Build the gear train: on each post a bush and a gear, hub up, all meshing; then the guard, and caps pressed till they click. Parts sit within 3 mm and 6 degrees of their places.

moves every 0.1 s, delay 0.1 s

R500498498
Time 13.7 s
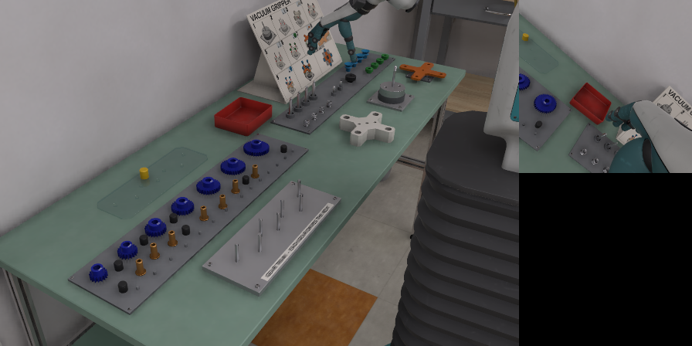C533 R544629592500600500412500547096t515488623i521606624m504606625r487607622l472604602e629530583

hold
Ri501500500r500489501l500498501
Ri502500500m501500500r500458494l502476507
R500499499i502500500m502500500r502437467l506446496
Rr503450448l507439468
Rr502478457l505462455
Rl501489465
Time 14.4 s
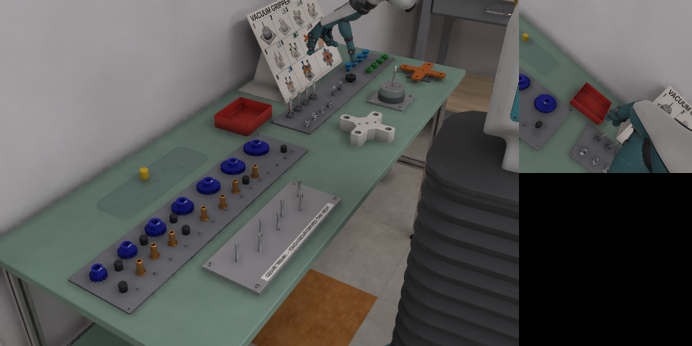C533 R544629592500600500412500547096t515488623i523606624m506606625r490540580l478541586e629530583

Rl500500486
Rr500500498l501500496
Rr500500498l501500498 B500503502
Rr500500498 B500511506
Rr500500498 B500522512
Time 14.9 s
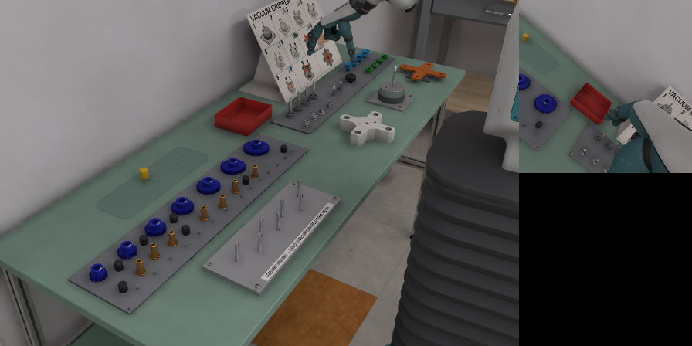C533 R543630592500600500411500547096t515488623i523606624m506606625r490539569l479538562e628530583

Rl500501499 B501533519
B501543524
Rr500501499 B500552528
Rl500501499 B500558532
B500562535
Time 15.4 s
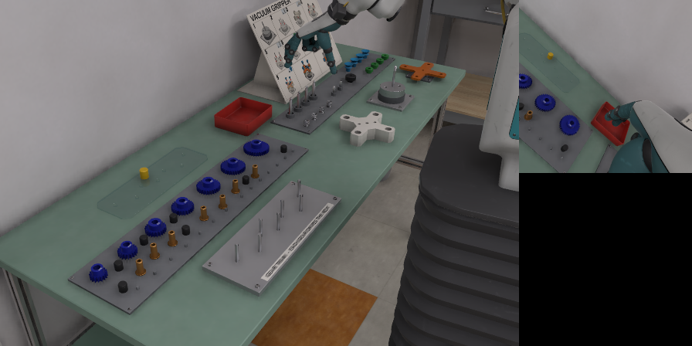C533 R526629568500600500408500540096t515488623i523606624m506606625r490540567l479539560e610529565

B500565537
B499566538
B499565537
B500561534
B500557532
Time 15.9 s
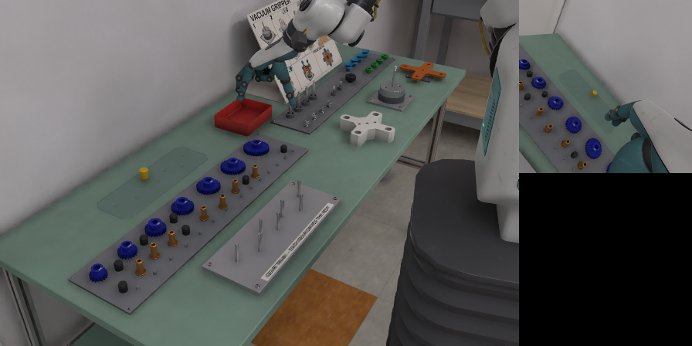C533 R496629518500600500403500525096t515488623i523606624m506606625r490540566l479539559e579530526

B500551529
B500542524
B501532518
B501522512
B500510506
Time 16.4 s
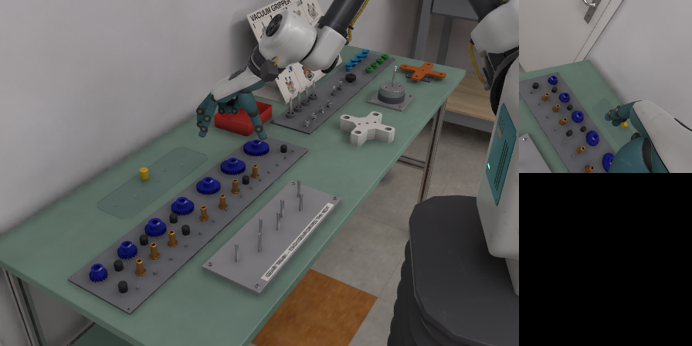C533 R483629487500600500401500517096t515488623i523606624m506606625r490540566l479539559e567531506

hold
hold
hold
hold
hold
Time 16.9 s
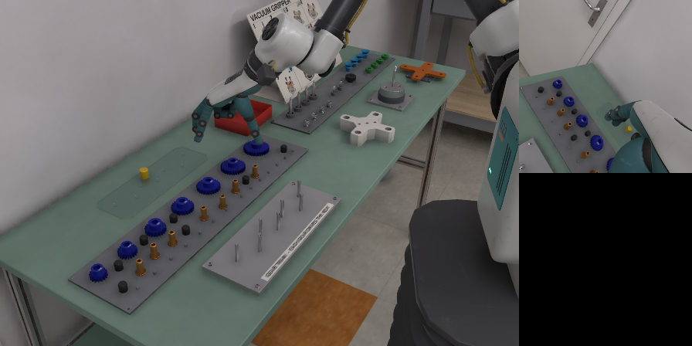C533 R482630485500600499401500516096t515488623i523606624m506606625r490540566l479539559e565530503

R500498497
R500498501
R499496505500501502500
R498493509501501503500
R497490513502502504500
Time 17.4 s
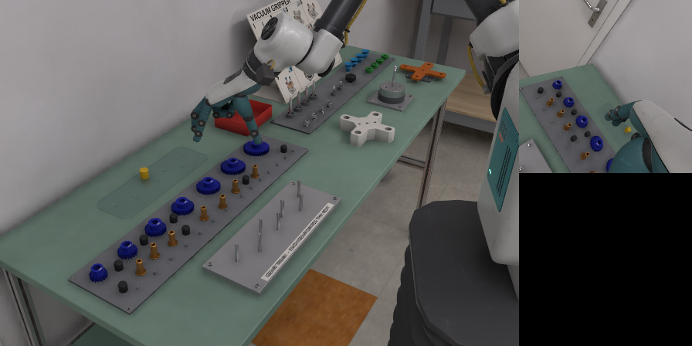C533 R481629485499600500401499516096t515488623i523606624m506606625r490540566l479539559e567531504

R496488516502502505500
R495486520503503506500
R495485525503504506500
R496484530503505507500
R497483533504505508500
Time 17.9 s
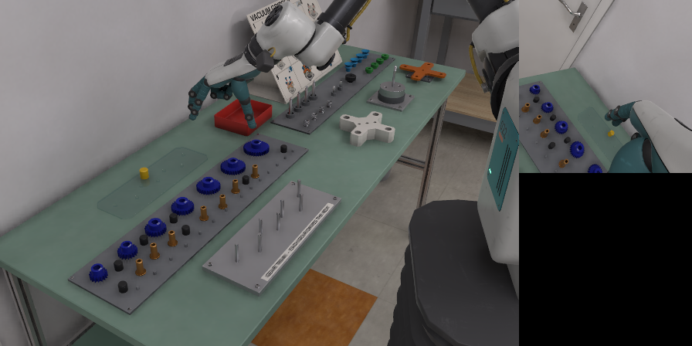C533 R478623497489599505403488521096t515488623i523606624m506606625r490540566l479539559e575537511

R499483537504506508500
R500483539504507508500
R503485541504508508500
R506488542504509507500
R508491543504510506500
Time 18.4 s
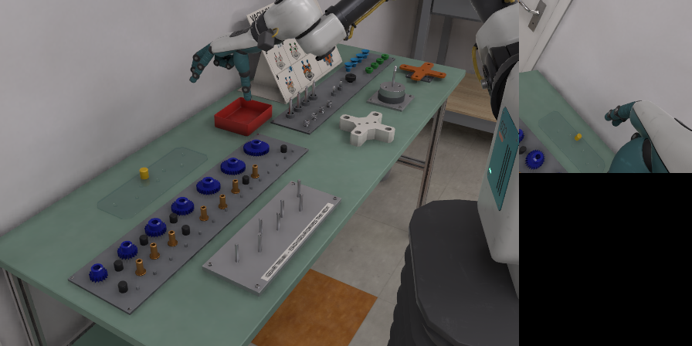C533 R478615518476596513409473532096t515488623i523606624m506606625r490540566l479539559e589551520

R510495544504510505500
R513499543503510504500
R515504541502511503500
R516510537501511502500
R516515532500510501500
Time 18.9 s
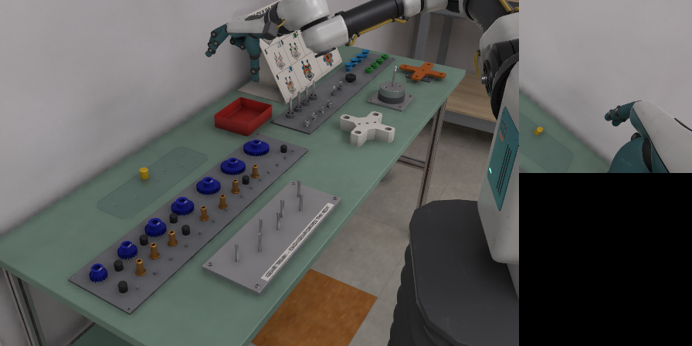C533 R484615542472593523419465547096t515488623i523606624m506606625r490540566l479539559e599573525

R516519528499510500500
R515523523499509498500
R514527518498508497500e502549492
R512529512496507497500
R509531506495506497500
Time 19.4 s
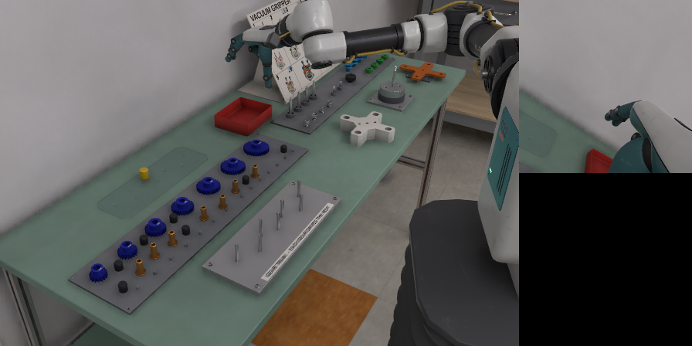C533 R492628555478595523427468560096t515488623i523606624m506606625r490540566l479539559e602599522

R507531503496505496500
R505532497495504495500
R503530494495502495500
R501528491495501495500
R499525489495501496500
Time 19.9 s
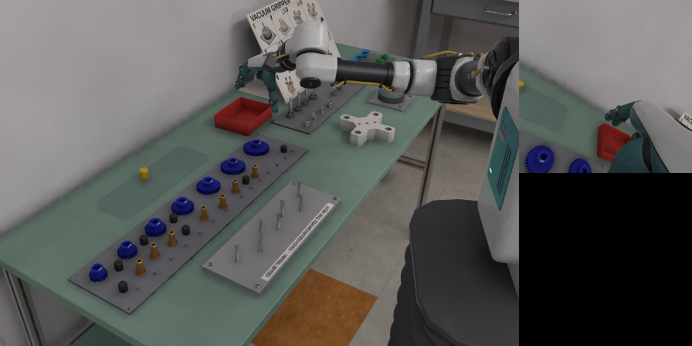C533 R495643555486598516429479567096t515488623i523606624m506606625r490540566l479539559e598616516

R498522487495501496500
R498519488496500496500
R498516488496499497500
R498512489497499498500
R499509491497500498500
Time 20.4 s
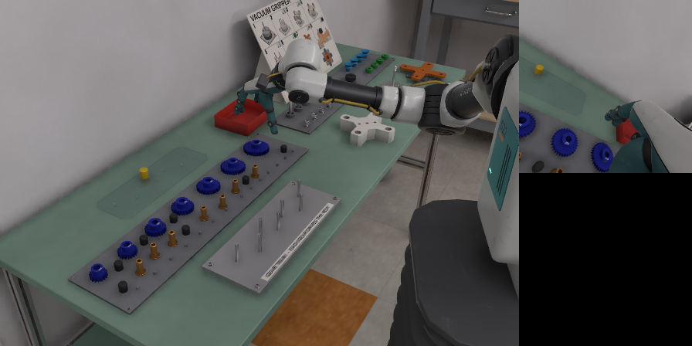C533 R495656548493600507428491569096t515488623i523606624m506606625r490540566l479539559e592629507

R499505494
R499502496
hold
hold
hold
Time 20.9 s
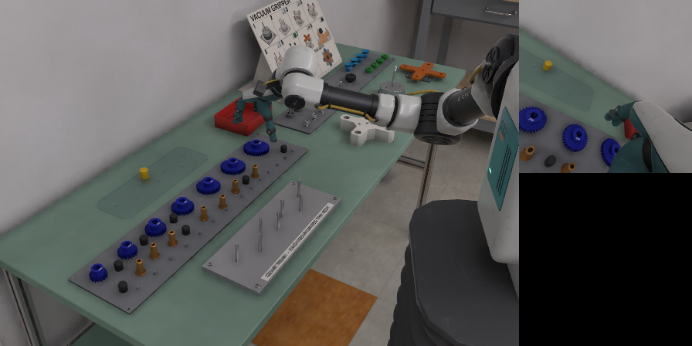C533 R494659546495600505428493569096t515488623i523606624m506606625r490540566l479539559e590631506

hold
R500497499
R500496498
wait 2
R501498499
hold
R501502499t500508501i500492501m500492500
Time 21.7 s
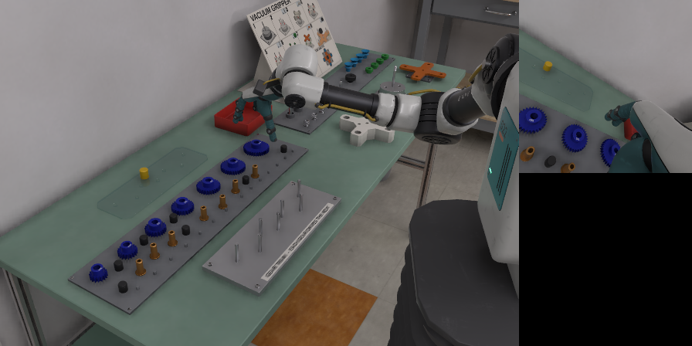C533 R494658546495600505428493569096t515488623i523606624m506606625r490540566l479539559e590631506

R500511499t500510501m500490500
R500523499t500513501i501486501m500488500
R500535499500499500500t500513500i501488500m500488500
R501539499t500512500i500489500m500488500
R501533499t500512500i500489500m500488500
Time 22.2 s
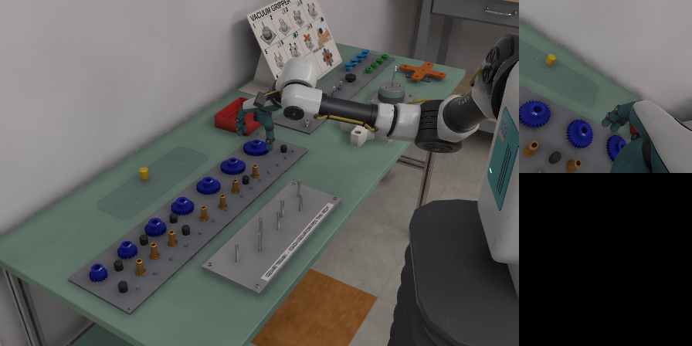C533 R494670546495600505427493568070t515505624i524588626m506590625r490540566l479539559e590637500

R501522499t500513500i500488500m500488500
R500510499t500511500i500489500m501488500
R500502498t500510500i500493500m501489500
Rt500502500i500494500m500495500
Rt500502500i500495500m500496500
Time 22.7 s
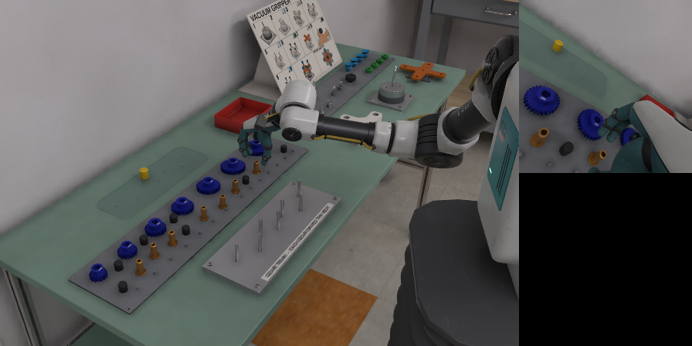C533 R494679546495600505427493568036t515521624i524573626m507572625r490540566l479539559e590640497

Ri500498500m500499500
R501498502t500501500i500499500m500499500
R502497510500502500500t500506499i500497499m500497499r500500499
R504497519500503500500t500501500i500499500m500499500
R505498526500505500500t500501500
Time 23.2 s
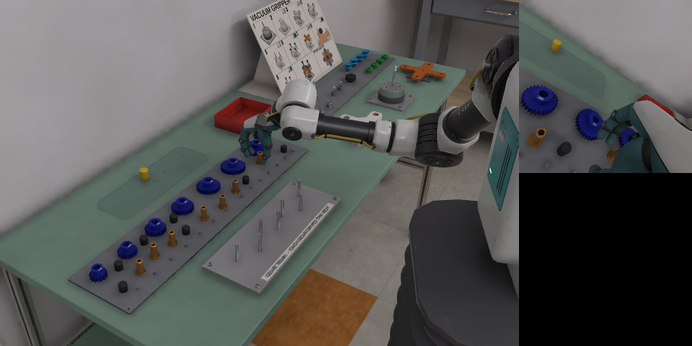C533 R495678549495600505429493570029t515524624i524568625m506568625r490540566l479539559e589638499

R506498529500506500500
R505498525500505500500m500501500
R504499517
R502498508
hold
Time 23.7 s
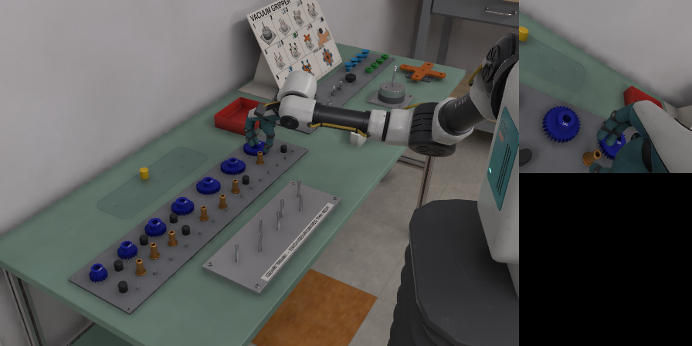C533 R497679562496600505434494575030t515524624i524569626m507569625r490540566l479539559e587635502

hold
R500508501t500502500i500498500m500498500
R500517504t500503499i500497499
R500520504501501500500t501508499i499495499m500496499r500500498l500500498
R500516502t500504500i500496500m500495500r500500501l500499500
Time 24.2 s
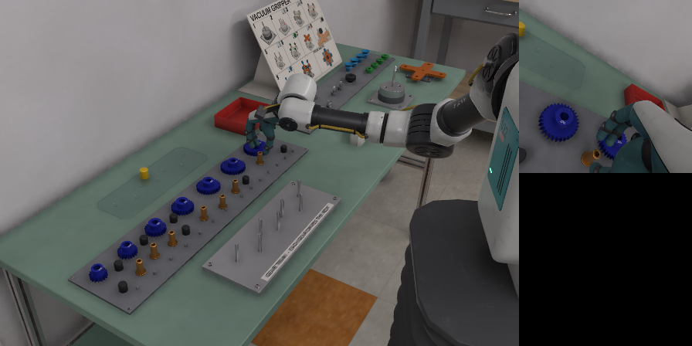C533 R497683563496600505434494575026t515526624i524566625m507568625r490540566l479539559e584637500

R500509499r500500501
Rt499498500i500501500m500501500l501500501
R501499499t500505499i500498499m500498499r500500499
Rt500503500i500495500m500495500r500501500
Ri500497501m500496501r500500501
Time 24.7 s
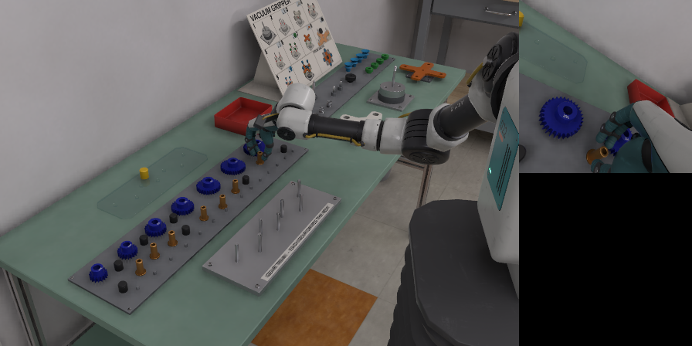C533 R497687564496600506434493575017t515531623i524563625m507564625r490540566l479539559e584638499

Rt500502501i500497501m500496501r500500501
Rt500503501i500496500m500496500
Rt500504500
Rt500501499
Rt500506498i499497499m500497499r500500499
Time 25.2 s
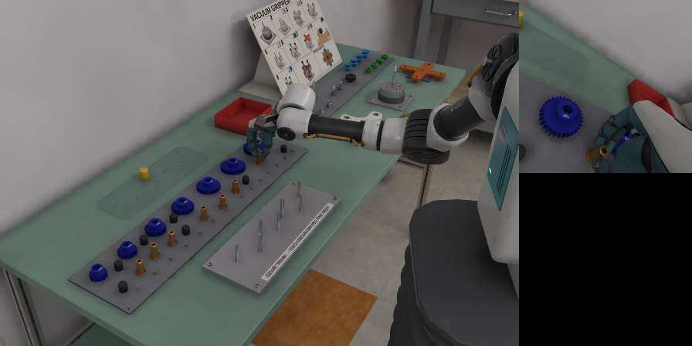C533 R497687564496600506434493575009t515534625i524558626m507558626r490540567l479539559e584638499

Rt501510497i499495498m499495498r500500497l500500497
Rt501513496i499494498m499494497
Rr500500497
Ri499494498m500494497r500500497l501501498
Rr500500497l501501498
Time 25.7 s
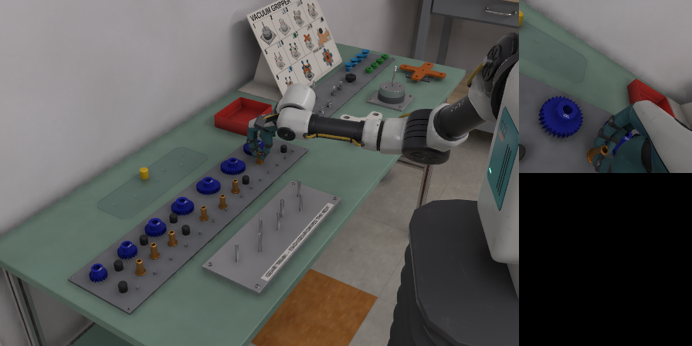C533 R497687564496600506434493575005t516536624i524556625m506557625r490540563l479539556e584638499

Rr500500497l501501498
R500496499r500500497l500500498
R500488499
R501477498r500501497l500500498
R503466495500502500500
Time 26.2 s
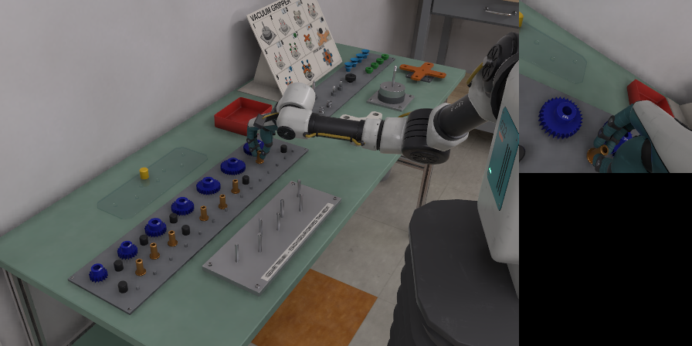C533 R497685564496600506434493575005t516536624i524556625m506556625r490540559l479540553e585637500

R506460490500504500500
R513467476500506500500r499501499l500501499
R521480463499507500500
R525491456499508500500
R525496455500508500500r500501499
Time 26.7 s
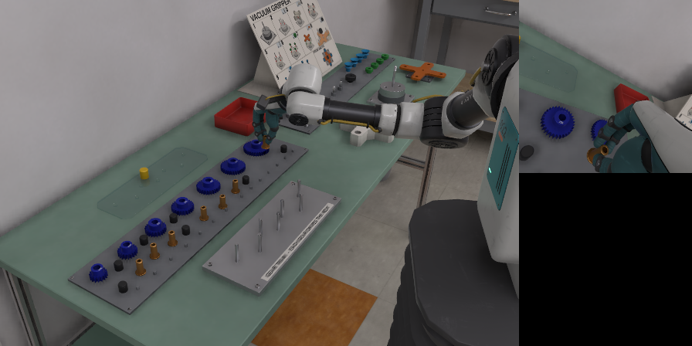C533 R503670552496600506442493581005t516536624i524556625m506556625r490542557l478541551e599632505

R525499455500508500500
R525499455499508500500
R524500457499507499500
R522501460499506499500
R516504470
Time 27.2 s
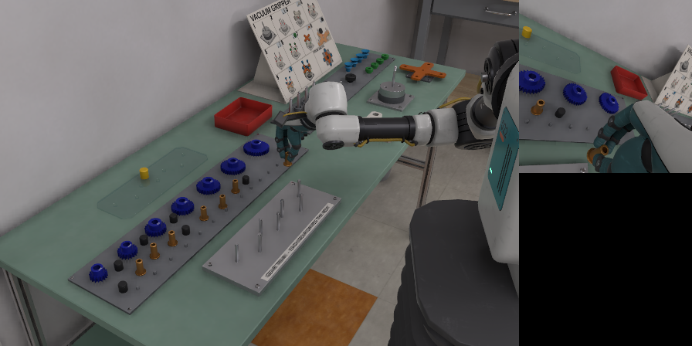C533 R516670530496600507453492588005t516536624i524556625m506556625r490542556l478541551e611636500

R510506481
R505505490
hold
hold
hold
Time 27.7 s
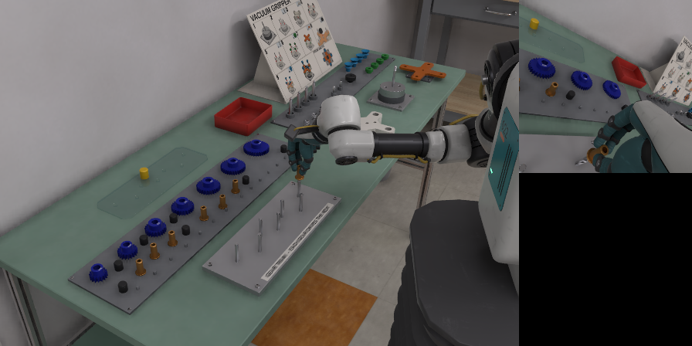C533 R520672523497600506455493589005t516536624i524556625m506556625r490542556l478541551e613639496

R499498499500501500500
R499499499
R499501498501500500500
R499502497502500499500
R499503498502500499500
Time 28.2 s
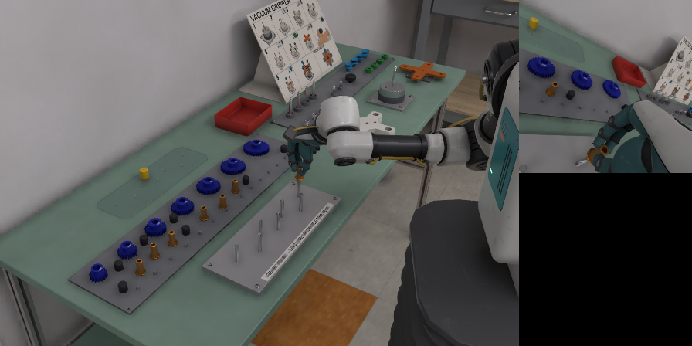C533 R520673522497600507456492589005t516536624i524556625m506556625r490542556l478541551e612641493

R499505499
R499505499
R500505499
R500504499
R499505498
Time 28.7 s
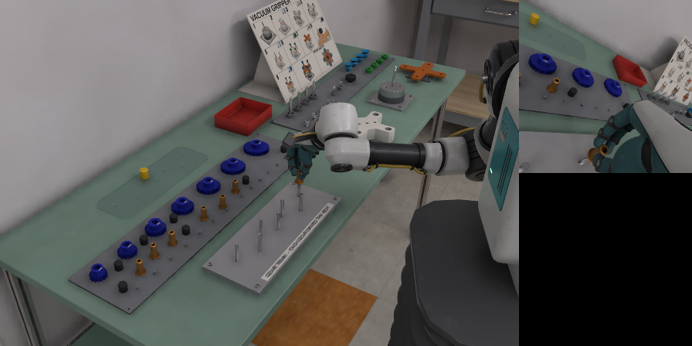C533 R520676523498600508455492589005t516536624i524556625m506556625r490542556l478541551e612644490

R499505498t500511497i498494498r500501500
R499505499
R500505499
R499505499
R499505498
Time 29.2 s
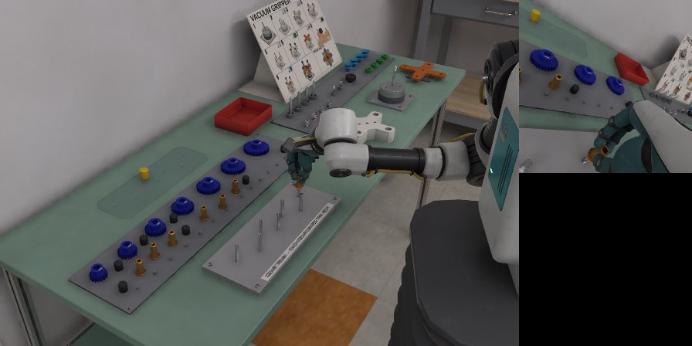C533 R520679523498600508455492589005t515536624i523556625m506557625r490543556l478541551e612645488

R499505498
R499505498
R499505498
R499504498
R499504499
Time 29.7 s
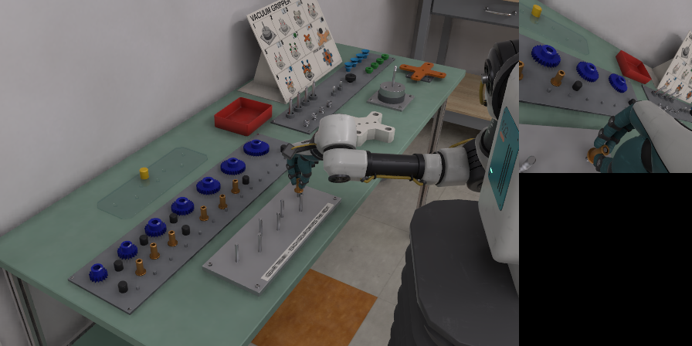C533 R520682523498600508456492589005t514536624i523556625m506557625r490543556l478541551e612647486

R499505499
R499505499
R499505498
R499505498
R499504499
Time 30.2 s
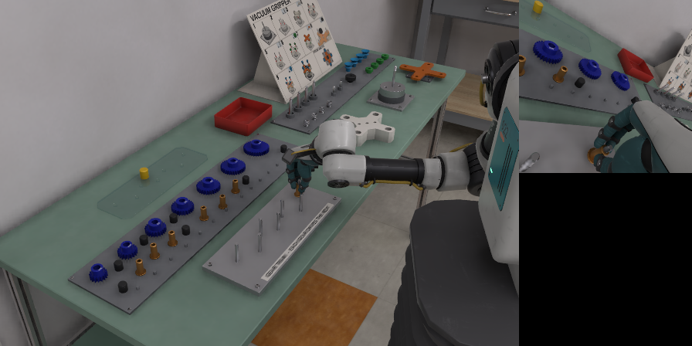C533 R520685522498600508455492589005t514536624i523556625m506558625r490543556l478541551e612648484

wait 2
Rt502509497
Rt501504499i500497499m500497499
R499498499t500499500i500501500m500501500
R499495498t500498500i500503500m500503500
R499487498t500496500i500505500m500504500
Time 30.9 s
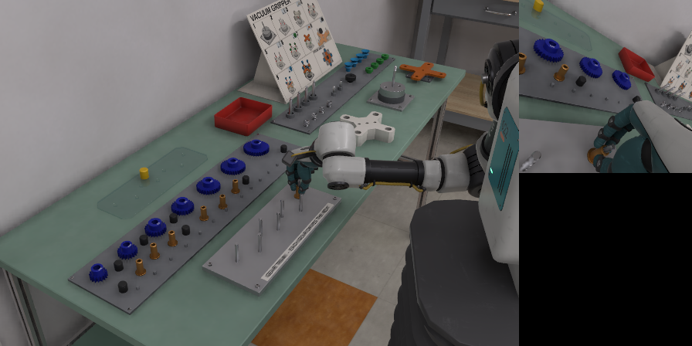C533 R520686523498600508455492589008t514535624i524557625m506559626r490543556l478541551e612648484

R498478499t500492500i500509500m500507500r500499502l500499502
R490470502500498500500t501494500i500507500m500506499r500500504l500498505
R479467504500497500500t501496500i500505500r500499505l500499504
R465476507499497500500t501496500i500505500m500504500r500499503
R454489509499497500500r500497504l500500502
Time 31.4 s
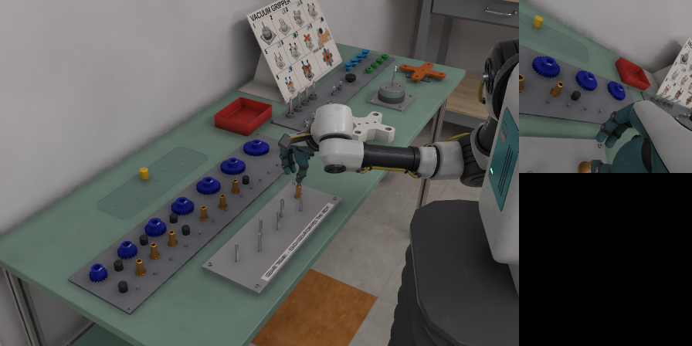C533 R514673524497600508453492588024t515528624i524566625m506567625r490542561l478540555e603647489

R448496509500496500500
R448499509500496500500r500499503
R452504509500497501500r500500502l501500502
R457508509500497501500
R470512506
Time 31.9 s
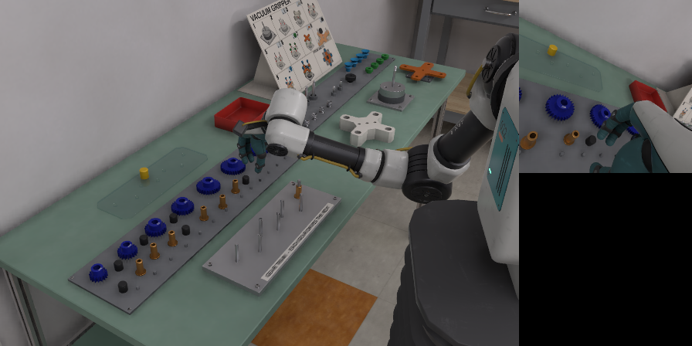C533 R491673529497600506448493585029t515525624i524569625m506569625r490540565l478540558e579650481

R484513502r500501501l500500501
R495509500
hold
R501499499
R501499499
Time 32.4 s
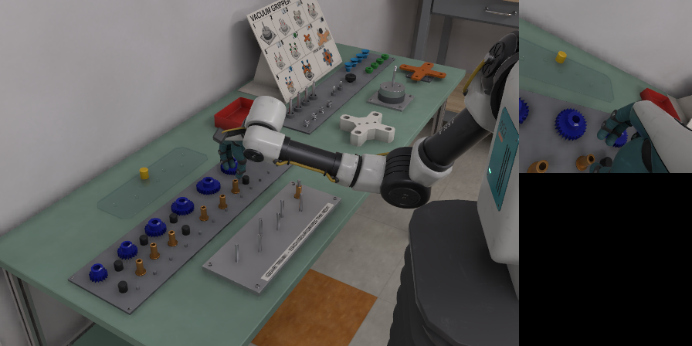C533 R482678531496600506447493584030t515525624i524570625m506569625r490540566l478540559e570649477

R501500499
R501508499t500504499i500498499m500498499r500500499
R502516499t500504500i500496500m500495500r500499500
R502519499
R502517499t500502501i500497501m500496501
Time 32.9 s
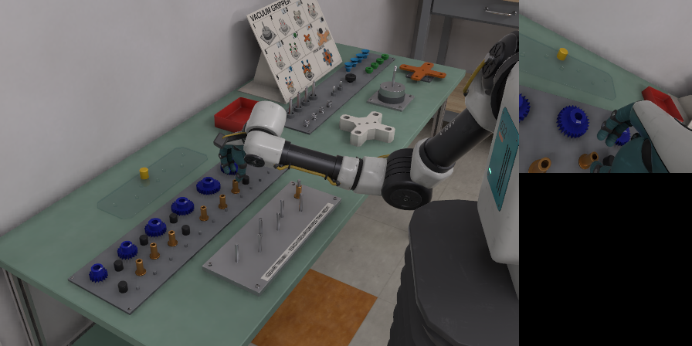C533 R482683531496600506447493584024t515528624i524567625m506566625r490540566l478540559e571650476

R501509499t500499500i500500501m500499500
Rt500505499i500497499m500497499r500501499
Rt499500500i500498500m500499500r500501500
Rt500504499i500496499m500497499r500501499
Rt500502500i500496500m500496500r500500501
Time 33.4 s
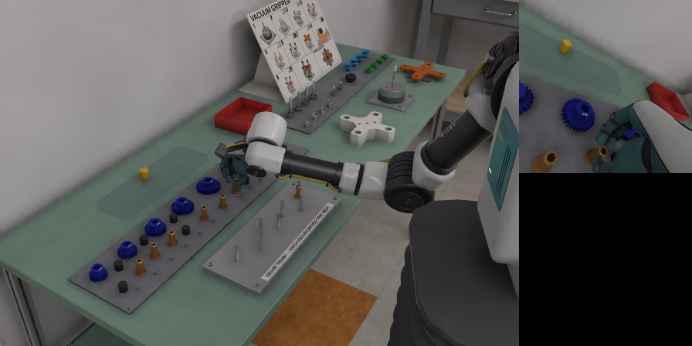C533 R482687531496600506447493584017t515530624i524563625m506562625r490540566l478540559e571650475

Rt500503500i500495500m500495500
Rt500502501
Rt500503500i500496500m500497500
Rt500504500
Rt500502499i500499499r500500499
Rt501507498i499497499m500497499r500500498l501500499
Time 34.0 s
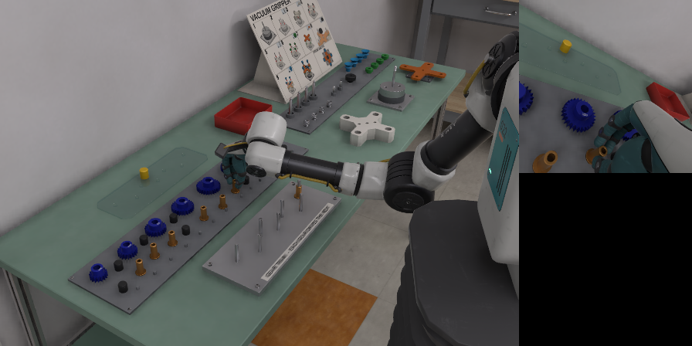C533 R482687531496600506447493584008t515534624i524557626m506557625r490540567l478540559e571650476

Rt501511496i499495498m500495497r500500497l501500497
Rt501512496i499494498m500495497r500500497
Ri499493498m500494498r500500497l500500497
Rr500500497
Rr500500497l500500498
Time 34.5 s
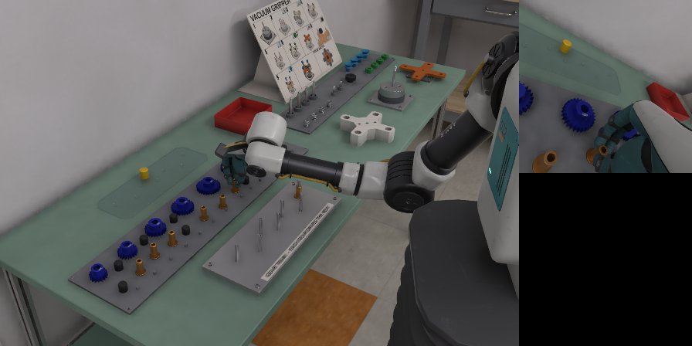C533 R482687531496600506447493584006t515536624i524557625m507556625r490540562l479540556e571650476

Rm499495497r500500497l501501498
hold
R501497499r500501497l500501498
R501489499
R501479499
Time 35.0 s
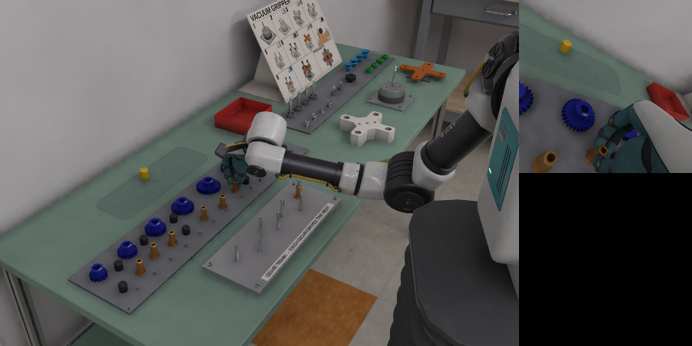C533 R482687531496600506447493584005t515536624i524556625m506555624r491540559l479541553e571650476

R503467497r499501499l500501498
R508461494
R521468487
R535479480501500499500r500501499
R542490475
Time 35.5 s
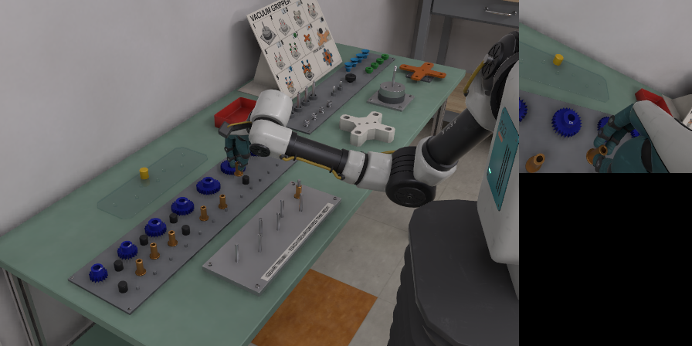C533 R488672527496600506447493584005t515536624i524556625m506555624r490542557l478542551e578651479

R543495475
R543499475500500500500
R543500475
R541500475
R537500477500500499500
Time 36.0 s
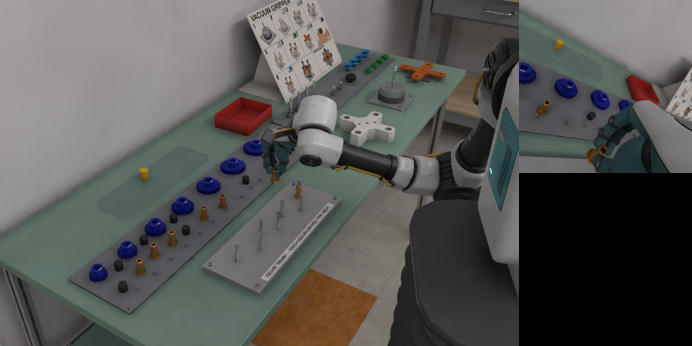C533 R510670515496600508447491584005t515536624i524556625m506555624r490542556l478542551e603652480

R527503483
R518505489
R508504494
hold
R499499499
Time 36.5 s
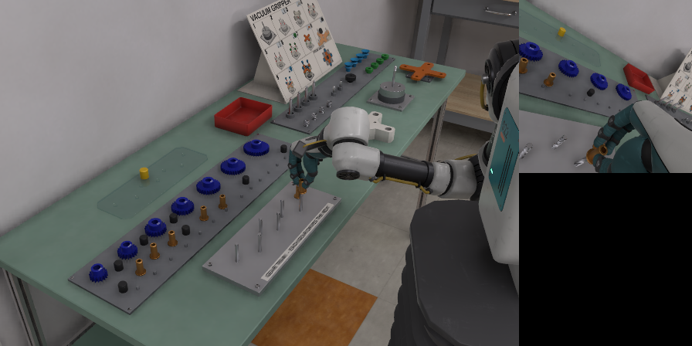C533 R521672508496600508447492584005t515536624i524556625m506555624r490542556l478542551e612651478

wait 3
R499499499
hold
hold
R499499499
hold
hold
R499500499500500502500
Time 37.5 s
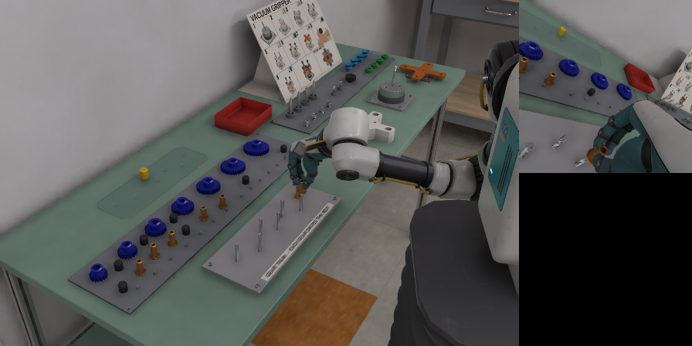C533 R521672509497600508447492584005t515536624i524556625m506555624r490542556l478542551e612651478

R500501500498500504500t500510497i498493497m500496499r500501500
R501502500498500504500
R501504499
R500505499
R499505499
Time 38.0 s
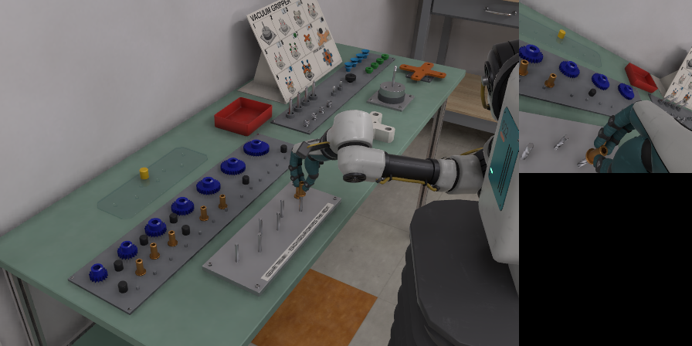C533 R521674509492600506447491584005t514535624i524556625m506556625r490543556l478542551e616649480

R499504499
R499505498
R499505498
R499505499
R499504499
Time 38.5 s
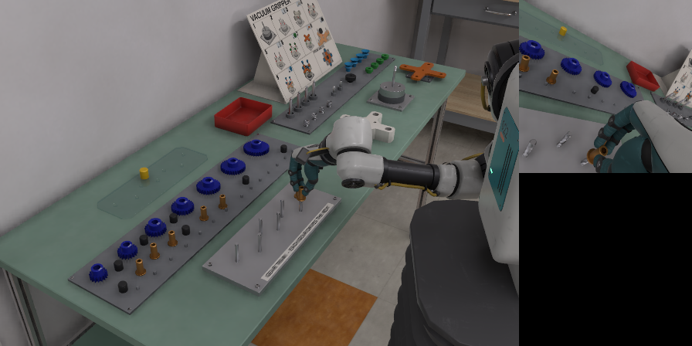C533 R521677509492600506447491584005t514535624i524556625m506556625r490543556l478542551e616650478

R500505499t503511497m500495498
R500505499
R499505499
R499504498
R499504498
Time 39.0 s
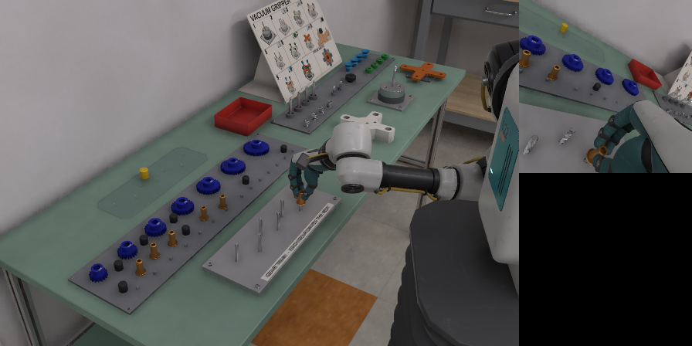C533 R521680509492600506447491584005t515535624i524556625m506555625r490543556l478542551e616651476

R499505498
R499505499
R499505499
R499505498
R499505498
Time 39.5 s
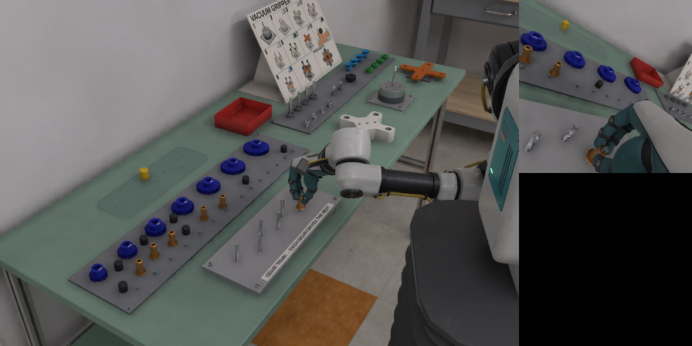C533 R521684509492600506447491584005t515536624i524556625m506556625r490543556l478542551e617652474

R499505499
R499505499
R499504498
hold
hold
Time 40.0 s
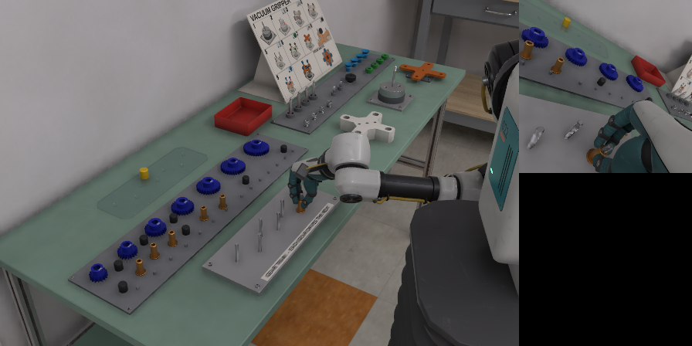C533 R521686509492599506447491584005t515536624i524556625m506556625r490543556l478542551e617652473

R499499499
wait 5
R499499499t501506498i499496499m500497498
R499498499t500501500i500499500m500499500
Rt500498500i500502500m500502500
R499496499t500496500i500504500m500504500
R499488499t500493500i500508500m500510500r500499502l500499501
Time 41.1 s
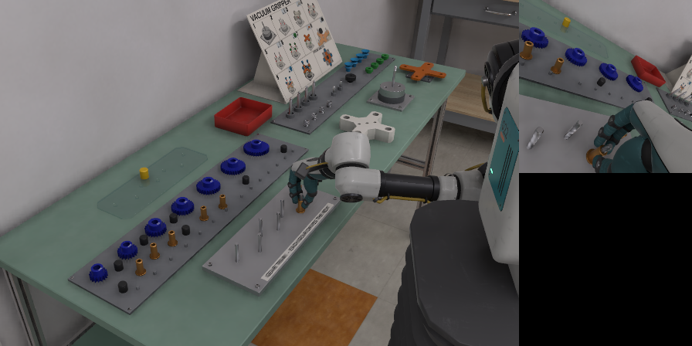C533 R521685509492600506447491584010t515533624i524559625m506558625r490543556l478542551e617652473

R498479499t500493500i500507500m500510500r500497503l500498504
R491472500t500497500m500506500r500498506l501498506
R481470502500500499500t500496500i500505500m500504500r500499505l500500504
R467478503r500499504l500500502
R455488504500500498500r500499503l500500502
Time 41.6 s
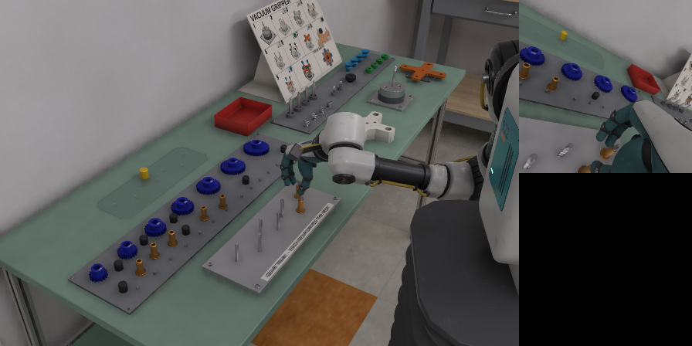C533 R513673510492600505447491584027t515526624i524568625m506569625r490540563l478540556e606653476

R450495505r500500502
R449497505501500499500r500500502l500500502
R451499506501500499500
R452501506501500499500r500500501
R455505505501500499500l501499501
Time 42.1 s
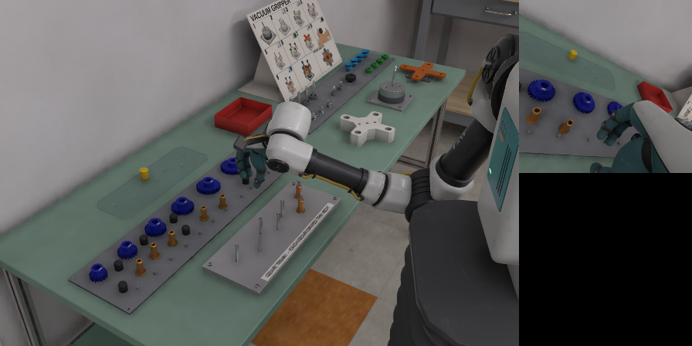C533 R487673514496600506447493584029t515525624i524569625m506569625r490540566l478540558e574655467

R460508504
R473512503
R487513501
R497508500
R500502500
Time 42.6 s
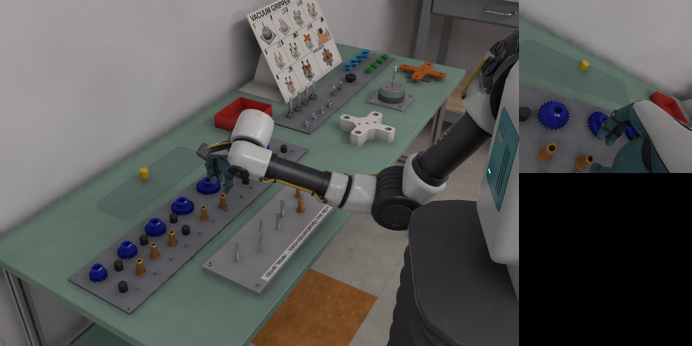C533 R474678515496600506447493584029t515525624i524569625m506569626r490540566l479539559e563652464

hold
hold
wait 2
R502497499
hold
hold
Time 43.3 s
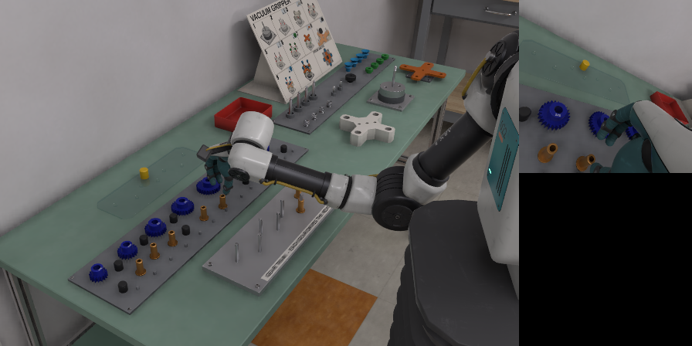C533 R475679515496600506447493584029t515525624i524569625m506569626r490540566l479539559e563652464

hold
R502507499t501502500i500499500m500498500
R502516499500500499500t501507499i499496499m500496499r500501498l500500498
R501520498t500504500i500495500m500495500r500501500l500500501
R501516498t500503500m500496500r500500501l500500501
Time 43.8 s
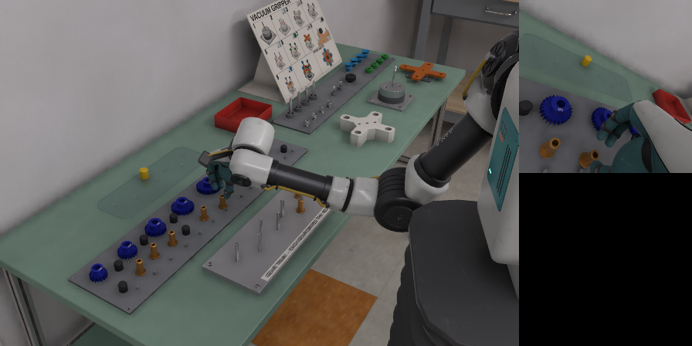C533 R475684515497600506447493584021t515529624i523566625m506565625r490540565l479539558e564652463

R501509498t500501500i500497500
R501502499t500503499i500499499m500498499r499500500
Rt500501500i500499500m500499500
Rt500502500i500499500m500498499r500500499l500500499
Rt500501501i500498501m500496501r501500500l501500500
Rt500503501i500496501l501500500
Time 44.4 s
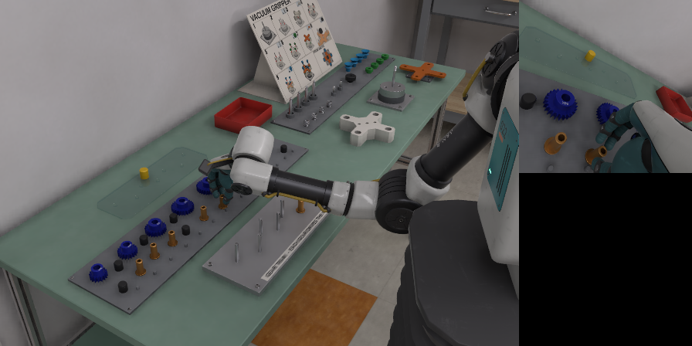C533 R475687515497600506447493584015t515532624i524563625m506562625r490540566l479539559e564653463

Ri500496500m500496500
Rt500505500i500495500m500497500r499500500
Rt500503499i500497499m500497499
Rt500508497i499495498m500496498r500500498l500500498
Rt501512496i499494498m500494497r500500497
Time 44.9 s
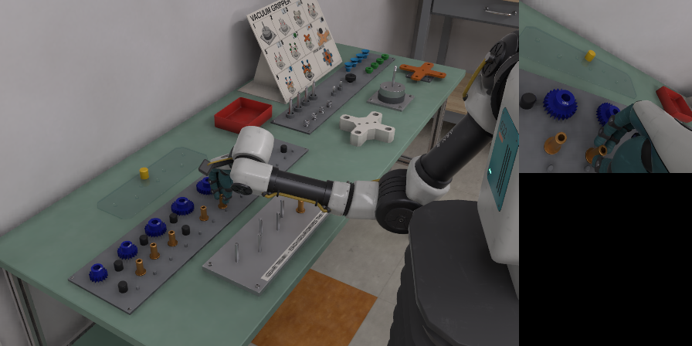C533 R475687515497600506447493584008t515534625i524558626m506557625r490540566l479539559e564653463

Rt501512496i499494498r500500497l501500497
Rr500500497
Rr500500497l501500497
Rt501509497r500500497
Rt501507498i499495499m499497499r500500497l500500498
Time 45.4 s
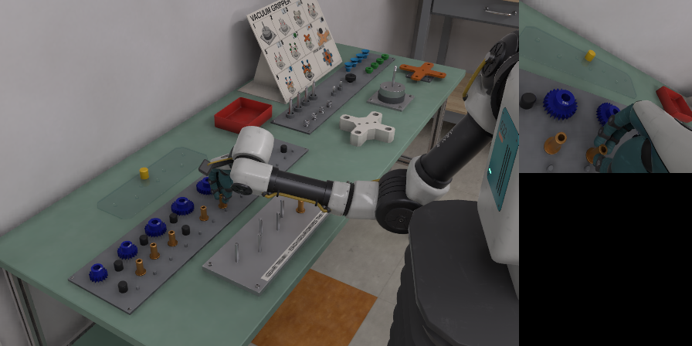C533 R475687515497600506447493584006t515536624i524557625m507556625r490540561l480539555e564653463

R501497499r500501497l500500498
R501488499l500501498
R501478499r500501498
R504465497500500501500
R511460495i498495498r499501499l500501499
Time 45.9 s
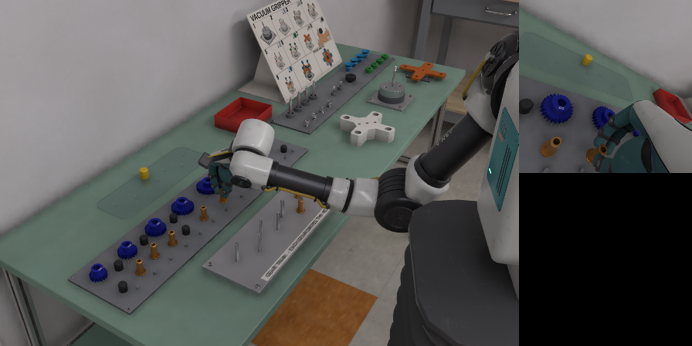C533 R476679515496600506447493584006t515536624i524557626m506556625r491541557l479540552e564652464

R526467491
R540481486500500501500t502509497i498494497m500496498r500501499
R548492482t502511496i499493497r500501499l500501499
R549496482
R547499483500501500500r500501499
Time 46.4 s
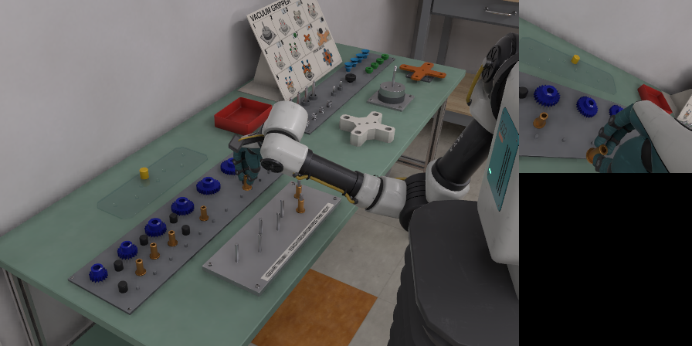C533 R495670508495600506447492584005t515536624i524557625m506555624r490542556l478542551e581657465

R542500484
R532503487500500500500
R521505492
R510504496
hold
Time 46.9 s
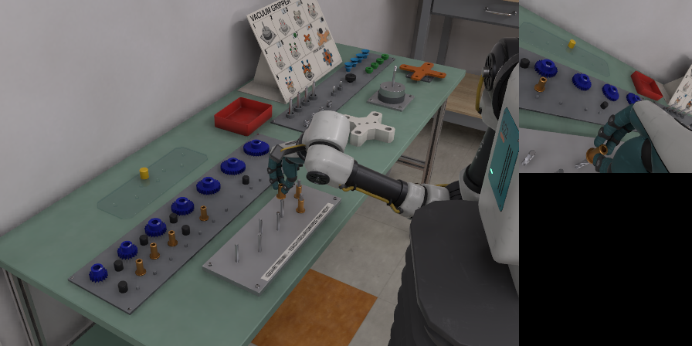C533 R510672503494600507447491585005t515536623i524557625m506555624r490543556l478542551e596659463

hold
hold
hold
hold
R499499498
hold
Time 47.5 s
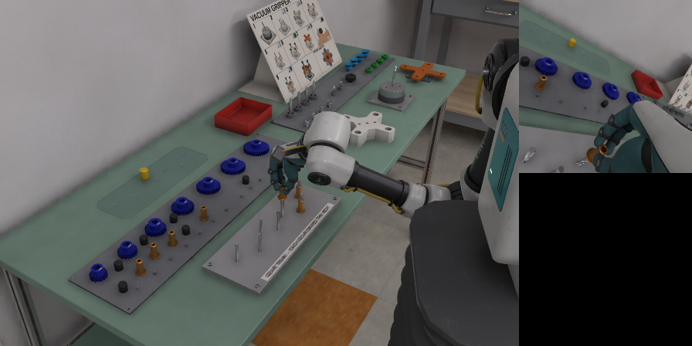C533 R510672503494600506447492585005t515536623i524557625m506555624r490543556l478542551e597659463

R499499499
hold
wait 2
R500500499500500499500
R501501498
R500503498500500499500
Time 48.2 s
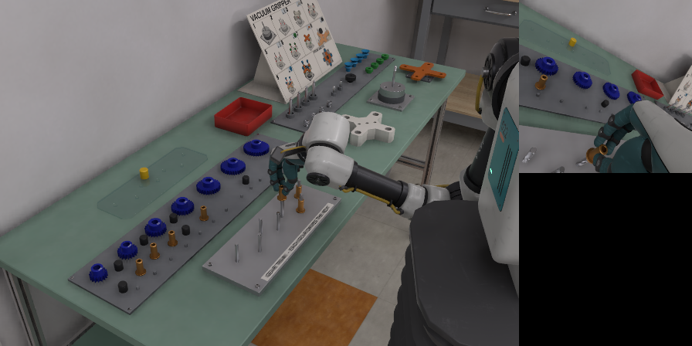C533 R510673503495600506447492585005t515536623i524557625m506555624r490543556l478542551e597659463

R500504499
R500505499
R500505499
R500507499t501510497i498492497m500497499
R500505499
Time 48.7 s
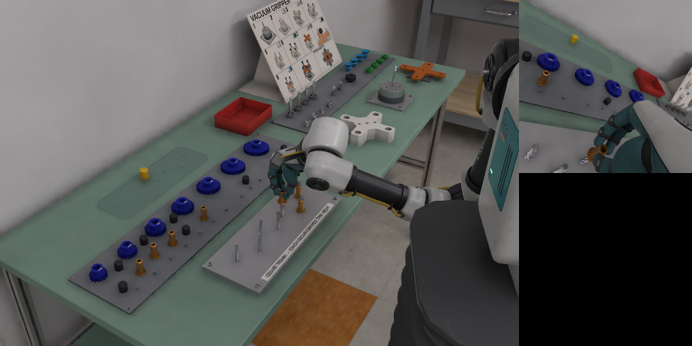C533 R510675503496600506447492585005t515536623i524557625m506556624r490543556l478542551e597659462

R500504499
R500504498
R500505498
R500506498
R499506498
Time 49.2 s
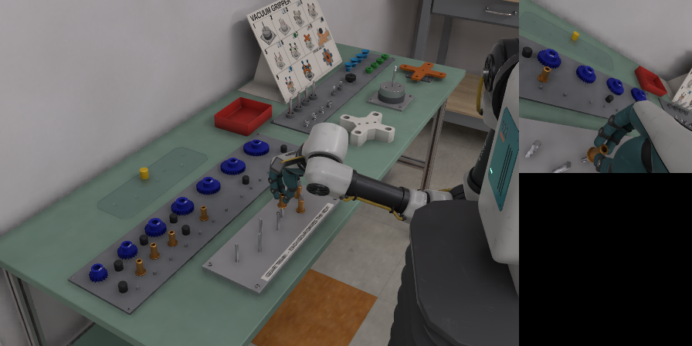C533 R510678503496600506447492585005t515537623i524557625m506556625r490543556l478542551e598659461

R499505498
R500505498
R500505498t503509497m500495498
R500505498
R500505498
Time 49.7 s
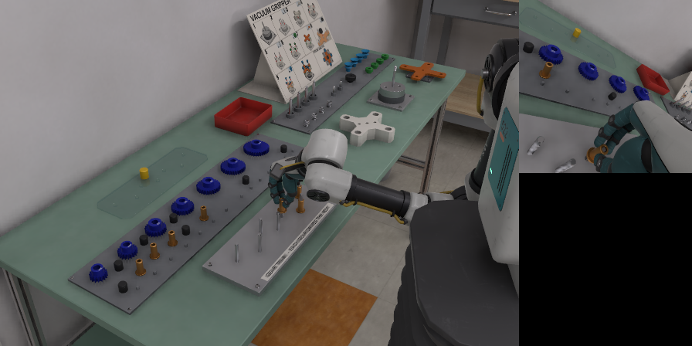C533 R510682503496600506447492585005t515537623i524557625m506556625r490543556l478542551e599659460

R500505498
R499505498
R499505498
R499505498
R500503498
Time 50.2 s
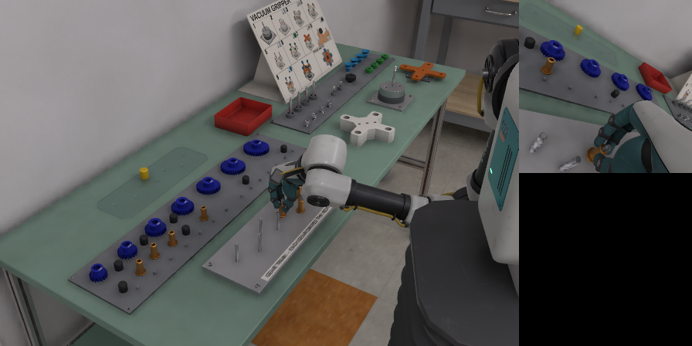C533 R510685503496600506447492585005t515537623i524557625m506556625r490543556l478542551e600659459

hold
hold
Rt503508498
R499498498t501504499i499496499m500498499
Rt500499500i500501500m500501500
R499496498t500498500i500503500m500503500
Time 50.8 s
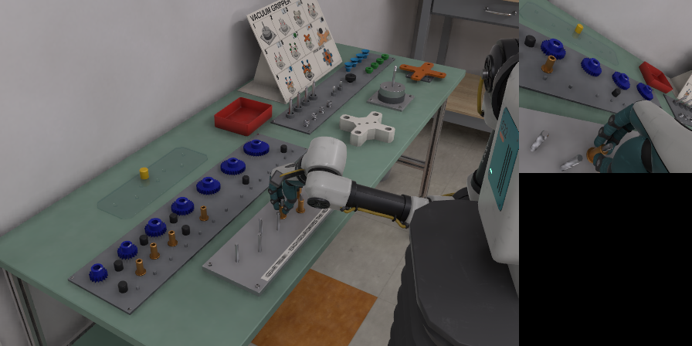C533 R510685503496600506447492585006t515536624i524558625m506556625r490543556l478542551e600660459

R499488498t500496500i500504500m500504500
R498479498t500493500i500507500m500508500r500498502l500499501
R491471499500499500500m500508500r500498506l501498505
R482470500t500494501i500505500r500499505l500499504
R468477501500498499500t500495501i500504500m500504500r500499503l501498504
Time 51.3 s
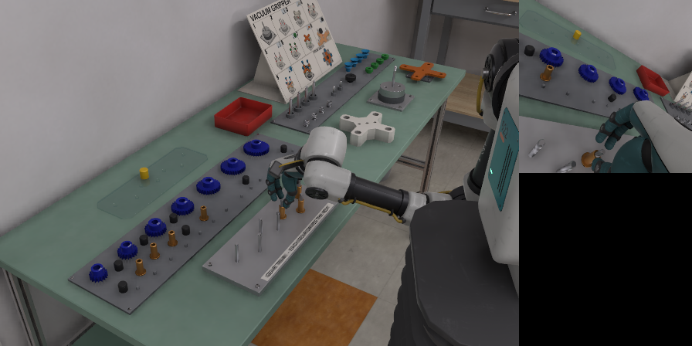C533 R507677502495600506446492584022t515529624i524566625m506566625r490541560l479540554e594659461

R457488500500497499500r500500505l501498503
R451495500500497500500
R451498500500497500500l500500502
R452499500500497500500
R453500500r500500501l500500501
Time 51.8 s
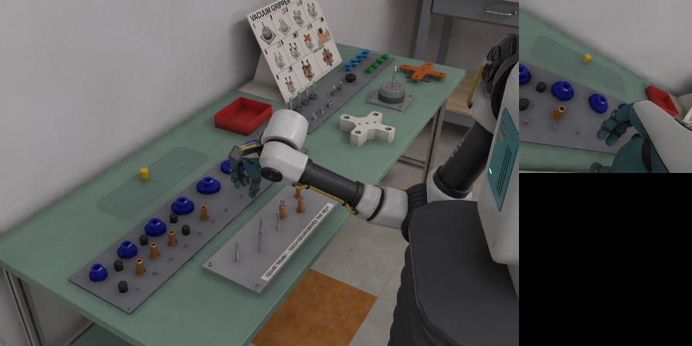C533 R484672503496600505442494581029t515525625i524569625m506569625r490541565l479538558e569656457

R456504500500498501500l500500501
R461508499500498501500
R474511500l500501501
R487512499
R497508499501500501500
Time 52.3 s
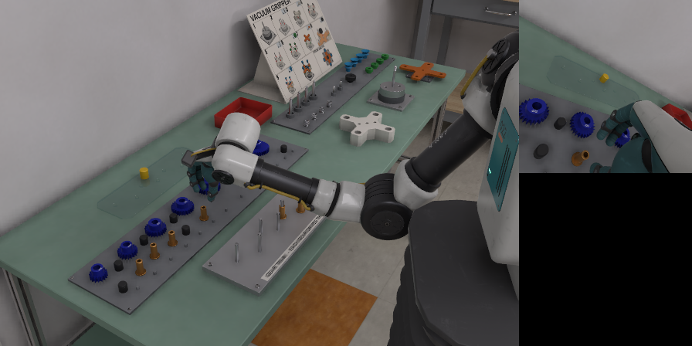C533 R465676504496600505440494580029t515525625i524569625m506569625r490541566l479539559e555650456

R500502499
hold
hold
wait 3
R502497500
hold
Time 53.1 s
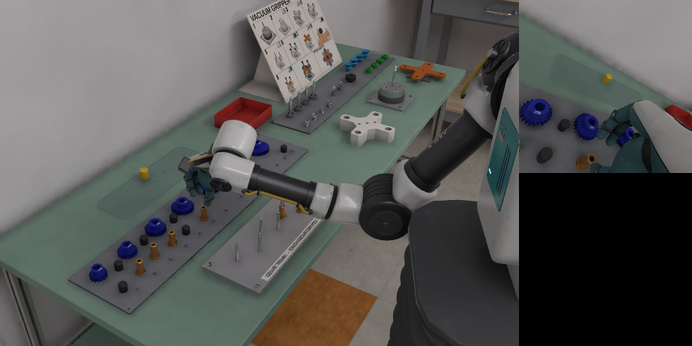C533 R464679504496600505440493580029t515525625i524569625m506569625r490541566l479539560e555650455

hold
hold
R501508498t501504500i500498500m500499500
R501517498t501509498i499496499m500497499r500500498l500500498
R501520498t500505500i500495500m500495500r499500500l501500500
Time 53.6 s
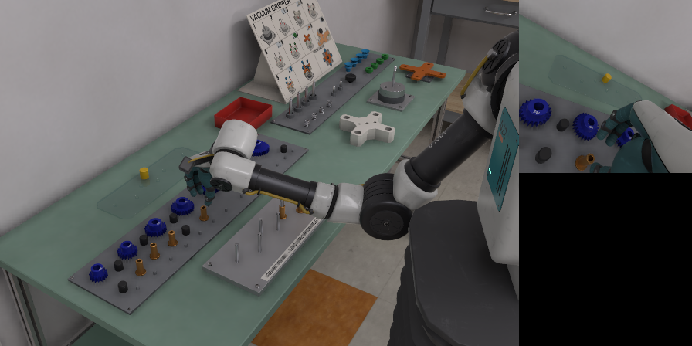C533 R465681504496600505440493580026t515527625i524568625m506569625r490541566l479539560e556651455

R501516499i500496500
R501509499t500497500i500501500m500501500r500500501l500500501
Rt500505499i500498500m500498500l500500499
Rt500499500i500501500m501500500l500499500
Rt500504500i500498500m500497500r500500499l500500499
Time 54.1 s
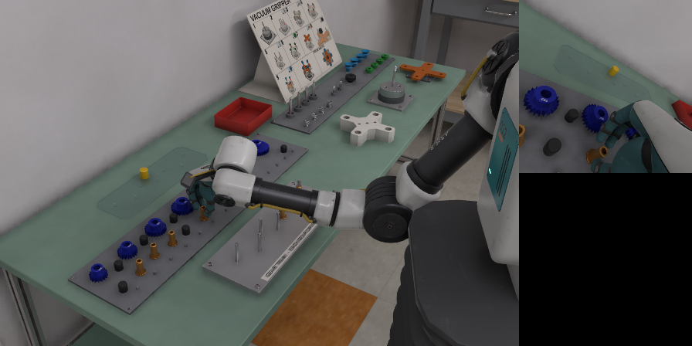C533 R465687504496600505440493580019t515531624i524565625m506565625r490540566l479539559e557651455

Ri500496500m500496500r500499500l500500501
Rm500495500
Rt500503500i500496500m500495500r500500501
Rt500503500i500495500m500496500
Rt500499500i499500500m500499500
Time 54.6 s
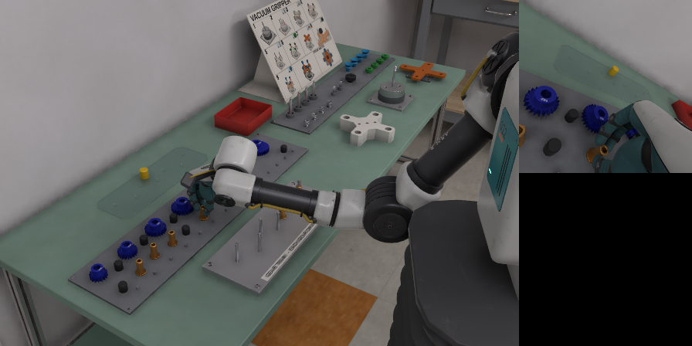C533 R465687504496600505440493580009t515535624i524559625m506559625r490540566l478539560e557651455

Rt500503499i499499499m500498499r500500499l500500499
Rt501508498i499498499m500497498r500500497l501500497
Rt501508497i500497499
Rt500508498i500496499m500496499r500500497l501501497
Ri499495499r500500497l501500497
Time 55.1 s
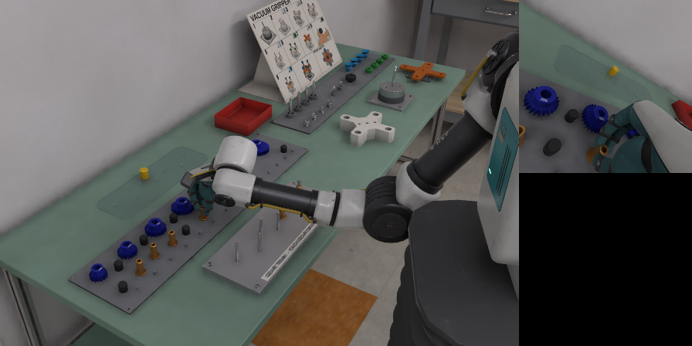C533 R465687504496600505440493580007t516537624i523559625m506558625r490540564l479539557e557651455

Rt500507498m500495498r500500497l501500498
Rt500508498i499495499r500500497l500500498
R501497499t501509497r500500497l500500498
R501489499t501510497i499495498l500500498
R501479499500499500500r500501498l500501498
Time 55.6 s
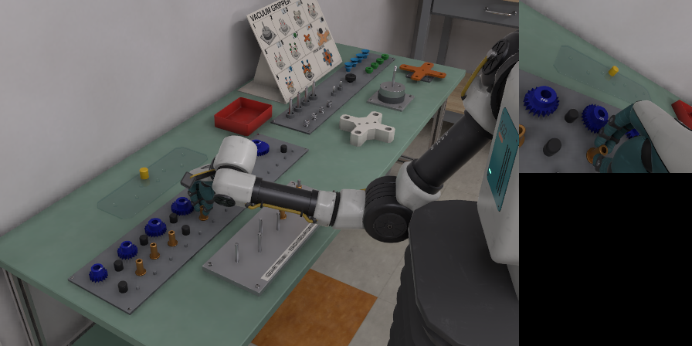C533 R465687504496600505440493580006t515536624i523558625m507557625r491540560l479540554e557651455

R504467499500497500500i499495498m499495498
R509461497500495500500r499501498l500501499
R523467492500494500500t501511497i499494498r499501499l500501499
R537478488500492500500t501511496m500495498
R547490486500492500500r500502499l500501499
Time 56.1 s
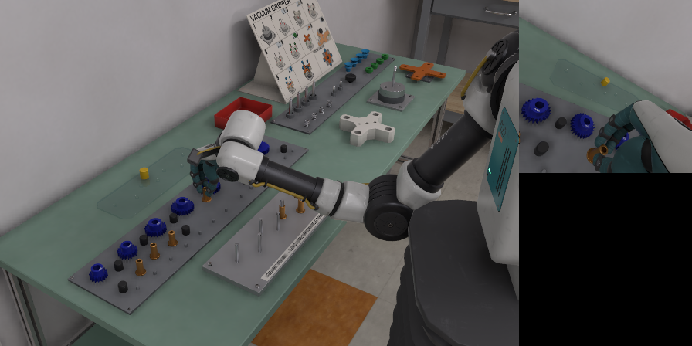C533 R469672503495600505435493576006t515537624i523558625m506557625r490541557l479541552e559652456

R548496486500492500500
R548499486500492500500
R547499486500492500500
R546500486500492500500
R541500487500493500500
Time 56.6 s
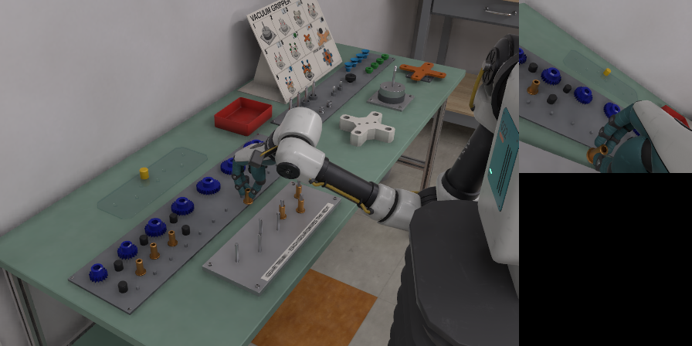C533 R496670495493600505424492565005t516537624i523558625m506557625r490543556l478542551e589660458

R530502491
R520505494
R509504496
hold
hold
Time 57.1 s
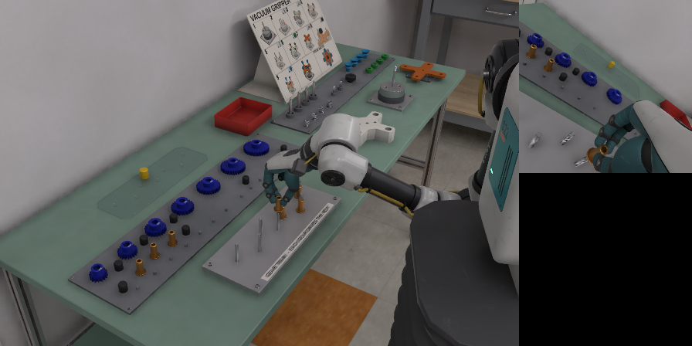C533 R508672491493600505421491561005t516537624i523558625m506557625r490543556l478542551e601660458

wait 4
R499499499
hold
hold
hold
R500499499
R500500498499500501500
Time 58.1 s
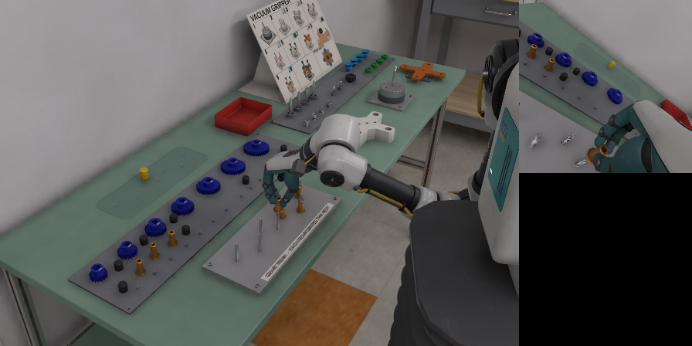C533 R507672491493600505421492561005t516537624i523558625m506557625r490543556l478542551e601660458

R500502498
R501504498
R500505499t500510497i499493498
R500505499
R500505499
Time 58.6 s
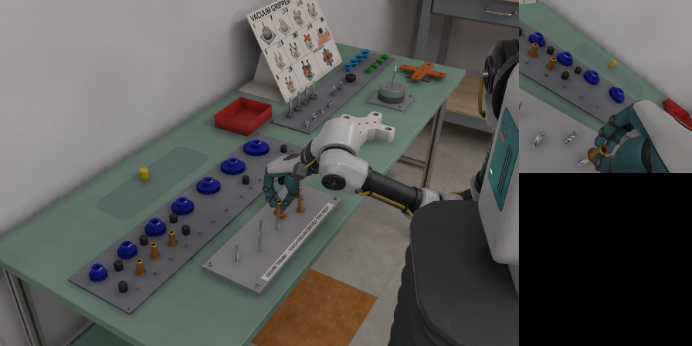C533 R507675491492600504421492561005t515536624i524557625m506557625r490543556l478542551e602660458

R500505499
R500504499
R500504499
R500505499
R500505498
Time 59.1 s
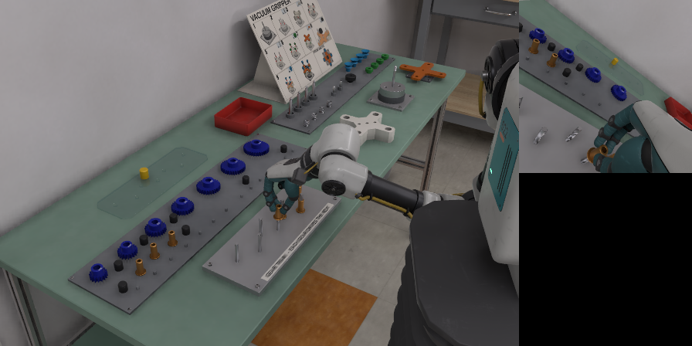C533 R507678491492600504421492561005t515537624i524557625m506557625r490543556l478542551e604660457

R500505498
R500505498
R500505498
R500505498
R500505498
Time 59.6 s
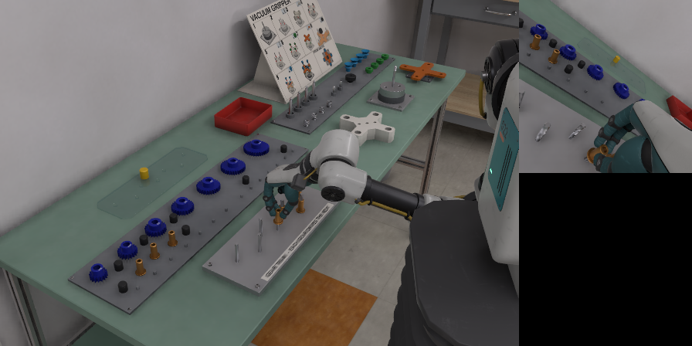C533 R507680491492600504421491561005t515537624i524557625m506557625r490543556l478542551e604660456

R500505499
R500505499
R500505498
R500505498
R500505499
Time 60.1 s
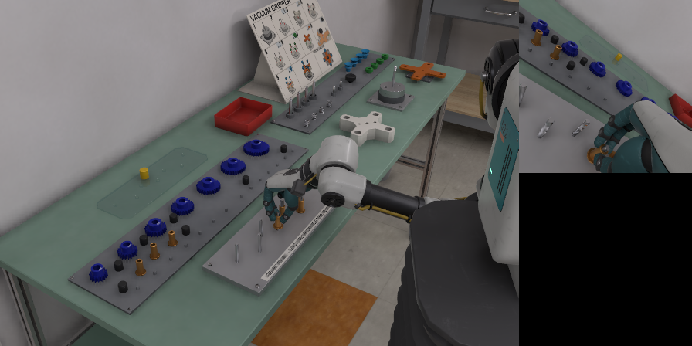C533 R507684491492600504421492561005t515537624i524557625m506558625r490543556l478542551e605660455

R500505499
hold
R500500498
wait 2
Rt501507498i499495498m500496498
R500498499t500502500i500499500m500499500
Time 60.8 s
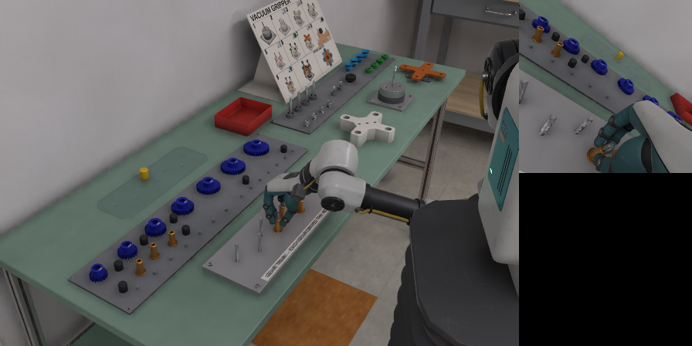C533 R507686491492600504421491561005t515537624i524557625m506558625r490543556l478542551e606660455

Rt500498500i500502500m500501500
R500495499t500496500i500504500m500503500
R500486499t500493500i500507500m500507500r500500501l500500501
R497475498t500493500i500507499m500507499r500500503l500498504
R485469495501498500500i500504500r500499504l500499503
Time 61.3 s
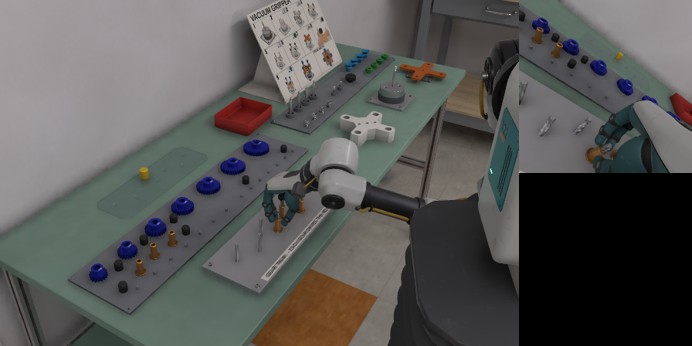C533 R508682491492600504421492561017t514531624i524563626m506563626r490543557l478542551e604660456

R471470491500497500500t501498500m500502500r500498507l501498505
R457480486500496499500l500500503
R448491484500496499500t501496500i500503500m500503500r500499505l500500503
R445497483501496499500r500500502l500500502
R446498483501496499500r500500502
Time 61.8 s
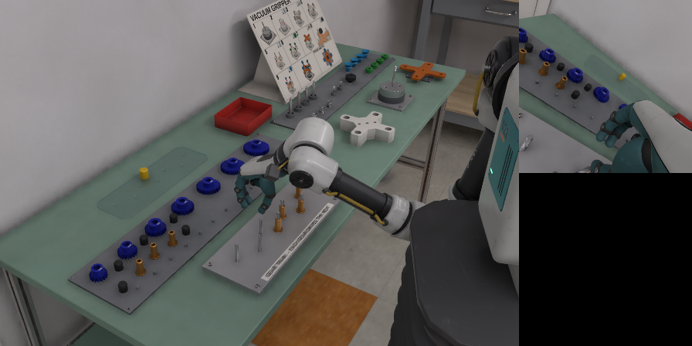C533 R491672486493600503418492557024t515528624i524567625m506567625r490540564l478540557e583660448

R446498483500496500500r500500501
R447498483500496500500l501500501
R447499483500495500500
R447500483500495500500
R448503484501496501500l500499501
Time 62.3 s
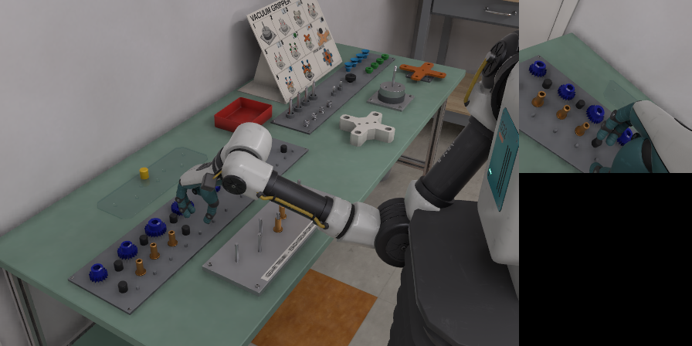C533 R462672478495600503414494550029t515525624i524569625m506570625r490540566l479540559e557652441

R453507485
R468512489500499501500
R482514494
R494510497
hold
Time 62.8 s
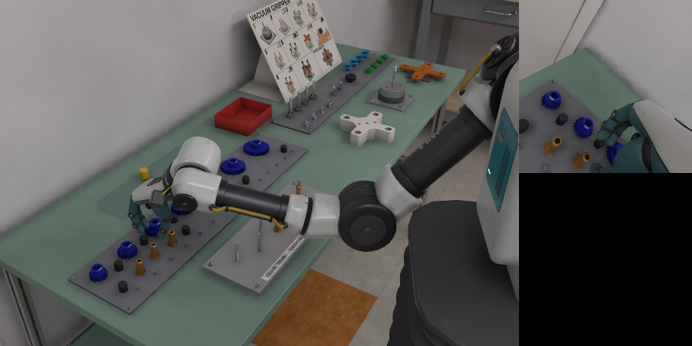C533 R441678472495600503412494546030t515525624i524569625m506570625r490540566l479539560e542642439

hold
hold
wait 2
R501498500
hold
hold
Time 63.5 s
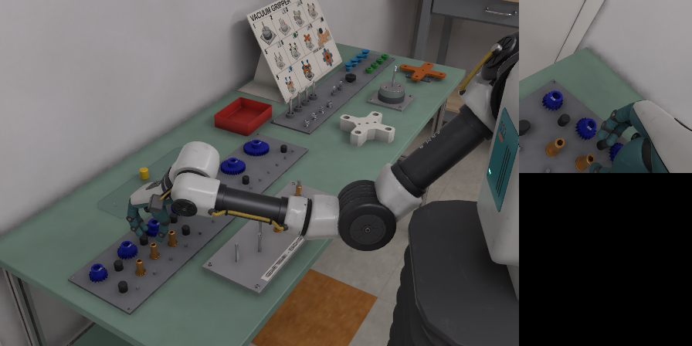C533 R441679472494600503412493546030t515525624i524569625m506570625r490540566l479539560e542642439

hold
R502507499t500501500i500499500
R502516498t500506499i499496499m500497499r500500498l500501498
R502520498t500504500i500495500m500496500r499500500l501500500
R502516499i500496500r500500501
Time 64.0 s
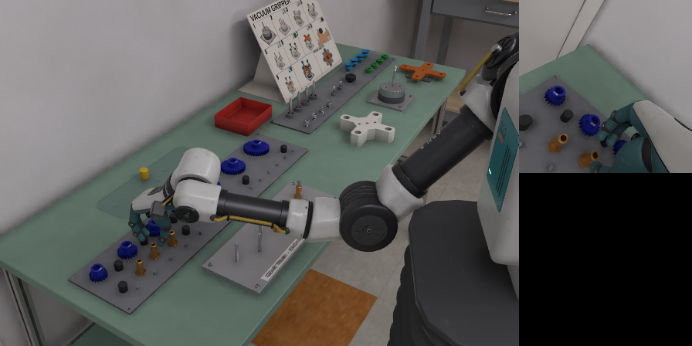C533 R441683472494600503412493546025t515528624i523567625m506568624r490540565l478539559e543643440

R502509499t500501501i500497501m500497501r500500501l500500501
R501502499t500500501i500501500m500499500
Rt500503499i500498499m500498499r500500499l500500499
Rt500504500i500494500m500495500l501500500
Rt500504500i500496500m500496500
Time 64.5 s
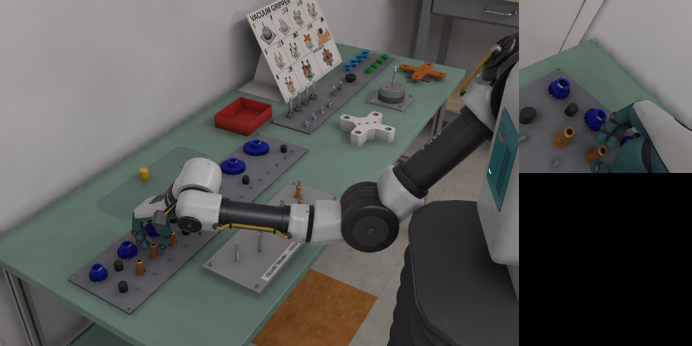C533 R441687472494600503412493546016t516531624i524562625m506563625r490540566l479539559e543644440

Ri500496500m500496500
Rt499504500i500497500m500496500
Rt499504500i500497500m500496500
Rt500501500i500499500m500501500
Rt501505498i499497499m500500499r500500499l500500499
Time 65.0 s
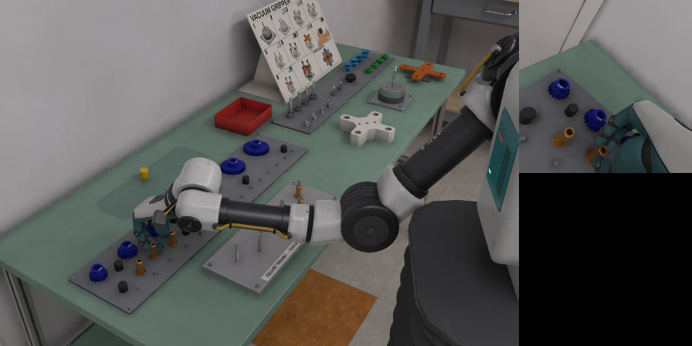C533 R441687472494600503412493546008t515534625i524558626m506558625r490540566l479539560e543644440

Rt502508497i499496498m500499498r500500497l500500497
Rt501505498i499497498m500499499
Rt501504499i499496499m500498500r500500497l501500497
Rt501505499i499495499r500500497
Rt501506499m500497500l500500498
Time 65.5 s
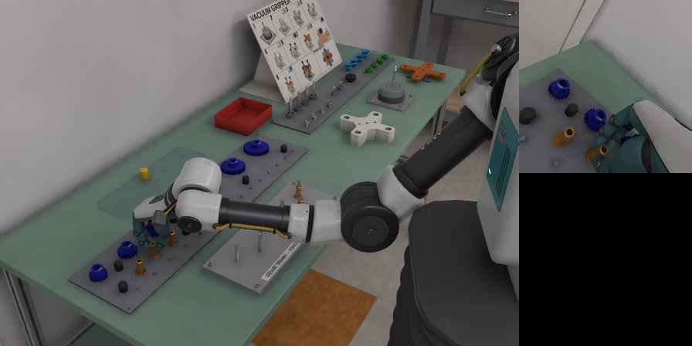C533 R441687472494600503412493546007t515535624i524558625m506558624r490540562l479539556e543644440

Rt501508498i499494498m500497499r500500497l500500498
R501496499t501509498l500500498
R501488499i499494498m500497499r500501497l500501498
R501477499500499500500t502509497l500501498
R503467498500494500500
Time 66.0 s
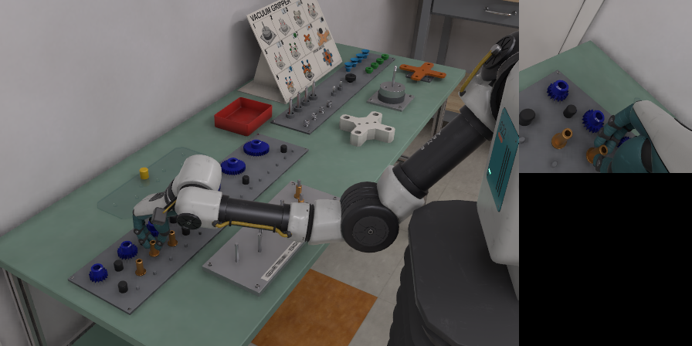C533 R441683472494600503411493546006t515536624i524557625m506557625r490541558l479540552e543643440

R507464498500488500500m500496498r500501499l500501499
R518471498500484500500i499493498l500501499
R529479497500482501500t502510497r499501499
R536488495500481500500t502511496i498492497m500496498r499501499l500501499
R538494495500482500500
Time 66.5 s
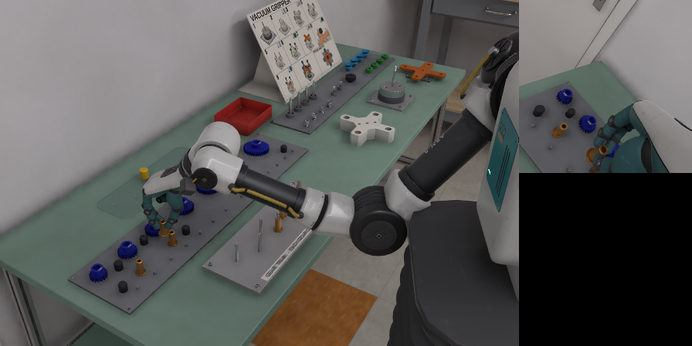C533 R452670471492600501402492520005t515536624i524557626m506557624r490542556l478541551e551649442

R538498495499482500500r500501499
R539499495499481500500
R539499495499481500500
R539500495499482500500
R538500495499482499500
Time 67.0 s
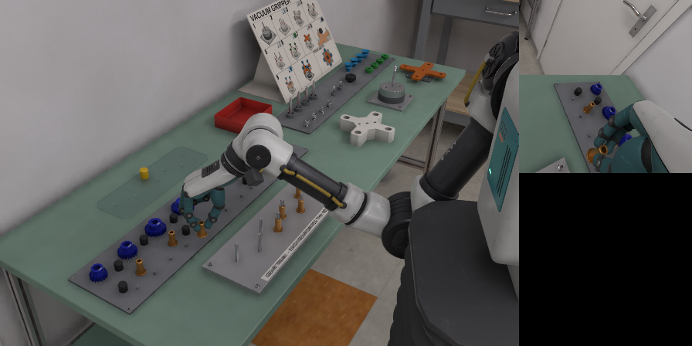C533 R470670468491600499401491490005t515536624i524557625m506556624r490543556l478542551e564655448

R537500495499483499500
R531502496499489499500
R522504497
R512503498
R504501498
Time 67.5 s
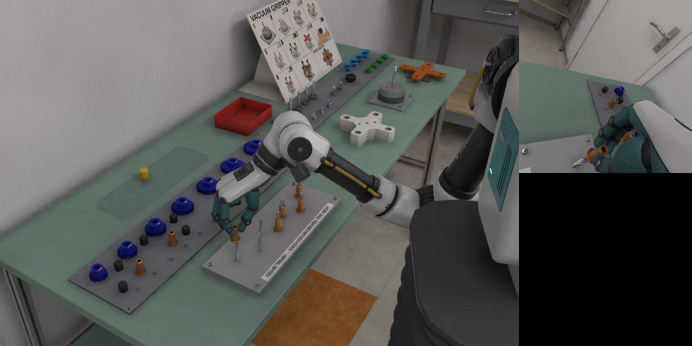C533 R486671466493600496405492471005t515536624i524557625m506556624r490543556l478542551e580659458

hold
hold
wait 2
R500499499
R500501499500500501500
R500503498
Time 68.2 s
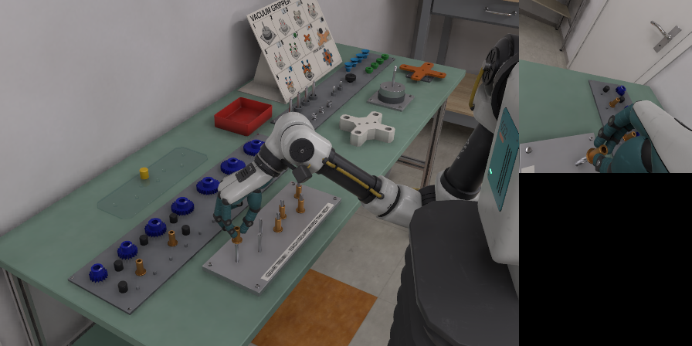C533 R486672466493600496405492471005t515536624i524557625m506556624r490543556l478542551e581659458

R500505499
R500505499
R500504499
R500504499
R500504499
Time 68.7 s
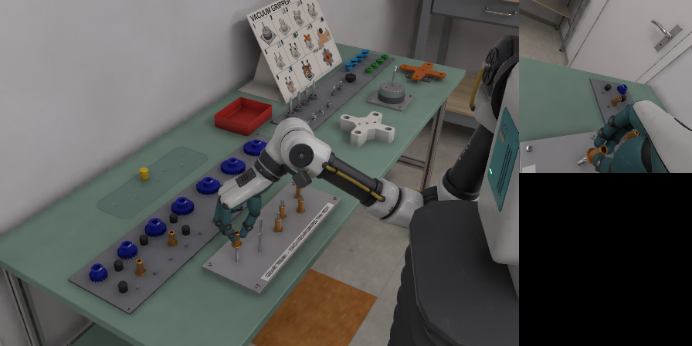C533 R485675466492600496405491471005t515536624i524557625m506556624r490543556l478542551e582659458

R501504499
R501504499
R500505499
R500505499
R501505499
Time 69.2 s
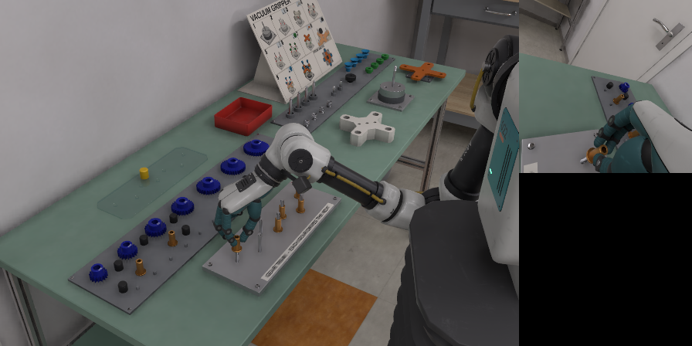C533 R485678466492600496405491471005t515536624i524557625m506556624r490543556l478542551e583659457

R501504499
R500504499
R500505499
R500505499
R501504499
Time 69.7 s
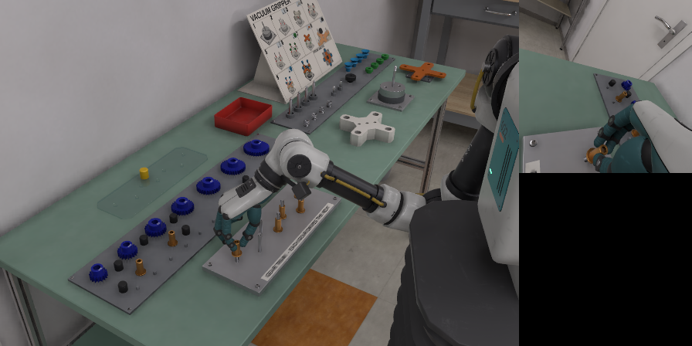C533 R485681466492600496405491471005t515536624i524557625m506557624r490543556l478542551e584659456

R500504499
R500504499
R500504499
R501504499
R501505499
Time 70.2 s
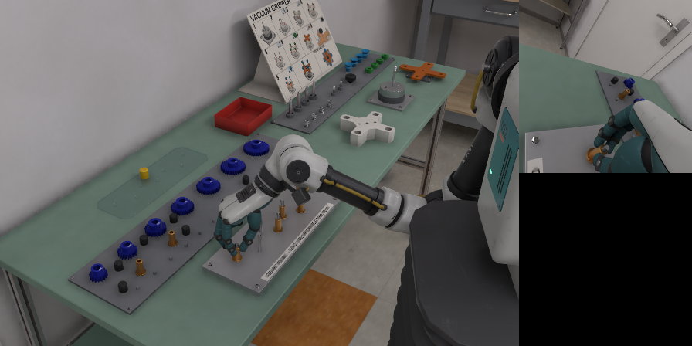C533 R485684466492600496405491471005t515537624i524557625m506557624r490543556l478542551e585660456

R500503499
R500501499
hold
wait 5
R500499498t501505499i499496499m500498499
Rt500499500i500499500m500499500
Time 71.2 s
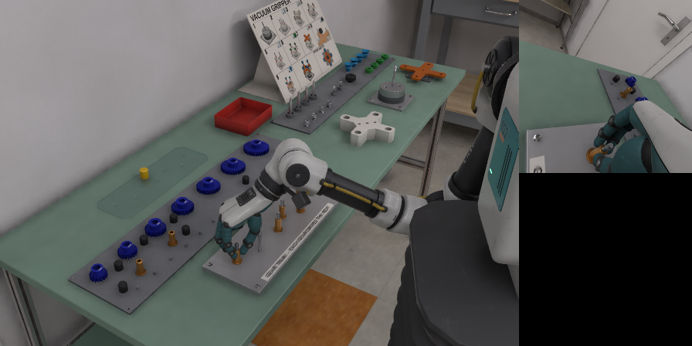C533 R485686466492600496405491471005t515536624i524557625m506557624r490543556l478542551e585660455

R500498499t500498500i500502500m500502500
R500496499t500496500i500504500m500504500
R500488499t500494500i500509500m500508500r500499502l500499501
R498478499m500508500r500498506l501497503
R490470498500501500500m500505501r500498506l500499504
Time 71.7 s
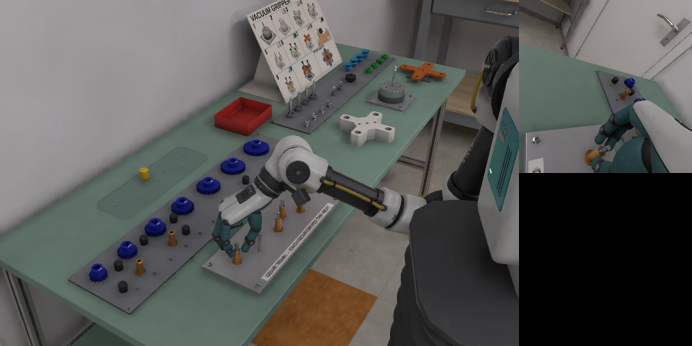C533 R485681466492600496405491471020t515530624i524565626m506564624r490541558l478541552e584659456

R479468496500502500500t500495501i500504500m500505501r500498504l500499503
R464476493501502500500r500500504l501499505
R453489492501502499500
R449496491501503499500r500501503l501500504
R448497491501503500500r500500502l500500502
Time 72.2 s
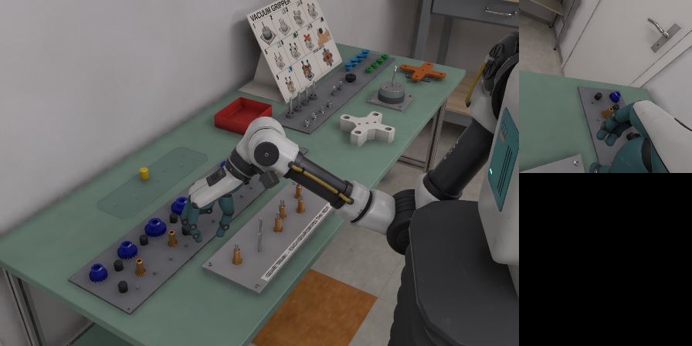C533 R469672464493600496404492474029t515525625i524569626m506569625r490540564l479539558e567656451

R449498491501503500500
R450500492
R453504492502502501500
R458508493502502501500
R470512495501502501500
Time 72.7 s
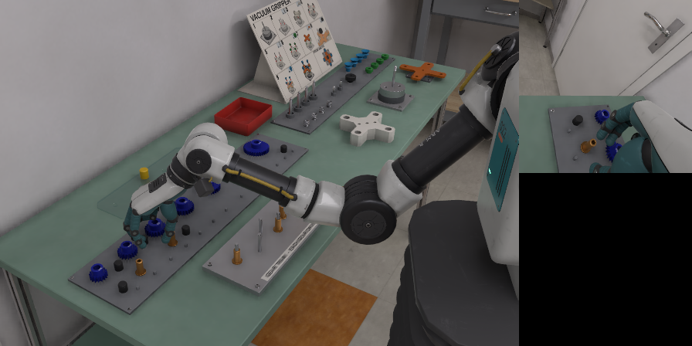C533 R440674460494600499403494478029t515525625i524569626m506569625r490540566l479539559e541641445

R484513497
R495509499
hold
hold
hold
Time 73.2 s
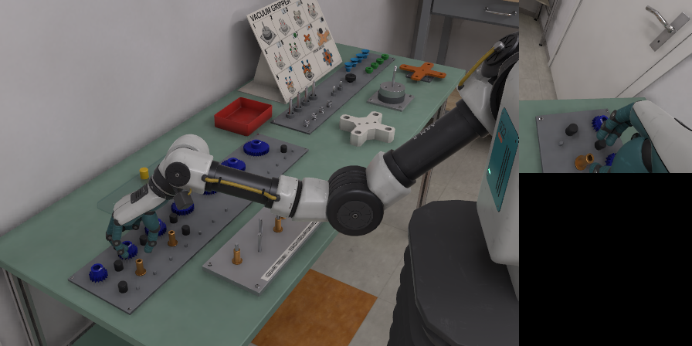C533 R436678460493600499402493479029t515525625i524569626m506569625r490540566l479539559e538639445

hold
R501508499t500502500i500498500m500498500
R501517499t500506500i500494500m500495500
R502520500m500495500
R501515500t500503499i499498499m500499499
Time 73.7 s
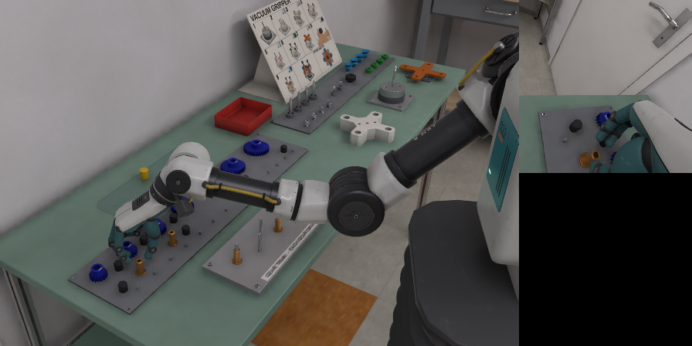C533 R436684460493600499402493479022t515528625i524565626m506566625r490540566l479539559e538639445

R501509499t500508498i499496499m500497499r500500499l500500499
Rt500501500i500499500m500498500r500500501l501500500
Rr500500501
Rt500502501i500496501m500496501l500500501
Rt500504500i500495500m500496500
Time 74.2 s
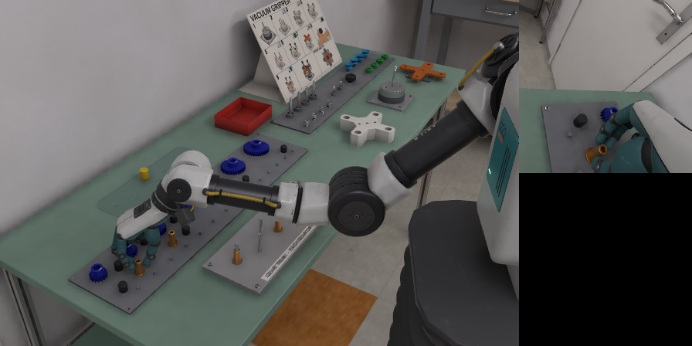C533 R436687460493600499402493479015t515532625i524562625m506563625r490540567l479539559e539639445

Rt500505500i500495500m500495500r500500499
Rt500504499i500497499m500498499
Rt501508497i499496498m500498498r500500497l501501498
Rt501506498m500499499r500500497
Rr500500497l501500497
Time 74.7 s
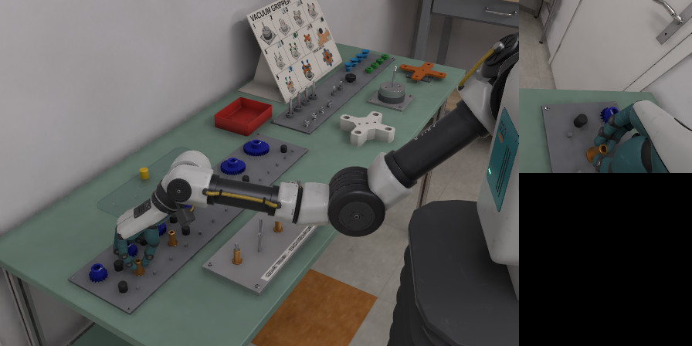C533 R436687460493600499402493479007t515536624i524559625m506558624r490540565l479539559e539639445

Rt501506499i499495499m500498500r500500497l500500497
Rt501508498m500497499r500500497
Rr500500497l500500498
Rt502509497i499493498m500497499r500500497l501501498
Rl501501498
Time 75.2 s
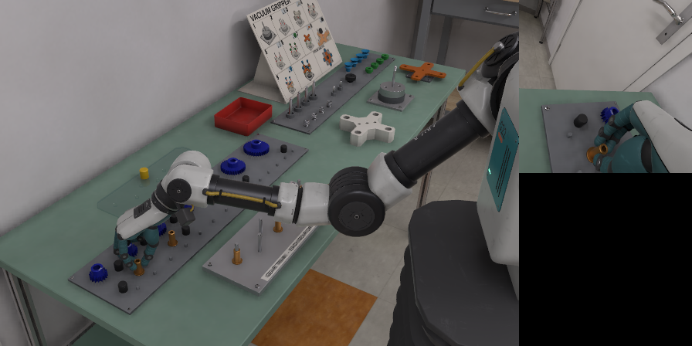C533 R436687460493600499402493479006t515537624i524558626m506558625r490540560l479540555e539639445

Rr500501497l500501498
hold
R501497499
Rr499501499l500501498
hold
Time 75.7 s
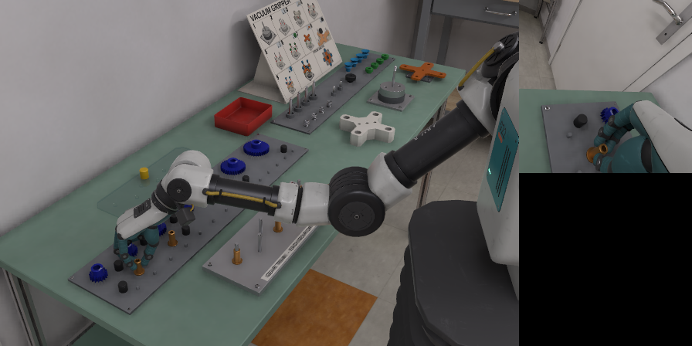C533 R436687460493600499402493479006t515537624i524558626m506557625r490541557l478541552e539639445

hold
R501487499r500502499
R502475499
R507463500500501500500
R516460502500502500500
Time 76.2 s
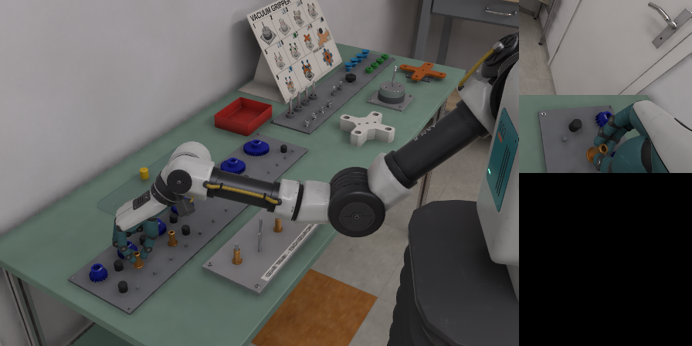C533 R437679460493600499402493480006t515537624i524558626m506557625r490543556l478542551e539640445

R531469507500503500500
R545483510499504500500t502510497i498492497m500496498
R553494512499505499500t502511496m500495498
R554497512500504499500t503512496
R553499512500504499500
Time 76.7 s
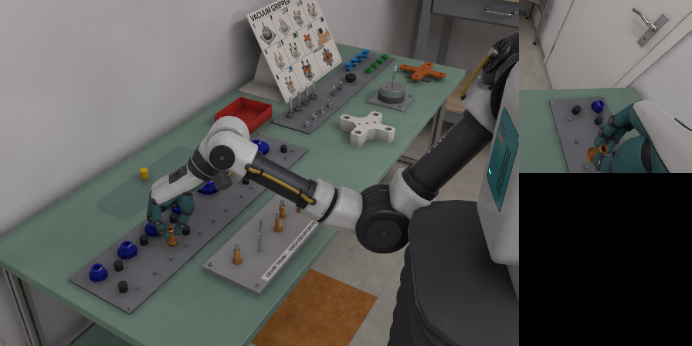C533 R459670465492600499401492487005t515537624i524558626m507557624r490543556l478542551e556652446

R553499511499504500500
R554499511499504500500i498492497
R554500511500504499500
R552500511500504499500
R548500510499503500500
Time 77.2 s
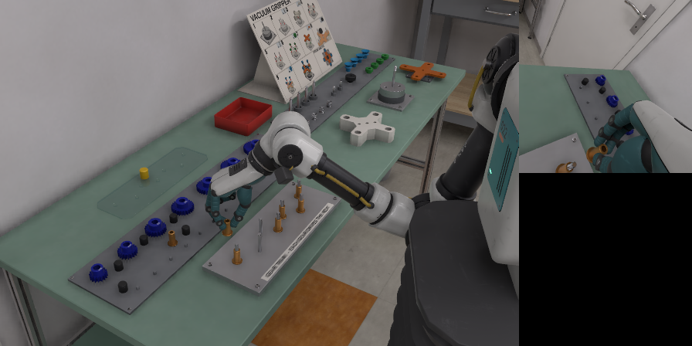C533 R486670471492600499400492495005t516537624i524558626m507556624r490543556l478542551e582660454

R536502508499502500500
R524504505
R511503502500500499500t501511497i499493498m499497499
R503500499t501509497i499494498m500498499
Rm500498499
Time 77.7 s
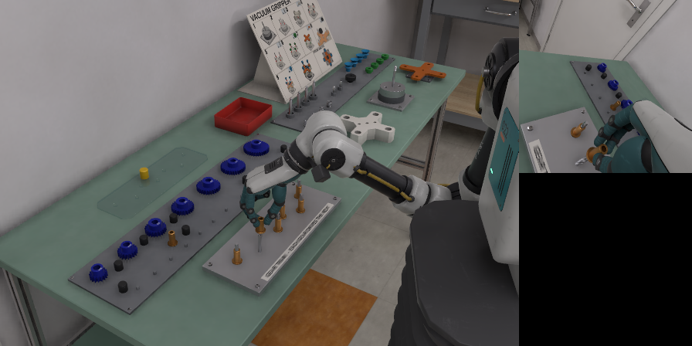C533 R498672474492600498400492496005t515537624i524558626m506557625r490543556l478542551e596659462

hold
hold
R500499500
R500500500
R499502500
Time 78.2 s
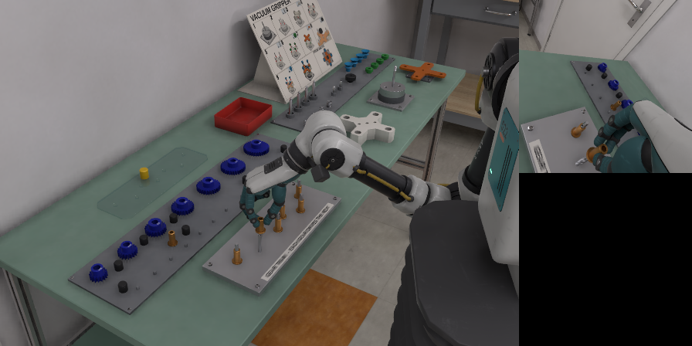C533 R498672474492600498400492496006t515537624i524558626m506557625r490543556l478542551e596659462

R499503500
R499504500
R500505499
R500505499
R500505499
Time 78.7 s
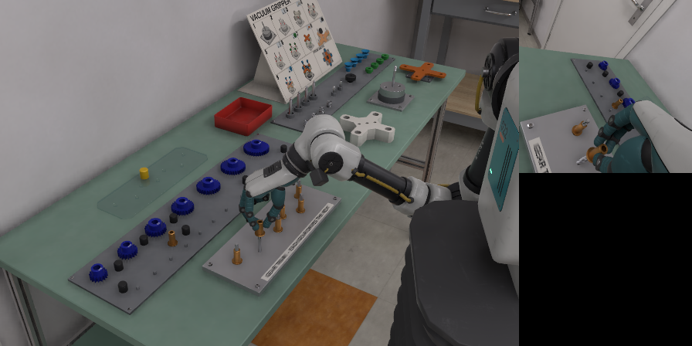C533 R497674474492600498400492496006t515537624i524558626m506557625r490543556l478542551e596659462

R500504499
R500504499
R500505499
R500505499
R500504499
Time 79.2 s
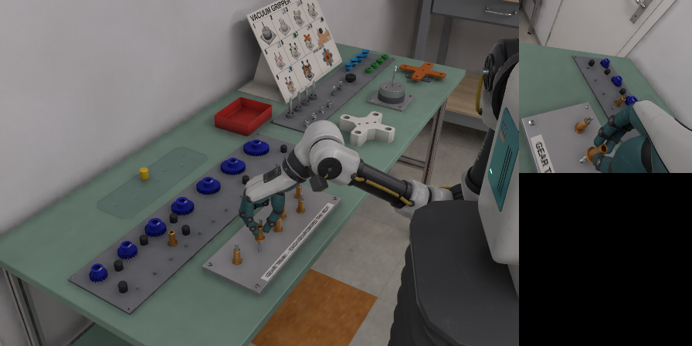C533 R497678474492600498400492496006t515537624i524558626m506557625r490543556l478542551e598659461

R500504499
R500505499
R500505499
R500504499
R500504499
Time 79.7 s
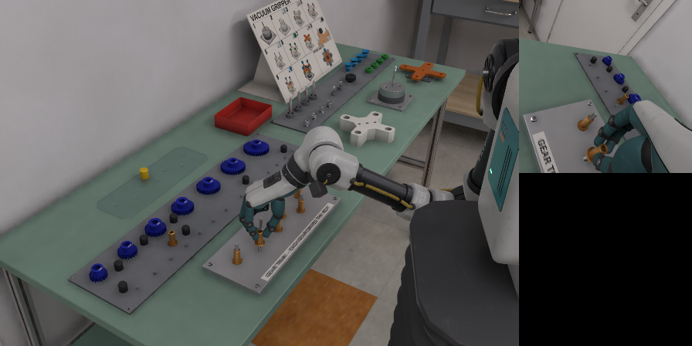C533 R497681474492600498400492496006t515537624i524558626m506557625r490543556l478542551e598659460

R500505499
R500505499
R500505499
R500504499
R500504499t501508498i498493498
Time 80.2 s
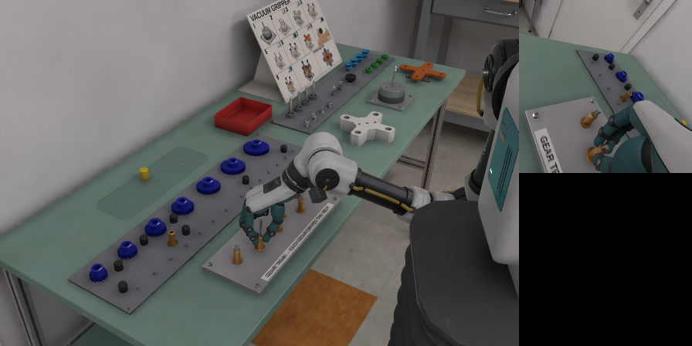C533 R497684474492600498400492496006t515537624i524558626m506557625r490543556l478542551e599660459

R500505499
R501505499
R501503499
hold
Rt502509497i499492497m500496498
Rt502510497
hold
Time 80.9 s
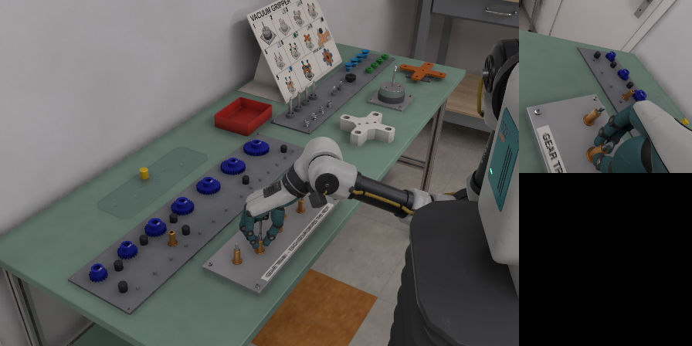C533 R497686474492600498400492496005t516537624i524558626m507557624r490543556l478542551e600660458

Rt501504499i499497499m500498500
R500499499t500499500i499501500m500501500
R500498499t500497500i499503500m500503500
Rt500495500i499504500m500505500
R500491499t500492500i500508500m500509500r500499502l500499501
R499481499r500498506l500498505
R493471500i500503499m500503500r500499504l500499504
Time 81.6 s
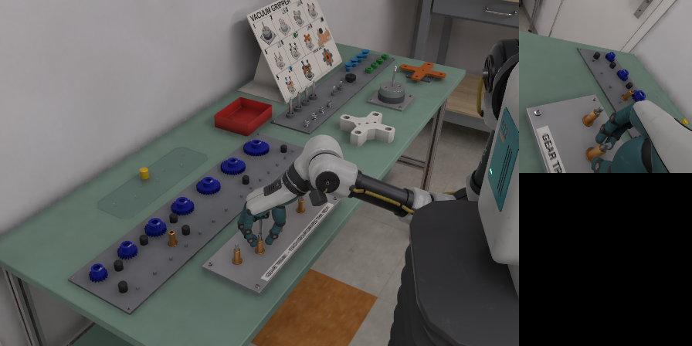C533 R498683474492600498400492496022t515529624i524567626m507566625r490542558l478540552e599660459

R484466501t500498500m500501501r500497504l500500504
R470472504t500496500i500502500m500502501r500498504l501499504
R457484506
R450494506501500499500l501499503
R449497506r500500502
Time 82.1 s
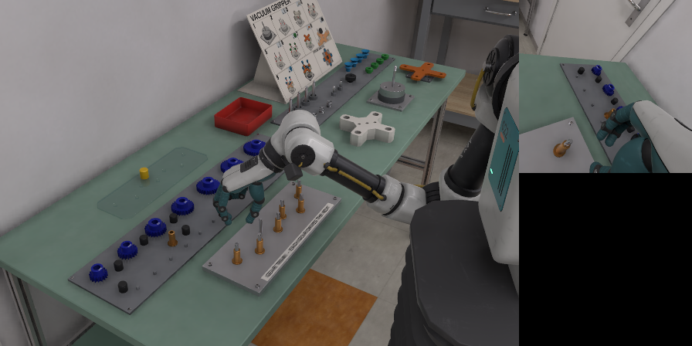C533 R481672477493600498400493496029t515525624i524569626m507569626r490540564l479539558e578658460

R450498506
R450499507r500501501
R453503507
R456507506501500500500
R467511504
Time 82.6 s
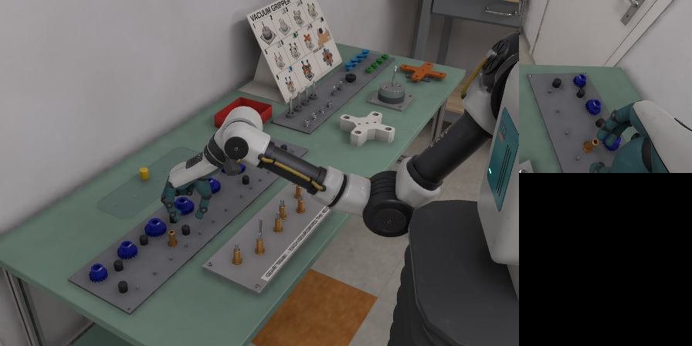C533 R457673481494600498400494496029t515524624i524569626m507569626r490540566l479539559e557651458

R481513502
R493511500
hold
R501499499
hold
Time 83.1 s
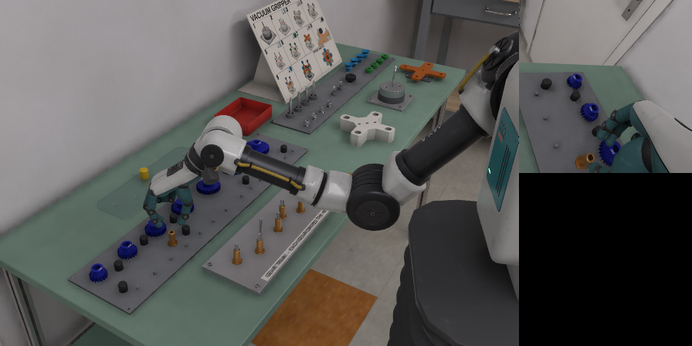C533 R449678482494600499400494496029t515524624i524569626m507569626r490540566l479539559e550646458

Rt500502500i500498500m500498500
R501505499501500501500t500504499i500497499m500497499
R501514500t500501500i500498500m500498500
R501520500t500504500i500495500m500496500
R500518499
R501512499t500504500i500497500
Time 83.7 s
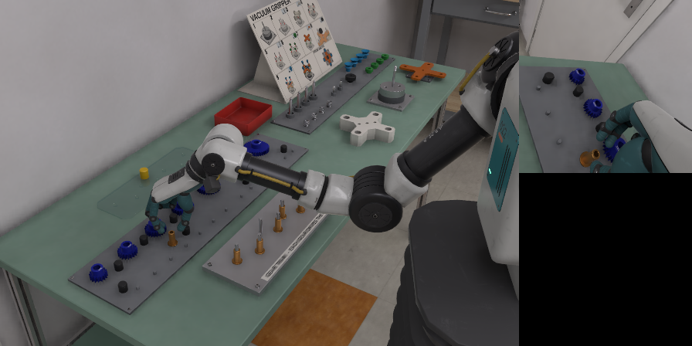C533 R449684482493600500400493496024t515527624i524566626m507566625r490540566l479539559e551647457

Ri500498499m500498499
R501499499t500499500i499500500m500499500
Rt500501500i500498500m500498500
Rt499500500i500500501m500499500
Rt500504500i500495500m500495500
Rt500504500i500495500m500495500
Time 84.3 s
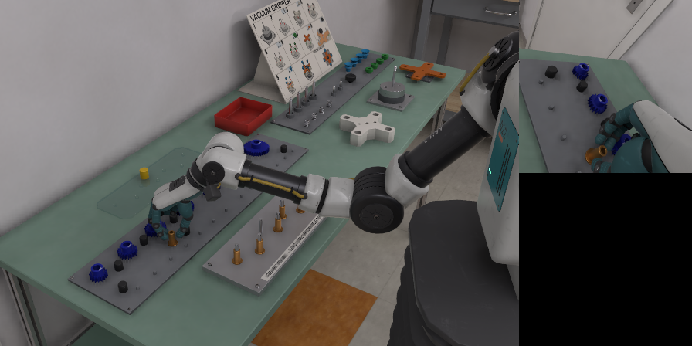C533 R449687482493600500400493496016t515531624i524562626m507561625r490540566l479539559e551647457

Rt500504500
Rt500504500
Rt500503499i500498499m500499499
Rt501507497i499496498m499497498r500500498l500500498
Rt501508497i499495498m499496498r500500497l501500497
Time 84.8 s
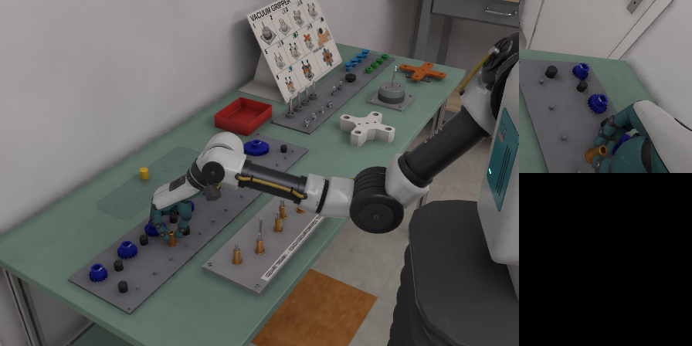C533 R449687482493600500400493496007t515534624i524557625m506557625r490540565l479539559e551647457

Rt501508498i499495499r500500497
Ri499494498r500500497l501501497
Rt501508498r500500497
Rm500497499r500500497l500500498
Rt501509497r500500497l500500498
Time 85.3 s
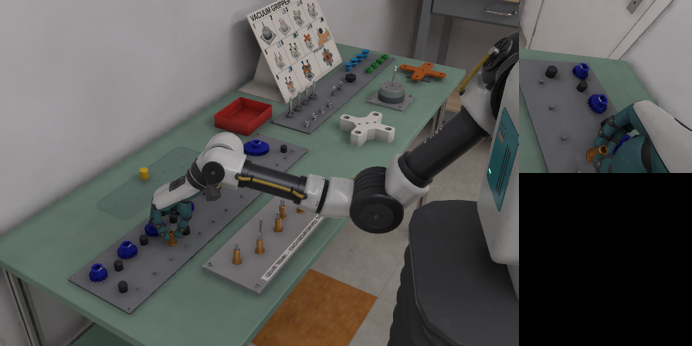C533 R449687482493600500400493496006t515535624i524557625m506555624r490540561l479540555e551647457

R500491499t502510497i498494498l500500498
R501480499r500501498l500501498
R504468500m500496499r500501498l500501498
R510459500500501500500i499493498
R523464501t502510497r499501499l500501499
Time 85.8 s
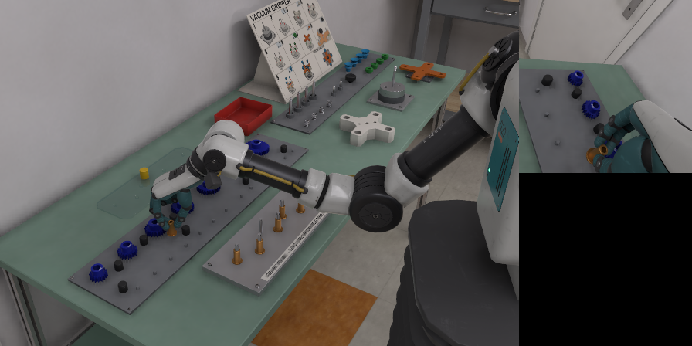C533 R450678482493600500400493496005t515536624i523557625m506555625r490541557l479541552e551647457

R539477503499500500500t501511496i499492497
R550490504r499501499
R554496505r500502499
R554499505499500500500t502511497m500496498
R553500504
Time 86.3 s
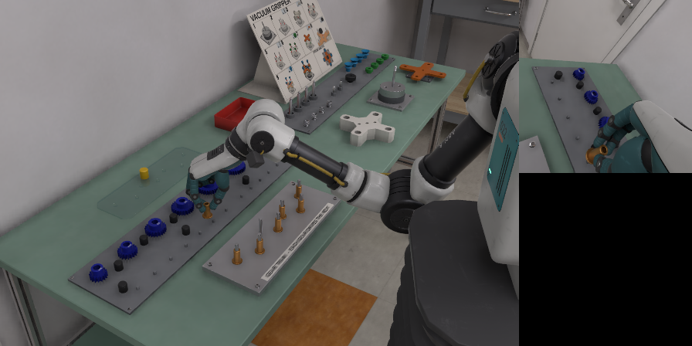C533 R475670485492600499400492497005t514536624i524556625m506555625r490543556l478541551e573655467

R551499504
R548500503
R539502502
R527504501
R514503500
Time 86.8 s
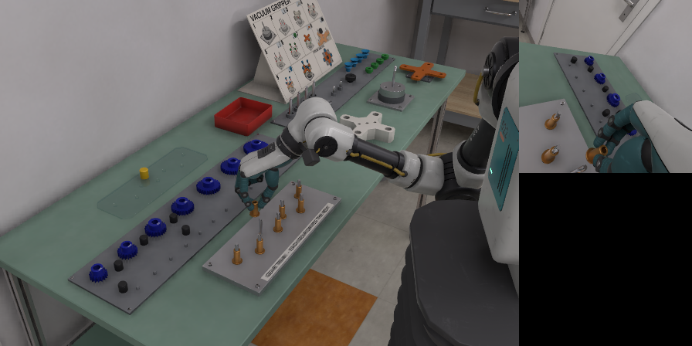C533 R497671486492600499400492497005t515536624i524556625m506555625r490543556l478541551e600651481

R505501499
hold
hold
hold
hold
R499500500
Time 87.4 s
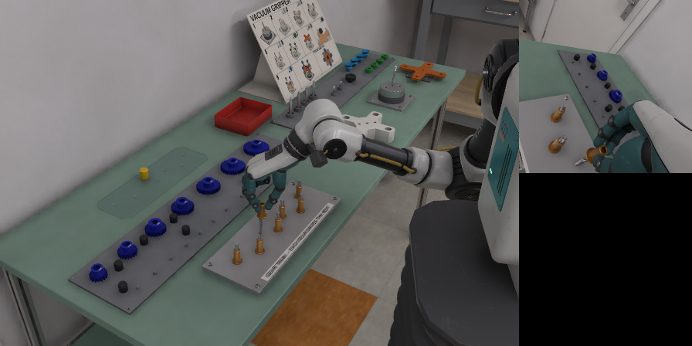C533 R498672486492600498400492497005t515536624i524556625m506555625r490543556l478541551e602651483

hold
hold
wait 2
R499501498501500500500
R498503497503500500500
R499504497
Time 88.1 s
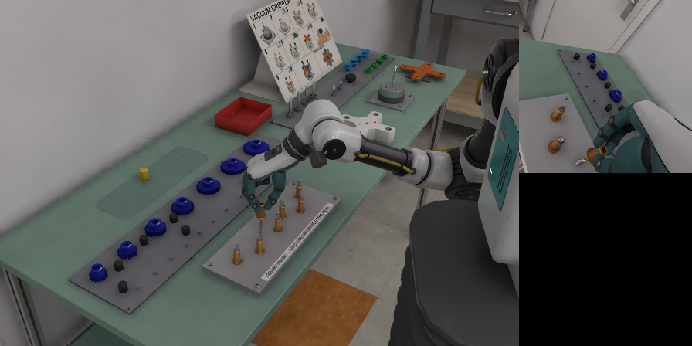C533 R498672487492600499400492497005t515536624i524556625m506555625r490543556l478541551e601651482

R500504498
R500505499
R500505499
R500504499
R500504499
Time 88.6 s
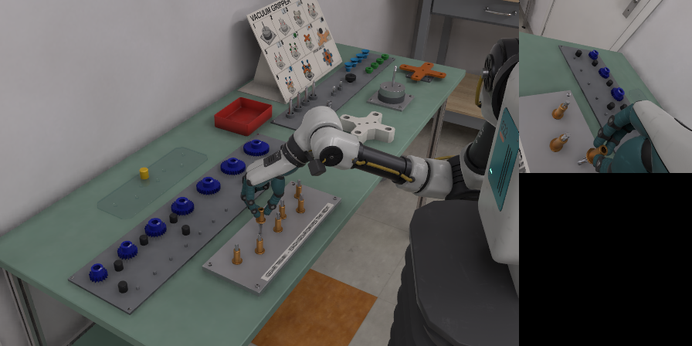C533 R498676486492600501400492497005t515536624i524556625m506555625r490543556l478541551e601653478

R500505499
R500505499t503512496i498492497
R500505499
R500505498
R500505498
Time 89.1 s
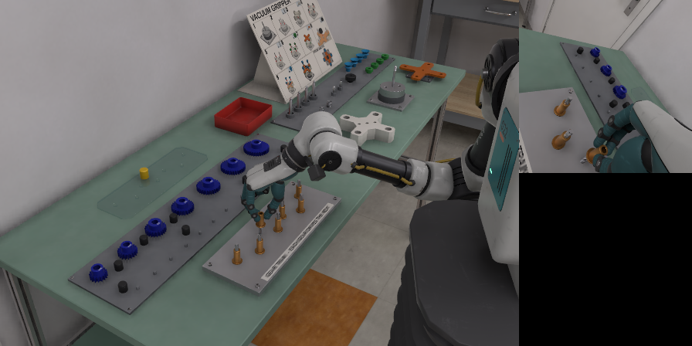C533 R498678486492600501400492497005t515536624i524556625m506555625r490543556l478541551e601654477

R500505498
R500505498
R500505498
R500504498
R500504498
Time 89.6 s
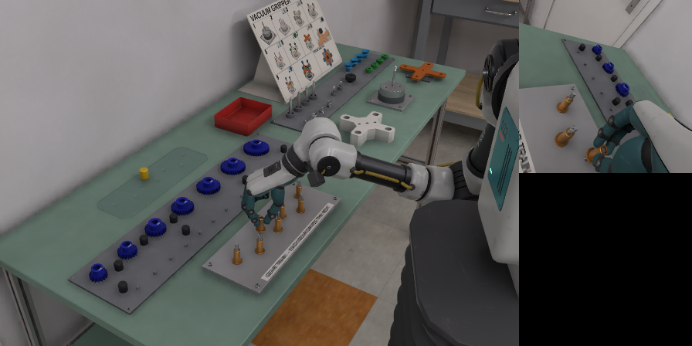C533 R498682486492600501400492497004t515536624i524556625m506555625r490543556l478541551e602655475

R500505498
R500505498
R500505498
R500505498
R500504498
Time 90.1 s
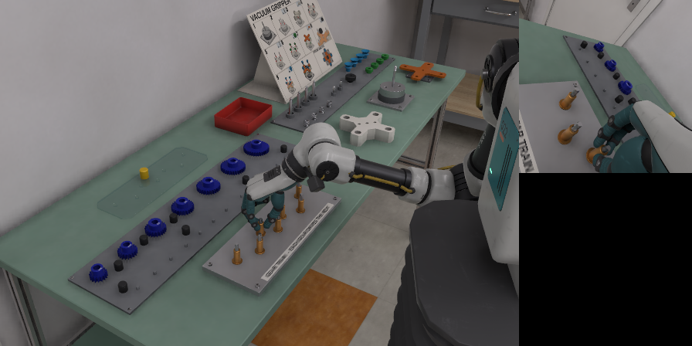C533 R498685486492600501400492497004t515536624i524556625m506555625r490543556l478541551e602655473

hold
hold
hold
Rt501506498i498496498m500498499
R500498498t500501500i500499500m500499500
Rt500498500i500502500m500502500
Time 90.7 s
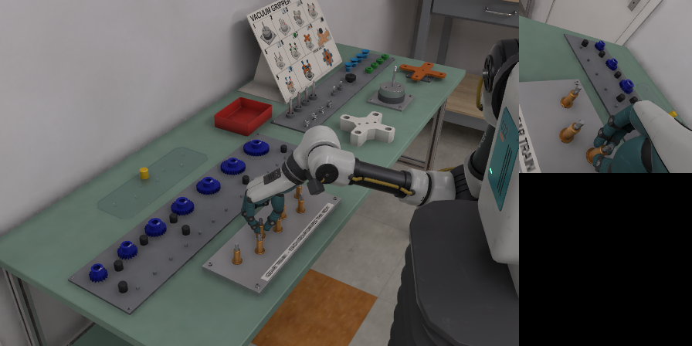C533 R498686486492600501400492497005t515535624i524556625m506555625r490543556l478541551e602655473

R500496499t500496500i501504500m500504500
R500487499t501493500i500509500m500509500r500499502l500499501
R498477498m500510500r500498504
R489469497t500497500i499505500m500506500r500497505l501498505
R477469495500501499500t500497500i499503500m500504500r500499506l501499504
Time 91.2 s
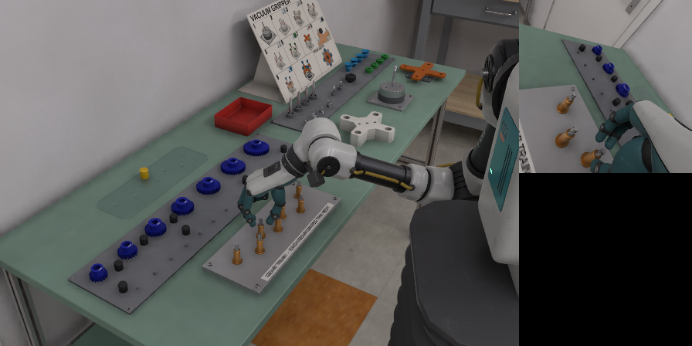C533 R496678486492600501400492497023t516528624i524566625m506566625r490541560l478540553e599654475

R463478493500502499500
R453489491500502499500t500494500i500506500m500505500r500500504l500500502
R449496490500502499500r500500502
R448497489500502499500t500494500i500505500m500505500r500500502l500500502
R448498489500502499500i500503500
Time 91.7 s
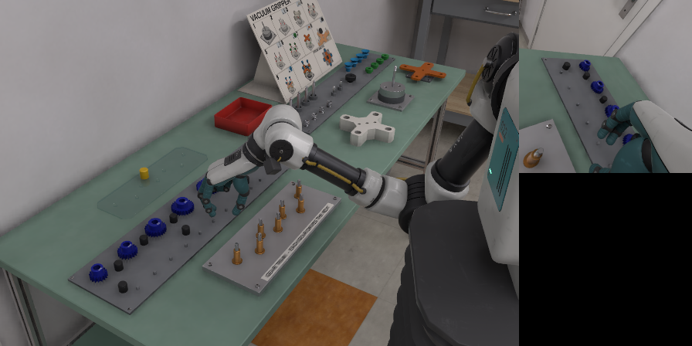C533 R472672482494600500400494500035t515522624i524572625m506572625r490541565l478539557e569655461

R449498490500502499500l500500502
R449498491501502499500
R449498491501502499500
R449499490
R450500490500502500500
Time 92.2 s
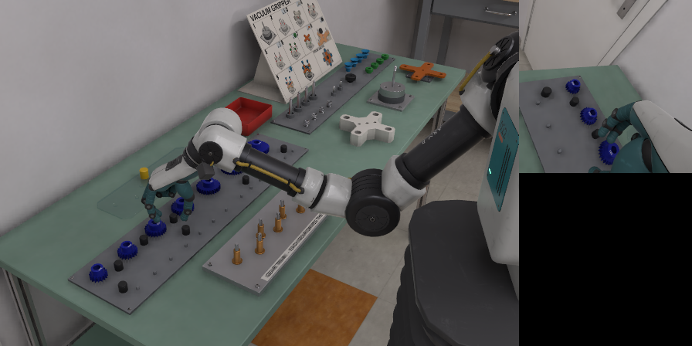C533 R445672477497600500400497503039t515520624i524574625m506574625r490541566l478539559e543643452

R456504491
R461507493501502501500
R472511495
R483514497500501501500
R494512499
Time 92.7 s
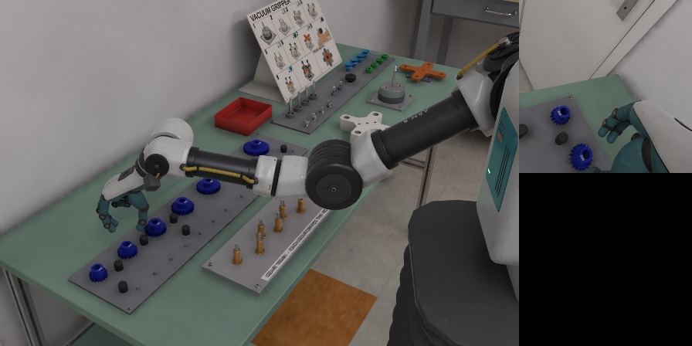C533 R427678474498600500400498505039t515520624i524574625m506574625r490541566l478539559e528627450

R499505500
hold
hold
hold
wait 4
R502507498t500501500l501500500
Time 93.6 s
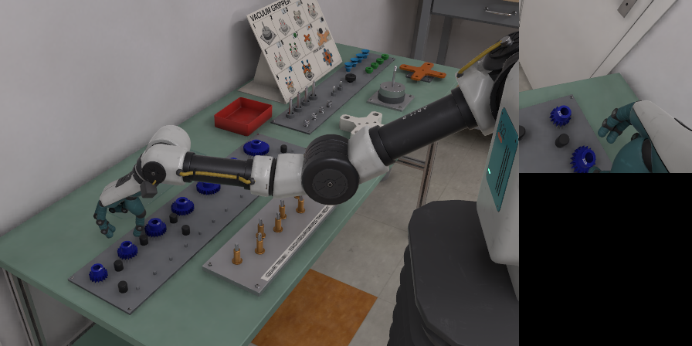C533 R426679474497600500400497505039t515520624i524574625m506574625r490541566l478539559e528626450

R502515498t500505500i500498500m500498500r500500499
R502519498t500504500i500496500m500495500r500499500
R501515498t500504500i500495500
R501509499i500499500m500499500
Rt500509498i499496499m500497498r500501498l500500499
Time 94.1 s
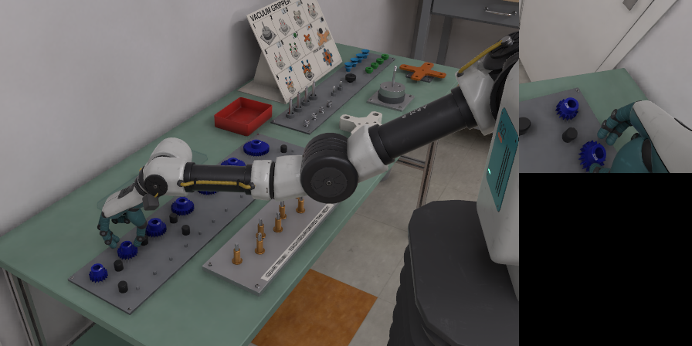C533 R427688474497600500400497505030t515524624i524570625m506569625r490540566l479539559e527625451

Rt500501500i500499500m500498500r500501500l500499500
Rt500505499i500496499m500496499r500501498l500500499
Rt500496501i501497501m501497501r500500501l500500501
Rm501496501
Ri500497501m500497501
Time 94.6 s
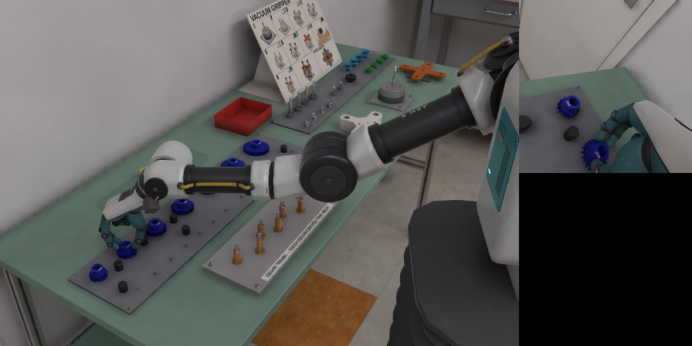C533 R426688474497600500400497505023t515527624i524566625m506565625r490541565l479539559e527625451

Ri500494500m500495500
Ri500493500m500495500
Rt500499500i500493500m500495500
Rt500501500i499498499m500499499
Rt500508499i499496498m500497498r500500499l500500499
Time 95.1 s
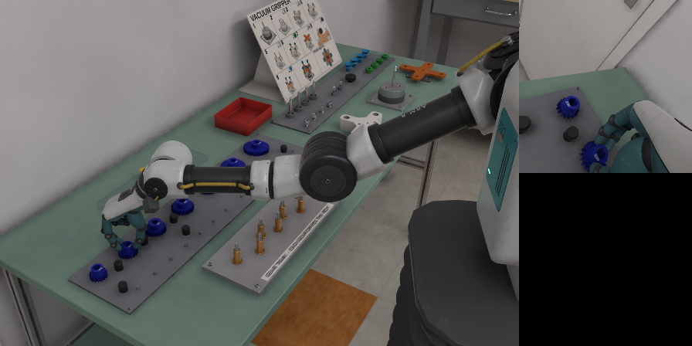C533 R426688474497600500400497505020t515524624i524559626m507560626r490540566l479539560e527625451

Rt501514497i498493497m499495497r500500497l500500497
Rt501517496i498491497m499493497l501500497
Rm499493497r500500497
Rt502516496i498489497m500492497r500500497l501501498
Rl501500498
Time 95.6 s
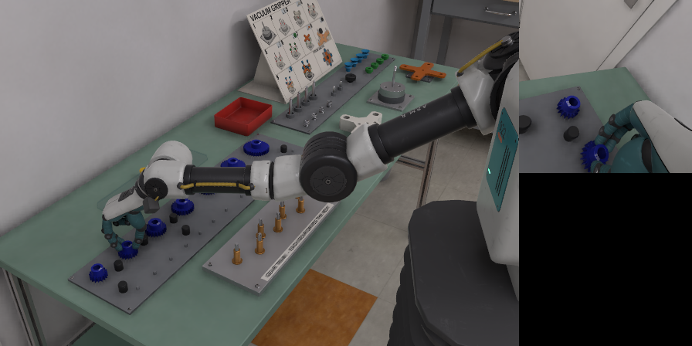C533 R426688474497600500400497505016t515528624i524559626m506559625r490540563l479539557e527625451

Rt501511497i499492497m500495498r500500497l500500498
R502496499l500500498
R502487499r500501497l500500498
R503476499l500501498
R508464501501501500500
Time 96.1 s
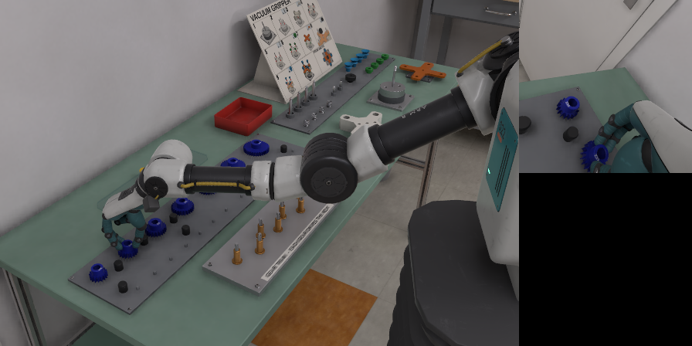C533 R427686474497600500400497505017t515527624i524559625m506558625r491541559l479540553e527626450

R516459504501503500500r499501498l500501499
R530469509500506500500t501513497m500495498l500501499
R543484514500508499500t502516496i498491497m500494498r499501499
R550494518500509499500t502517495i498490497m500493497r500501499l500501499
R551497519500510499500
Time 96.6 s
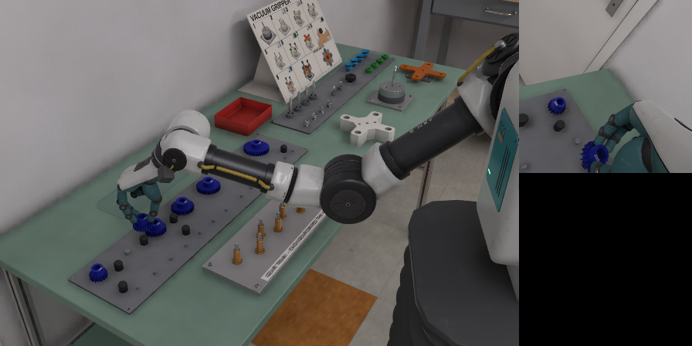C533 R441671479497600501401497515016t515527624i524559625m506558625r490542556l478541551e542642451

R553499518499510499500
R553499518500510499500r500501500
R552499518500510500500
R553499518500510500500
R552499518500510499500
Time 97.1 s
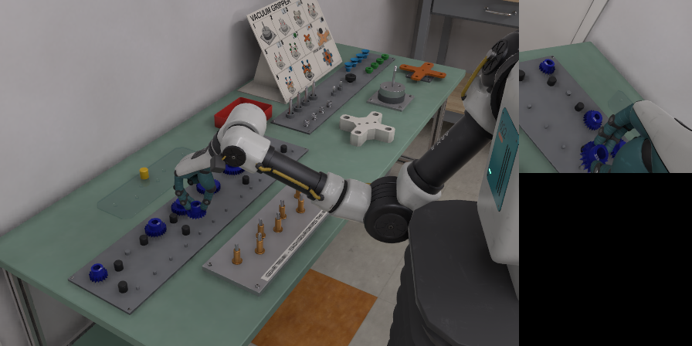C533 R468671489497600501406496533016t515528624i524559626m506558625r490543556l478542551e565654458

R552499518500510499500
R552499518500510499500
R552499519500510499500
R550499518500509500500
R547499516500507500500
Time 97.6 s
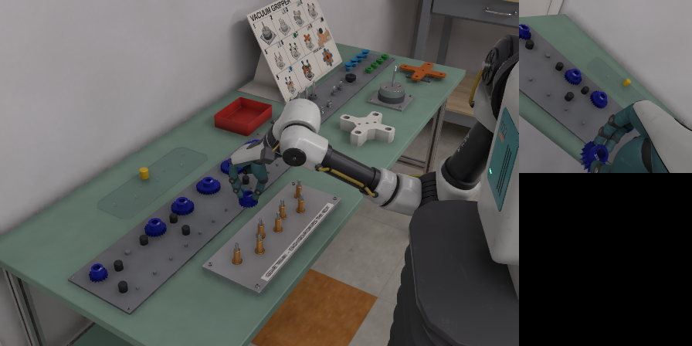C533 R495671499497600502413497549016t515528624i524559626m506558625r490543556l478542551e593655473

R537501512t501514497i498491497m500494498
R524504508t501511497i498492497m500495498
R512504503
hold
R499499499500500499500
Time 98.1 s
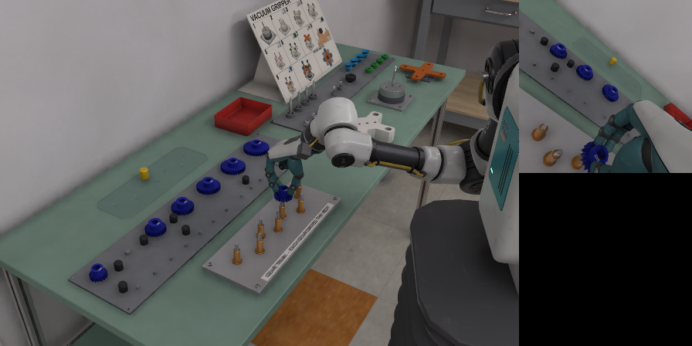C533 R510672503497600502415497553017t515527624i524558625m506558625r490543556l478542551e609647486

hold
hold
R500499499
hold
hold
R499499498
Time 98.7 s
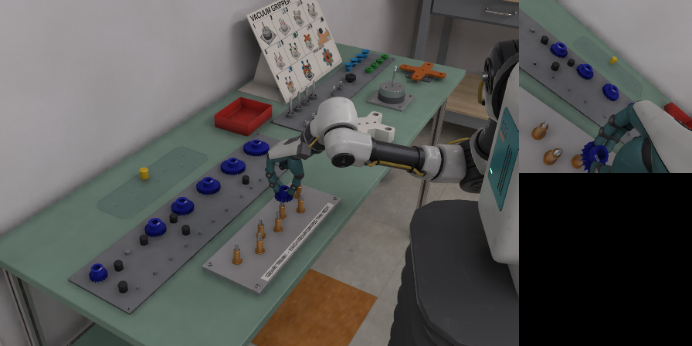C533 R510672503498600502415497553017t515526624i524558625m506558625r490543556l478542551e609647486

hold
hold
hold
R499500499
R498501499500500501500
R497502499
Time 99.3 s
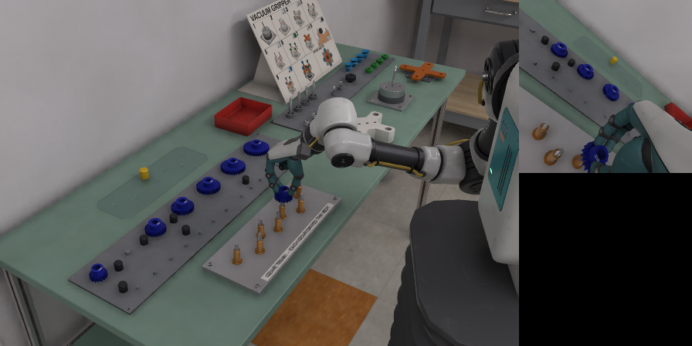C533 R509673503498600502415497553017t515526624i524558625m506558625r490543556l478542551e608648485

R498504499499500501500
R499505499
R500505499
R500505499
R500504499
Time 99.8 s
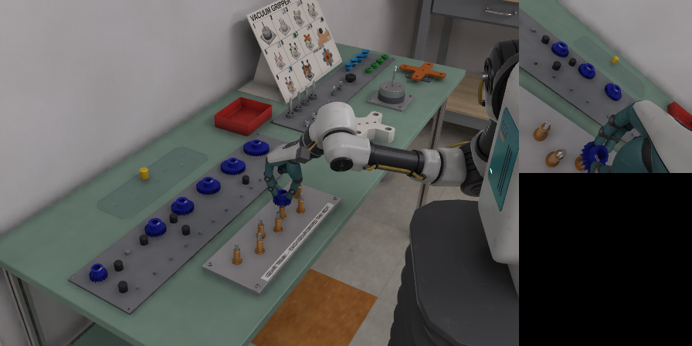C533 R509676503497600501415497553017t515526624i524558625m506558625r490543556l478542551e609649484

R500504499
R499504499
R499505499
R499505499
R500505499
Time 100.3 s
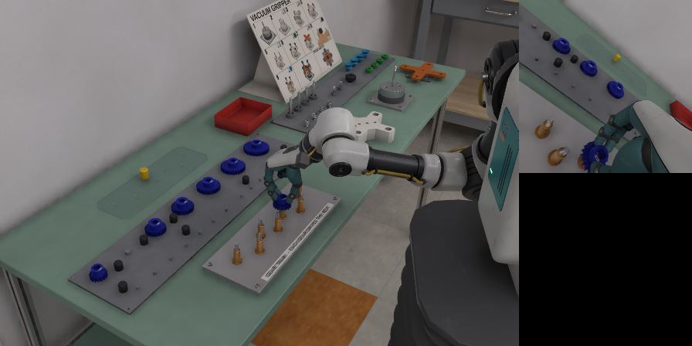C533 R509679503497600501415497553017t515526624i524558625m506558625r490543556l478542551e609650482

R500505499
R500504499
R500504498
R500505498
R500505498
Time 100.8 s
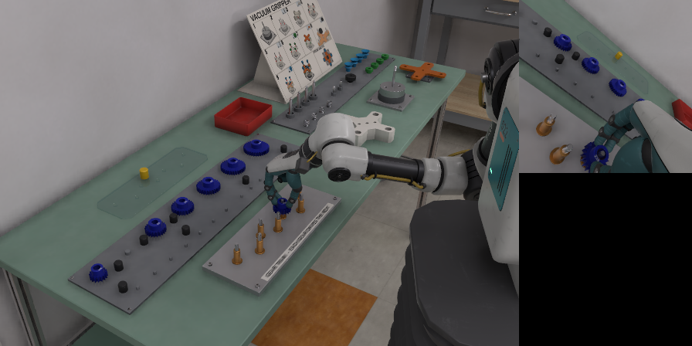C533 R509682503497600501415497553017t515527624i524558625m506559625r490543556l478542551e610651480

R500505499t502514497m500494498
R500505498t503516496i498492497m500493497
R500506498t503518496i498491497m499492497
R499505498t503517495
R499503499
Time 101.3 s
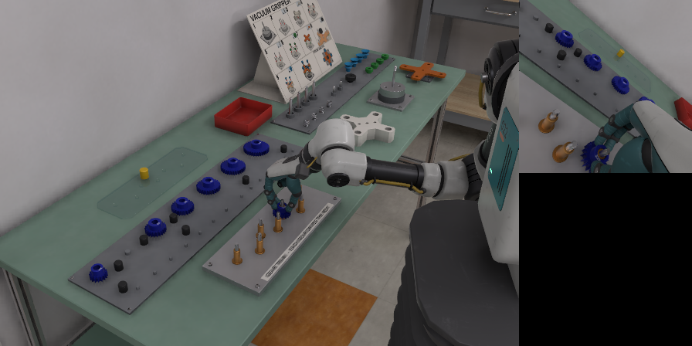C533 R509685503497600501415497553016t515528624i524559626m506559625r490543556l478542551e610651479

Ri498490496
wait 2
R500499499t501510498i499494498m500495498
R500498499t500502500i500499500m500499500
Rt500498500i500502500m500502500
R499496499t500497500i500504500m500504500
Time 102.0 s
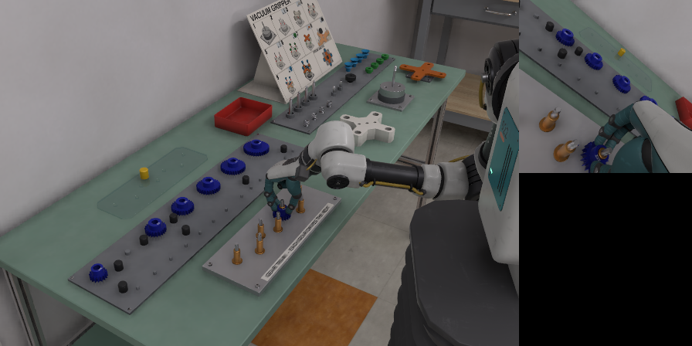C533 R509685503497600501415497553018t515526624i524559626m505559626r490543556l478542551e610652478

R499488498t500493500i500511500m500511500r500499501l500499501
R499478500501501500500i500511500m500511500r500499502
R495470508501502500500t500499500i500507500m501507500r500498506l501498505
R488468518500503500500t501500500i500504500m501504500r500499504l501499503
R481478531500503500500t500501500r500499506l501499506
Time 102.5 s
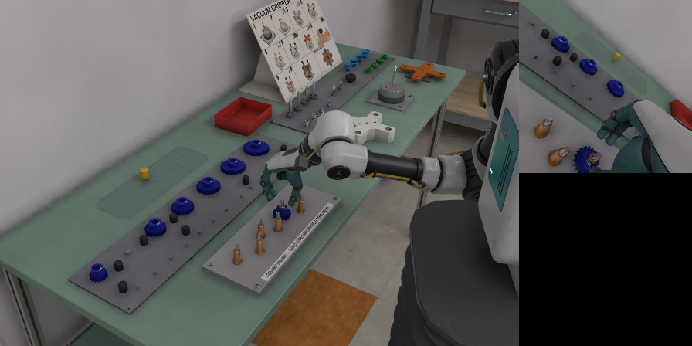C533 R508678505497600501416496554036t515520624i524571626m506571626r490542558l478541553e608649483

R476489540500504499500t500497500i500503500m500504500r500499505
R474496544500505499500l500499504
R474497544501505500500t500496500i500504500m500504500
R475498543501505500500r500500501
R475498544501504500500
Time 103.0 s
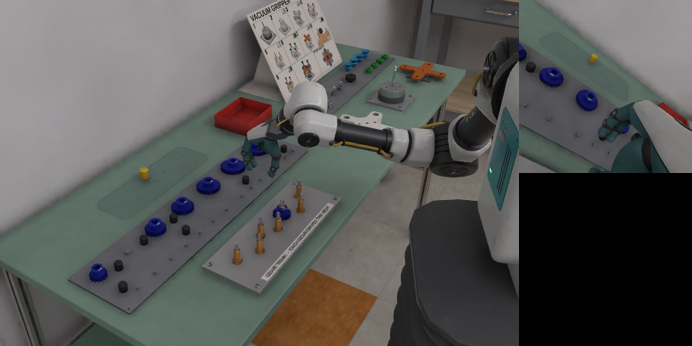C533 R495672528498600501421498561043t515518624i524576626m506576626r490540566l478539559e591642495

R475499544501504500500
R475501544501505500500
R476506540501504500500
R479510535501503500500
R486513524
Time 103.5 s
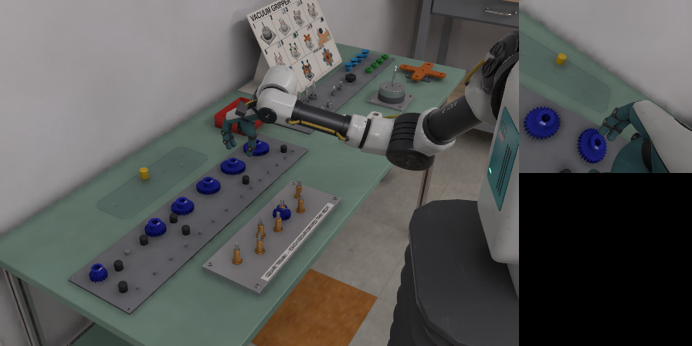C533 R484673549499600501425498567045t515517624i524577626m506577626r490540566l478539560e573638495

R493514511
R498510503
hold
hold
hold
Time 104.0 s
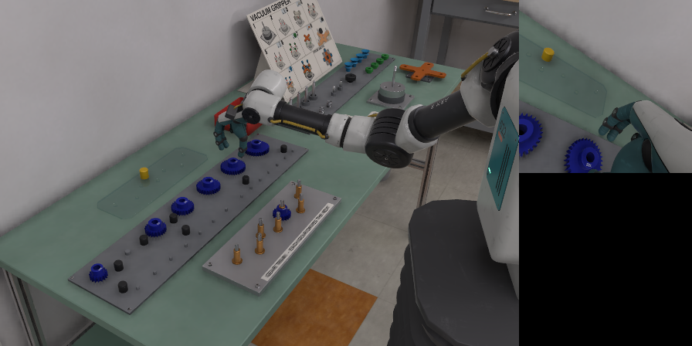C533 R479679556499600502426498568045t515517624i524577626m506577626r490540566l478539560e565636493

hold
hold
R502498499
R502497499
hold
hold
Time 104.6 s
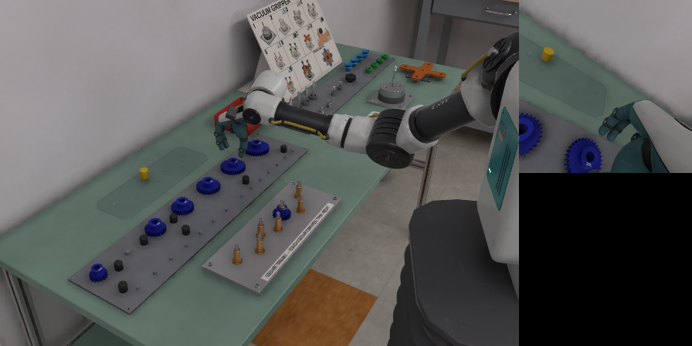C533 R480679556499600502426498568045t515517624i524577626m506577626r490540566l478539560e565636493

hold
R500507499t500504500i500497500m500498500
R500516499t501509499i500495499m500495499r500500498l501501498
R501520499500501501500t500503500i500498500m500498500r499500500l501500500
R501516499t500508499i500496499m500495499r500500499l500500499
R501509498t500501500i500499500m500499500r500500501l500500501
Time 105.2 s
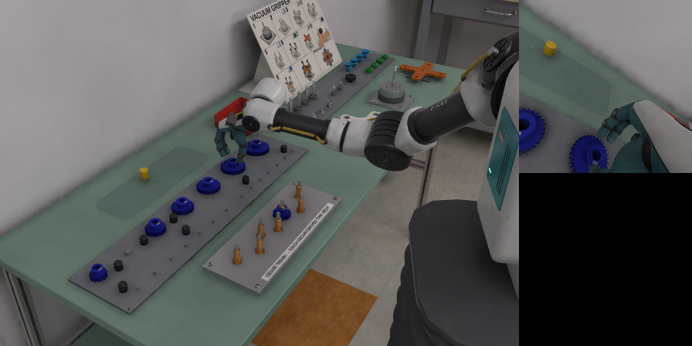C533 R479685556498600502427498568036t515523624i524573625m506574625r490540565l479539559e564637492

R501502499t500507499i499495499m500495499r500500499l500500499
R501498499t500497501i500500501m500500501r500500501l500500501
Rt500498501i500497501m500496501
Rt500497500i500497500m500496500
Rt500498500i500494500m500494500
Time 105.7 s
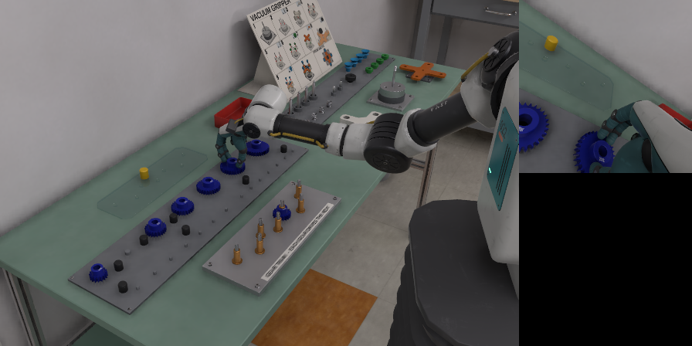C533 R479688556498600502427497568031t515524624i524571626m506570626r490540566l478539559e563637491

Rt500499500i500494500m500494500
Ri500495500m500495500
Ri500494499m500499499
Rt500505499i500497499m500497498
Rt501511498i499495498m500494498r500500497l501500498
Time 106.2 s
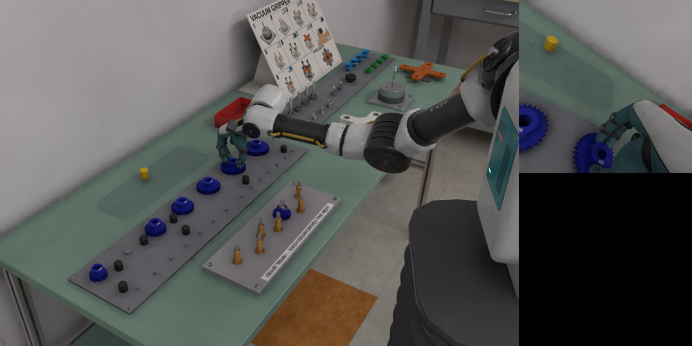C533 R479688556498600502427497568026t515522624i524563626m506564625r490540566l478539560e563637491

Rt501515497i499493498m500492498
Rt501511498i499494498m500494498r500500497l501500497
Rr500500497l501500497
Rr500500497
Rr500500497l500500498
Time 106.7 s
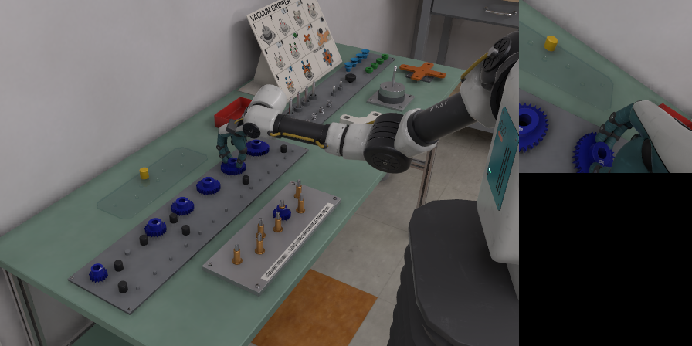C533 R479688556498600502427497568023t515525624i524563625m507563625r490540562l479539556e563637491

Rr500500497l500500498
hold
R501496499r500501497l500501498
R501487499
R502476498
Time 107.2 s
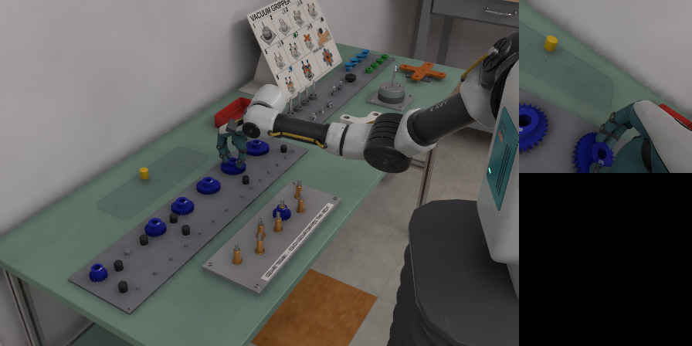C533 R479687556498600502427497568023t515524624i524563625m507563625r490540558l479540553e563637491

R505464494r499501499l500501499
R510459488500501500500
R521468477500502500500t501512497r500501499l500501499
R531482466500503500500t501513497i499493498m499493497r500502499l500501499
R536492460499503500500t501515496i499492498m499492497
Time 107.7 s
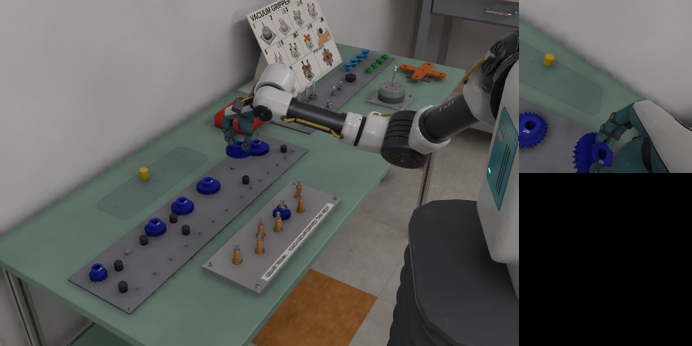C533 R485672550498600503428497570023t515525624i524563625m507563625r490542556l478541551e573638496

R536496458499503500500t501516496
R536499458499503499500
R536500458499503499500
R536499459
R536499459500502500500
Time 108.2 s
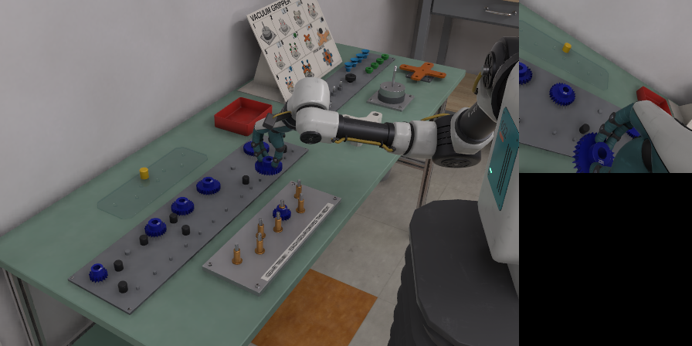C533 R504671528498600502432496574023t515525624i524563625m506563625r490543556l478542551e598640498

R534499460500503500500
R531500463
R524502471499501499500
R516505480
R507504490
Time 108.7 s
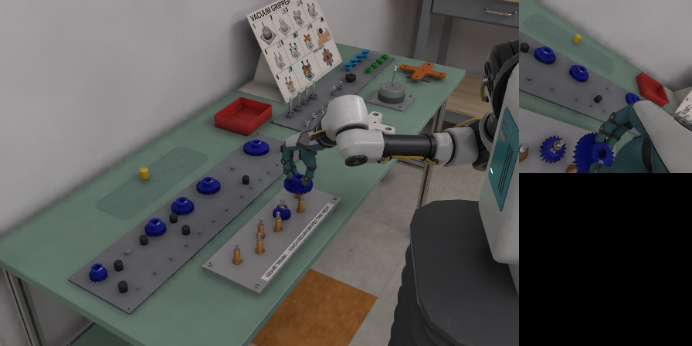C533 R520672510497600503435496576023t515525624i524563625m506563625r490543556l478542551e617640493

R501501496
hold
hold
hold
hold
R499499498
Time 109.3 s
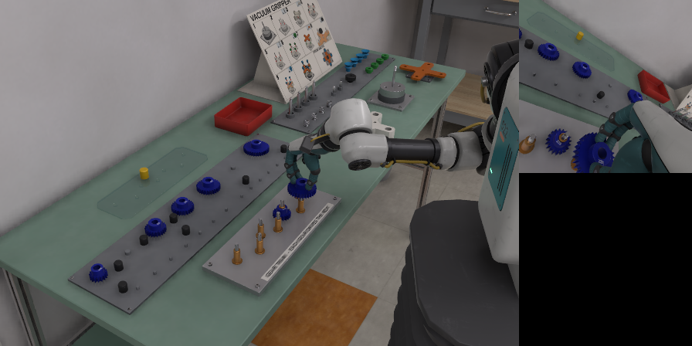C533 R521672509498600502435497576023t515525624i524563625m506563625r490543556l478542551e617641492

R498500498
hold
hold
hold
R500499499500501500500
R500501500499503501500
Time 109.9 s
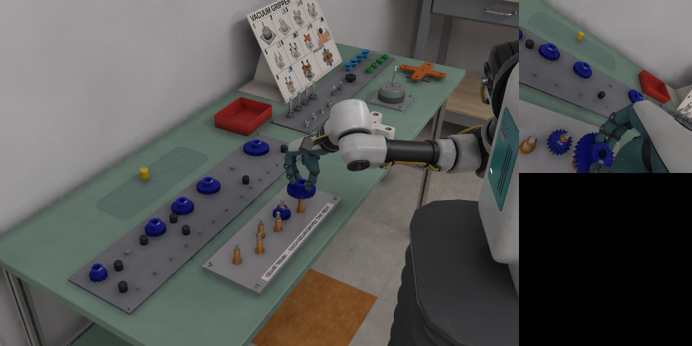C533 R520673509498600502435497576023t515525624i524563625m506563625r490543556l478542551e617642491

R500503500
R500505499
R499505499
R499505499
R499504498
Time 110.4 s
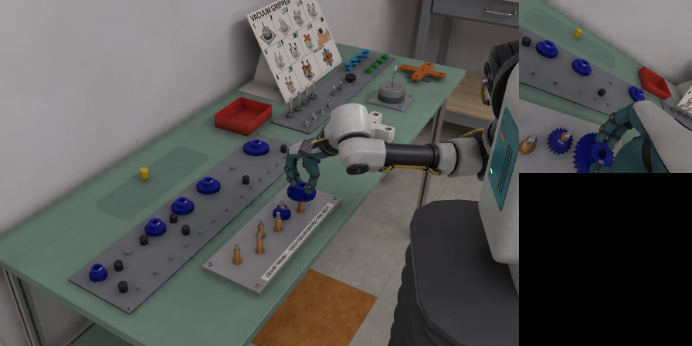C533 R520675510497600501437497577023t515525624i524563625m506563625r490543556l478542551e617643489

R500505498
R499505499
R499505499
R499504499
R500504499
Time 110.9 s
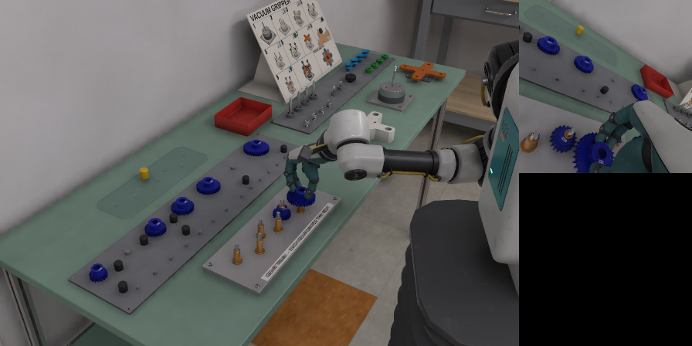C533 R520678509497600501437497577023t515525624i524563625m506563625r490543556l478542551e617645486

R500505499
R499505499
R499504499
R499504499
R500505499
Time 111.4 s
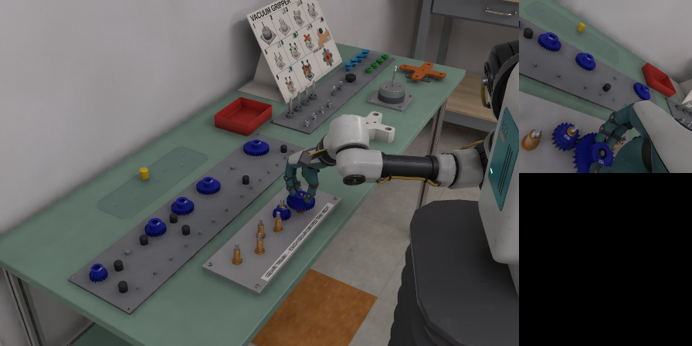C533 R520682509497600501437497577023t515525624i524563625m506563625r490543556l478542551e617647484

R500505499
R500505499
R499504499
R499504499
R499504499
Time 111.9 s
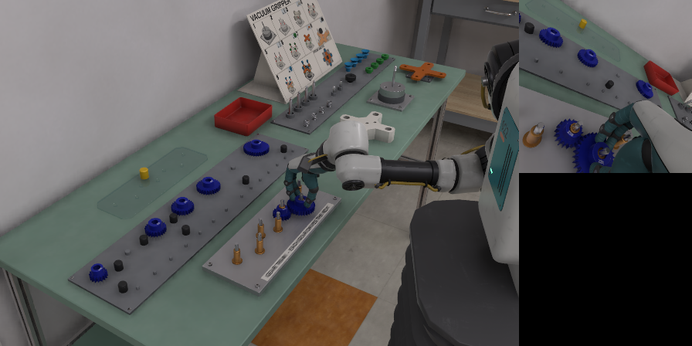C533 R520684509497600501437497577023t515525624i524563625m506563625r490543556l478542551e617648482

R500504499
hold
hold
R499499499t500512497i498494498m500494497
Rt500504499i499498499m500498499
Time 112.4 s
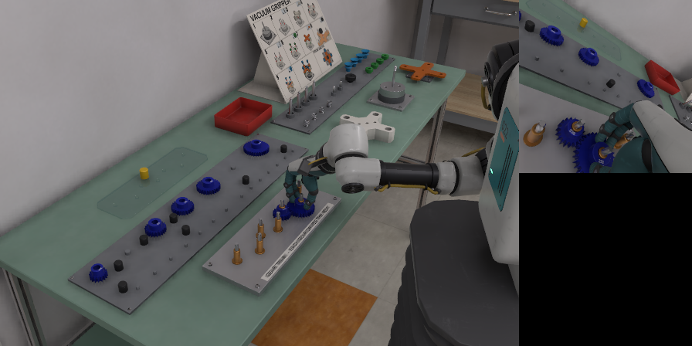C533 R520686509497600501437497577023t515525624i524563625m506563625r490543556l478542551e617648481

R499498499t500499500i500501500m500501500
R500496499t500497500i501503500m500503500
R500488499t500495500i501505500m500505500
R498478499t500493500i500511500m500511500r500498504l501498504
R490470503t500497500i499508500m500508500r500499504l500499503
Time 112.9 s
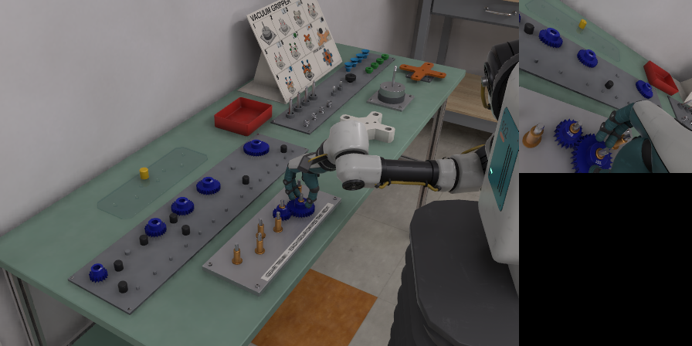C533 R520681510497600501437497577035t515519624i525569625m506569625r490542557l478541552e617647484

R479468507t500501500r500498507l501498506
R465476513500499500500t500502500l500500503
R456489518500498499500t500498500i500504500m500504500r500500503l500500503
R452496519r500500502l500500502
R451498519501499500500r500500502
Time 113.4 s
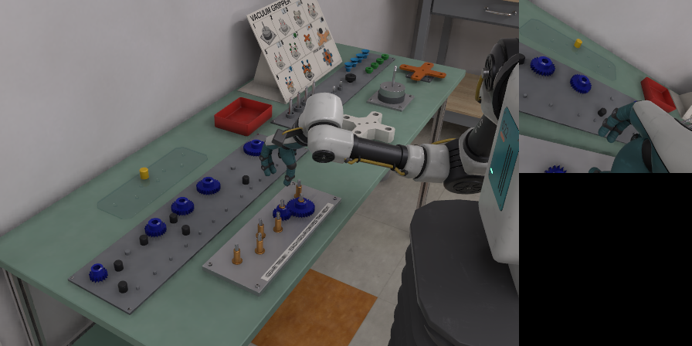C533 R503672517498600501435498576044t515518624i524577625m506577625r490541564l478540558e595649485

R451498519501499500500
R452499520501498500500r500500501l501500501
R453499520r500500501
R454501519501499500500l500499501
R455505518501499500500
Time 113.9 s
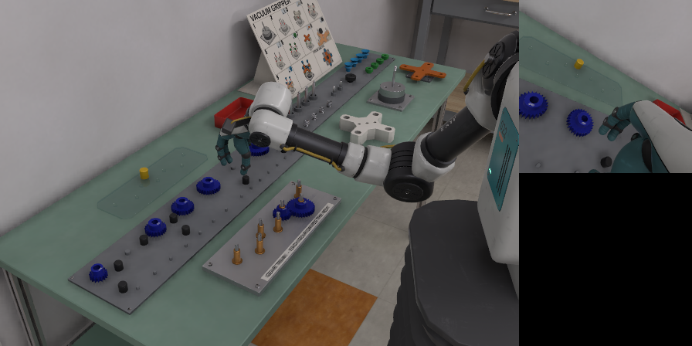C533 R480672527498600501434499575046t515516624i524578625m506578625r490541566l479540559e572648481

R460510516
R474513510
R487514505
R496510502
hold
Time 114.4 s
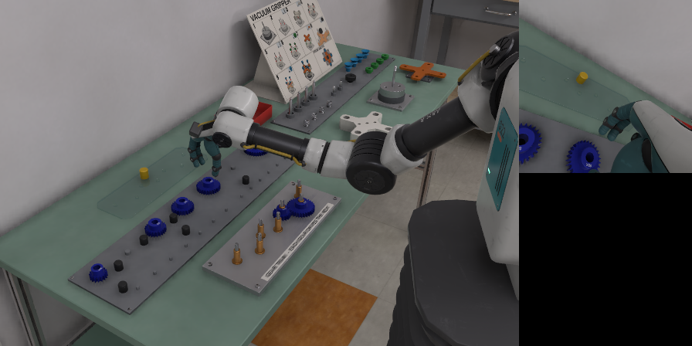C533 R465679534499600501433499574046t515516624i524578625m506578625r490541566l478539560e553640478

hold
hold
hold
hold
R503498499
hold
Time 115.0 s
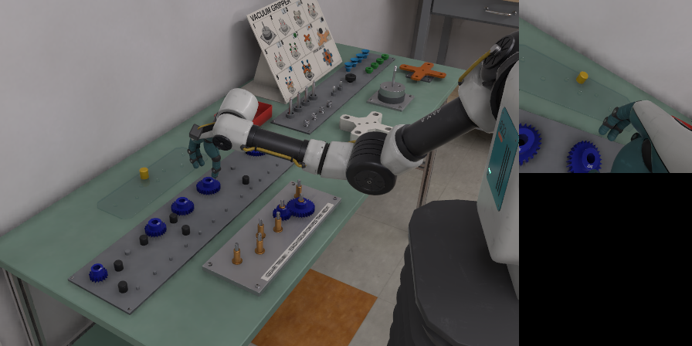C533 R465679534499600501433498574046t515516624i524578625m506578625r490541566l478539560e553641477

hold
hold
R500506499501499500500
R500515499t500505500i500498500m500498500r500500499l501500499
R501520499i500495500m500496500r500499500l501500500
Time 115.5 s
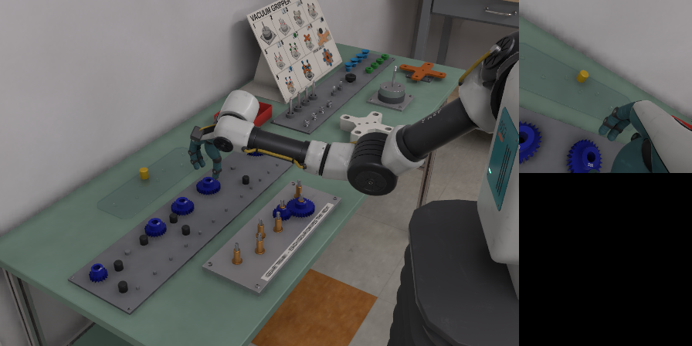C533 R465683534499600502432498574045t515517624i524577625m506577625r490540566l478539560e553641477

R501516499m500495500
R501508499t500501500i500499500m500499500
R501501499t501508499i500497499m500497499r500501499l500501499
Rt500502500i500499500m500499500r500501500l500501500
Rt500506499i499496500m500496499r500501498l500501498
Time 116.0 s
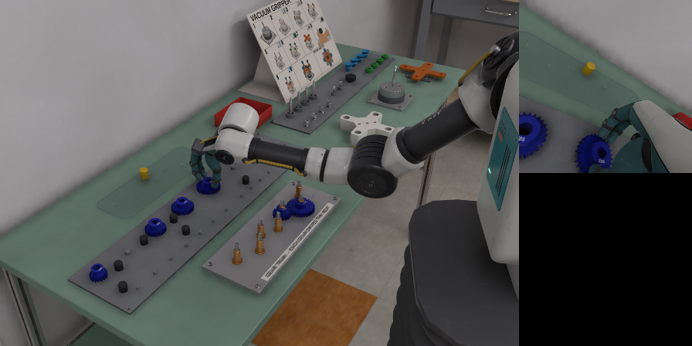C533 R465688534499600502432498574032t516525624i524572625m506572625r490540565l479539559e553642476

Rt499502501i500497501m500496501r500500501l500500501
Ri500496501
Rt500497501i500495500m500496501
Rt500497500i500494500m500495500
Ri500493500m500495500
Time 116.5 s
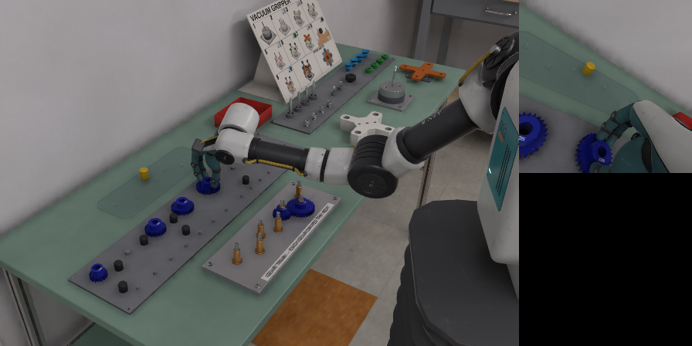C533 R465688534499600502432498574027t515524625i523567626m506567626r490540566l479539560e553642476

Ri500494500m500495500
Ri500499500m500495500
Rt501506499i500496499m500498499
Rt501513498i499493498m500496498r500500498l500500498
Rt501517496i499490497m500494497r500500497
Rt501513497i498492497m500494497r500500497l501500497
Rr500500497
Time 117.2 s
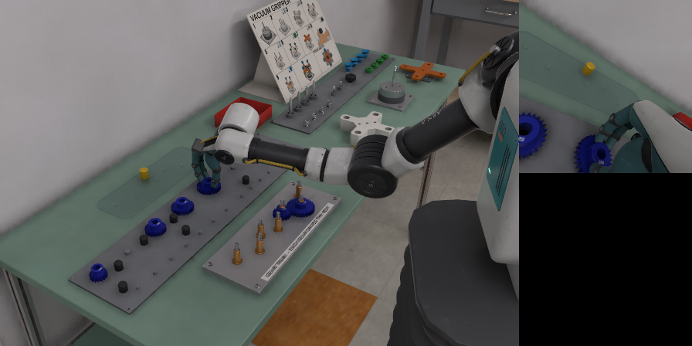C533 R465688534499600502432497574023t515525624i524562626m506563626r490540564l478539558e553642476

R501493499r500500497l501501498
R501483499r500500497l500500498
R503471497
R506461494500498501500i499492498m500495498r500500497l500500498
R514463485500496501500t501514497l500501498
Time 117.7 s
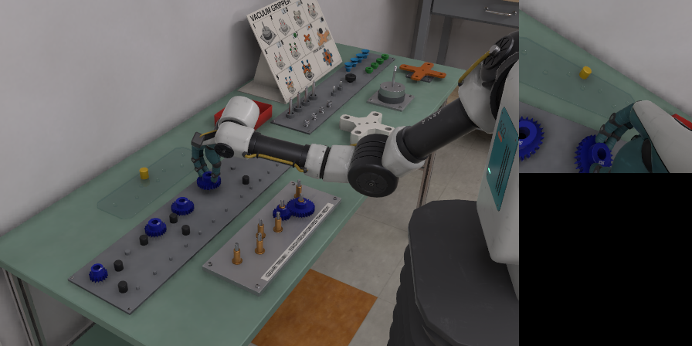C533 R466680533498600502432497574023t515524624i523562626m506563625r490540560l479540555e555642478

R526474474500495500500t502515496i499491497m500494497r500501497l500501498
R534487466499494500500t502517496i499490497m500493498l500501498
R537494463499494500500t502518495m500493497l500501498
R537498462499494500500r499501499
R537499462499494500500
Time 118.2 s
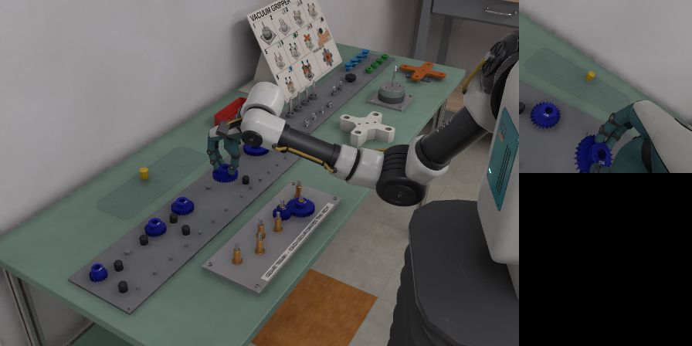C533 R480671519497600502426496567022t515525624i525562626m506563625r490541557l478541552e574651477

R537499462499494500500
R537499462499494500500m499492497r500502499
R536500463499495500500
R535500464500495500500
R529501470500496500500
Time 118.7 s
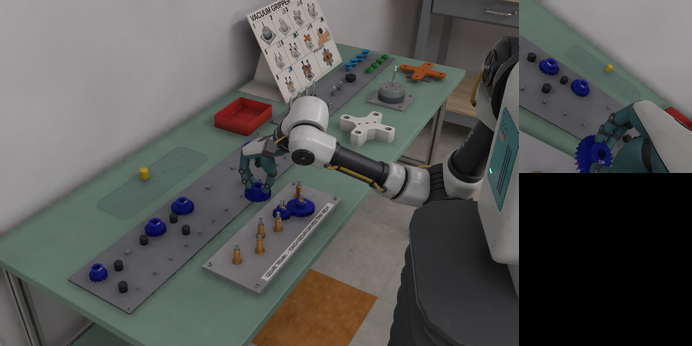C533 R499671500496600501419496559022t515525624i525562626m506563625r490543556l478542551e594657469

R520504479
R511504488
hold
R500500498499500499500
hold
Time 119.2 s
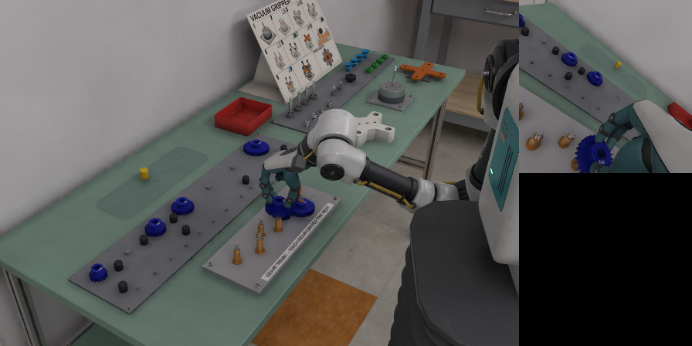C533 R507672492496600501418496557022t515525624i525562626m506563625r490543556l478542551e600658464

hold
R500500498500501500500
R500502498499503501500
R499503498499504501500
R500504499
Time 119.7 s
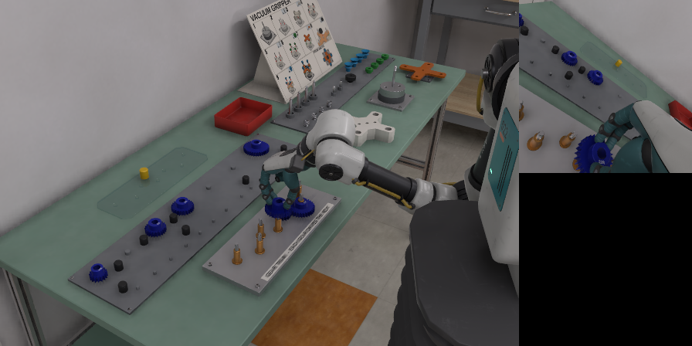C533 R507673492496600500419497559022t515525624i525562626m506563625r490543556l478542551e600659463

R500504499
R500505499
R499504499i497489496
R500504499
R500505499
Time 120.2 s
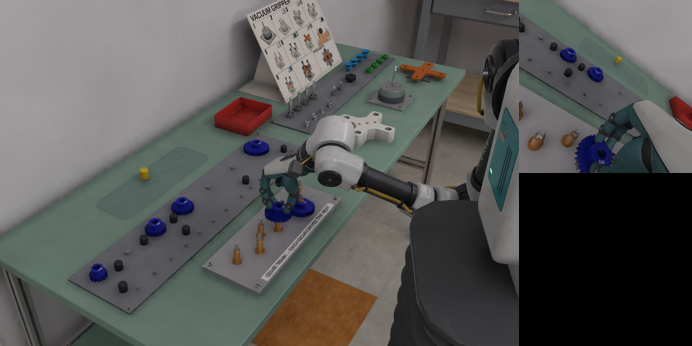C533 R506676492495600500420497560022t515525624i524562626m506563625r490543556l478542551e601659461

R500505499
R500504499
R500504499
R500505499
R500505498
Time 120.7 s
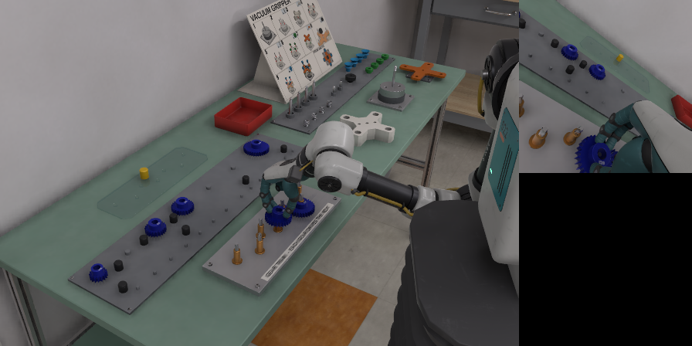C533 R507679492495600500420496560022t515525624i524562626m506562625r490543556l478542551e602659461

R500505498
R500505499
R500505499
R500505498
R500505498
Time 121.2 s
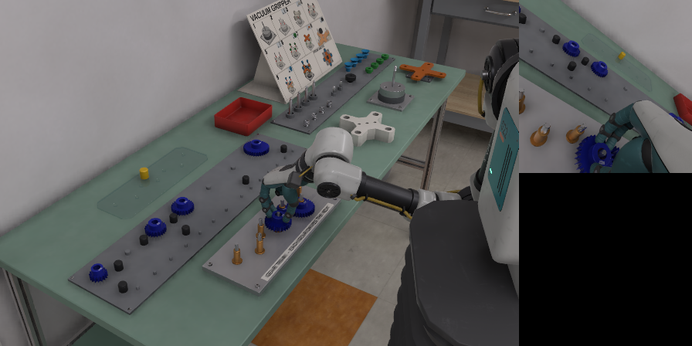C533 R506682492495600500420496560022t514525624i524562626m506563625r490543556l478542551e603659459

R500505498
R500505498
R500504498
R500503498
hold
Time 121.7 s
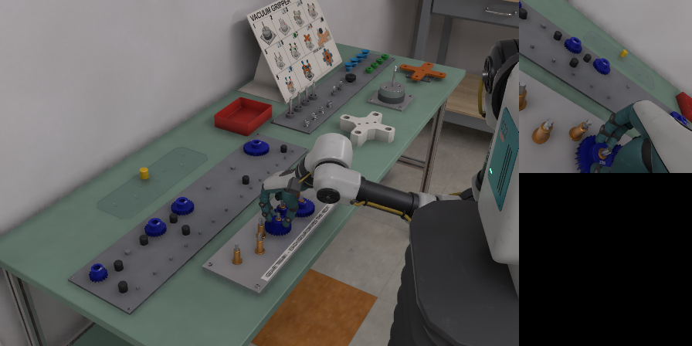C533 R506685492495600500420496560022t514525624i524562626m506563625r490543556l478542551e603659458

hold
R500499499t503516496i499491497m500493497
Rt501507499i499496499m500497499
R500498499t500499500i500501500m500501500
R500497498t500497500i500502500m500502500
R500491498t500496500i500504500m500504500
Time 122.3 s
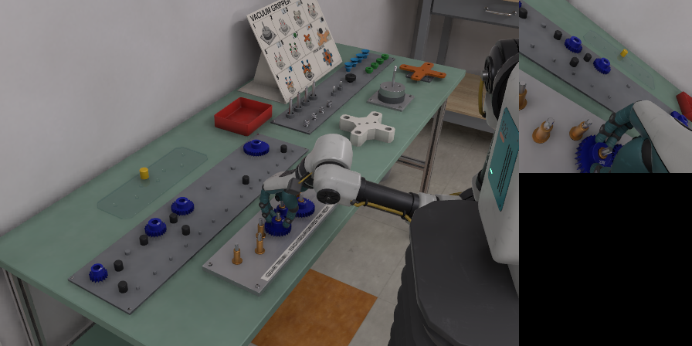C533 R507685492496600500420497560024t514524624i524563626m506564625r490543556l478542551e603659459

R500484499t500493500i500511500m500510500r500499502l500499502
R500477499t501497500m500510499r500498506l501497503
R500475499i500506500m501506500r500499503l501498505
R499478500t501501500m501501500r500498506
R499484500r500499505l500500502
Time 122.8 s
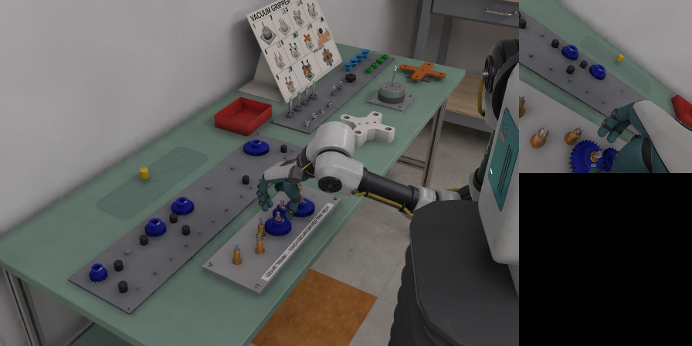C533 R507676492495600500420496560041t515519624i524574626m506575625r490542560l479539555e601659462

R500491499m500499500l500500502
Rr500500502
Rr500500501l500500502
Rr500500501
Rl501500502
hold
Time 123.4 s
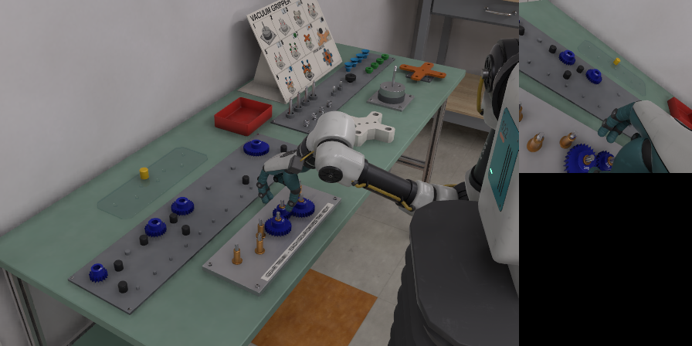C533 R507673492495600500420497560040t515519624i524574626m506574625r490540566l479539559e600659462

R499499499
R498499499
hold
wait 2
B503502501
B512507504
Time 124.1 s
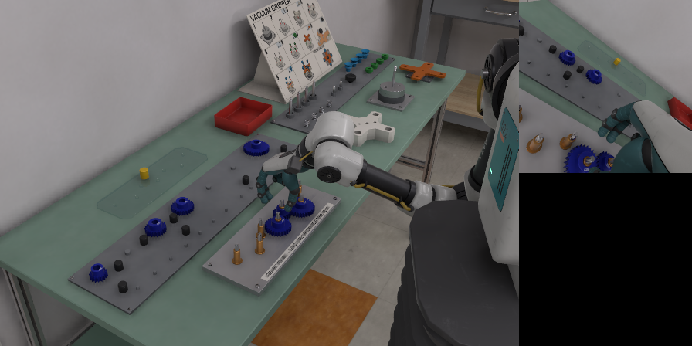C533 R506673492495600500420497560040t515519624i524574626m506574625r490541566l479539560e599659462

B522513507
B525515508
B519512506
hold
hold
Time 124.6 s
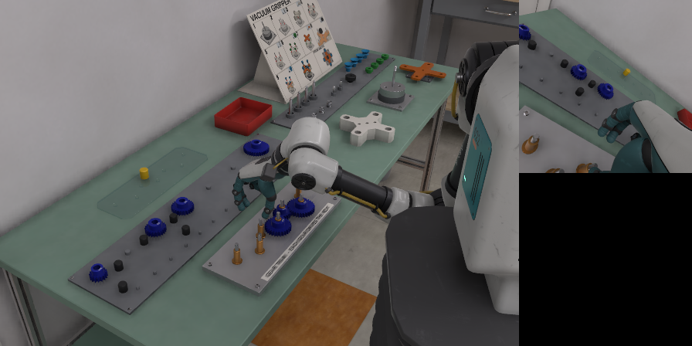C533 R492674485496600500419497559040t515519624i524574626m506574625r490541566l479539560e587659457

hold
hold
R496499498
hold
hold
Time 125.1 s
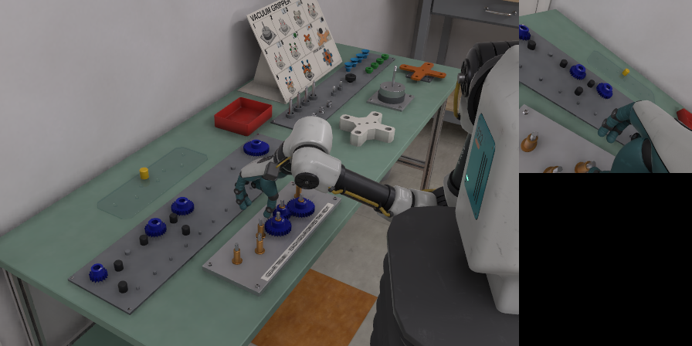C533 R494673486495600500419496558040t515519624i524574626m506574625r490541566l479539560e588659458

hold
hold
hold
R490498495
R478498491
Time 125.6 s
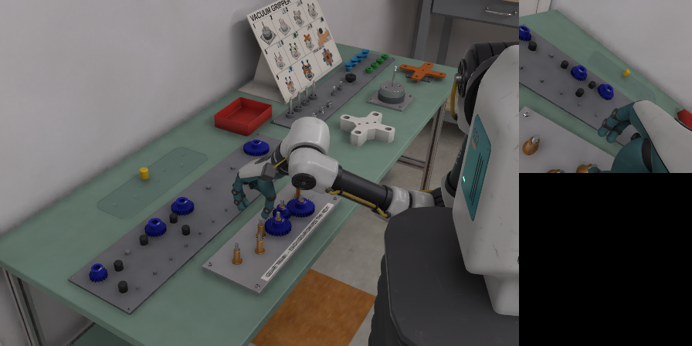C533 R494673486495600500419497558040t515519624i524574626m506574625r490541566l479539560e588659458

R465498486
R457498482
R452498480501499500500
R451498481
R451498481501499499500
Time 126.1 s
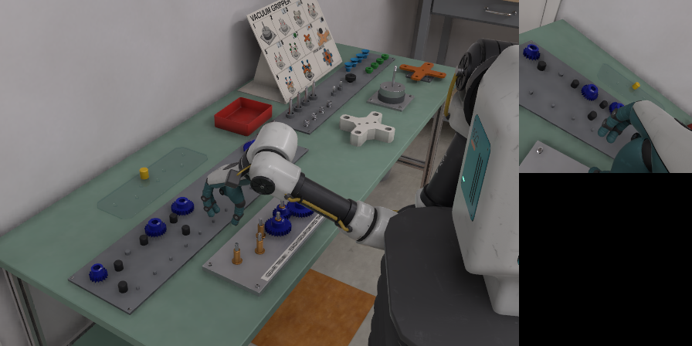C533 R473673478496600500418497558040t515519624i524574626m506574625r490541566l479539560e561658440

R452497480
R451497480501498500500
R451497480
R451497480
R451497480500499500500
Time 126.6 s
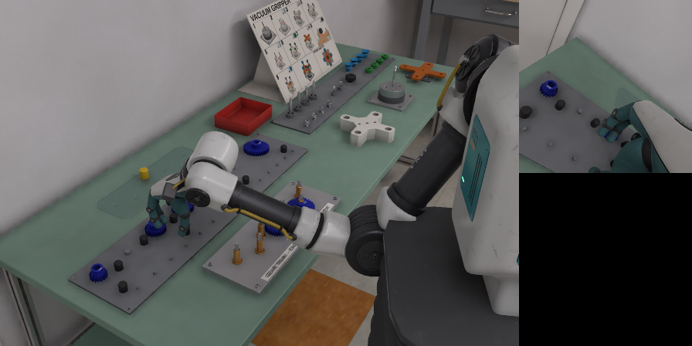C533 R447673468498600501417497556040t515519624i524574626m506574625r490541566l479539560e539648432

R452498480
R452499481501499501500
R457503482501499501500
R463507485
R473511489
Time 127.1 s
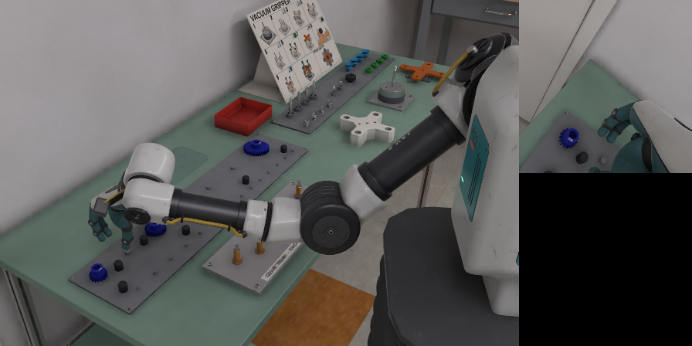C533 R422674459499600502416498554040t515519624i524574626m506574625r490541566l479539560e520632431

R484514493
R494511497
R500505499
hold
hold
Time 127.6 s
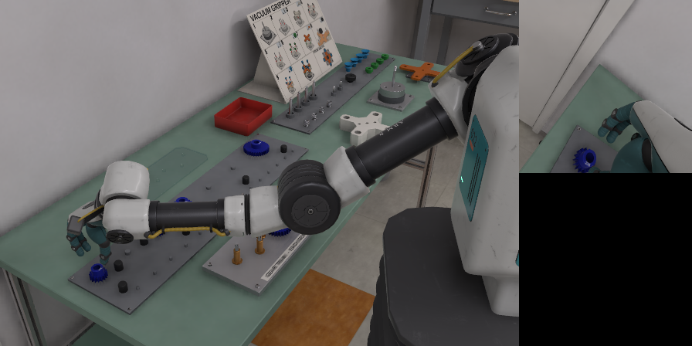C533 R415679456498600501416497554040t515519624i524574626m506574625r490541566l479539560e517627432

R501498499
hold
hold
R501497499
hold
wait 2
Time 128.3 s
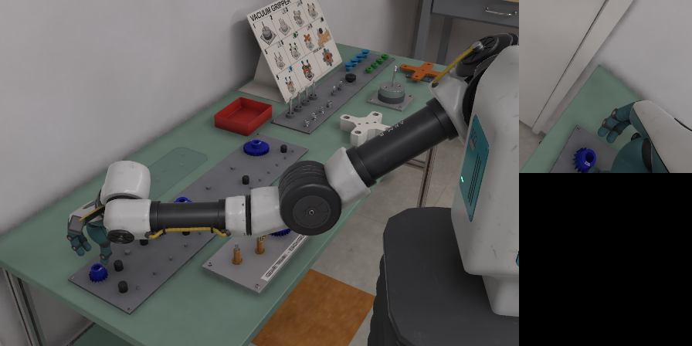C533 R415679456498600501416497554040t515519624i524574626m506574625r490541566l479539560e517627432

R501508499t500501500i500498499
R501517499t500505499i499495499m500498499r500500499l500500499
R501520499t500504500i500495500m500496500r500499500l499500500
R501516499500500500500t500504500i500496500m500496500l500500501
R501509499m500496501l500500501
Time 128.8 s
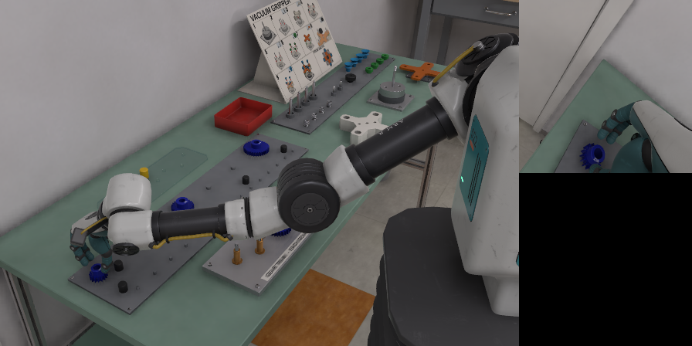C533 R415687456498600501416498554031t515523624i524569625m506571625r490540566l478539560e516626432

Rt500504500i500498500m500499500r500501500l501500500
Rt500501500i500499500m500499500
Rt500504499i500497499m500498499r500501499l500500499
Rt500503500i500496500m500496500r499500500
Rm500496500r500499500
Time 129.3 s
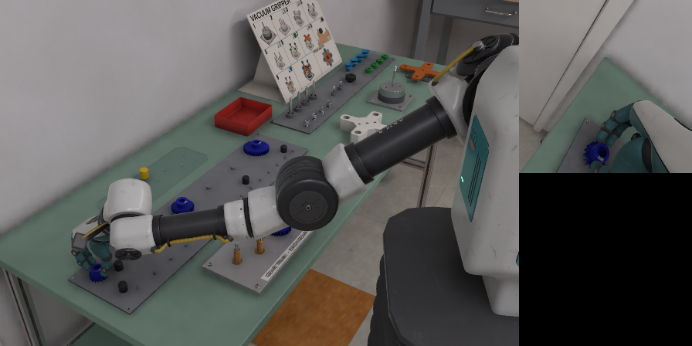C533 R415688456498600501416498554025t515527624i524566625m506568625r490541566l479539559e516626433

Rt500502501i500497501m500496501r500500501
Rt500503500i500496500m500496500l501500500
Rt500504500i500495500m500495500
Rt500502499i500498499m500499499
Rt500509497i499496498m500497498r500500498l500500499
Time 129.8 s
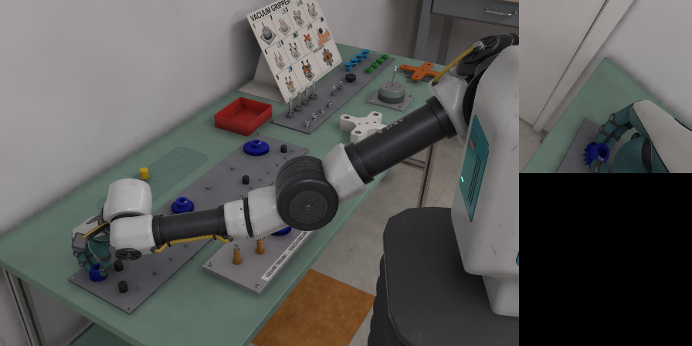C533 R415688456498600501416498554019t515529625i524562626m506563626r490540566l479539559e516626433

Rt501516495i498494497m500494497r500500497l500500497
Rt501517495i498492498m500492497r500500497
Rr500500497l501501497
R501496499i499492498m499492497r500500497
R501487499r500500497l501501498
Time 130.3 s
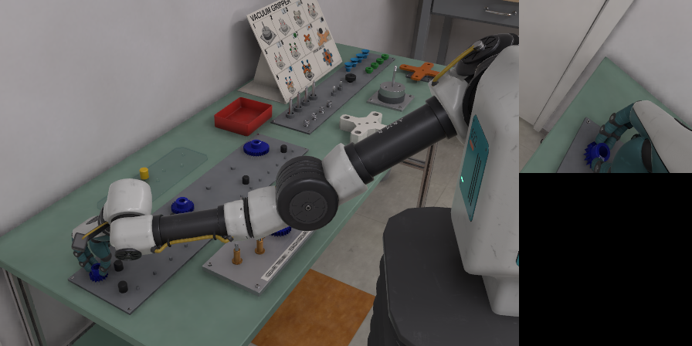C533 R415688456498600501416498554016t515531624i523562625m506563625r490540562l479540555e516626433

R502476500r500500497l500500498
R507464502
R515459504r500501497l500500498
R529468509
R541483513500501500500
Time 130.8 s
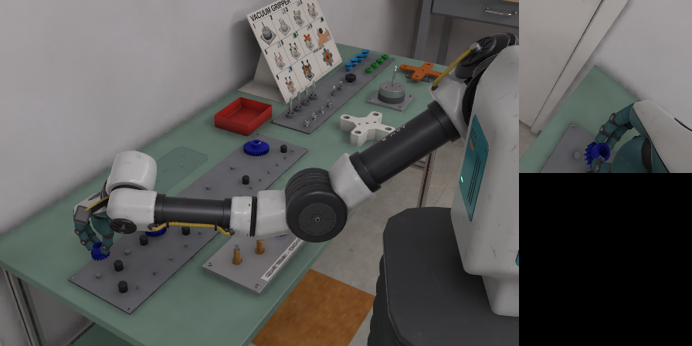C533 R421672459497600501416497554016t515531624i524562625m506563625r490541558l479540552e522634431

R548494517r500501498l500501499
R550497518
R552499519
R552499519500501500500r499501499l500501499
R552499518
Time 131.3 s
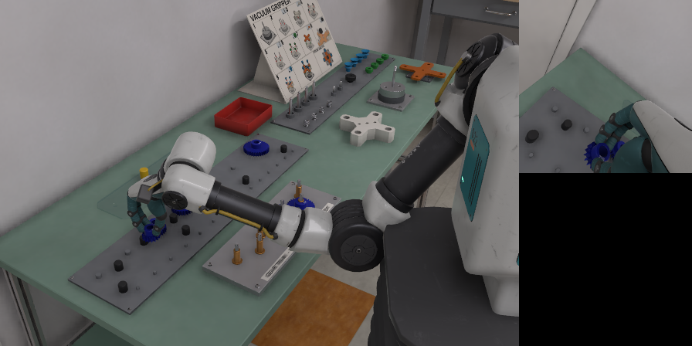C533 R445671467497600501417497555016t515531624i524562625m506563625r490542556l478541551e537647432

R552499518
R552499519500501499500
R552499519
R552499519
R551499518499501500500
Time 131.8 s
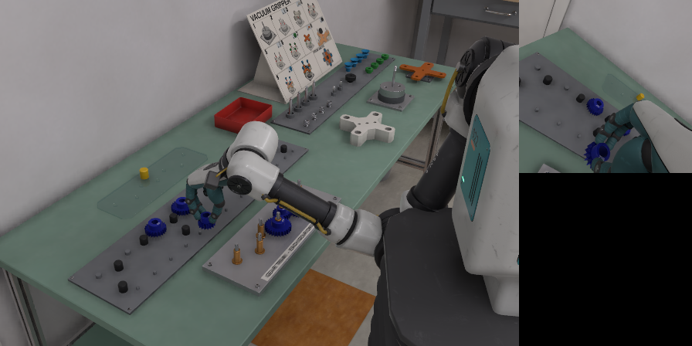C533 R475671478496600501418496557016t515531624i524562625m506563625r490543556l478542551e564659442

R549499518
R547499517
R537501513
R525504508
R513503503
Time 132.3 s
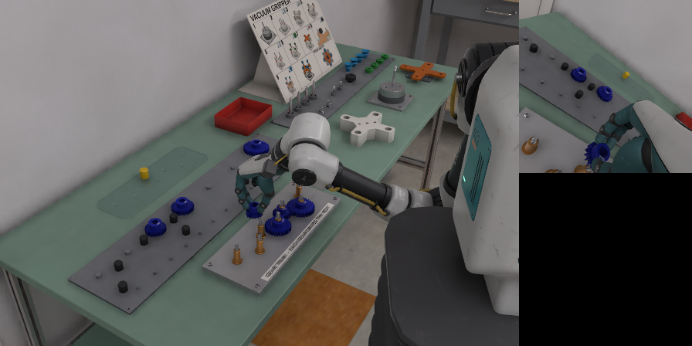C533 R495672486496600500418497557016t515531624i524561625m506563625r490543556l478542551e587659458

hold
hold
hold
hold
hold
hold
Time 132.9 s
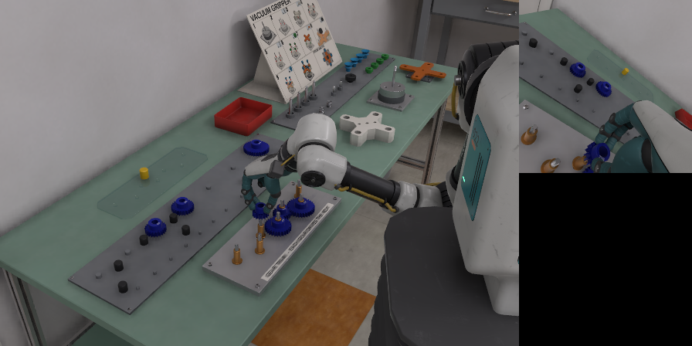C533 R497672486496600500418497557016t515531624i524561625m506563625r490543556l478542551e591657462

R499500500
hold
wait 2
R500499498
R501501497500501501500
R501502495500501502500
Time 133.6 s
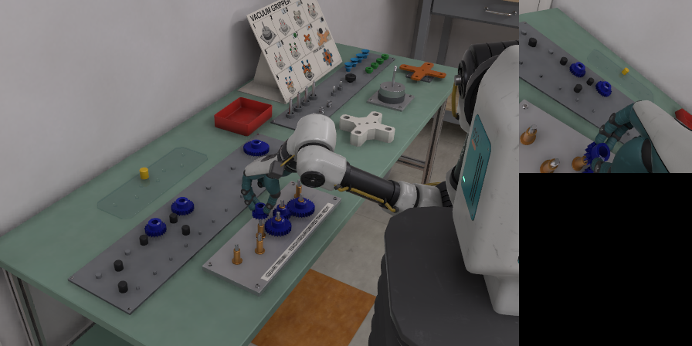C533 R497673486496600500418496558016t515531624i524561625m506563625r490543556l478542551e592658461

R501503496500501501500
R500504498
R500505499
R500505499
R500505499
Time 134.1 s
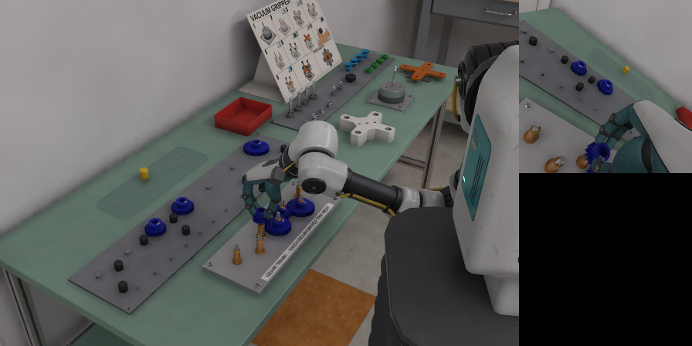C533 R497675486495600500419496558016t515531624i524561625m506563625r490543556l478542551e593658459

R500505499
R500505499
R499505499
R499504499
R499504499
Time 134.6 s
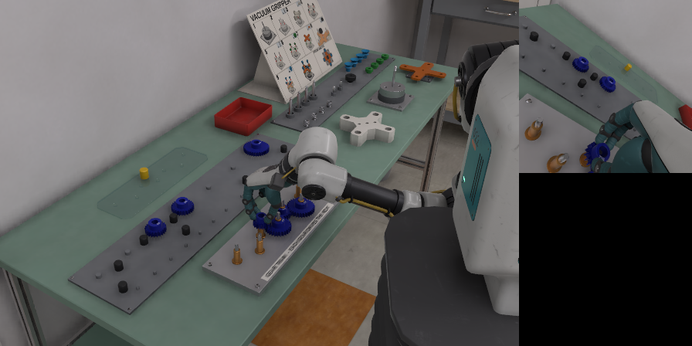C533 R497679486495600500419496558016t515531624i524561625m506563625r490543556l478542551e594658458

R500505499
R500505499
R500505498
R500505498
R500505499
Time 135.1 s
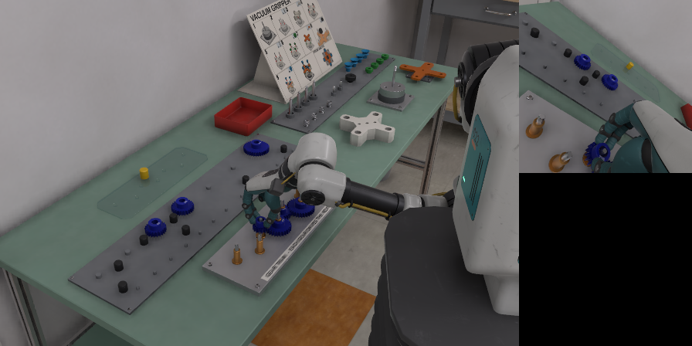C533 R497682486495600500419496558016t515531624i524561625m506563625r490543556l478542551e595658457

R500505499i498491497r500501500
R500505498
R500505498
R500505499
R500504499
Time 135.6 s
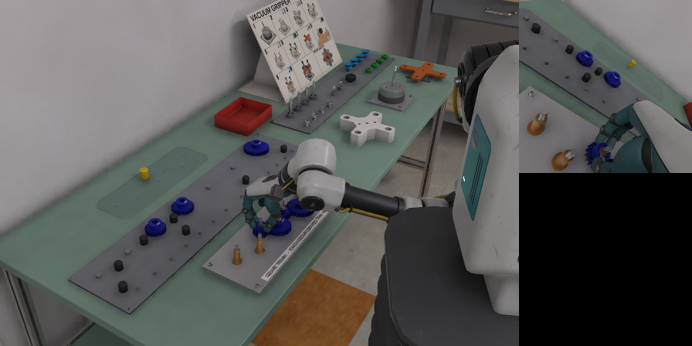C533 R497685486495600500419496558016t515531624i523561625m506563625r490543556l478542551e596659456

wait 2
Rt502512497i499493498m500494498
R500498499t501504499i500497499m500498499
R500497499t500499500i500501500m500501500
R500496499t500497500i500503500m500503500
R500487498t500495500i499505500m500504500
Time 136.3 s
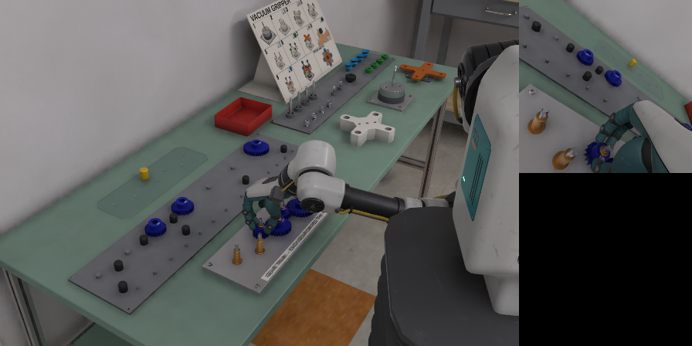C533 R497685486495600500419496558019t515530624i524563626m506565625r490543556l478542551e596659456

R500477500t500493500i500508500m500506500r500499502l500499501
R499470510t500496500i500506500r500498506l501498505
R499469522t500496500i500505500m501505500r500498504l500498504
R498478534r500497504l501499506
R498489543500499499500i500501500r500498504
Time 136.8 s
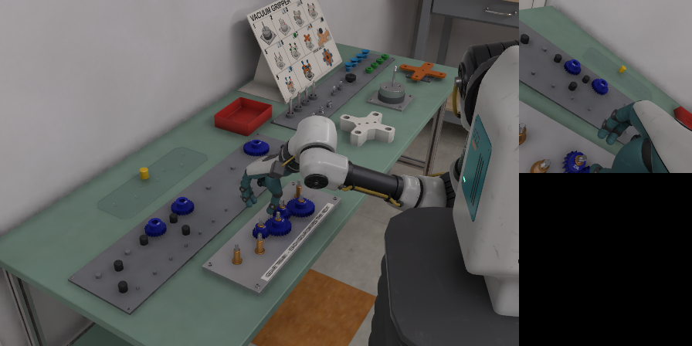C533 R497673494495600500419496558035t515522624i523572626m506573625r490541561l478540556e596652475

R498496548l501500504
R498497550500499500500t500497501i501503500m500502500
R498498550501499500500r500501502
R497498550t500496500i500503500m500503500
R497498551501499500500t501497500i500503500m500503500
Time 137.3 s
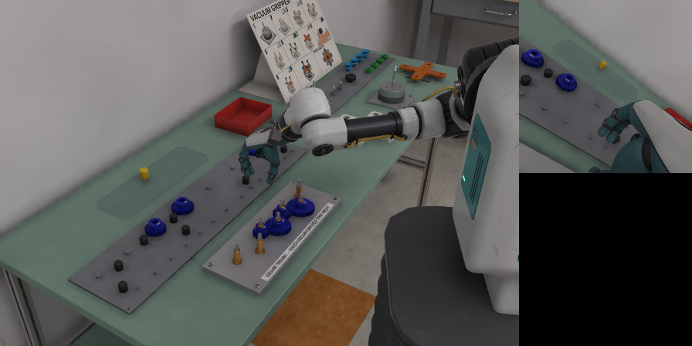C533 R497672518496600500418496557041t514519625i524575626m507575625r490540565l479540559e600627503

R497498552
R497498552
R498498551501499499500t500499500
R498498552
R498498552
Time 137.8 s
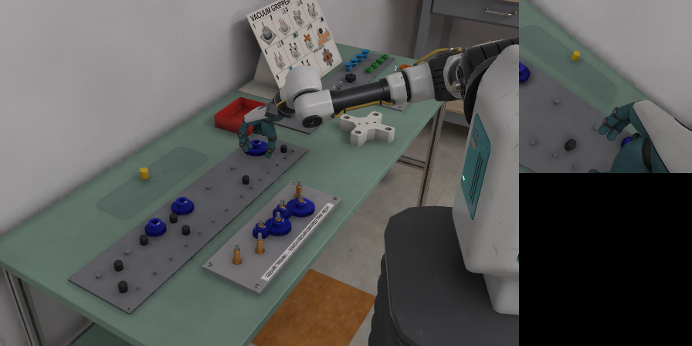C533 R496672546497600501417497555046t515517625i524577626m507577625r490540566l479540560e596610513

R498499552501499500500
R498500551
R498504547
R499508543
R499513530
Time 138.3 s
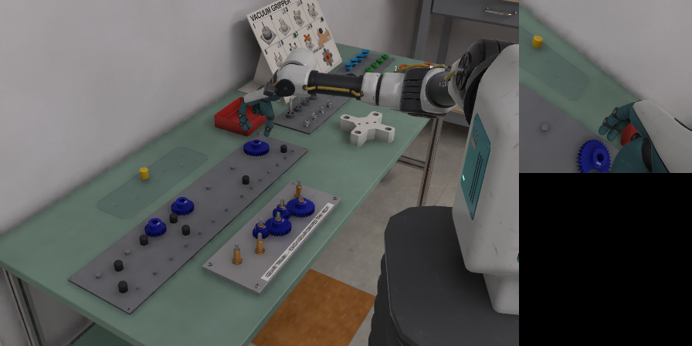C533 R495673574497600501416497555046t515516625i524577626m507577625r490540566l479540560e582619510

R499516516
R500512504
hold
hold
hold
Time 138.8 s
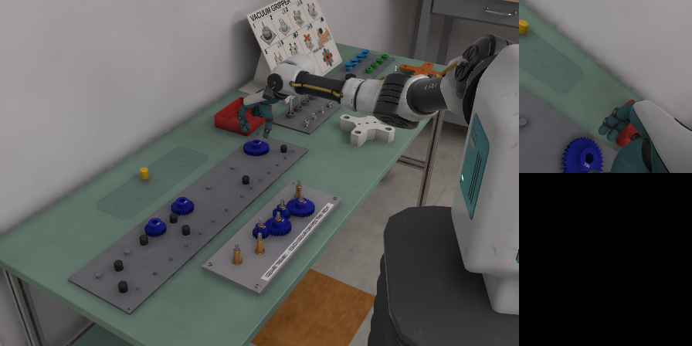C533 R495679581497600501416497554046t515516625i524577626m507577625r490540566l479540560e570622507

hold
hold
R501497497
hold
hold
hold
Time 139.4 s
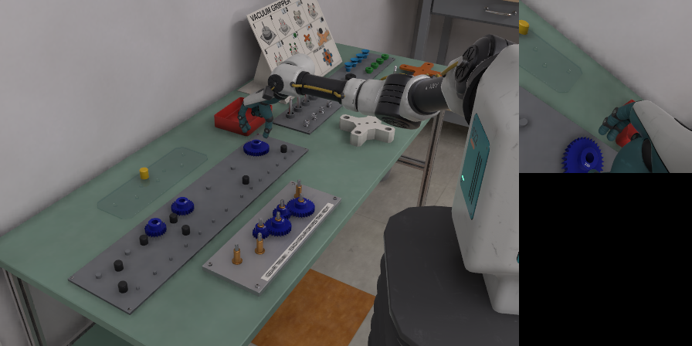C533 R495679580497600502416497554046t515516625i524577626m507577625r490540566l479540560e570622507

R501507498t500502500i500499500m500499500
R501516498500499499500t500506499i500497499m500497499r500500499l500500499
R501520497t500505500i500495500m500495500r500500501l500499500
R501516498t500503500i500498500m500498500r500500501
R501509498t500508499i499496500m500496500r500500499l500500499
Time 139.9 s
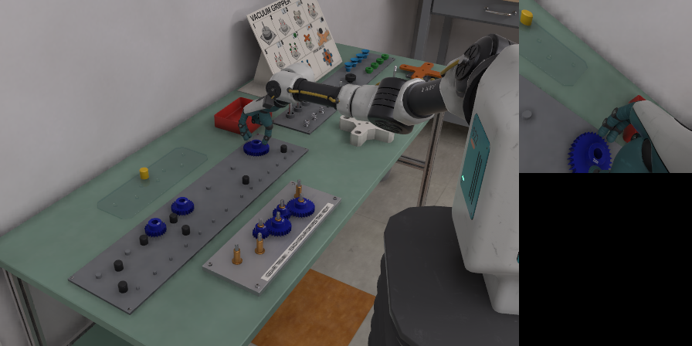C533 R495687580498600501416498554037t515521624i524574625m507574625r490540566l479539559e565624505

Rt500502500i500499500m500499500r500501500l501500500
Rt500508498i500495499m500495499r500500498l500500499
Rt500502500i500496500m500495500r500500501l500500501
Ri500496500
Rt500496501i500497501m500496501
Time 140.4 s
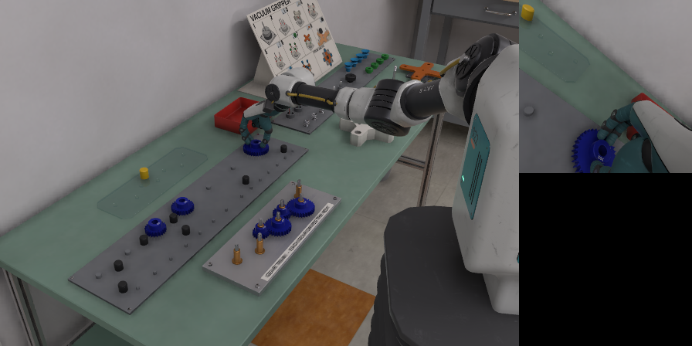C533 R495688580498600501416498554027t515527624i524569625m507568625r490540565l478539559e565624504

R501498498i500496500m500501500
Ri500495500m500501500
Ri500494500
Rt500501500i500499500
Rt500506499i499498499m500497499r500500499l501500499
Rt500509499i499497499m500496499r500500497l501500497
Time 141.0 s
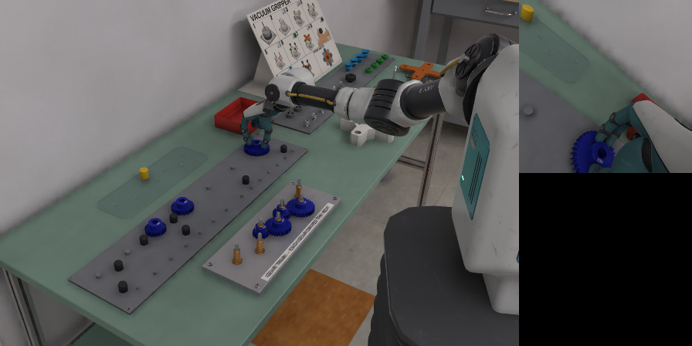C533 R495688580498600501416498554028t515523624i524564626m507568625r490540566l478539560e565624504

hold
Ri500495499m500497500r500500497l501500497
R501492498t501509498i499493498m499496499r500500497l501500497
R501482499t501511497m499495498r500500497
R501469496i499493498r500500497l500500498
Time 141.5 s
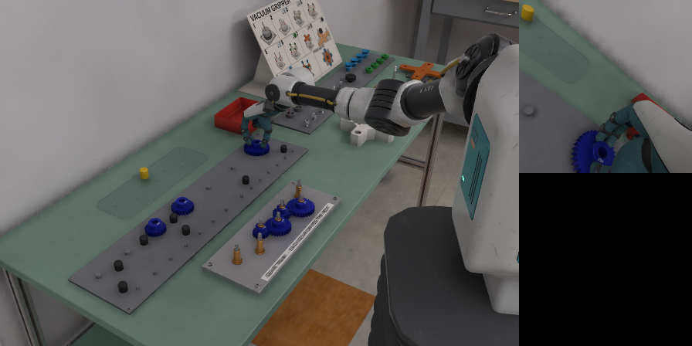C533 R495686580498600501416498554024t515526624i524564626m506566625r490540561l479539555e566624505

R500458490t501512497i499492498m500494498r500500497l500500498
R498461477500499500500t502513497
R496474461499497501500t502515496i499491497m500493498r500501498l500501498
R494487449499495501500t502517496i499490497
R493495446499494500500
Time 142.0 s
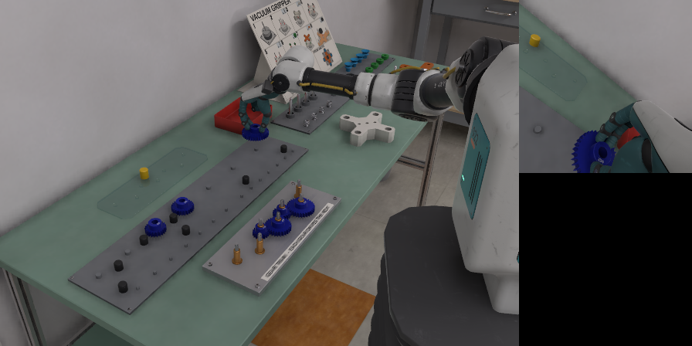C533 R493672571498600502415497552023t515526624i524564625m506565625r491540558l479540553e580619510

R493498446499494500500t502518495m500493497r499501499l500501499
R495499446499495501500
R497498446499495501500
R499498445499495500500r500501499l500501500
R500499445499494500500
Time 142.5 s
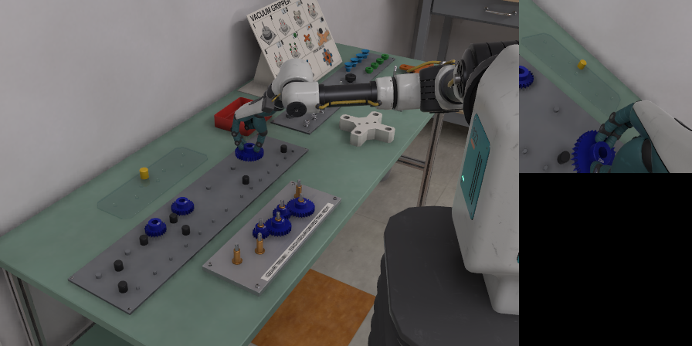C533 R490671541497600501410497543022t515526624i524563625m506565625r490541557l478541551e593617511

R502499445499494501500
R504499446499495501500
R505499446499495500500
R505498447499495500500
R506498447499495500500
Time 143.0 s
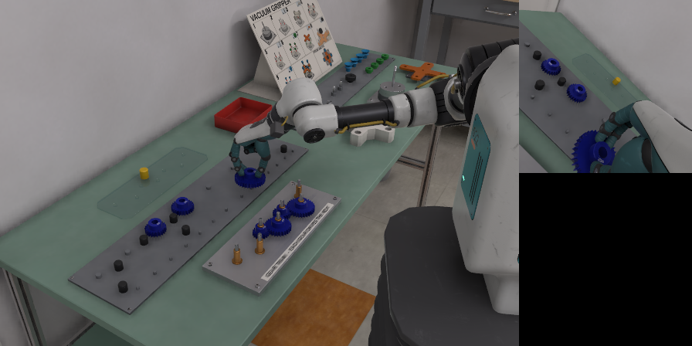C533 R492671512496600500406496534022t515526624i524563625m506565625r490542556l478542551e598627503

R507499447500494500500
R507499446500494500500
R507499447499495500500
R507499449499497500500
R506501458500498500500
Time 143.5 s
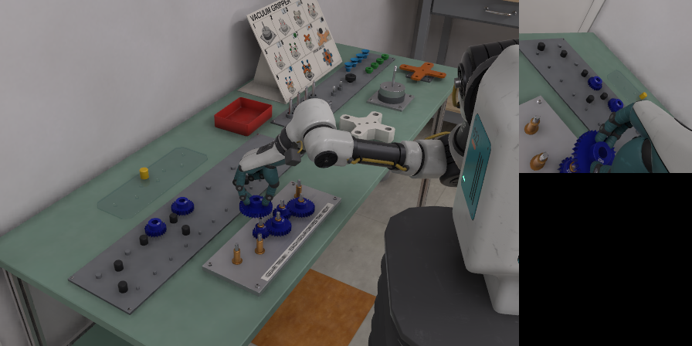C533 R495671487495600499404496526022t515526624i524563625m506565625r490542556l478542551e598647483

R504504469
R502504482t502515497i498491498m500494498r500501499
R500502492t502512497i498493498m500495498
hold
hold
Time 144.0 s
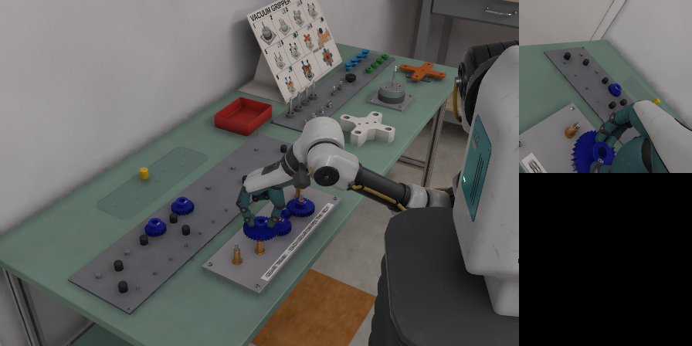C533 R497672473495600499403496524023t515526624i524563626m507565625r490543556l478542551e594658458

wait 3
R499499499
hold
hold
R499499499
hold
hold
R499500498500501499500
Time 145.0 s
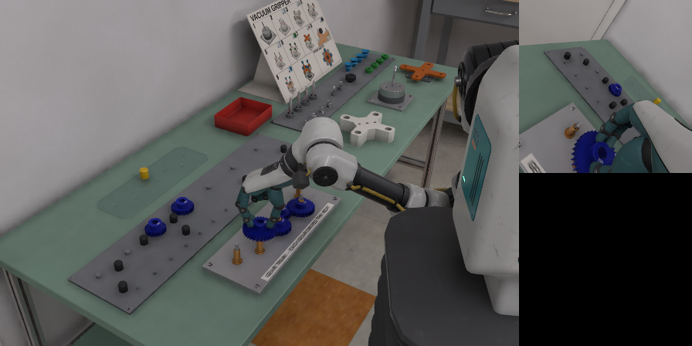C533 R497672474495600498403496524023t515526624i524563626m506565625r490543556l478542551e594658458

R499502498500502498500
R499504498
R499505499
R500505499
R500505499
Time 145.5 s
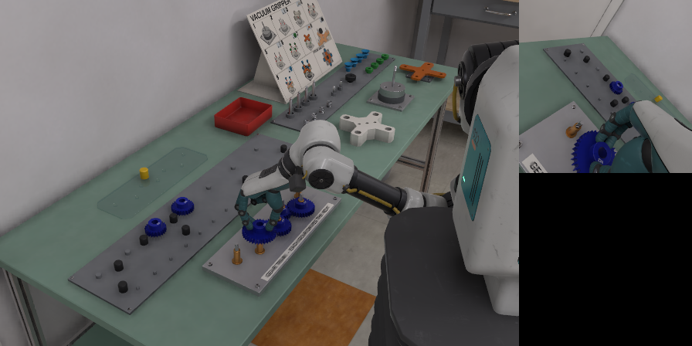C533 R496675473497600498403498526023t515526624i524563626m506565625r490543556l478542551e593659455

R500505499
R500504499
R500504499
R500505499
R499505499
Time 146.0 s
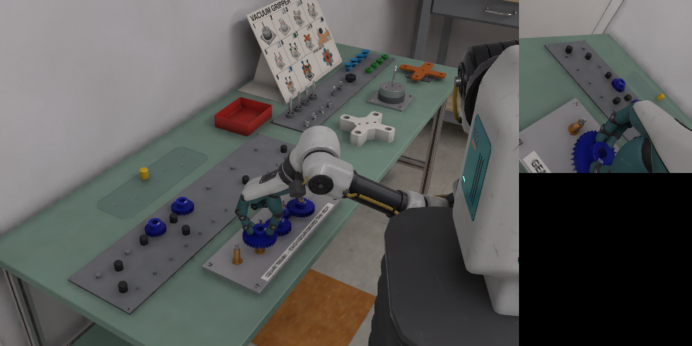C533 R496677474497600498403498526023t515526624i524563626m506565625r490543556l478542551e594659455

R500504499
R500504499
R500505499
R499505499
R500505499
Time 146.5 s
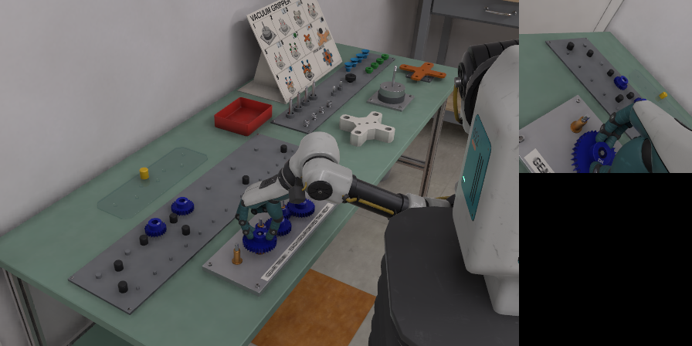C533 R496681474497600498403498526023t515526624i524563626m506565625r490543556l478542551e595659454

R500504499
R500504499
R499505499
R500505499
R500504499
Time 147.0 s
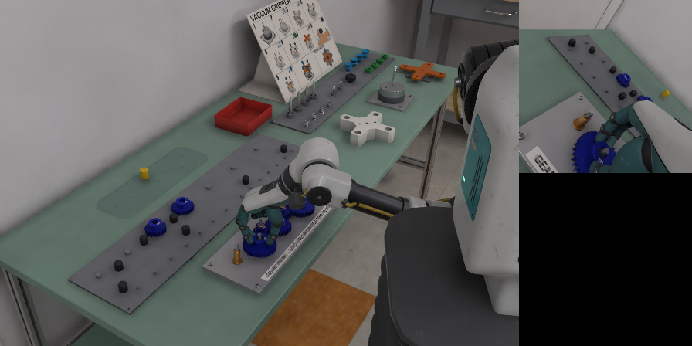C533 R496684474497600498403498526023t515526624i524563626m506565625r490543556l478542551e596659453

R500504499
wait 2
Rt501515496m500494498
Rt501513497m500495499
Rt500509498i499495499m500496499
Rt500503500i500498500m500499500
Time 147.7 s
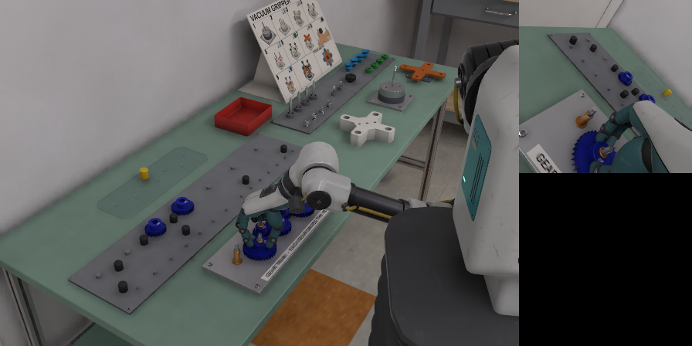C533 R497686474497600498403497526024t515526624i524564626m507565625r490543556l478542551e596659452

R499499499t500499500i500501500m500501500
R499498499t500497500i500503500m500503500
R499497499t500495500i500505500m500505500
R499491499t500493500i500510500m500508500r500498504l501498502
R500484499t500496500i500507499m500506500r500499504l500499503
R500477499t500499500r500498507l501498506
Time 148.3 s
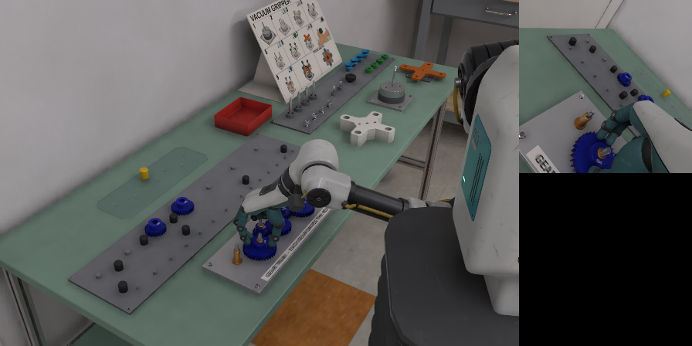C533 R496683474497600498403497526039t515519625i524573626m507573625r490541559l478540553e596659453

R500475499
R499477499r500500504l500500503
R499483499r500500502l500500502
R499491499r500500502l500500502
R500496499
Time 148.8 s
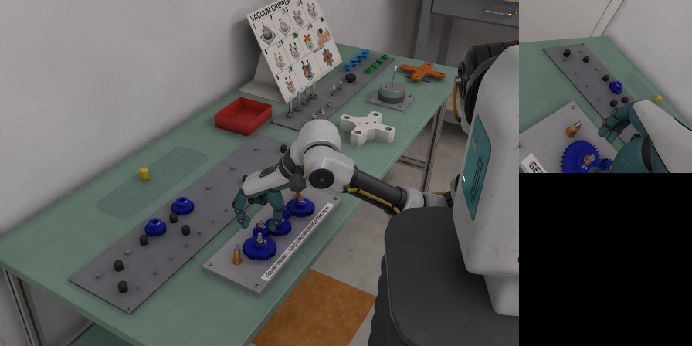C533 R496673474497600498403497526040t515519625i524574625m507574625r490540565l479539559e593659456

Rr500500501
Rr500500501
hold
B498498503
B495495507
B492491512
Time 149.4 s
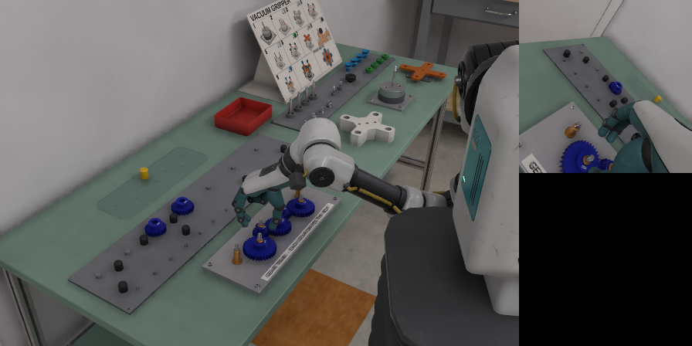C533 R496673473497600498403498525040t515519625i524574625m507574625r490540566l479540559e593659458

B488488517
B484484522
B482481527
B479478531
R500499498 B476475535
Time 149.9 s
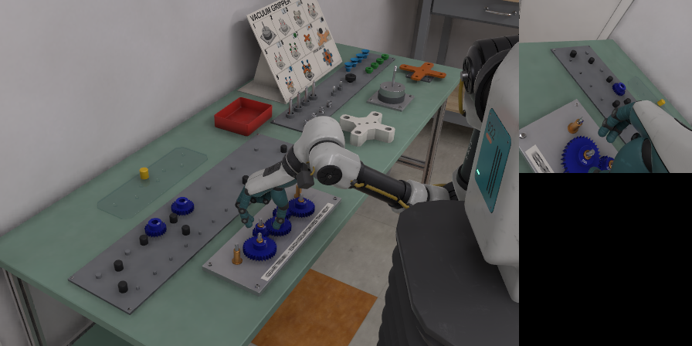C533 R499673474497600498402498518040t515519625i524574625m507574625r490540566l479540559e597659467

B474473539
B473470542
B471469543
B469467546
B468465548
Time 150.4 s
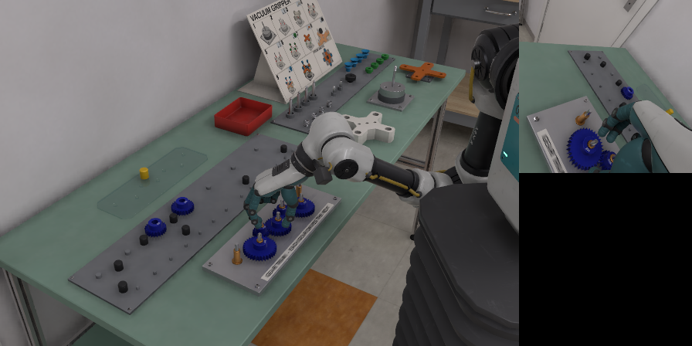C533 R504673474498600498400498502040t515519625i524574625m507574625r490540566l479540559e602659483

B468465549
B467465549
B467465549
B468465548
B469466547
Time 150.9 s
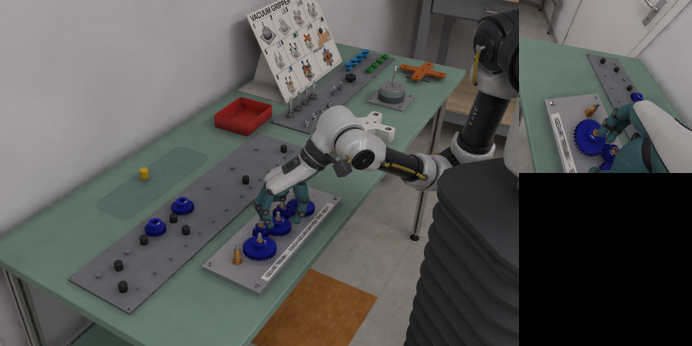C533 R509673476498600497401498485040t515519625i524574625m507574625r490540566l479540559e604659498

B470468545
B471469543
B473471540
B475473537
R499499498501500500500 B478476534
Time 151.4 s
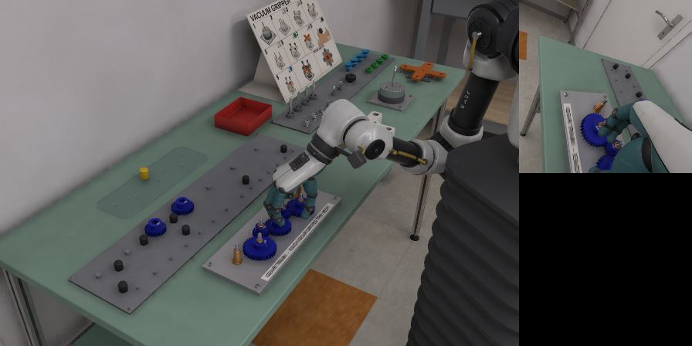C533 R514673479498600497405497468040t515519625i524574625m507574625r490540566l479540559e603659519

B480479529
B483483525
B486486521
B490489515
B493493510
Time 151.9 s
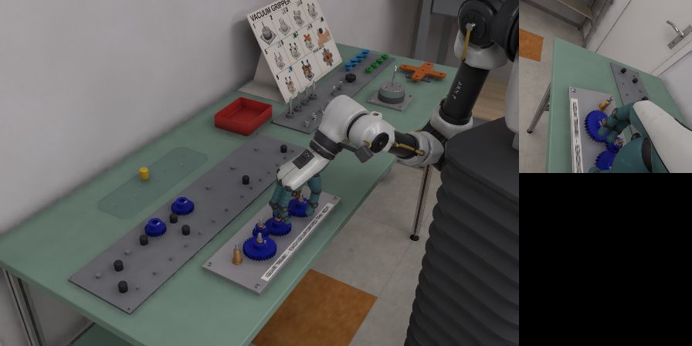C533 R517673481499600497409498459040t515519625i524574625m507574625r490540566l479540559e602659526

B496497505
hold
hold
hold
hold
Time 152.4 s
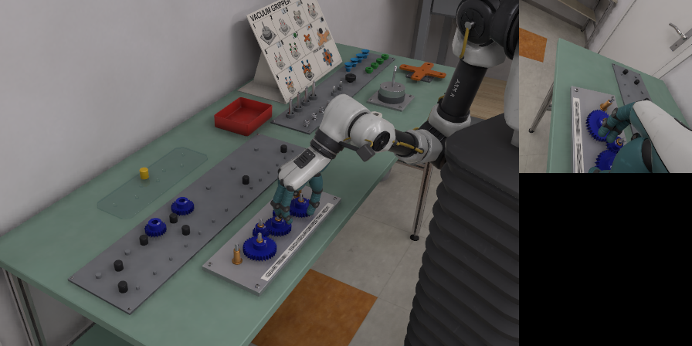C533 R517673481499600498410498457040t515519625i524574625m507574625r490540566l479540559e601659529

hold
hold
hold
R499499499
R491498500
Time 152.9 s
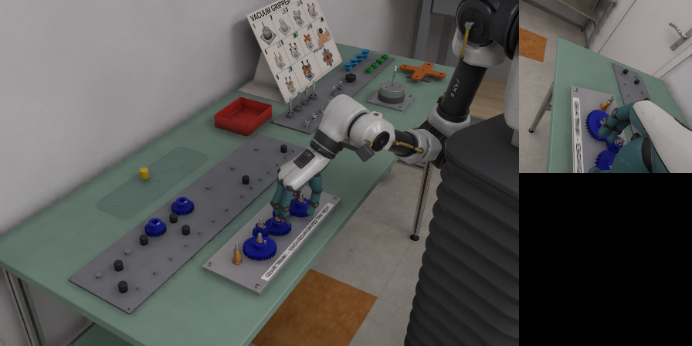C533 R517673481499600498410498457040t515519625i524574625m507574625r490540566l479540559e601659529

R480498502
R467498504500503500500
R458499505500506500500
R453498505500508500500
R451498505501510501500t500497500i500503501m500503501
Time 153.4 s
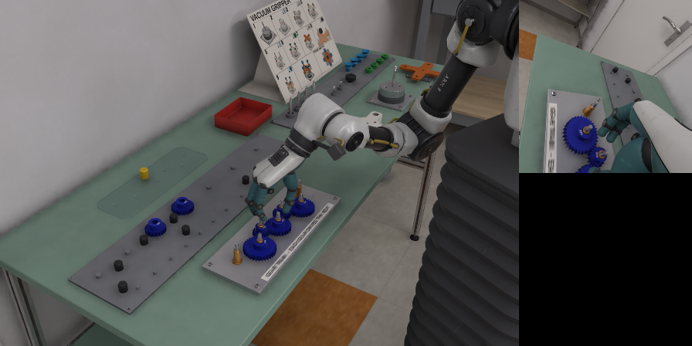C533 R499673483499600498407498464040t515519625i524574625m507574625r490540566l479540559e585655533

R451497506501511501500
R452497506501511501500m500503500
R451497507501511501500i500501500
R450498507500511501500
R451498506500511501500
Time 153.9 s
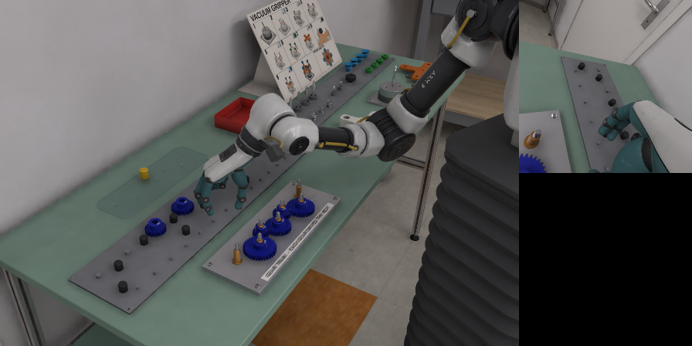C533 R475673487499600499402498481045t515517625i524577626m507578625r490540566l479540559e570652525

R452498506501511501500
R452498506501511501500
R452499506501511501500
R455504506501509501500
R460509505501507502500
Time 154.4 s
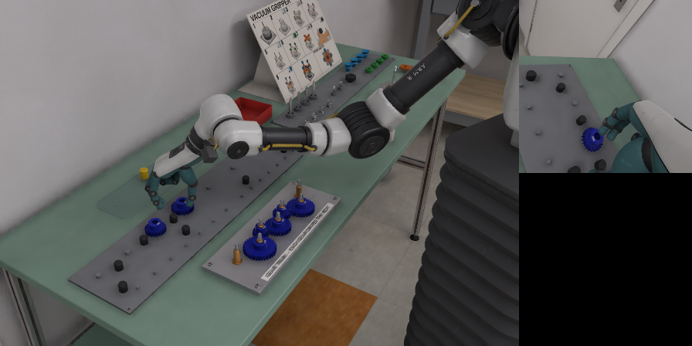C533 R446674491499600500400499502046t515517625i524577626m507578625r490540566l479540559e549638509

R475513503
R488513500
R497509500
hold
hold
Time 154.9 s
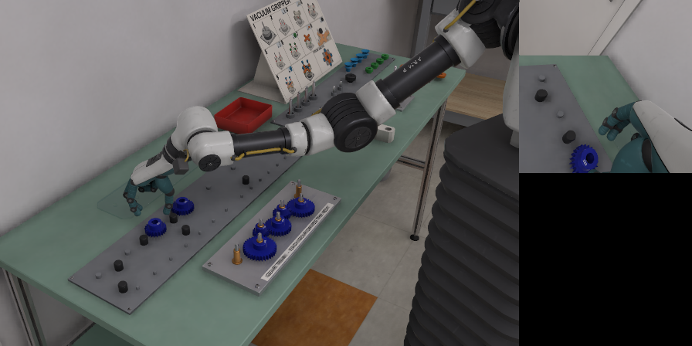C533 R438679492497600500400497505046t515517625i524577626m507578625r490540566l479540559e544632505

hold
R502498499
hold
R502503499t500503500i500497500m500499500
R502512500t501509499i499495499m499496499r500500498l500500499
R502517500t500505500i500495500m500495500r500499500l500499500
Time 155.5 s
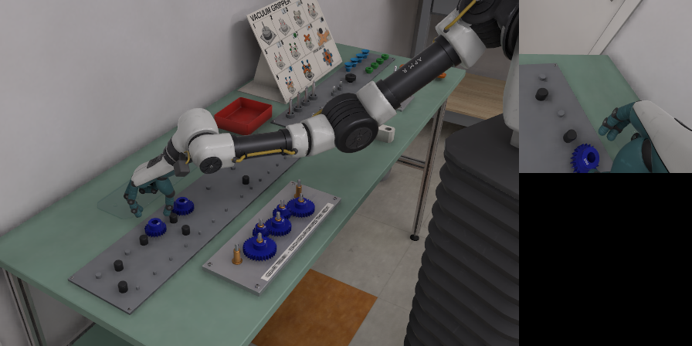C533 R438682492497600500400497505041t515520624i524575626m507576625r490540566l479540559e544633504

R502517500t500500499i500499500m499500500r500500501
R501512499500500500500t500504500i500497500m500498500r499500500l501500500
Rt500499500i500499500m500500501r500501500l501500500
R502499500t500505499i500496499m500496499r500500499
Rt500498500i500501500m500498500r500500501
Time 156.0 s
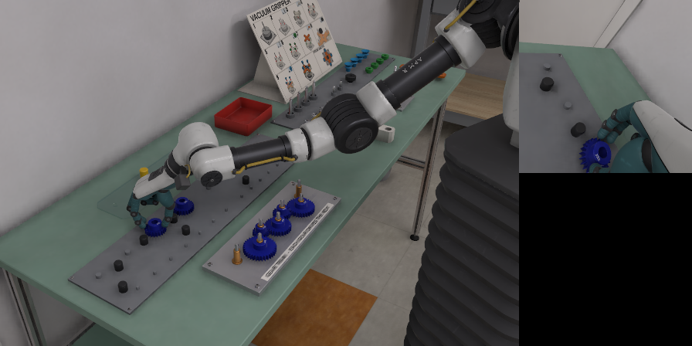C533 R438688492497600500400497505033t515524624i524571625m506573625r490540566l479539559e544632503

R502498500t500503500i500495500m500495500
hold
Ri500495500m500495500
Rt500503500i500495500m500495500
Rt500498500i500500499m500495500
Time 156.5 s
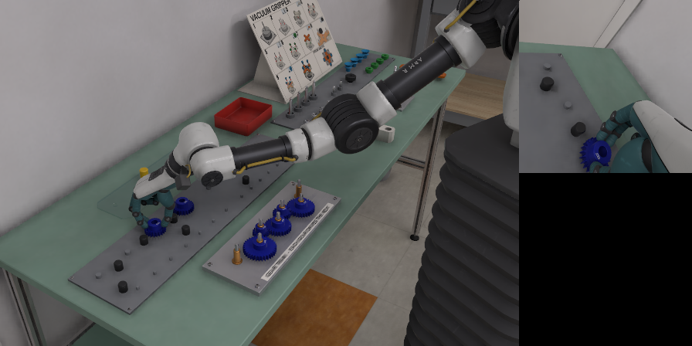C533 R439688492497600500400497505026t515525624i524566626m506567625r490540566l479539559e544632503

Rt499500500i500499500m500499500
Rt500508498i499497499m500498498r500500499l500500499
Rt501515497i499493499m500496498r500500497l500500498
Rt501512497i499494498l501500497
Rr500500497
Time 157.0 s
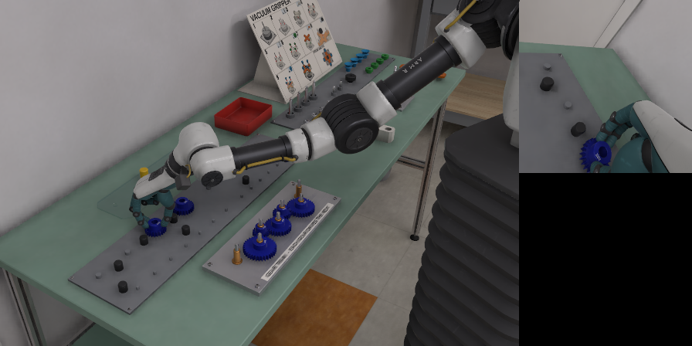C533 R439688492497600500400497505023t515527624i523565625m506566625r490540564l479539557e544632503

Ri499493498m500494498r500500497l501501497
Rt501511498r500500497
Rr500500497l500500498
Rt502512497r500500497l500500498
Rt502513497l500500498
R502497501t502514497r500501497l500501498
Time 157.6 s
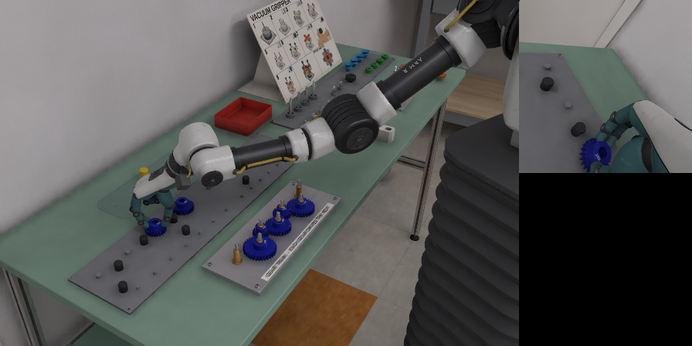C533 R439688492497600500400497505023t515526624i523564625m506565625r490540560l479539554e544632503

R502497502m500494498
Rt501514496i499493498l500501499
Ri499492498r500501499l500501499
hold
R502496500t501515496m499493497r499502499
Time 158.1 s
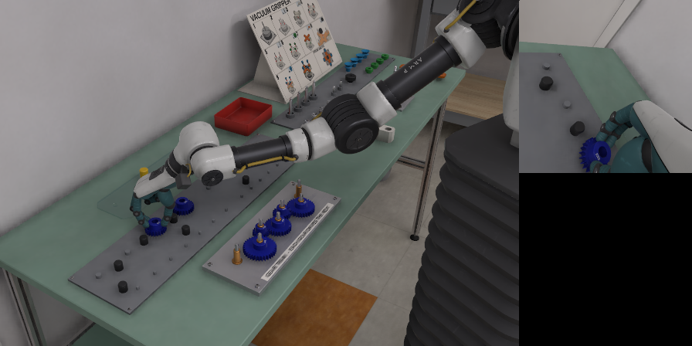C533 R439688493497600500400497505023t516527624i524565625m507565625r490541557l478541551e544633503

R502487500l500501500
R502476499500501500500
R507464496500505500500t501516496i499491498
R515459492499509500500
R529467484499513500500
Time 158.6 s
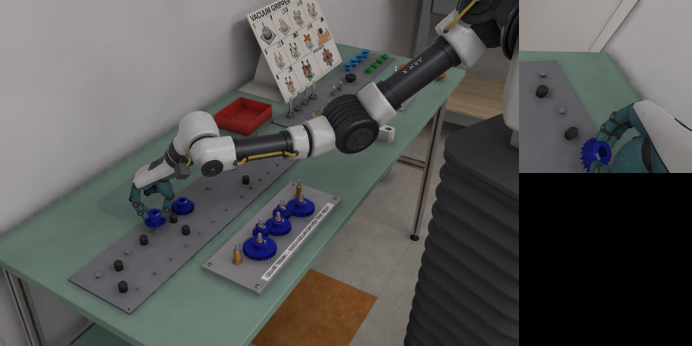C533 R440677492497600500400497509023t515527624i524564625m506565625r490543556l478542551e546635505

R541482477499515500500
R549493472500516500500
R550497472500517500500
R550499471499517500500
R549499471499516500500
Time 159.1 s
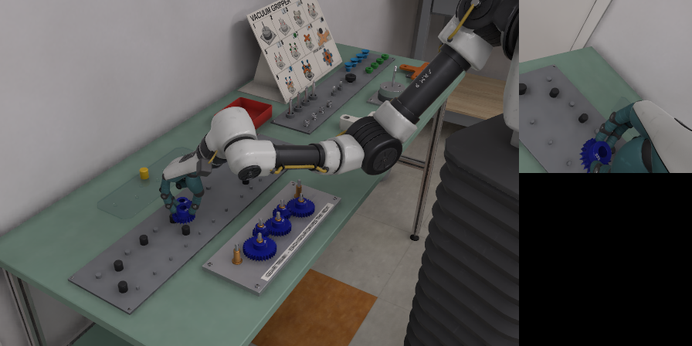C533 R459671481496600500406496534023t515527624i524564626m506565625r490543556l478542551e558645499

R547499473500515500500
R545500474500514500500
R537502479500510499500
R525504486500504499500
R513504493
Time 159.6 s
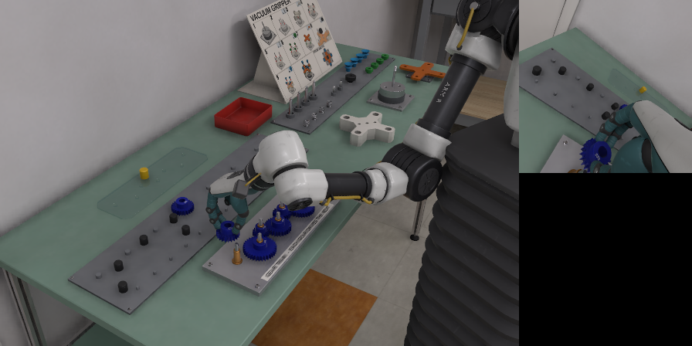C533 R482671468495600500417496556023t515527624i524564626m506565625r490543556l478542551e574651484

hold
hold
hold
hold
hold
hold
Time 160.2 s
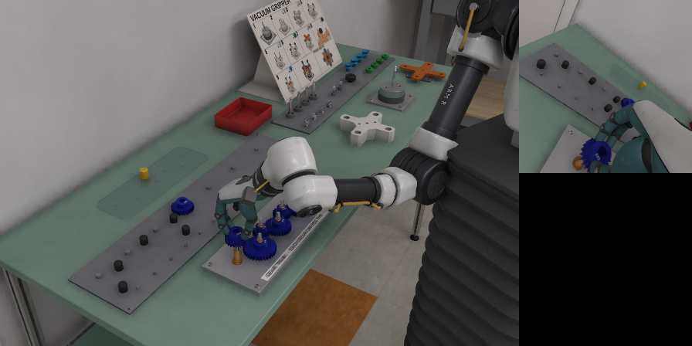C533 R485672466496600500418497557023t515527624i524564626m506565625r490543556l478542551e577651483

R501498499
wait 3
R502499499499501501500
R502501499499503501500
R502503499499504501500
R501504500
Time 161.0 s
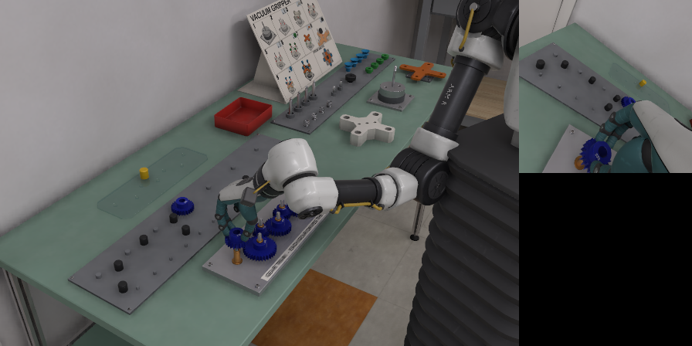C533 R485673466495600499419497559023t515527624i524564626m506565625r490543556l478542551e577651483

R501504500
R501504500
R502504500
R502504500t502516495m500494498
R501504500i498491497
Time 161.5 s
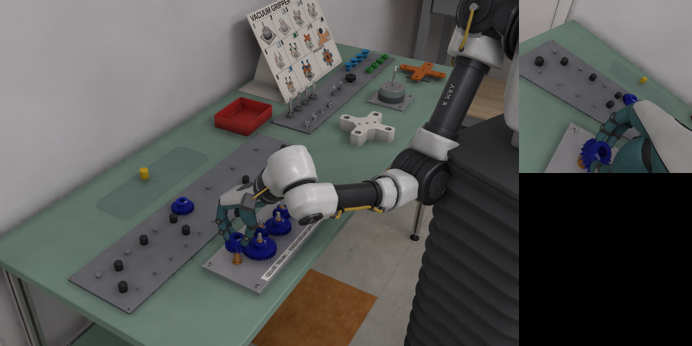C533 R485676466495600498420497560023t515527624i524564626m506565625r490543556l478542551e578652483

R501504500
R501504500
R501504499
R501504499
R502505500
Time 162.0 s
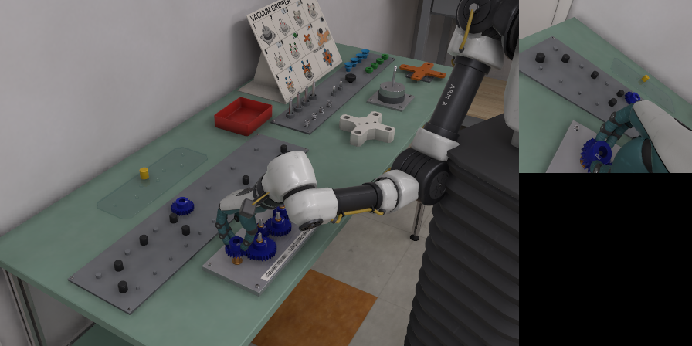C533 R485680466495600499420497560023t515527624i524565625m506565625r490543556l478542551e579652484

R502504500
R502504499
R501504499
R501504499
R502504499
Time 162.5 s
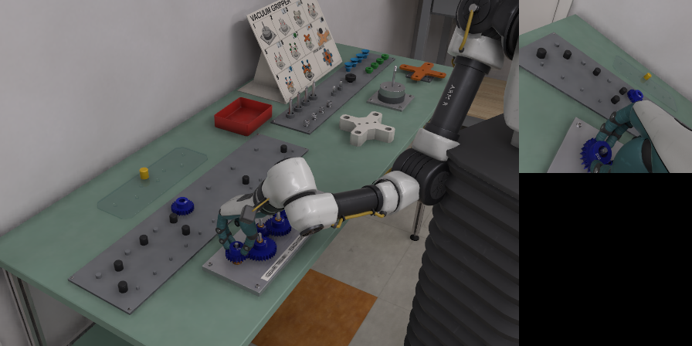C533 R485682466495600499420497560023t515528624i524565625m506566625r490543556l478542551e579652484

R502504499
R501505499
R501505500
hold
hold
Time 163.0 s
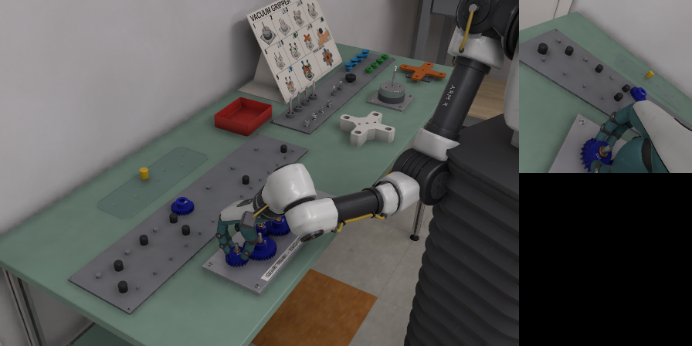C533 R485686466495600499420497560022t515528624i524565625m506566625r490543556l478542551e580653485

R502499499
hold
Rt502512497i499491497m500494498
R501498499t501505499i499496499m500497499
Rt500499500i500501500m500501500
R501497499t500497500i500503500m500503500
R501496499t500496500i500505500m500505500
R501489500t500493500i500508500m500507500r500500503l501498502
R501480501t500495500i500506500m500505500r500499504l500499503
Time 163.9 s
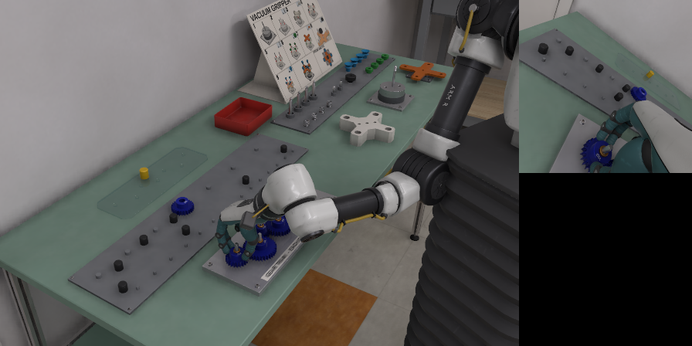C533 R485685465495600499420497560031t515524624i524569626m506570625r490543556l478542551e579653484

R497472506500501500500i500503500r501497505l501498505
R491468513r500498505l500499503
R482474525501500499500r500500504
R476486535501500499500t500496501i500503500m500503500r500501503l500500502
R472493540r500500502
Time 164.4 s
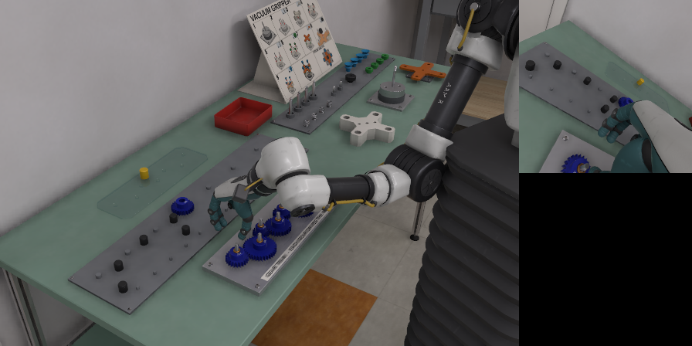C533 R481673471495600499420497560039t515520624i524574626m506574625r490540563l478540556e573651487

R472497541501500499500r500500502
R472497540l500500502
R472497540501501500500r500500501
R472498540501501500500
R472500540l501499501
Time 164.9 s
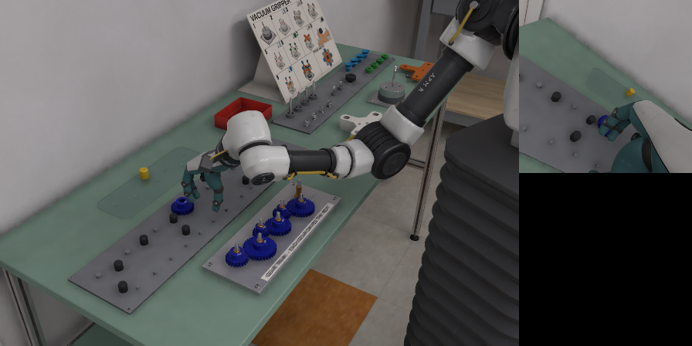C533 R464672495497600500421498561046t515516625i524577626m506577625r490541566l478540559e558646506

R473503538501500500500
R476508534
R484512524
R492514513
R498510505
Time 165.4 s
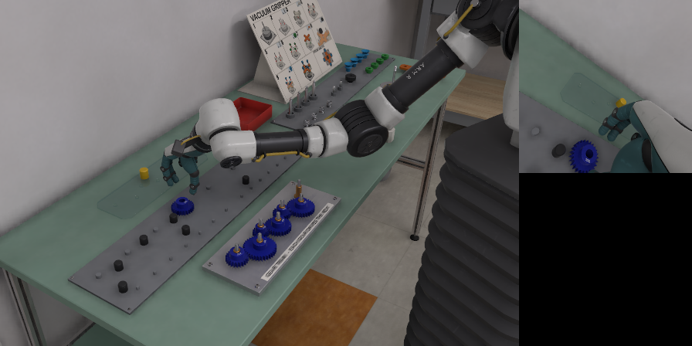C533 R452676511498600501421498561046t515516625i524577626m506577625r490540566l479539560e551641513

hold
hold
R502507499t500503500i500498500m500497500
R501516499t500505499m500498499
R501520499t500505500i500495500m500496500
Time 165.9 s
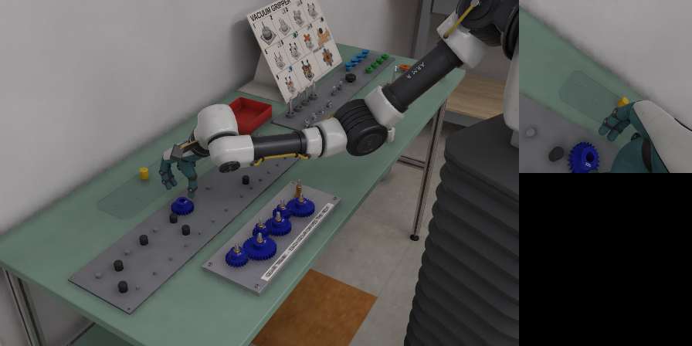C533 R452682513498600501421497561043t515517625i524576626m506576625r490540566l479539560e552641513

R501515500t500505499i500497499
R502508500t501510498i499495499m500495499r500500497l500501498
Rt500502500i500498500m500499500r500499500l500501500
Rt500506499i500496500m500497499r500500499l500500499
R501498500t499495501m501497501r500500501l500500501
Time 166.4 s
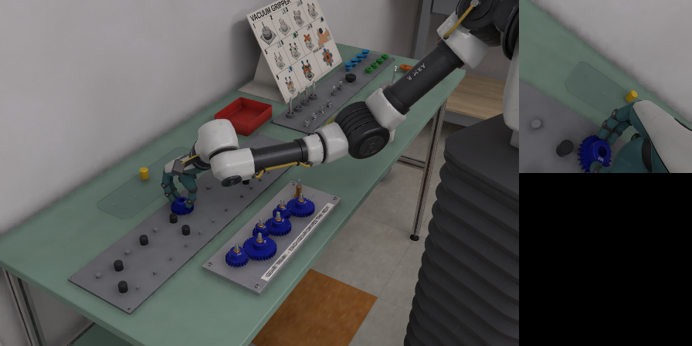C533 R451688512498600501421497561030t516526623i523571625m506571624r490540565l479540559e552641512

Ri500496501r500500501
Rt500495501i500497501m500496501r500500501
Ri500496500m500495500
Ri500493500m500495500
Ri500494500m500494500
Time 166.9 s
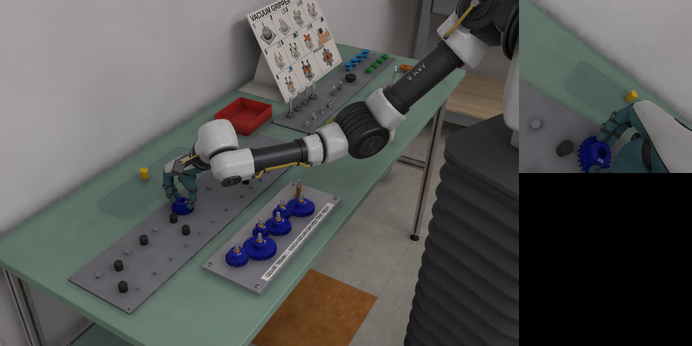C533 R451688513498600501421497561029t515521624i524566626m506566626r490540566l478539559e552641512

Rt500504499i500498499m500498499
Rt501511498i499496498m500496498r500500498l501500499
Rt501517496i499494497m499494496r500500497l501500497
Rt501517496i499492497m499492496r500500497
Ri499491497m499491497r500500497l501500497
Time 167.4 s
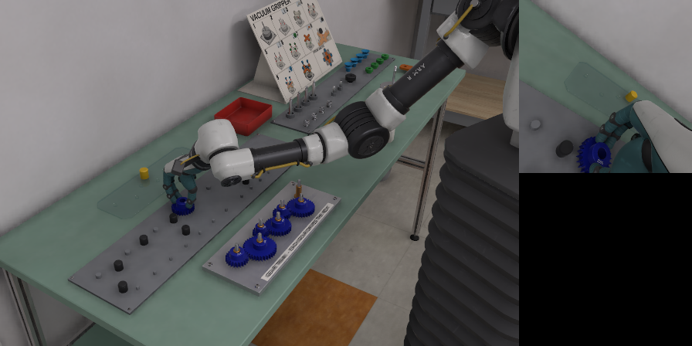C533 R451688513498600501421497561023t515525624i524563625m506563625r490540564l479540558e552641512

Rr500500497
Rr500500497l500500498
Rt501516496m500492497r500500497l500500498
hold
R502496499r500501497l500501498
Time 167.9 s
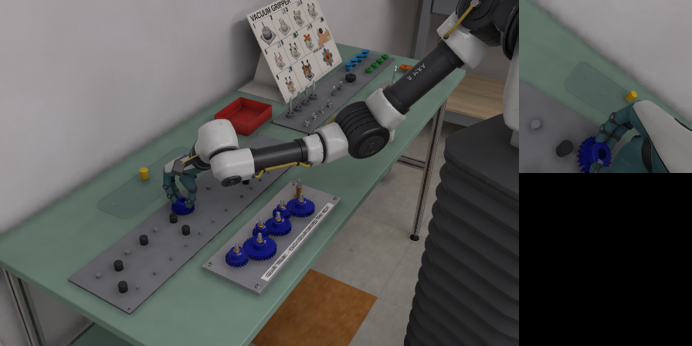C533 R451688513498600501421497561023t515525624i524562625m506563625r490540559l479540554e552641512

R502488499
R502478500
R506465500r499501499l500501498
R513460502
R528467504500501500500
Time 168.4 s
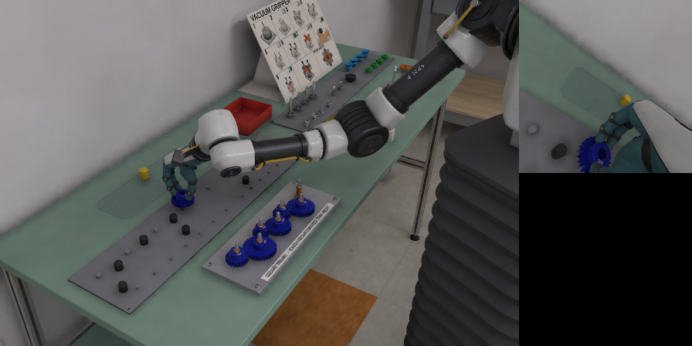C533 R453678513497600501421497561022t515525624i524562625m506563625r490541557l478541551e553642516

R542481506r500502499
R551491508
R553496508
R552498508499500500500
R552499507
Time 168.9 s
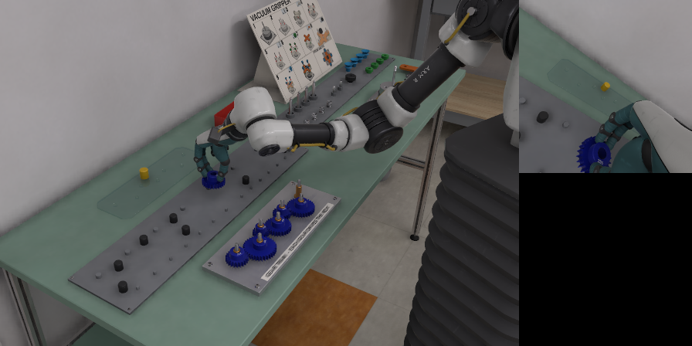C533 R475671516497600501421497562022t515525624i524562625m506563625r490543556l478541551e569649533

R552499508
R552499507500501500500
R552499507
R551499507
R549499507
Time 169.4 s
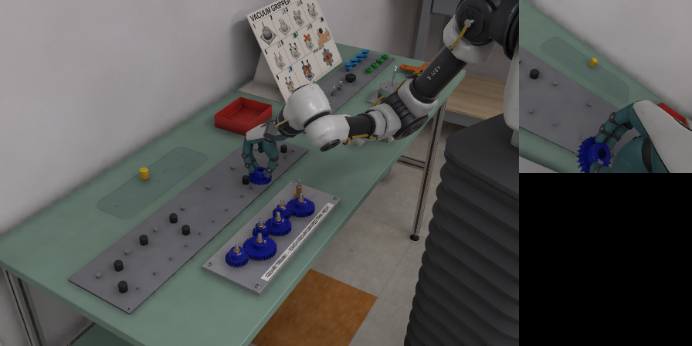C533 R499671520496600501422496562022t515525624i524562625m506563625r490543556l478541551e584649548

R545500506499500500500
R534502504
R523505502
R511504500
hold
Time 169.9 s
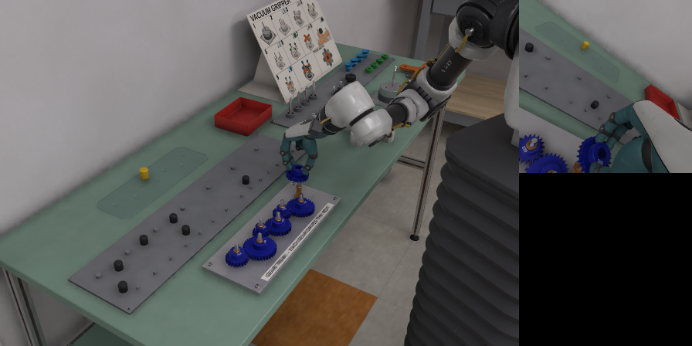C533 R520672523495600500422496562022t515525624i524562625m506563625r490543556l478541551e600644560

R500499498
hold
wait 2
R499499498
R499500497
hold
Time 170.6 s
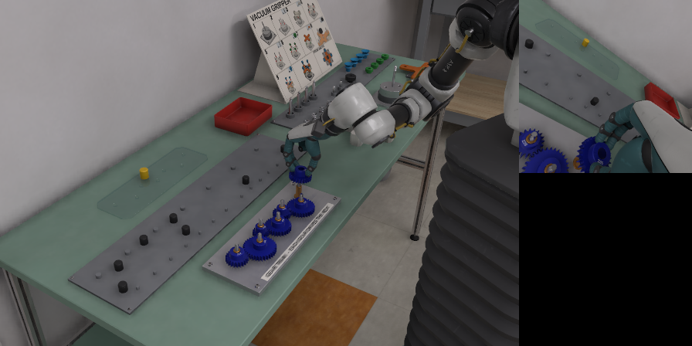C533 R520672523496600500422497562022t515525624i524562625m506563625r490543556l478541551e600645560

R500499498
hold
hold
R499500499501500499500
R498501500502500497500
R498503500502499496500
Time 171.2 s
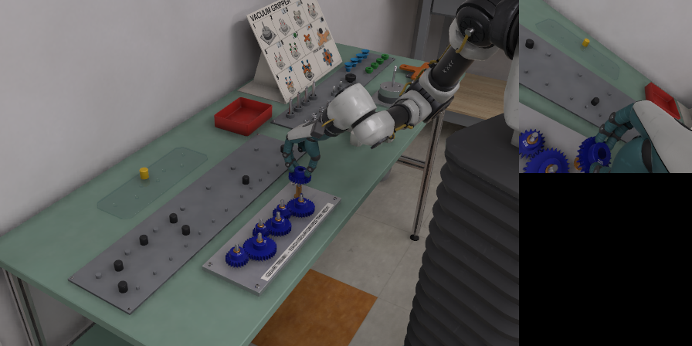C533 R520673523497600501422497562022t515525624i524562625m506563625r490543556l478541551e599645559

R499504499
R500504499
R501504499
R501505499
R500506498
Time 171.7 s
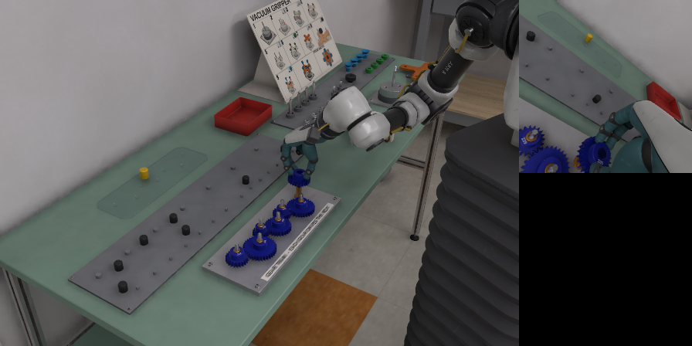C533 R520675523500600502421499562022t515525624i524562625m506563625r490543556l478541551e600646558

R500505498
R500504498
R500505499
R500505499
R500505499
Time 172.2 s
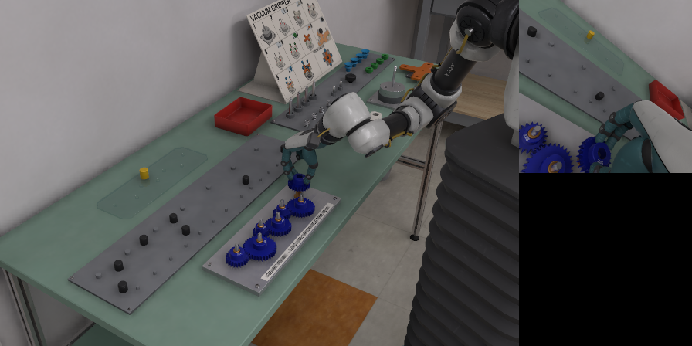C533 R520679523500600502421499562022t515525624i524562625m506563625r490543556l478541551e602648556

R500504498
R500504498
R500505498
R501505499
R501505499
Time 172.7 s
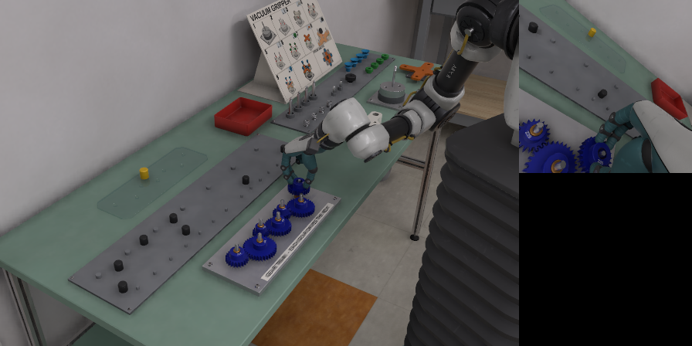C533 R520682523500600502421499562022t515525624i524562625m506563625r490543556l478541551e603649554

R500504499
R500504498
R500505498t500517496i498492498
R500505499
R500502499
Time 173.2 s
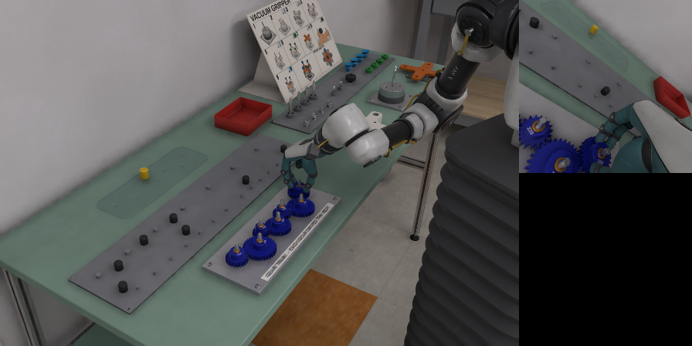C533 R520685523500600502421499562022t514525624i524562625m506563625r490543556l478541551e605650553

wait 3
Rt501509498i499495499m500496498
Rt500501500i500499500m500499500
R500498499t500498500i500502500m500502500
R500497499t500496500i500504500m500504500
R500491499t500493500i500511500m500510500r500499502l500499501
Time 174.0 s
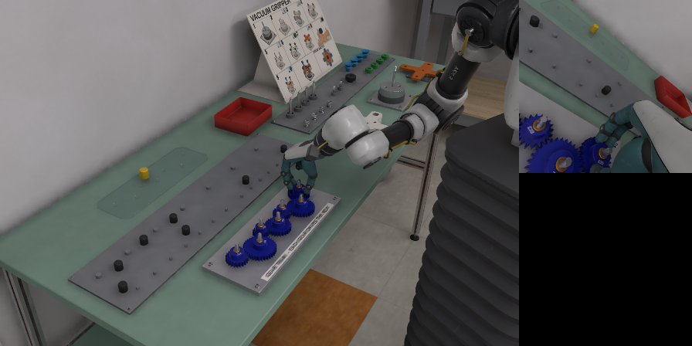C533 R520685523500600502421499562028t514522624i524564626m506565625r490543556l478541551e605649553

R500485498t501494500m500509500r500498504l500499503
R500478498t501499500r500499503l501498506
R500475498r500499506
R500478499r500499505
R500484499r500499505l500500502
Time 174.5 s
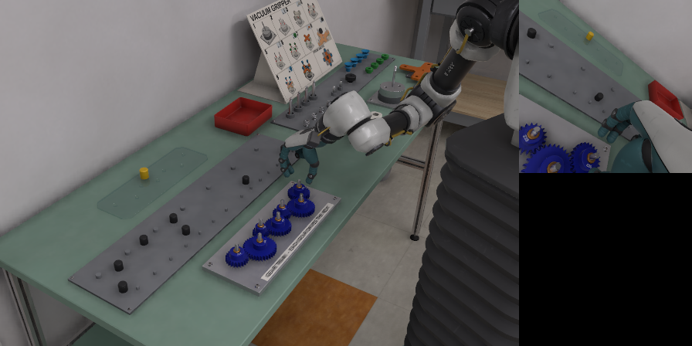C533 R520675523499600502421498562040t515519624i524574626m506574625r490541563l479539557e600646558

R500491498r500500502l500500502
R500496498r500500502
Rl500500502
hold
hold
B506502498
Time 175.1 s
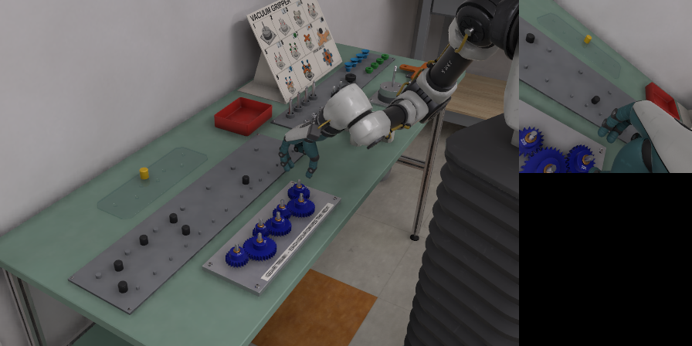C533 R520673523500600502421499562040t515519624i524574626m506574625r490540566l478539560e598645559

B517504493
B528506489
B537508486
B543510484
B544511483
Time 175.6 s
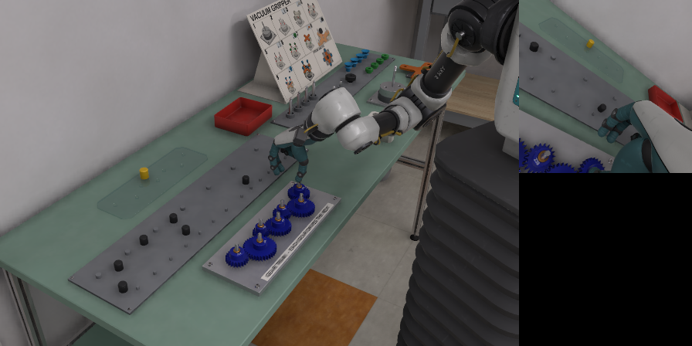C533 R512673518500600502423499564040t515519624i524574626m506574625r490540566l478539560e593646551

B541510483
B536508485
B527506489
B516504494
hold
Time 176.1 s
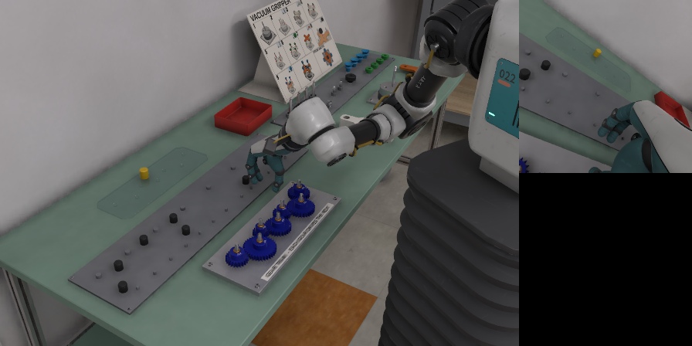C533 R500674510500600502427499568040t515519624i524574626m506574625r490540566l478539560e582645539

hold
hold
hold
hold
hold
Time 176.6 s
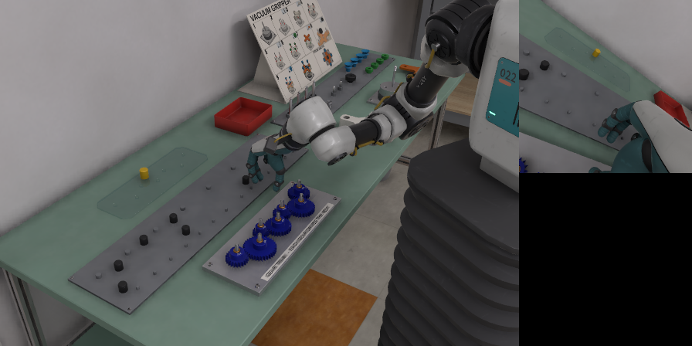C533 R501673510500600502427499568040t515519624i524574626m506574625r490540566l478539560e582645538

hold
hold
hold
R490498503
R478498509
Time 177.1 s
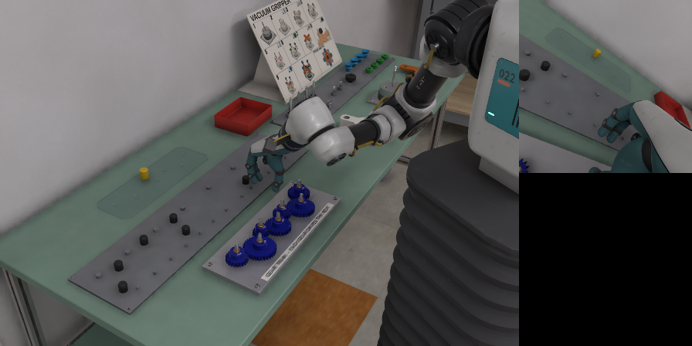C533 R499673511500600502427499568040t515519624i524574626m506574625r490540566l478539560e580644540

R465499515500498500500
R456499519500496500500
R451497521500495501500
R450497521500494502500t500501500i500498500m500499500
R450497521501493502500i500499500
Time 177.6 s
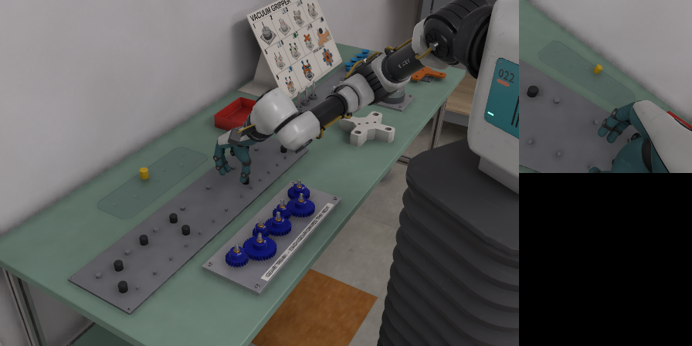C533 R477673521499600502422498563039t515519624i524574626m506574625r490540566l478539560e563627552

R450497522501493501500
R450497522500493501500
R450498522500493502500
R450498523501493502500
R450498522501493502500
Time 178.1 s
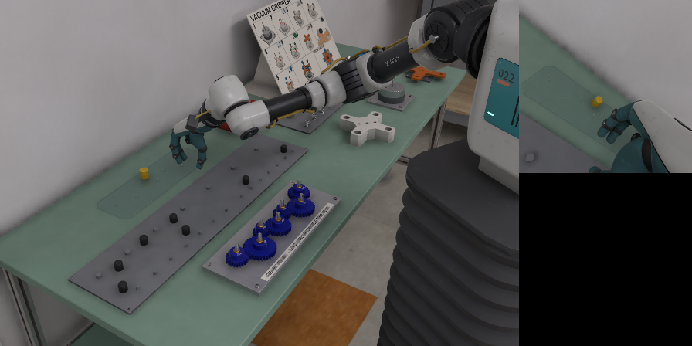C533 R450673534498600502415497553038t515520624i524573626m506573625r490540566l478539560e550629545

R450499522501493502500
R452501521501493502500
R459507518501495502500
R466512515501496502500
R476517509501497501500
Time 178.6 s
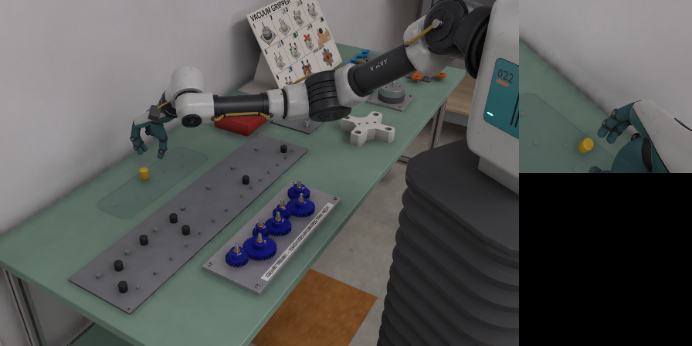C533 R426675546496600502410496544038t515520624i524573626m506573625r490540566l478539560e532629527

R488519503
R497517499
R501509497
hold
hold
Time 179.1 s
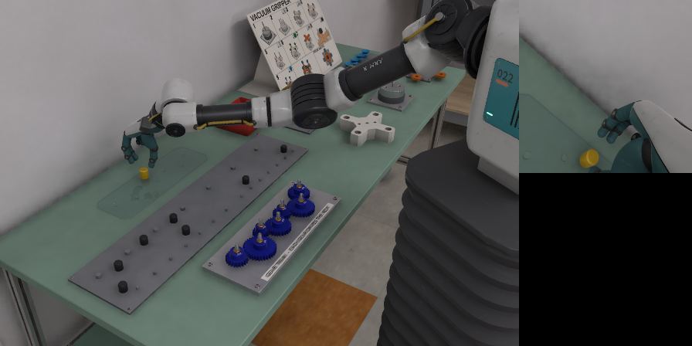C533 R423682547496600502410495543038t515520624i524573626m506573625r490540566l478539560e527628520

hold
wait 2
R503497500
hold
hold
R502497500
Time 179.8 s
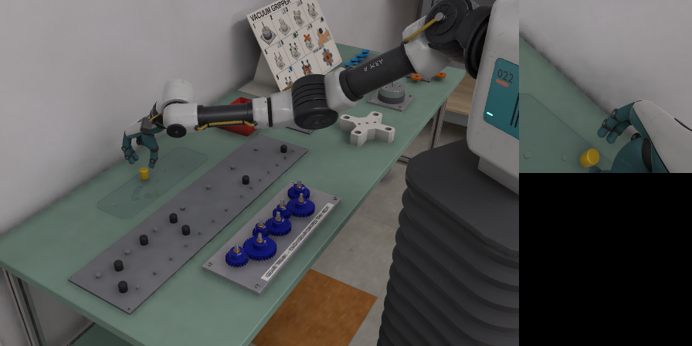C533 R423682547495600502410495543038t515520624i524573626m506573625r490540566l478539560e527629520

hold
R502498500t500503500i500497500m501497500
R502506500t501506499i499496499m500497499l501500499
R502515500t500503500i500496500m500497500l501500500
R501518499m500499500
R501516499t500509499i500495499m500495499r500500498l500500499
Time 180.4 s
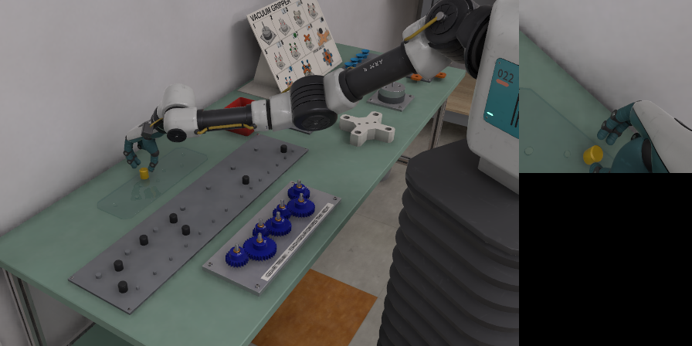C533 R423687547496600502410495543030t515524624i524569625m506570625r490540566l479539559e526629519

R502509499t500501500i500498500m500499500r499500500l500499500
R502502499t501511498i499494499m500494499r500500499l500500499
Rt500497501i500502501m500500501r500500501l500500501
Ri500497501m500497501
Ri500496500m500496501
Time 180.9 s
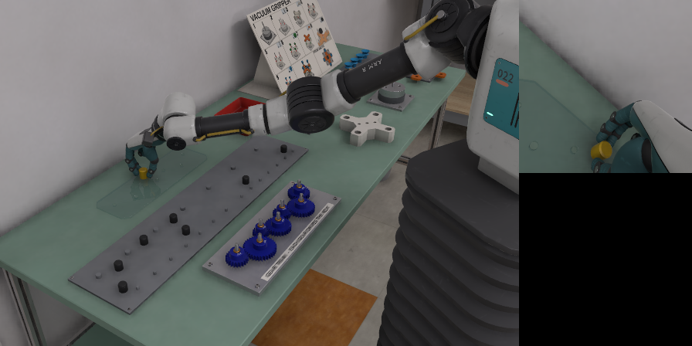C533 R423691547495600502410495543021t515529624i523565625m506566625r490540566l479539559e524628515

Ri500494500m500495500
Ri500495500m500494500
Ri500499500m500494500
Rm500494500
Rt500505499i500496499m500498499
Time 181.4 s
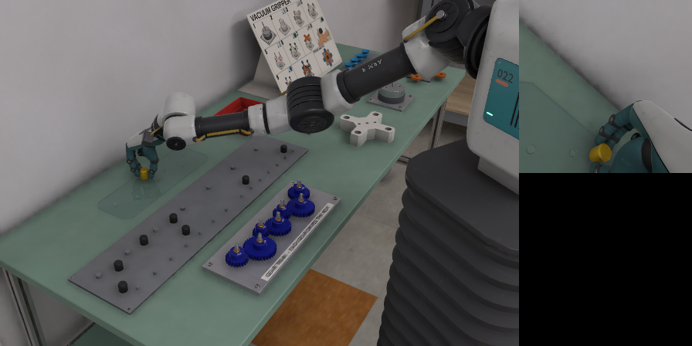C533 R423691547495600502410495543019t515526625i524560626m506558626r490540566l479539560e524628515

Rt501514497i499491498m500495497r500500498l500500498
Rr500500497l501500497
Rt501515496i499493497m500494496r500500497
Rt501517495i498492497m499493496r500500497l501501497
Rt502518494i498491496r500500497
Rr500500497l500500498
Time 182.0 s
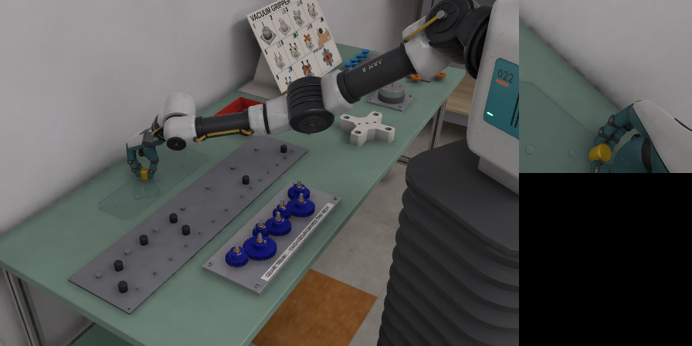C533 R423691547496600502410495543014t515529624i524558625m506557625r490540562l479540556e524628515

Rr500500497l500500498
Rt502517495l500500498
R502496500r500501497l500501498
R502495500
hold
Rr500501499l500501499
hold
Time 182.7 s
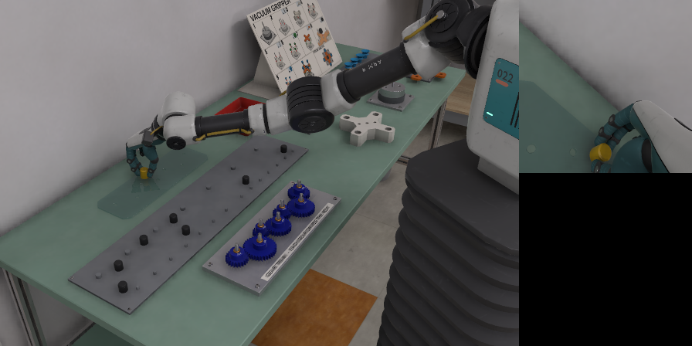C533 R423691547495600502410495543014t515529624i524558625m506557624r490541557l478541552e524628516

hold
R503489499i498490496m500494497r499501499l500501499
R503479499
R502469500
R503462499t502521493i498489496m500493497r500501500
R509459495t502523492i498488496m500492497
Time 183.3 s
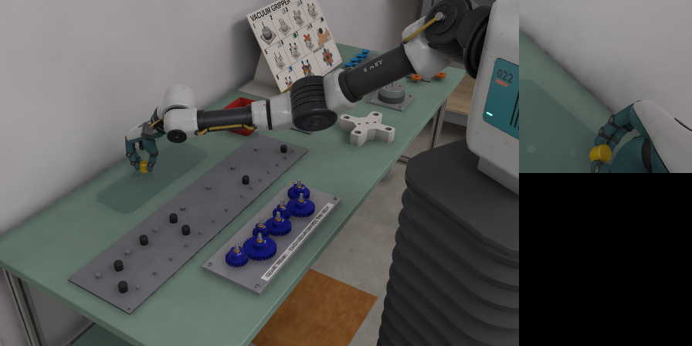C533 R423682547495600503410494543014t515528624i524557625m506557624r490542556l478542551e528629522

R518463489t503526491i497487495m500491496
R528474481
R535486476
R539494474500501499500
R539496474
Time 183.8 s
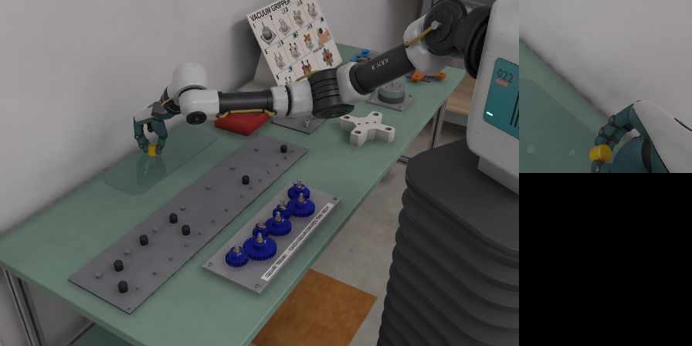C533 R435669539495600503410494543013t515529624i523558625m506557625r490543556l478542551e542630538

R539498474
R539499474500500499500
R539499473
R538498473
R538498474500500499500
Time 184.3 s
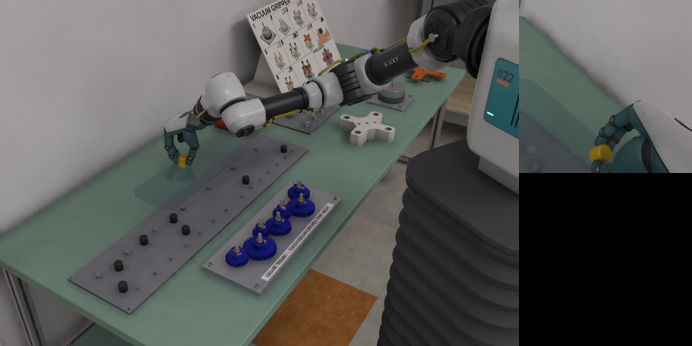C533 R453669527495600504410494544013t515529624i523558625m506557625r490543556l478542551e553628547

R538499474
R538499473
R538499473
R538499473
R538499473500501498500
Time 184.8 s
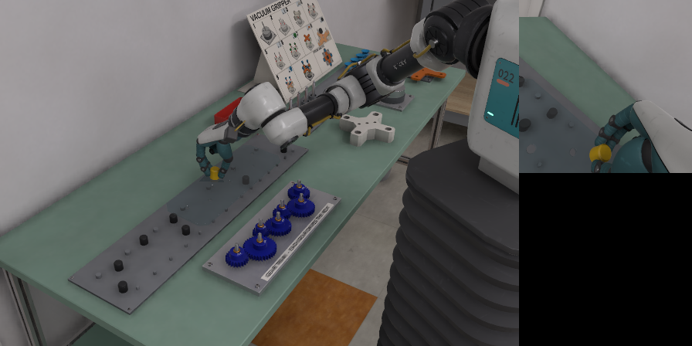C533 R475669512495600504410494544013t515529624i523558625m506557625r490543556l478542551e565635547

R537499473
R536499473501500499500
R533499476
R529500479
R521502484
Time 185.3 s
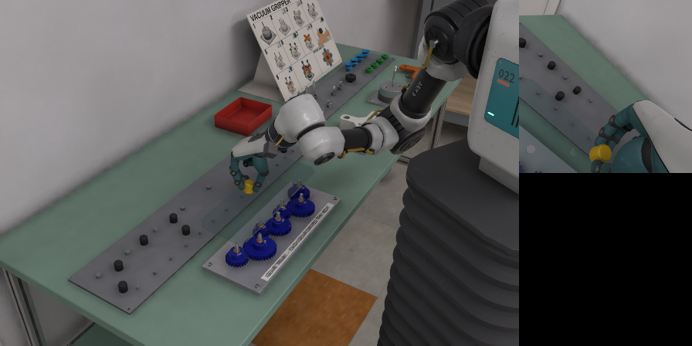C533 R493669499496600505411494544013t515529624i523558625m506557625r490543556l478542551e582654523

R514503489
R507501494
hold
R500499499i498486494m499492496
hold
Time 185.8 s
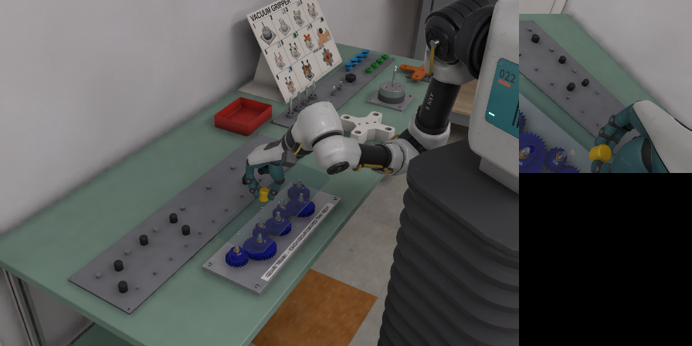C533 R499670496496600505411494544013t515529624i523558625m506557625r490543556l478542551e587657516

hold
R499500497500501500500
R499502497500502500500
R499503497
R499504498
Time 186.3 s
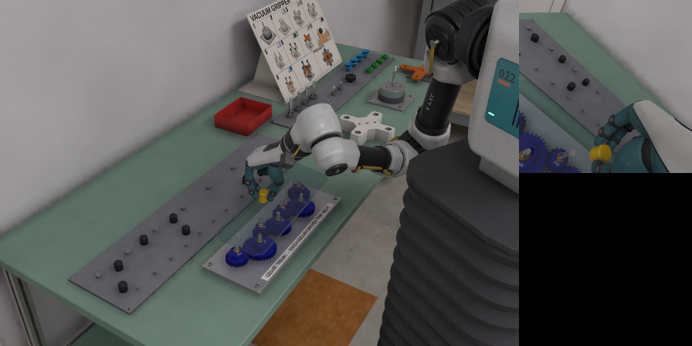C533 R498672495496600505411495546013t514529624i524557625m505557624r490543556l478542551e587658514

R500504499
R501504500
R501504499
R500504499t504526490m500493497
R500504498
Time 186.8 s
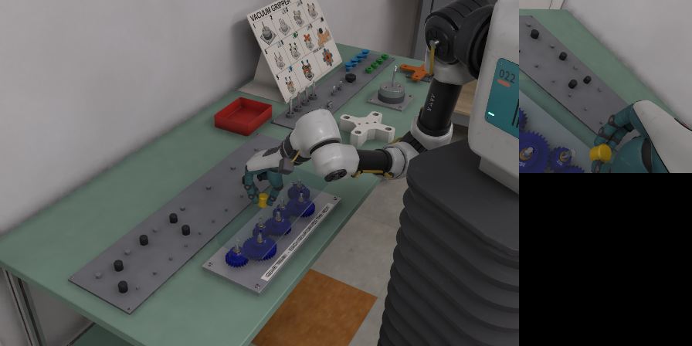C533 R498674495496600505411494546013t514529624i524557625m505557624r490543556l478542551e589657514

R500504498
R501505499
R501504499
R500504499
R500504499
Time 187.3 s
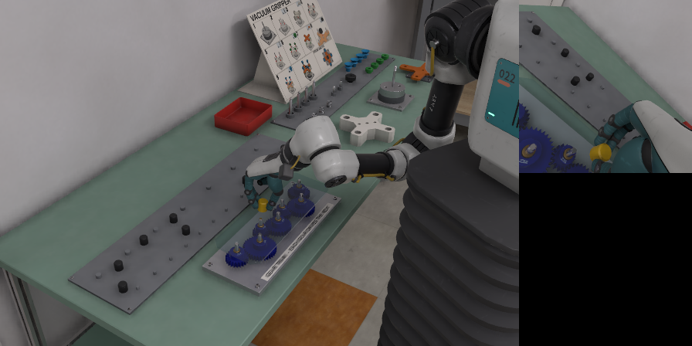C533 R498678495496600505411495546013t515530624i524558625m505557625r490543556l478542551e591658514

R500504499
R501503499t504525491i497484494
hold
hold
R500499498t503521492i496485494
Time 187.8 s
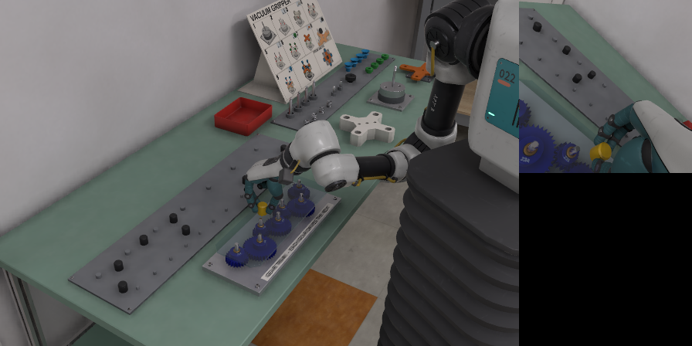C533 R498680495496600505411495546012t515530624i525558626m505558625r490543556l478542551e591657514

Rt501510498i498493498m500497499
Rt500499500i500501500m500501500
R500496499t500498500i501503500m500503500
R500487499t500496500i500504500m500504500
R496477498t500493500i500509499m500509500r500499502l500499501
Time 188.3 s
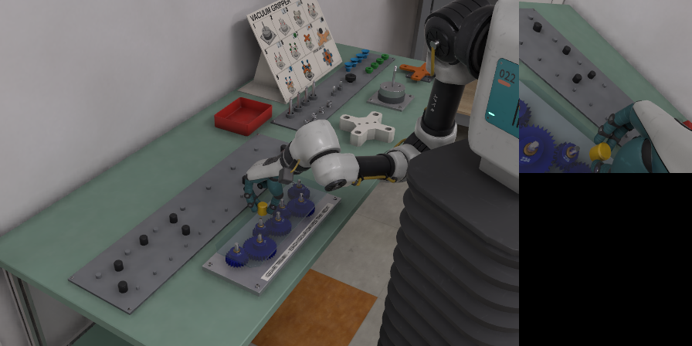C533 R498679495497600505411495546018t515528624i525561626m505560625r490543556l478542551e591657514

R481475495500495500500i499508499r500499504l501498505
R464479491500489500500t500499501i499505500m501505500r500497505l501497505
R452487489499485500500t500502500i499501500r500499506l500499504
R447494488499483500500t500501500i500501500m501502500l500500503
R446497488499483500500i500501500m500502500r500500504l500500503
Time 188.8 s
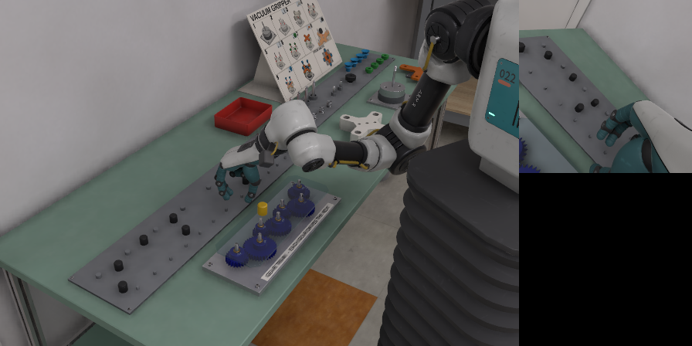C533 R482670492496600503405495531029t515524624i524569625m506569625r490540563l478540556e575656518

R446498488499483501500t500499500r500500502
R446498488499482501500r500500502
R446498488499482501500r500500501l501500501
R446500488499482501500
R448503489499483501500
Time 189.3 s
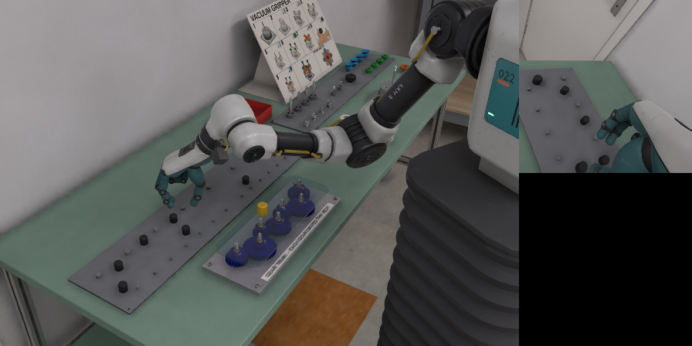C533 R450670486496600501400496496031t515524624i524570625m506570625r490540566l479539559e548648513

R454512490499485502500
R463521491499488502500
R479525494499493501500
R493522497
R501514499
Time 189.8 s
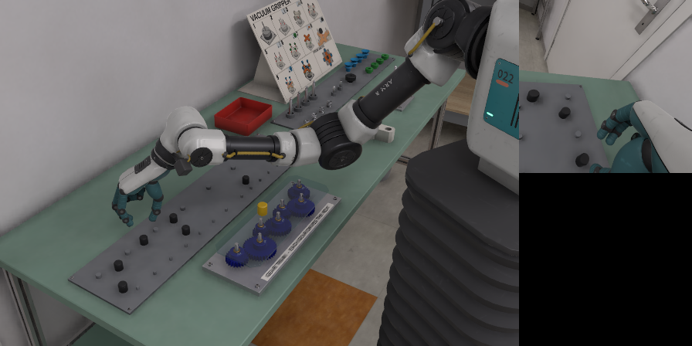C533 R434679483496600498402495478032t515524624i524570625m506570625r490540566l479539559e537644505

hold
hold
hold
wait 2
R501499499
hold
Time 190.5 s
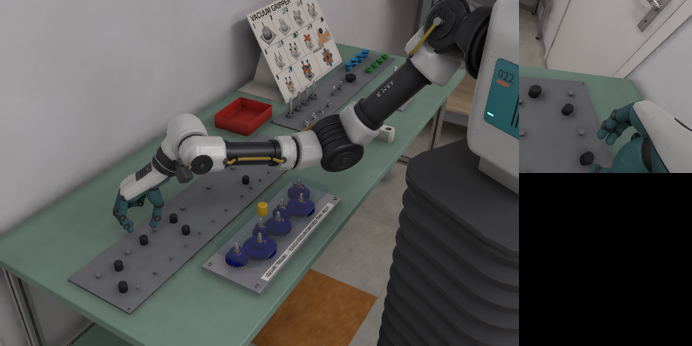C533 R434681482495600498402495478032t515524624i524570625m506570625r490540566l479539559e538645504

R501499500
hold
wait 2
R501507499501500500500t500502500i500499500m500498500
R501516499t501507499i499496499m500496499r500500498l500500499
R502519499t500501500i500499500m500499500r500499500l500499500
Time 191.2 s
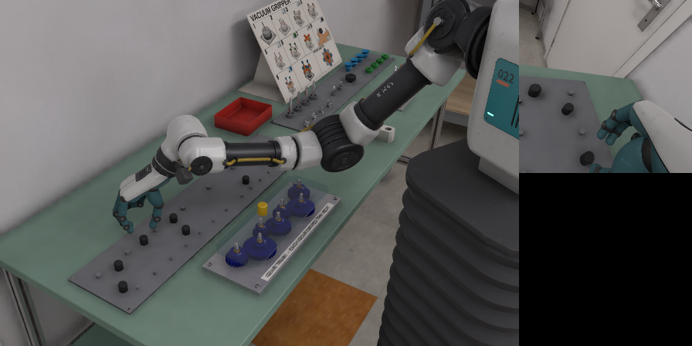C533 R434683483495600499402495478031t515524624i524570625m506570625r490540566l479539559e538645504

R502516500t501507499i499496500m500497499r500500499l500500499
R501509500t500501500i500498500m500498500r500500501l500500501
Rt500504499m500497499r500501500l501500500
Rt499497500i500501500m500501500r500500501l500500501
Rt500503500i500498500m500499500r500500499l500500499
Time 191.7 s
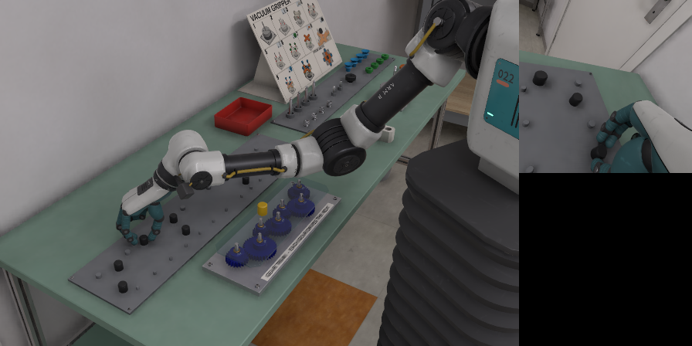C533 R434690482495600499402495478020t516530623i523565625m506565624r490540566l479539559e539646502

Rt500501501i500497500m500497501r500500501l500500501
Rt500502501i500496500
Rt500502500i500496500m500496500r500500501l500500501
Rt500503500i500496500m500495500
Rt500504500i500496500m500495500
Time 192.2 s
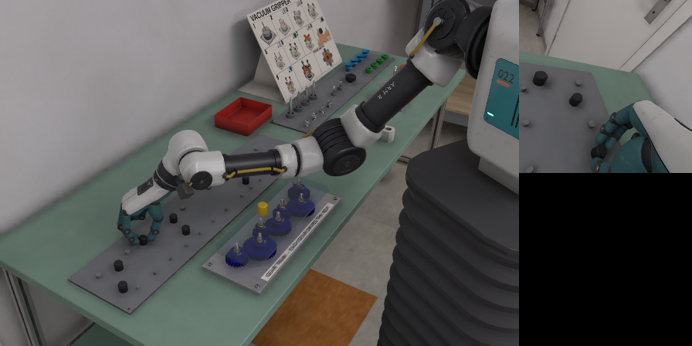C533 R434690482495600499402495478016t515531624i523562625m506562625r490540567l479539560e539646502

Rt500501500i501500500m500500499
Rt500507498i499497499m500498499r500500498l501500498
Rt501514495i499494498m500495497r500500497l501500497
Rt502517494i498492497m500493497r500500497
Rt502515495i499491497r500500497l501500497
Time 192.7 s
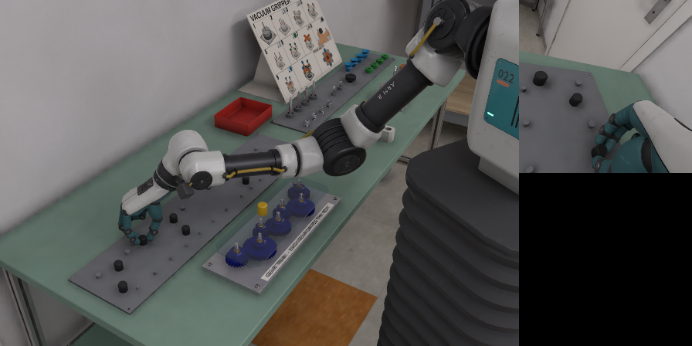C533 R434690482495600499402495478010t515535624i524561625m506559625r490540564l479539558e539646502

R502496500t502515495i498490497m499492497r500500497
R502487500r500500497l500500498
R502476499r500500497l500500498
R507464498
R516460498r500501497l500501498
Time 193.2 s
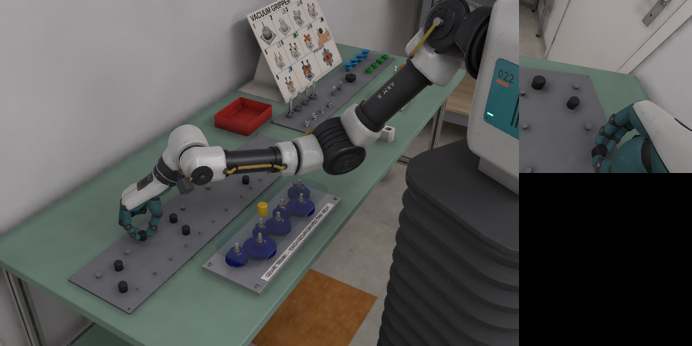C533 R434686482495600499402495478009t515535624i523560625m506558624r490540560l479539555e539646503

R532468496
R546483494
R554493493m500494497r499501498l500501498
R556497493
R556499492
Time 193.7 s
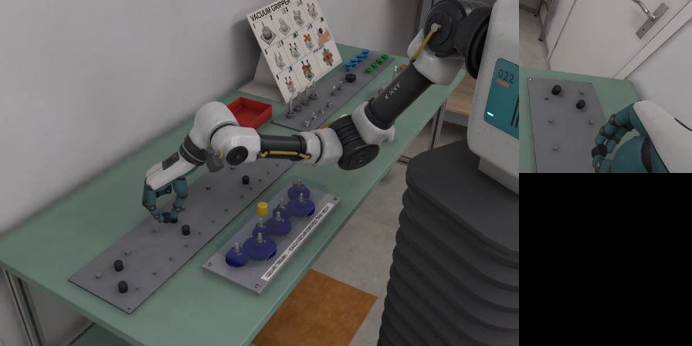C533 R451673480494600499402494479009t515535624i523560625m506558624r490541557l479540552e550649513

R555500492r500502499l500501499
R556500492
R555500492
R553500492
R548501493
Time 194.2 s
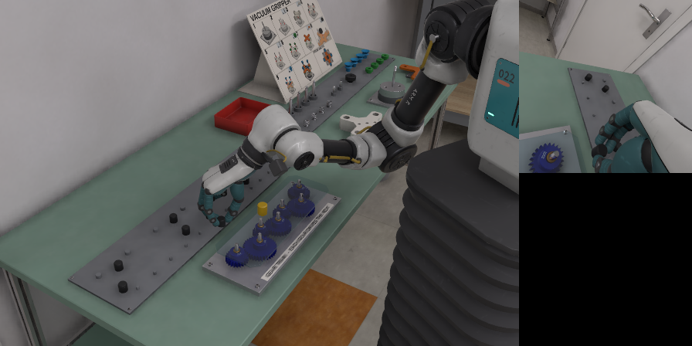C533 R480673476494600499403494479009t515535624i523560625m506558624r490543556l478542550e572655518

R537503495
R525505496
R512504497
hold
hold
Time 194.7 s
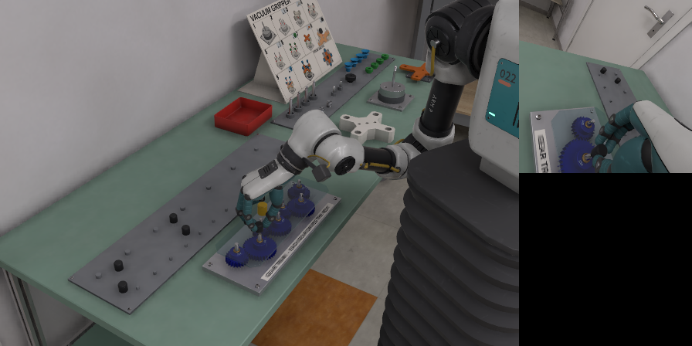C533 R497675474494600499402494479009t515535624i523560625m506558624r490543556l478542550e589658513

R500499499
hold
hold
R500499498
hold
R500500498i499490496m500494498
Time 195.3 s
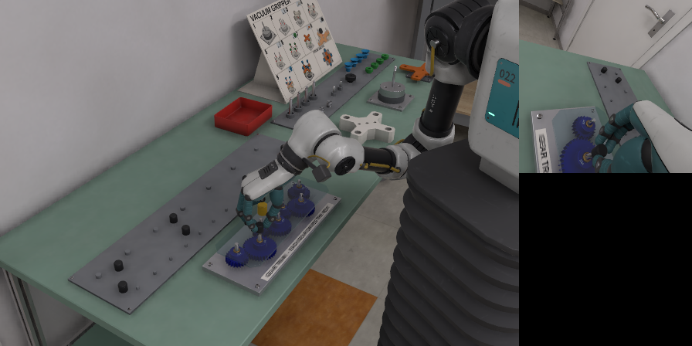C533 R497675474495600499402495478009t515535624i523560625m506558624r490543556l478542550e589658512

hold
hold
hold
R501499499499500501500
R502501499498500501500
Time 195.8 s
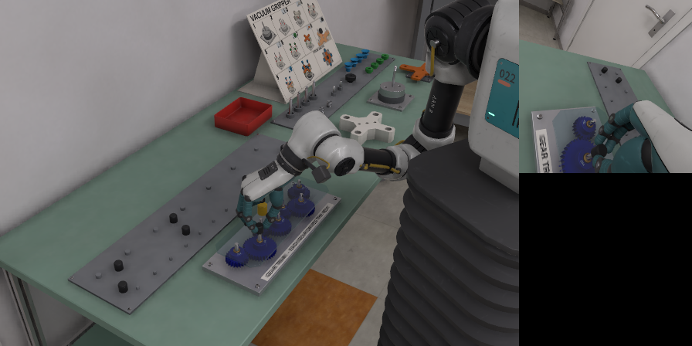C533 R497675474495600499402495478009t515534624i524559625m506558625r490543556l478542550e589658512

R502503499498500501500
R501504499
R500505499
R500505498
R500505499
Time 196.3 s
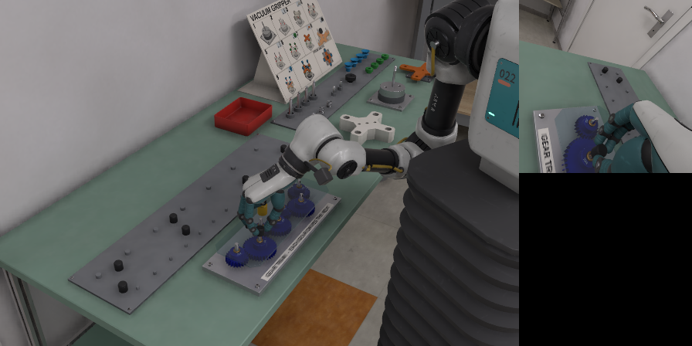C533 R497678474493600496403493479009t515534624i524559625m506558625r490543556l478542550e592657514

R500505499
R500505499
R501505498
R501507499500500500500
R501508499
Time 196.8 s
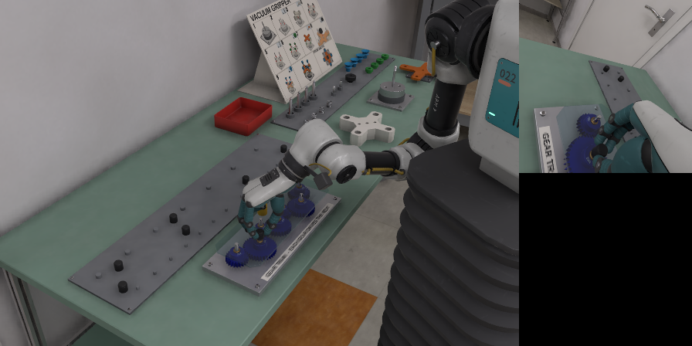C533 R497680474493600496403492479009t515535624i524559625m506558625r490543556l478542550e593657514

hold
hold
Rt502510497i498494498m500496498
R500505499t500502500i500498500m500499500
Rt500498500i500501500m500501500
R500502499t500497500i500503500m500504500
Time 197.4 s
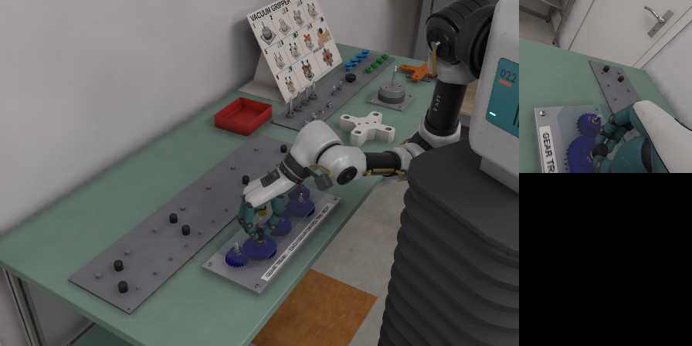C533 R497680474492600496403492479010t515534624i524560625m506558624r490543556l478542550e593657514

R501492498t500494500i500506500m500508500r500499501l500500501
R498482497t500492501i500507500m500509501r500498504l500498504
R485474492500498500500t500495501m500506501l501497504
R471474487500495500500i499502500m500502500r500499506l501499503
R459483483501492500500l501500502
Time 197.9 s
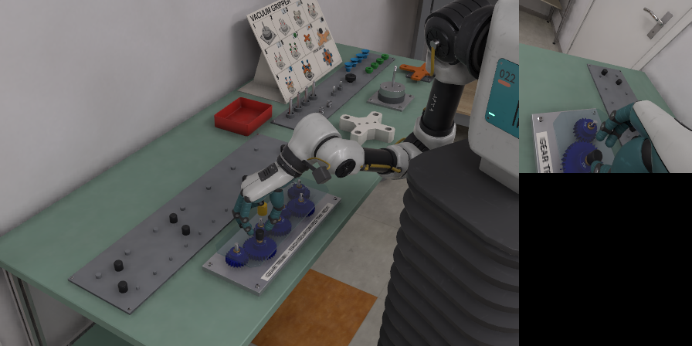C533 R493673472493600496403492477026t514526624i524568625m506568625r490541559l478539554e583658513

R452493480501491500500t501497500i500502500m500502500r500500504l500500502
R450497478501490499500
R451498479501490500500r500500502l500500502
R451498479500491501500t500499500i500501500
R451498479500491501500r500500501l501500502
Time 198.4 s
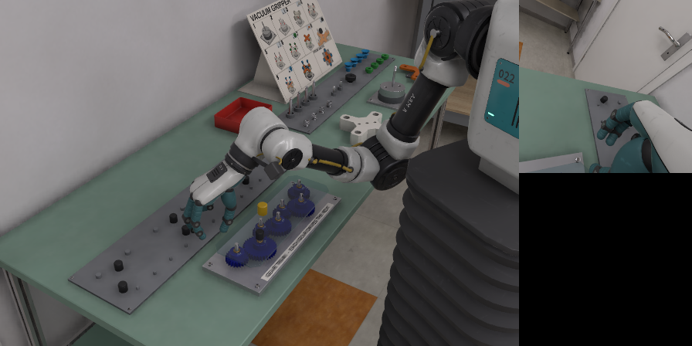C533 R470670464495600497408494462031t515523625i524570625m506570625r490541564l478540557e562657504

R451498479501491500500r500499501
R452499479501491500500
R451500479500490501500l500500501
R453503480500491501500
R459512482500493501500
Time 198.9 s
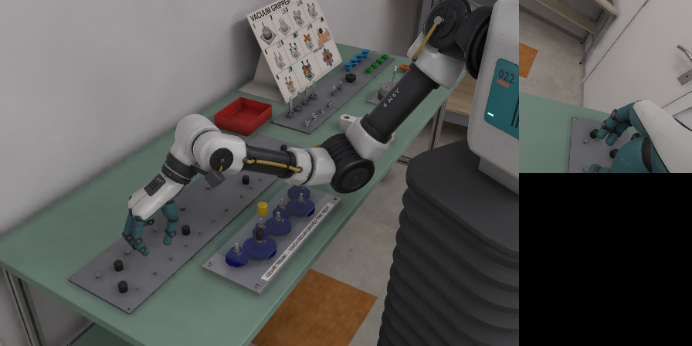C533 R441671452496600497417495445032t515523625i524570625m506570625r490540566l479539559e534644486

R467521485500494501500
R482524492
R495520497
R502512500
R502504500
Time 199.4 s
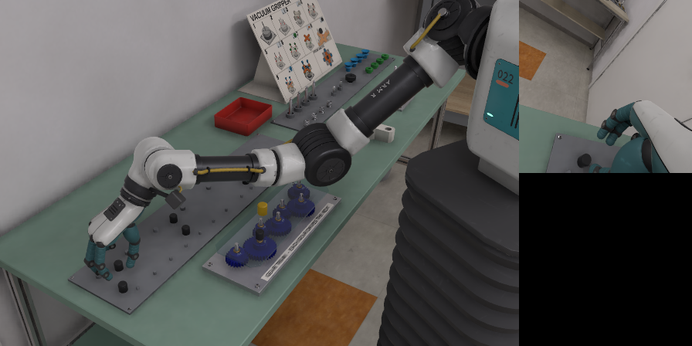C533 R429681447497600496421495439032t515523625i524570625m506570625r490540566l479539559e528637480

hold
hold
hold
hold
R502497500
hold
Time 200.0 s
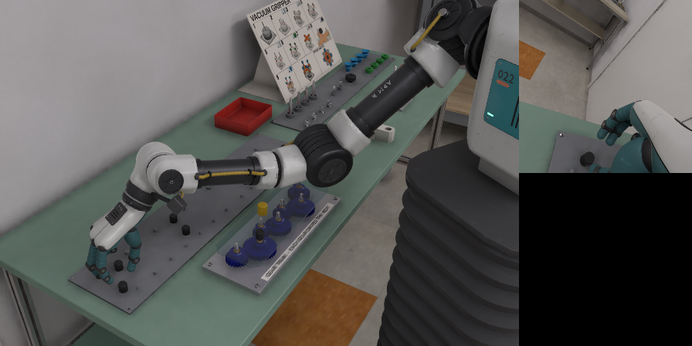C533 R429682447496600496421495439032t515523625i524570625m506570625r490540566l479539559e528637480

hold
hold
R501507500501500501500t500504499m500499500
R501516501t500509498i499497499m500497499r500500498l500500499
R502520500t500504500i500496500m500496500r500500501l500499500
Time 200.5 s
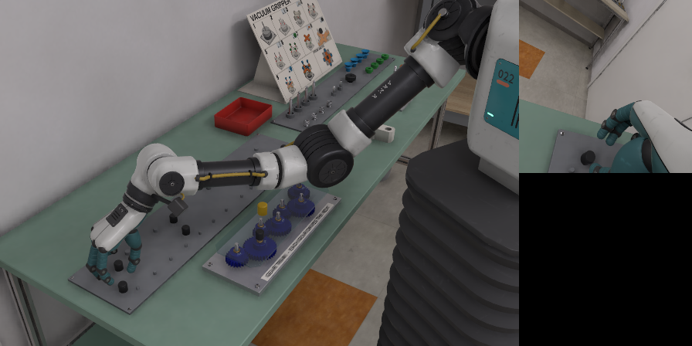C533 R429685448495600497421495439027t515527624i524569625m506569625r490540565l479539559e528638480

R502516500r500500501
R502509499t500499501i500498501
Rt500504499i500499500m500498499r500500499l501500500
Rt500500499i500501500m501500500r500501500
R501497500t500505499i500498500m500498500r500500499
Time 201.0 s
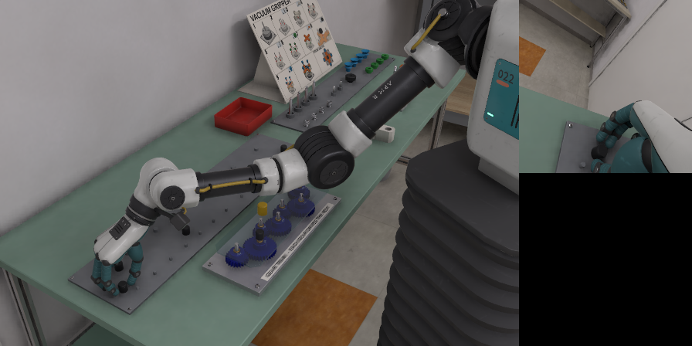C533 R430690447495600497421495439020t515530624i524566625m506565625r490540566l479539559e528638479

Rt500502501i500496500m500497501r500500501
Rt500501501m500496500
Rt500502501i500495500m500495500
Rt500504500i500496500m500495500
Rt500501500i500499500m500499500
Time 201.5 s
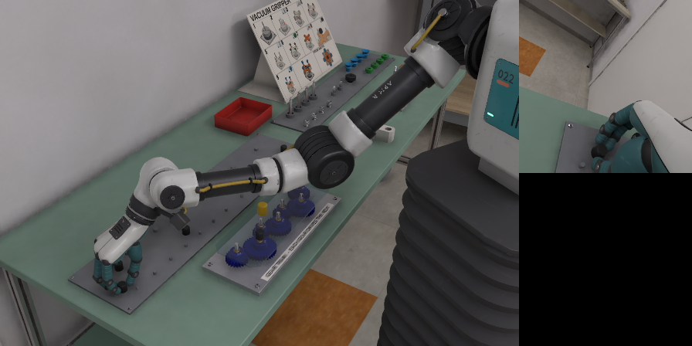C533 R430690448495600497421495439013t515532625i524561625m506560625r490540567l479539559e528638479

Rt501508498i499497499m500498499r500500498
Rt501514495i499494498m500495497r500500497l500500498
Rt502518493i498492497m499493496r500500497
Rt501516494i498491497r500500497l501500497
Rt501516495i498490497m500492497r500500497
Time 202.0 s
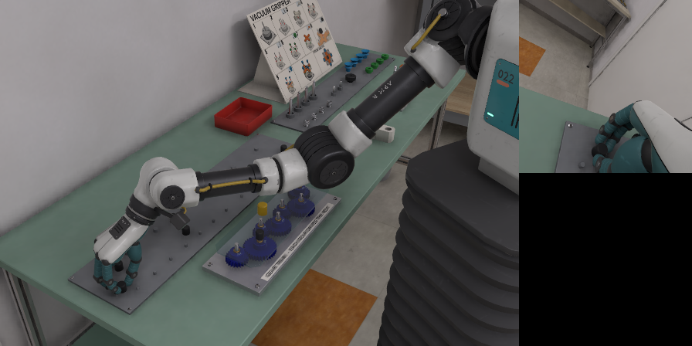C533 R430690448495600497421495439009t515536624i523561625m506559624r490540563l479539557e528638479

Rr500500497l501501497
Rr500500497
R501496500t502517494r500500497l500500498
R501488500r500501497l500500498
R502476500
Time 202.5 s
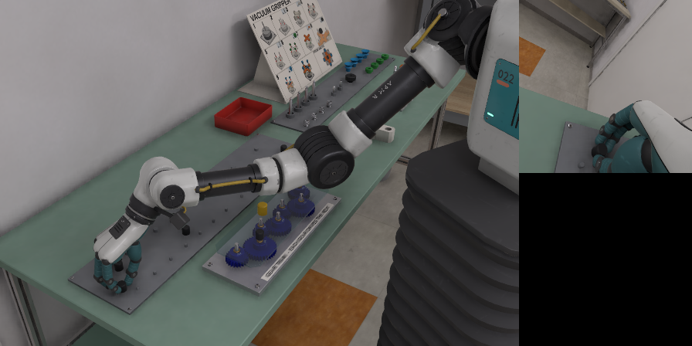C533 R429689448495600497421494439009t515535624i523560625m507559625r491540559l479539553e528638479

R505464500
R510457502r499501498l500501499
R525465508499500499500
R540478514
R550490518r500502499l500501499
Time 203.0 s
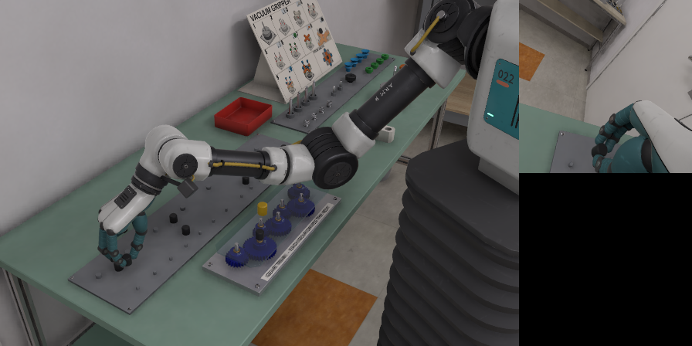C533 R439672451495600496420494440009t515535624i523561625m507559625r490541556l479541552e535644487

R551496518499499500500
R551499517
R552499517499500499500
R552499517
R552500517499500499500
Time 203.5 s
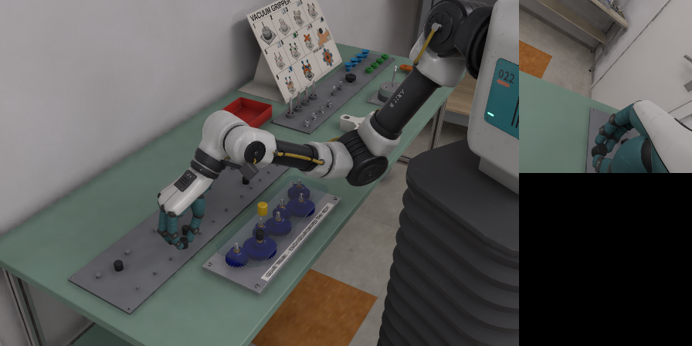C533 R465671460495600495420493440009t515535624i523561625m507559625r490543556l478541551e555654507

R550501516
R546503515499499499500
R533507511
R520510506
R508507501
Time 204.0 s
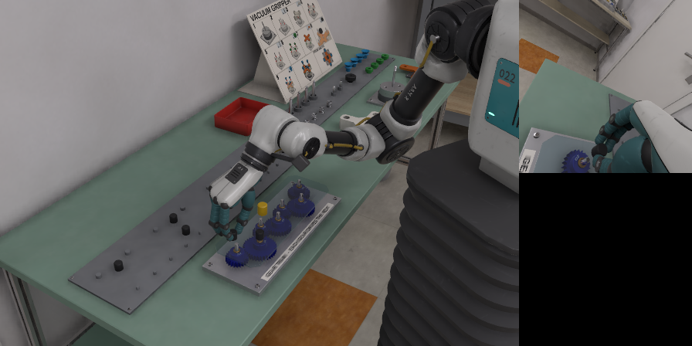C533 R485674467495600494421492439009t515535624i523561625m507559625r490543556l478541551e571652524

R502503499500500499500
R500500499
hold
hold
hold
R500499499
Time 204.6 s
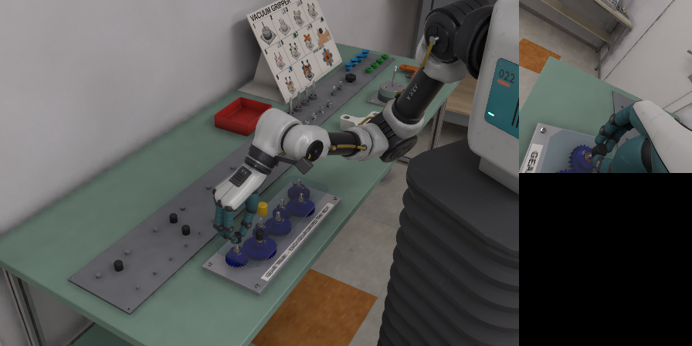C533 R486675467496600493421493439009t515535624i523561625m507559625r490543556l478541551e571652525

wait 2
R500500498
R499501498500500498500
R499503499500500497500
R499504499
R500504499
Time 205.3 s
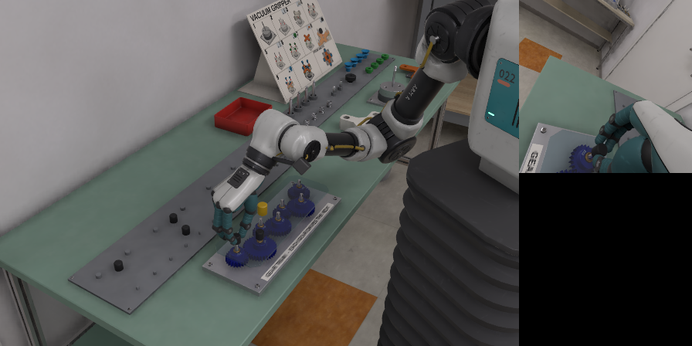C533 R485676467498600493421495439009t515535624i523561625m507559625r490543556l478541551e570652524

R501504499
R501505499
R501506499
R501505499
R500505499
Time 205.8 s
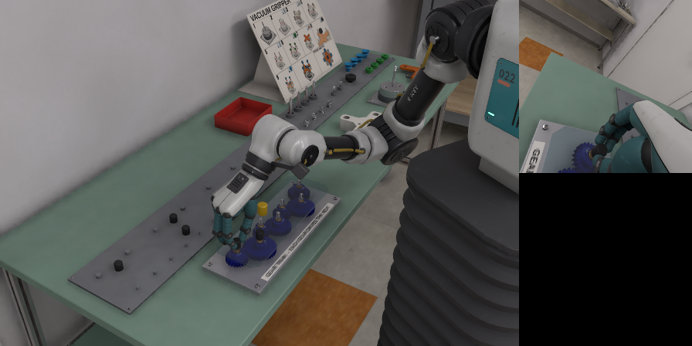C533 R485679467498600493421495439009t515535624i523560625m507558625r490543556l478541551e571653523

R500506499
R500508499
R501508499
R501508499
Ri499491497m499494498
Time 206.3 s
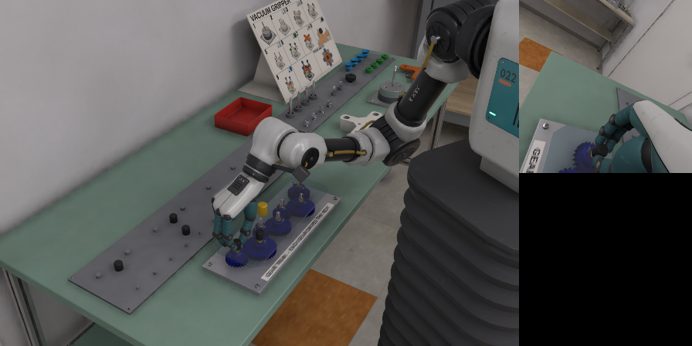C533 R485680467497600493421494439009t515534624i523560625m507558624r490543556l478541551e572653523

R499499499500500500500
R500499499500500499500
hold
hold
hold
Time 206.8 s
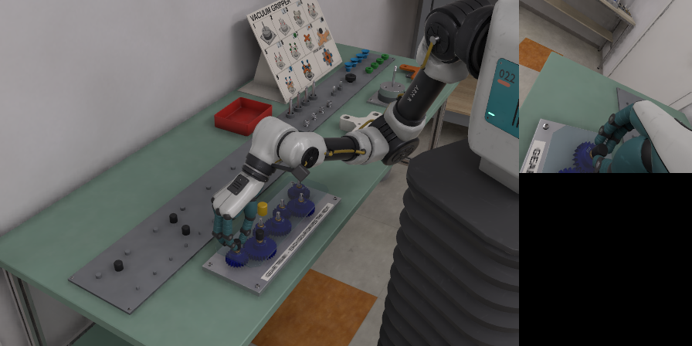C533 R485680467498600493421494439009t515534624i524560625m506557624r490543556l478541551e572653523

hold
R500500498500501499500t501515495i498492497m500496498
Rt500506498i499497499m500498499
R500499498t500499500i500501500m500501500
R500497499t500497500i500503500m500503500
R500489499t501496500i500505500m500505500
R497480499t501494500i500507500m500508500r500499504l500500502
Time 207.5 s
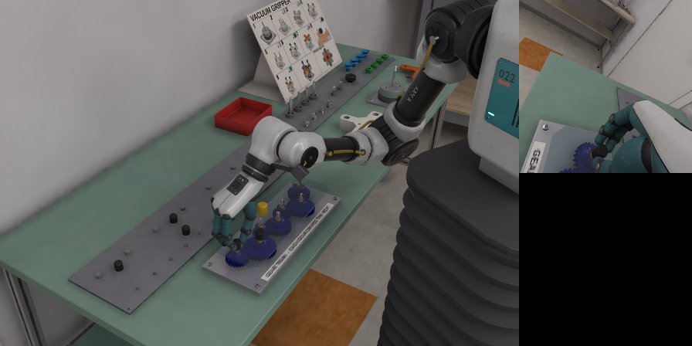C533 R485679466499600493420495440014t515532624i524562625m506560624r490543556l478541551e571653523

R482477497i500505500m500506501l500499503
R465480496501501501500t500497500r500498507l501498506
R453488495l500499503
R449495495501502500500t500497500i500503500m501504500r500501503
R448498495501503501500r500500502l500500502
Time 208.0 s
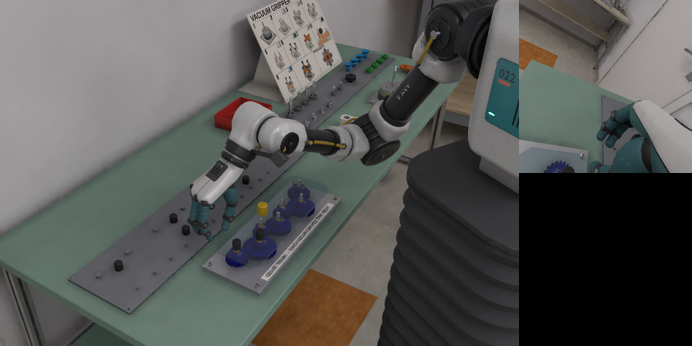C533 R469671465498600494420495441026t515526624i524568625m506567625r490541563l478540556e554651515

R449498495501503502500r500500502
R449498495502502502500m500501500
R450498495502502502500r500499501l500500502
R450500495501503502500r500499501
R450504496501503502500
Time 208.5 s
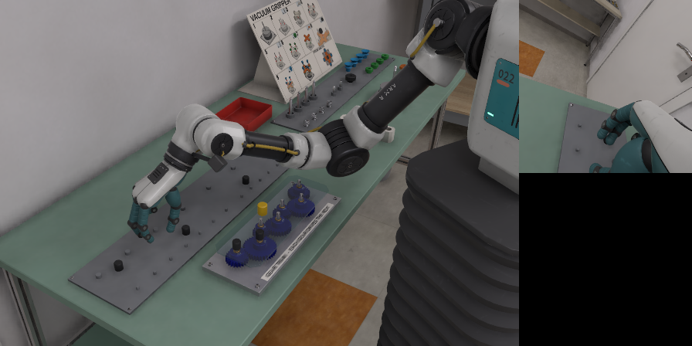C533 R442671463497600496417495444031t515524624i524570625m507570625r490540565l478540559e535644498

R457512497l501499501
R466520497501502501500
R482523498
R495520499
R502511500501500502500
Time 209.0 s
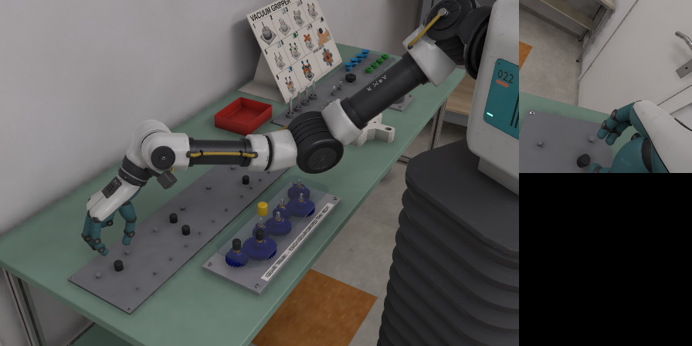C533 R424680462497600497416496447032t515524624i524570625m506570625r490540566l479539560e524635487

hold
R502499500
hold
hold
hold
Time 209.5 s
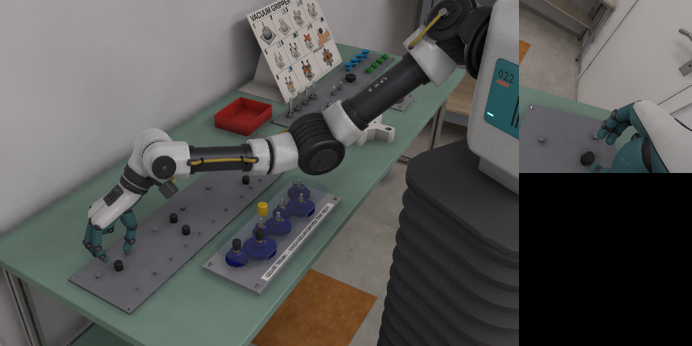C533 R424682462495600497416495446032t515524624i524570625m506570625r490540566l479539560e525635487

hold
R502497500
hold
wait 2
R501507500t500502500i500499500m500499500
R501515500t500507499i500497500m500497499r500500498l500501498
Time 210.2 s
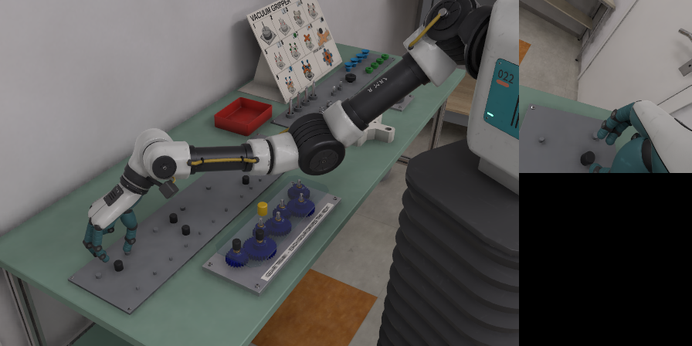C533 R424682462495600497416495446032t515524624i524570625m506570625r490540566l479539560e525635487

R502518500t500504500i500496500m500495500r500501500l500501500
R501515500t500501500i500499500m500499500
R502509499t500507498i499496499m500497499r500500499l500500499
R502502499500500500500t500502500i500499500m500499500r500499500l500499500
Rt500507498i500496499m500496499r500500498l500500498
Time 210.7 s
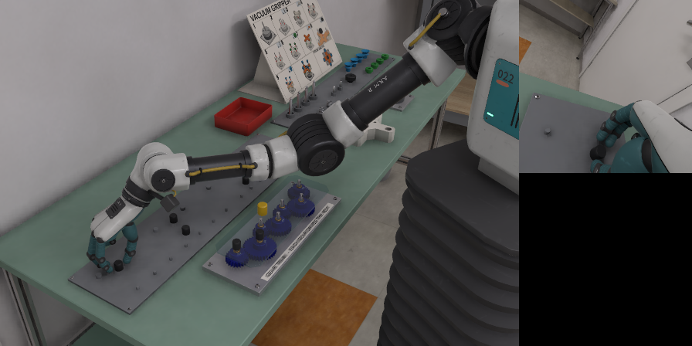C533 R424690462496600497416495446020t515531623i523566625m506566624r490540565l479539559e525635486

Rt500499501i500498501m500497501r500500501l500500501
Rt500500501i500497501m500497501
Ri500497501m500497501
Rt500502501i500494500m500495500
Rt500504501
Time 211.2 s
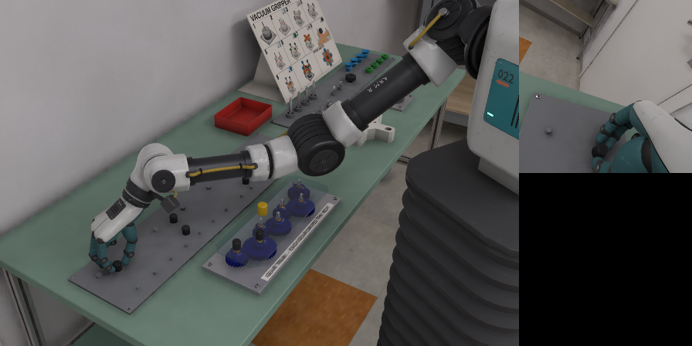C533 R424690462496600497416495447015t515532624i524562626m506561625r490540566l478539560e525635486

Rt500502499i500498499m500499499
Rt501510496i499496498m500497498r500500498l501500498
Rt502516494i499493497m499494497r500500497
Rt502516494i499492497l501500497
Ri498491497m499493497r500500497
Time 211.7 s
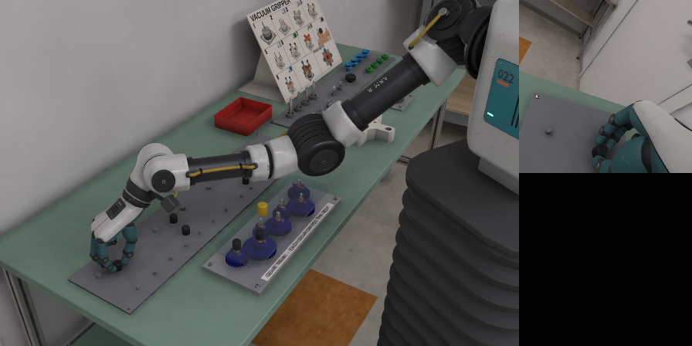C533 R424690462496600497416495447010t515534624i524560625m506559625r490540564l479539558e525635486

Rt501515495i498490497m500493497r500500497l500500498
Rr500500497l500500498
Rr500500497l500500498
R501496500
R501488500t502516495r500501497l500501498
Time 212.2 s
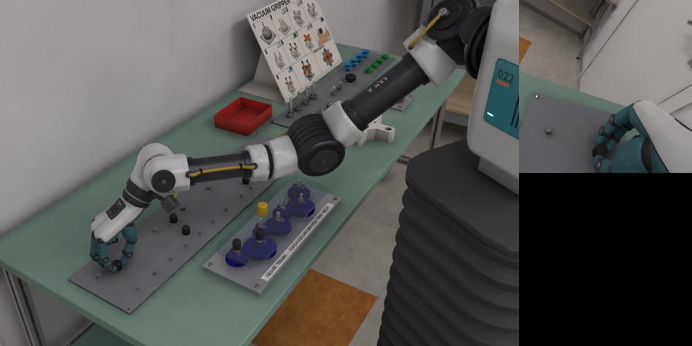C533 R424690462496600497416495447009t515535623i524559625m506559624r491540560l479539554e525635486

R502476500
R503463500500501500500
R506456501500503500500r499501499l500501498
R519462506499505500500
R535474511499507499500
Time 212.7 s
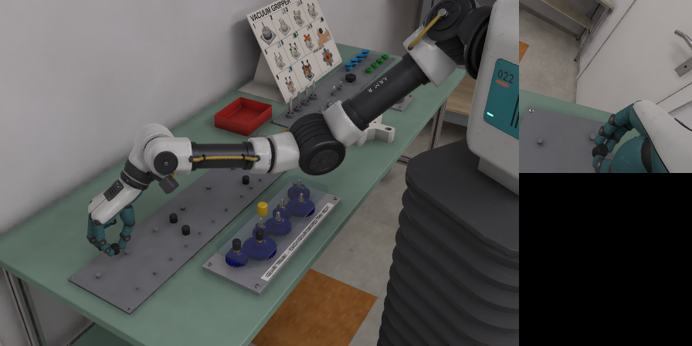C533 R425677463495600497415494448009t515535624i524559626m506559624r490541557l479541552e526636489

R546485515499508499500r500501499l500501499
R549493516499508500500
R552499516499508499500
R551499516499508499500
R551499517499509499500
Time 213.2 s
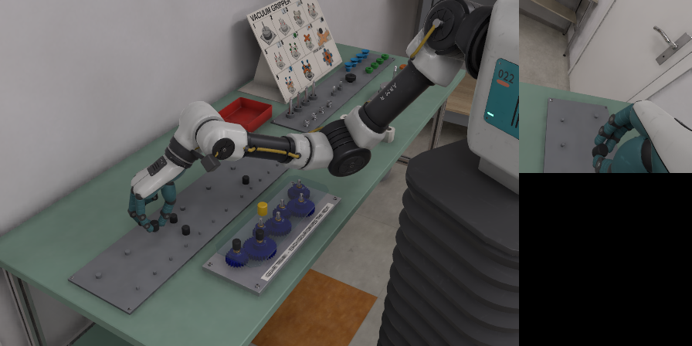C533 R447670470495600496408493461009t515535624i524559626m506559624r490542556l478542551e544648505

R551500516499509499500
R551500516500508499500
R551500516500508499500
R550500516499508499500
R550500516499508499500
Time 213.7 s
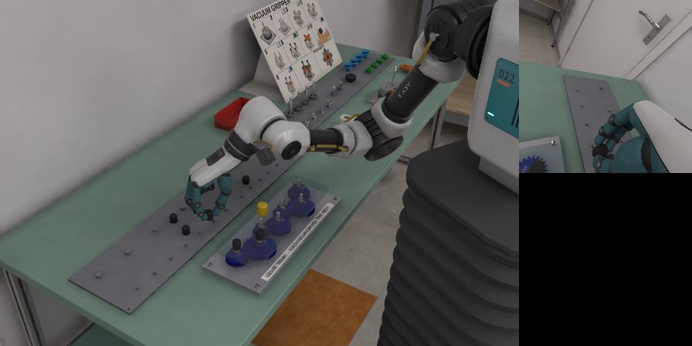C533 R474670479494600496403493476009t515535624i524559626m506559624r490542556l478542551e565650526

R549502516499507500500
R544505514500506500500
R531510509
R516513503500501499500
R506510500
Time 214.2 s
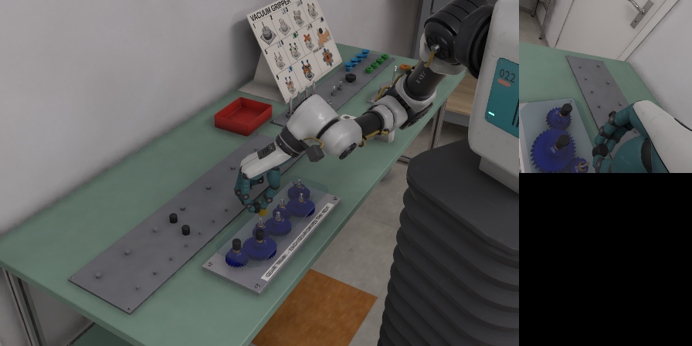C533 R496672487493600495401493487009t515535624i524559626m506559624r490542556l478542551e584641544

hold
hold
R500500498
hold
hold
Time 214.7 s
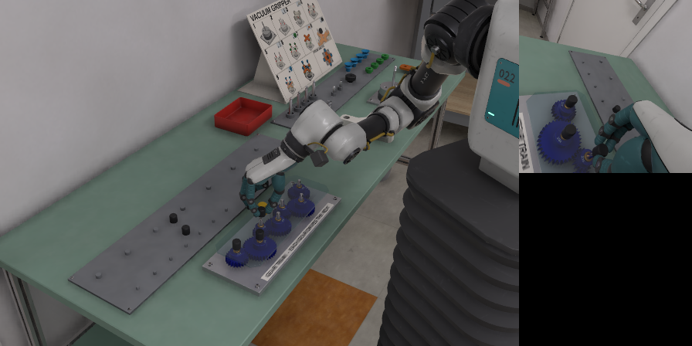C533 R498675487494600495401493487009t515535624i524559626m506559624r490542556l478542551e586641544

hold
hold
R499499498
R498500497t503516494i498489496m500494498r500501500
hold
hold
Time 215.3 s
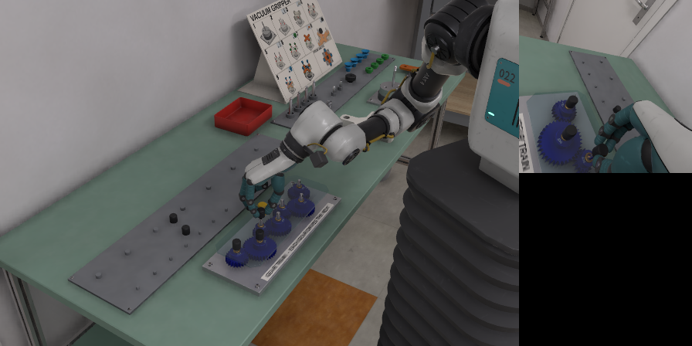C533 R498675486494600495401493487009t515535624i524559626m506559625r490543556l478542551e586642542

R500499499
hold
hold
R501502498502500501500
R501504498502500502500
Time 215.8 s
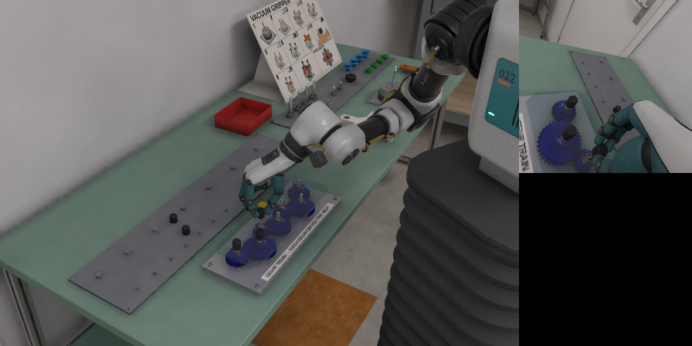C533 R498675487494600496401493487009t516535624i524559626m506559625r490543556l478542551e586642542

R501504498
R500504499
R500505499
R500506498
R500505498
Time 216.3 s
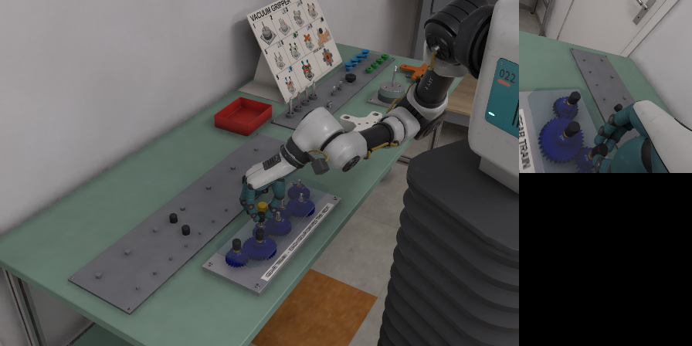C533 R498679487492600497401492487009t516535624i524559626m506559625r490543556l478542551e590646538

R500505498
R500504498
R500506499
R500508499
R500508499
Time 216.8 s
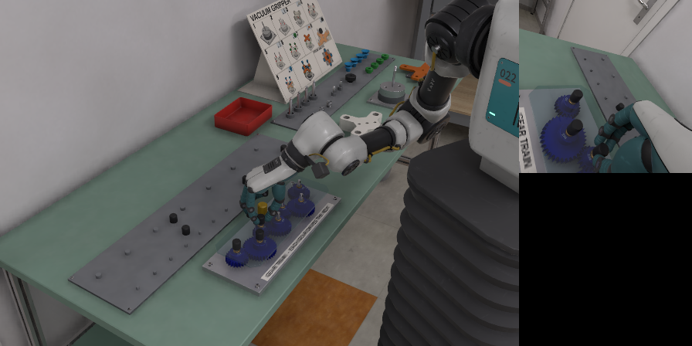C533 R498680487491600497401491487009t515535623i524559625m506559625r490543556l478542551e591646536

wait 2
Rt501509498i498494498m500496499
R500506499t500502500i500499500m500499500
R500505499t500498500i500502500m500502500
R501503499t500497500i500504500m500504500
R501493499t500493500i500507500m500507500r500499501l500499501
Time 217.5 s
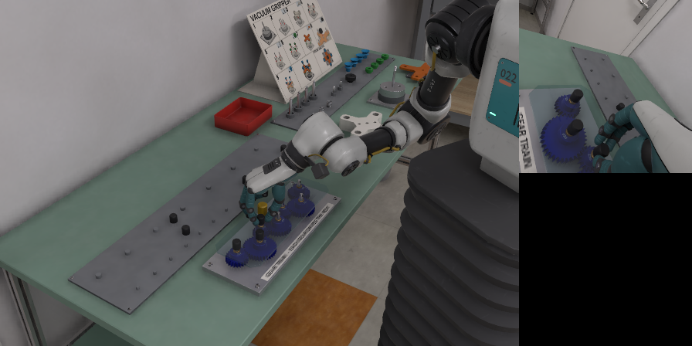C533 R498680486492600497401492487012t515534623i524561625m506561625r490543556l478542551e591647536

R498481499501501500500t500491501i500507500m500507500r500500503
R489473501501507500500t500494501r500499504l501498505
R479475504500514499500t500498501i500501500m500502501r500498507l501499504
R470483506500518499500l501499506
R465491508501519500500t500497500i500502500m500503500r500499504
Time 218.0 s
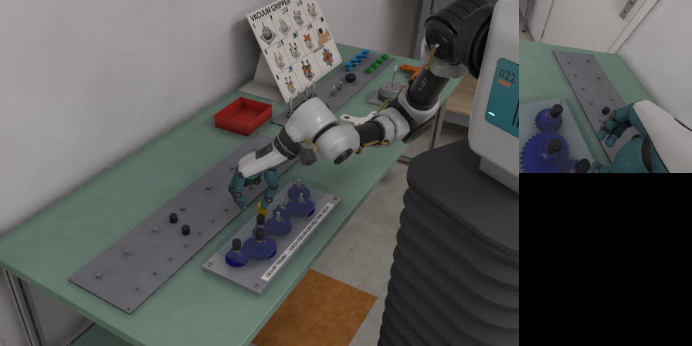C533 R490671489493600498400493504027t515526624i524567625m506568625r490540563l479540556e580648534

R463496509501520500500t500497500r500500502l500499503
R463498509501520499500m500502500r500500502
R462499509501520499500l500500501
R462499509501519500500
R463499509501519500500
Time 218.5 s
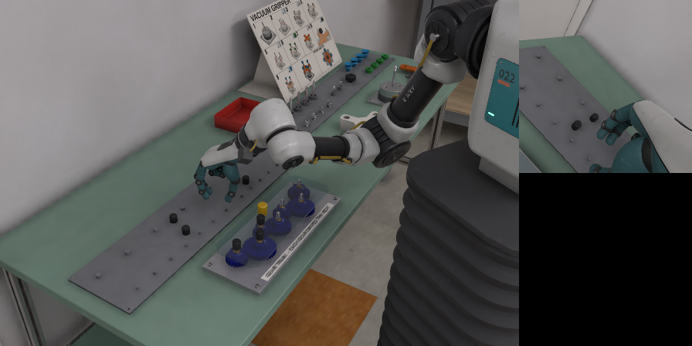C533 R470670494494600501408494539032t515523624i524570625m506570625r490540566l479539559e563653517

R463499509501520500500
R463501509501520500500
R464505510500519500500
R468512509500518500500
R474519507501515500500
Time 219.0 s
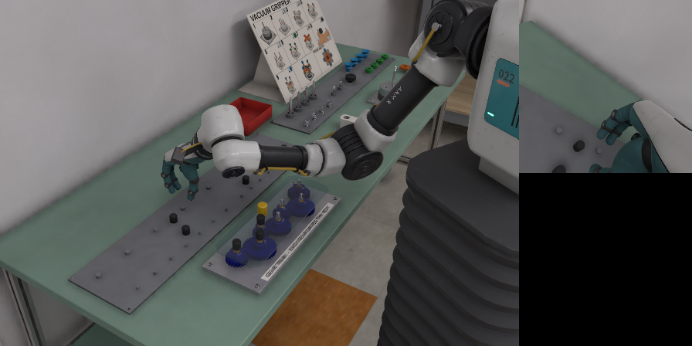C533 R451673500497600503427496568032t515523624i524570625m506570625r490540566l479539559e545650503

R485523504501509501500
R495521501
R501513500
hold
hold
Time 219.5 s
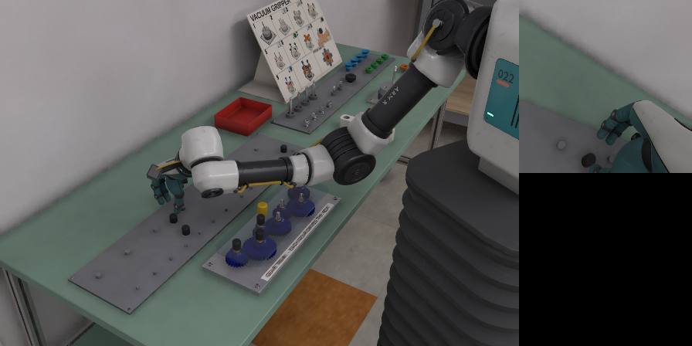C533 R447682501496600504433495574032t515523624i524570625m506570625r490540566l479539559e543649499

hold
hold
hold
R503498501
hold
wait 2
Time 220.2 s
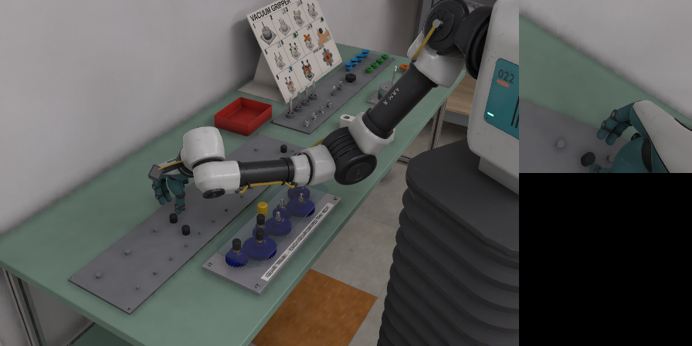C533 R447682501496600504433494574032t515523624i524570625m506570625r490540566l479539559e544650499

R501507500t500501500
R501516500t501506499i499497499m500498499r500500499
R501519499t500505500i499495500m500495500r499500500
R501516499500500500500t500505499i499497500m500497499
R501509499t500501500i500498500m500497500
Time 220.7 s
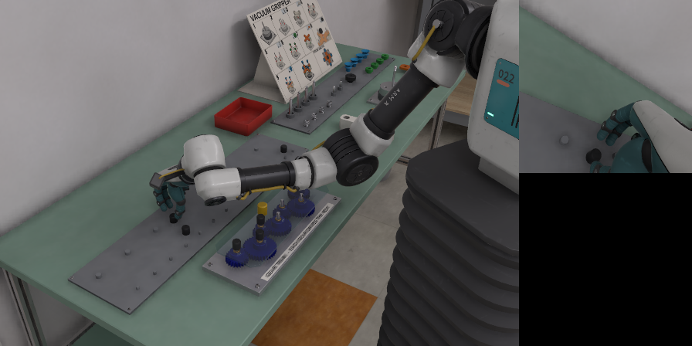C533 R447688501496600504433495574024t515528624i523566625m506567625r490540566l479539559e545650498

Rt500505499i500498499m500498499
R501498500t500499501i501500501m500499501r501500500
Rt500503500i500498500m500499500r501500499
Rt500502501i500497501m500497501r501500500
Rt500504500i500494500m500496500
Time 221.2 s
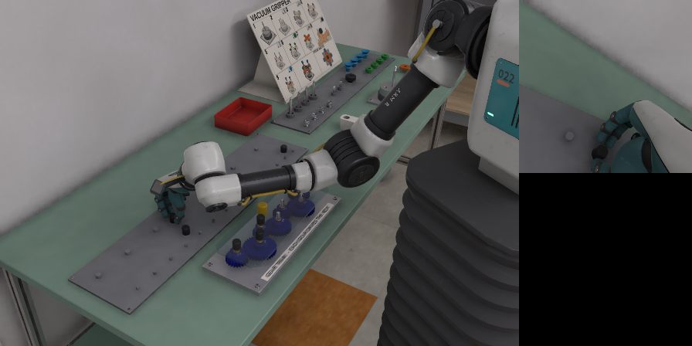C533 R447690501496600504433495574020t515530624i524565626m506565625r490540566l478539559e545650498

Rt500504500i500495500m500496500r500500501
Ri500496500m500495500
Rt501506498i499497499m500498499r499500499
Rt501512496i499494498m500496498r500500497l500500497
Rt501513495i499494497r500500497l501500497
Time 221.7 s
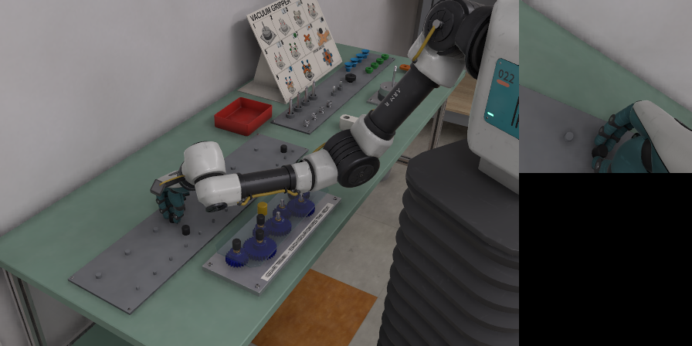C533 R447690501496600504433495574012t515534624i524560626m506561625r490540566l479539559e545650498

Rt501512496i499493497m500494497r500500497
Rr500500497l501501498
Rr500500497l500500498
Rm499494498r500500497l500500498
Rr500500497l500500498
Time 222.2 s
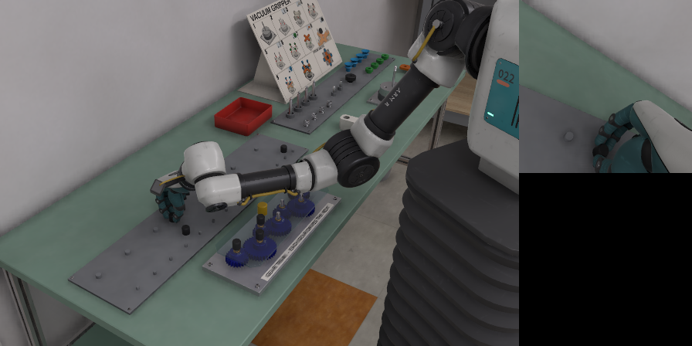C533 R447690501496600504433495574010t515535624i524559625m506560625r490540561l479540555e545650498

R501496499
R501486499r500501498l500501498
R502474500
R504460500500501500500
R510454501r499501499l500501499
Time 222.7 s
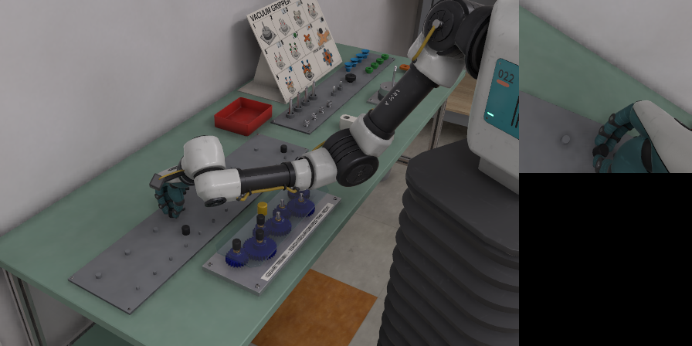C533 R447685501496600504433494574010t515535624i524559625m506560625r491541558l479541552e545650499

R527461502500501500500t502513496
R545477504500502500500t502514496i498492498m500493497l500501499
R555490505t502516495m500492497r500501499
R558496506500502500500t502517494i498491497
R559499506500502500500i499490497r500501499
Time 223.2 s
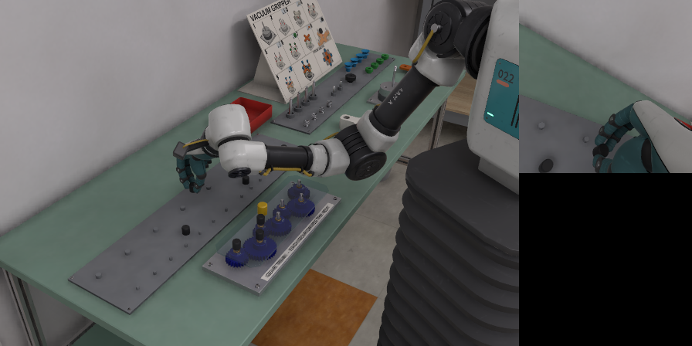C533 R466670503495600504435494576009t515535624i523560626m506560625r490542556l478542551e557653511

R558499506500502500500m500492496
R557499506500502500500
R558500506499502500500
R557500505499502500500
R558500505500502500500
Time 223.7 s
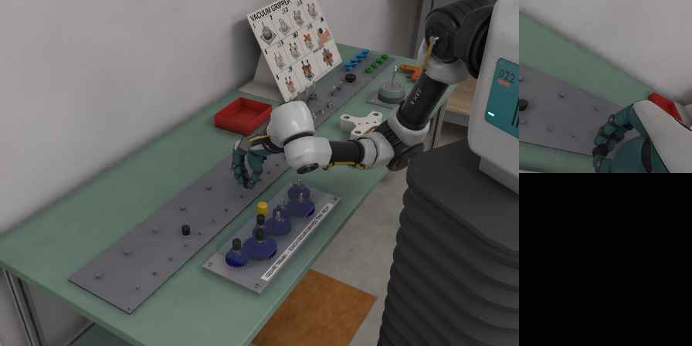C533 R496670506494600503437494578009t515535624i525559626m506560625r490543556l478542551e582654523

R555501504500502500500
R551504504500502500500
R536510502
R520515501t502514495i498492497m500494497
R507511499t502512496i498493497m500495498
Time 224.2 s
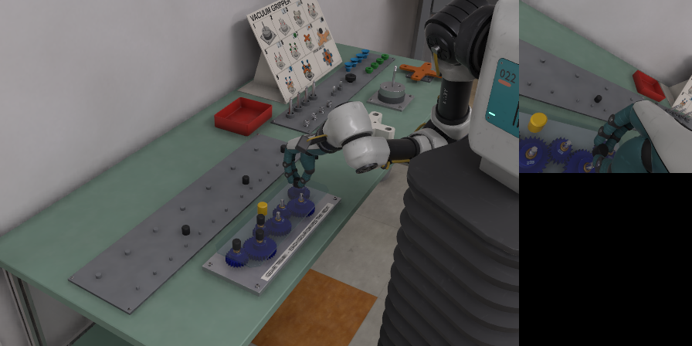C533 R520673509493600503440493579009t515535624i525559626m506560625r490543556l478542551e608651522

Rt502511497
Ri498494498
R500499499
hold
R500500499500500499500
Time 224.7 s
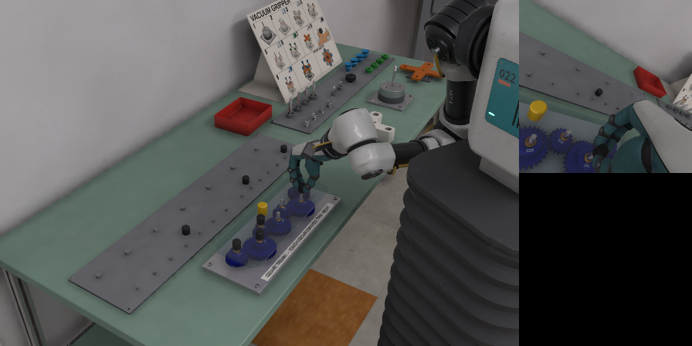C533 R521675509493600503440493579010t515535624i524559625m506560625r490543556l478542551e609651521

R499501498499500498500
R498502498498500497500
R498503498
R499505498
R500505498
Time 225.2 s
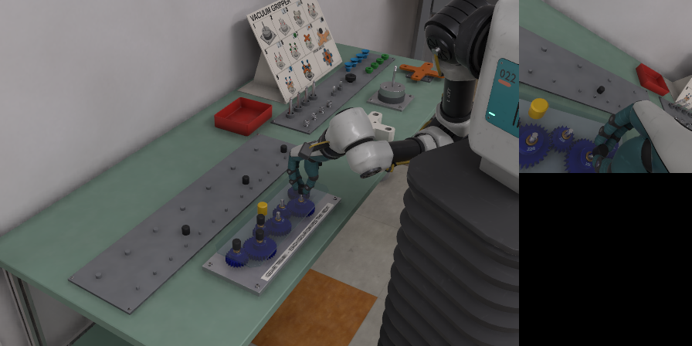C533 R521676509496600501439497580010t515535624i524559625m506560625r490543556l478542551e607651524

R500505498
R500505498
R500505499t501513496
R500505499
R500505499t501514495i498492497m500494498
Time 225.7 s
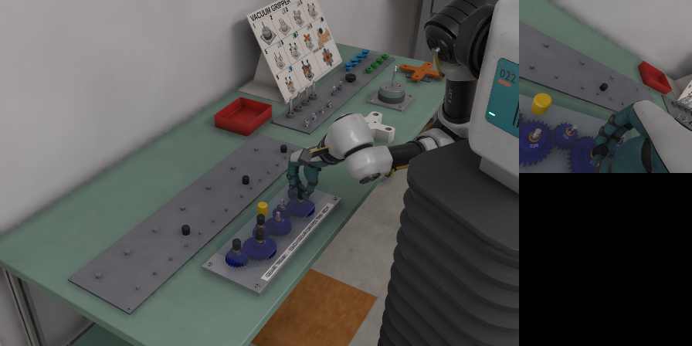C533 R521680509496600501440497580010t515535624i524559625m506560625r490543556l478542551e608651523

R500507499t502516494i498491497m500493497
R500508499t502517494
R500508499
hold
R499499499500500500500
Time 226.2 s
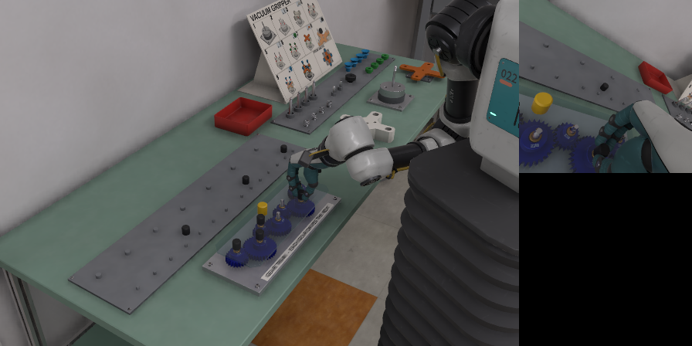C533 R521680509495600501440496580009t515535624i523559625m506560624r490543556l478542551e608651523

R500499499500500499500
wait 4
R500500499t501516494i499492497
Rt501507498i500496499m500497499
R500499499t500499500i500501500m500501500
R500497499t500498500i499503500m500503500
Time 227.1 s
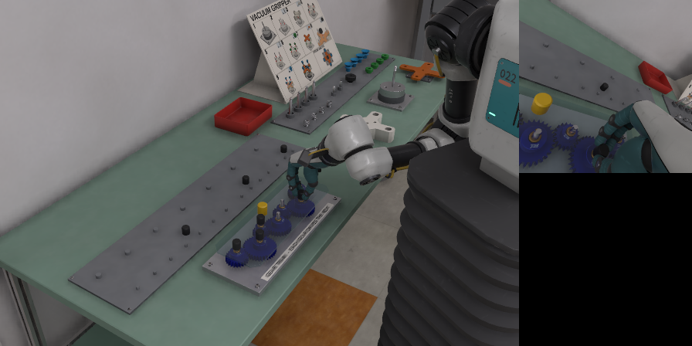C533 R521680509496600501440496580010t515534624i524559625m506560624r490543556l478542551e608651523

R500489499t500496500i500505500m500505500
R500480498t500493500i500507500m500507501r500498502l500499501
R500476498i500506500m500504501r500498506l501498505
R500479498i500503500r500500505l500499503
R499487498t500499500r500500503l501499505
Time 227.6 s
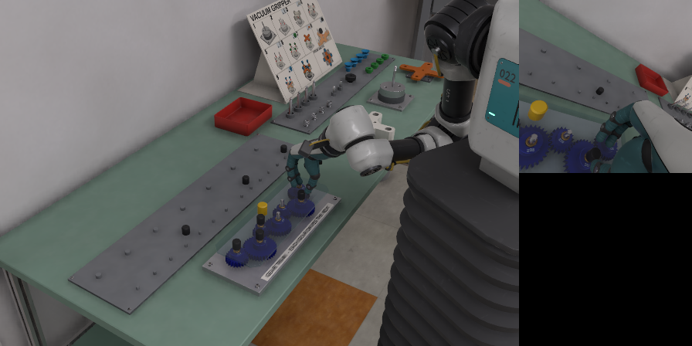C533 R521673509496600501440497580025t515527624i524567625m506567625r490541560l478540554e604651525

Rr500500502l500499504
R500498498r500500502
Rr500500502l500499502
Rr500500502
Rr500500502l501500501
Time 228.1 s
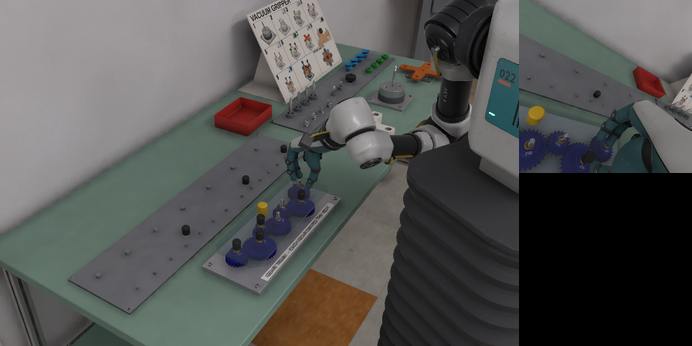C533 R521670509496600501440497580026t515526624i524567625m506567625r490541564l478539559e604651524

R499500498m500501500r500500502
R498500497
Rr500499501
hold
hold
B500502497
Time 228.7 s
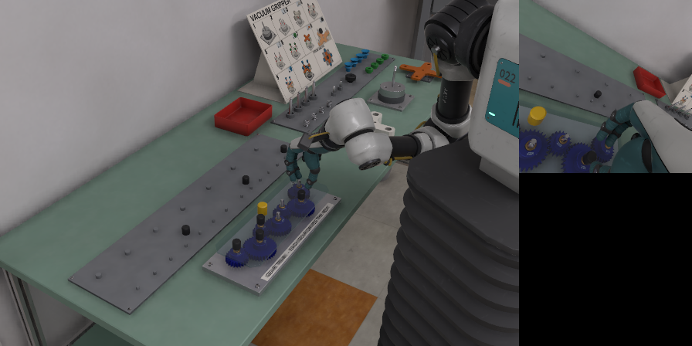C533 R521671508496600501440497580026t515526624i524567625m506568625r490540566l479539559e603652524

B501511486
B502523471
R502497494500500500500 B503535456
B504545444
B505551436
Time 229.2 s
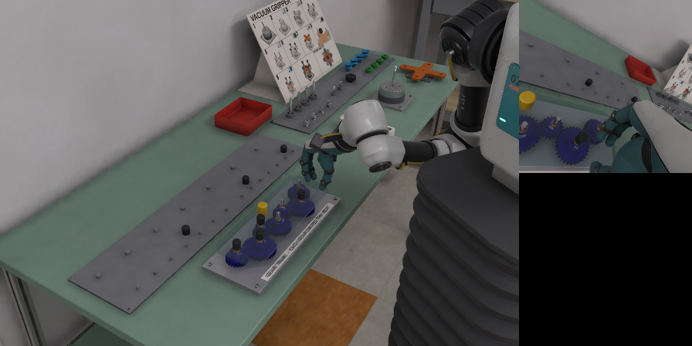C533 R531671507497600501448497585026t515526624i524567625m506568625r490540566l479539559e613652514

B506554431
B506553431
B505549437
B504542446
B503533458
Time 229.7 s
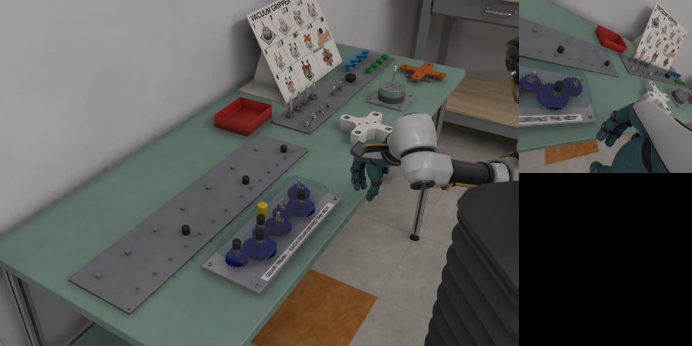C533 R558670496497600502472497596026t515526624i524567625m506568625r490540566l479539559e640651482

B502521473
R499500502 B500509488
hold
hold
hold
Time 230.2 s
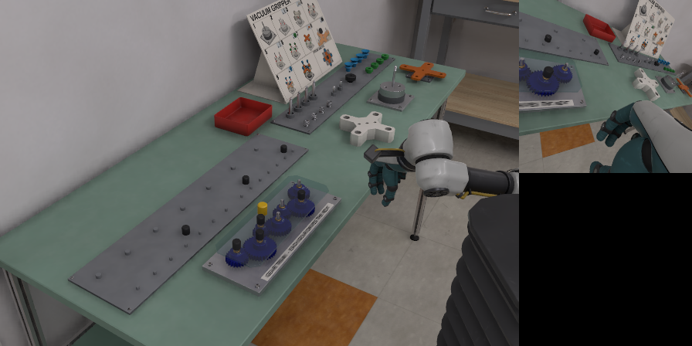C533 R563671494497600502477497597026t515526624i524567625m506568625r490540566l479539559e645651476

hold
hold
hold
hold
hold
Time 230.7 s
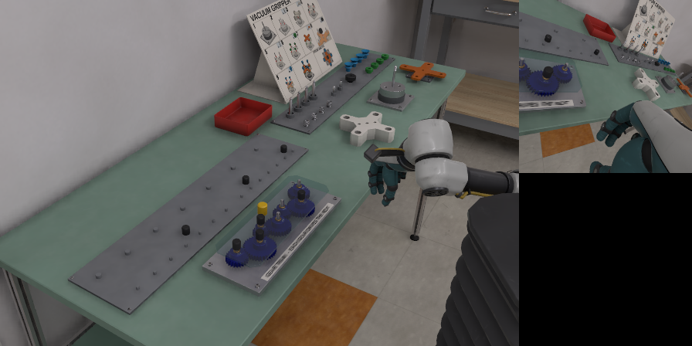C533 R562671494497600502477497597026t515526624i524567625m506568625r490540566l479539559e644651475

R493500508
R487500516
R481500525500501500500
R478501529500502500500
R477501531500503499500
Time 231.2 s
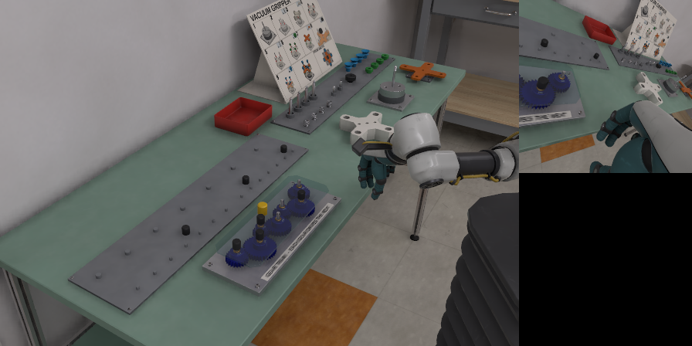C533 R556672504497600502478497598026t515526624i524567625m506568625r490540566l479539559e638639501

R477501531501504499500
R476501531501504500500t500497500i500503500m500503500
R473502534501504500500e460428548
R471502538501504500500m500502500e468458525
R469502541500505500500e483506499
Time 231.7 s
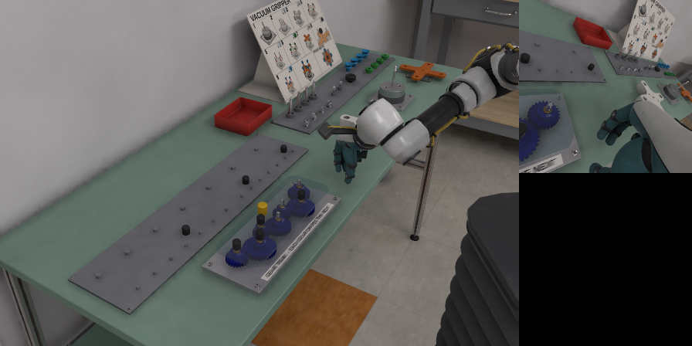C533 R543673523498600504485496599032t515523624i524570625m506570625r490540566l479539559e621609527

R469502542500506500500e490536483
R470502542501505500500
R470503543502505500500
R471503544502505500500
R471504544501505500500
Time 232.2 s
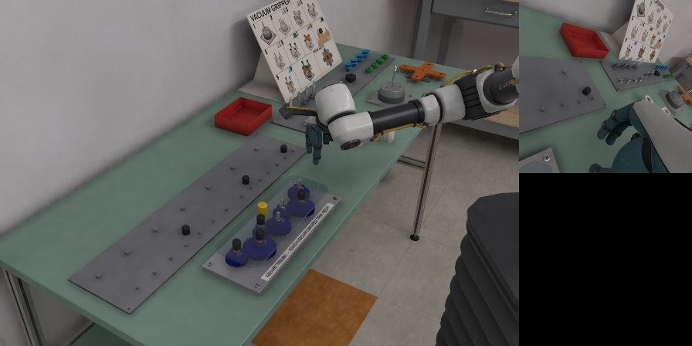C533 R528675547499600504496496600032t515523624i524570625m506570625r490540566l479539559e611627517

R472504544501505500500
R472505544502505500500
R477507543502504499500
R482509542501503499500
R488509534
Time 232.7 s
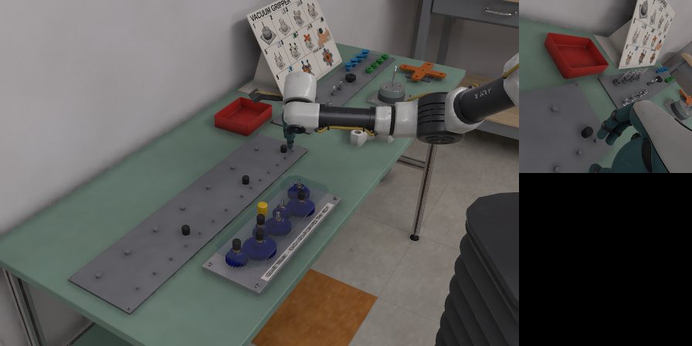C533 R516679569501600504504496600032t515523624i524570625m506570625r490540566l479539559e592633509

R493508524
R497505512
hold
hold
hold
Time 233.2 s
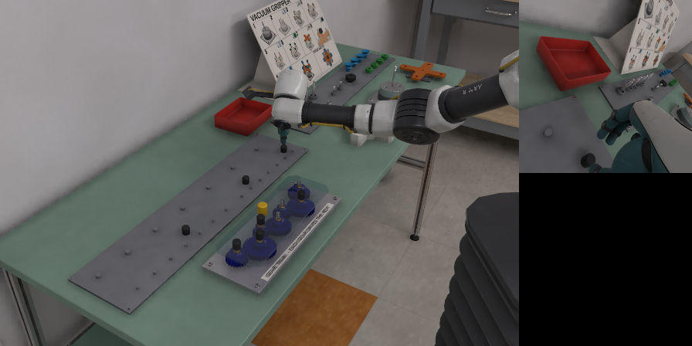C533 R513682579501600504505495600032t515523624i524570625m506570625r490540566l479539559e580630505

R501498498
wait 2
R503497498
hold
R502497499
hold
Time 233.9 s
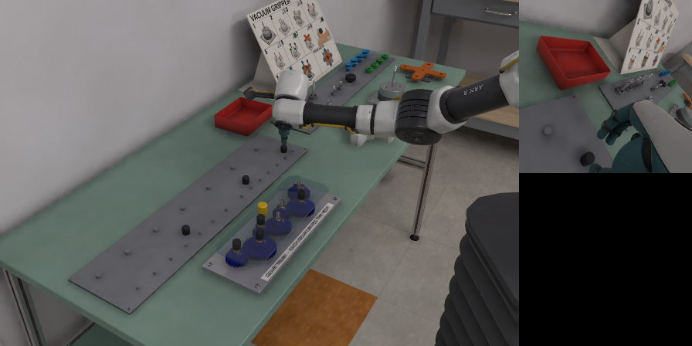C533 R514682579501600505504495600032t515523624i524570625m506570625r490540566l479539559e581630506

hold
R501507499t500501500i500499500
R501516498501500501500t500505499i500497499m500498499r500500499
R501519498t500505500i500495500m500495500r500501500
R501516498
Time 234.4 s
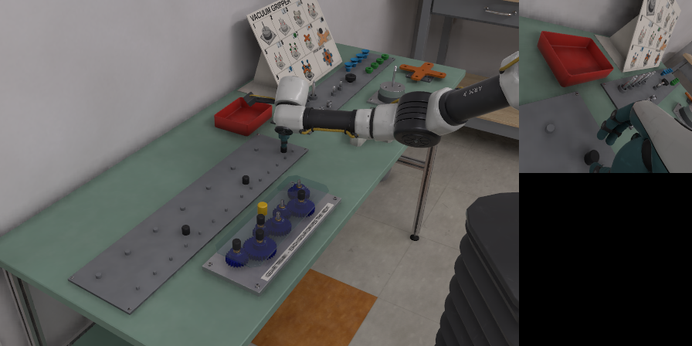C533 R514688579500600505504495600026t515527624i524567625m506568625r490540566l479539559e579632503

R500508499t500501500i500501500m500500501
R501502498t500508498i499496499m500497499r500500498l500500499
Rt500502500i500498500m500498500r500499500l500500499
Rt500507498i500495499m500495498r500500498l500500498
Rt500500501i501497500m500496500r500500501l500500501
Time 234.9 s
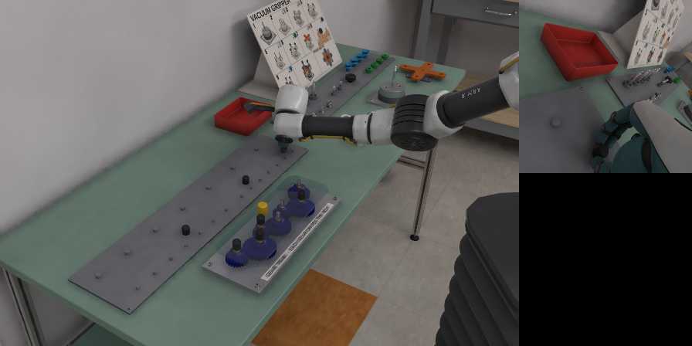C533 R513690578500600505504495600017t515532623i523564625m506564625r490540565l479539559e578632502

Rt500501501i500497501m500496501
R501498499t500495501i500498501m500502501
Rt500498500m500501500
Rt500505499i499498499m500498499r500500499l500500499
Rt501511497i499496498m500493498r500500497l501500497
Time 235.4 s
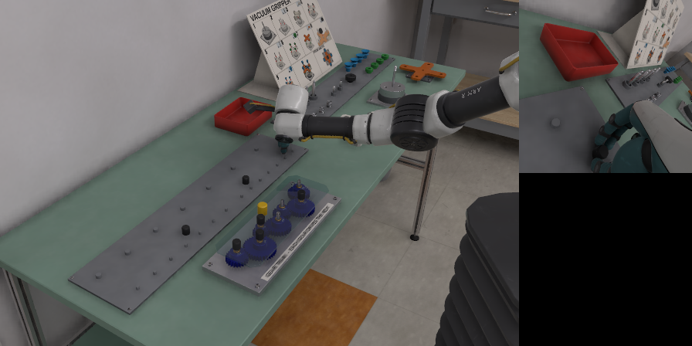C533 R513690579500600506504494600015t515531624i524560625m506562625r490540566l478539559e578632502

Rt500503500i500498500m500496500r500500501l501500500
Ri500498500m500499500r500500501l500500501
R501496499t500508498i499495499m499496498r500500499l500500499
R501488499t501517494i499492497m499494496r500500497
R502477498m499493497l501500497
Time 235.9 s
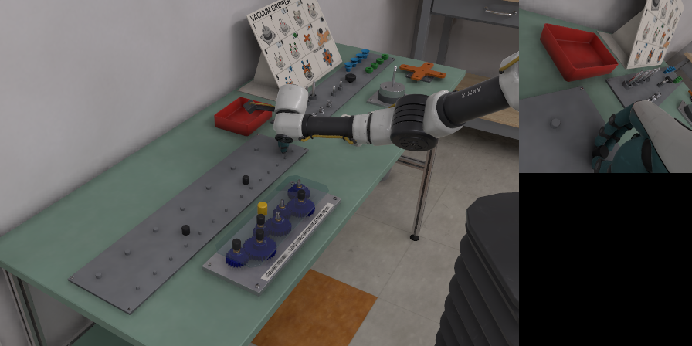C533 R513689579500600505504495600010t515534624i523558625m506560624r490540564l479539557e578632503

R502464496500499500500t502517494i499491497m500492497r500500497l501501497
R503457492t501513496i499493498m500493498r500500497
R504463477500498500500t501514496m500491497r500500497l500500498
R506475461500498500500t501514495m500490496r500500497l500500498
R508488450499498501500t501515495m500488495l500500498
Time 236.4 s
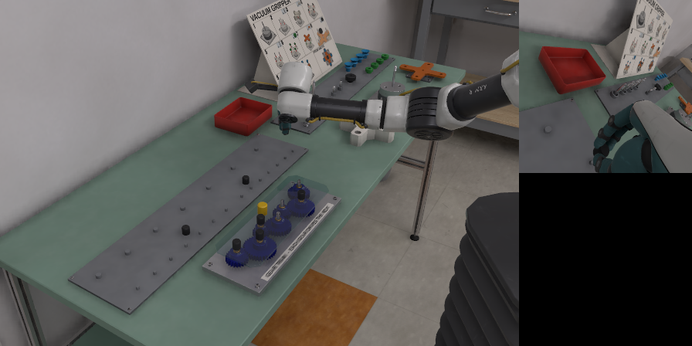C533 R514673572499600506502494600007t515536623i524555624m506561626r491540560l479540554e587630509

R508495448499498501500i498495498r500501498l500501498
R508498447499497500500
R507499447499497500500
R507499447499498500500r499501499l500501499
R507500448499498501500
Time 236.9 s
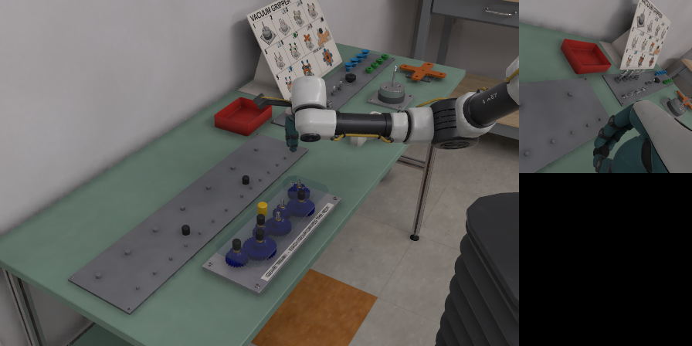C533 R518671545498600506498494600008t515535624i523555624m506561625r491541558l479541552e599636508

R507501450
R506503454499498500500i499494498r500501499
R504506466
R502510480t502513496i499495499m499490496r500501499
R501507491500500500500t502512497i499496499
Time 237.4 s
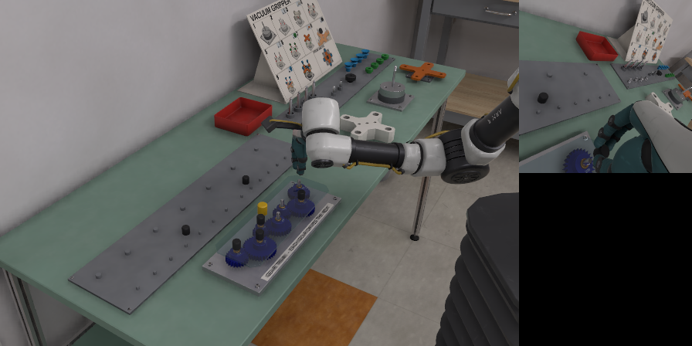C533 R521673524497600505495495600008t515535624i524556625m506561625r490542556l478542551e601647495

Rt502511497m500491496
R500499499
hold
R500499499
R499500499499500500500
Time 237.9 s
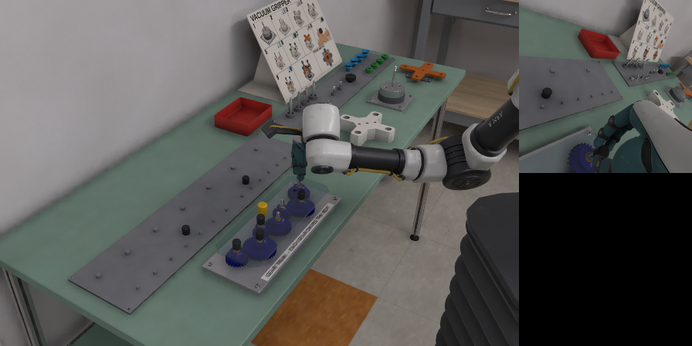C533 R521675523497600505495495600009t515535624i524556625m506560625r490543556l478542551e602649492

R498502500
R498504500499500501500
R499505499
R500504499
R501504499
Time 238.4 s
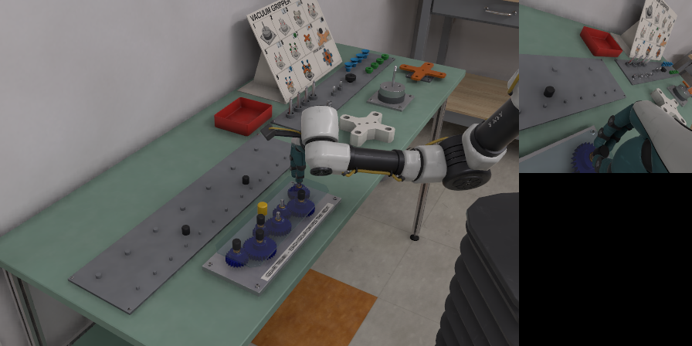C533 R520678523496600504495496600009t515535624i524556625m506560625r490543556l478542551e602649492

R501504499
R500505499
R500505499
R500506499t501513495
R501508499t501515495i498495498
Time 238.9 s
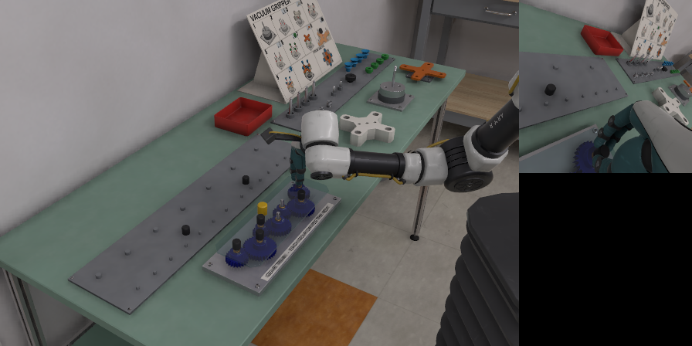C533 R520680523495600504495496600008t516535624i524556625m506560625r490543556l478542551e602650491

R501508499t501517494i498493498m500490496
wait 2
Rt501510497i499497498m500494498
R501506499t500501500i500500499m500499500
R501505498t500498500i500502500m500502500
R500502498t500496500i500504501m500504500
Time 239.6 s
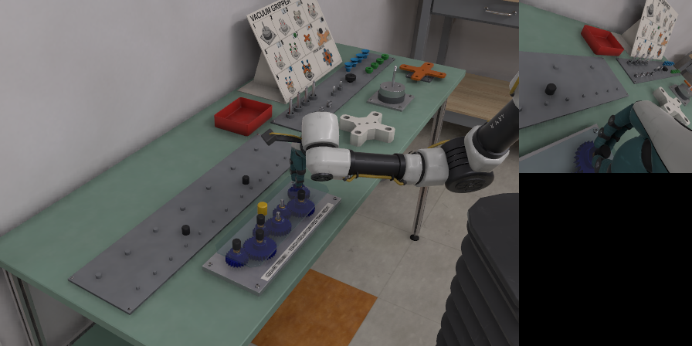C533 R520680523495600504495496600010t516534624i524556625m507561625r490543556l478542551e602650491

R501493498t500493500i500510500m500507500r500499502l500499501
R499482500500501499500t499491500i500511500m500507500r500499504l500499503
R488473506501503499500t499495500i500508500m500503500l500499503
R475473512501505499500t500495500i500505500m500503500r500499506l501499505
R464481518501506499500l500500503
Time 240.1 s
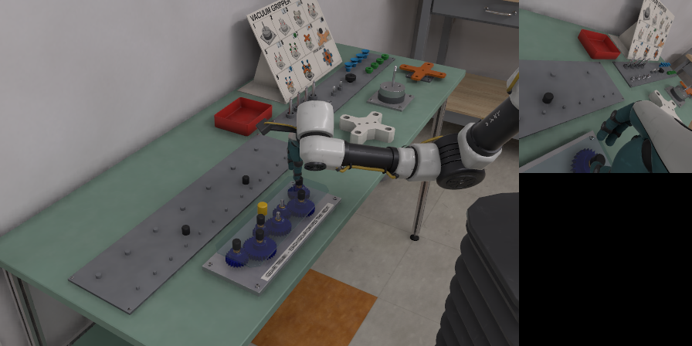C533 R515672526497600504499496600028t515525624i524569625m507569625r490541561l478540555e594648491

R457491521500506499500r500499505l500500503
R456498522500506499500r500500502
R458502522501506499500r500500502l500500502
R464510519501505499500
R471517515502504499500
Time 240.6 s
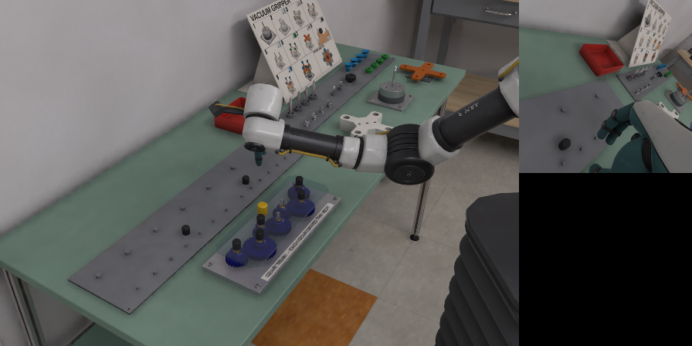C533 R495672536500600504509496600032t515523624i524570625m507571625r490540566l478540558e571641485

R481521510501503500500l501499501
R492520504501502501500
R500515501
hold
R502500499
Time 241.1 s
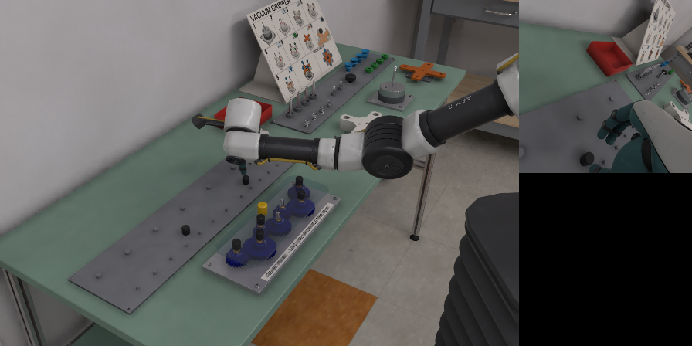C533 R488681540501600505513495599032t515523624i524570625m507571625r490540566l479539559e560634480

hold
hold
R501508499t500501500
R501517499t500506500i500498500m499498500r500500498l500500499
R501520499t500504500i500496500m500496500r499500500l500500501
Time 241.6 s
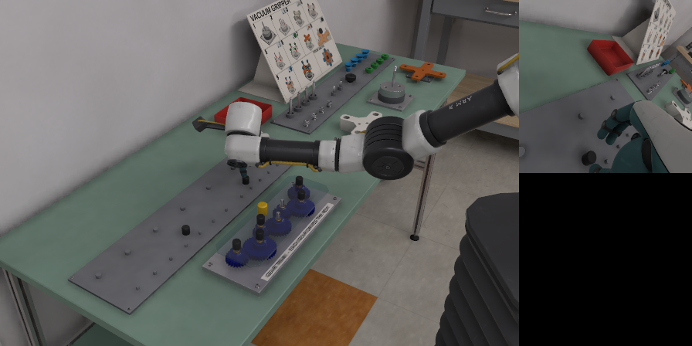C533 R488685540501600505513495599030t515524624i524570625m506570625r490540566l479539559e559634480

R501516499t500503500r500500501l500500501
R501509499i500501500m500500501r500500501
Rt500508498i500498499m500497499r500500498l500500498
Rt500501500i500499500m500499500r500500499l500500499
Rt500506499i499496500m500496499r500500498l500500498
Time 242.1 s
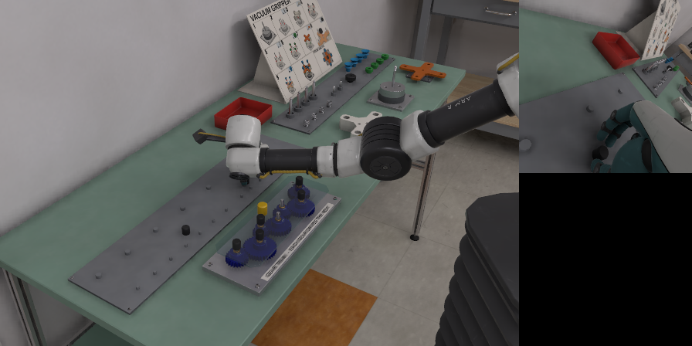C533 R488690540501600505513495599020t515531623i524567625m506566625r490540565l478539559e558633478

R502498499t500500501i500493501m500496501r500500501l501500501
Ri500497501
Rt500500501i500496500m500496500
Rt500502501i500496500m500495500
Rt500503501
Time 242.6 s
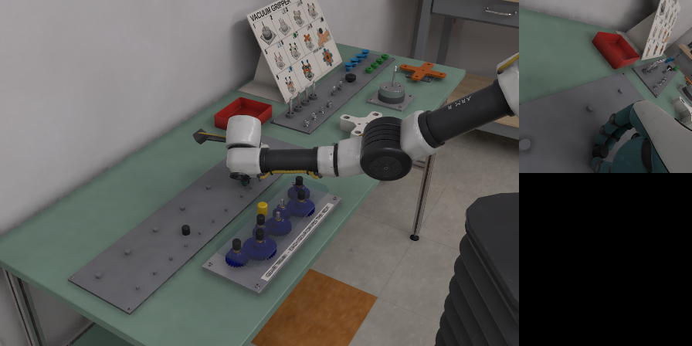C533 R488691540500600505513495599014t515532624i523561626m506561625r490540566l479539560e558633479

Rt500503499i500499499m500499499
Rt501510496i499496498m499497497r500500498l500500498
Rt501516494i499494497m499494496r500500497
Rt501516494i499492497m499493497l501500497
Rt501510497i499495498m500495498r500500497
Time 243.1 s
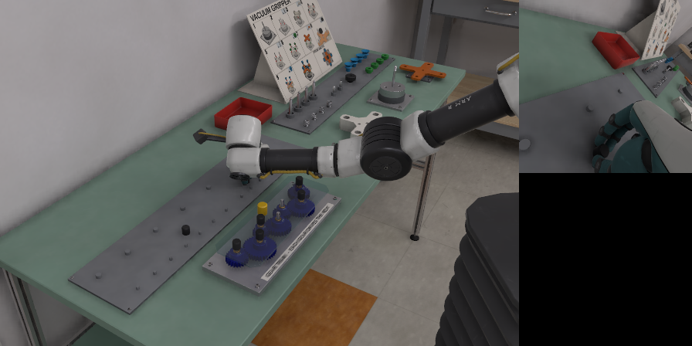C533 R488691540501600505513495599010t515534623i524559625m506560624r490540563l479539557e558633479

R501496499r500500497l501500498
R501488499r500500497l500500498
R502477499r500500497l500500498
R502464498500499500500
R503457495500498500500t500510497r500501497l500501498
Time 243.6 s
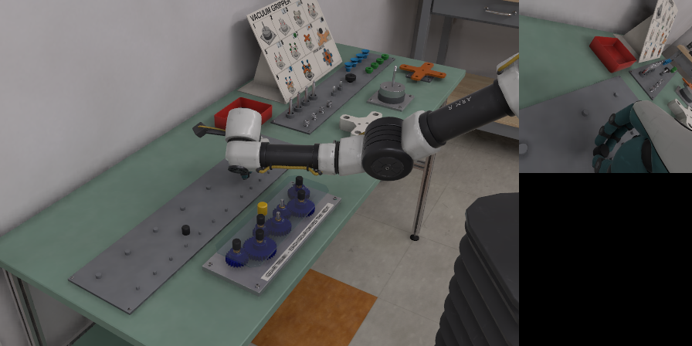C533 R488685540500600505513495599010t516534624i524559625m506560624r490540560l479539554e559634479

R507460482500496500500t500511497i499494498m500494498l500501498
R514471468500496500500t501513496i499493498l500501498
R517484457500496501500t501514495i499492498m500493497r500501499
R519494453500495501500t501515495m500492497l500501499
R520499451500495500500t501516494i498492497m500491496r499501499
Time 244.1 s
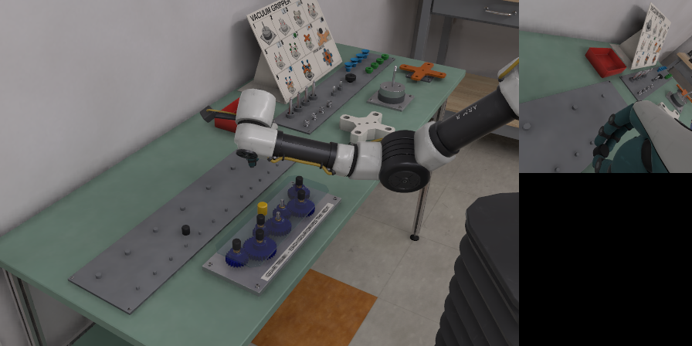C533 R494670524498600506505494600009t515534624i524558625m506560625r490541557l478541552e570644478

R520499451500496500500i498492497r499501499l500501499
R519499451499496500500
R519500452499496500500
R518502454500496500500
R516506459500497500500
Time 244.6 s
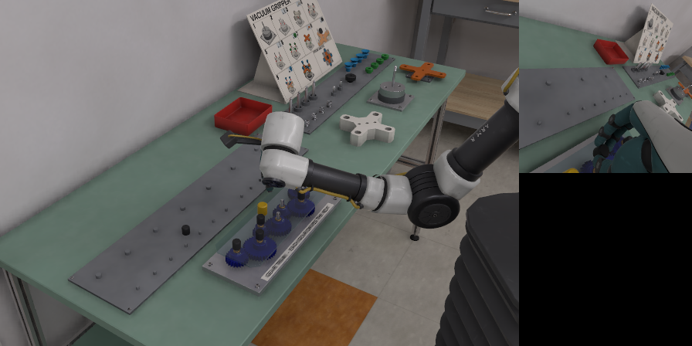C533 R504670499497600506497494600009t515534623i524558625m507560625r490542556l478542551e580653462

R511511471499498500500
R506513486t502513496i499493498m499492497r500501500
R503509495t502510497i499495498m499493498
R501503498500500500500
hold
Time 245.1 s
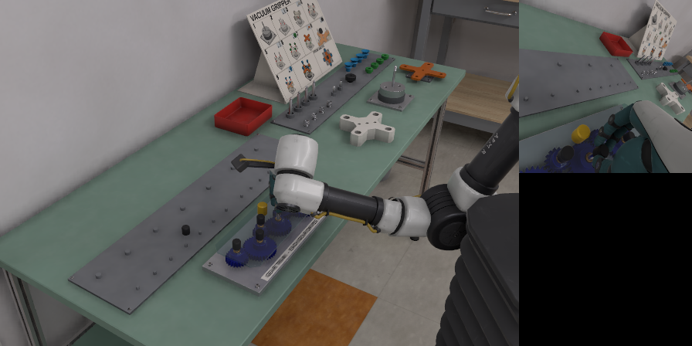C533 R507675491497600505495495600010t516534624i524558625m506559625r490543556l478542551e584656455

R501498499m500494497
hold
R500499500500500498500
R499501500500500496500
R499502499500500497500
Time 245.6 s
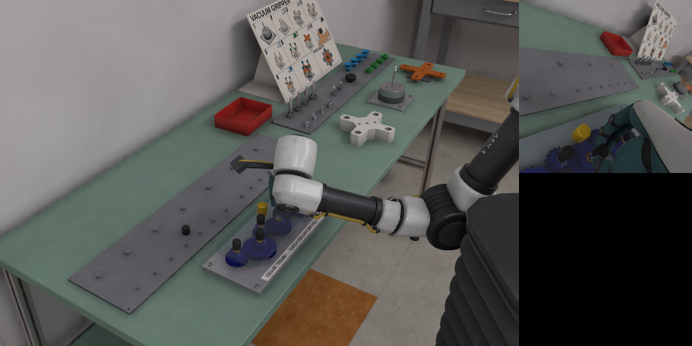C533 R507676491499600505495495600010t516534624i524558625m506559625r490543556l478542551e584656455

R500504499
R501504499
R501504499
R501504499500500500500
R500505499
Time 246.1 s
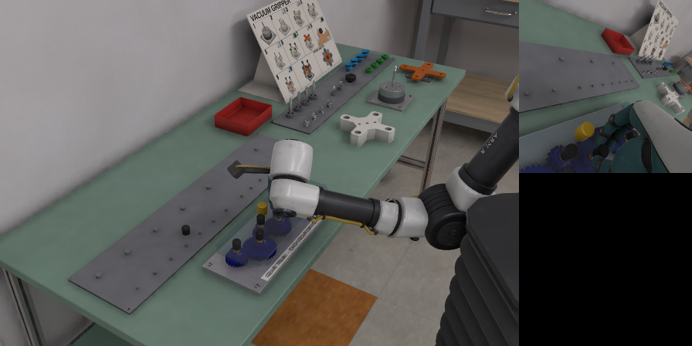C533 R507678491501600505495495600010t516534624i524558625m506559625r490543556l478542551e583656455

R500505498
R500505498
R501506498t501514496i498494498m500493497
R501506499t501515495i498493498m500492497
Rt501516495i498492498
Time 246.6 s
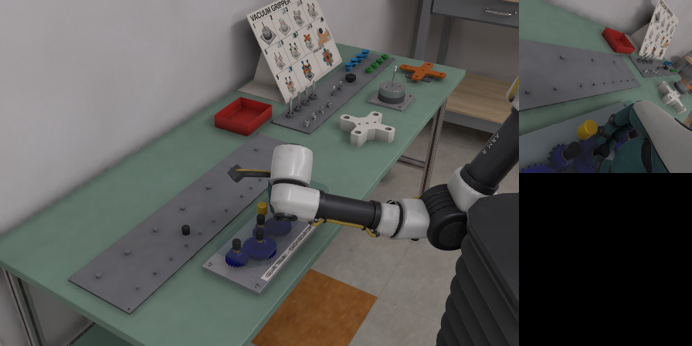C533 R507680491501600505495495600009t516535624i523558625m507560625r490543556l478542551e584656455

Rm499491497
hold
Rt501514495i499493497m499492497
Rt501507498i500497499m500497499
R501504498t500499500i500501500m501501500
R500503498t500497500i500503500m501503500
R500502498t500495500i500505500m501505500
R501494499t500492501i500508500m500506500r500498502l500499501
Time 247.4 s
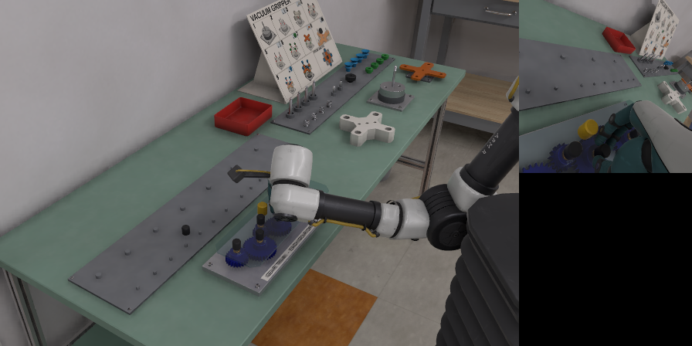C533 R506681491501600505495495600012t515534623i524560625m506562625r490543556l478542551e584656455

R500483499t500491501m500506500r500499504l501498505
R489473499500495500500t500495501m500503500r500497505l500499504
R474471498500489500500t500497500i500503500m500502500r500499506l501498504
R460479498501485500500t500498500i500503500m500502500l501498503
R450489498501483501500r500501503l501499503
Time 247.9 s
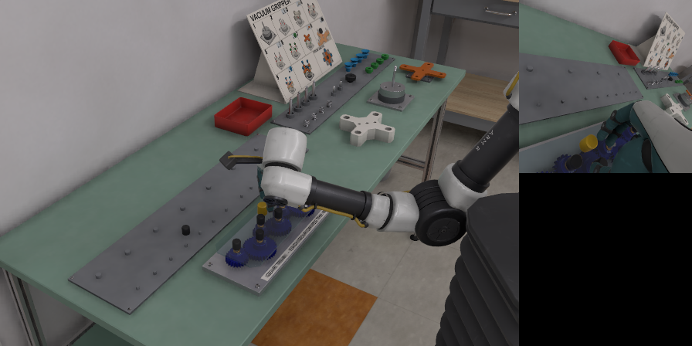C533 R499671491501600505485496599028t515525624i524568625m507568625r490540563l478539556e579654455

R446496498500482501500r500500502
R446498498500482501500r500500502
R446499498500481501500l500500501
R447501498500482502500l500500501
R452509499500483502500
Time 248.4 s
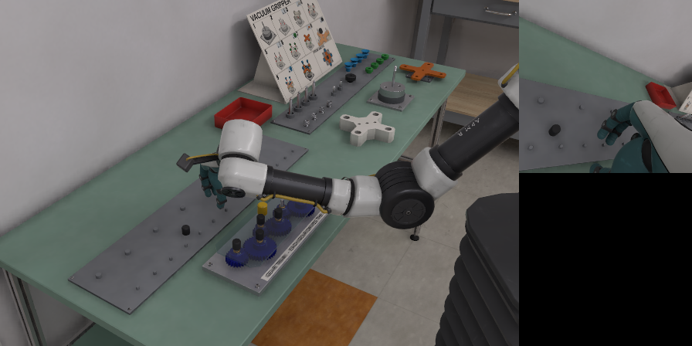C533 R471670491499600505454495589031t515524624i524570625m507570625r490540566l479539559e562643455

R459519499500485502500
R474524499500490502500
R490523499
R500516499500499501500
hold
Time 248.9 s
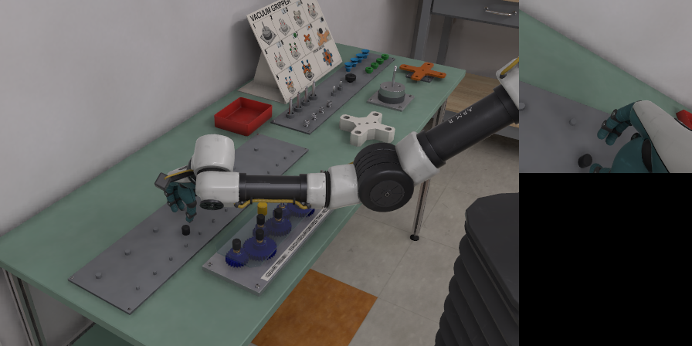C533 R455681491497600504439495579031t515524624i524570625m507570625r490540566l479539559e552634455

hold
hold
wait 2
R501499500
hold
hold
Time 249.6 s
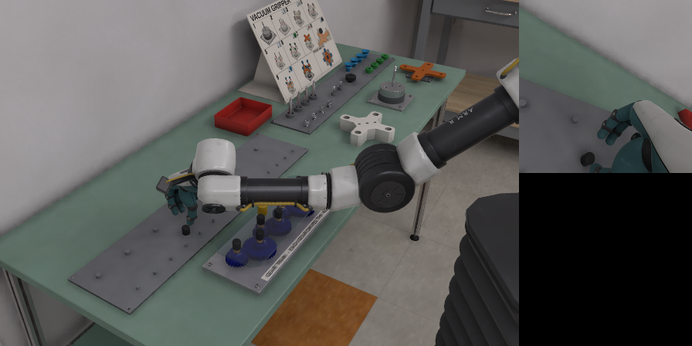C533 R456682491497600504439495579031t515524624i524570625m507570625r490540566l479539559e552634455

hold
R502507499
R502516500t501505500i500498500m500498500r500500499
R502519499t500504500i500496500m500496500r500500501
R501516499i500496500r500500501
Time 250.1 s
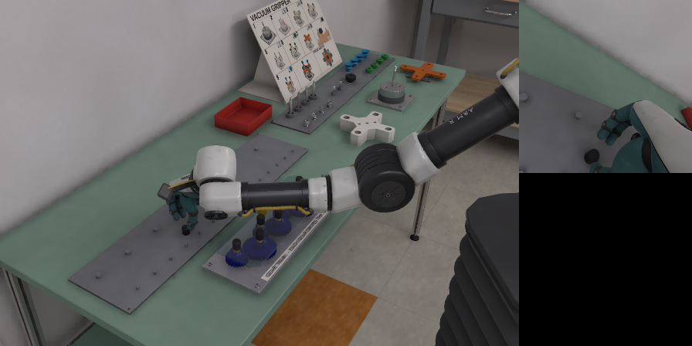C533 R456688491497600504439495579026t515527624i524568625m507568625r490540566l479539559e552634455

R501509499t500503500i500499500m500499500r500499500
Rt501510498i499496499m500496499r500500497l500501498
Rt500501500i500499500m500499500r500500499l501500500
Rt500505498i500496499m500496499r500501498l500500499
Rt499500501i501498501m500497501r500500502l500500502
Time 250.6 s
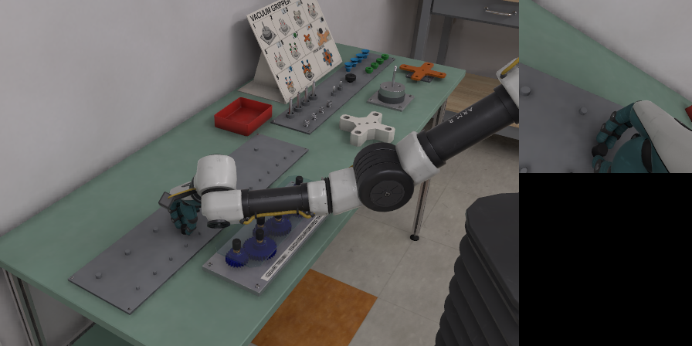C533 R456690491497600504439495579017t515532623i523564625m507564624r490540565l479539558e552633455

Ri500497501l500500501
Ri500497501m500497501
Rt500503501i500495500m500496500
Rt501505499i500497499m500498499r500500499
Rt501512496i499495498m499496498r500500497l501500498
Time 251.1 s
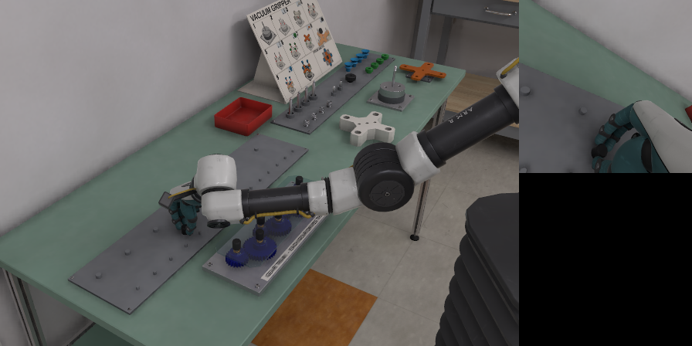C533 R456690491497600504439495579012t515533625i524561626m507560625r490540566l479539559e552633455

Rt502517493i498493496m499494496
Ri498492497m499493497r500500497l501500497
R501496499t502516495i498489497m500491497r500500497
R501487499r500500497l501500497
R502477499m500492497r500500497
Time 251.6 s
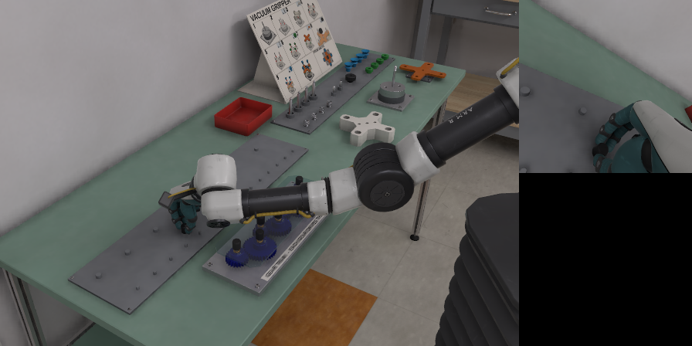C533 R456690491497600504439495579009t515536624i524561625m506559625r490540562l479539556e552633455

R503463500t502517494r500500497l500500498
R506456501i499491497r500501497l500500498
R520461504
R535474507499500500500
R546486509r499501498l500501499
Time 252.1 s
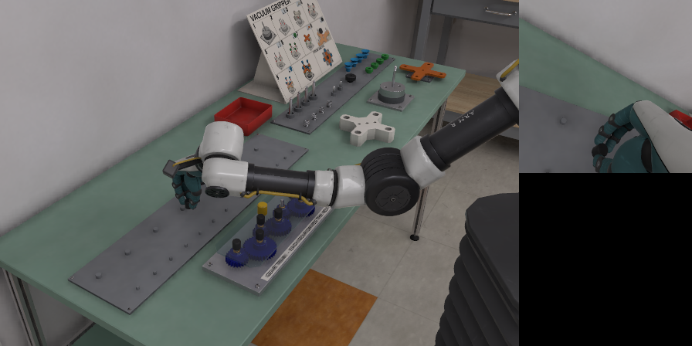C533 R463671493496600504439495579009t515535624i524560626m506559625r491541558l479539553e559640458

R550493510
R552498511
R553499511499501499500r500502499l500501499
R552499511
R552500511499500500500
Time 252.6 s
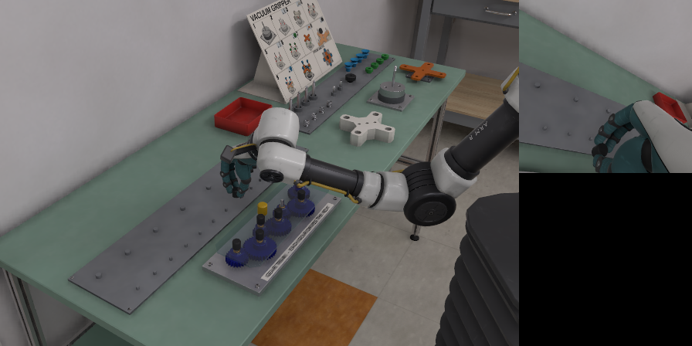C533 R487670498496600503439495579009t515535624i524560626m506559625r490542556l478541551e577651466

R550501511
R546504510
R532509506
R518513503
R507510500
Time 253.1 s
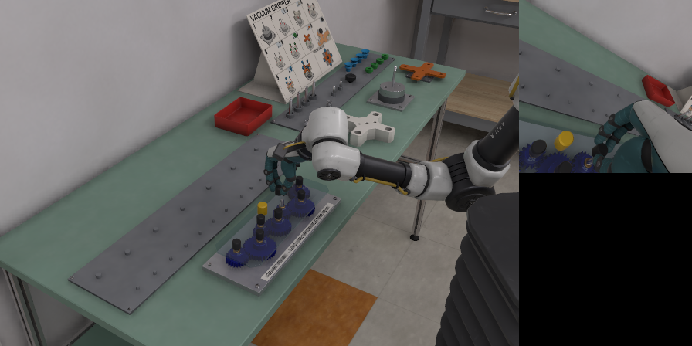C533 R509674503496600502439496579009t515536624i524560626m506559625r490543556l478541551e602654482

hold
Ri497490496l500501500
hold
hold
R501500500
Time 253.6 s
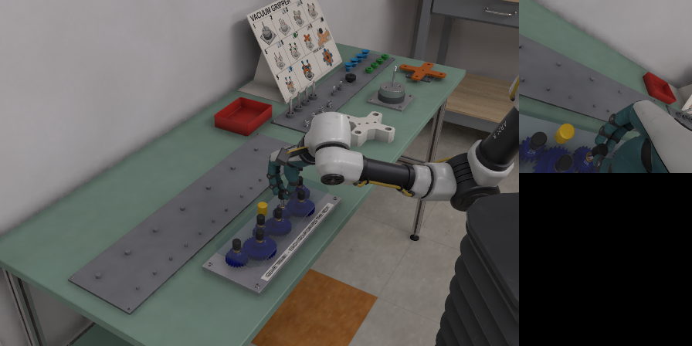C533 R510675503496600502439496579009t515535624i523560625m506559625r490543556l478542551e603654482

R501502500501500501500
R501504499
R501505498
R500504499
R500504499501500500500
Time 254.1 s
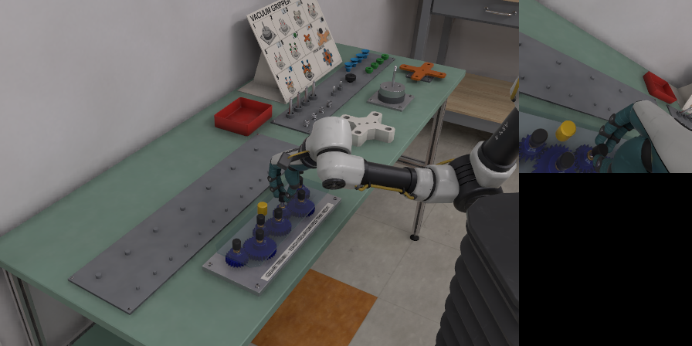C533 R510678503495600503439495579009t515535624i523560625m506559625r490543556l478542551e605655481

R500505499
R500505499
R501505499
R501505499
R501507499
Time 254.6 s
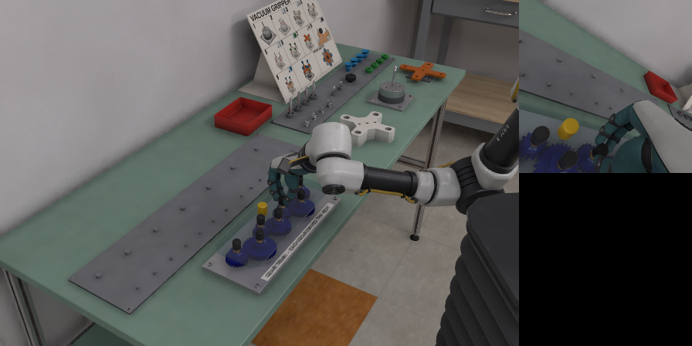C533 R510680503494600504439494579009t515535624i523560625m506559625r490543556l478542551e605655480

R501508499
hold
R501507499
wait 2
Rt500510497i499494499m500496499
R500506499t500502500i500499500m500499500
R500505499t500498500i500502500m500502500
R501503499t500496500i500504500m500504500
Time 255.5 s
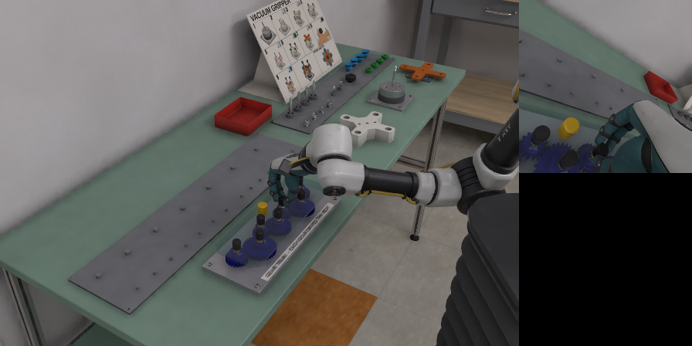C533 R510680503494600504439493579010t515534624i524560626m506559625r490543556l478542551e605656480

R501496499t500493500i500507500m500507500r500499501l500499501
R500485499t500491501i500506500m500508501r500500503l500500503
R497471500i500503500m500505501r500499504l500499504
R493463503t500494500i500504500m501505500r500498507l501497504
R483463509t500485500i500514500m501515500l501498505
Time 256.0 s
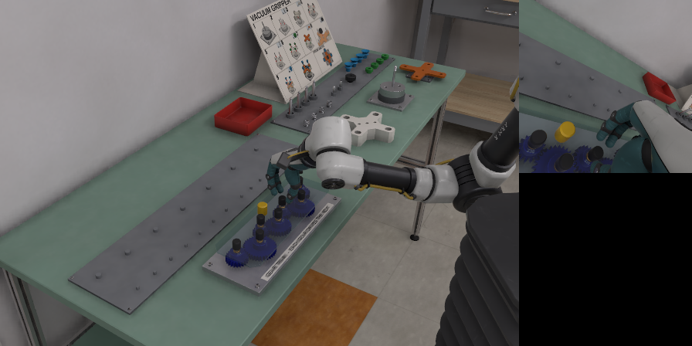C533 R509673504495600504439494579027t515526625i524568625m506568625r490542560l478541554e601654483

R474469515t500496500i500504500m500504500r500499504
R470476518t500488500i500512500m500512500r500500502
R471480517t500497500i500503500m500503500r500500502l501500502
R478484513t500485500i500515500m500515500
R486489508t501480500i500520500m500520500l500500501
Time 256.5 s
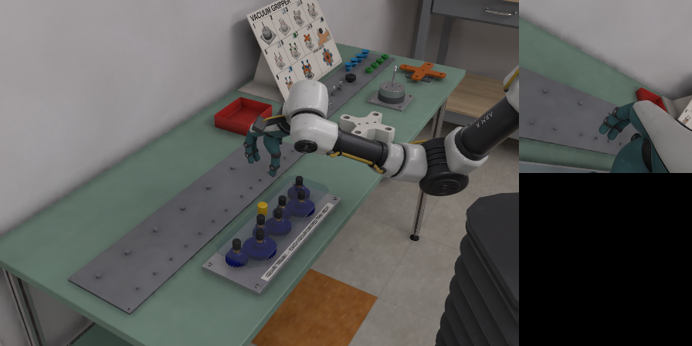C533 R497661511495600503439495579053t514513625i524581626m506581625r490540565l479539559e587648487

R493493504
Ri500509499
Rt500497499
hold
hold
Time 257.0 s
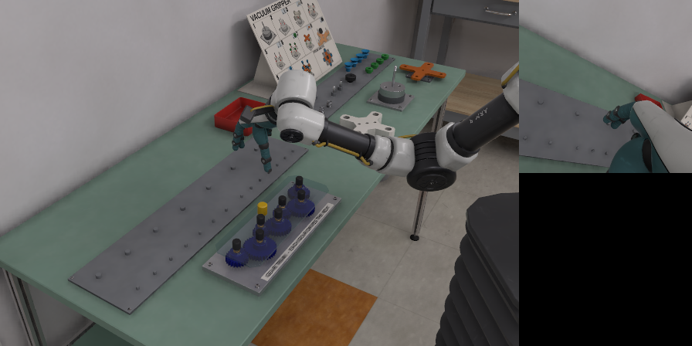C533 R493658514495600503439494579093t515493624i524601625m506601625r490540566l478539560e583646487

hold
hold
hold
hold
hold
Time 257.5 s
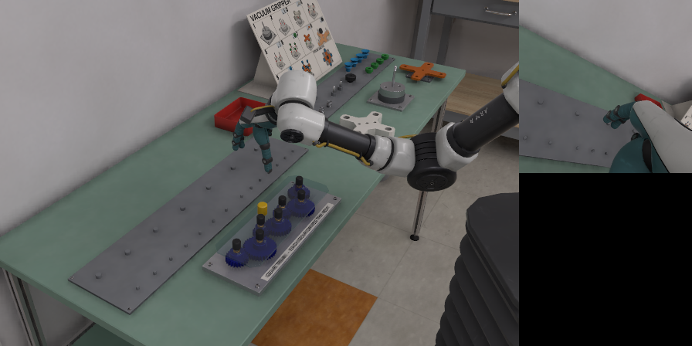C533 R493658514495600504439494579093t515492624i524601625m506601625r490540566l478539560e583646487

hold
hold
hold
hold
hold
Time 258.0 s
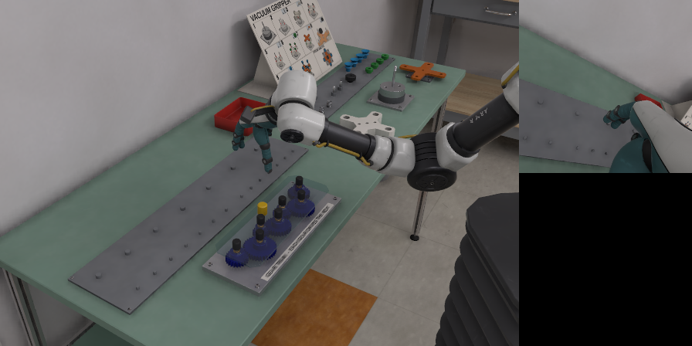C533 R493658514495600504439494579093t515492624i524601625m506601625r490540566l478539560e583646487

done
